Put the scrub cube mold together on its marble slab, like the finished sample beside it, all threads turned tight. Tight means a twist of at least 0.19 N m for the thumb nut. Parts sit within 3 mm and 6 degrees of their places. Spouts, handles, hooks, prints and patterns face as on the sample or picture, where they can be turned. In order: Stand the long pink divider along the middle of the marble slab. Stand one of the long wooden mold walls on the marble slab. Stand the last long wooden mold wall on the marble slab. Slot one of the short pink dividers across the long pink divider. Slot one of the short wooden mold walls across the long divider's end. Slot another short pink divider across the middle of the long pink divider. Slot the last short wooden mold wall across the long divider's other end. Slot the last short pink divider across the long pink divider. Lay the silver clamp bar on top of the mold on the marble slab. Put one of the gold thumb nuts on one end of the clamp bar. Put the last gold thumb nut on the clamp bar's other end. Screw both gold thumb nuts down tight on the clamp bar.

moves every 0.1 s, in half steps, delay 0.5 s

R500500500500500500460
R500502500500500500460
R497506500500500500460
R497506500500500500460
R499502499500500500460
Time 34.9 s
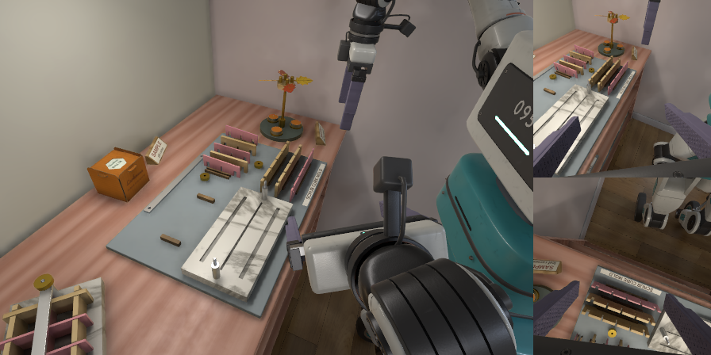C541 R555590415500600500483500402128e615505457 L533584325506557582597478508128e565591222

R500500500500500500460
R500500500500500500460
R500500500500500500460
R500500500500500500460
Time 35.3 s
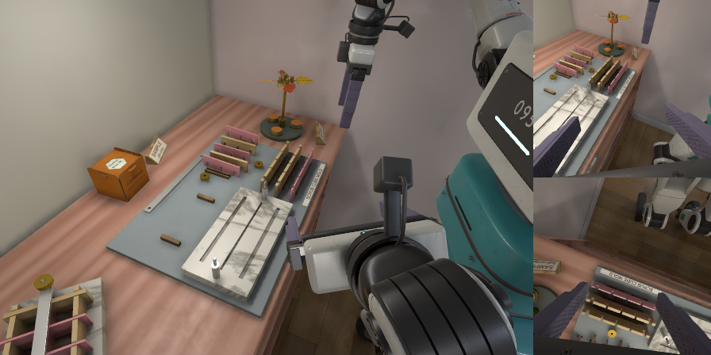C541 R555590415500600500483500402094e615505457 L533584325506557582597478508128e565591222

R500500500500500500472
hold
hold
hold
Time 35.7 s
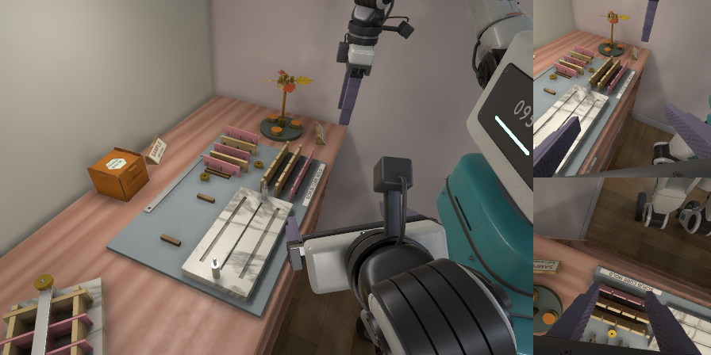C541 R555591415500600500483500402058e615505457 L533584325506557582597478508128e565591222

B500500502
B503500511
B507500527
B512500544
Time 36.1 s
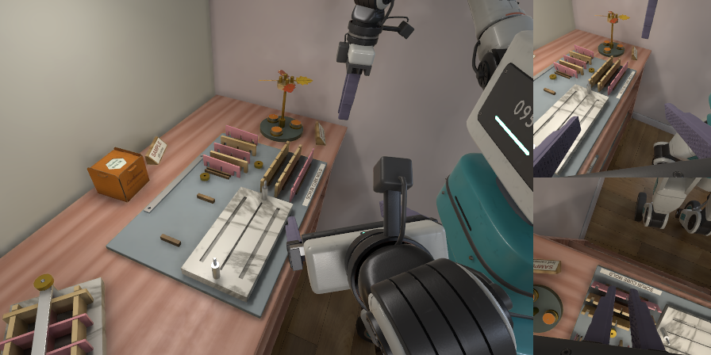C541 R555591415500600500483500402020e615505457 L533584325506557582597478508128e565591222

R497502497 B515501556
L500500497 B516501562
B516501563
B515501558
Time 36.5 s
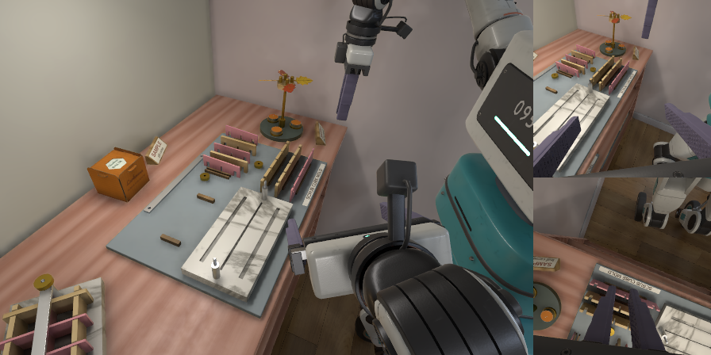C541 R552590414500600500485500401020e613505456 L532584323504557582597478510128e566591221

B512501548
B508500533
B504500515
R503498503 L500500503
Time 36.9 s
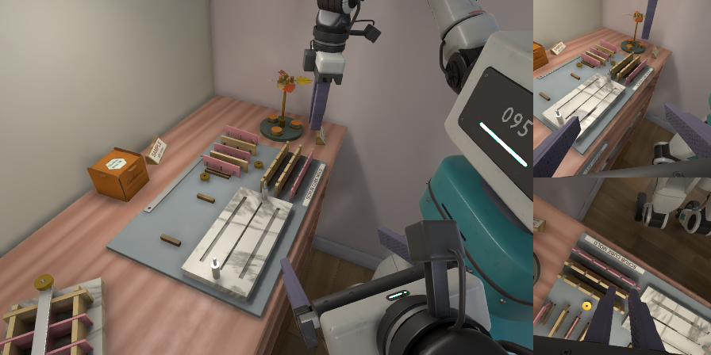C541 R532591400500600500502500400020e587505453 L528584307490557582594478527128e578591214

hold
hold
hold
hold
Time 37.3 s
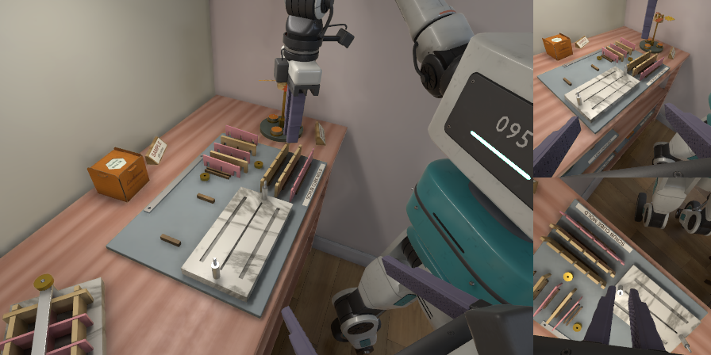C541 R519591388500600500515500401020e563505446 L528584295480557580590478538128e591591208

hold
R500500503500502500500
R499502507500508500500
R498504514501514501500e510498504
R497504521500518503500e517496505
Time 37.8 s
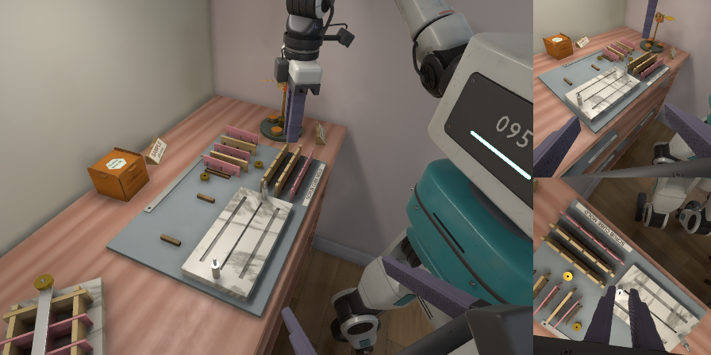C541 R519591388500600500515500401020e563505446 L528585296480557580590478538128e591591208

R496504526500524503500e522496509
R496506531500530503500e525498508
R498510536499534504500e530498511
R500510540499540504500e533500514
R503512542497544503500e536502513
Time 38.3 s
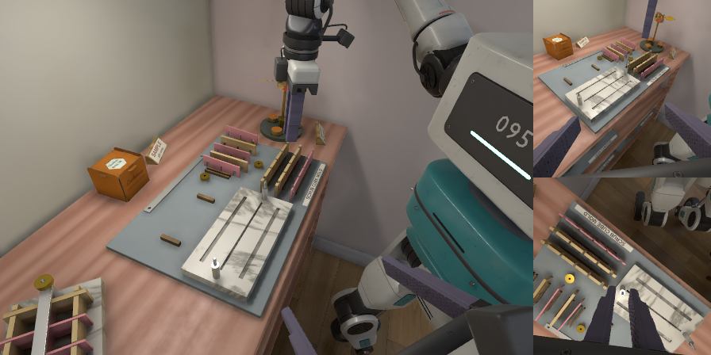C541 R519591390500600500509500400020e564505447 L527585296480557580590478538128e591591208

R503516542496546504500e539504513
R504516544496550504500e541506514
R508518542493552502500e541510514
R511522542492554501500e542512516
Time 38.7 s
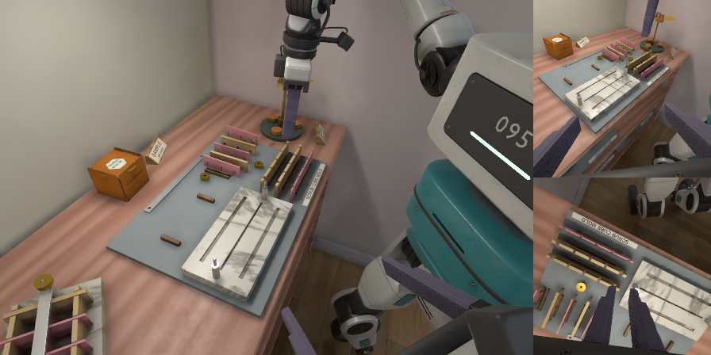C541 R518593396497600500488500401020e570505449 L527585296480557580590478538128e591591208

R512526537490556502500e544516517
R516528530489556501500e542520516
R519530524487554499500e539524516
R518532519486554498500e539526516
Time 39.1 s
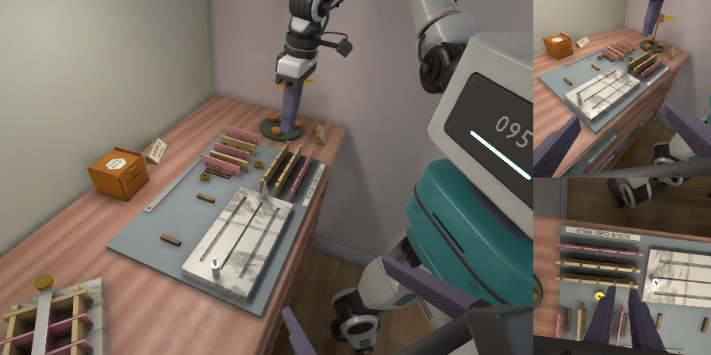C541 R519596406494600498453496412020e579506453 L527584296480557580590478538128e591591208

R519534514484552497500e536530516
R519534506484550497500e535532515
R517534499483548495500e531532514
R519534493481544494500e525534511
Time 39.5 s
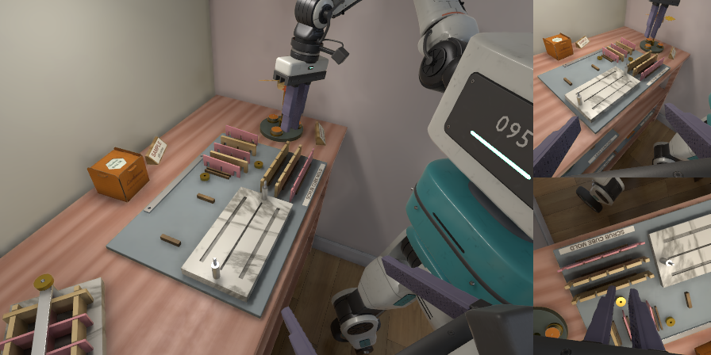C541 R522601414491599493421489440020e588510456 L528585296480557580590478538128e591591208

R518532489483540495500e522532509
R515530484484538494500e520532510
R513526482483534493500e515532508
R512524481485530492500e512528508
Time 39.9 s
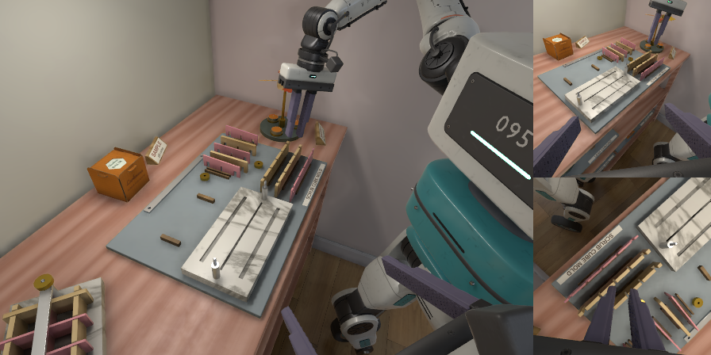C541 R526609417488598485404485477020e597517460 L528584296480557580590478538128e591591208

R512520481487526494500e512524505
R509518481487520494500e509522505
R507514483490518494500e506520505
R505510486493514496500e503516503
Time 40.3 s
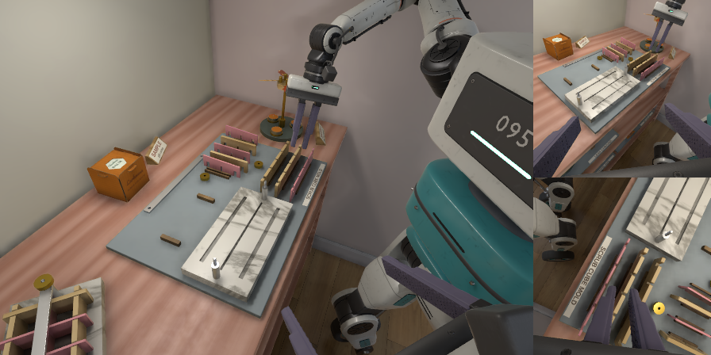C541 R530616414486596475401488511020e602524462 L528585296480557580590478538128e591591208

R504508490494510498500e506510502
R502506494496506499500e503506500
R501502499499502499500
hold
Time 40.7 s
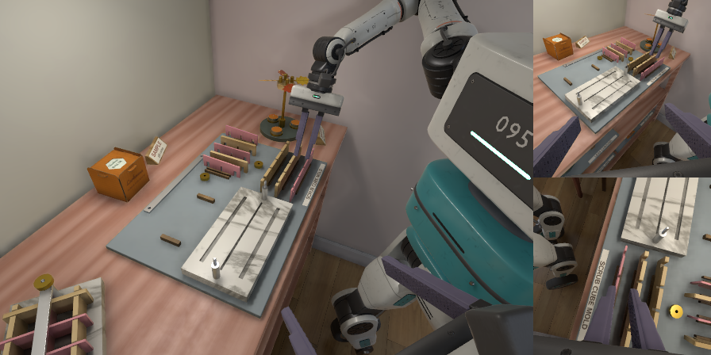C541 R532621410485593467405496531020e604530463 L528585296480557580590478538128e591591208

hold
R500502500500500500496
R500512500
R500524500
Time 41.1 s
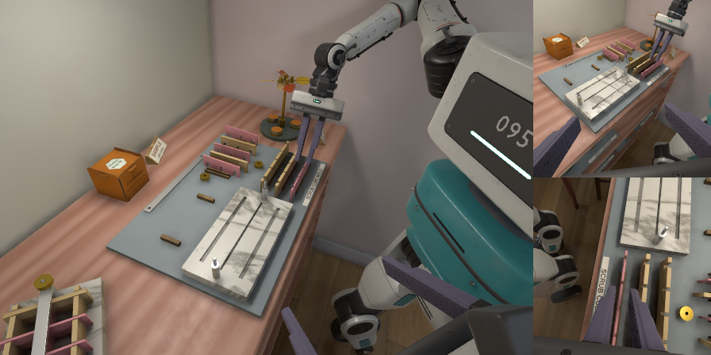C541 R533622407484592464408499539020e605532464 L528585296480557580590478538128e591591208

R500534500
R500540500
R500538500
R499534499
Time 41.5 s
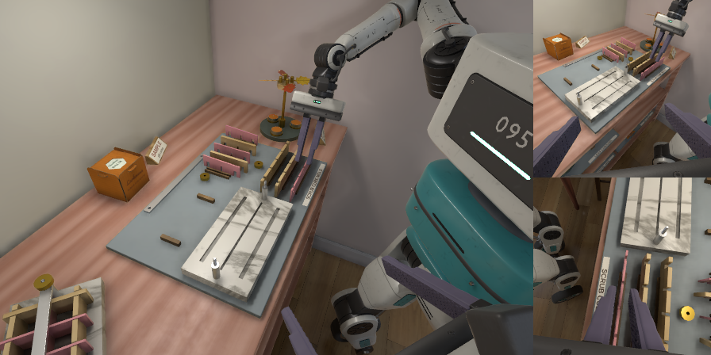C541 R533623408485592464408500539020e605532464 L528584296480557580590478538128e591591208

R499528501
R500524500
hold
R500504500
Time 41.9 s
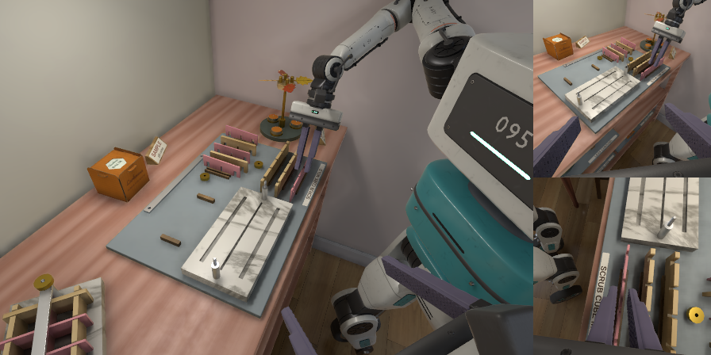C541 R533631407485592464408500539016e602533465 L527585296480557580590478538128e591591208

hold
R500500500500500500484
hold
hold
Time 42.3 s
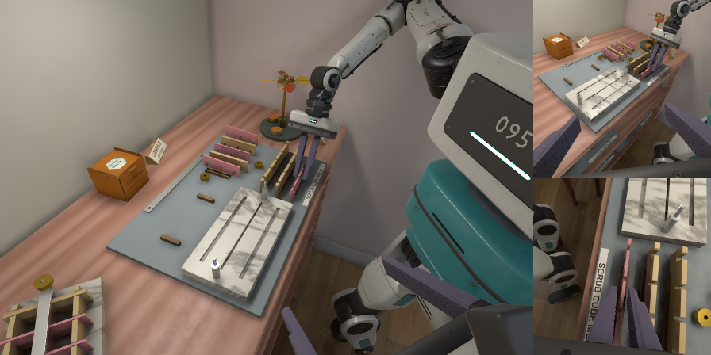C541 R533637407485592464408500539016e598535465 L527585296480557580590478538128e591591208

hold
hold
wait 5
R500484500
R499466499
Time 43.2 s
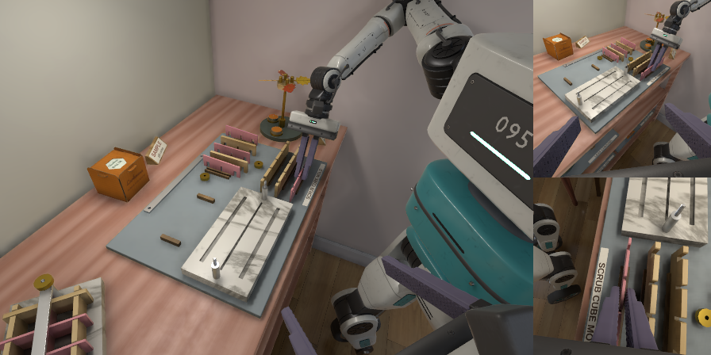C541 R533637407485592464408500539003e598535465 L527585296480557580590478538128e591591208

R491448486
R480440471
R463444448
R449456428
R441468421
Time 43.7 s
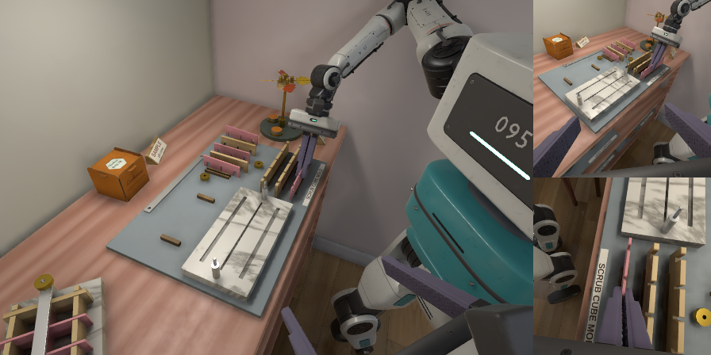C541 R533634407485592464408500540003e598535465 L527585296480557580590478538128e591591208

R438474419
R440474417
R440474417e388556470
R440476417e391546460
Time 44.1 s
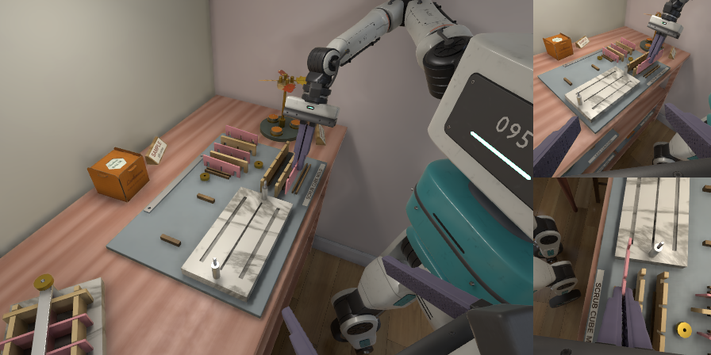C541 R527622399485592464408500539003e597536466 L528584296480557580590478538128e591591208

R440476417e393544446
R441478416e398538437
R442486417e408528432
R449514428e431524442
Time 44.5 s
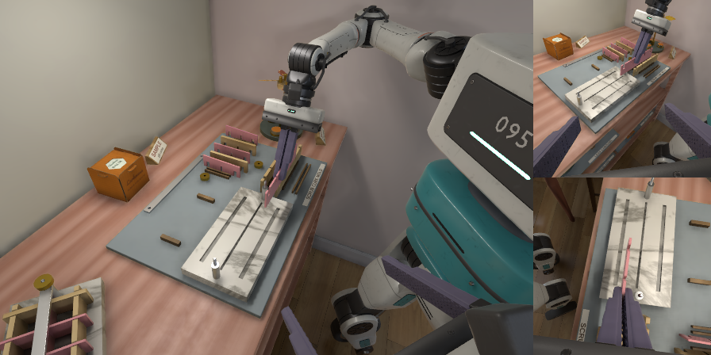C541 R513616381485592464408500539003e574551464 L527584296480557580590478538128e591591208

R458542442
R477564469
R494574492
R500560500
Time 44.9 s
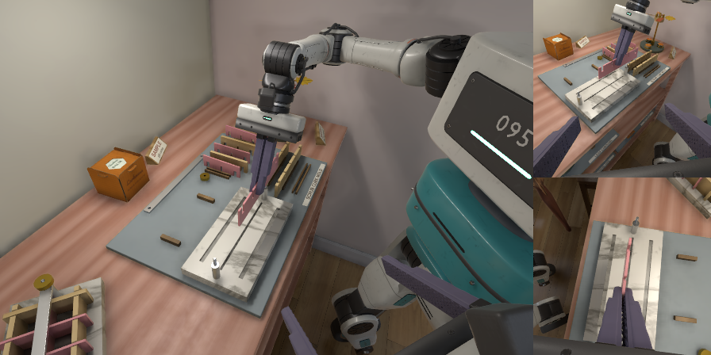C541 R500611363485592465408500539003e550560453 L528585296480557580590478538128e591591208

R501540501
R501518501
hold
hold
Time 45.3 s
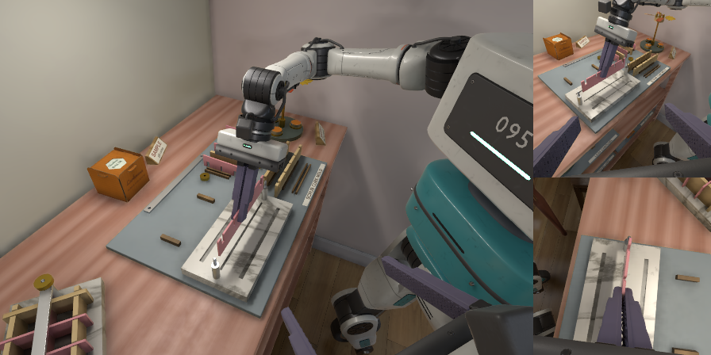C541 R493621352485592465408500539003e538566442 L527585296480557580590478538128e591591208

R500500500
hold
R500504500
R501510501
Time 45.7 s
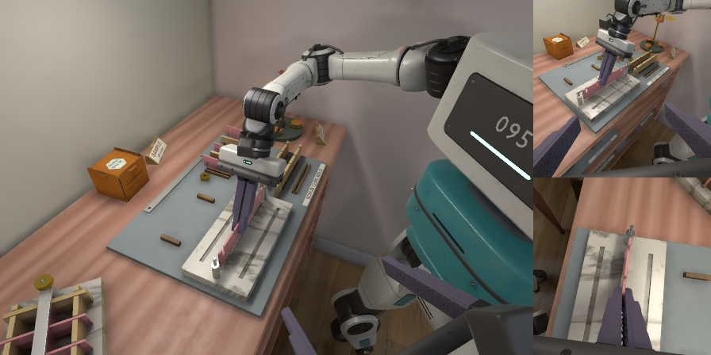C541 R493629352485592464408500539003e540570442 L527585296480557580590478538128e591591208

R501512501
R500510500
R500510500
R500512500
R500512500
R500506500
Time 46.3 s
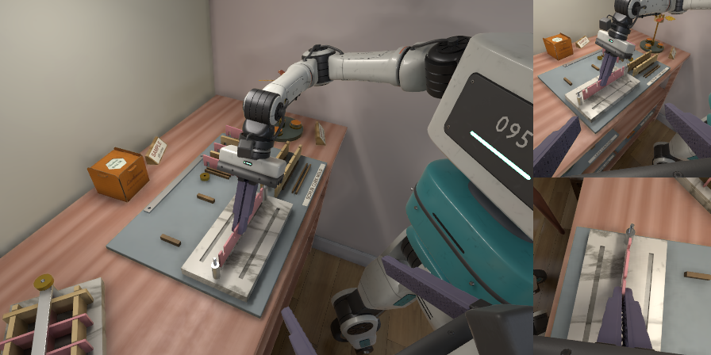C541 R493630352485592464408500539003e540570442 L528585296480557580590478538128e591591208

hold
hold
R500502500500500500510
hold
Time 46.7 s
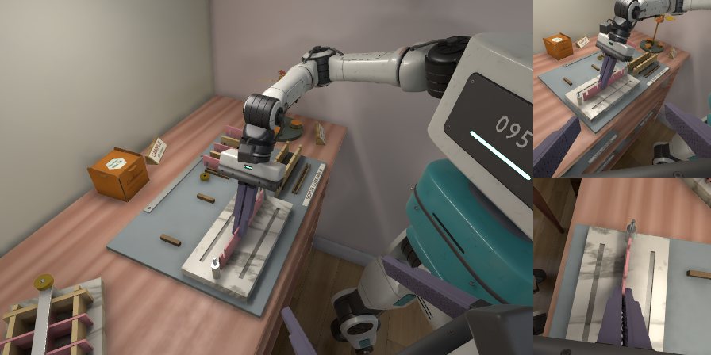C541 R493632352485592464408500539003e540571442 L527585296480557580590478538128e591591208

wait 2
R500496500
R500482500
R500464503
R506448511
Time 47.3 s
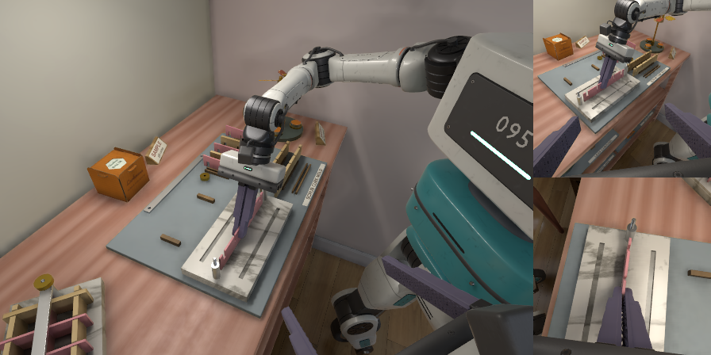C541 R493633352485592464408500539009e540571442 L528585296480557580590478538128e591591208

R514440526500500500507
R528450556
R540468581
R547484592
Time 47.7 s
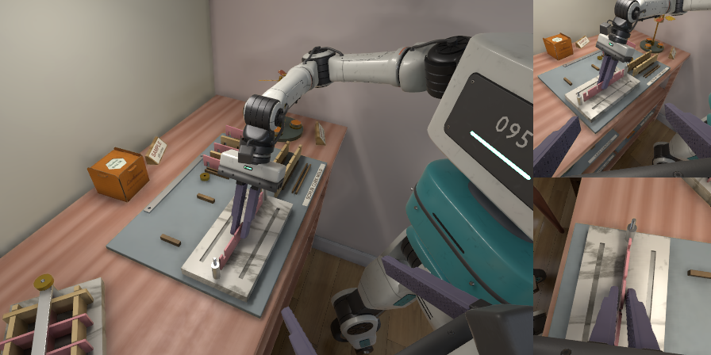C541 R493631353485592464408500539013e540571442 L527585296480557580590478538128e591591208

R547492592
R548496591
R547496592
R548496593
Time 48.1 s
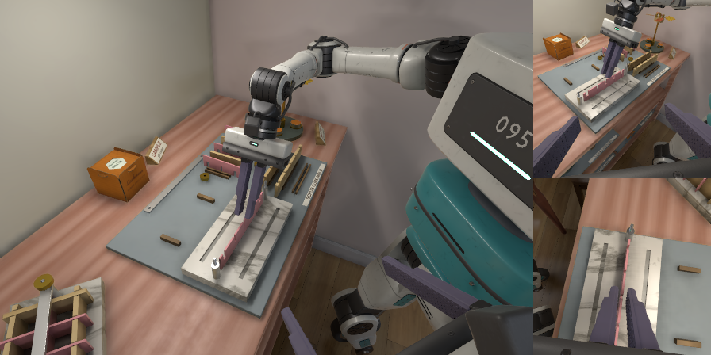C541 R496620359484592464408500540013e545565448 L527585296480557580590478538128e591591208

R548496593
R548500593
R545510588e591452500
R536528571
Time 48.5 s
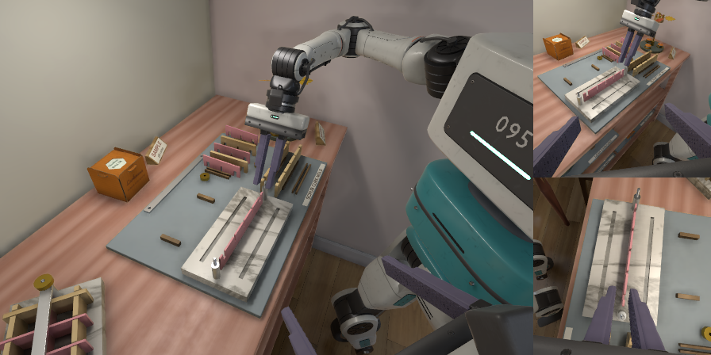C541 R507617380484592464408500540020e566555462 L527585296480557580590478538128e591591208

R523540550
R512542526
R503534508
R500518500
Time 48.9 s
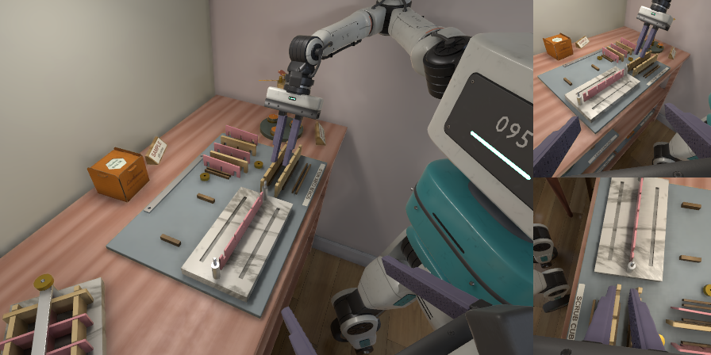C541 R517617400484592464408500540020e589541466 L528585296480557580590478538128e591591208

hold
hold
R500512500
R500526500
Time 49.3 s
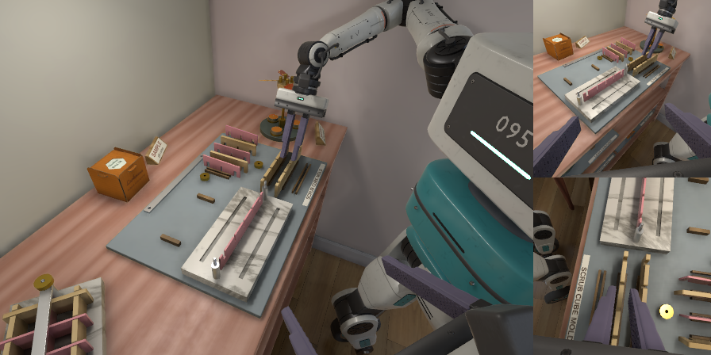C541 R523624412484592464408500539020e598536466 L528585296480557580590478538128e591591208

R500534500
R500536500
R500532500
R501526501
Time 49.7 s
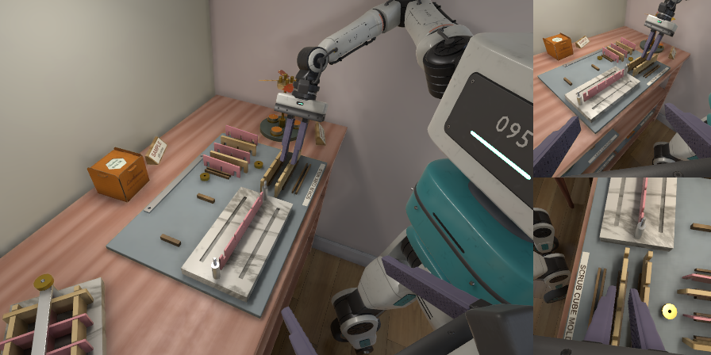C541 R523626412484592464408500539020e597537466 L528585296480557580590478538128e591591208

R500514500
hold
hold
R501500501500500500480
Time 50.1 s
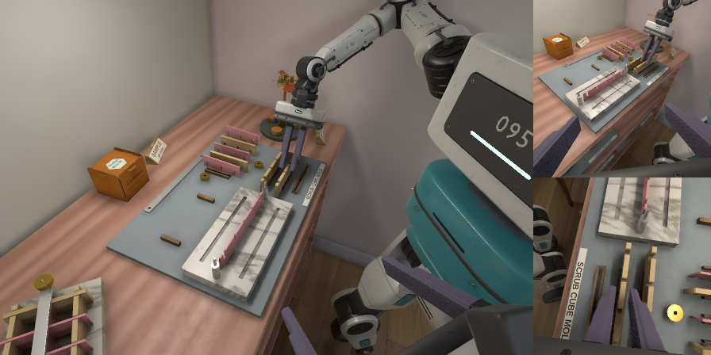C541 R523633412485592464408500539020e594538466 L527585296480557580590478538128e591591208

hold
hold
hold
hold
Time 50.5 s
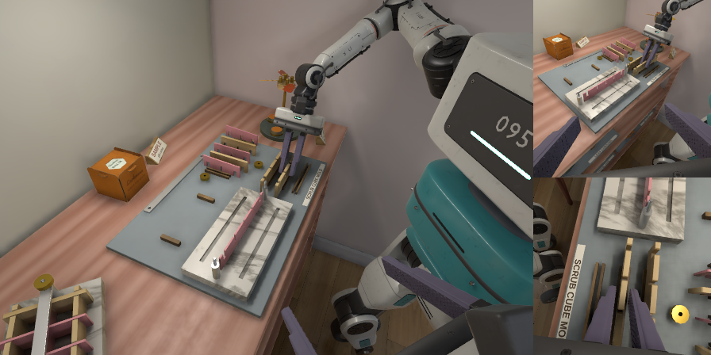C541 R523637412485592464408500539020e592539466 L527585296480557580590478538128e591591208

hold
hold
hold
hold
hold
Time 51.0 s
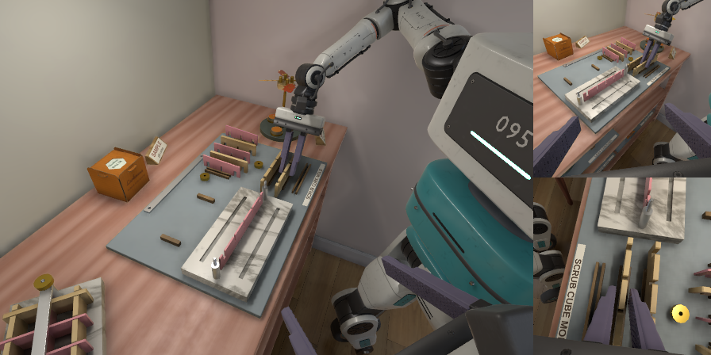C541 R523637412485592464408500539019e593539466 L527585296480557580590478538128e591591208

hold
hold
hold
hold
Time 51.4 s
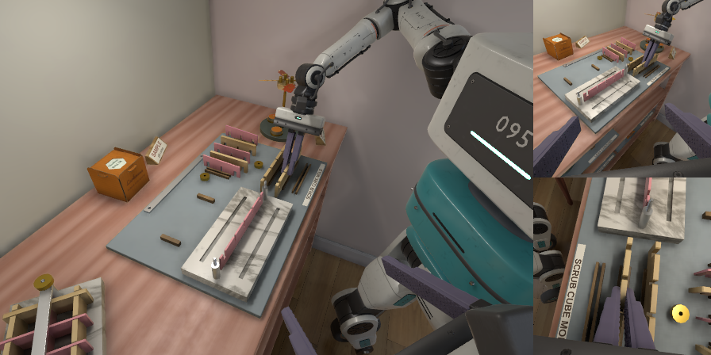C541 R523637412485592464408500539007e593539466 L528585296480557580590478538128e591591208

R500498500
R499484499
R499466499
R497444495
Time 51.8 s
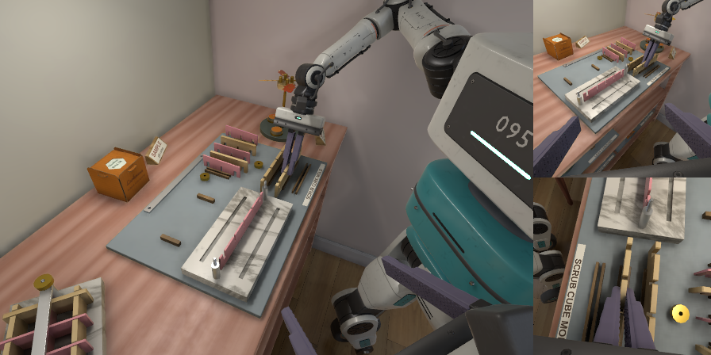C541 R523637412485592464408500539007e593539466 L527585296480557580590478538128e591591208

R496428483
R487428457
R477442429
R472470411
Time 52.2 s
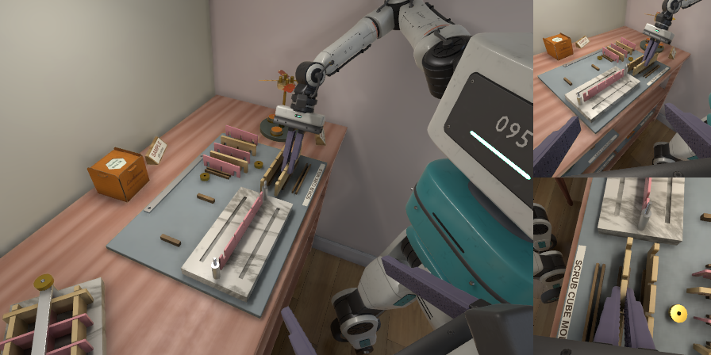C541 R523634412485592464408500539007e593538466 L527585296480557580590478538128e591591208

R470494401
R468506397
R467508399
R468510400e393564461
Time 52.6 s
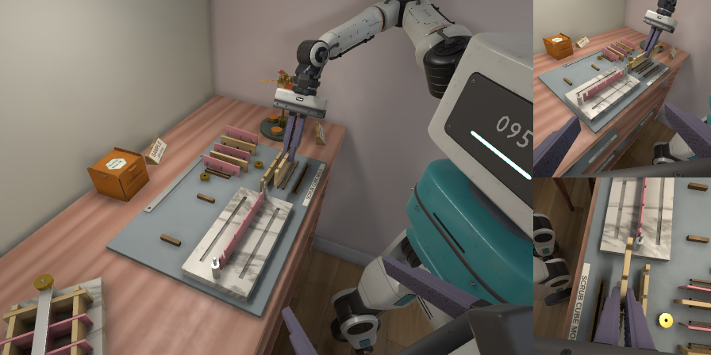C541 R521620405484592464408500540007e595537466 L528584296480557580590478538128e591591208

R468510400e395558450
R470510398e400552441
R470514401e410546436
R473522412
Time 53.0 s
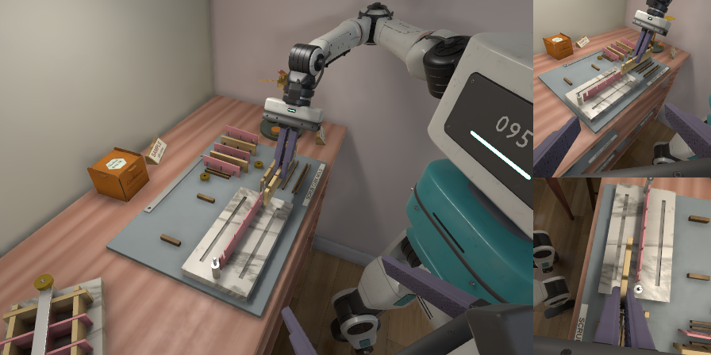C541 R514618383485592464408500539007e576549465 L527584296480557580590478538128e591591208

R479530430
R488532460
R496530483
R500516494
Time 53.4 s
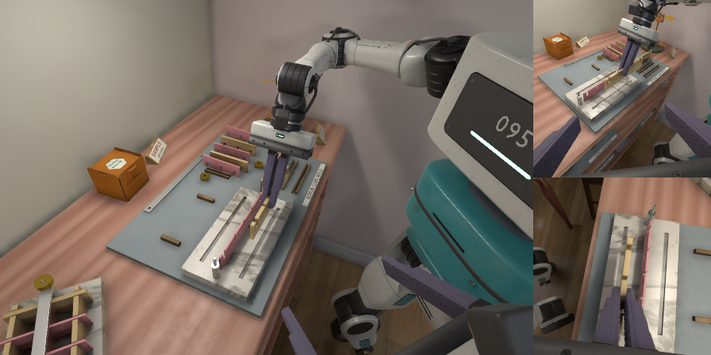C541 R507621361485592464408500539007e553562455 L527585296480557580590478538128e591591208

hold
R501500501
hold
hold
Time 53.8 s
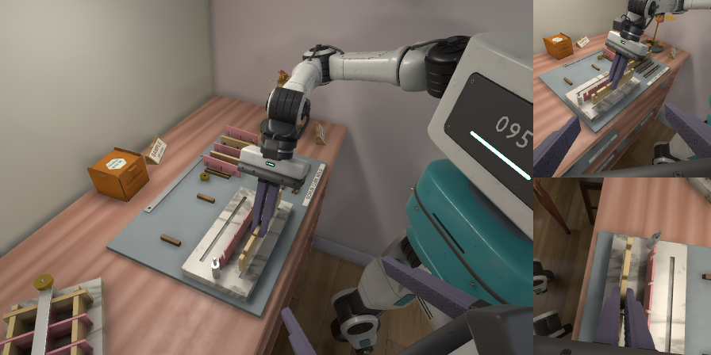C541 R503627348485592464408500539007e541570443 L527585296480557580590478538128e591591208

hold
R499502501
R499506501
R500510500
R500512500
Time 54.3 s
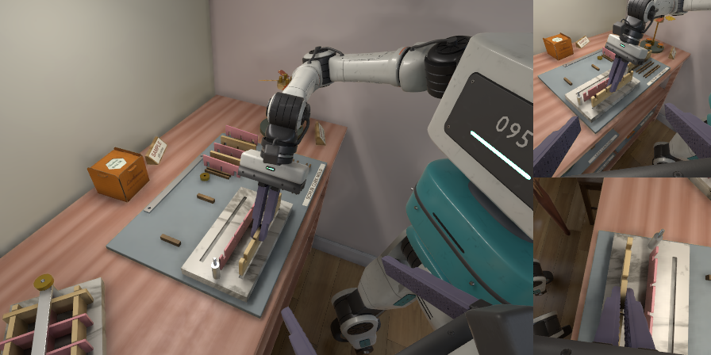C541 R504629348484592464408500539007e541571443 L527585296480557580590478538128e591591208

R500512500
R500512500
R500510500
R500508500
hold
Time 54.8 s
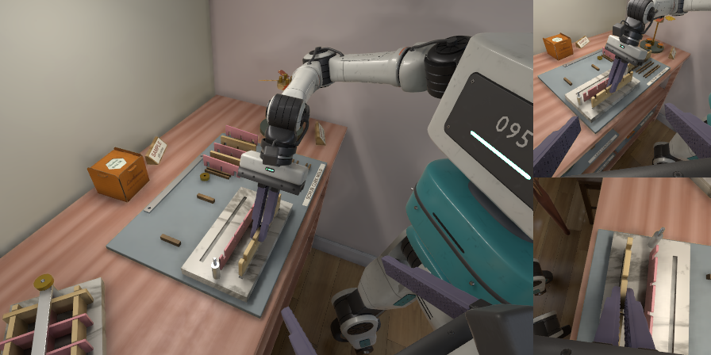C541 R503630348484592464408500539007e541571443 L527585296480557580590478538128e591591208

hold
R500502500500500500510
R500502500500500500509
hold
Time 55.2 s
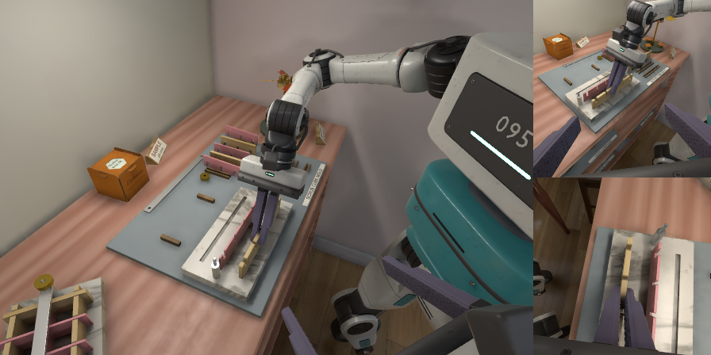C541 R504632348485592464408500539007e541572442 L528585296480557580590478538128e591591208

hold
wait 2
R500496500
R500482500
R500464503
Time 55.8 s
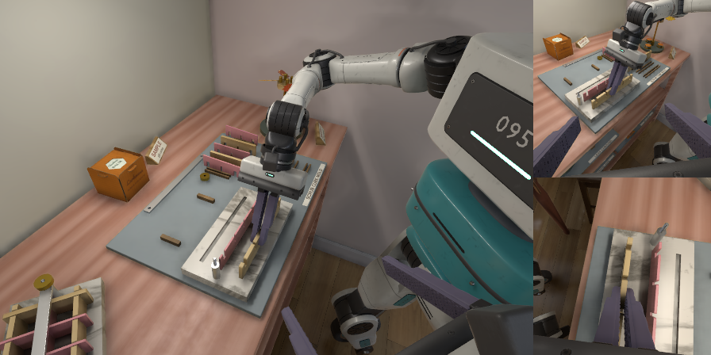C541 R504633348484592464408500539013e541573442 L528585296480557580590478538128e591591208

R502444513
R506438529500500500504
R510452562
R513472591
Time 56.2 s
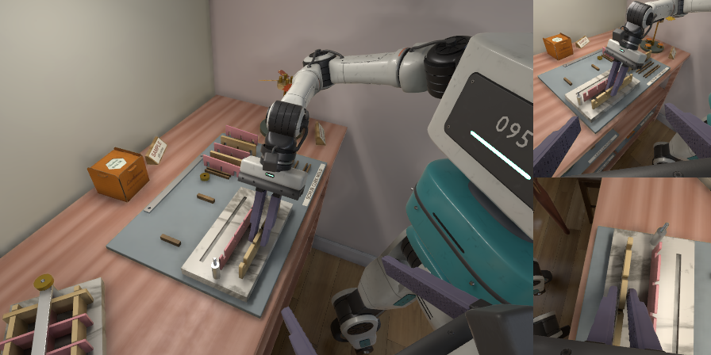C541 R504632348485592464408500539016e541573442 L527585296480557580590478538128e591591208

R515486604
R516492605
R516494605
R516496605
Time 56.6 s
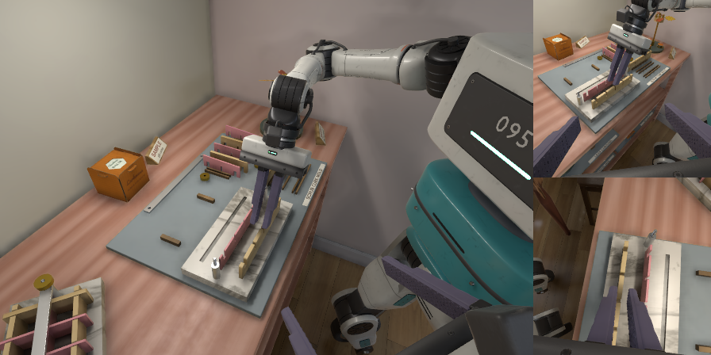C541 R504621353484592464408499539019e542568445 L527585296480557580590478538128e591591208

R514496605
R514496605
R515500607
R518510601e564464503
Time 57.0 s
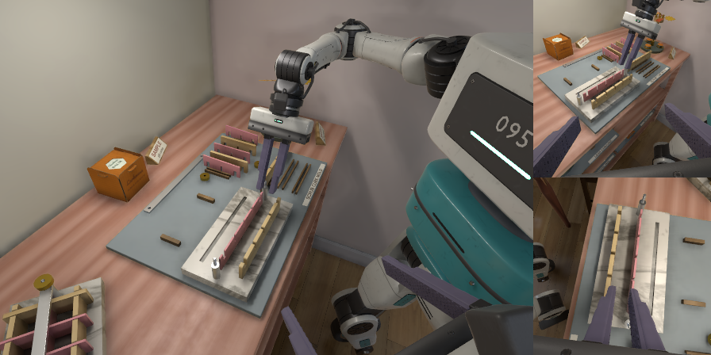C541 R508617376484592464408500539020e561558459 L527585296480557580590478538128e591591208

R512526583
R507542559
R505544531
R502532510
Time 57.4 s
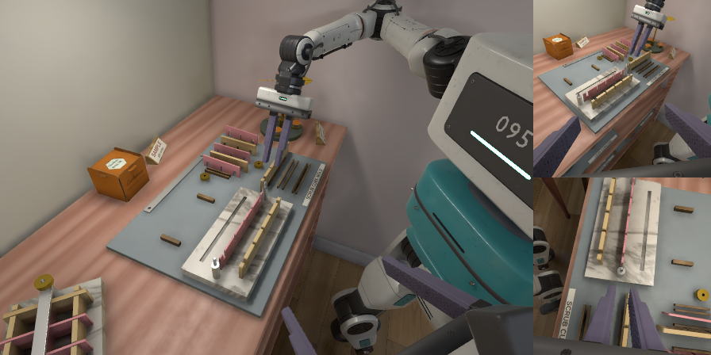C541 R511616399484592464408500540020e581546466 L527585296480557580590478538128e591591208

R500518500
hold
hold
R500500500
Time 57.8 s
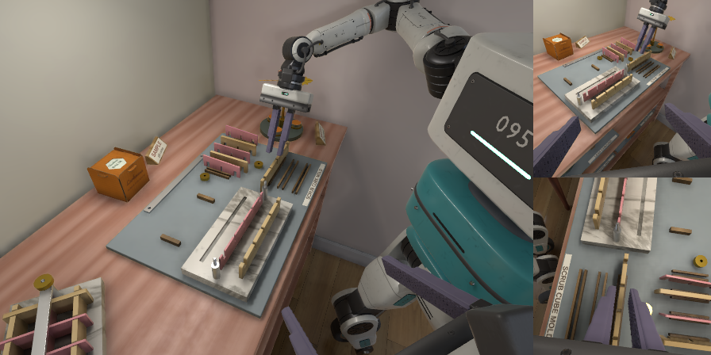C541 R513623416484592464408500540020e591540466 L528585296480557580590478538128e591591208

R500512500
R500526497
R499534499
R500536500
R501532501
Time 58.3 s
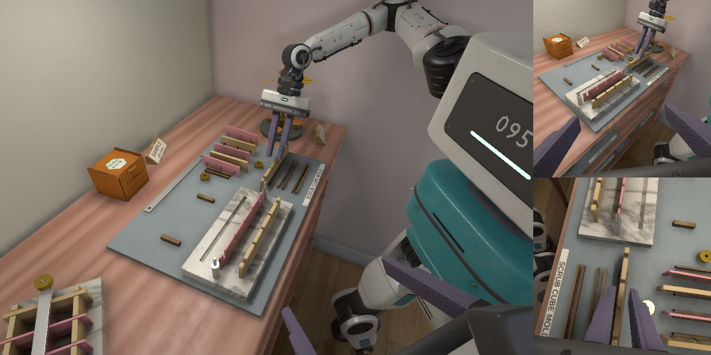C541 R513626416484592464408500539020e590540466 L527585296480557580590478538128e591591208

R500526500
R500516500
hold
hold
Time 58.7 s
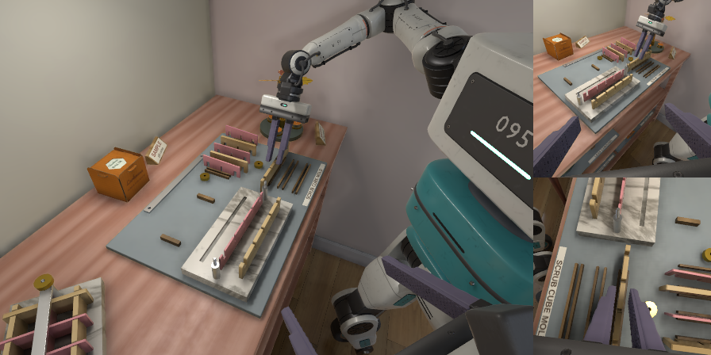C541 R513631416484592464408500539020e589541466 L527585296480557580590478538128e591591208

R500498500501500499480
hold
R500500500
hold
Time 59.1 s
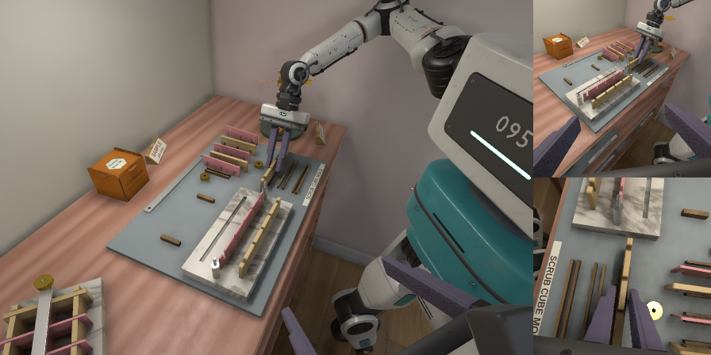C541 R513637416484592464408500539020e587542466 L527585296480557580590478538128e591591208

hold
hold
hold
hold
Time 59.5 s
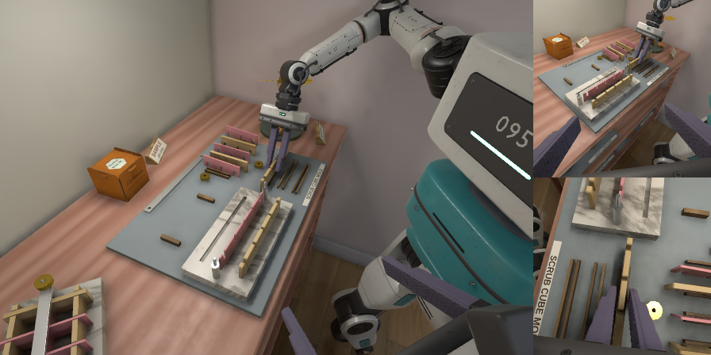C541 R513637416485592464408500539008e586543466 L527585296480557580590478538128e591591208

R500484500
R498468496
R486460474
R473460446
R460472425
R451484411
R449492404
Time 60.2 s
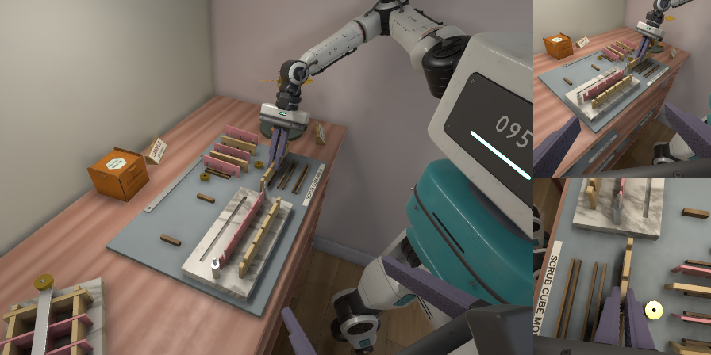C541 R513635416485592464408500539007e587542466 L527585296480557580590478538128e591591208

R450496405
R449496407500500503500
R449494404e412542454
R449494404e412534446
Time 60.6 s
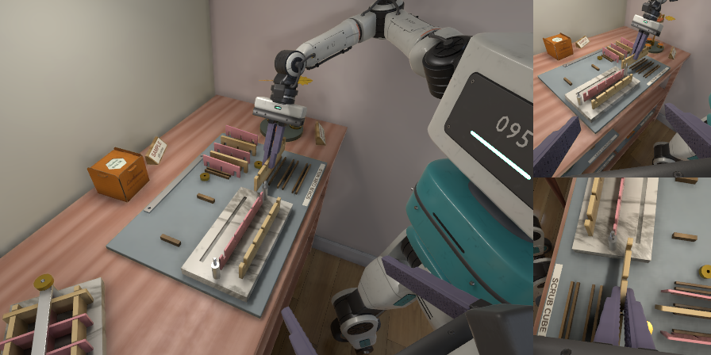C541 R508628406485592465408500539007e581546466 L528584296480557580590478538128e591591208

R452496407e417530440
R455502415
R462504429
R474512451
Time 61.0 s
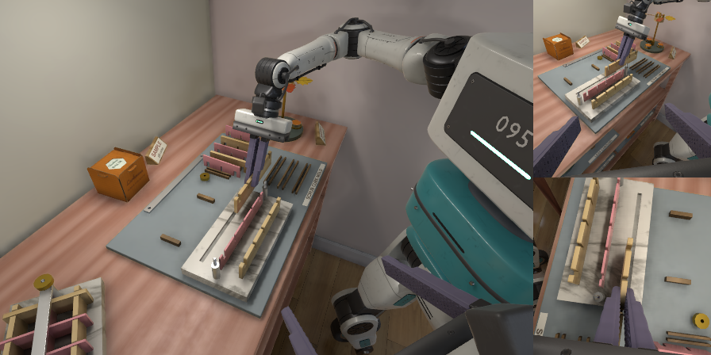C541 R495626382485592465408500539007e557561457 L527584296480557580590478538128e591591208

R486516474
R494512492
hold
hold
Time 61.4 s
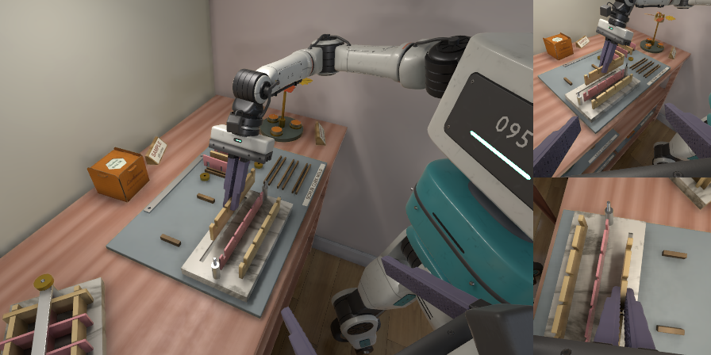C541 R486626364485592465408500539007e543566447 L527585296480557580590478538128e591591208

hold
hold
R501504499
R503508500
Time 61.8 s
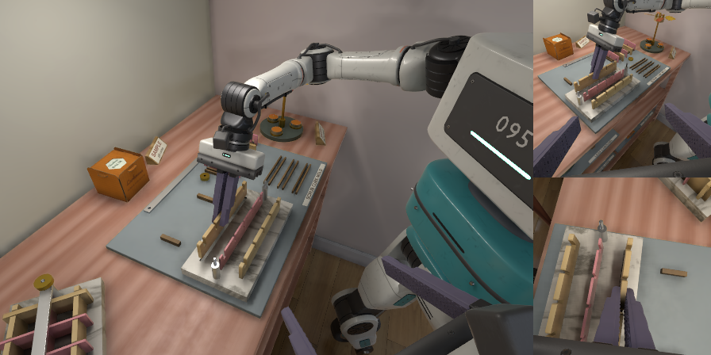C541 R482629357485592465408500539007e538569441 L527585296480557580590478538128e591591208

R501512501
R501512501
R500512500
R500510500
R500510500
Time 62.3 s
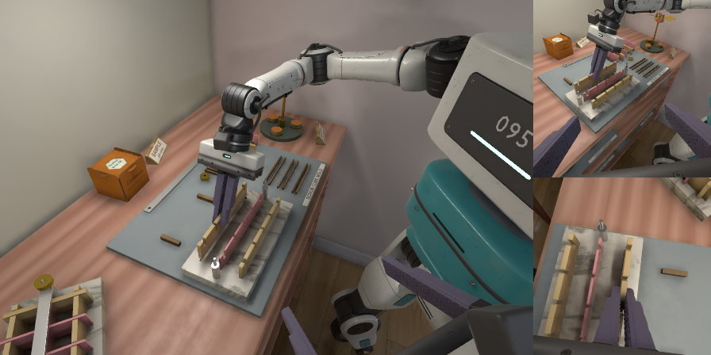C541 R482629357484592465408499539007e538569441 L527585296480557580590478538128e591591208

hold
hold
R500502500500500500510
R500502500500500500509
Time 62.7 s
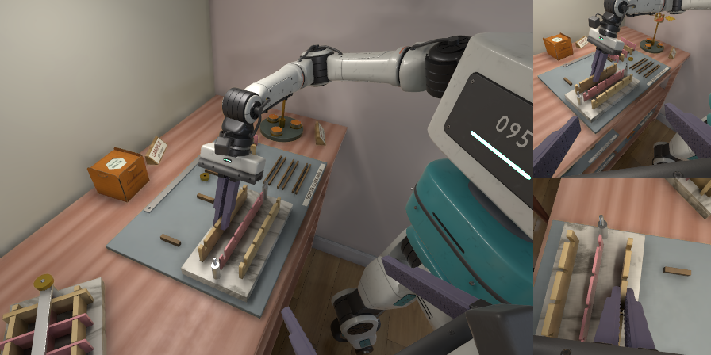C541 R482632357484592465408499539007e538570441 L527585296480557580590478538128e591591208

hold
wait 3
R500498500
R500488500
R500474500
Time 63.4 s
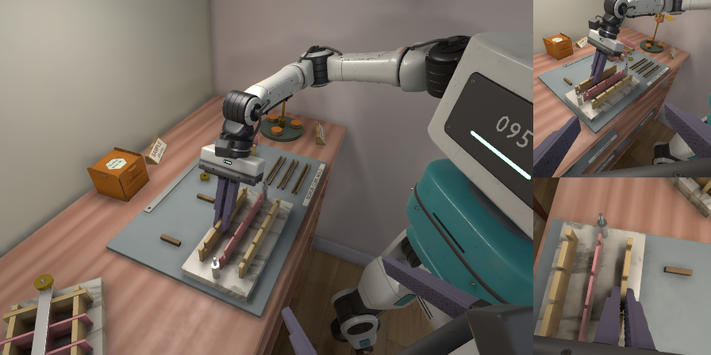C541 R482633357484592465408499539007e539570441 L528584296480557580590478538128e591591208

R499456504500504500500
R496442510500508500500
R494450522500516500500
R492472536500526500500
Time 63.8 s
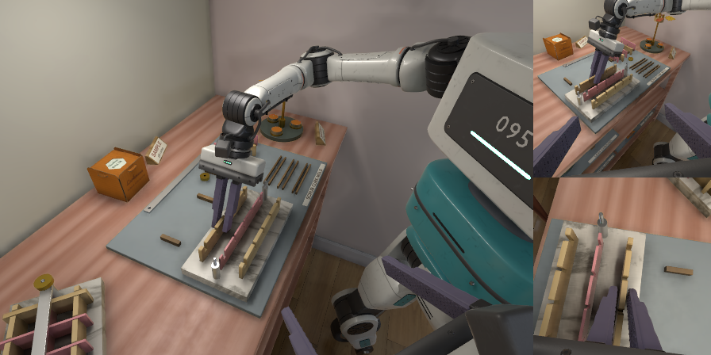C541 R483633357484592465408499539016e539570441 L527585296480557580590478538128e591591208

R487486545499532501500
R487494548499534501500
R489498546500536500500
R489500546500536500500
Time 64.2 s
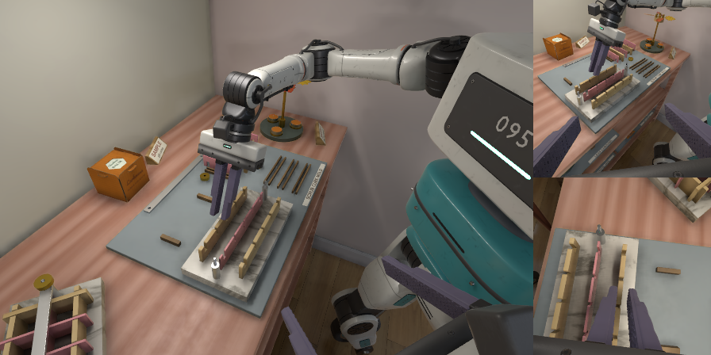C541 R482622359483592465410499543016e538567442 L528584296480557580590478538128e591591208

R489502549500534500500
R489502549499534501500
R489502546499534501500
R490502547500534500500
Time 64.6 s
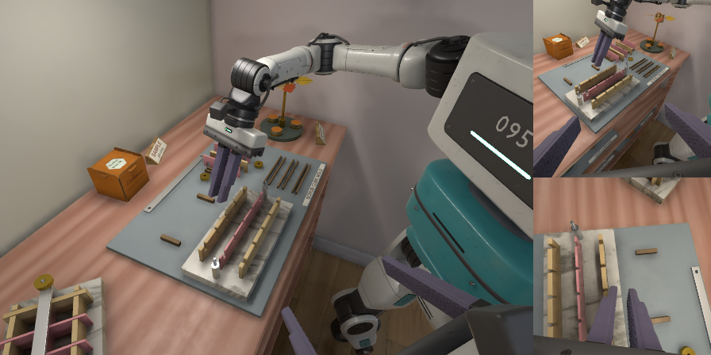C541 R480619369474592470423499564016e543564447 L528584296480557580590478538128e591591208

R490502547500534500500
R489504549501534501500
R489504549501534501500
R492502549500536500500
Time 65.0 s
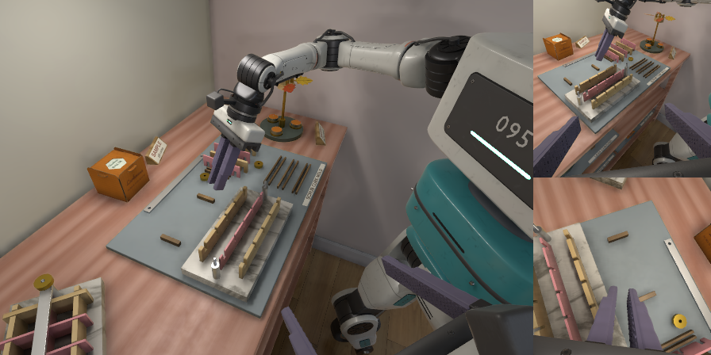C541 R477620379466592478443499582016e548563451 L528585296480557580590478538128e591591208

R492502549499536501500
R492502549500534503500e509488508
R492502549501534501500
R489502549500534500500
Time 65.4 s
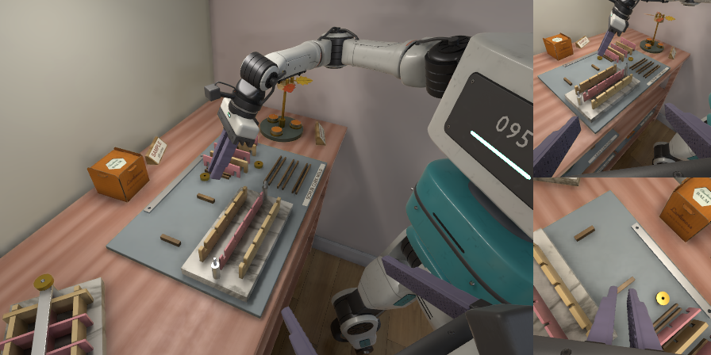C541 R475620390461591487467499594016e551562453 L528585296480557580590478538128e591591208

R492504549500534500500
R493504550500534500500
R492504549500534503500
R493506547500534503500
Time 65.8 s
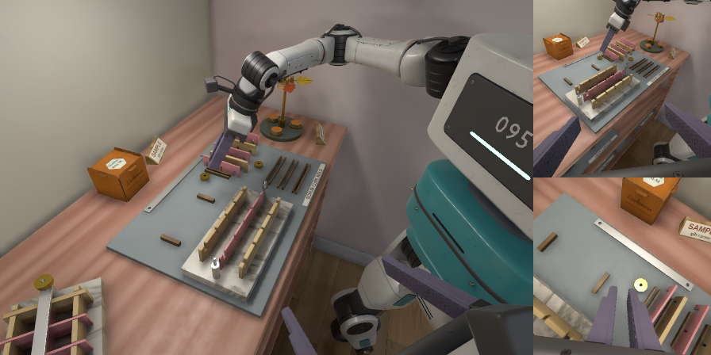C541 R473621401458591498493499600016e554561455 L528585296480557580590478538128e591591208

R494510543500532500500
R495512539500528500500
R497520524500518500500
R499526510
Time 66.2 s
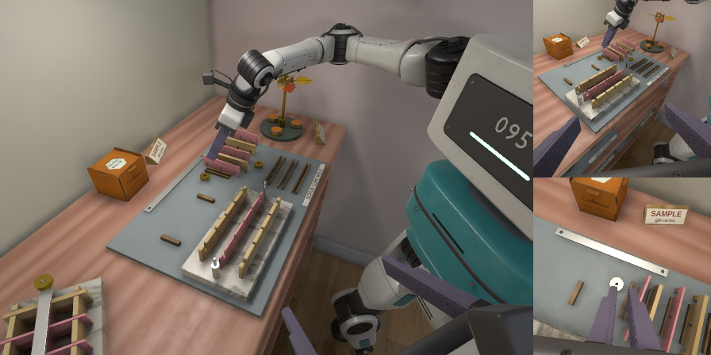C541 R471622411459591508520500598016e554560456 L528584296480557580590478538128e591591208

R499520501
hold
hold
R501512499
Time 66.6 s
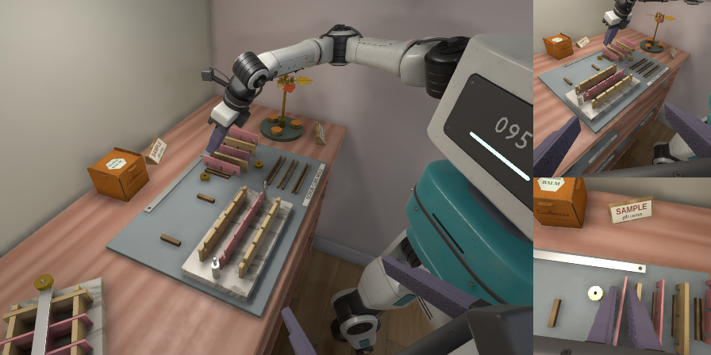C541 R470624420461591517541500591016e554561456 L527585296480557580590478538128e591591208

R500526500
R500532500
R500532500
R500530500
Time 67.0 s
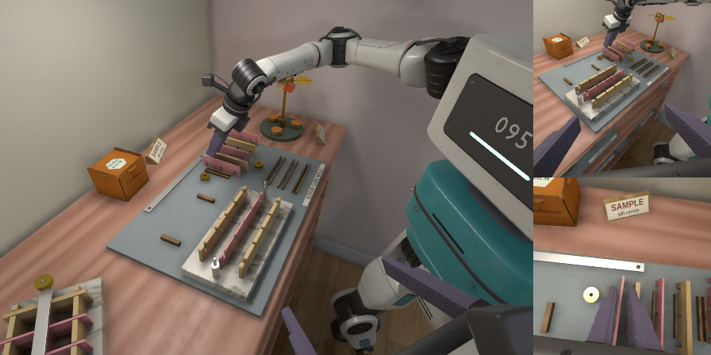C541 R470627421462591518542500591016e554562456 L527585296480557580590478538128e591591208

R500524500
R500514500
hold
hold
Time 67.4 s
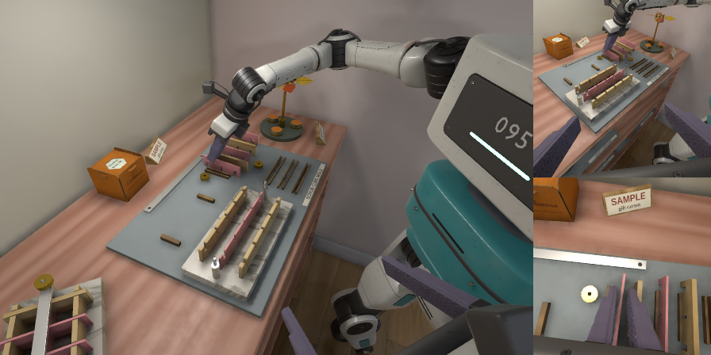C541 R470633421462591518542500591016e554563455 L527585296480557580590478538128e591591208

R500498500500502500484
hold
hold
hold
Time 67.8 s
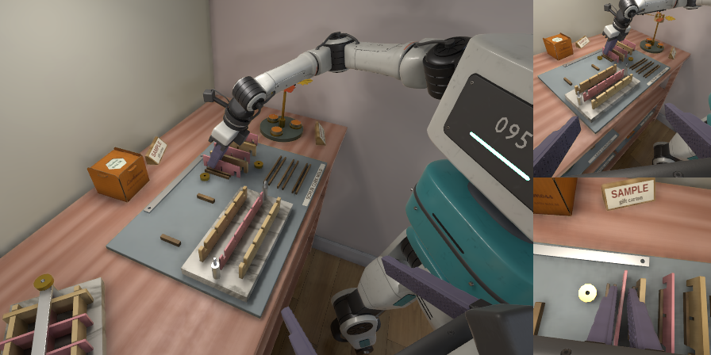C541 R470637421462591518542500591016e554565455 L527585296480557580590478538128e591591208

hold
hold
hold
hold
R500484500
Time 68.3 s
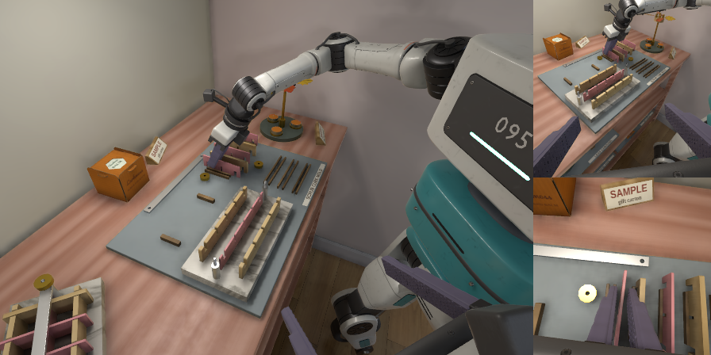C541 R470637421462591518543500590016e554565455 L527585296480557580590478538128e591591208

R500466497
R503444487
R507432471
R512436444500498500500
R517452417
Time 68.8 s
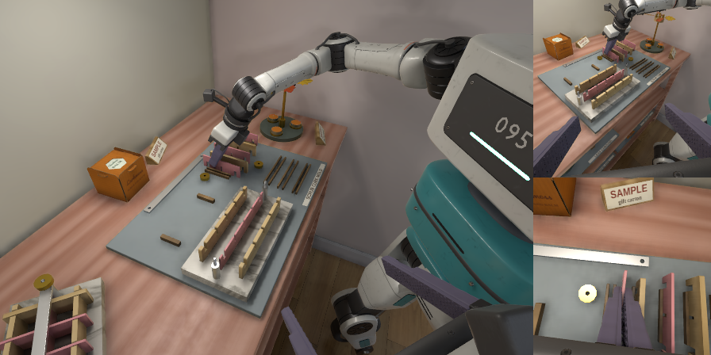C541 R470637421462591518543500590003e554565455 L527585296480557580590478538128e591591208

R521470401e449510461
R520484395501498499500e443512453
R520490395e441514446
R520494395
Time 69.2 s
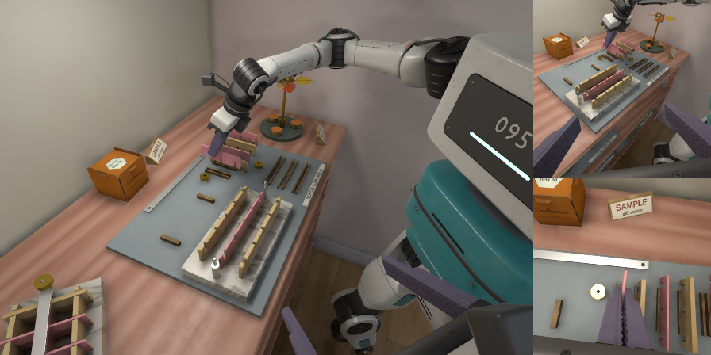C541 R471624416461590518543500590003e553563455 L528584296480557580590478538128e591591208

R522492394
R522492394499498499500
R523494395e449498425
R522496397500498500500e450476427
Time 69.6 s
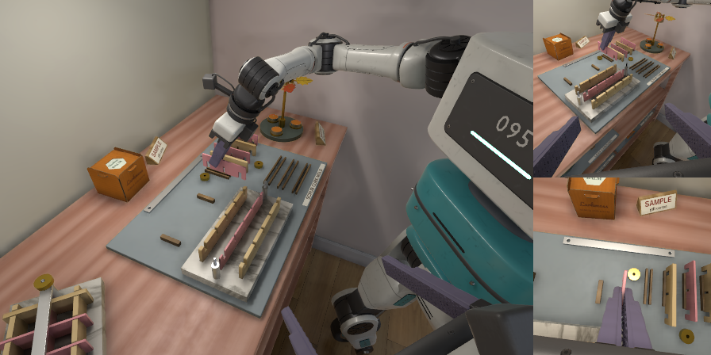C541 R475618394461590518541499591003e543564447 L528585296480557580590478538128e591591208

R520500405499498501500e458464433
R516508421e468468440
R512518450499498499500e482486460
R506522476
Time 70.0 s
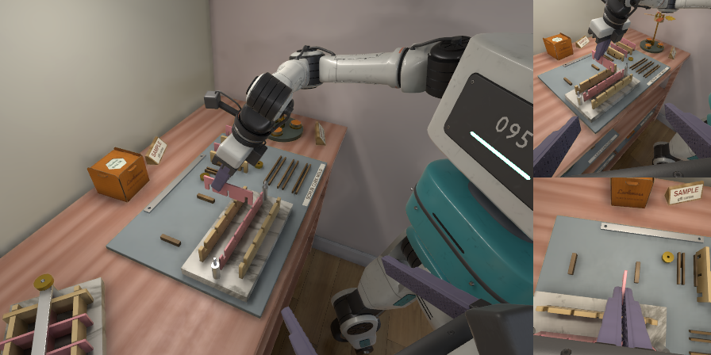C541 R480616371462591517540499591003e530568432 L528585296480557580590478538128e591591208

R501516493
hold
R500500500
hold
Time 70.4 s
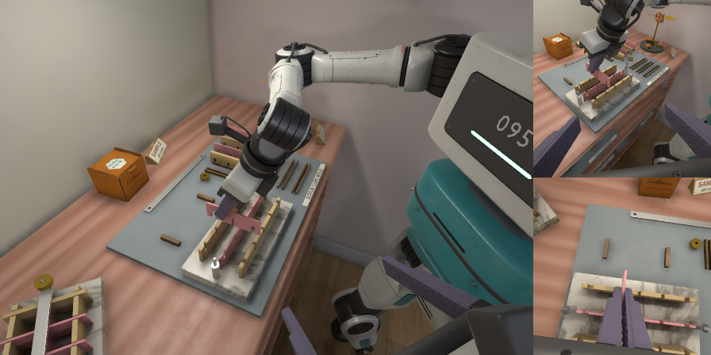C541 R484617352461590517540500592003e521562416 L528585296480557580590478538128e591591208

R500500500
R500504500
R500510500
R500512500501500501500
R501512499
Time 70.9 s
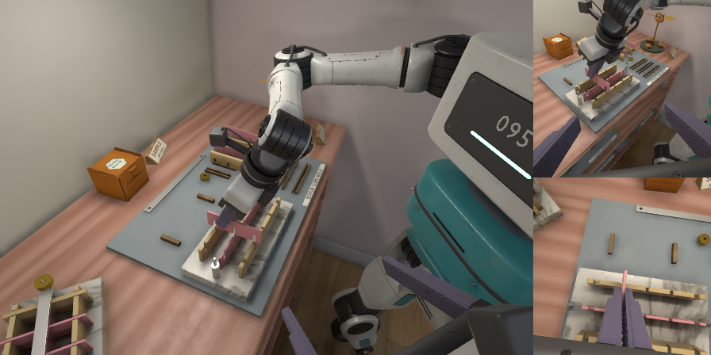C541 R484620350461591517539500592003e520563414 L527585296480557580590478538128e591591208

R501510499
R499510499
R497510500
R500512500
R501512501
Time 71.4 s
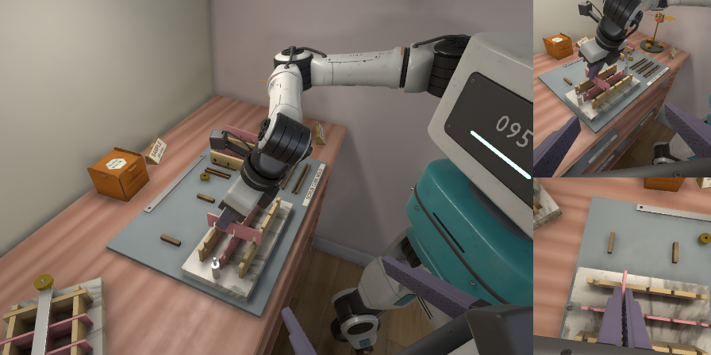C541 R484621350461590517539500592003e520563413 L527585296480557580590478538128e591591208

R501512501
R500512500
R500510500
R500510500
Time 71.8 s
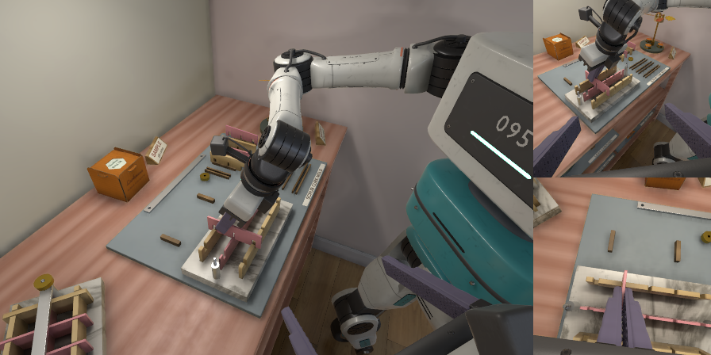C541 R484624350461590517539500592003e520565413 L527585296480557580590478538128e591591208

R500512500
R500512500
R500510500
R500510500
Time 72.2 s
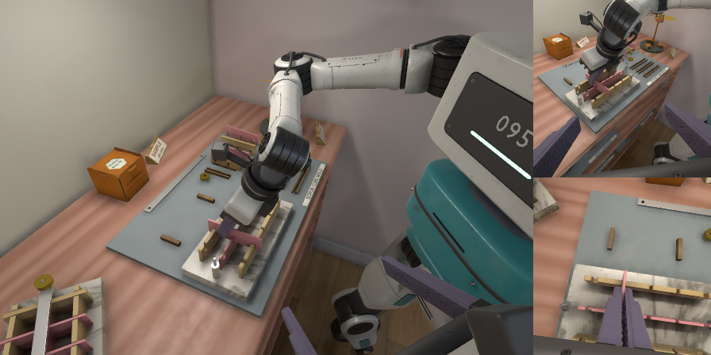C541 R485626350461590517539499592003e521566413 L528585296480557580590478538128e591591208

R500510500
R500510500
R500508500
hold
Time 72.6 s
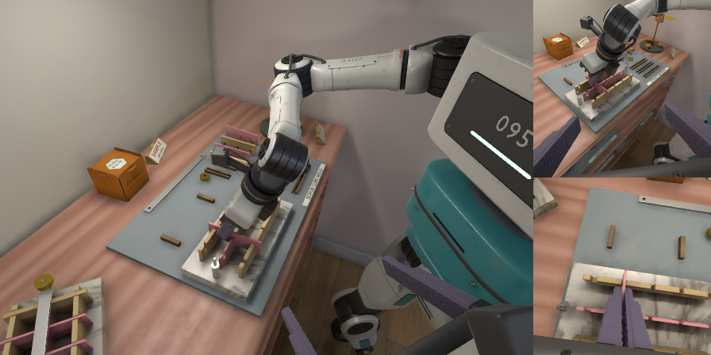C541 R484629350461590517539500592003e521567413 L527585296480557580590478538128e591591208

hold
R500502500500500500510
hold
hold
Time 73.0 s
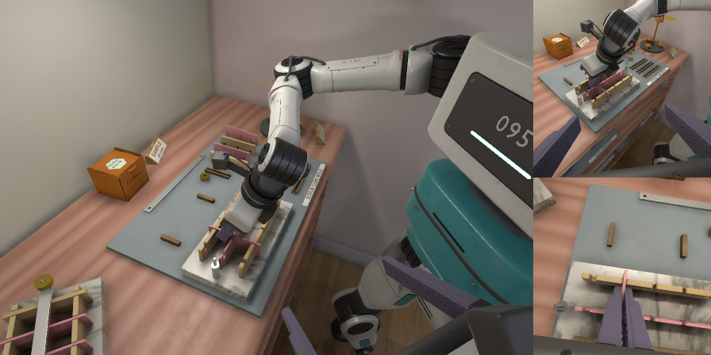C541 R484631350461590517539499592003e521568413 L527585296480557580590478538128e591591208

hold
hold
hold
R500492500
R500478500
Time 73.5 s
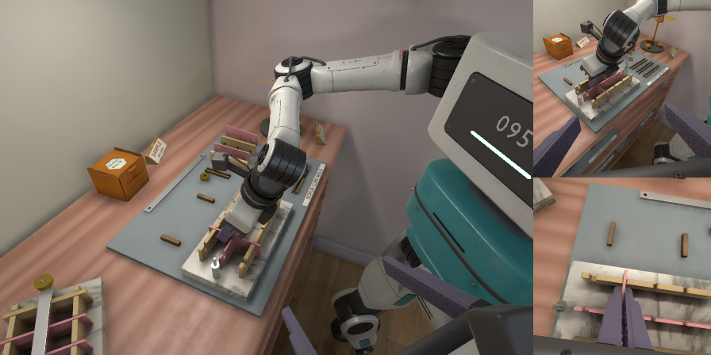C541 R485631350461591517539500592003e521568413 L528585296480557580590478538128e591591208

R499462504
R497450516
R494452540500500500507
R490470571
R489486591
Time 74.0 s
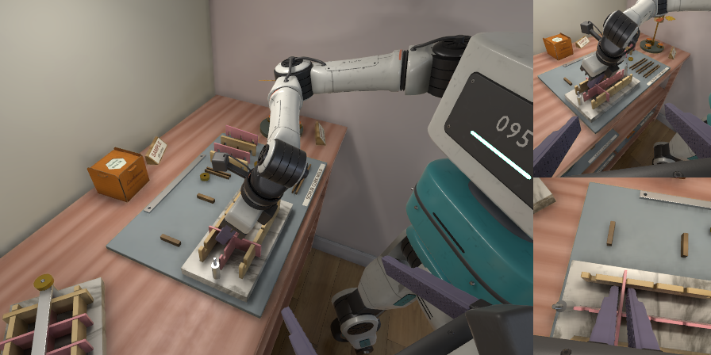C541 R485631350461591517539499592013e521568413 L527585296480557580590478538128e591591208

R488496599
R488502599
R488504599
R488506599e557482569
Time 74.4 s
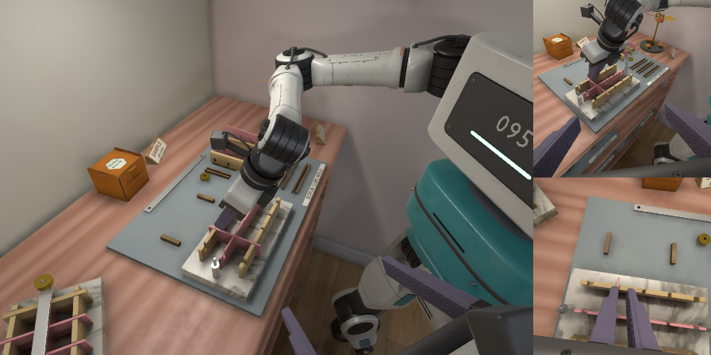C541 R484622354461590517539500592013e522564417 L527585296480557580590478538128e591591208

R486504600
R486502600
R486504597
R486506597
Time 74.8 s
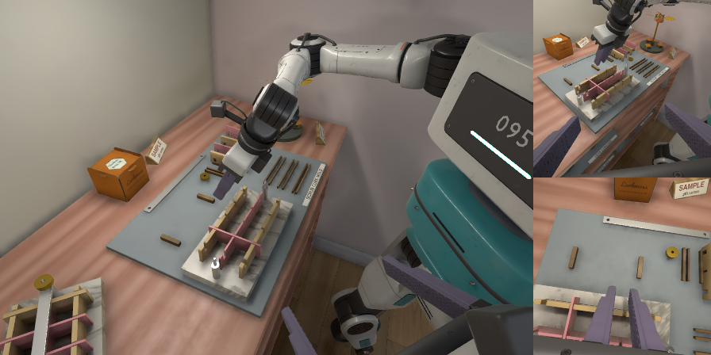C541 R481620375461590517539500592020e531561435 L527584296480557580590478538128e591591208

R488504599
R487506593
R489514579
R494522556
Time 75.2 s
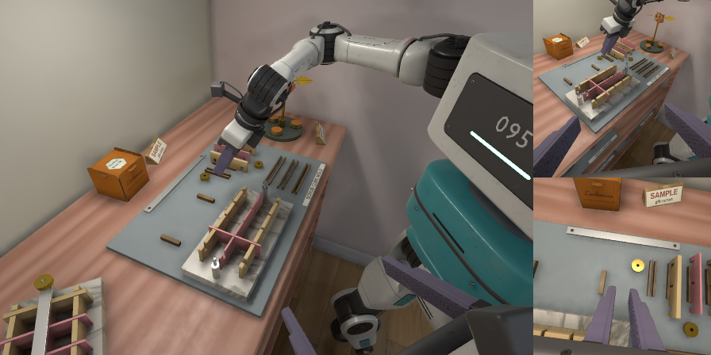C541 R478621398461591517539500592020e545558450 L527584296480557580590478538128e591591208

R497526527500500500500
R499522507
R499510499
hold
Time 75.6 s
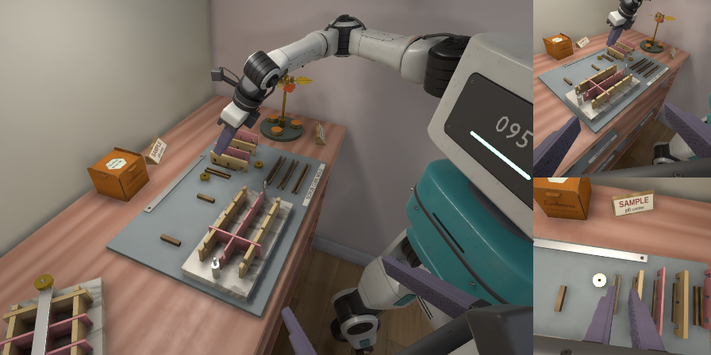C541 R475622419461591517539500592020e557555458 L528584296480557580590478538128e591591208

hold
hold
R500512500
R500526500
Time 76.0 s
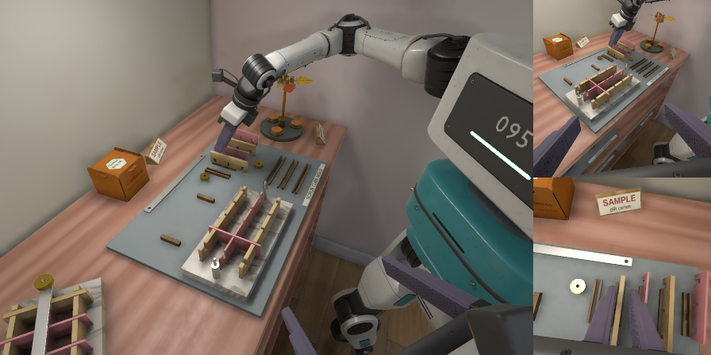C541 R474627426461591516539500592020e561555460 L528585296480557580590478538128e591591208

R500532500
R500532500
R501530501
R500524500
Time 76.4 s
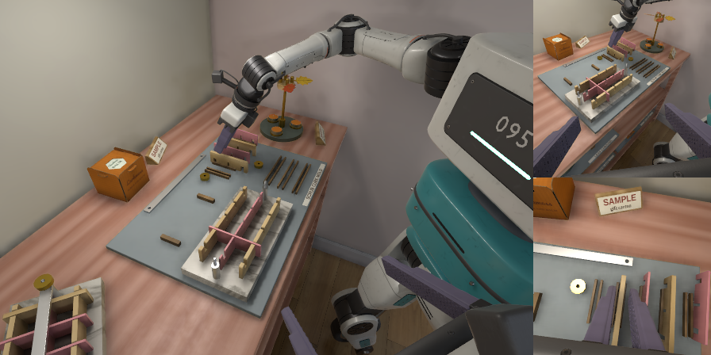C541 R474627426461591517539500592020e560555460 L528585296480557580590478538128e591591208

R500514500
hold
hold
R500498500500500500480
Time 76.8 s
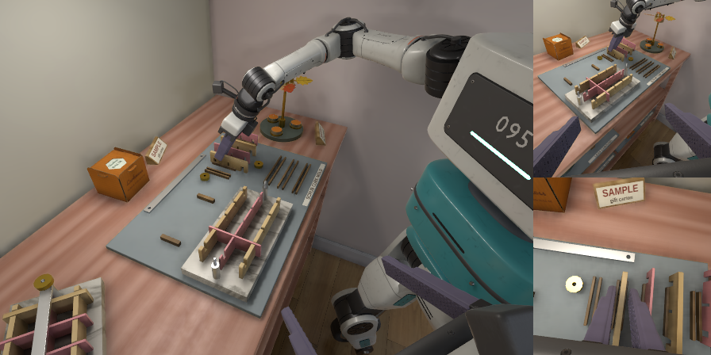C541 R475635426461591517539500592020e560557459 L527585296480557580590478538128e591591208

hold
hold
hold
hold
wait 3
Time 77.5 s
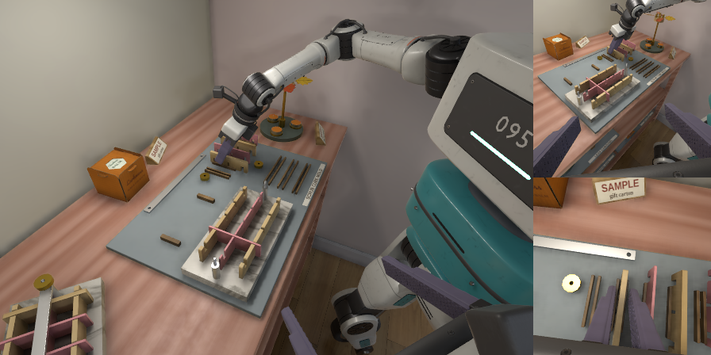C541 R474637426461591517539500592020e559558459 L527585296480557580590478538128e591591208

R500486500
R500468497
R501448490e499482501
R502438480
R503438452
R504450426
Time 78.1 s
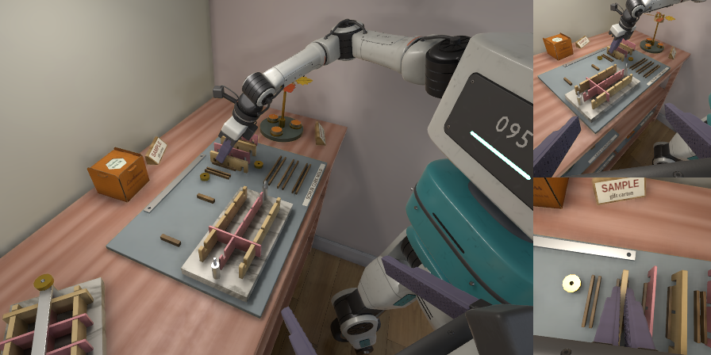C541 R474637426461591517539500592007e559558459 L527585296480557580590478538128e591591208

R504468410
R505482403
R508492400
R506494399
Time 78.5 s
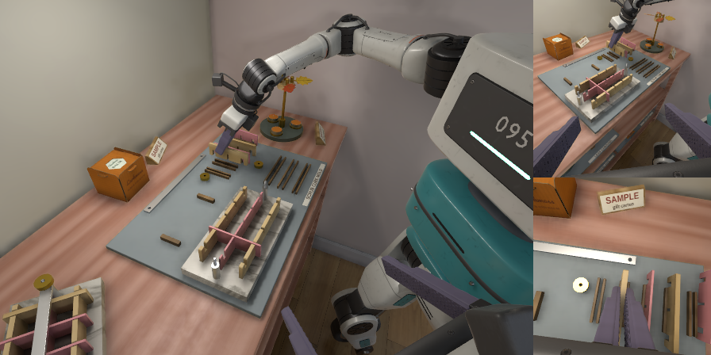C541 R475627424461591517539500592007e559555459 L527585296480557580590478538128e591591208

R505494400e435508440
R505494400e438502437
R505494400
R507494402
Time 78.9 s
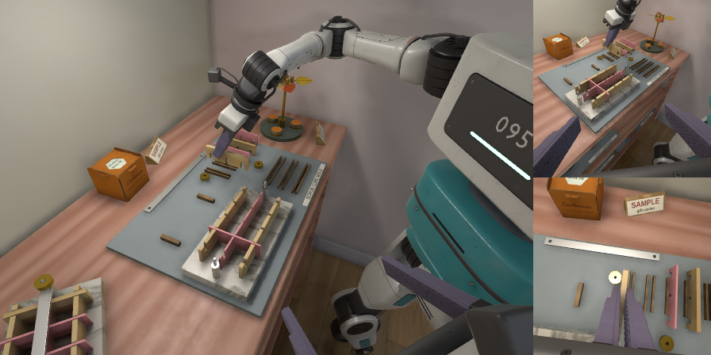C541 R476619405461591517539500592007e549556453 L527585296480557580590478538128e591591208

R507492402
R505492400
R506494399
R507498402
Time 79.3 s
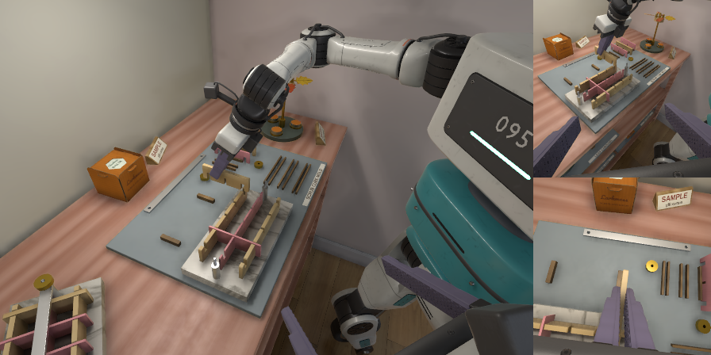C541 R477617383461591517539500592007e535558440 L527585296480557580590478538128e591591208

R506504415
R504512429
R503520457
R502522480
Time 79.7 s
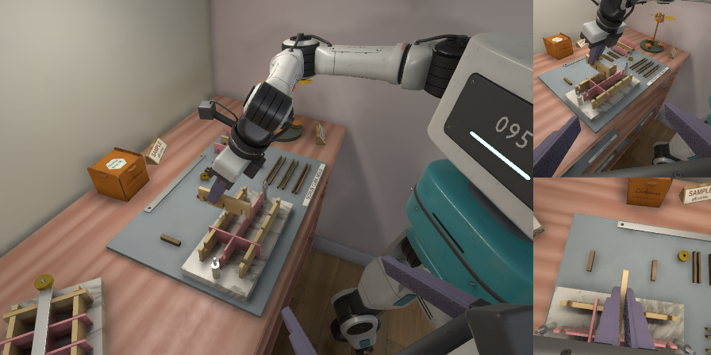C541 R479616361461591517539499592007e523560422 L528585296480557580590478538128e591591208

R500514494
hold
hold
hold
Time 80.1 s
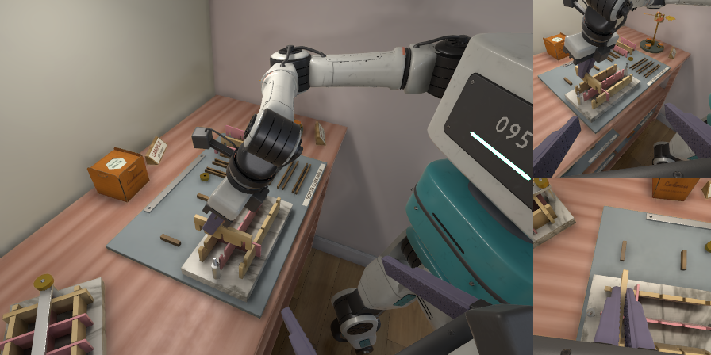C541 R480617342461591517539499592007e517561405 L527585296480557580590478538128e591591208

R500502500
R500508500
R500512500
R500510500
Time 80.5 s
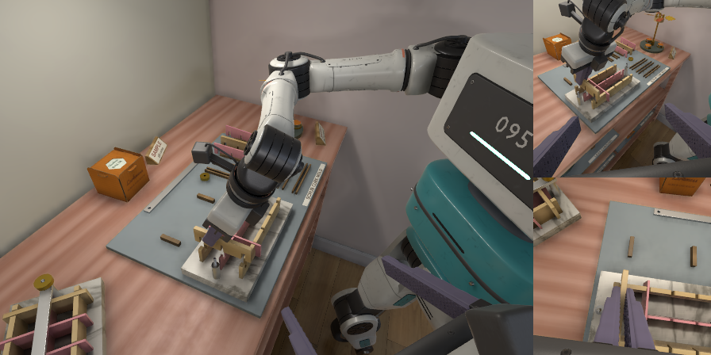C541 R480620340461591517539500592007e517563402 L527585296480557580590478538128e591591208

R501510501
R501512501
R500512500
R500510500
R500510500
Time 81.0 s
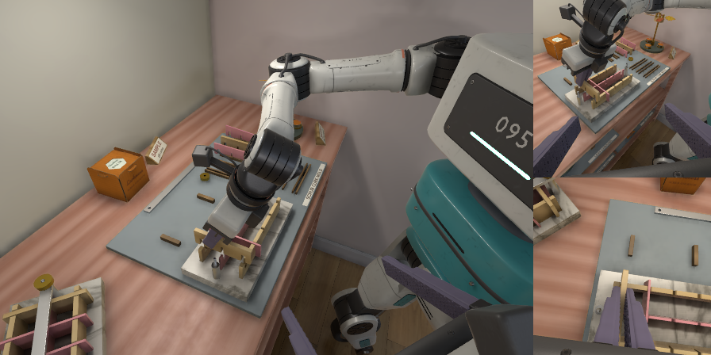C541 R480621340461591517539500592007e517563403 L527585296480557580590478538128e591591208

R500510500
R500512500
R500512500
R500510500
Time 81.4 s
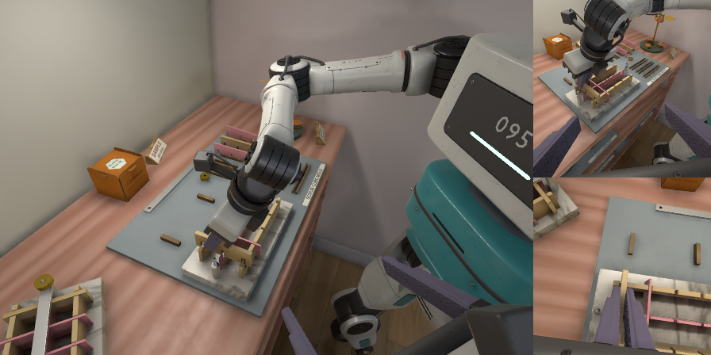C541 R480624340461591517539500592007e518565403 L527585296480557580590478538128e591591208

R500510500
R500512500
R500512500
R500510500
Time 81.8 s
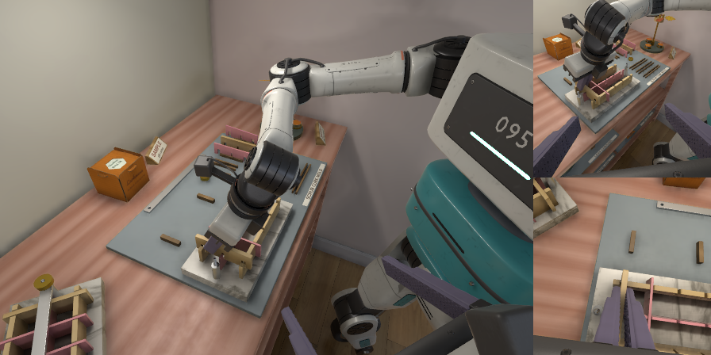C541 R480626340461591517539500592007e518566403 L527585296480557580590478538128e591591208

R500510500
R500512500
R500510500
R500506500
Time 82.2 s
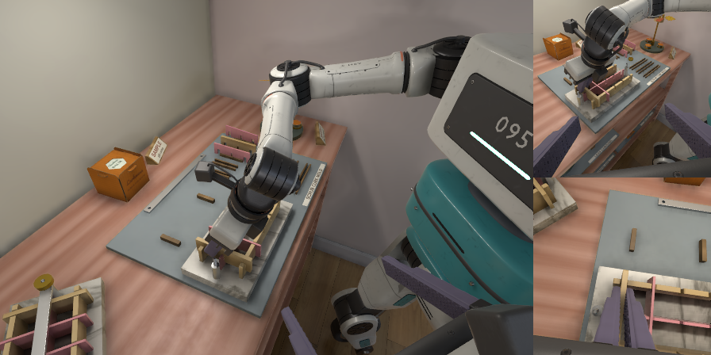C541 R480629340461591517539500592007e518567403 L527585296480557580590478538128e591591208

hold
hold
R500502500500500500510
R500502500500500500509
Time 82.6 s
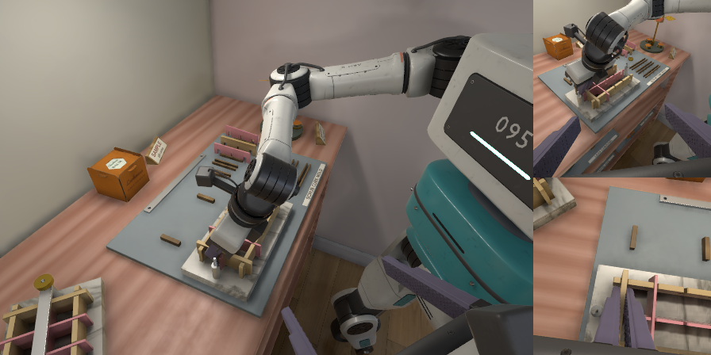C541 R480631340461591517539500592007e518568403 L527585296480557580590478538128e591591208

hold
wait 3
R500496500
R500484500
R499468501e496480502
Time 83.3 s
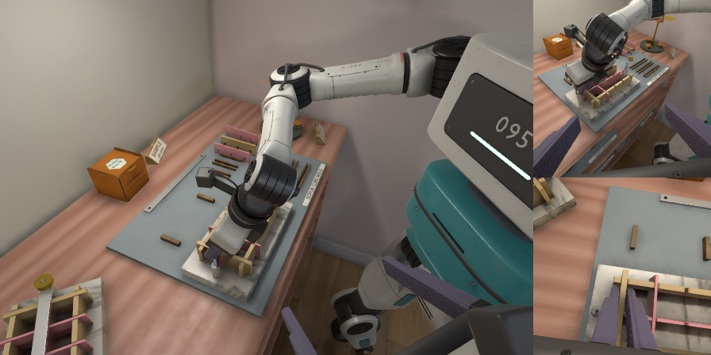C541 R480632340461591517539500592017e519568403 L528585296480557580590478538128e591591208

R499448507e495470506
R500440521e497466521
R499456555
R495478587
R495492600
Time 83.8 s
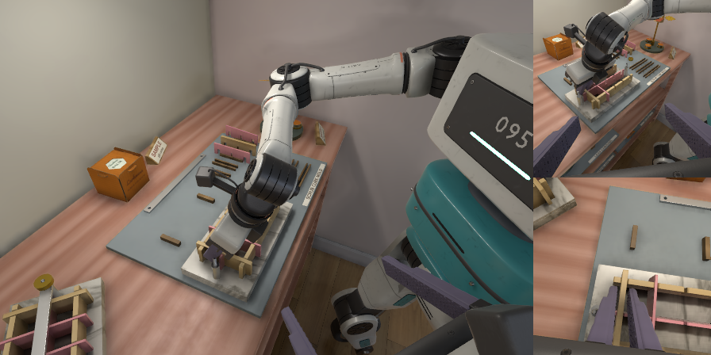C541 R480630340461591517539500592016e518568403 L527585296480557580590478538128e591591208

R495500600
R495506600
R495506600
R496504601
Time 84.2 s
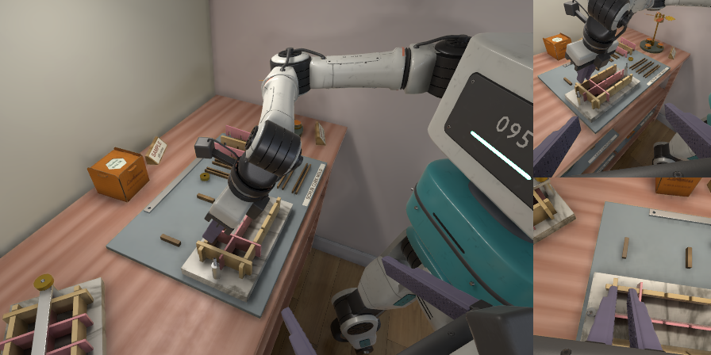C541 R480619346461590517539500592016e518562409 L528585295480557580590478538128e591591208

R496504601
R495504600
R495504600
R498504599
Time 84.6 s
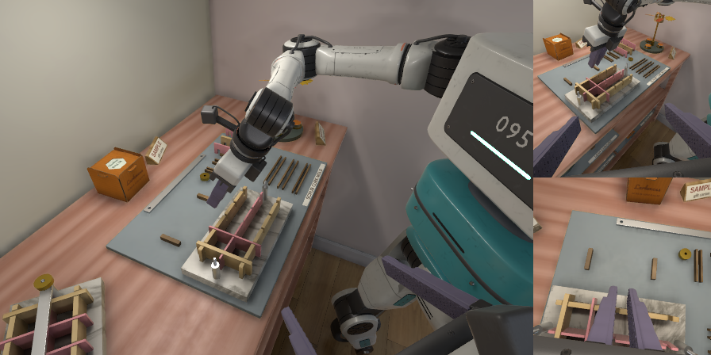C541 R479619368461591516539500592016e527560429 L527584296480557580590478538128e591591208

R498504599
R495504600
R495506600
R495506600
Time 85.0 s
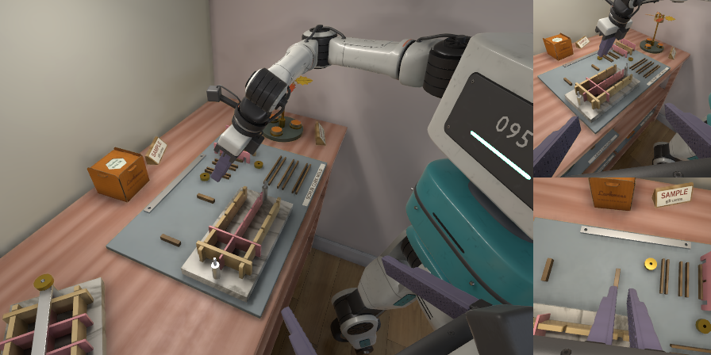C541 R477620393461591516539500592016e543558448 L527585296480557580590478538128e591591208

R495506597
R497512585
R497520567
R498526536
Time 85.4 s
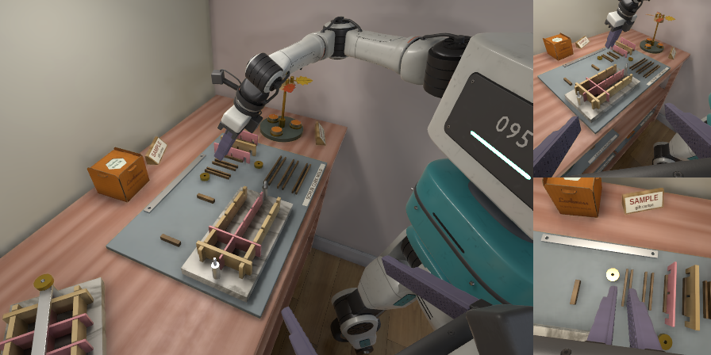C541 R477621412461591516539500592016e554556456 L528584296480557580590478538128e591591208

R499526510
R500514500
R501504499
hold
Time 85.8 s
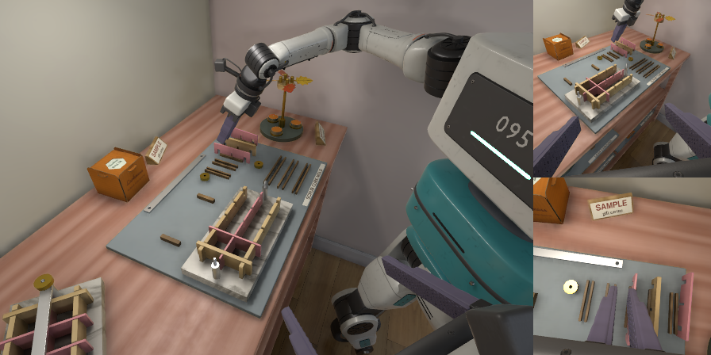C541 R476623433461591516539500592016e565553462 L528584296480557580590478538128e591591208

hold
R499512499
R499524499
R500532500
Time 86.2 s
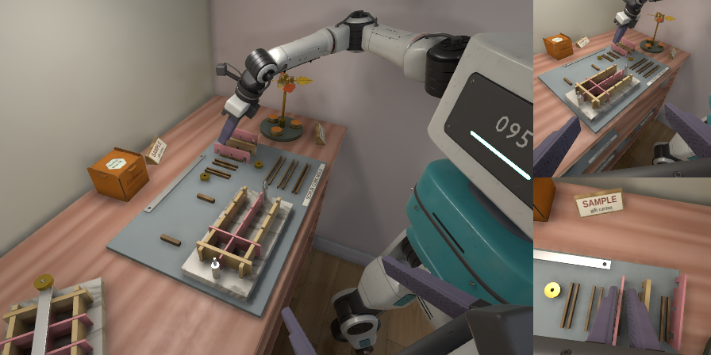C541 R476627438461591516539500592016e567553462 L527585296480557580590478538128e591591208

R501534501
R500530500
R500522500
R501514499e496498499
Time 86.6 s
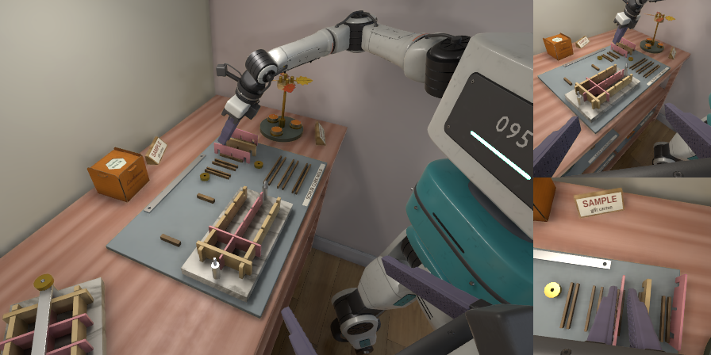C541 R476628437461591517539500592016e566554462 L528584296480557580590478538128e591591208

Re497492500
hold
R500498500500500500484
hold
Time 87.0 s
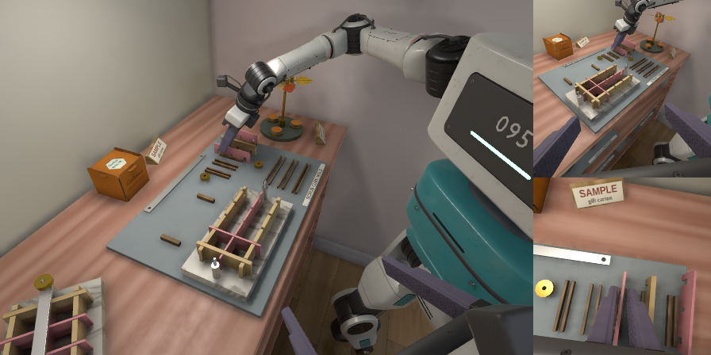C541 R476635437461591517539500592016e565555462 L528584296480557580590478538128e591591208

hold
hold
hold
hold
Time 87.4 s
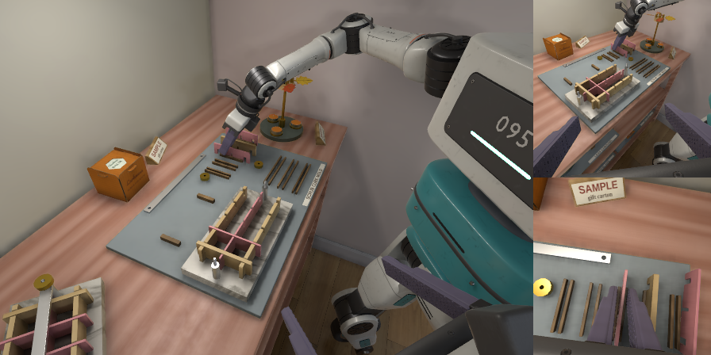C541 R476637437461591517539500592016e565554461 L528585296480557580590478538128e591591208

hold
hold
R500486500
R500466497
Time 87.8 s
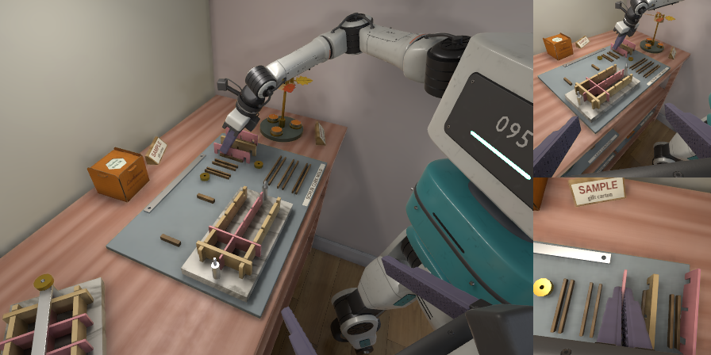C541 R476637437461591517539500592003e565554461 L527585296480557580590478538128e591591208

R503448484
R506438466
R509442439
R514456414
R517468403
R516474400
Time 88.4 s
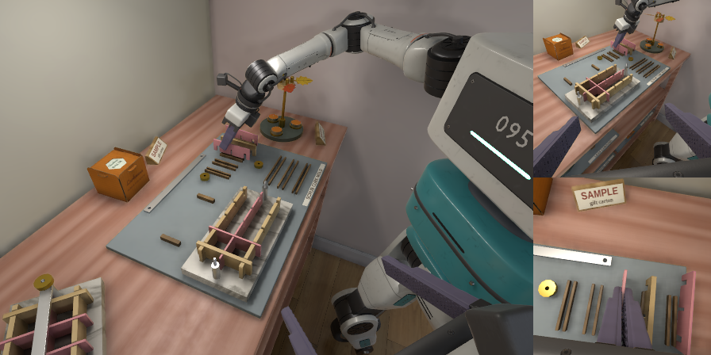C541 R476632437461591517539500592003e565554462 L527584296480557580590478538128e591591208

R516478400
R518480398
R518482398e433504455
R516480400e432500448
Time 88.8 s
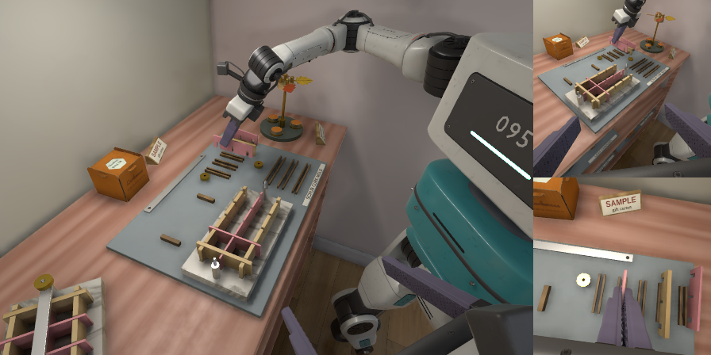C541 R478620422461590517539500592003e562553461 L528585296480557580590478538128e591591208

R518478398
R516480397
R516486397
R517496403
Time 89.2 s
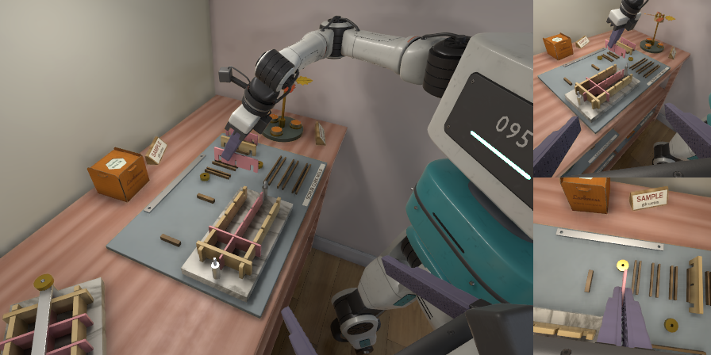C541 R482615399461590517539500592003e549556453 L527584296480557580590478538128e591591208

R515520420
R509540441
R504542469497500500500
R502534489
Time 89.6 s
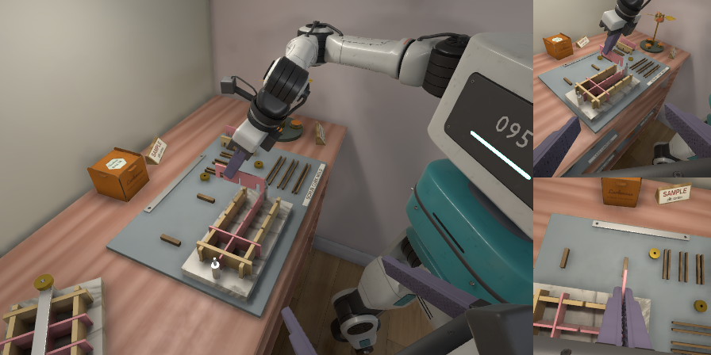C541 R486611377461590517539500592003e534556440 L527585296480557580590478538128e591591208

R501518499e501502501
hold
hold
R499500501
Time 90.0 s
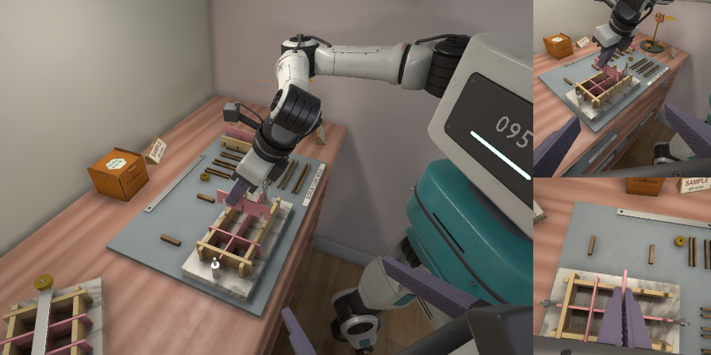C541 R489616361461591517539499592003e524560424 L527585296480557580590478538128e591591208

R499506501
R500510500
R501512501501500501500
R501510501
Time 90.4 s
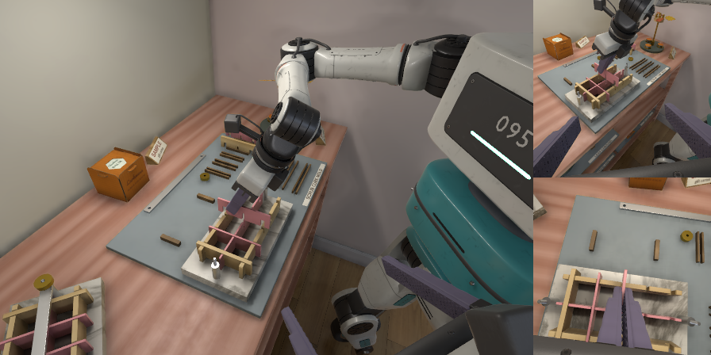C541 R489620360461591516539500592003e524561424 L528585296480557580590478538128e591591208

R500510500
R500512500
R500512500
R500510500
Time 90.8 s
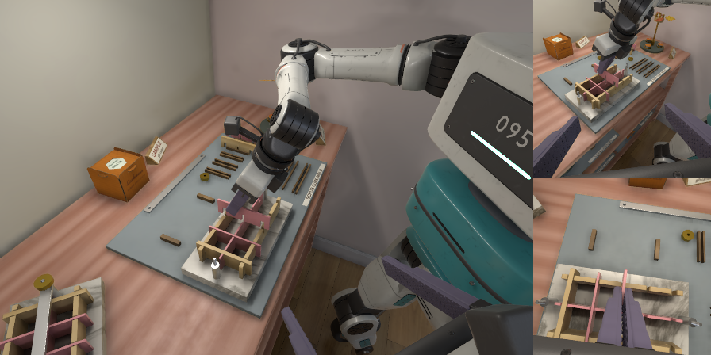C541 R489621360461591516539500592003e524562424 L527585296480557580590478538128e591591208

R500510500
R500512500
R500512500
R500510500
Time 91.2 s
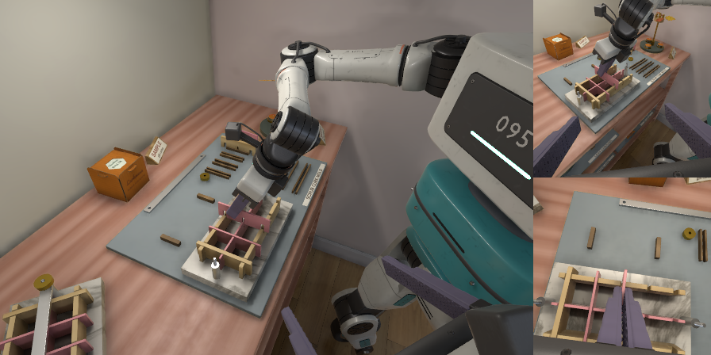C541 R489624360461590517539500592003e524563424 L527585296480557580590478538128e591591208

R500510500
R500512500
R500512500
R500512500
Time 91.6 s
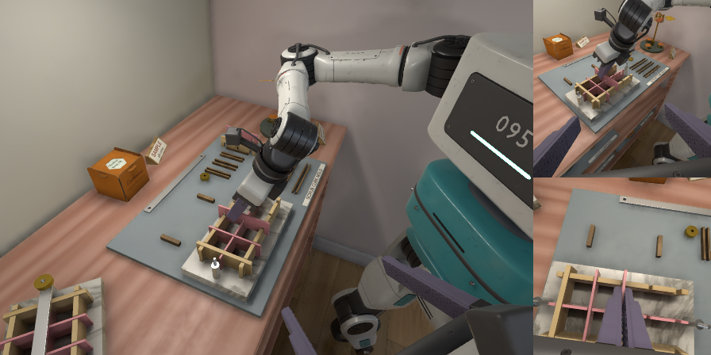C541 R489626360461590517539500592003e525564424 L527585296480557580590478538128e591591208

R500512500
R500510500
R500510500
R500508500
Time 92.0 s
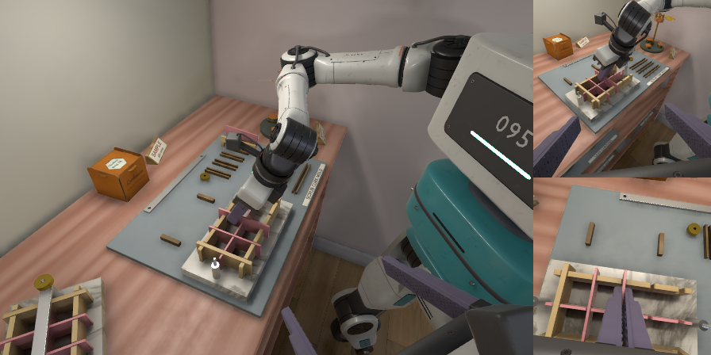C541 R489628360461590517539500592003e525565424 L527585296480557580590478538128e591591208

hold
hold
R500500500500500500500
hold
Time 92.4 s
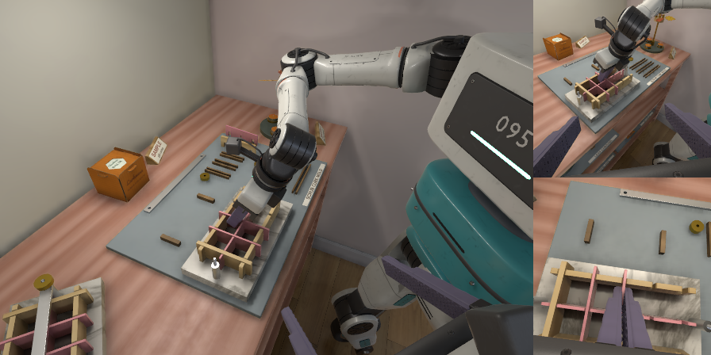C541 R489631360461590517539500592003e525567424 L527585296480557580590478538128e591591208

hold
hold
R500500500500500500510
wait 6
R500488500
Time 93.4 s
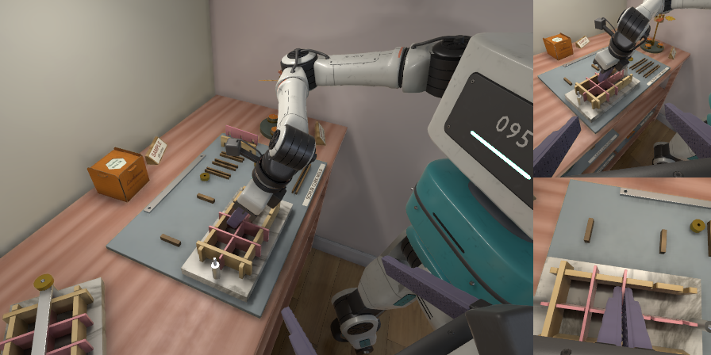C541 R489631360461591517539500592003e525567424 L528585296480557580590478538128e591591208

R500472500
R499452507
R500442518500500500507
R495452549
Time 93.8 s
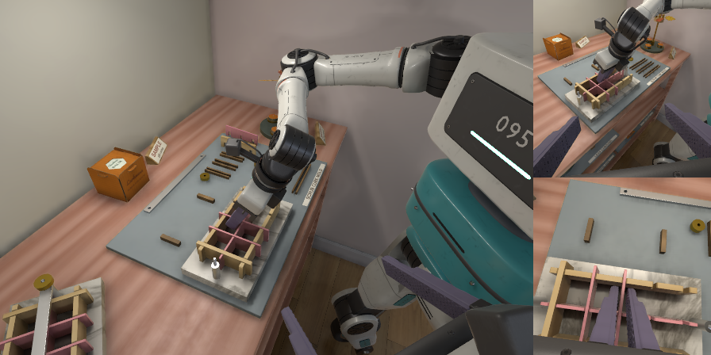C541 R489631360461591517539500592013e525567424 L527584296480557580590478538128e591591208

R491474583
R491492598
R489502600
R489504600
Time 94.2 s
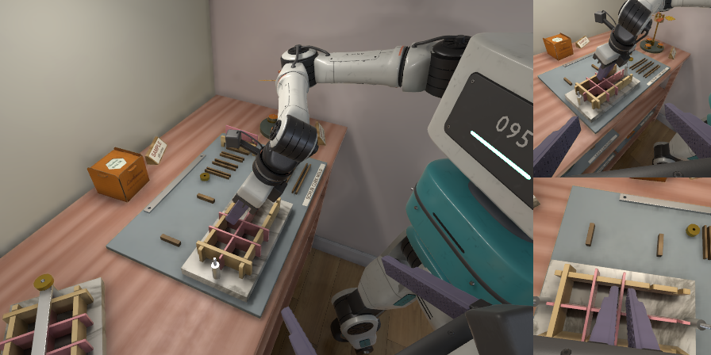C541 R489625361461591517539500592013e525564424 L527585296480557580590478538128e591591208

R491504601
R491506601
R489506600
R489504600
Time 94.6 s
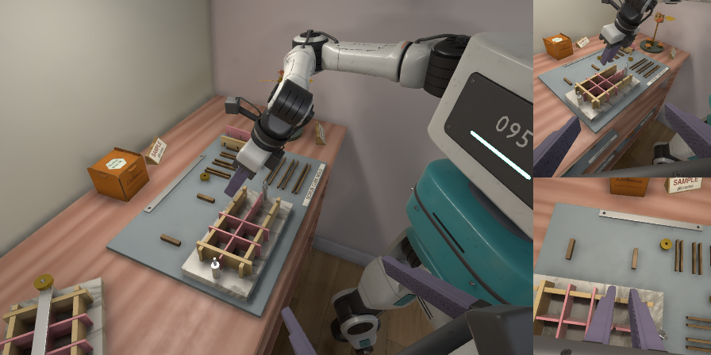C541 R487619377461591516539500592020e533560438 L527584296480557580590478538128e591591208

R489504600
R489504600
R491506601
R489506600
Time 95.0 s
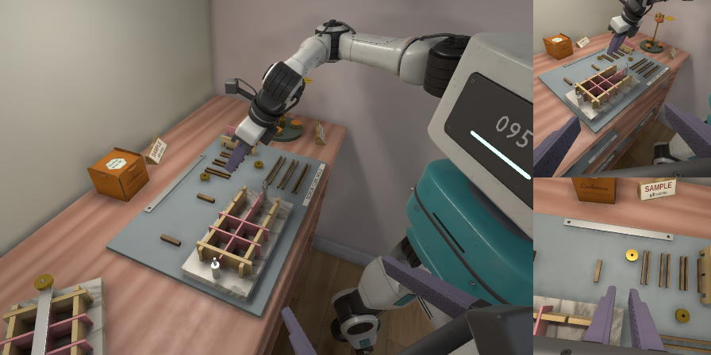C541 R485620399461591516539500592020e549557453 L528584296480557580590478538128e591591208

R491506598
R493512587
R493518571
R495524541
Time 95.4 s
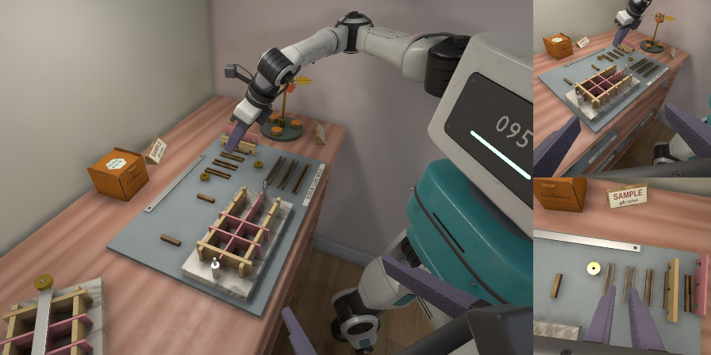C541 R483621421461591516539500592020e564553461 L528585296480557580590478538128e591591208

R498526514
R499518501
hold
hold
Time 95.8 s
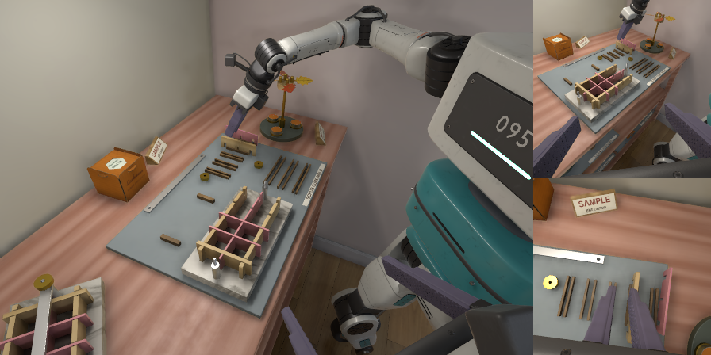C541 R481622442461591516539500592020e574550464 L528584296480557580590478538128e591591208

hold
R501512499
R501524499
R500532500
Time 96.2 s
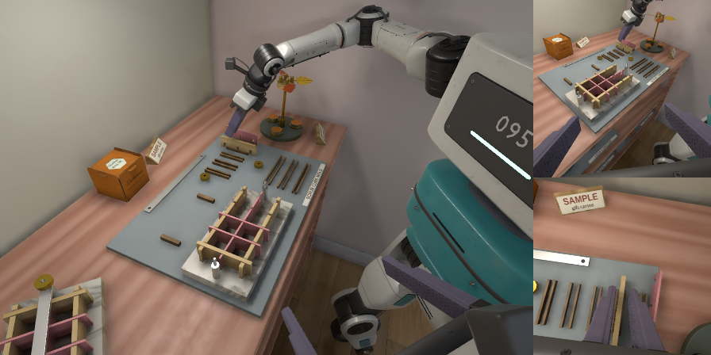C541 R480627448461591516539500592020e574550465 L527585296480557580590478538128e591591208

R499532501
R500530500
R500524500
R500514500
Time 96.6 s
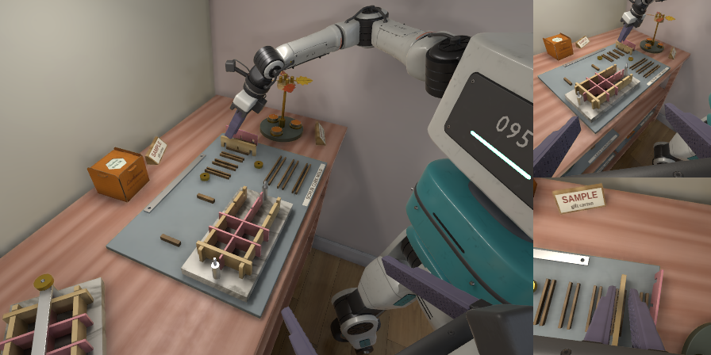C541 R480629447461591516539500592020e574551465 L528585296480557580590478538128e591591208

hold
hold
R500498500501500499480
hold
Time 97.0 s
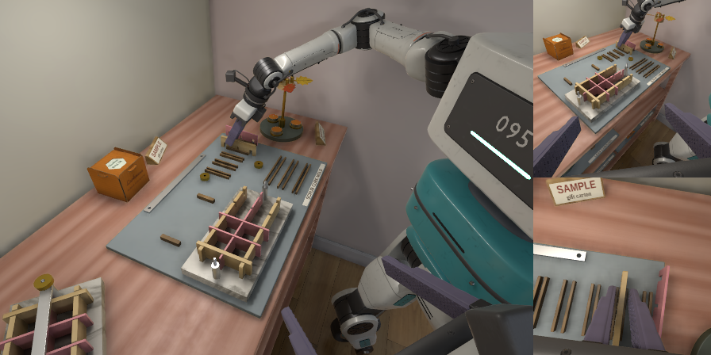C541 R480636448461591516539500592020e573552464 L527585296480557580590478538128e591591208

R500500500
hold
hold
hold
hold
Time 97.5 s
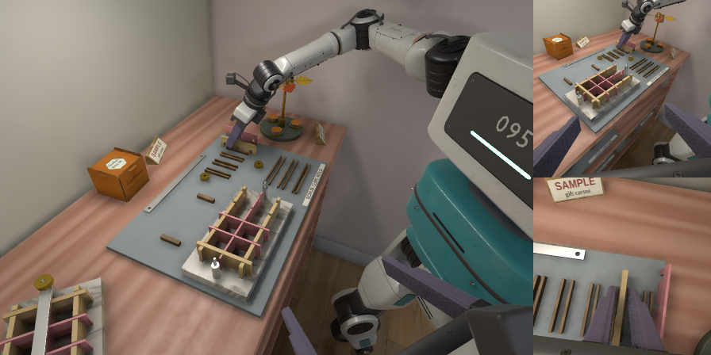C541 R480637448461591517539500592020e572552464 L528585296480557580590478538128e591591208

hold
hold
hold
hold
hold
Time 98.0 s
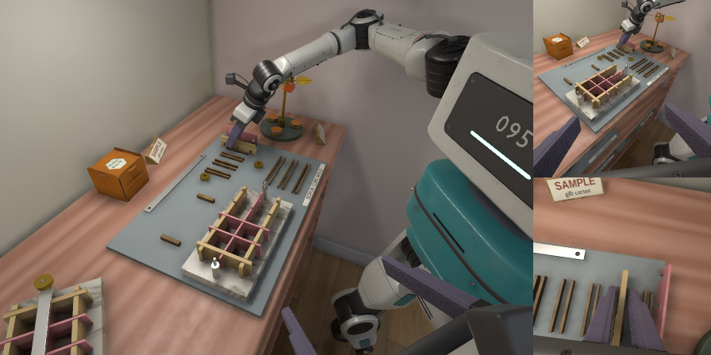C541 R480637448461591517539499592016e572552464 L527585296480557580590478538128e591591208

R500484500
R501466496
R505448483
R509436465
R516442437
R522456415
R524468404
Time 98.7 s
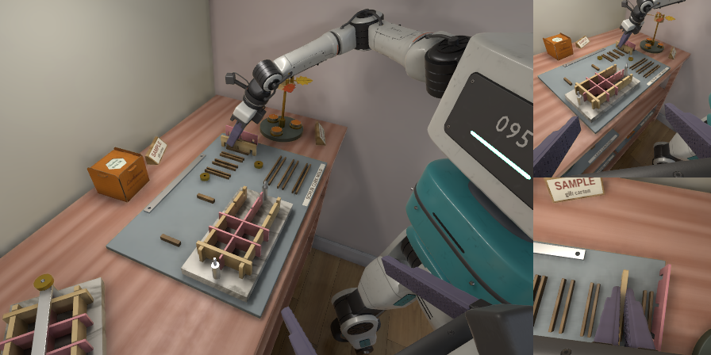C541 R480636448461591517539499592007e572552464 L527585296480557580590478538128e591591208

R526476401e462504488 Le500500500
R526478401
R525478399
R528480399499500499500
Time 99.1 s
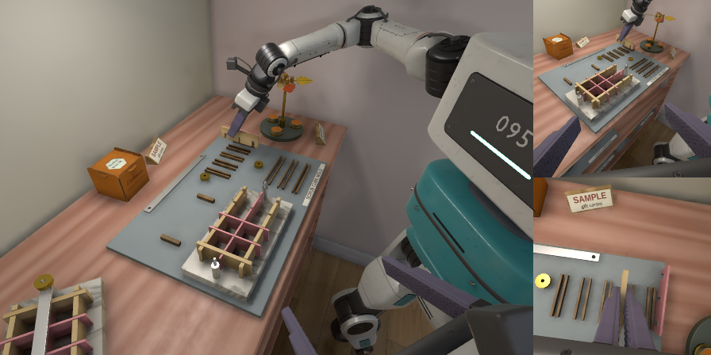C541 R482623440461591517539500592007e573551464 L528584296480557580590478538128e591591208

R526480401
R526484401e423508454
R525490402e422506447
R522510415
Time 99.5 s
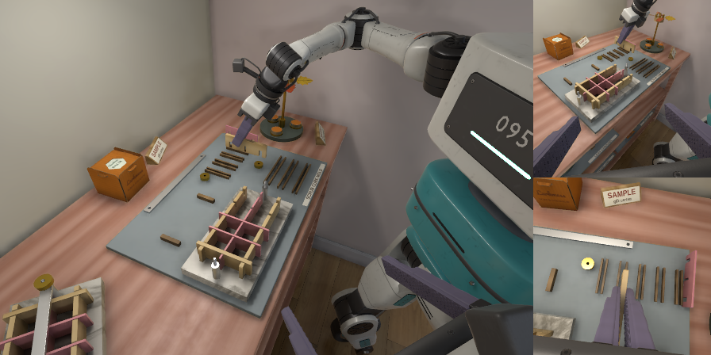C541 R488617418461590517539499592007e565552462 L528585296480557580590478538128e591591208

R519530434
R512536462
R503532487
R500518497
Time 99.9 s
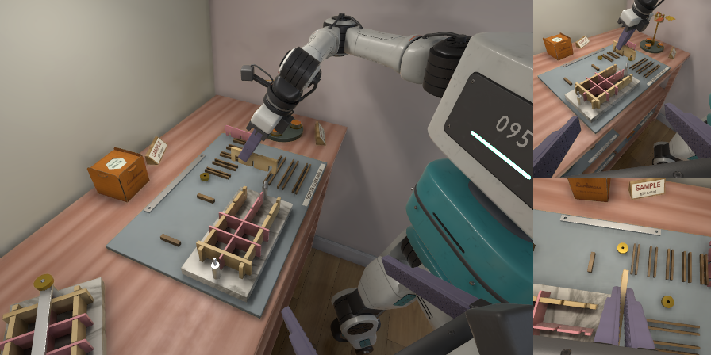C541 R494613396461591517539500592007e549555454 L528584296480557580590478538128e591591208

R500506500
hold
hold
hold
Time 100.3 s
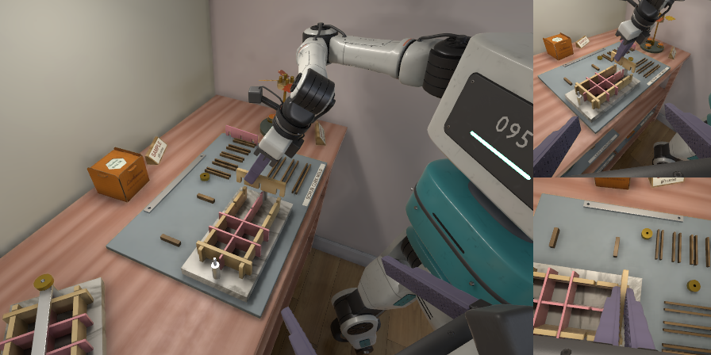C541 R498617381461591517539499592007e538558444 L527585296480557580590478538128e591591208

R500504500
R500510500
R500512500
R500510500
R500510500
R500512500
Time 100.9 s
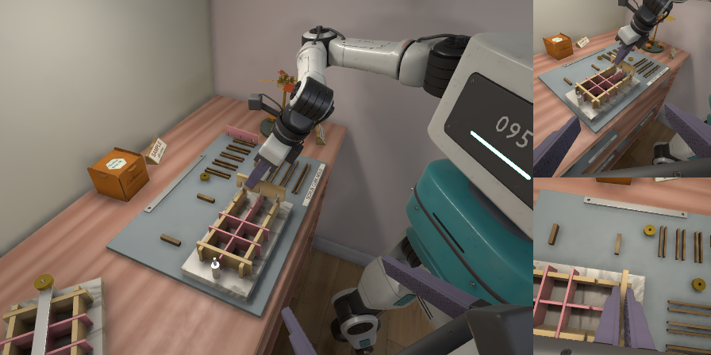C541 R498620381461591517539500592007e538560444 L527585296480557580590478538128e591591208

R497512500
R500510500
R500510500
R500512500
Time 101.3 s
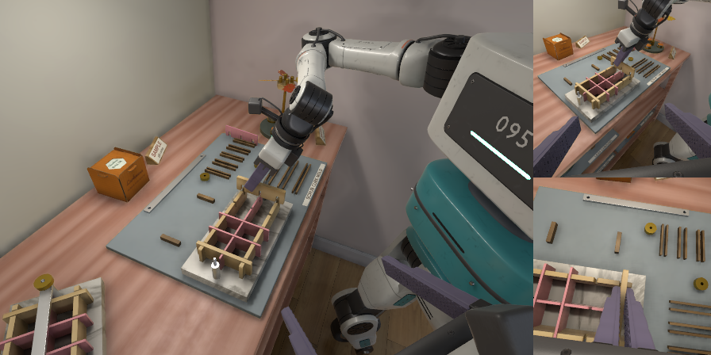C541 R498622381461591517539500592007e538560443 L527585296480557580590478538128e591591208

R500512500
R500510500
R500510500
R500512500
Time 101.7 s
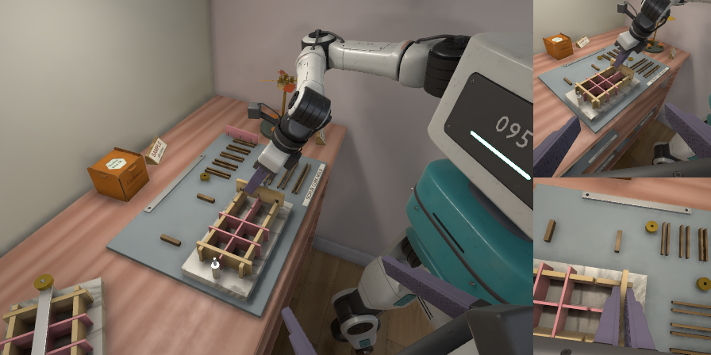C541 R498625381461591517539500592007e538562443 L527585296480557580590478538128e591591208

R500512500
R500510500
R501510499
R501510499
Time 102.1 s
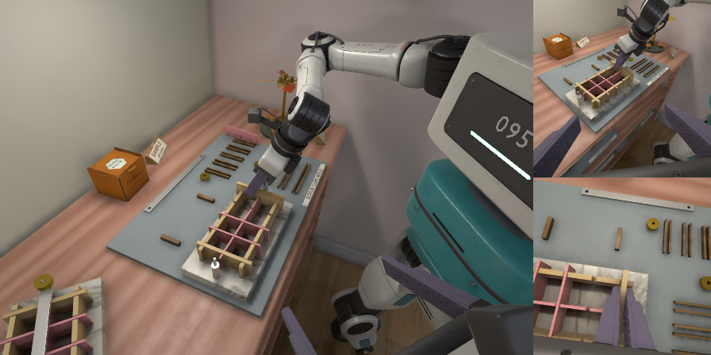C541 R498627381461591517539500592007e539563443 L527585296480557580590478538128e591591208

R500510500
R500508500
hold
R500502500
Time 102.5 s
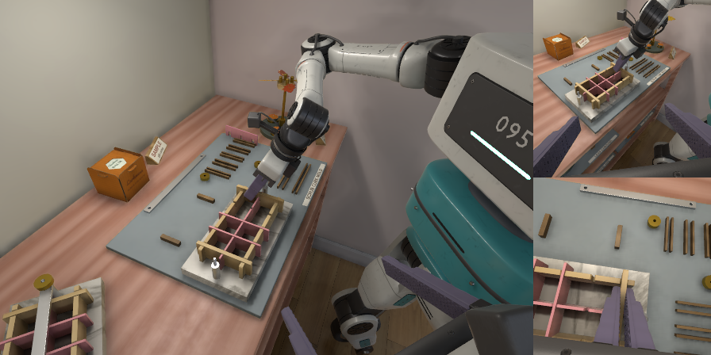C541 R498630381461591517539500592007e539564443 L527585296480557580590478538128e591591208

hold
R500502500500500500510
R500502500500500500509
hold
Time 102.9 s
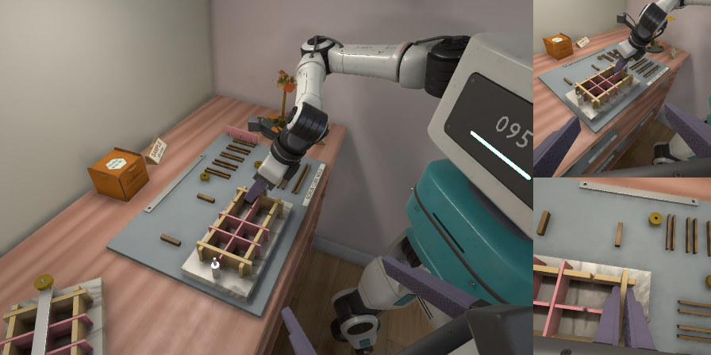C541 R498631381461591517539500592007e539565443 L528584296480557580590478538128e591591208

hold
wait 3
R500486500
R499470501
R498450511
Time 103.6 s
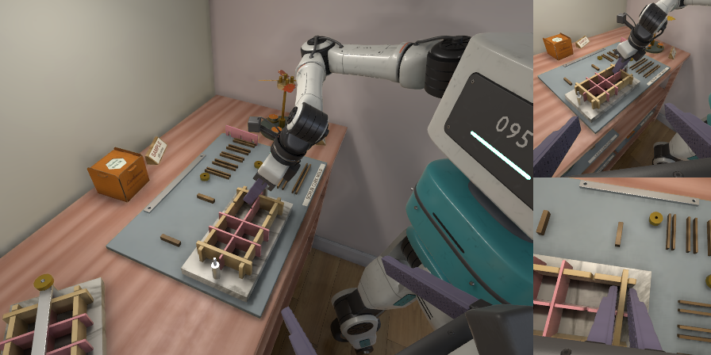C541 R498632381461591517539500592016e539565443 L527585296480557580590478538128e591591208

R496438526
R491452556500502500500
R483476586500504500500e564466557
R479494602
R480502608500502500500
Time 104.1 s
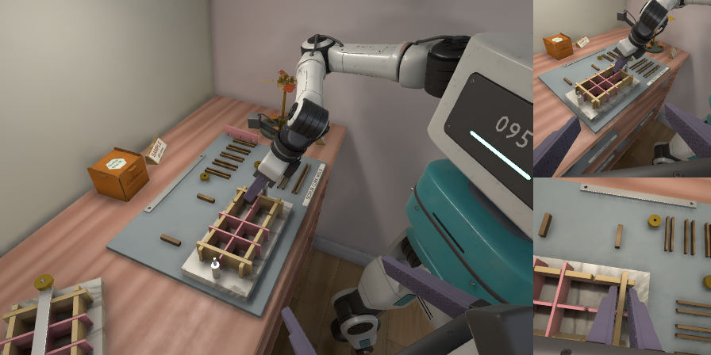C541 R498629381461591517539500592016e539564443 L527585296480557580590478538128e591591208

R480504608500504500500
R478504606501504501500
R478506606
R481506606501502501500
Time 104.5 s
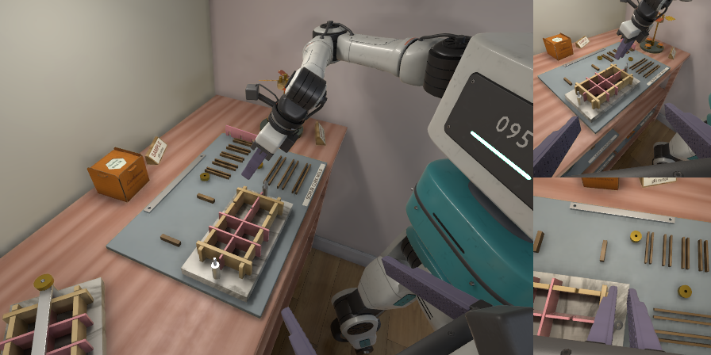C541 R496619393461591517540500591016e547557452 L528585296480557580590478538128e591591208

R481504606500504500500
R480504605500504500500
R480506605
R480508605501502501500
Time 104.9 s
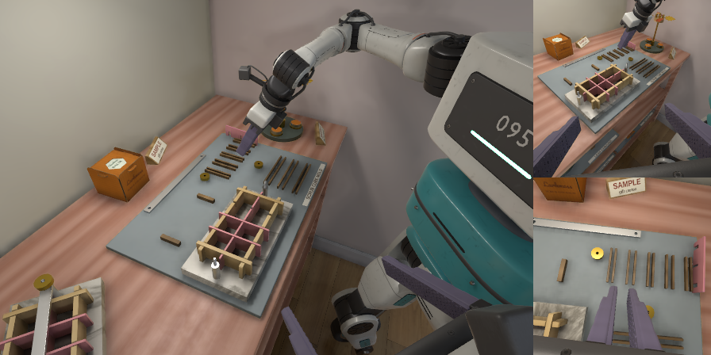C541 R491619416462591518542500591016e565552462 L528585296480557580590478538128e591591208

R482510596501504501500
R485516583
R491522553
R497528521
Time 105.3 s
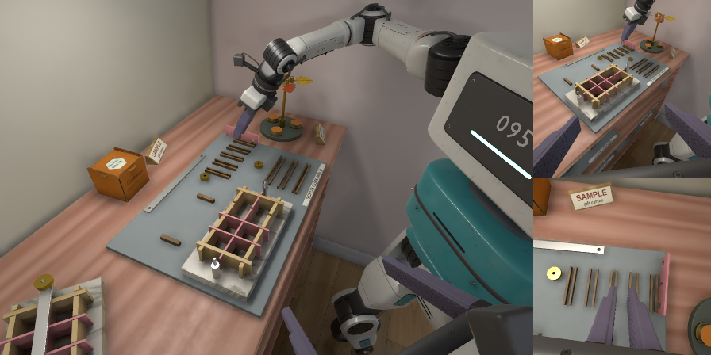C541 R486621440462591519544500590016e576549465 L528585296480557580590478538128e591591208

R499522504
hold
hold
hold
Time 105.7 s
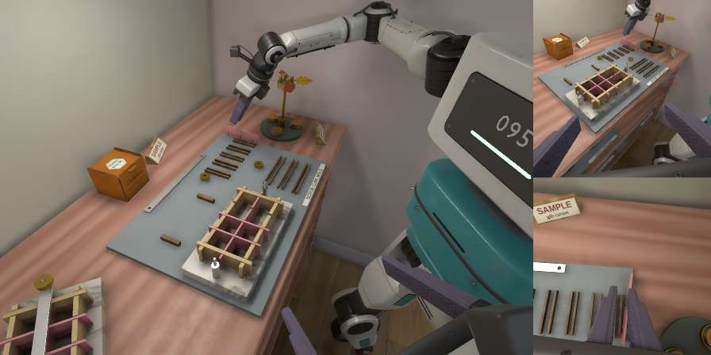C541 R482623461462590520546500589016e579548466 L528584296480557580590478538128e591591208

R500512497
R500524497499502501500
R500532500
R500532500
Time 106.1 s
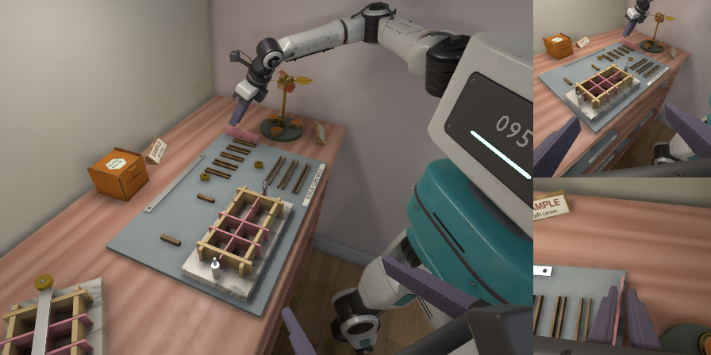C541 R482627464462590520546500589016e579548466 L527585296480557580590478538128e591591208

R499530499
R500524500
R501514501
hold
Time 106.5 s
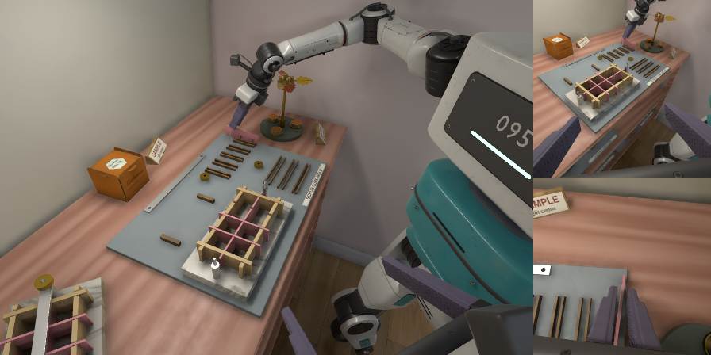C541 R482631464462590520547500588016e578549466 L527585296480557580590478538128e591591208

hold
R499498499500500500484
hold
hold
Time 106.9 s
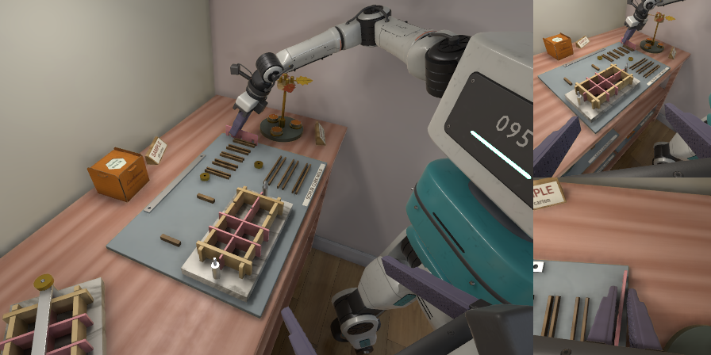C541 R482637464462590520547500588016e577550465 L527585296480557580590478538128e591591208

hold
hold
hold
hold
hold
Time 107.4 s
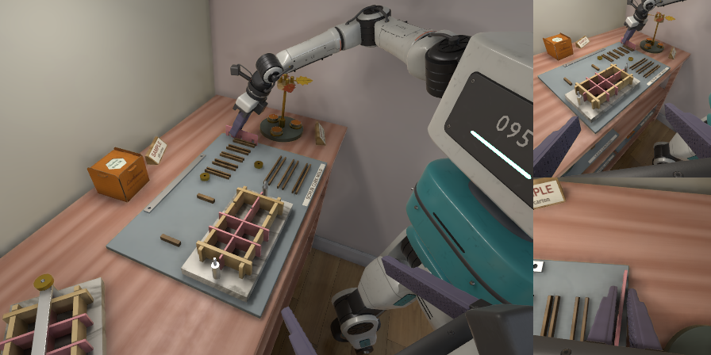C541 R482637464462590520547500588016e577550465 L527585296480557580590478538128e591591208

R500484500
R501466496
R503448481
R505438461500498500500
R509446433
R511460411500498500500
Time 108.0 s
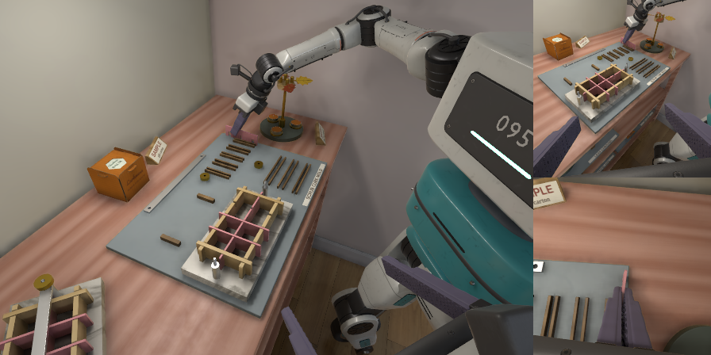C541 R482637464462590520547500588003e577550465 L527585296480557580590478538128e591591208

R511474400
R512482396499498499500
R512484396
R513484394500496500500e448512486
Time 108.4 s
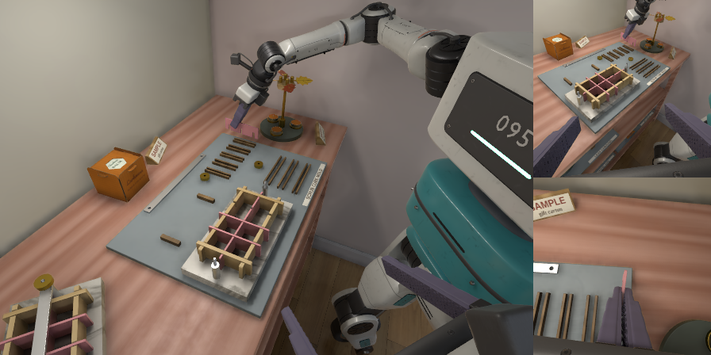C541 R482626459461590520546500589003e579548466 L528585296480557580590478538128e591591208

R512484393e439510481
R512484396500498500500e432508474
R512486396499496499500e428512466
R512484396
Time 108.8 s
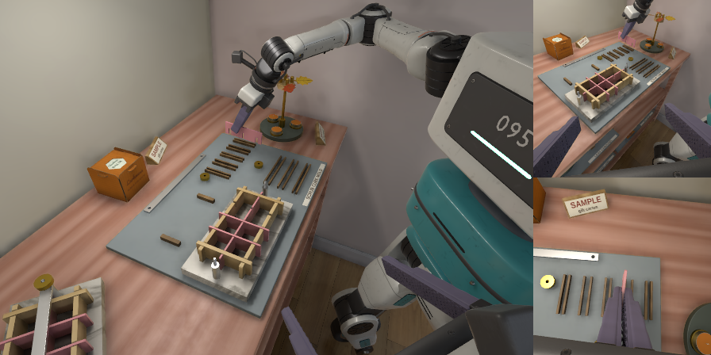C541 R485620438461590519545500589003e574550465 L528585296480557580590478538128e591591208

R515486396
R513484394500498500500
R512488393500496500500
R511496397
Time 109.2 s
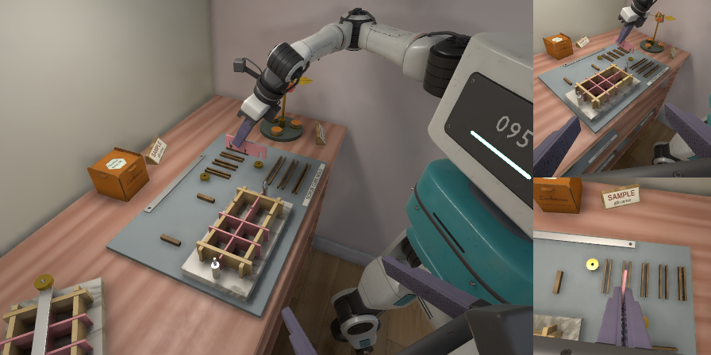C541 R488616415460590519543500590003e562552460 L528585296480557580590478538128e591591208

R510514413499498499500
R509532433e458514444
R505538461500498500500
R502532486
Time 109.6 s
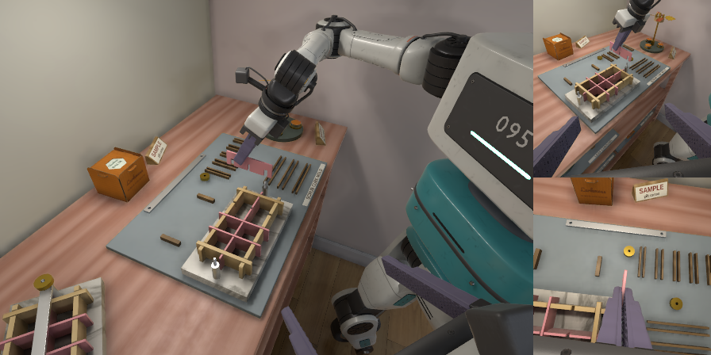C541 R491612391460590518542500591003e544555450 L527585296480557580590478538128e591591208

R501520499
hold
hold
hold
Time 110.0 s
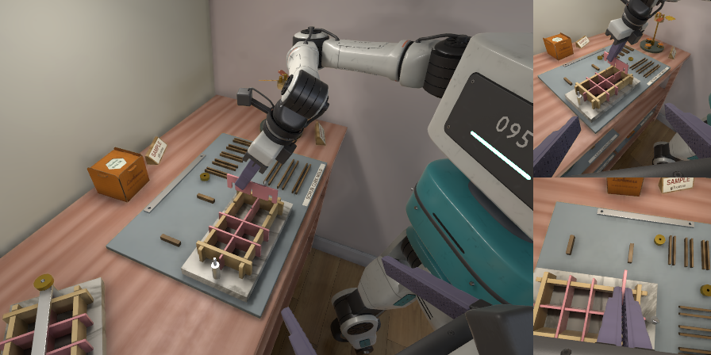C541 R493615372461590517540500592003e530559435 L527585296480557580590478538128e591591208

R500502500
R500508500
R500512500
R500510500
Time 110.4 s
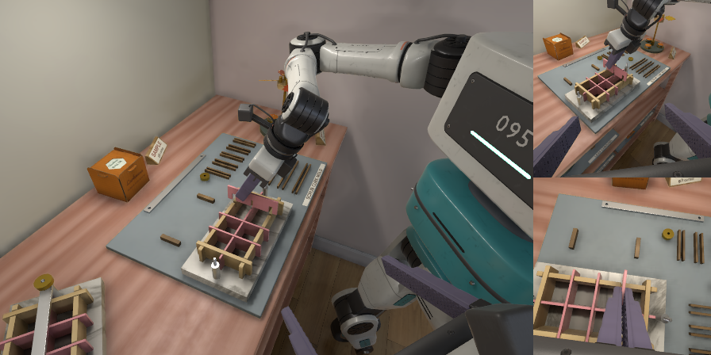C541 R493620370460590517539500592003e530561433 L527585296480557580590478538128e591591208

R500510500
R500512500
R500512500
R500512500
R500512500
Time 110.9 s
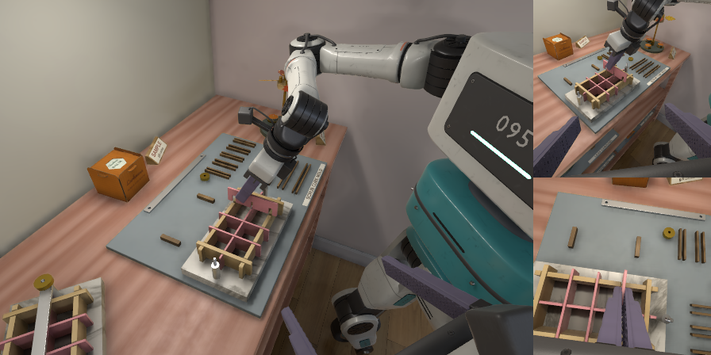C541 R493621370460590517540500592003e530561433 L527585296480557580590478538128e591591208

R500510500
R500510500
R500510500
R500512500
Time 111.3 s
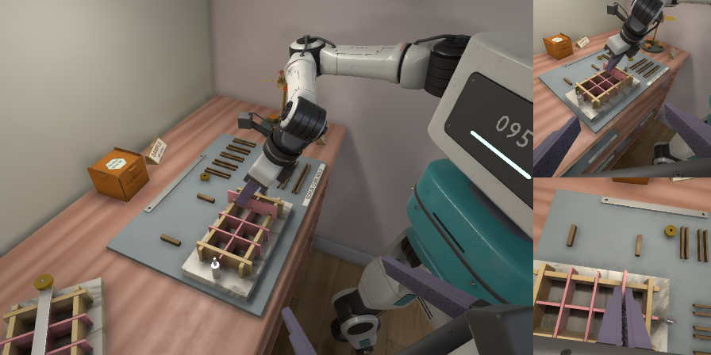C541 R493624370460590517540500592003e530562433 L527585296480557580590478538128e591591208

R500512500
R500512500
R500510500
R500510500
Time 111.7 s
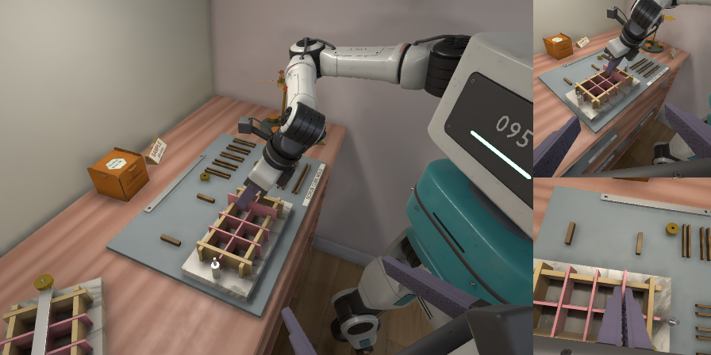C541 R493626370460590517540500592003e530564433 L528585296480557580590478538128e591591208

R500510500
R500512500
R500510500
hold
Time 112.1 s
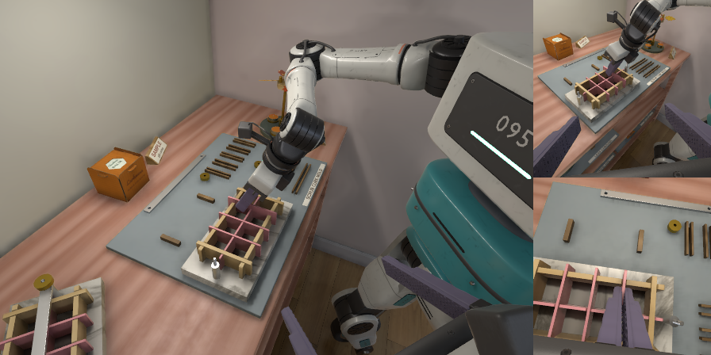C541 R493629370460590517539500592003e531565433 L527585296480557580590478538128e591591208

hold
R500502500500500500510
hold
hold
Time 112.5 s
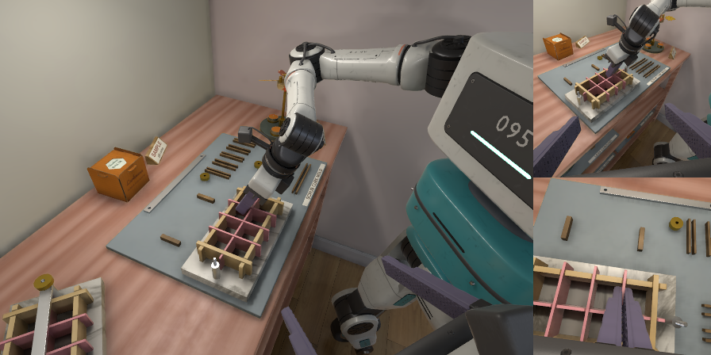C541 R493631370460590517540500592003e531566433 L527585296480557580590478538128e591591208

hold
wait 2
R500498500
R500486500
R500472500
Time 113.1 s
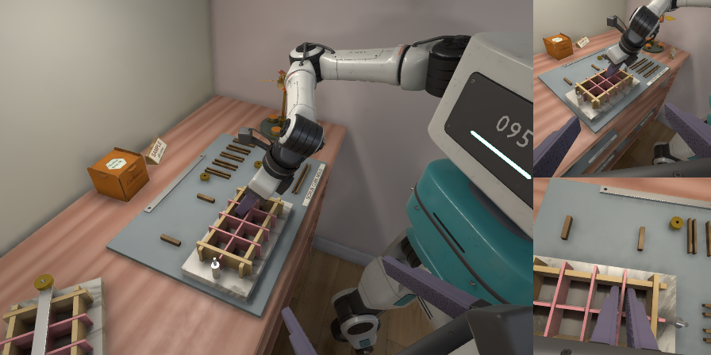C541 R493632370460590517540500592013e531566433 L528585296480557580590478538128e591591208

R492462503500492500500
R481460513500484500518
R471470520500476500500
R466488523500468500500
R459498525500464500500
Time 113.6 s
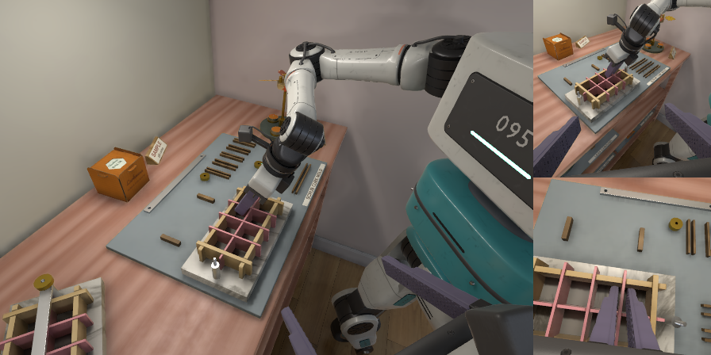C541 R493630370460590517539500592013e531566433 L527585296480557580590478538128e591591208

R458502527500464500500
R461504527499464501500
R461506527499462501500
R463506526500462500500
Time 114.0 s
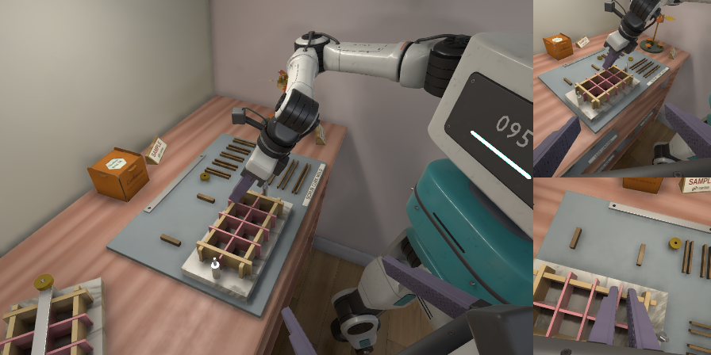C541 R489623373458590511526500597025e533561438 L528584296480557580590478538128e591591208

R462504525501464501500e522488520
R462506525500464503500e521486519
R462506528499464501500
R462504528500464500500
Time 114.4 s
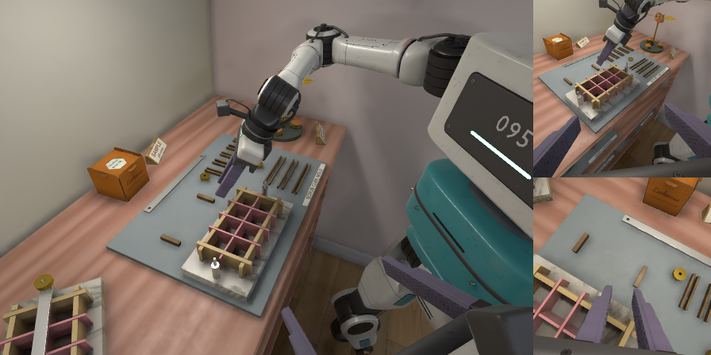C541 R480623379457590499498500600031e541559446 L527585296480557580590478538128e591591208

R463504526500464500500
R463506526499464501500
R463506526500462503500
R463506526501462501500
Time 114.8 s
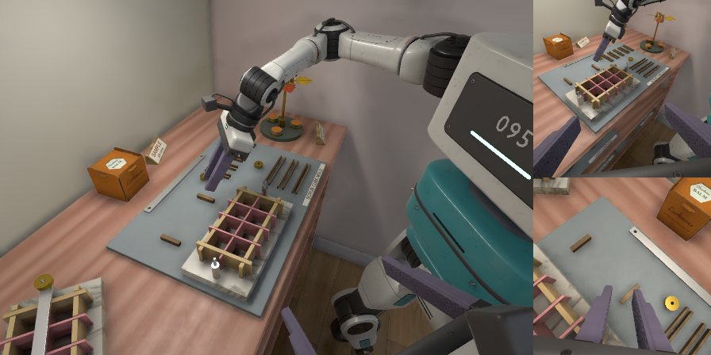C541 R471625385458590487471500596031e547556451 L528585296480557580590478538128e591591208

R463506526501464501500
R465506528501464501500
R465508528500462500500
R464510529500464500500
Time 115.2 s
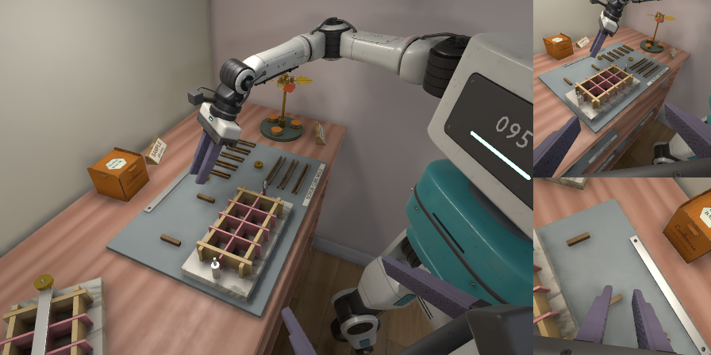C541 R463626391463590475446501584031e548556452 L528584296480557580590478538128e591591208

R465510528500464503500
R469512526500466503500
R472516523501472501500
R481522515501482501500
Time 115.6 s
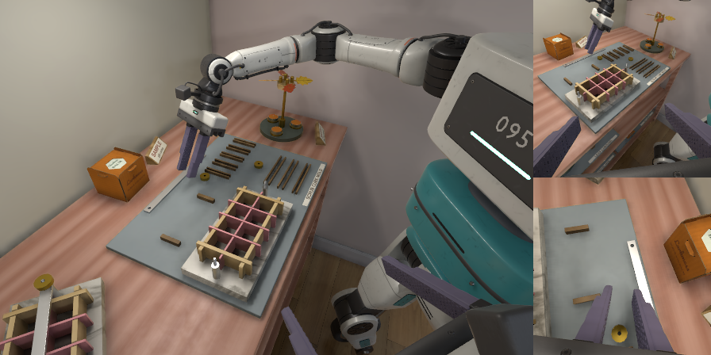C541 R455627397471590466425501566031e544558449 L528584296480557580590478538128e591591208

R492526506
R499520504
hold
R499502501
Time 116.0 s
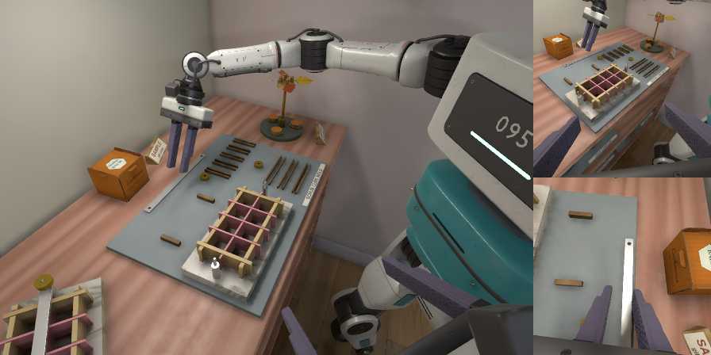C541 R448629403481589459410501544031e536561441 L528584296480557580590478538128e591591208

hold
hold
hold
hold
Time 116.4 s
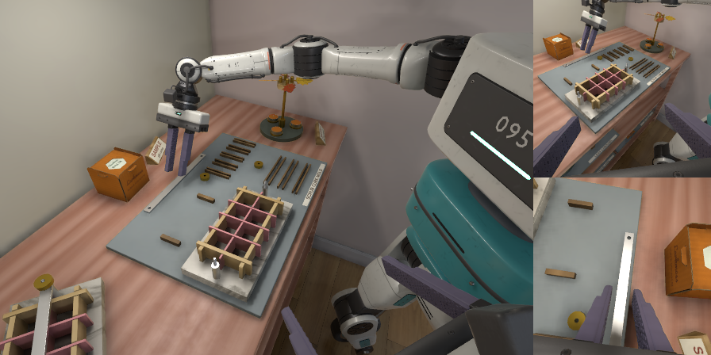C541 R446634404483589458408500539031e532563436 L528584296480557580590478538128e591591208

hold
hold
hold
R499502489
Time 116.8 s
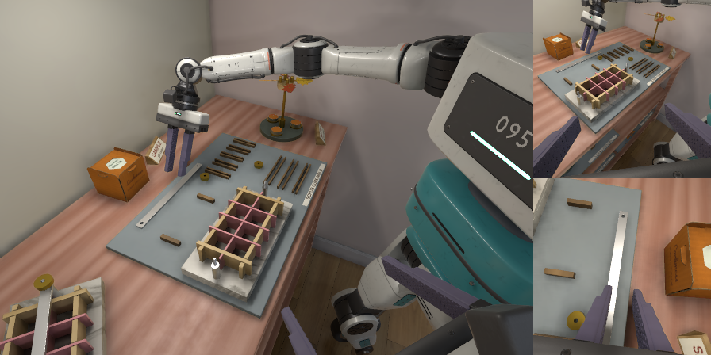C541 R446634404482589458408500539031e532563436 L527585296480557580590478538128e591591208

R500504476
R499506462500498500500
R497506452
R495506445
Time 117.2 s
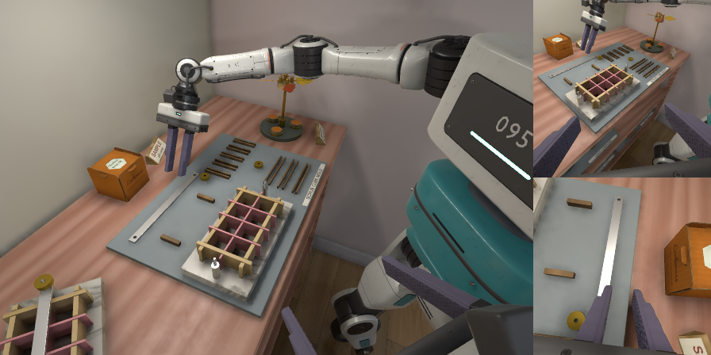C541 R446634404482589458408500539031e532563436 L527585296480557580590478538128e591591208

R495506448
R496512456
R497518470
R500522484
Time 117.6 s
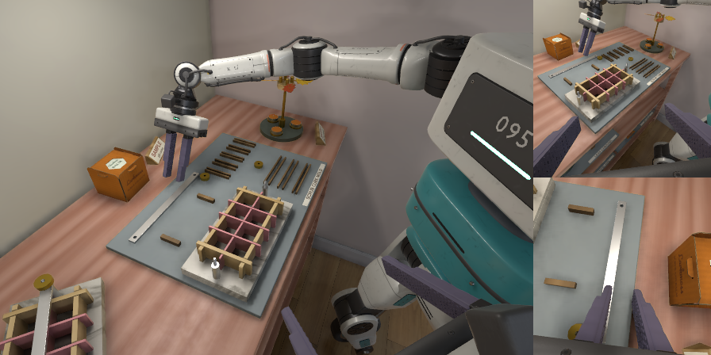C541 R446635398483589458408500538031e531564435 L528585296480557580590478538128e591591208

R501522496
hold
R501510501
hold
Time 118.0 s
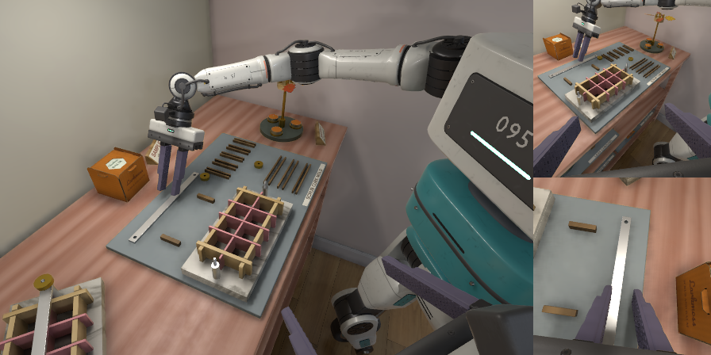C541 R445637387483589458408500538031e529565431 L528585296480557580590478538128e591591208

R501510501501500499469
hold
hold
hold
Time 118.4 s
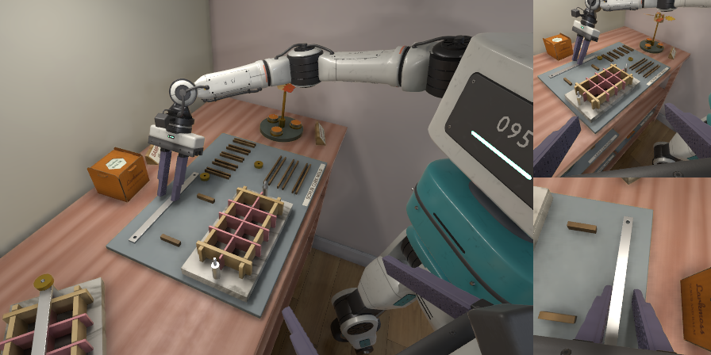C541 R445640386482589458408500538031e529566430 L528584296480557580590478538128e591591208

R500510503
hold
hold
hold
R500498500501500501533
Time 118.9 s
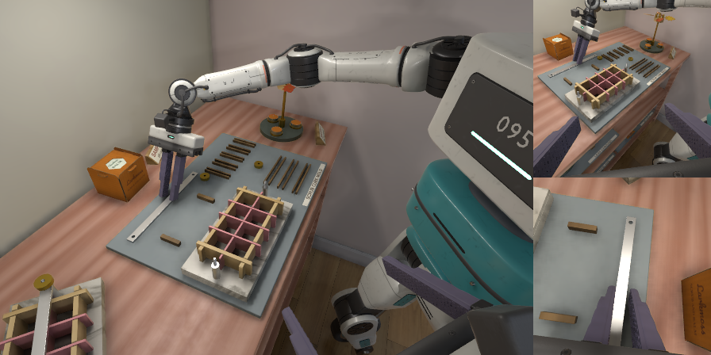C541 R445639386483589458408500538010e529566430 L528584296480557580590478538128e591591208

R500486500503500500500
R500484497510500495500
R500490494518500492500
R498498493523500489500
R497502495526502488500
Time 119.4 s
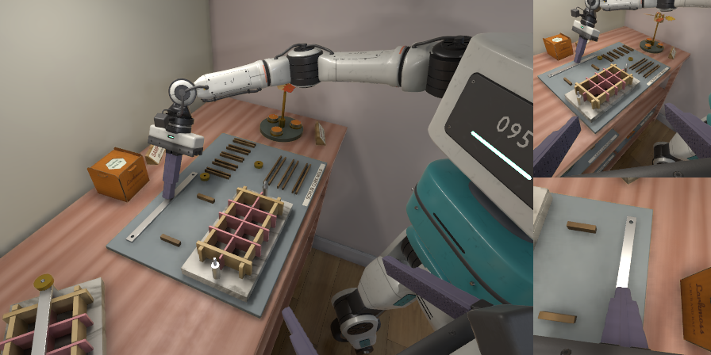C541 R445639386483589458408500539000e529566430 L528584296480557580590478538128e591591208

R498502493529502488500
R498502493528502490500
R498502493524500491500
R498506496518500492500
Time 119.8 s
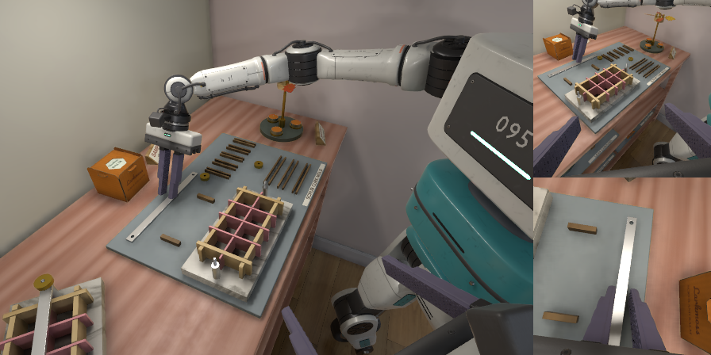C541 R445637386485592465408500538032e527564427 L528584296480557580590478538128e591591208

R500510497511500496500
R501516499
R500520500
R499518501500500500500
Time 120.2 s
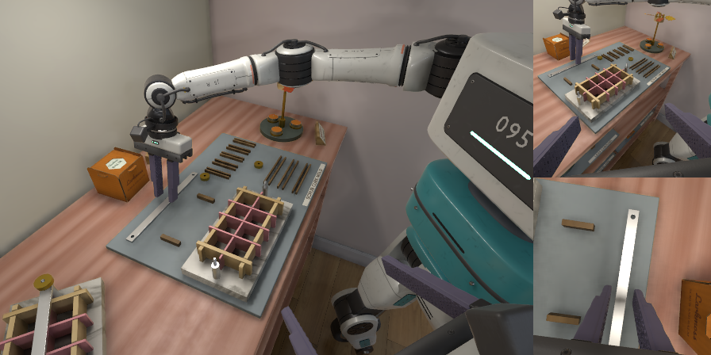C541 R444638384493599484408500540033e520560415 L528584296480557580590478538128e591591208

R500510500
hold
R500502497500500500495
hold
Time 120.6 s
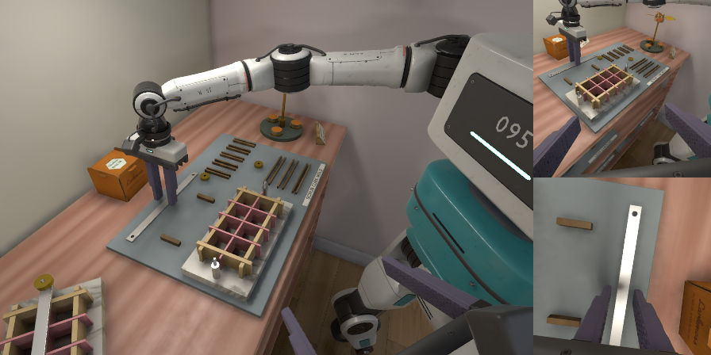C541 R444640383497600493408500540033e518560407 L528585296480557580590478538128e591591208

hold
R500502500500500500495
hold
R500502500500500500495
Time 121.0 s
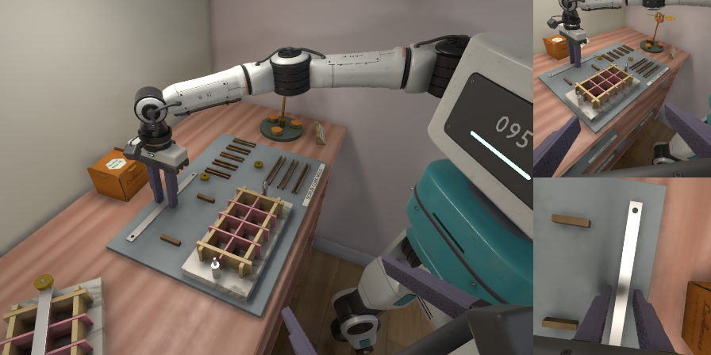C541 R444642384497600494408499540033e518561406 L528584296480557580590478538128e591591208

hold
R499500501500500500495
hold
hold
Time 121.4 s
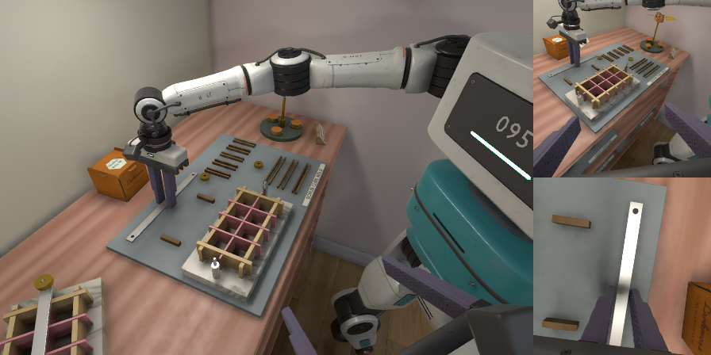C541 R444642383497600494408500540024e518561406 L528585296480557580590478538128e591591208

hold
R500502500500500500495
hold
hold
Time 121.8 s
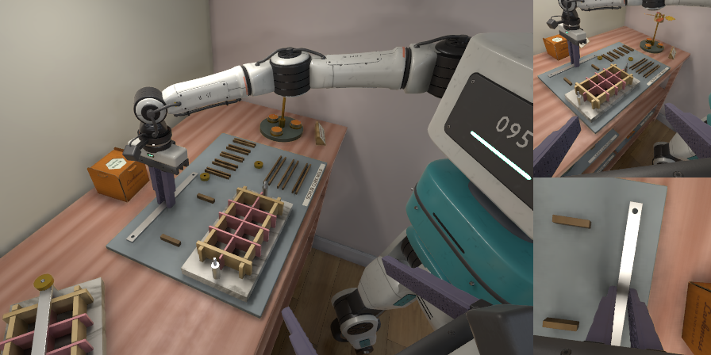C541 R444642383497600494408500540017e518561406 L528585296480557580590478538128e591591208

R500484500
R501466499
R507442495
R519426490
R543426479
R566436468e521462564
R583456461e524468561
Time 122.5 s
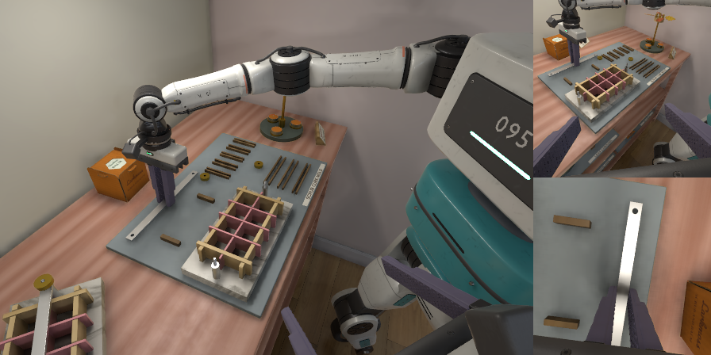C541 R444640384497600494408500540017e518561406 L527585296480557580590478538128e591591208

R591474455
R596484452
R595486450
R595486450
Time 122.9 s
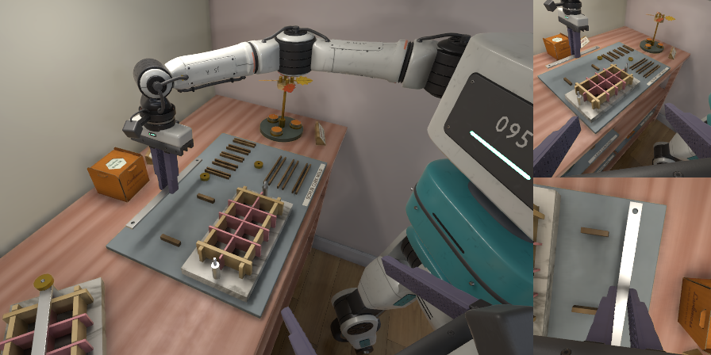C541 R451625380496600494408499540017e520554416 L527585296480557580590478538128e591591208

R593488452
R585492455
R573498460
R549508474
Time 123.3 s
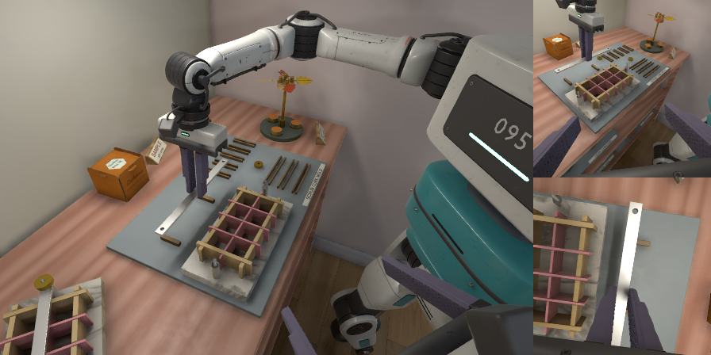C541 R471619370496600494408499540017e525549427 L527584296480557580590478538128e591592208

R529514485
R511512494
hold
hold
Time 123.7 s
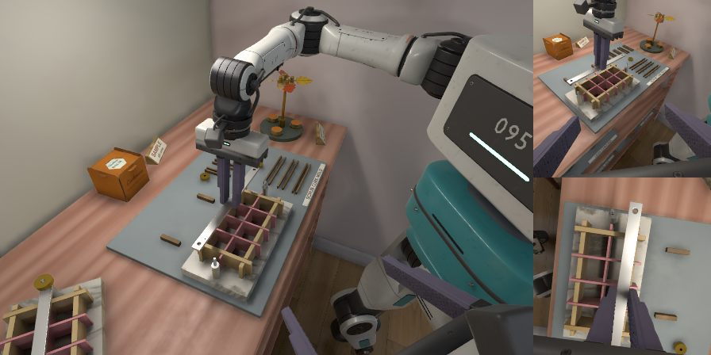C541 R490617360496600494408499540017e527548431 L528584296480557580590478538128e591592208

hold
R500502500
R499506499
R499510499
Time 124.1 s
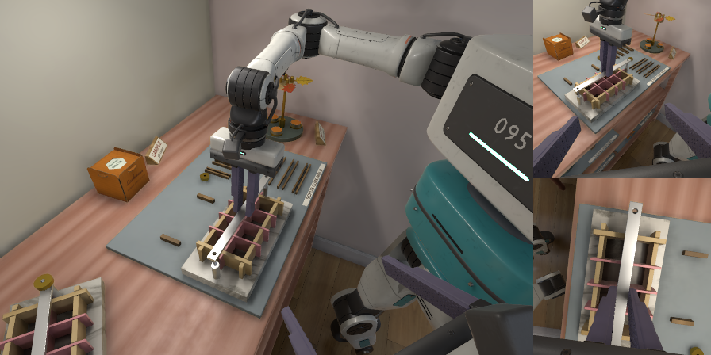C541 R495619358497600494408500540017e527548431 L527585296480557580590478538128e591592208

R499512499
R500512500
R500510500
R500510500
R500512500
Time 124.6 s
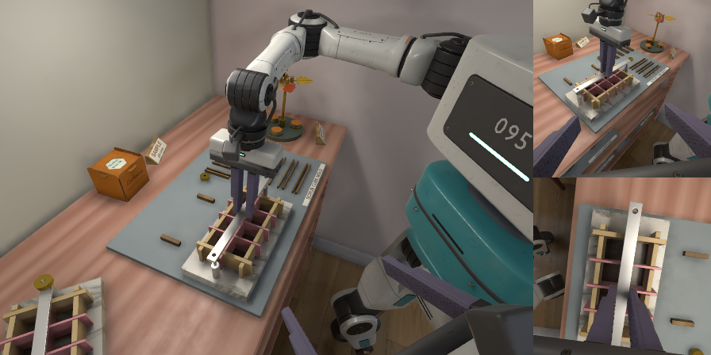C541 R495620357497600494408500540017e527549431 L528585296480557580590478538128e591592208

R500512500
R500510500
R500510500
R500512500
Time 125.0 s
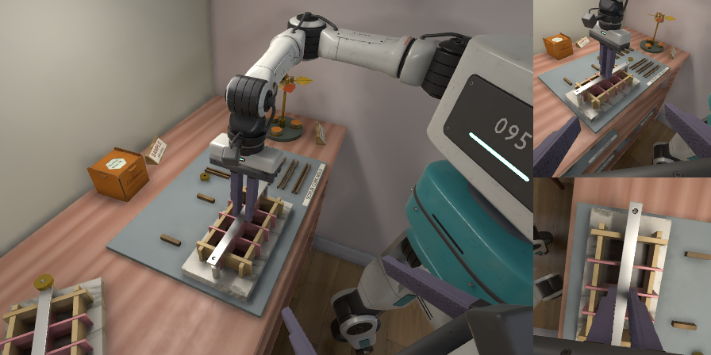C541 R495623357497600494408500540017e527550430 L527585296480557580590478538128e591592208

R500510500
hold
hold
R500502500500500500511
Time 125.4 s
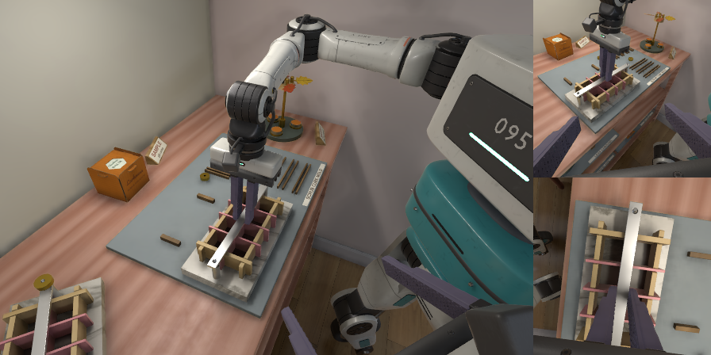C541 R495625357497600494408500539017e527551430 L527585296480557580590478538128e591592208

hold
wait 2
R500496500
R500482500
R496468507497500500513
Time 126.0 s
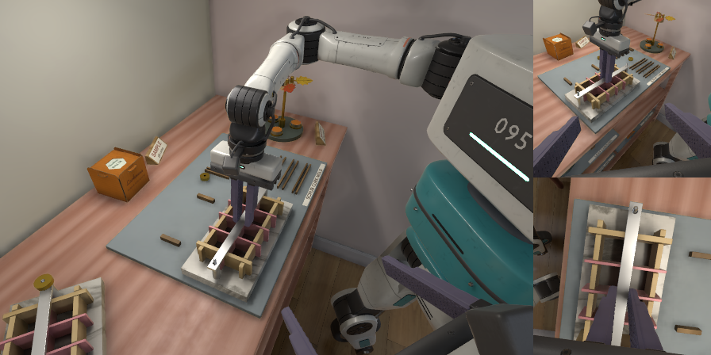C541 R495627357497600494408500539017e527552430 L528584296480557580590478538128e591592208

R483468528493500502500
R469476550490500505500
R458492569486500507500
R451508580483500507500e552504559
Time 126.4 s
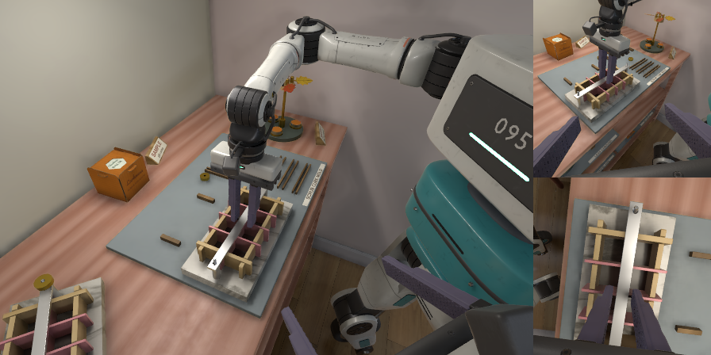C541 R495627357497600494408500539028e527552430 L528585296480557580590478538128e591592208

R449514585483500507500
R449516585483498507500
R447516584485500508500
R447516584485500508500
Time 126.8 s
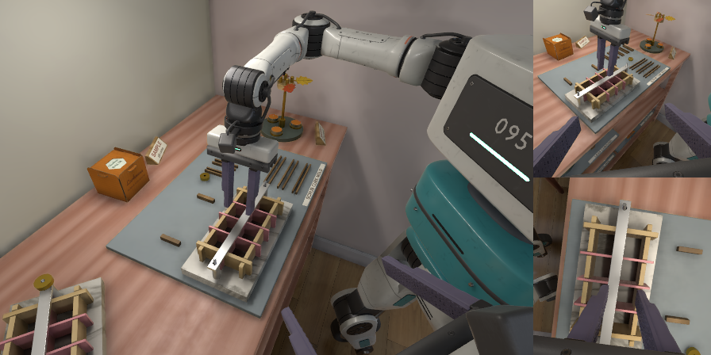C541 R491620363495599489408500540041e531550436 L528584296480557580590478538128e591592208

R449516585482500508500
R451518582485500508500
R458522572488500508500
R466526553489500506500
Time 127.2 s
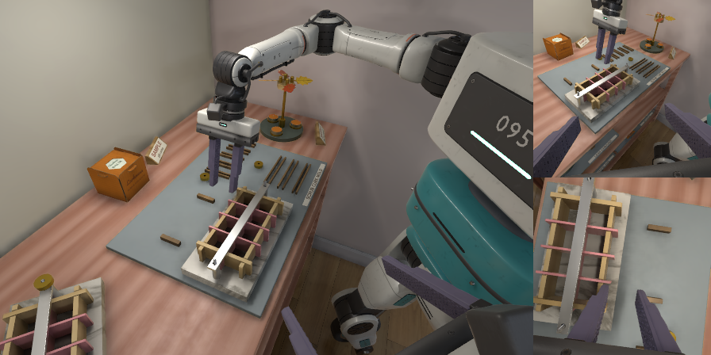C541 R480623381491597477408501539041e542552448 L528585296480557580590478538128e591591208

R482530527
R493528507
R500516500
hold
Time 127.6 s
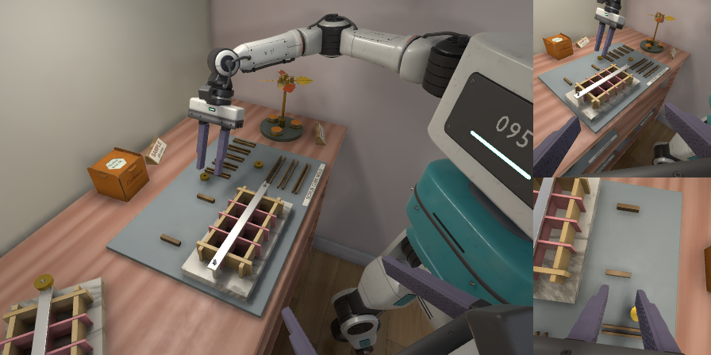C541 R469626400485592465408500539041e548555452 L528584296480557580590478538128e591591208

hold
hold
R500516500
R500530500
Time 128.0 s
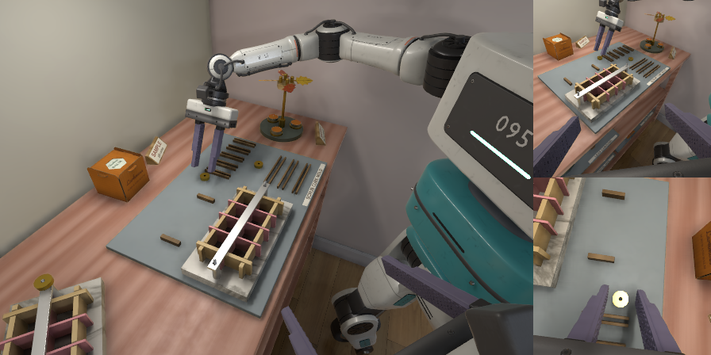C541 R464632407483590460408500539041e548558452 L527585296480557580590478538128e591591208

R501536499
R500530500
R500518500
hold
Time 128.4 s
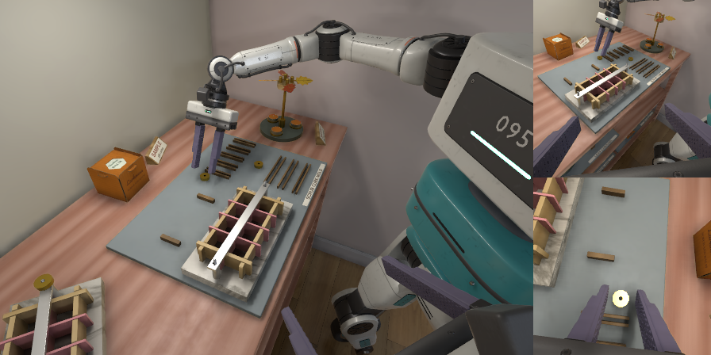C541 R465633407483590460408500539041e548558452 L527585296480557580590478538128e591591208

hold
R500498500500500500495
hold
hold
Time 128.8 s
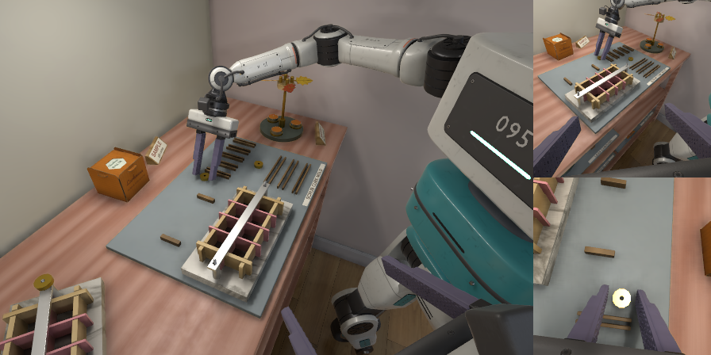C541 R465640407483590460408500539041e547560451 L527585296480557580590478538128e591591208

hold
R500500500500500500495
hold
R500500500500500500495
hold
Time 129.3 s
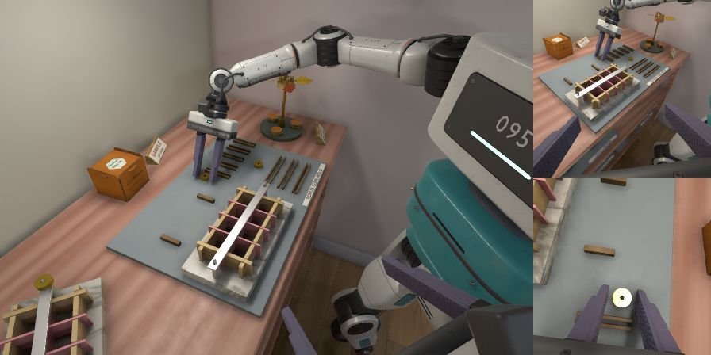C541 R465640407483590460408500539036e547560451 L527585296480557580590478538128e591591208

R500500500500500500495
hold
R500500500500500500495
hold
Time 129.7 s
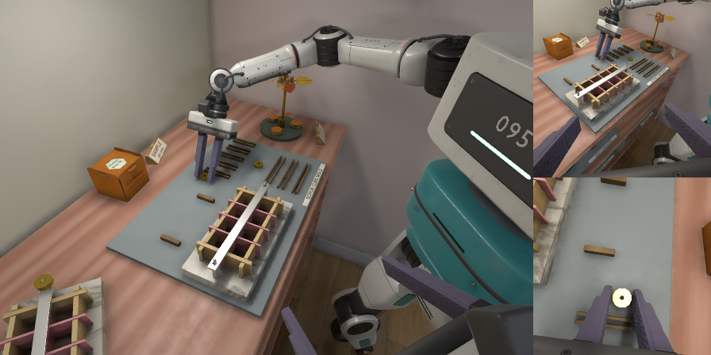C541 R465640407483590460408500539026e547560451 L527585296480557580590478538128e591591208

hold
R500484500
R500466497
R501442490e505474507
R506430478
R513430452
R518442425
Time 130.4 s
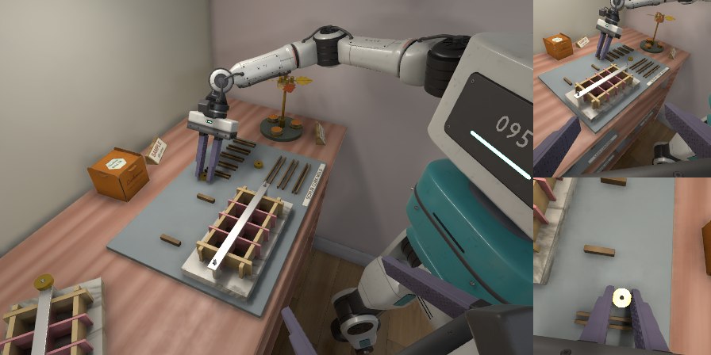C541 R465640407483590460408500539025e547560451 L528585296480557580590478538128e591591208

R521460409
R521478401
R522488397
R523490398
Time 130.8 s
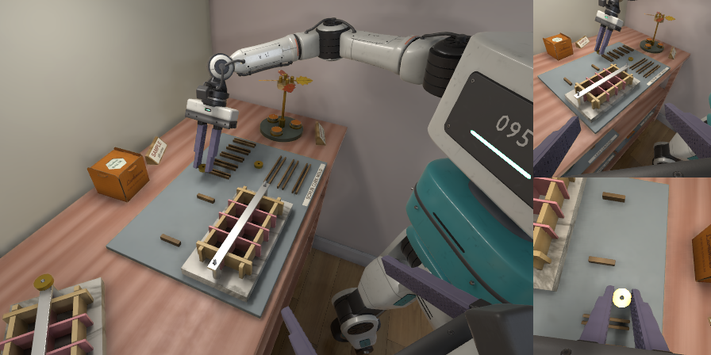C541 R465629405483590460408500539025e548556452 L527584296480557580590478538128e591591208

R523490398e467490474
R523490398e463488467
R523490398e459498459
R525490396e459498456
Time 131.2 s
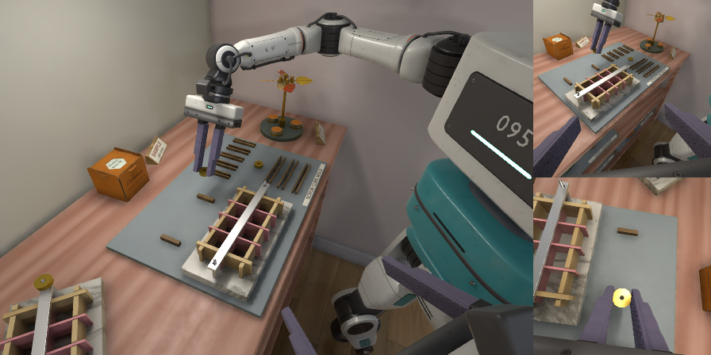C541 R469620386483590461408500539025e546554451 L528585296480557580590478538128e591591208

R525492396
R522490399
R521494409
R518500425
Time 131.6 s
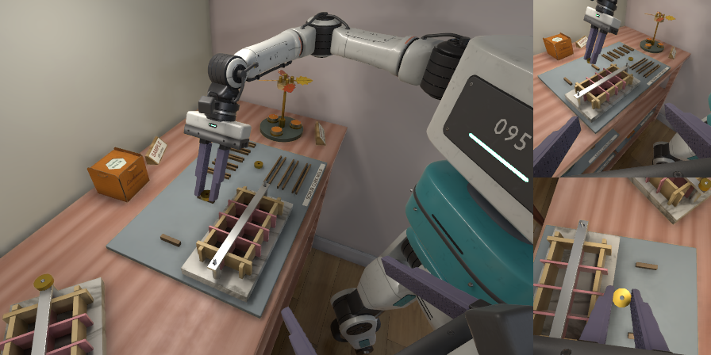C541 R474618364483590461408500539025e538552444 L527585296480557580590478538128e590592208

R512508450
R505514473
R502512489
hold
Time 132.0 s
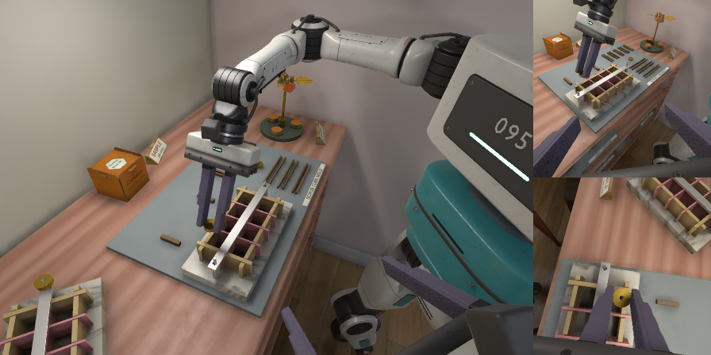C541 R480616341483590461408500539025e528552433 L527585296480557580590478538128e591592208

hold
hold
hold
R500504500
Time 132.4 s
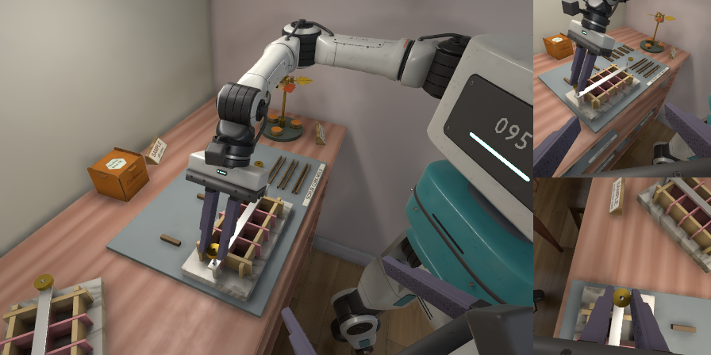C541 R483617329483590461408500539025e523553425 L527585296480557580590478538128e591592208

R500508500
R500512500
R500512503
R501510501
R500510500
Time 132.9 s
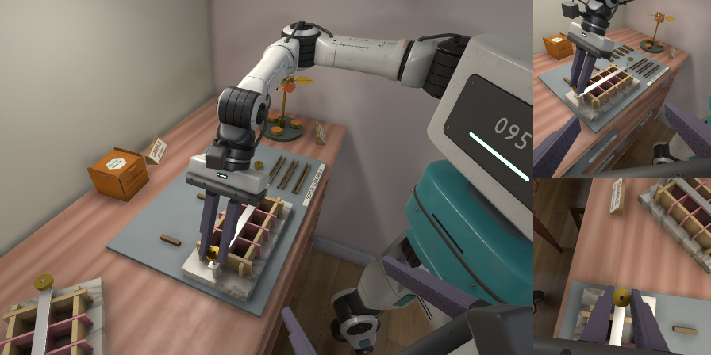C541 R483618328483590460408500539025e523553424 L527585296480557580590478538128e591592208

R500512500
R500508500
hold
hold
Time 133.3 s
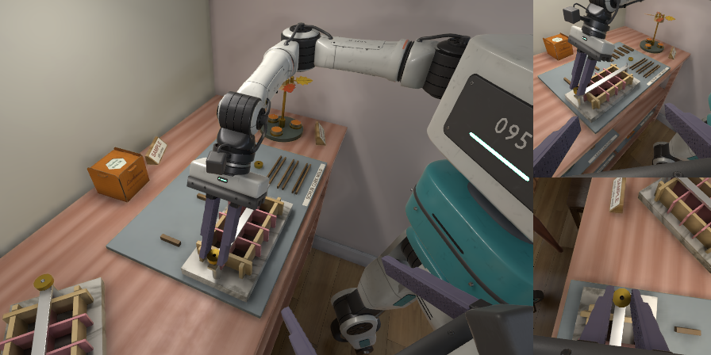C541 R483621329483590460408500539025e524554424 L527585296480557580590478538128e591592208

R500502500500500500513
hold
hold
hold
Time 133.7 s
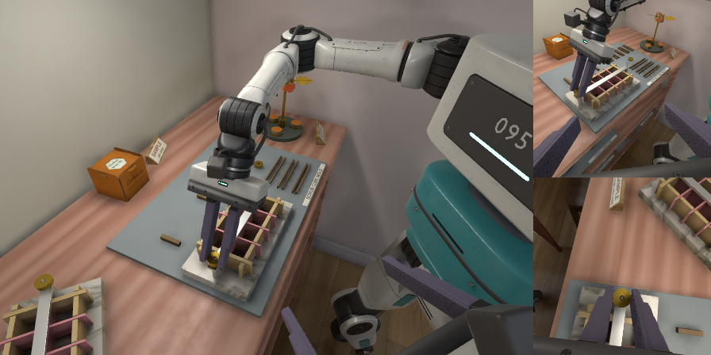C541 R483622328483590460408500539025e524555424 L527585296480557580590478538128e591592208

R500496500 L499500501
R500482500 L493502502497498497500
R502468507 L486504504494494498500
R508466531504494498500 L476504506490490496500
R512472559508488499503 L469506508487488494500
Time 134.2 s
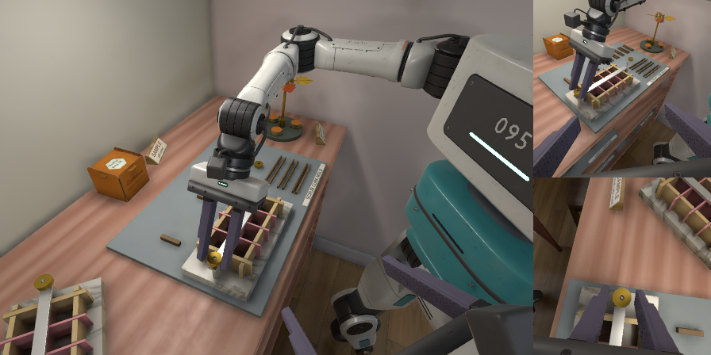C541 R483623329483590460408500539038e523555424 L527585296480557580590478538128e591592208

R518488585511484499500 L460508510484486491500
R522504602514480499500e539486559 L454510510482482490500
R524510606515478498500 L452508509480480490500
R524512606515478498500 L452510509480480490500
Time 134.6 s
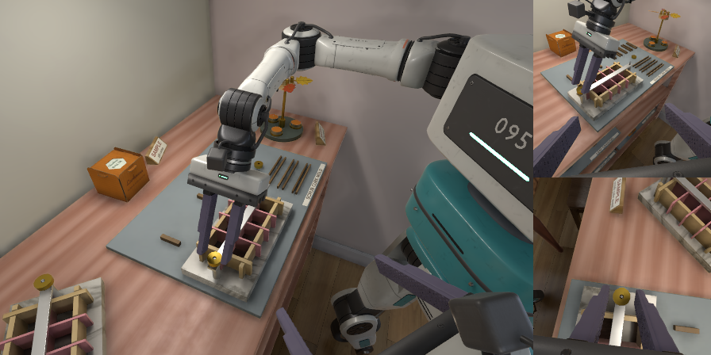C541 R483618330483590461408500539038e524554425 L525585296478560577588478542128e589591208

R524514606515480498500 L453510511480482490500
R524514606515480498500 L453510511480482490500
R522512605515478498500 L452508509480480490500
R521512606515478498500 L454508510481480488500
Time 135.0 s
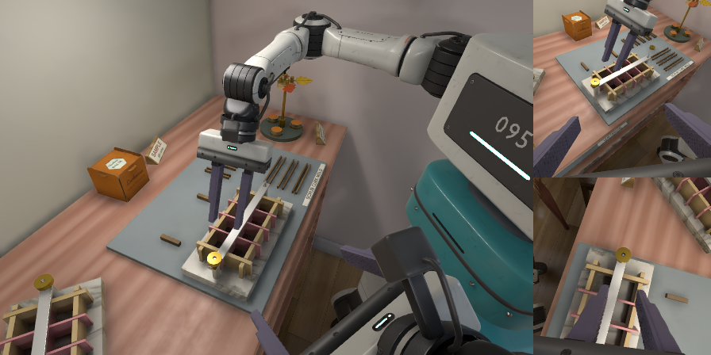C541 R487616349488594467403497526041e530551436 L516587298474571566581478555128e577587211

R521512606517480499500 L454508510481482488500
R524512606517480499500 L454508510480482490500e450456541
R524512606514478499500 L455508508480482490500e455446535
R521512606514478499500 L455508508480482490500e458444538
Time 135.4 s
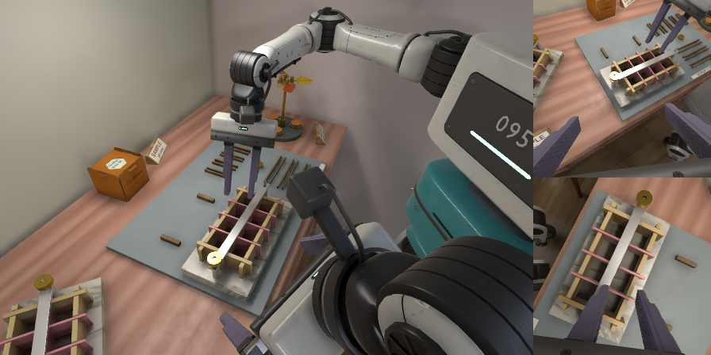C541 R492619373494597476401496510041e541550447 L506589301473582550570482569128e562581219

R521516606515480498500 L457508510481482491500e463444539
R520522601515482498500 L458506508481482491500e467450543
R517534584514484499500 L465504506485484492500e473458543
R511542560510488501500 L473504506487488494500e481460534
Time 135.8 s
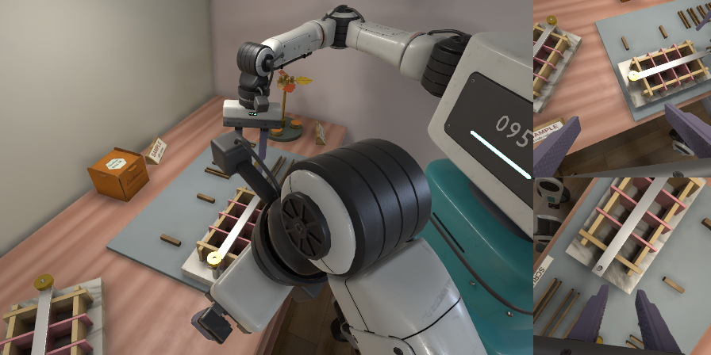C541 R497621396497599487400496493041e552550456 L495591303475591533558487580128e550572228

R506540529506494500500 L480504504490492496500
R501532508 L486502504494494498500
R500518500
L497500500
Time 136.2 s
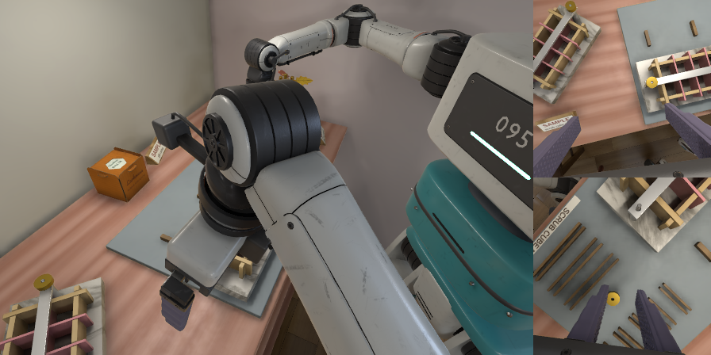C541 R502626419500600497403499478041e564550461 L486593305479597515546496589128e541560238

hold
hold
R499514499
R499530499
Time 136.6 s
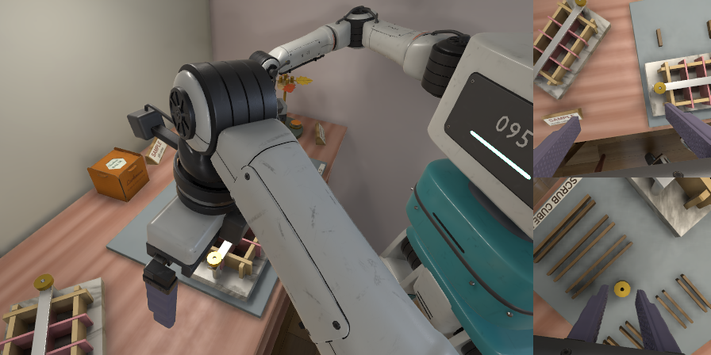C541 R503634425500600500404500474041e566551462 L482594305482598508540500592128e538554244

R500536500
R499530501
R500518500
hold
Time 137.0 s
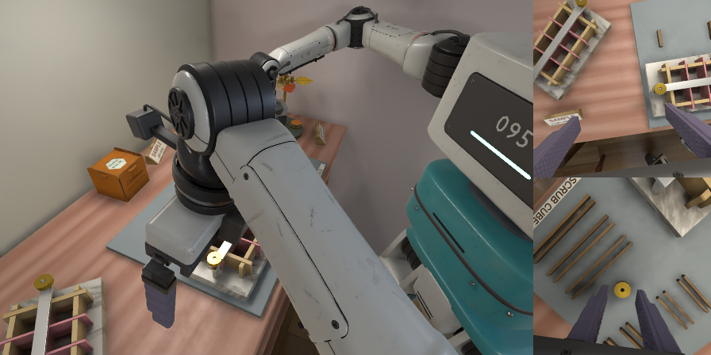C541 R503634425500600501404500474041e566551462 L482594305481598508540500592128e538554245

hold
R500498500499500499460
hold
hold
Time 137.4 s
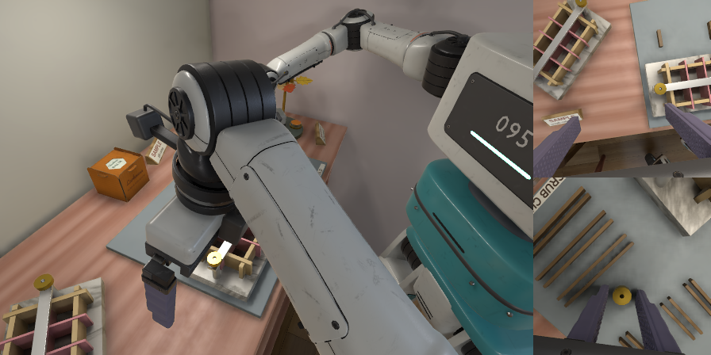C541 R503641425500600501404500474041e565552462 L482594305481598508540500592128e538554244

hold
hold
hold
hold
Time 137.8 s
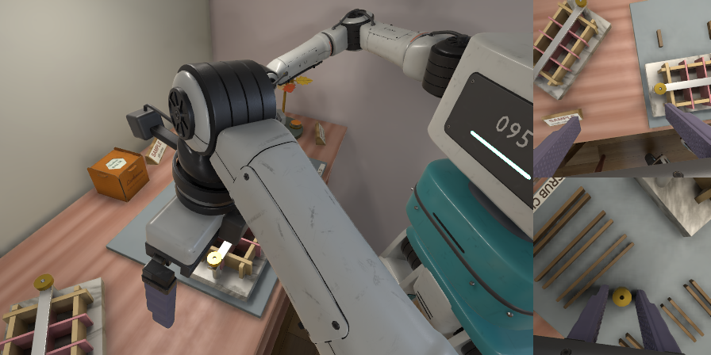C541 R503641425500600500404500474041e565552462 L482594305481598508540500592128e538554244

hold
R500486500 L500502506500496500460
R500470500 L501506508500492497460
R501450496500496500500 L501510514501486496460
R502436486500490500500 L500514521500480494500
R505432467500482500500 L502518528500474494500
R505440451500472500500 L502520531500470494460
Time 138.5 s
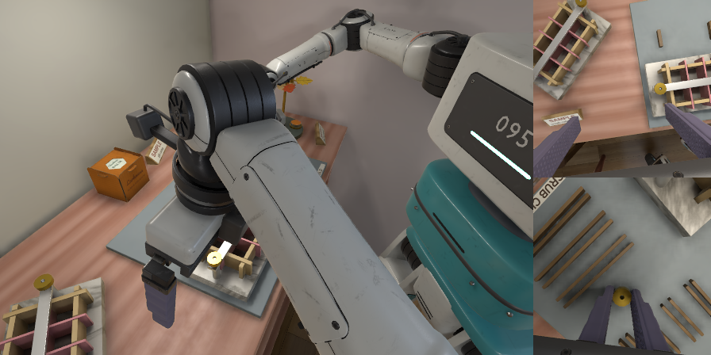C541 R503641425500600500404500474026e565552462 L482594305481598508540500592128e538554244

R505454443500468500500 L502520531499470492460
R506470442501468499500e468488488 L502520531499470492474e492494536
R506480442501466499500 L502520531501470493500e492486533
R506486442500466500500 L502520531501470493500
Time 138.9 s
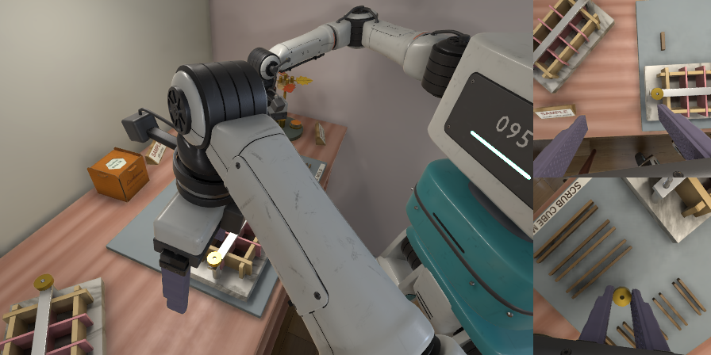C541 R503629422500600500405500469026e566551462 L482596309484599506528499596096e537554248

R508490440499466499500 L502524534501470493500
R506490442499466499500 L502526534499468492500
R506490442500468500500 L501528533499468492500
R506492444499468501500 L502532531500472494500
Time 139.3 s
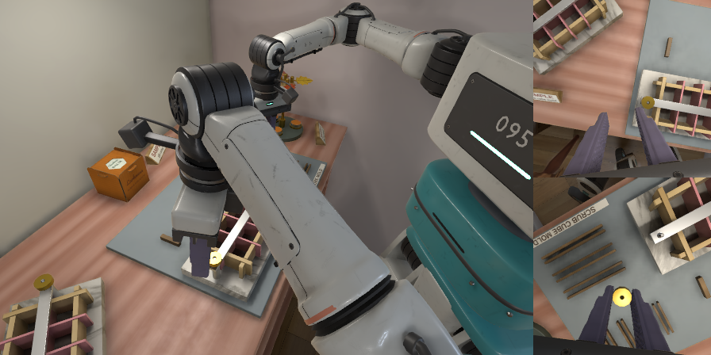C541 R505620410500600501415500447026e561549460 L482601316489599502505498600041e535554257

R504496450497472500500 L502536528500476494500
R505500459499476499500 L501536523501480496500
R504508471500484500500 L501532514500486497500
R503512484500492500500 L500526506
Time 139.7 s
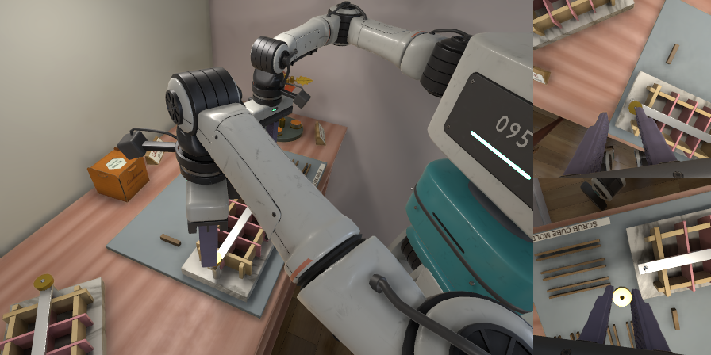C541 R506618397500600501432501426026e553548456 L483606324495600500480499598041e534554266

R500510494 L500514503
L500504500501500501500
R500500500 L500500500
hold
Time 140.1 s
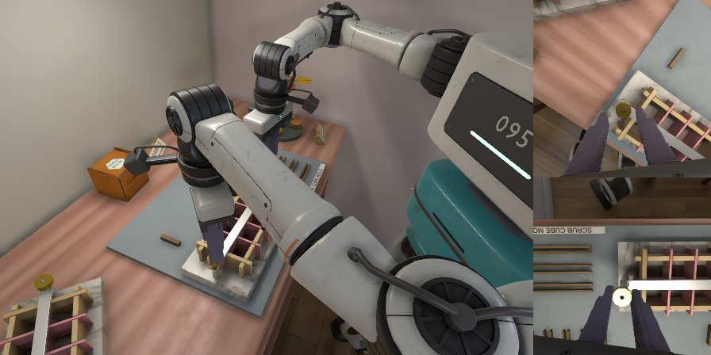C541 R507617387500600500448500414026e546548452 L483614329499600500463500593041e534557274

hold
R500504500 L500506500
R500508500 L499510499
R500512500 L500512497
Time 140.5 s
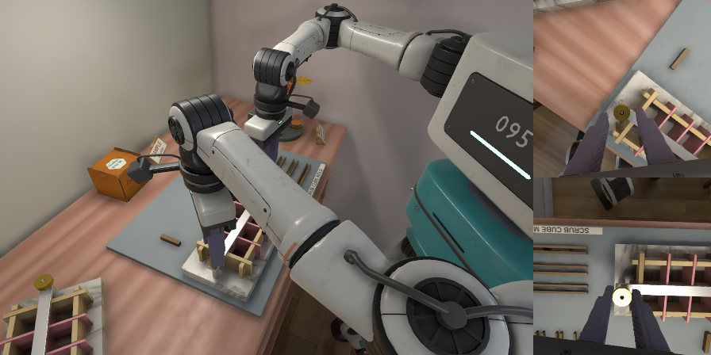C541 R507619385500600500450500413026e545548450 L483616330499600500462500593041e534558275

R500512500 L501510499
R500510500 L500510500
R500510500 L500510500
R500510500 L500512500
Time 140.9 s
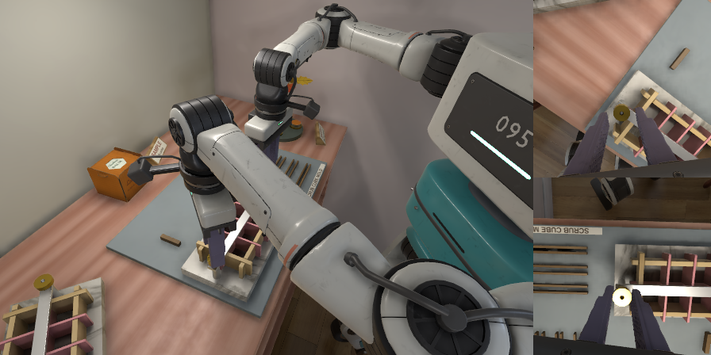C541 R507619385500600500450500413026e545549450 L483617330499600500462500593041e534559275

R501508501 L499512499
L500512500
L500512500
L500510500499502499500
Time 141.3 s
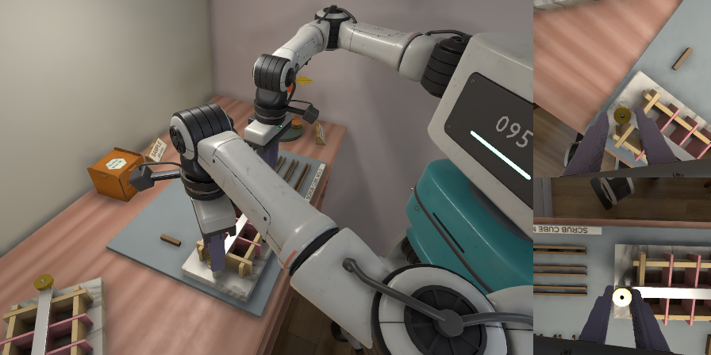C541 R507622385500600500450500413026e545549450 L483620329499600500462500593041e534560274

hold
L501502501500500500500
L500500500
L500500500500500500460
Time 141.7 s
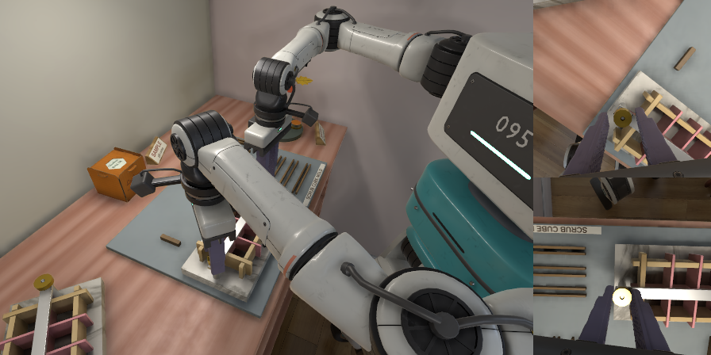C541 R507623386500600500450500413026e545550450 L483622329499600500462500593041e534561274

hold
hold
hold
hold
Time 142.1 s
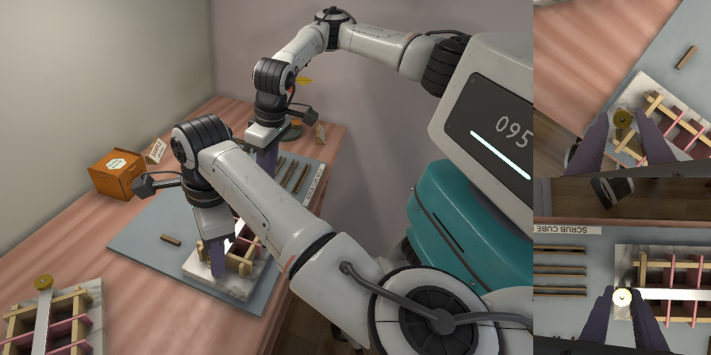C541 R507623386500600500450500413026e545550450 L483623329500600500462500593041e535562275

hold
hold
hold
R500500500500544500500 L501500499500542500500
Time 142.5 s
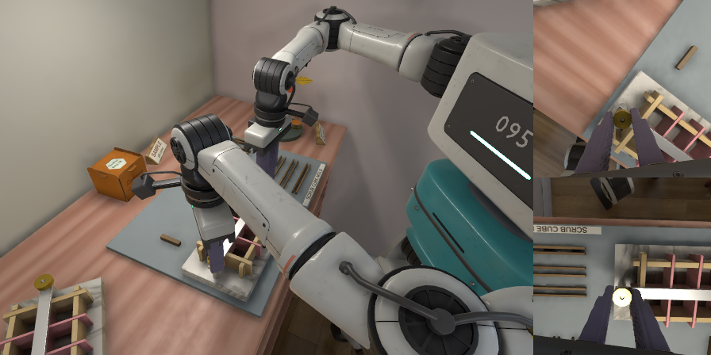C541 R507623386500600500450500413026e545550450 L483623330500600500463500593025e535562275

R500500500500588500500e499498499 L501500499500584500500
R500500500500604500500 L501500499500598500500
R500500500500604500500 L501500499500598500500
R500500500500604500500 L501500499500598500500
R500500500500604500500e499498499 L500500497500600500500
R500500500500604500500 L500500497500600500500
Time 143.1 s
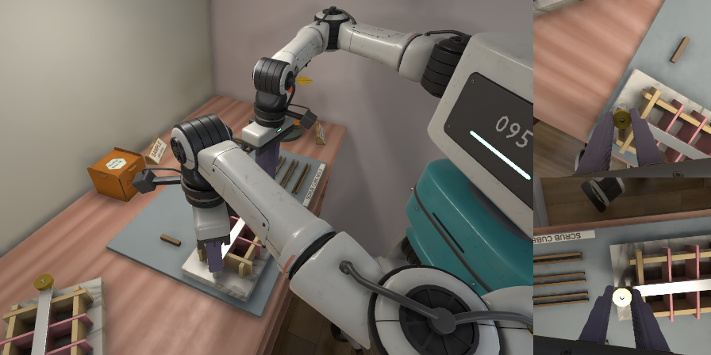C541 R507623386500600500432500427026e545550450 L483623330500600500484500599025e535561275

R500500500500604500500 L500500497500598500500
R500500500500606500500 L500500497500600500500
R500500500500606500500e499496499 L500500497500600500500
R500500500500604500500 L500500497500598500500
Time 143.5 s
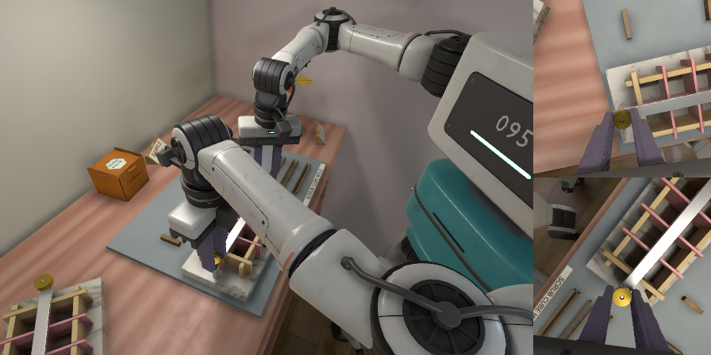C541 R507623386500600500400500497026e545550450 L483623330500600500555500584025e534560275

R501500499500604500500 L500500497500598500500
R501500499500604500500 L500500497500600500500
R501500499500604500500 L500500497500600500500
R501500499500604500500 L500500497500598500500
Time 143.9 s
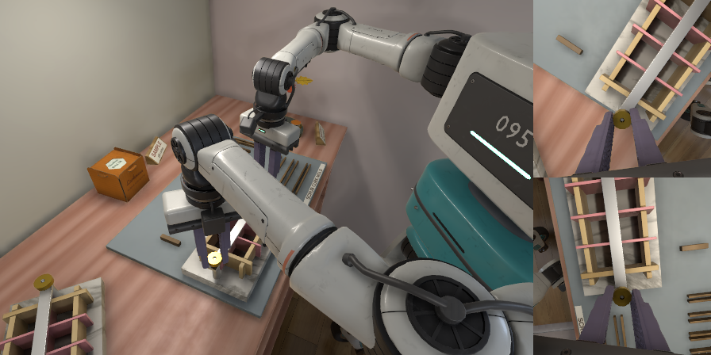C541 R507623386500600500429500570026e545551450 L483623330500600500597500523025e534558274

R501500499500604500500e499498499 L500500497500598500500
R501500499500606500500 L499500499500598500500
R501500499500606500500 L499500499500598500500
R501500499500604500500 L499500499500598500500
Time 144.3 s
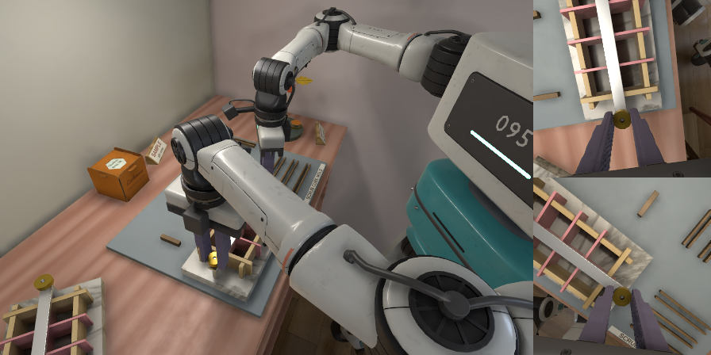C541 R507623386500600500500500600026e545550450 L483623330500600500587500450025e534557274

R501500499500604500500e500496500 L499500499500598500500e500504503
R501500499500604500500 L499500499500600500500
R501502499500598500510 L499500499500592500511
R501500499500560500500 L499500499500556500500
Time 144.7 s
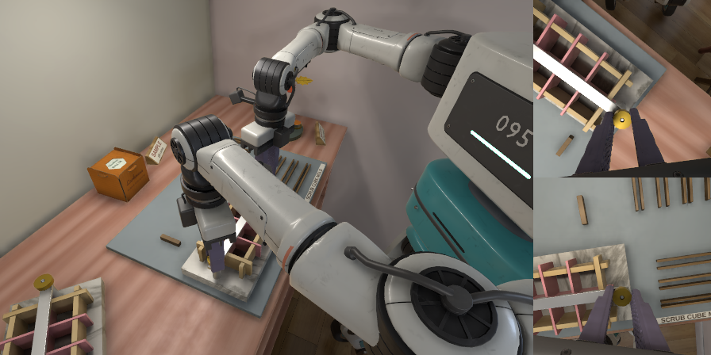C541 R507623386500600500572500570026e545551450 L483623330500600500530500405025e534556274

R501500499500520500500 L499500499500520500500
R499500499
hold
hold
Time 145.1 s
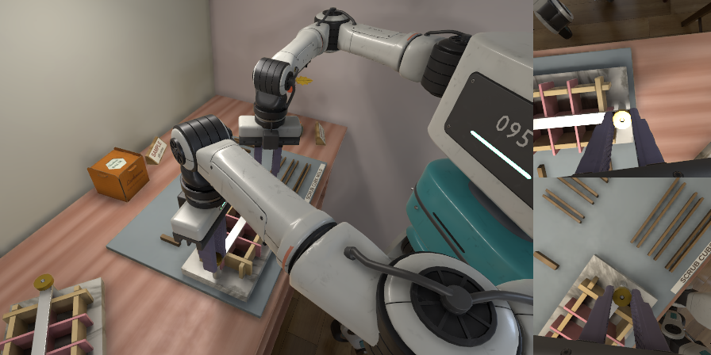C541 R507623386500600500600500498026e545551450 L483624329500600500457500410025e534556274

hold
hold
R500500500500494500500 L500500500500492500500
R500500500500462500500 L501498501500456500500
R500500500500426500500 L501498501500418500500
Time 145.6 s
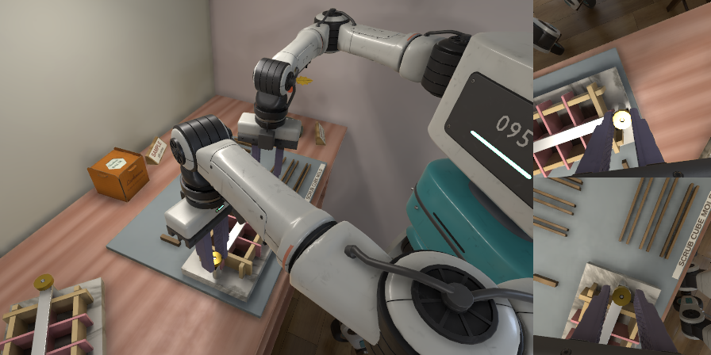C541 R507623385500600500598500481036e545551450 L483624329500600500442500419025e534556274

R500500500500410500500 L500500500500400500500
R500500500500406500500e500494500 L500502500500396500500e500504500
R500500500500406500500 L500500500500396500500
R500500500500406500500 L500500500500398500500
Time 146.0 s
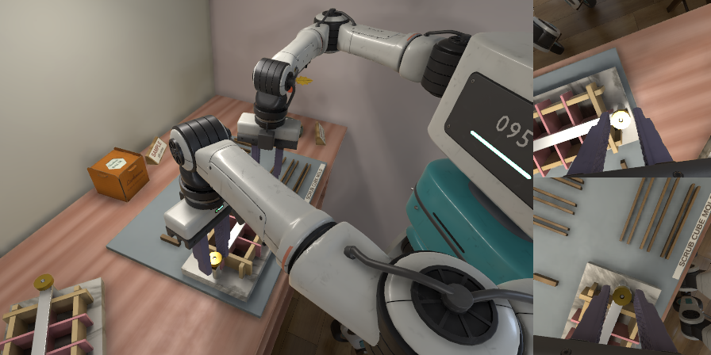C541 R507623385500600500598500483036e545551450 L483624329500600500444500417036e534556274

R500500500500408500500 L500500500500398500500
R500500500500408500500 L501500501500398500500
R500500500500406500500e499496499 L501500501500398500500
R500500500500406500500 L500500500500396500500
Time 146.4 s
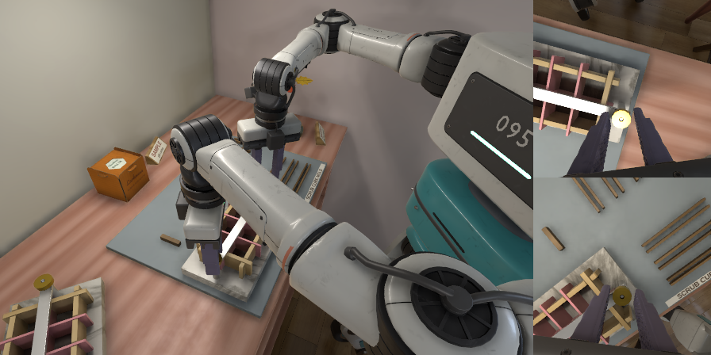C541 R507624385500600500590500544036e545551450 L483623329500600500511500401036e534556274

R500500500500408500500 L500500500500396500500e501512501
R500500500500408500500 L500502500500398500500
R500500500500406500500 L500502500500398500500
R500500500500406500500e500496500 L500500500500396500500
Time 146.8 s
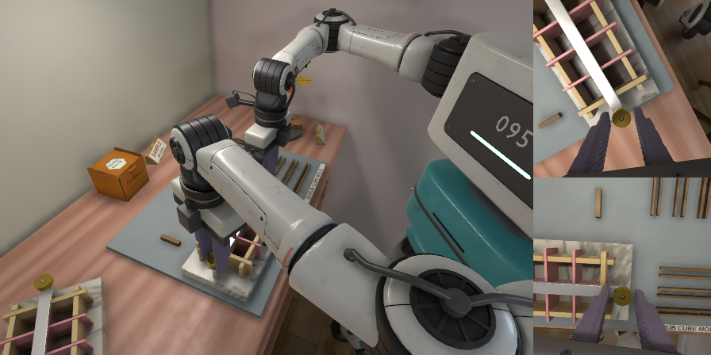C541 R507623385500600500540500592036e545551450 L483623329500600500577500437036e534557274

R500500500500408500500 L500500500500396500500
R500500500500408500500 L500500500500398500500
R499502501500406500500 L500500500500398500500
R500500503500406500500e500496500 L500500500499396501500
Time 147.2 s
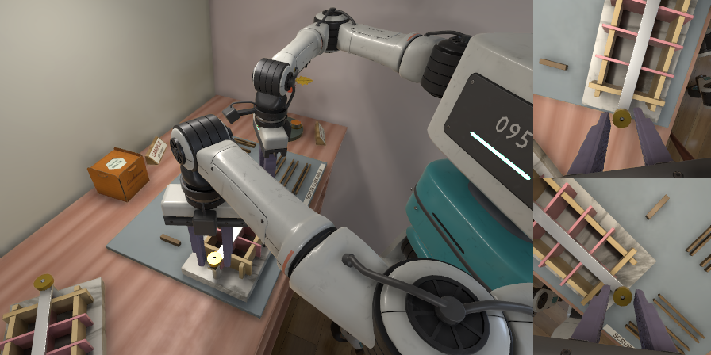C541 R507624385500600500470500595036e545551450 L483624329500600500599500510036e534559274

R501500501500408500500 L500500500499396501500
R501498499500408500500 L500500500500398500500
R500500500500408500500 L500498500500398500500
R500502500500406500500 L500500500500398500500e503512503
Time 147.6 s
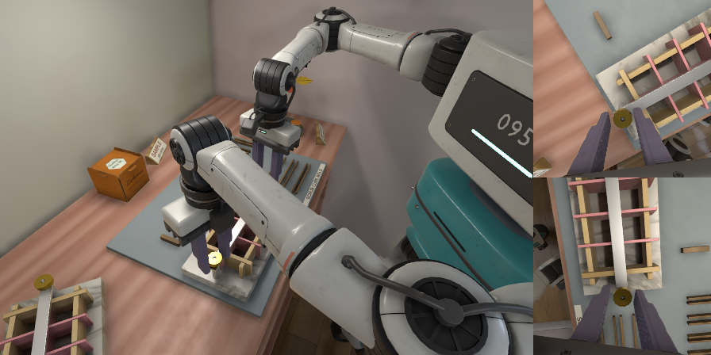C541 R507623385500600500415500553036e545550450 L483624329500600500563500578036e534559274

R500500500500406500500 L500500500500398500500
R499500499500408500500e497492500 L500500500500396500500
R500500500500408500500 L499500501500396500500
R500500500500406500500 L501500501500398500500
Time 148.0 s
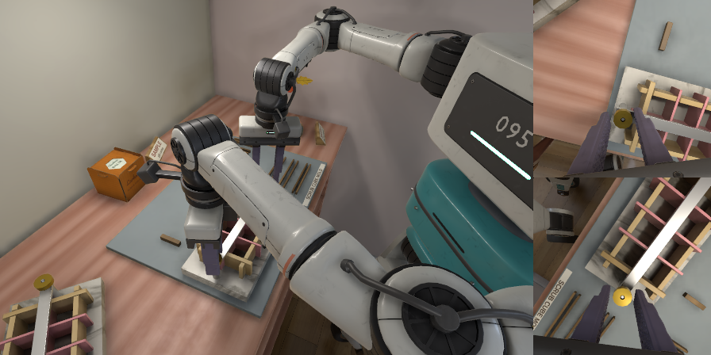C541 R507623386500600500401500485036e545550451 L483623329500600500490500599036e534561275

R500500500501406499500 L500500500500398500500
R500500500500414500500 L500502500500404500500
R500500500500446500500 L500502500500440500500
L500498500500480500500
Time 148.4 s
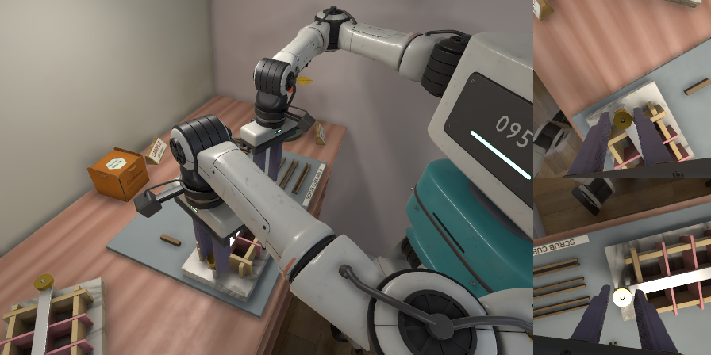C541 R507624386500600500435500424036e545550451 L483623329500600500422500563036e535563275

hold
R499500499500500500463 L500500500500500500464
hold
hold
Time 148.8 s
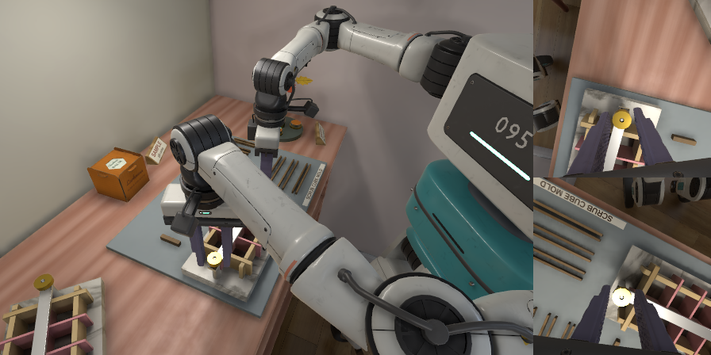C541 R507624385500600500499500400036e545550451 L483624329500600500400500492036e535565276

hold
hold
hold
hold
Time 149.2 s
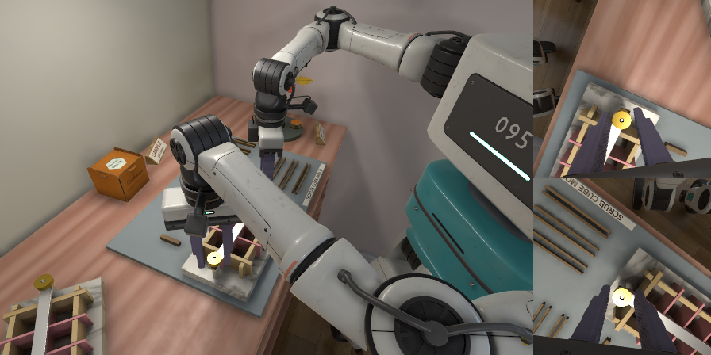C541 R507624386500600500507500400036e545550450 L483623329500600500402500483036e535565276

hold
R500500500500540500500 L499500499500544500500
R500500500500580500500e500496500 L499500499500588500500
R500500500500592500500 L499500499500602500500
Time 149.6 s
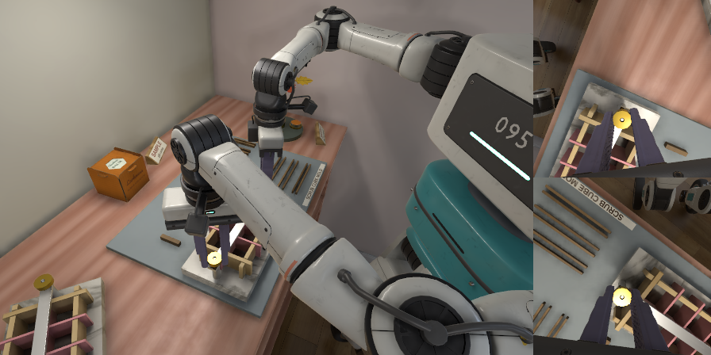C541 R507624386500600500507500400025e545550450 L483623329500600500401500483025e535565276

R500500500500592500500 L500500500500602500500
R500500500500594500500 L500500500500602500500
R500500500500594500500 L500500500500602500500
R500500500500594500500 L500500500500602500500
R500500500500592500500e499494499 L501500499500602500500e500500497
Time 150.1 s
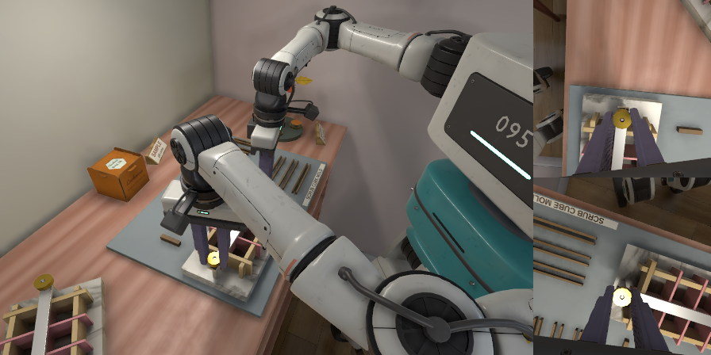C541 R507624386500600500469500405025e545550450 L483623329500600500403500525025e535564275

R500500500500592500500 L501500499500604500500
R500500500500594500500 L501500499500604500500
R500500500500594500500 L501500499500602500500
R500500500500594500500 L500500497500602500500
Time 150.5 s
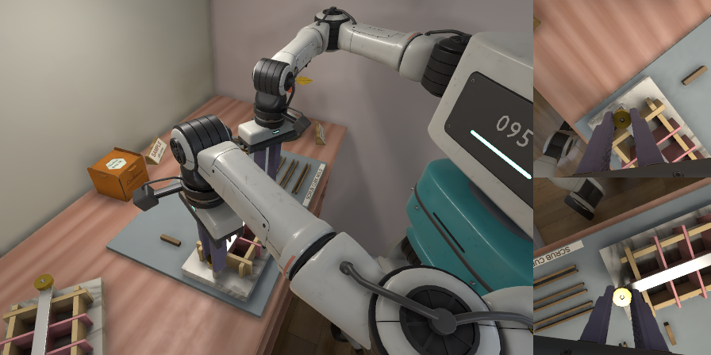C541 R507624386500600500414500448025e545550450 L483623330500600500449500586025e535561275

R500500500500594500500 L500500497500604500500
R500500500500592500500e499498499 L500500497500604500500
R500500500500592500500 L500500497500602500500
R500500500500594500500 L500500497500602500500
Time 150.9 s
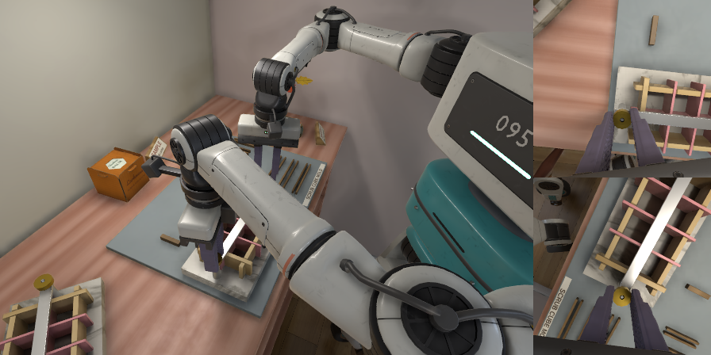C541 R507624386500600500401500517025e545550451 L483624330500600500524500597025e534561275

R500500500500594500500 L500500497500602500500
R500500500500594500500 L500500497500602500500
R500500500500594500500e499498499 L500500497500602500500
R500500500500592500500 L500500497500604500500
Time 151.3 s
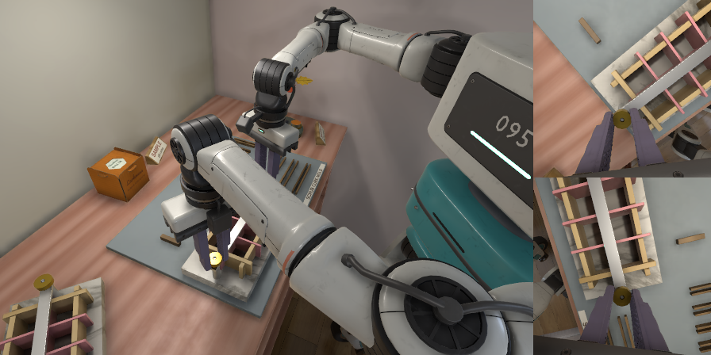C541 R507624386500600500436500577025e545550450 L483624330500600500586500551025e534559275

R500500500500592500500 L500500497500604500500
R500500500500594500500 L500500497500602500500
R500500500500594500500e499496499 L500500497500602500500
R500500500500592500500 L499500499500602500500
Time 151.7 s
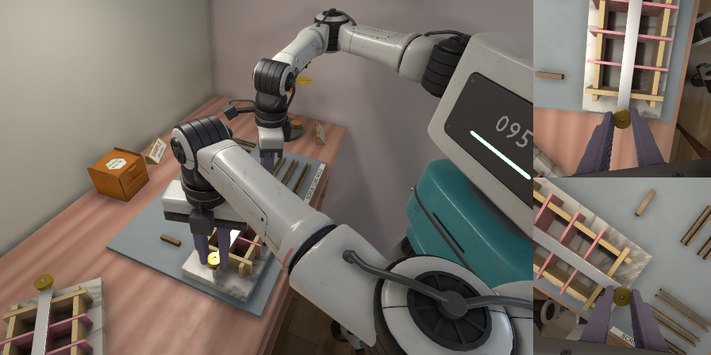C541 R507624386500600500502500600025e545551450 L483624330500600500597500476025e534558274

R500500500500592500500 L499500499500602500500
R500500500500594500500 L499500499500604500500
R500500500500594500500 L499500499500604500500
R500500500500586500511 L499500499500596500511
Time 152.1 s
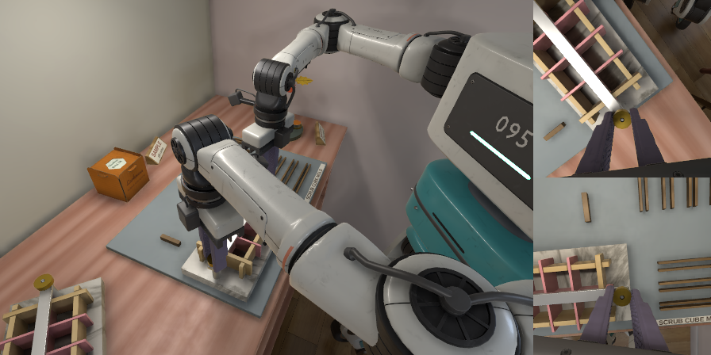C541 R507624386500600500567500574025e545551450 L483624330500600500552500414025e534557274

R500500500500554500500 L499500499500558500500
L499500499500520500500
hold
hold
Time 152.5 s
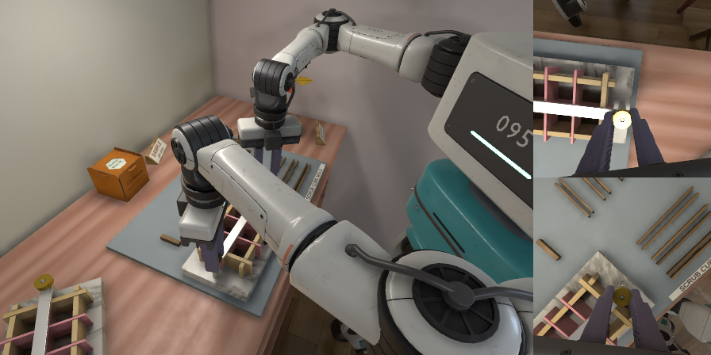C541 R507624386500600500599500513025e545551450 L483624330500600500476500403025e534556274

hold
R500500500500494500500e502492504 L500500500500492500500
R500500500500458500500e500494500 L500500500500456500500
R500498500500418500500 L500500500500418500500e500508503
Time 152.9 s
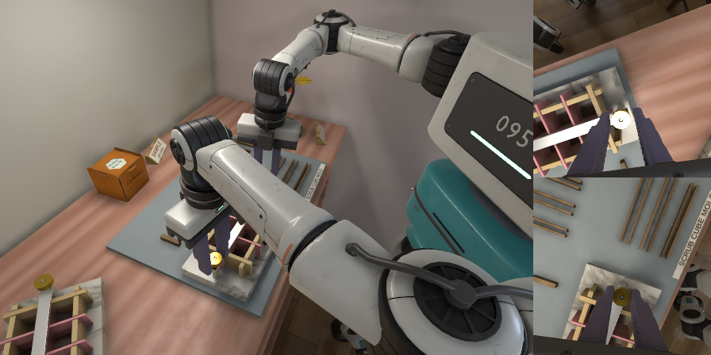C541 R507624386500600500598500480035e545552450 L483624329500600500443500418036e534555274

R501500499500400500500 L500500500500400500500
R500502500500396500500 L501502501500398500500
R500500500500396500500 L500500500500398500500
R500500500500398500500e500494500 L500500500500396500500e501502499
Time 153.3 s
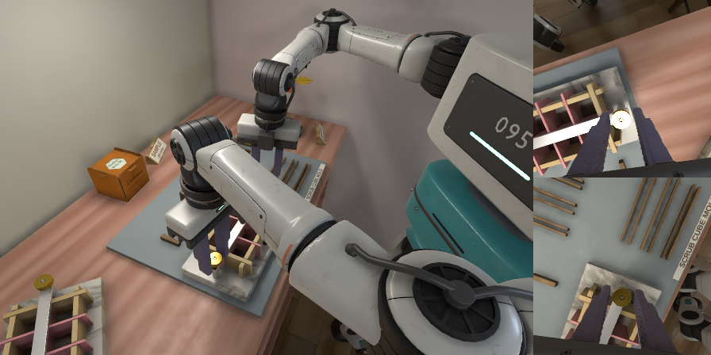C541 R507624386500600500599500486036e545551450 L483624329500600500449500414036e534555274

R500500500500398500500 L500500500500396500500
R500500500500396500500 L500500500500398500500
R500500500500396500500 L500500500500398500500
R500498500500398500500 L500500500501396501500
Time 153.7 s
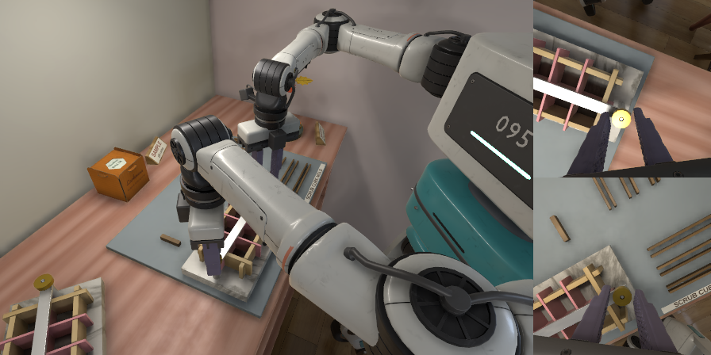C541 R507624386500600500582500558036e545551450 L483624329500600500521500402036e534557274

R500500500500398500500e499494499 L500500500501396501500
R500500500500396500500 L500500500500398500500e503510500
R500500500500396500500 L500500500500398500500
R500500500500398500500 L500500500500396500500
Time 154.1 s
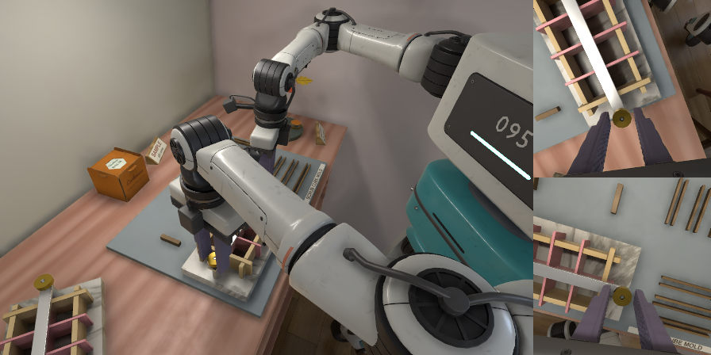C541 R507624386500600500517500599036e545551450 L483624329500600500584500445036e534557274

R500500500500398500500 L500500500500396500500
R500500500500398500500 L500500500500398500500
R500500500500398500500e499494499 L500500500500398500500
R500500500500396500500 L500500500500398500500
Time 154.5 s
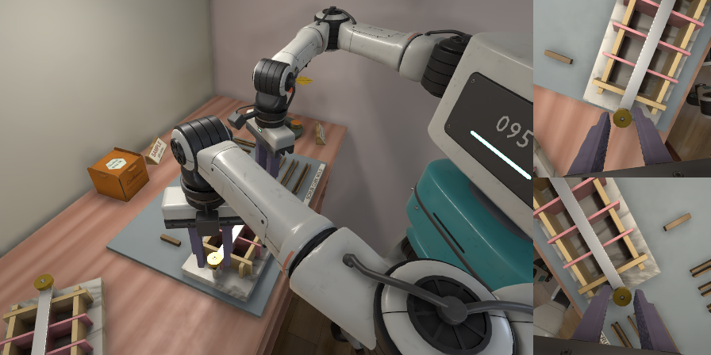C541 R507624386500600500442500582036e545550450 L483624329500600500598500521036e534558274

R500500500500396500500 L501500501500396500500
R500500500500398500500 L500500500500396500500e502514504
R500500500500398500500 L500500500500398500500
R500500500501396499500 L500500500500398500500
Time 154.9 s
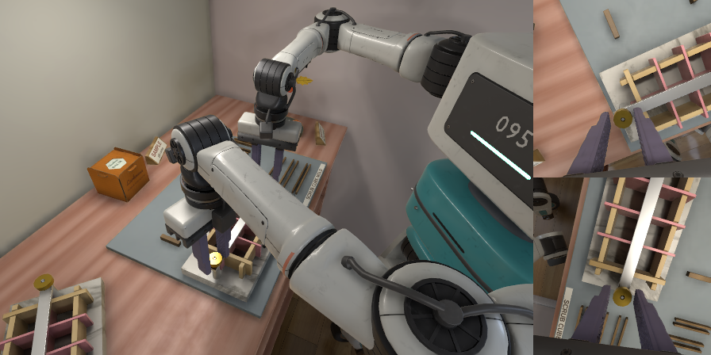C541 R507624386500600500402500517036e545551450 L483624329500600500554500584036e534559274

R500500500501396499500e497492500 L500500500500398500500
R500500500500398500500 L500500500500396500500
R500500500500398500500 L500500500500396500500
R500500500500396500500 L501500501500398500500
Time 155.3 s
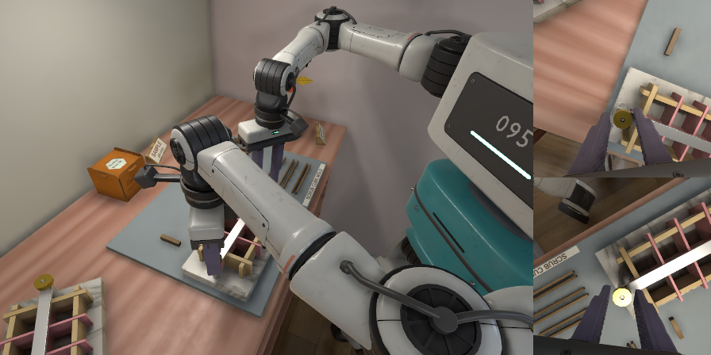C541 R507624386499600500418499443036e545550451 L483624329500600500479500598036e534561275

R499500499500396500500 L500500500500398500500
R500500500500404500500 L500500500500404500500
R500500500500442500500 L500500500499440499500
R500500500500480500500
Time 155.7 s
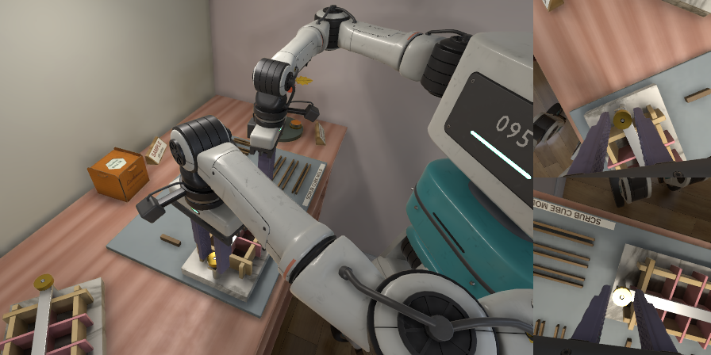C541 R507624386500600500483500402036e545549450 L483624329500600500416500554036e535563275

L500500500500498500500
R500500500500500500464 L500500500500500500464
hold
L500500500
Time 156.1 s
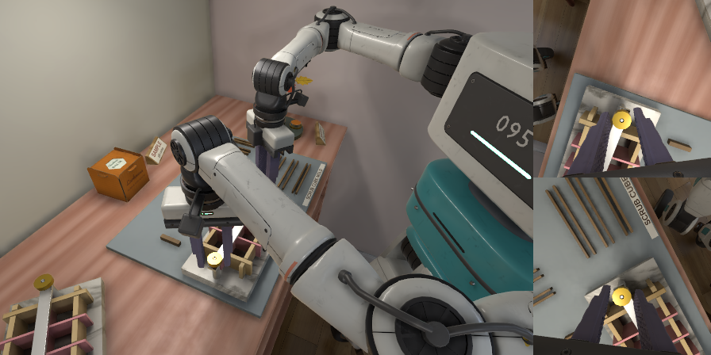C541 R507624385500600500552500415036e545550450 L483624329500600500401500485036e535564275

hold
hold
hold
hold
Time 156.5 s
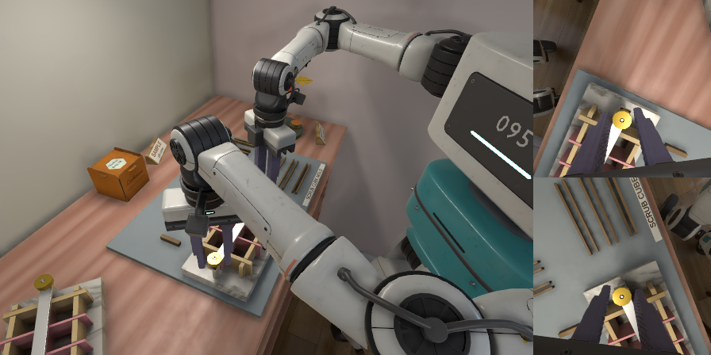C541 R507624385500600500556500417034e545550450 L483624329500600500402500482036e535564276

hold
R500500500500544500500e499496499 L500500500501544501500
R500500500500588500500 L500500500501588501500
R500500500500602500500 L500500500500602500500
R500500500500602500500 L500500500500602500500
R501500499500602500500e499494501 L500500500500602500500
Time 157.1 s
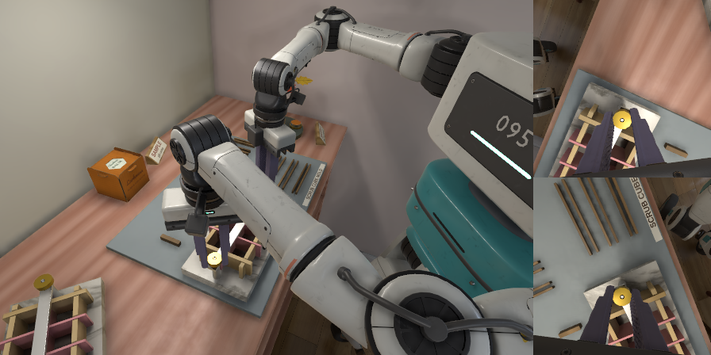C541 R507624386500600500555500417025e545550450 L483624329500600500402500482025e535564276

R501500499500604500500 L500500500500602500500
R501500499500604500500 L500500500500604500500
R501500499500602500500 L500500500500604500500
R501500499500602500500 L501500499500602500500
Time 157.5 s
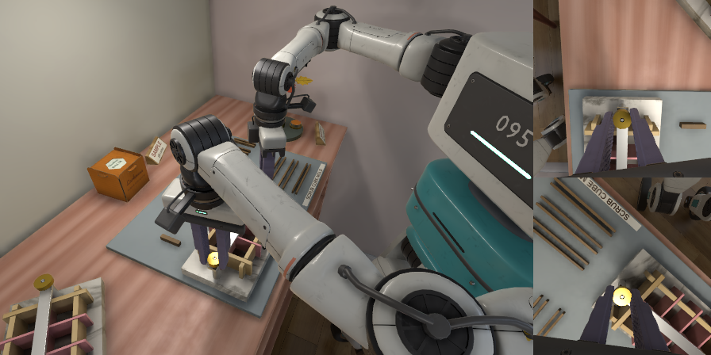C541 R507624386500600500497500400025e545550450 L483624329500600500409500542025e535562275

R501500499500604500500 L501500499500602500500
R501500499500604500500e499498499 L501500499500602500500
R501500499500602500500 L501500499500604500500e501500496
R501500499500602500500 L501500499500604500500
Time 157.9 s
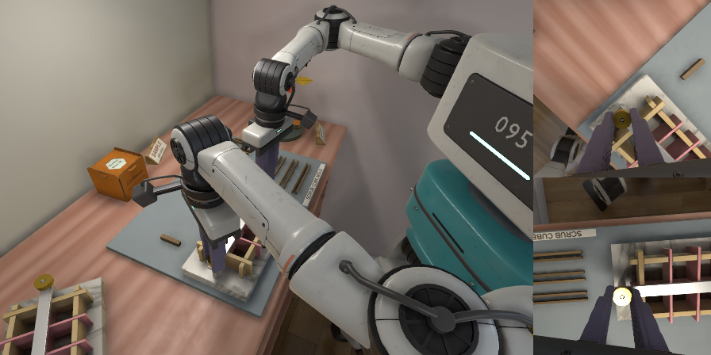C541 R507624386500600500434500425025e545550450 L483624329500600500457500590025e534561275

R501500499500604500500 L500500497500602500500
R500500500500604500500 L500500497500602500500
R499500499500602500500e499500499 L500500497500602500500
R499500499500602500500 L500500497500602500500
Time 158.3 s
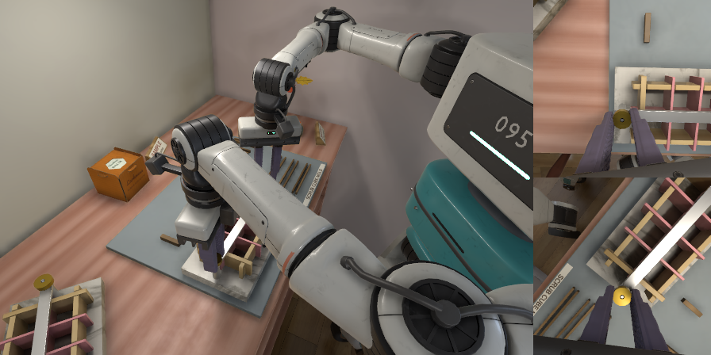C541 R507624386500600500400500494025e545550450 L483624330500600500533500595025e534559274

R499500499500604500500 L500500497500604500500
R500500500500604500500e500498500 L500500497500604500500
R500500500500604500500 L500500497500602500500
R500500500500602500500 L500500497500602500500
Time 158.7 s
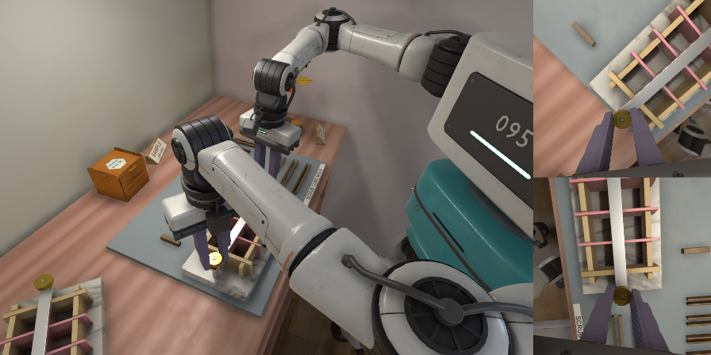C541 R507624386500600500425500566025e545551450 L483624330500600500590500544025e534559274

R500500500500602500500 L500500497500602500500e500502497
R500500500500604500500e500500500 L500500497500602500500
R500500500500604500500 L497500497500604500500
R500500500500602500500 L499500499500604500500
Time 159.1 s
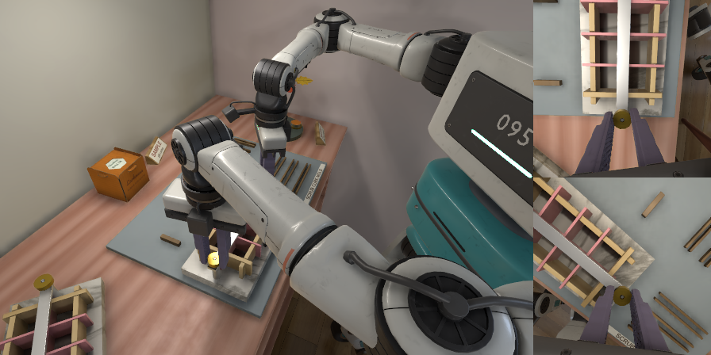C541 R507624386500600500494500600025e545551450 L483624330500600500594500467025e534557274

R500500500500602500500 L499500499500602500500
R500500500500604500500e500498500 L499500499500602500500
R500500500500596500511 L499500499500596500511
R500500500500560500500 L499500499500560500500
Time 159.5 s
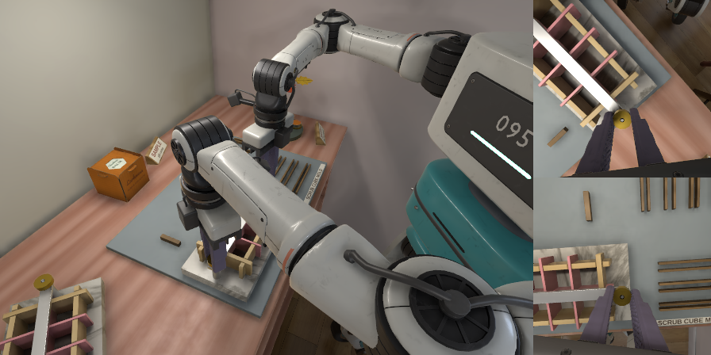C541 R507624386500600500573500568025e545551450 L483624330500600500535500406025e534557274

hold
hold
R500500500500500500500
L500500500500500500500
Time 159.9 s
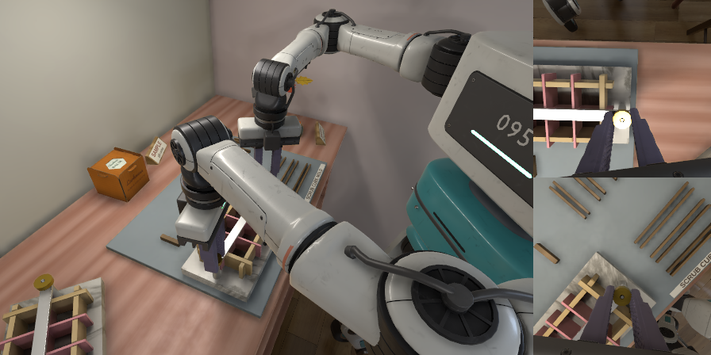C541 R507624385500600500600500506025e545551450 L483624329500600500468500405025e534556274

R500500500500492500500 L500500500500494500500
R500500500500456500500 L500500500500456500500
R500500500500418500500 L500500500500416500500
R500500500500400500500e499496499 L501500501500400500500
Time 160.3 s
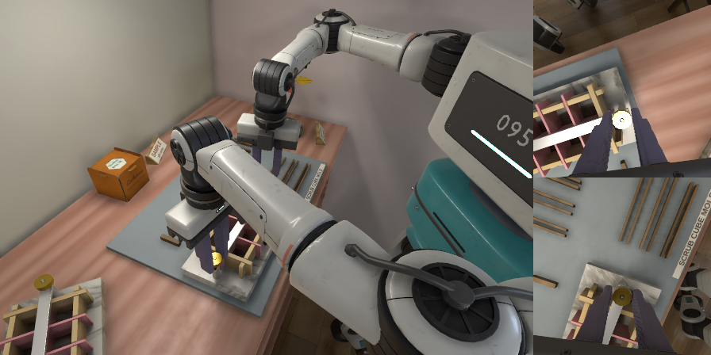C541 R507624386500600500598500480036e545551450 L483624329500600500444500417036e534555274

R500500500500398500500 L501500501500398500500e501510499
R500500500499398501500e501494501 L500500500500398500500
R500500500500396500500 L500500500500398500500
R500500500500396500500 L500500500500396500500
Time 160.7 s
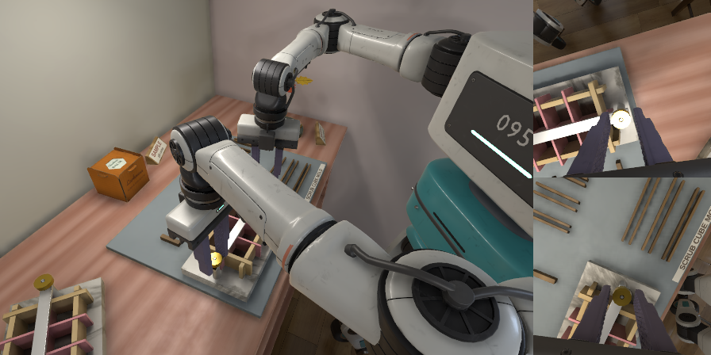C541 R507624386500600500600500494036e545551450 L483624329500600500456500410036e534555274

R500500500500398500500 L500502500500396500500
R500500500500398500500 L500500500500398500500
R500500500500396500500 L500500500500398500500
R500500500500396500500e501494501 L500500500500396500500e500500500
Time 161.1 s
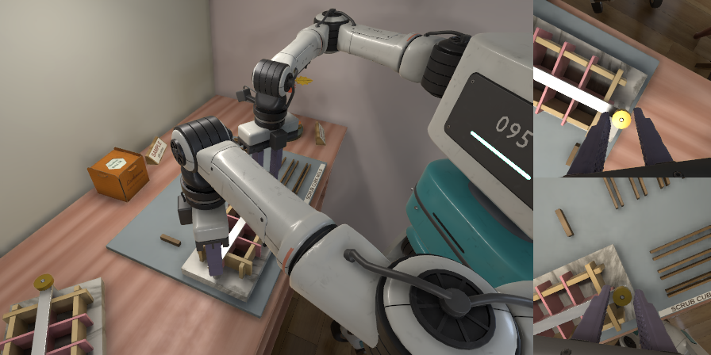C541 R507624386500600500576500565036e545551450 L483624329500600500531500405036e534557274

R500500500500398500500 L500500500500396500500e501510501
R500500500500398500500 L500500500500398500500
R500502500500396500500 L500500500500398500500
R500500500500396500500 L500500500500396500500
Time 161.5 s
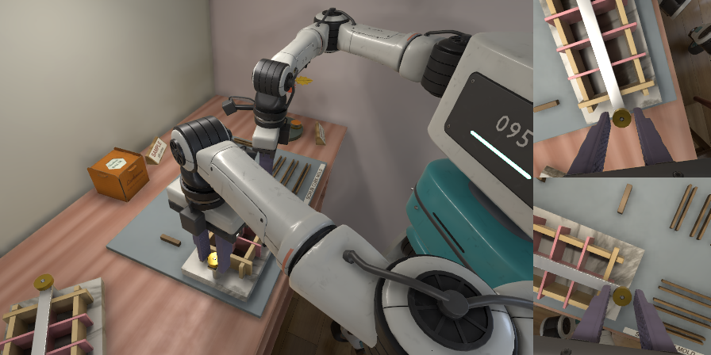C541 R507624386500600500508500600036e545551450 L483624329500600500589500455036e534557274

R500500500500398500500 L500500500499396501500
R500500500500398500500e500496500 L500500500499398501500
R500500500500398500500 L501500501500398500500
R500500500500396500500 L500500500500398500500
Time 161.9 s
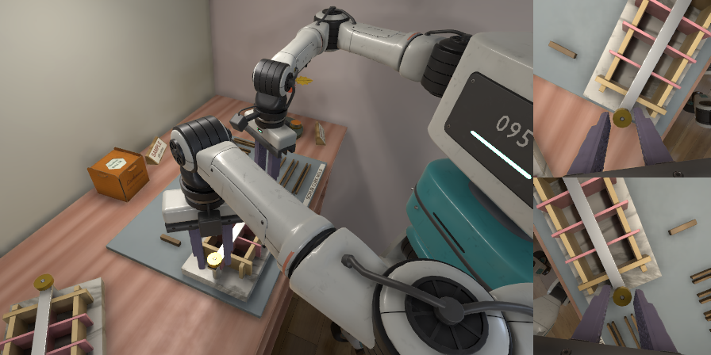C541 R507624385500600500435500576036e545550450 L483624329500600500595500531036e534559274

R500500500500396500500 L500500500500398500500
R500500500500398500500 L499500501500396500500
R500500500500398500500e499492501 L500500500500396500500
R500500500500396500500 L500502500500398500500
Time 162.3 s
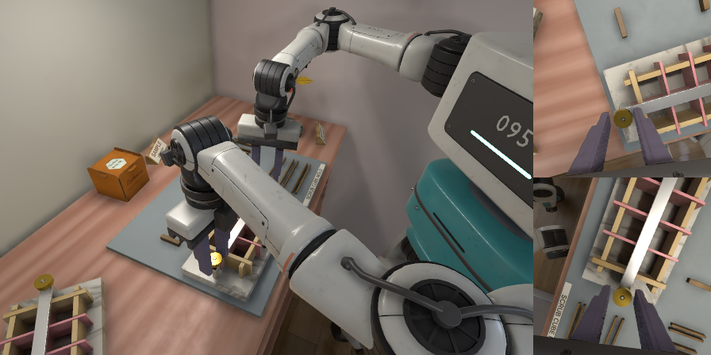C541 R507624386500600500400500508036e545550450 L483624329500600500545500589036e534560275

R500498500500396500500 L500500500500398500500
R500500500501398499500 L500498500500396500500
R500500500501398499500 L500500500500396500500
R500500500500396500500 L500500500500398500500e503514505
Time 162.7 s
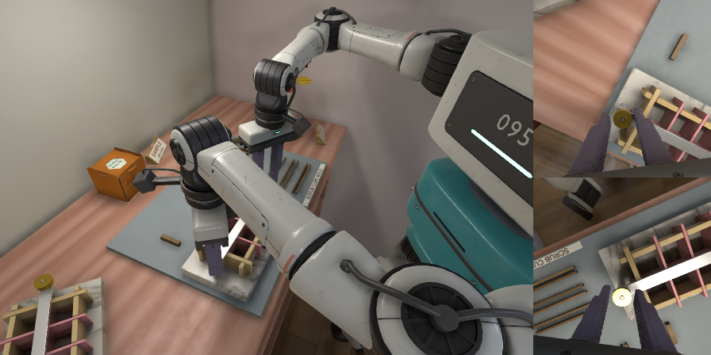C541 R507624386500600500424500435036e545550451 L483624329500600500469500595036e535561275

R500500500499404501500 L500500500500406500500
R500500500500442500500 L501502501500440500500
R500500500501480501500
L500500500
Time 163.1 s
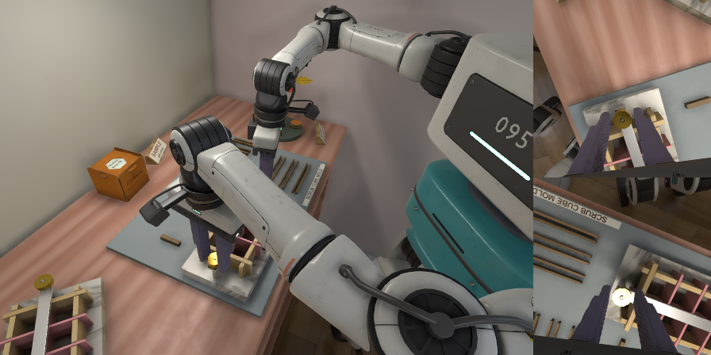C541 R507624386500600500492500400036e545550450 L483624329500600500411500545036e535563275

R500500500500500500464 L500500500500500500464
hold
hold
hold
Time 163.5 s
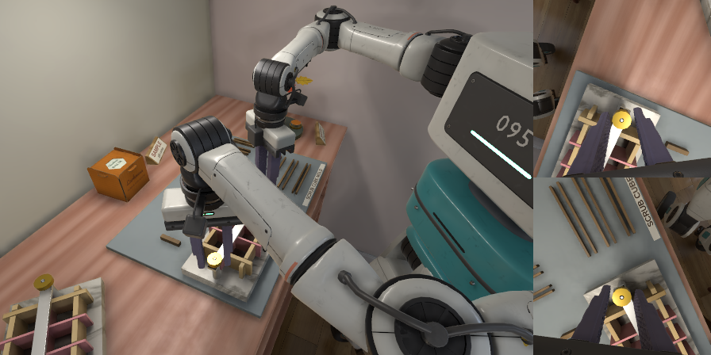C541 R507624386500600500554500416036e545550450 L483624329500600500402500482036e535565276

hold
hold
hold
hold
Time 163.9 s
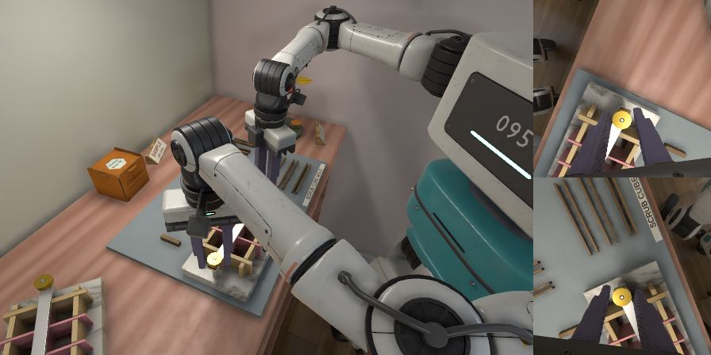C541 R507624386500600500555500417036e545550450 L483624329500600500402500481026e535565276

R500500500500544500500 L499500499500544500500
R500500500500588500500e499494501 L499500499500588500500
R500500500500602500500 L499500499499602501500
R500500500500602500500 L500500500499602501500
R500500500500602500500 L500500500499602501500
R500500500500602500500 L500500500499604501500
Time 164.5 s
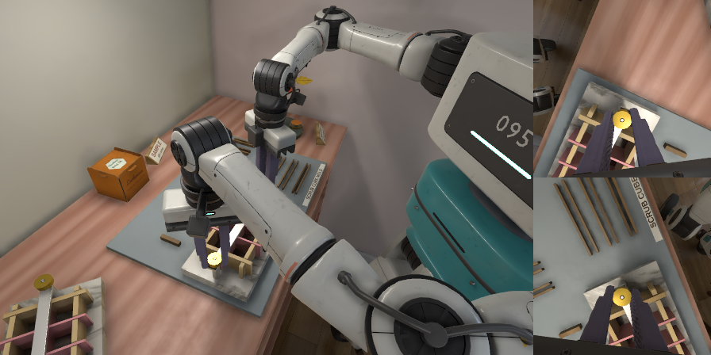C541 R507624386500600500551500414025e545550450 L483624329500600500401500485025e535565276

R500500500500604500500 L500500500499604501500
R500500500500604500500 L500500500499604501500
R500500500500602500500e499498499 L501500499499604501500
R500500500500602500500 L501500499500602500500
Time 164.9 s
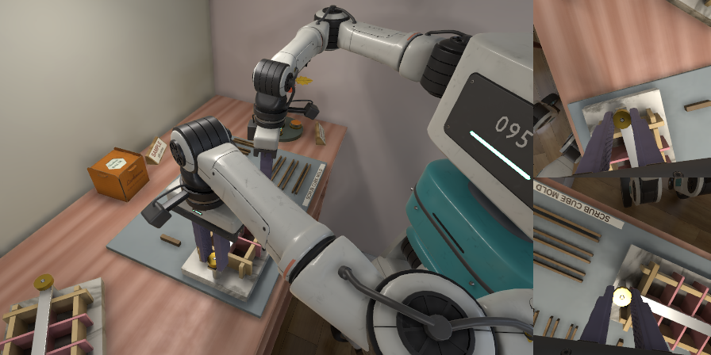C541 R507624386500600500477500403025e545549450 L483624329500600500419500558025e535563275

R500500500500604500500 L501500499500602500500
R500500500500604500500 L501500499501604501500
R500500500500602500500e500498500 L500500497501604501500
R500500500500602500500 L500500497500602500500
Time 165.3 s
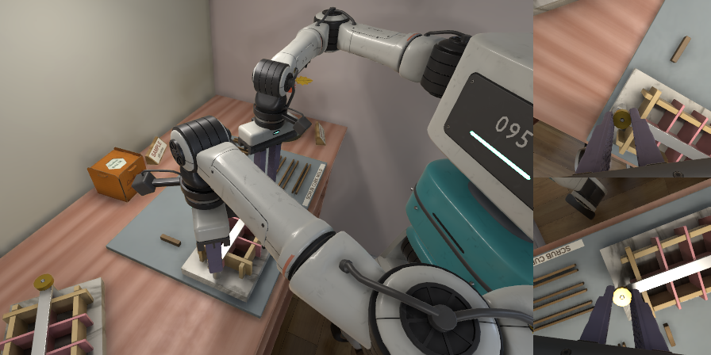C541 R507624386500600500415500447025e545550450 L483624330500600500484500599025e534561275

R500500500500604500500 L500500497500602500500
R500500500500604500500 L500500497500604500500
R500500500500602500500e500496500 L500500497500604500500e501504496
R500500500500602500500 L500500497500602500500
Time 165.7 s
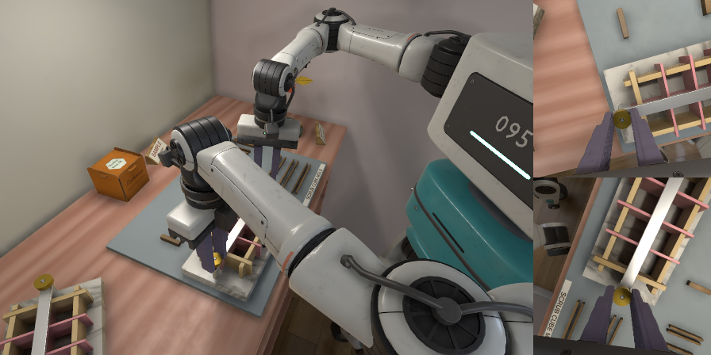C541 R507624386500600500403500523025e545551450 L483624330500600500559500581025e534559275

R500500500500602500500 L500500497500602500500
R500500500500604500500 L500500497500604500500
R500500500500604500500 L500500497500604500500
R500500500500602500500 L500500497500602500500
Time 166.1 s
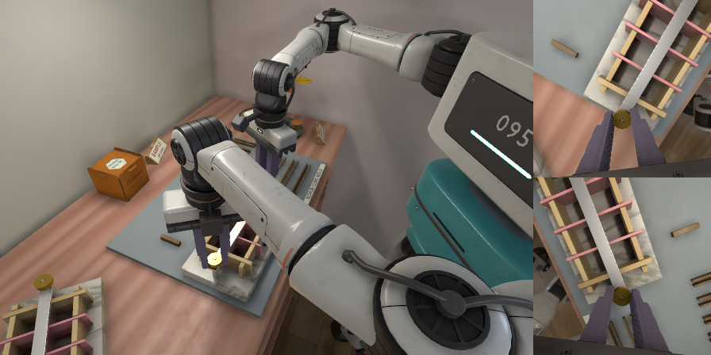C541 R507624386500600500447500585025e545551450 L483624330500600500599500515025e534558275

R500500500500602500500e500498500 L499500499500602500500
R500500500500604500500 L499500499500602500500
R500500500500604500500 L499500499500604500500
R500500500500602500500 L499500499500604500500
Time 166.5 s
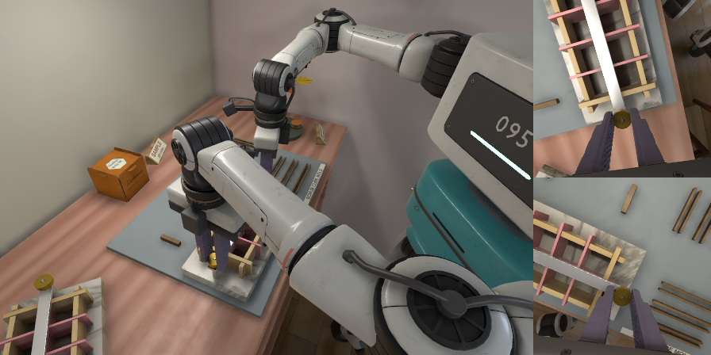C541 R507624386500600500523500597025e545551450 L483624330500600500581500441025e534558274

R500500500500602500500e499496499 L499500499500602500500
R500500500500596500511 L499500499500596500511
R500500500500560500500 L499500499500560500500
L499500499500520500500
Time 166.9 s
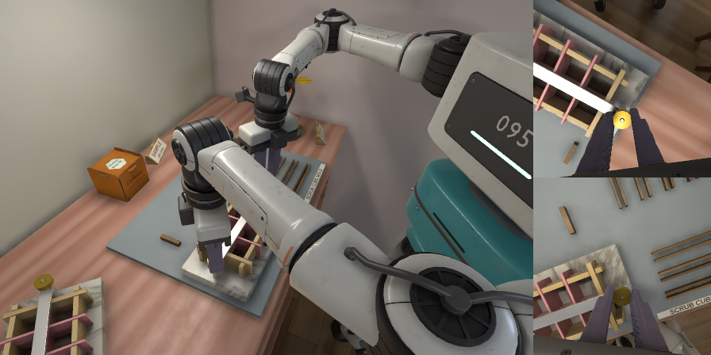C541 R507624386500600500585500553025e545551451 L483624330500600500516500401025e534557274

R500500500500502500500
hold
hold
R500500500500492500500 L501500501500492500500
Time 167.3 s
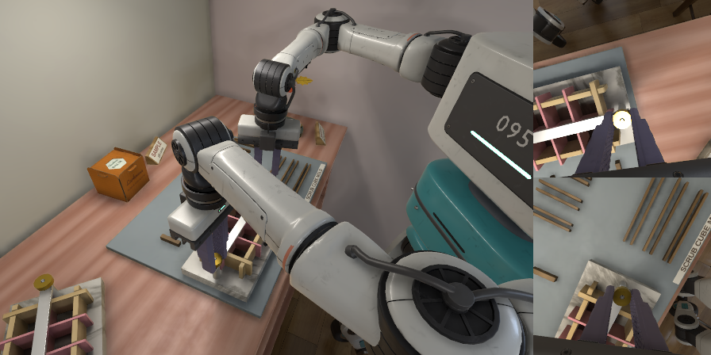C541 R507624386500600500599500484025e545551450 L483624329500600500446500416025e534556274

R500500500500456500500 L501500501500456500500
R500500500500418500500 L500500500500418500500
R500500500500400500500 L500500500500402500500
R500500500500398500500e499496499 L500500500500398500500
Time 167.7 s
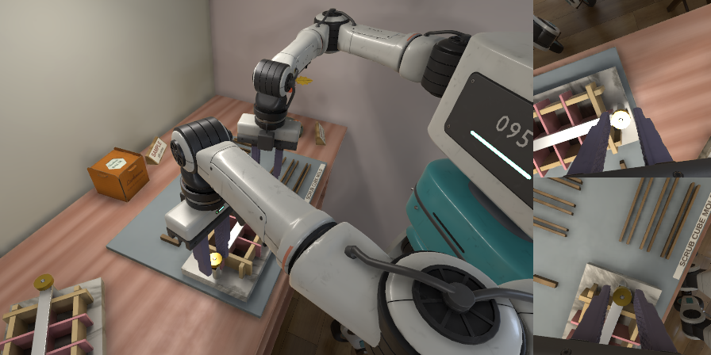C541 R507624386500600500598500480036e545551450 L483624329500600500444500417036e534556274

R500500500500398500500 L500500500501396499500
R500500500500396500500 L500500500500396500500e501510501
R500500500500396500500 L500500500500398500500
R500500500500398500500 L501500501500398500500
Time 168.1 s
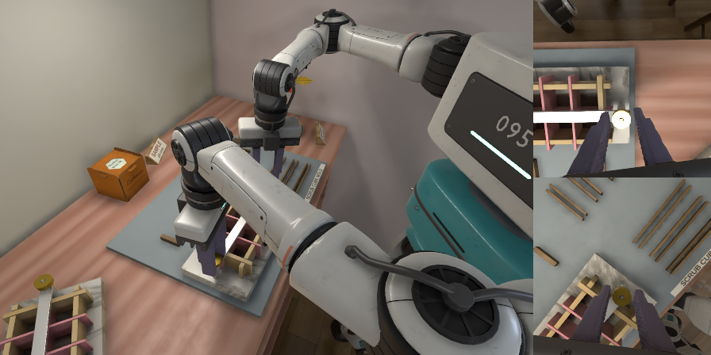C541 R507624386500600500597500522036e545551450 L483624329500600500482500402036e534556274

R500500500500398500500e499496499 L500500500500396500500
R500500500500396500500 L500500500500396500500
R500500500500396500500 L500500500500398500500
R500500500500398500500 L500500500500398500500
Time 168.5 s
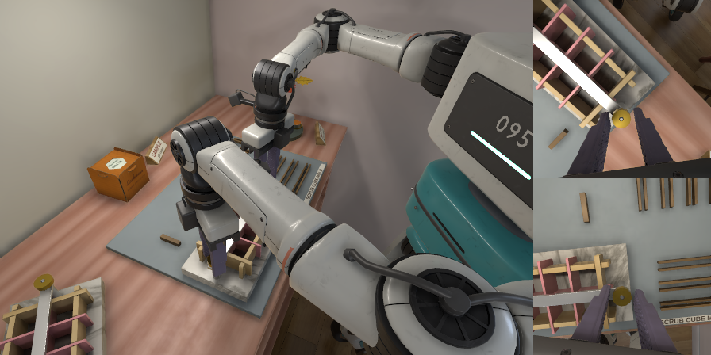C541 R507624386500600500553500585036e545551450 L483624329500600500557500418036e534557274

R500500500500398500500e500492503 L500500500500398500500
R500500500500396500500 L500500500500396500500
R499498499500396500500 L500500500501396501500
R500500500500398500500 L500500500499398501500
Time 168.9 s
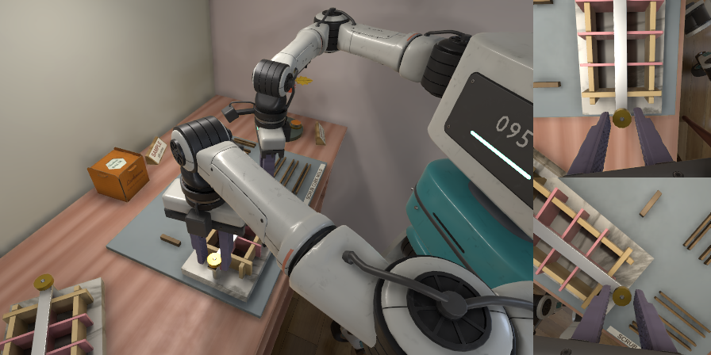C541 R507624386500600500477500597036e545551450 L483624329500600500598500482036e534558274

R500500500500398500500 L500500500500398500500
R500500500500398500500 L499500501500396500500
R500500500500398500500e500494500 L499500499500396500500e503512503
R500500500500396500500 L500500500500398500500
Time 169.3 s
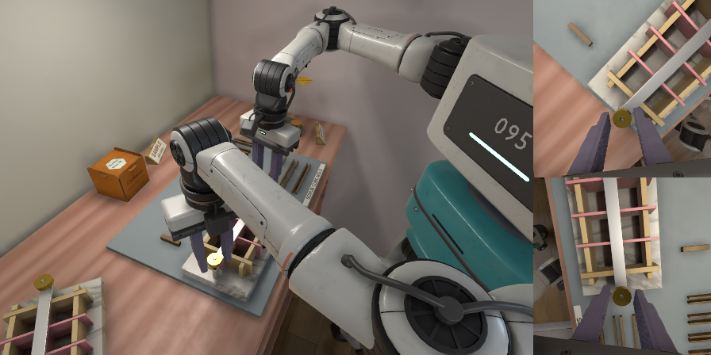C541 R507624386500600500415500553036e545550450 L483624329500600500582500557036e534559274

R500500500500396500500 L500500500500398500500
R500502500500398500500 L500502500500398500500
R500500500500398500500 L500500500500398500500
R500500500501396499500e497492500 L500500500500396500500
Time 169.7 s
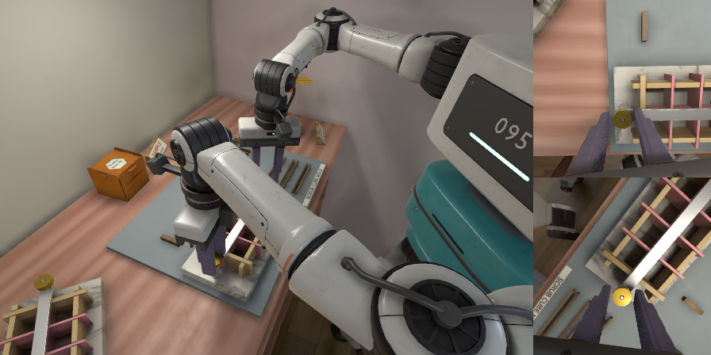C541 R507624386500600500402500478036e545551450 L483624329500600500517500598036e534560274

R500500500501396499500 L501500501500396500500
R500500500500398500500 L501500501500398500500
R500500500500398500500 L500500500500398500500
R500500500500404500500 L500500500499404499500
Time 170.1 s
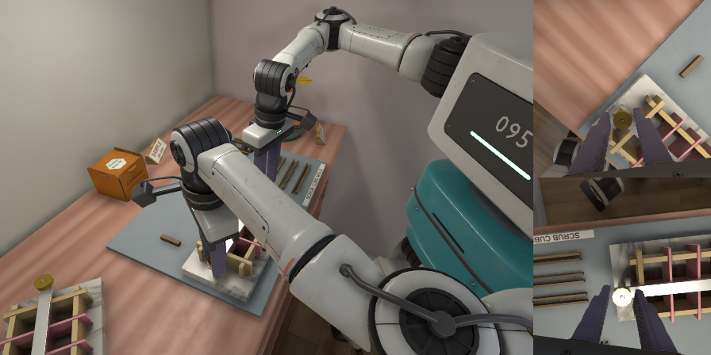C541 R507624386500600500447499415036e545550451 L483624329500600500443500582036e535562275

R500500500500440500500 L500500500500440500500
L500500500500480500500
hold
R500500500500500500464 L500500500500500500464
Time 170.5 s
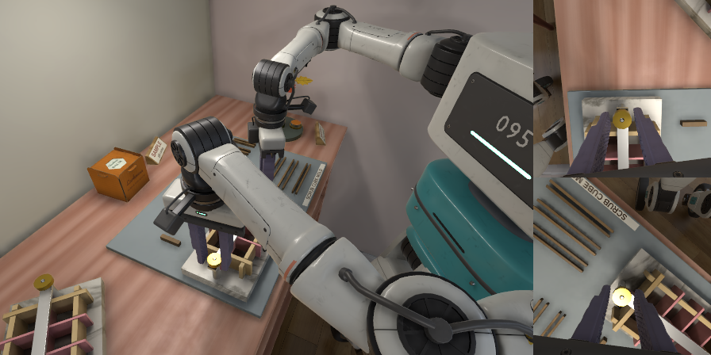C541 R507624386500600500522500402036e545549450 L483624329500600500402500518036e535563275

hold
hold
hold
hold
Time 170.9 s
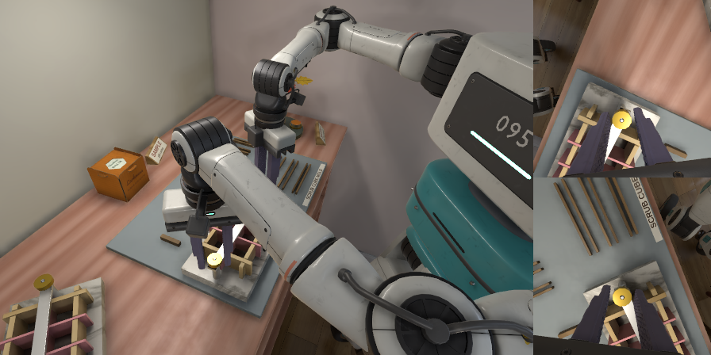C541 R507624386500600500556500417036e545550450 L483624329500600500402500481036e535564275

hold
hold
hold
R500500500500542500500 L500500500500540500500
R500500500500586500500e499496499 L500500500500580500500
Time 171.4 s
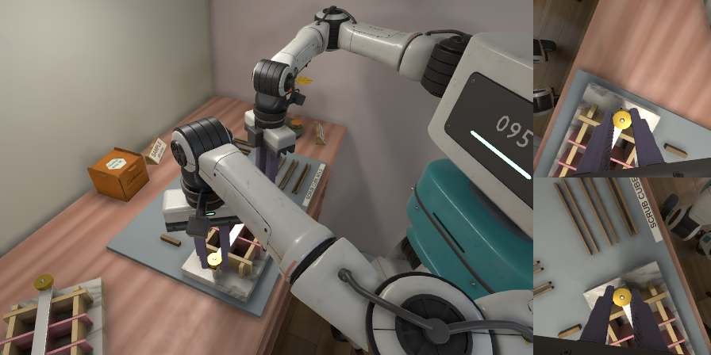C541 R507624386500600500556500417025e545550450 L483624329500600500402500481025e535564276

R500500500500600500500 L500500500500594500500
R500500500500600500500 L500500500500596500500e500500500
R500500500500600500500 L500500500500596500500
R500500500500600500500 L500500500500594500500
R500500500500600500500 L500500500500594500500
R500500500500600500500e499498499 L500500500500594500500
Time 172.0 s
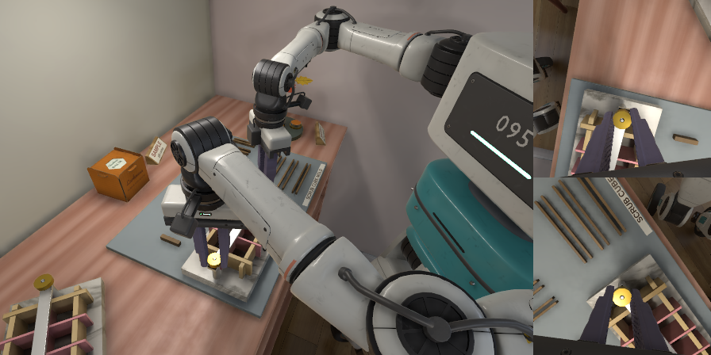C541 R507624386500600500527500404025e545550450 L483624329500600500401500511025e535563275

R500500500500600500500 L501500499500594500500
R500500500500602500500 L501500499500596500500
R500500500500602500500 L501500499500596500500
R500500500500600500500e497496497 L501500499500594500500
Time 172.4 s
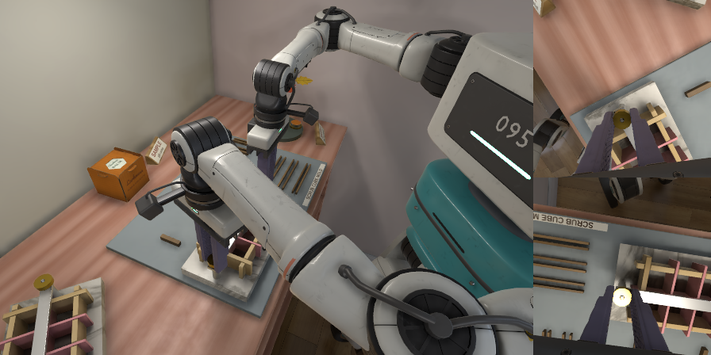C541 R507624386500600500453500412025e545550451 L483624329500600500433500574025e535562275

R500500500500600500500 L501500499500594500500
R500500500500600500500 L501500499500594500500
R500500500500600500500 L500500497500594500500
R500500500500602500500 L500500497500596500500
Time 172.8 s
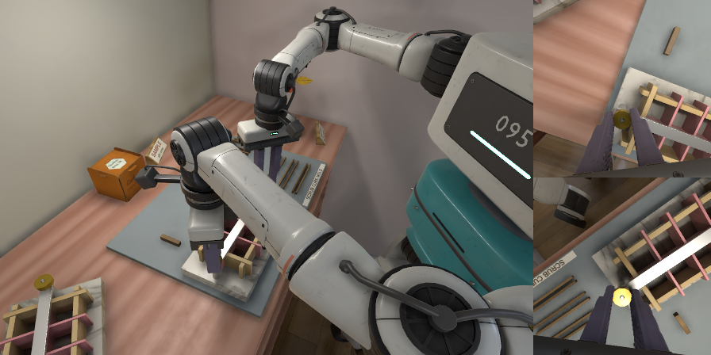C541 R507624386500600500405500469025e545550451 L483624330500600500499500600025e534561275

R500500500500602500500e499498499 L500500497500596500500
R500500500500600500500 L500500497500594500500
R500500500500600500500 L500500497500594500500
R500500500500600500500 L500500497500594500500
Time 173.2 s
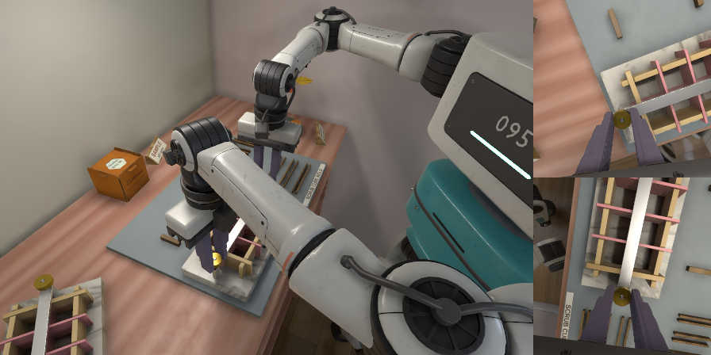C541 R507624386500600500410500544025e545550450 L483624330500600500565500576025e534559275

R500500500500600500500 L500500497500594500500
R500500500500600500500e500498500 L500500497500594500500
R500500500500602500500 L500500497500594500500e500500497
R500500500499598501500e501494501 L500500497500592500500
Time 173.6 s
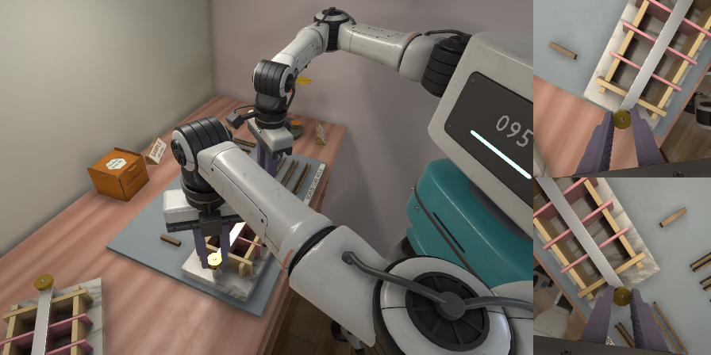C541 R507624386500600500466500594025e545550450 L483624330500600500599500513025e534558274

R500500500499576501500 L499500499500574500500
R500500500500554500500 L499500499500554500500
R500500500500546500500 L499500499500546500500
R500500500499544501500 L499500499500544500500
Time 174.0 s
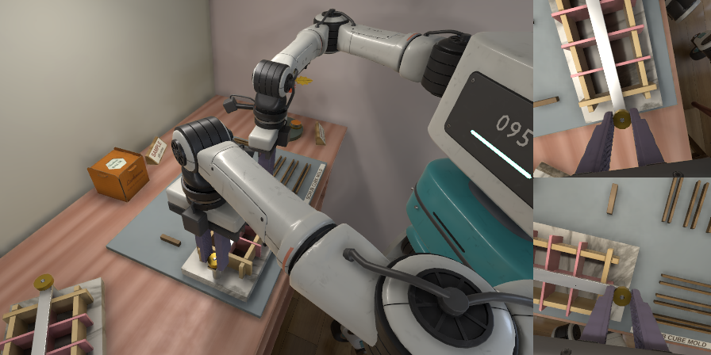C541 R507624386500600500540500591025e545551450 L483624330500600500583500445025e534557274

R500500500499544501500 L499500499500544500500
R500500500500542500500 L499500499500542500500
R500500500500528500500 L499500499500528500500
hold
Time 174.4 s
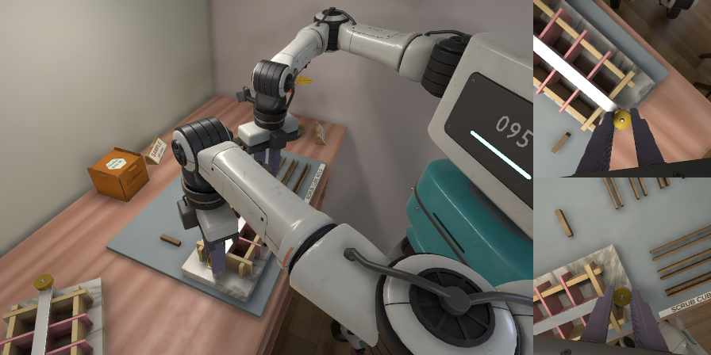C541 R507624386500600500584500554025e545551450 L483624330500600500541500409025e534557274

hold
L500500500500500500500
hold
hold
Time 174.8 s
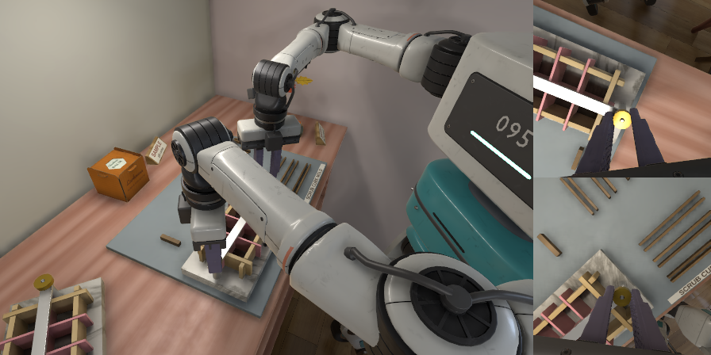C541 R507624386500600500597500524025e545551450 L483624330500600500511500401025e534556274

hold
R500500500500502500513 L500500500500500500513
hold
hold
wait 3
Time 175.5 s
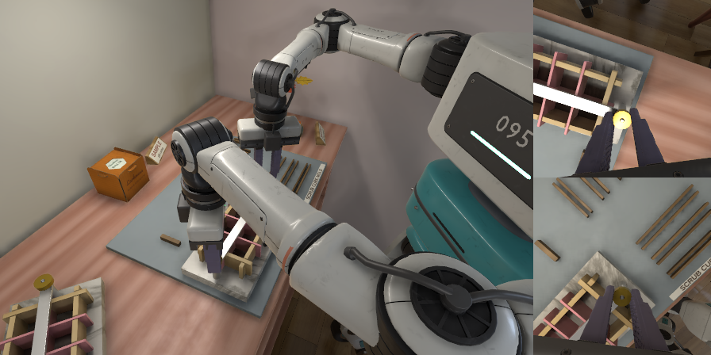C541 R507624386500600500598500520025e545551450 L483624330500600500506500400025e534556274

hold
hold
R500488500500500500522 L499488499500502500522
R500474500 L499474499
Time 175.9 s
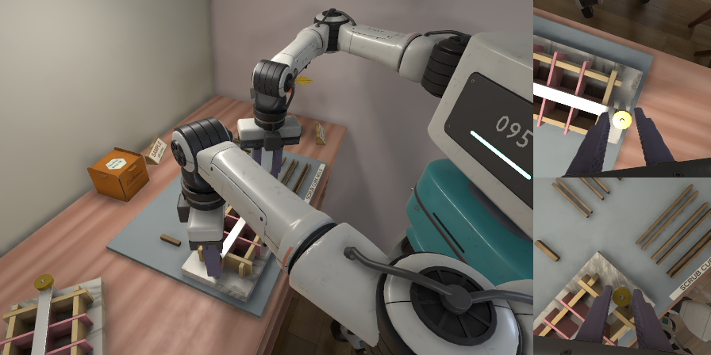C541 R507624386500600500598500520038e545551450 L483624330500600500506500400038e534556274

R503460503 L498458496
R505448510 L495448490
R512444529 L488446471
R520448547 L482450454
R523458550 L479456452
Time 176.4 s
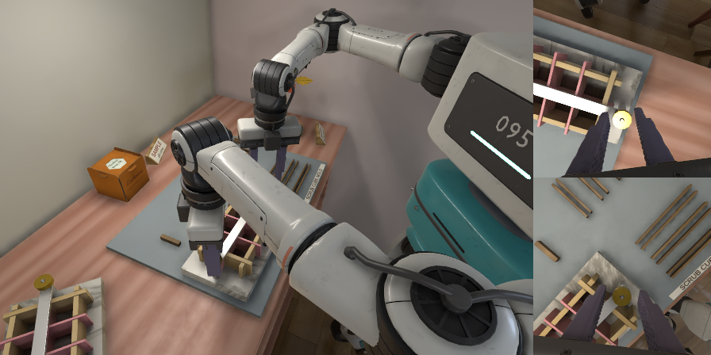C541 R507623386500600500598500520059e545551450 L483623329500600500506500400038e534556274

R518468543 L480466456
R512478532 L487478467
R508486521 L492486479
R505494510 L495492490
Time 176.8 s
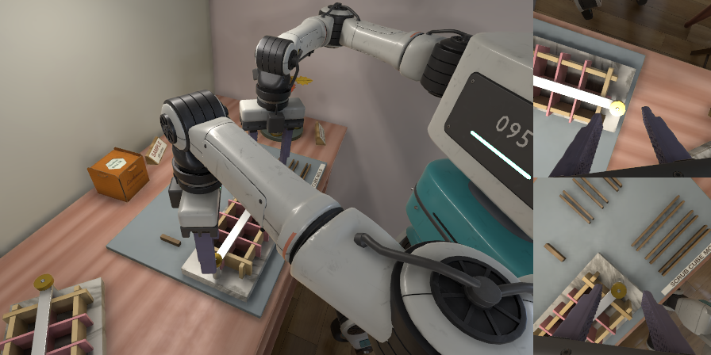C541 R509613389500600500598500520060e548548453 L482613326500600500506500400060e533550272

R502498504
hold
hold
hold
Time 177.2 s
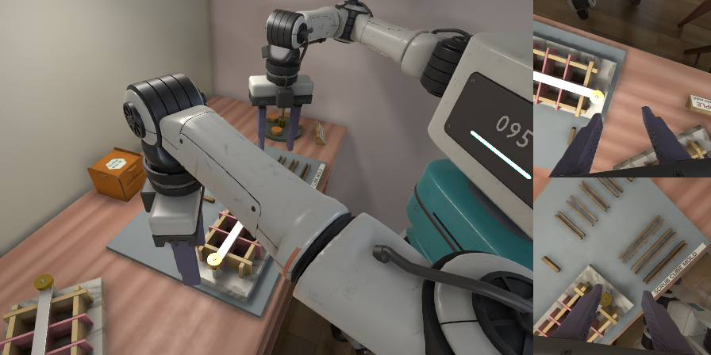C541 R513605398500600500598500520060e557547458 L478605317500600500506500400060e533546267

hold
hold
hold
hold
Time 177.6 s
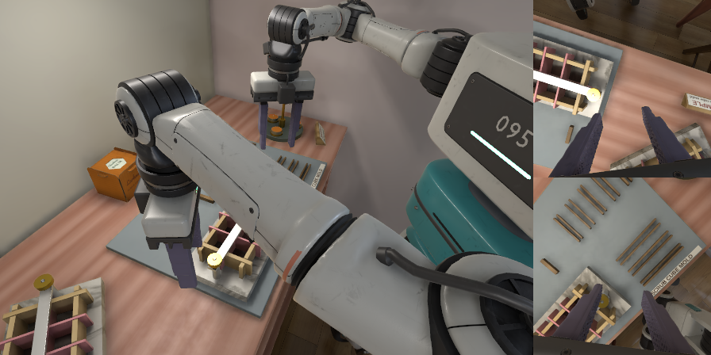C541 R513604399500600500598500520060e558546459 L477604316500600500506500400060e533546267

hold
hold
hold
hold
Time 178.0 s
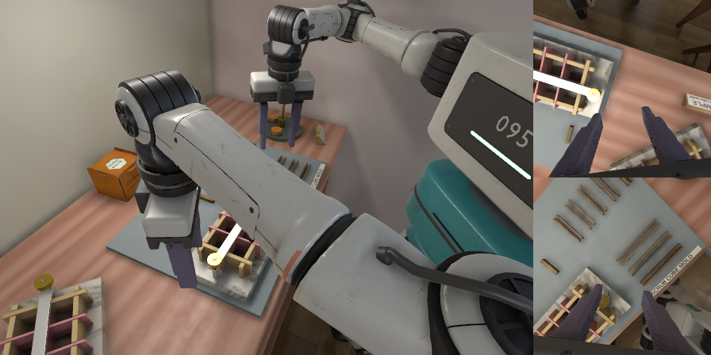C541 R513604399500600500598500520060e558546459 L477604316500600500506500400060e533546267

hold
hold
hold
hold
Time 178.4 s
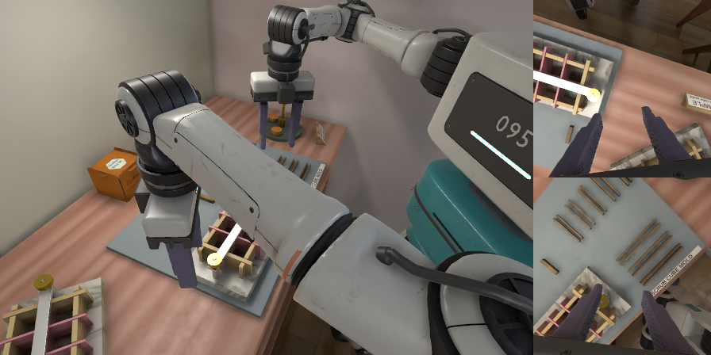C541 R513604399500600500598500520060e558546459 L477604316500600500506500400060e533546267

done
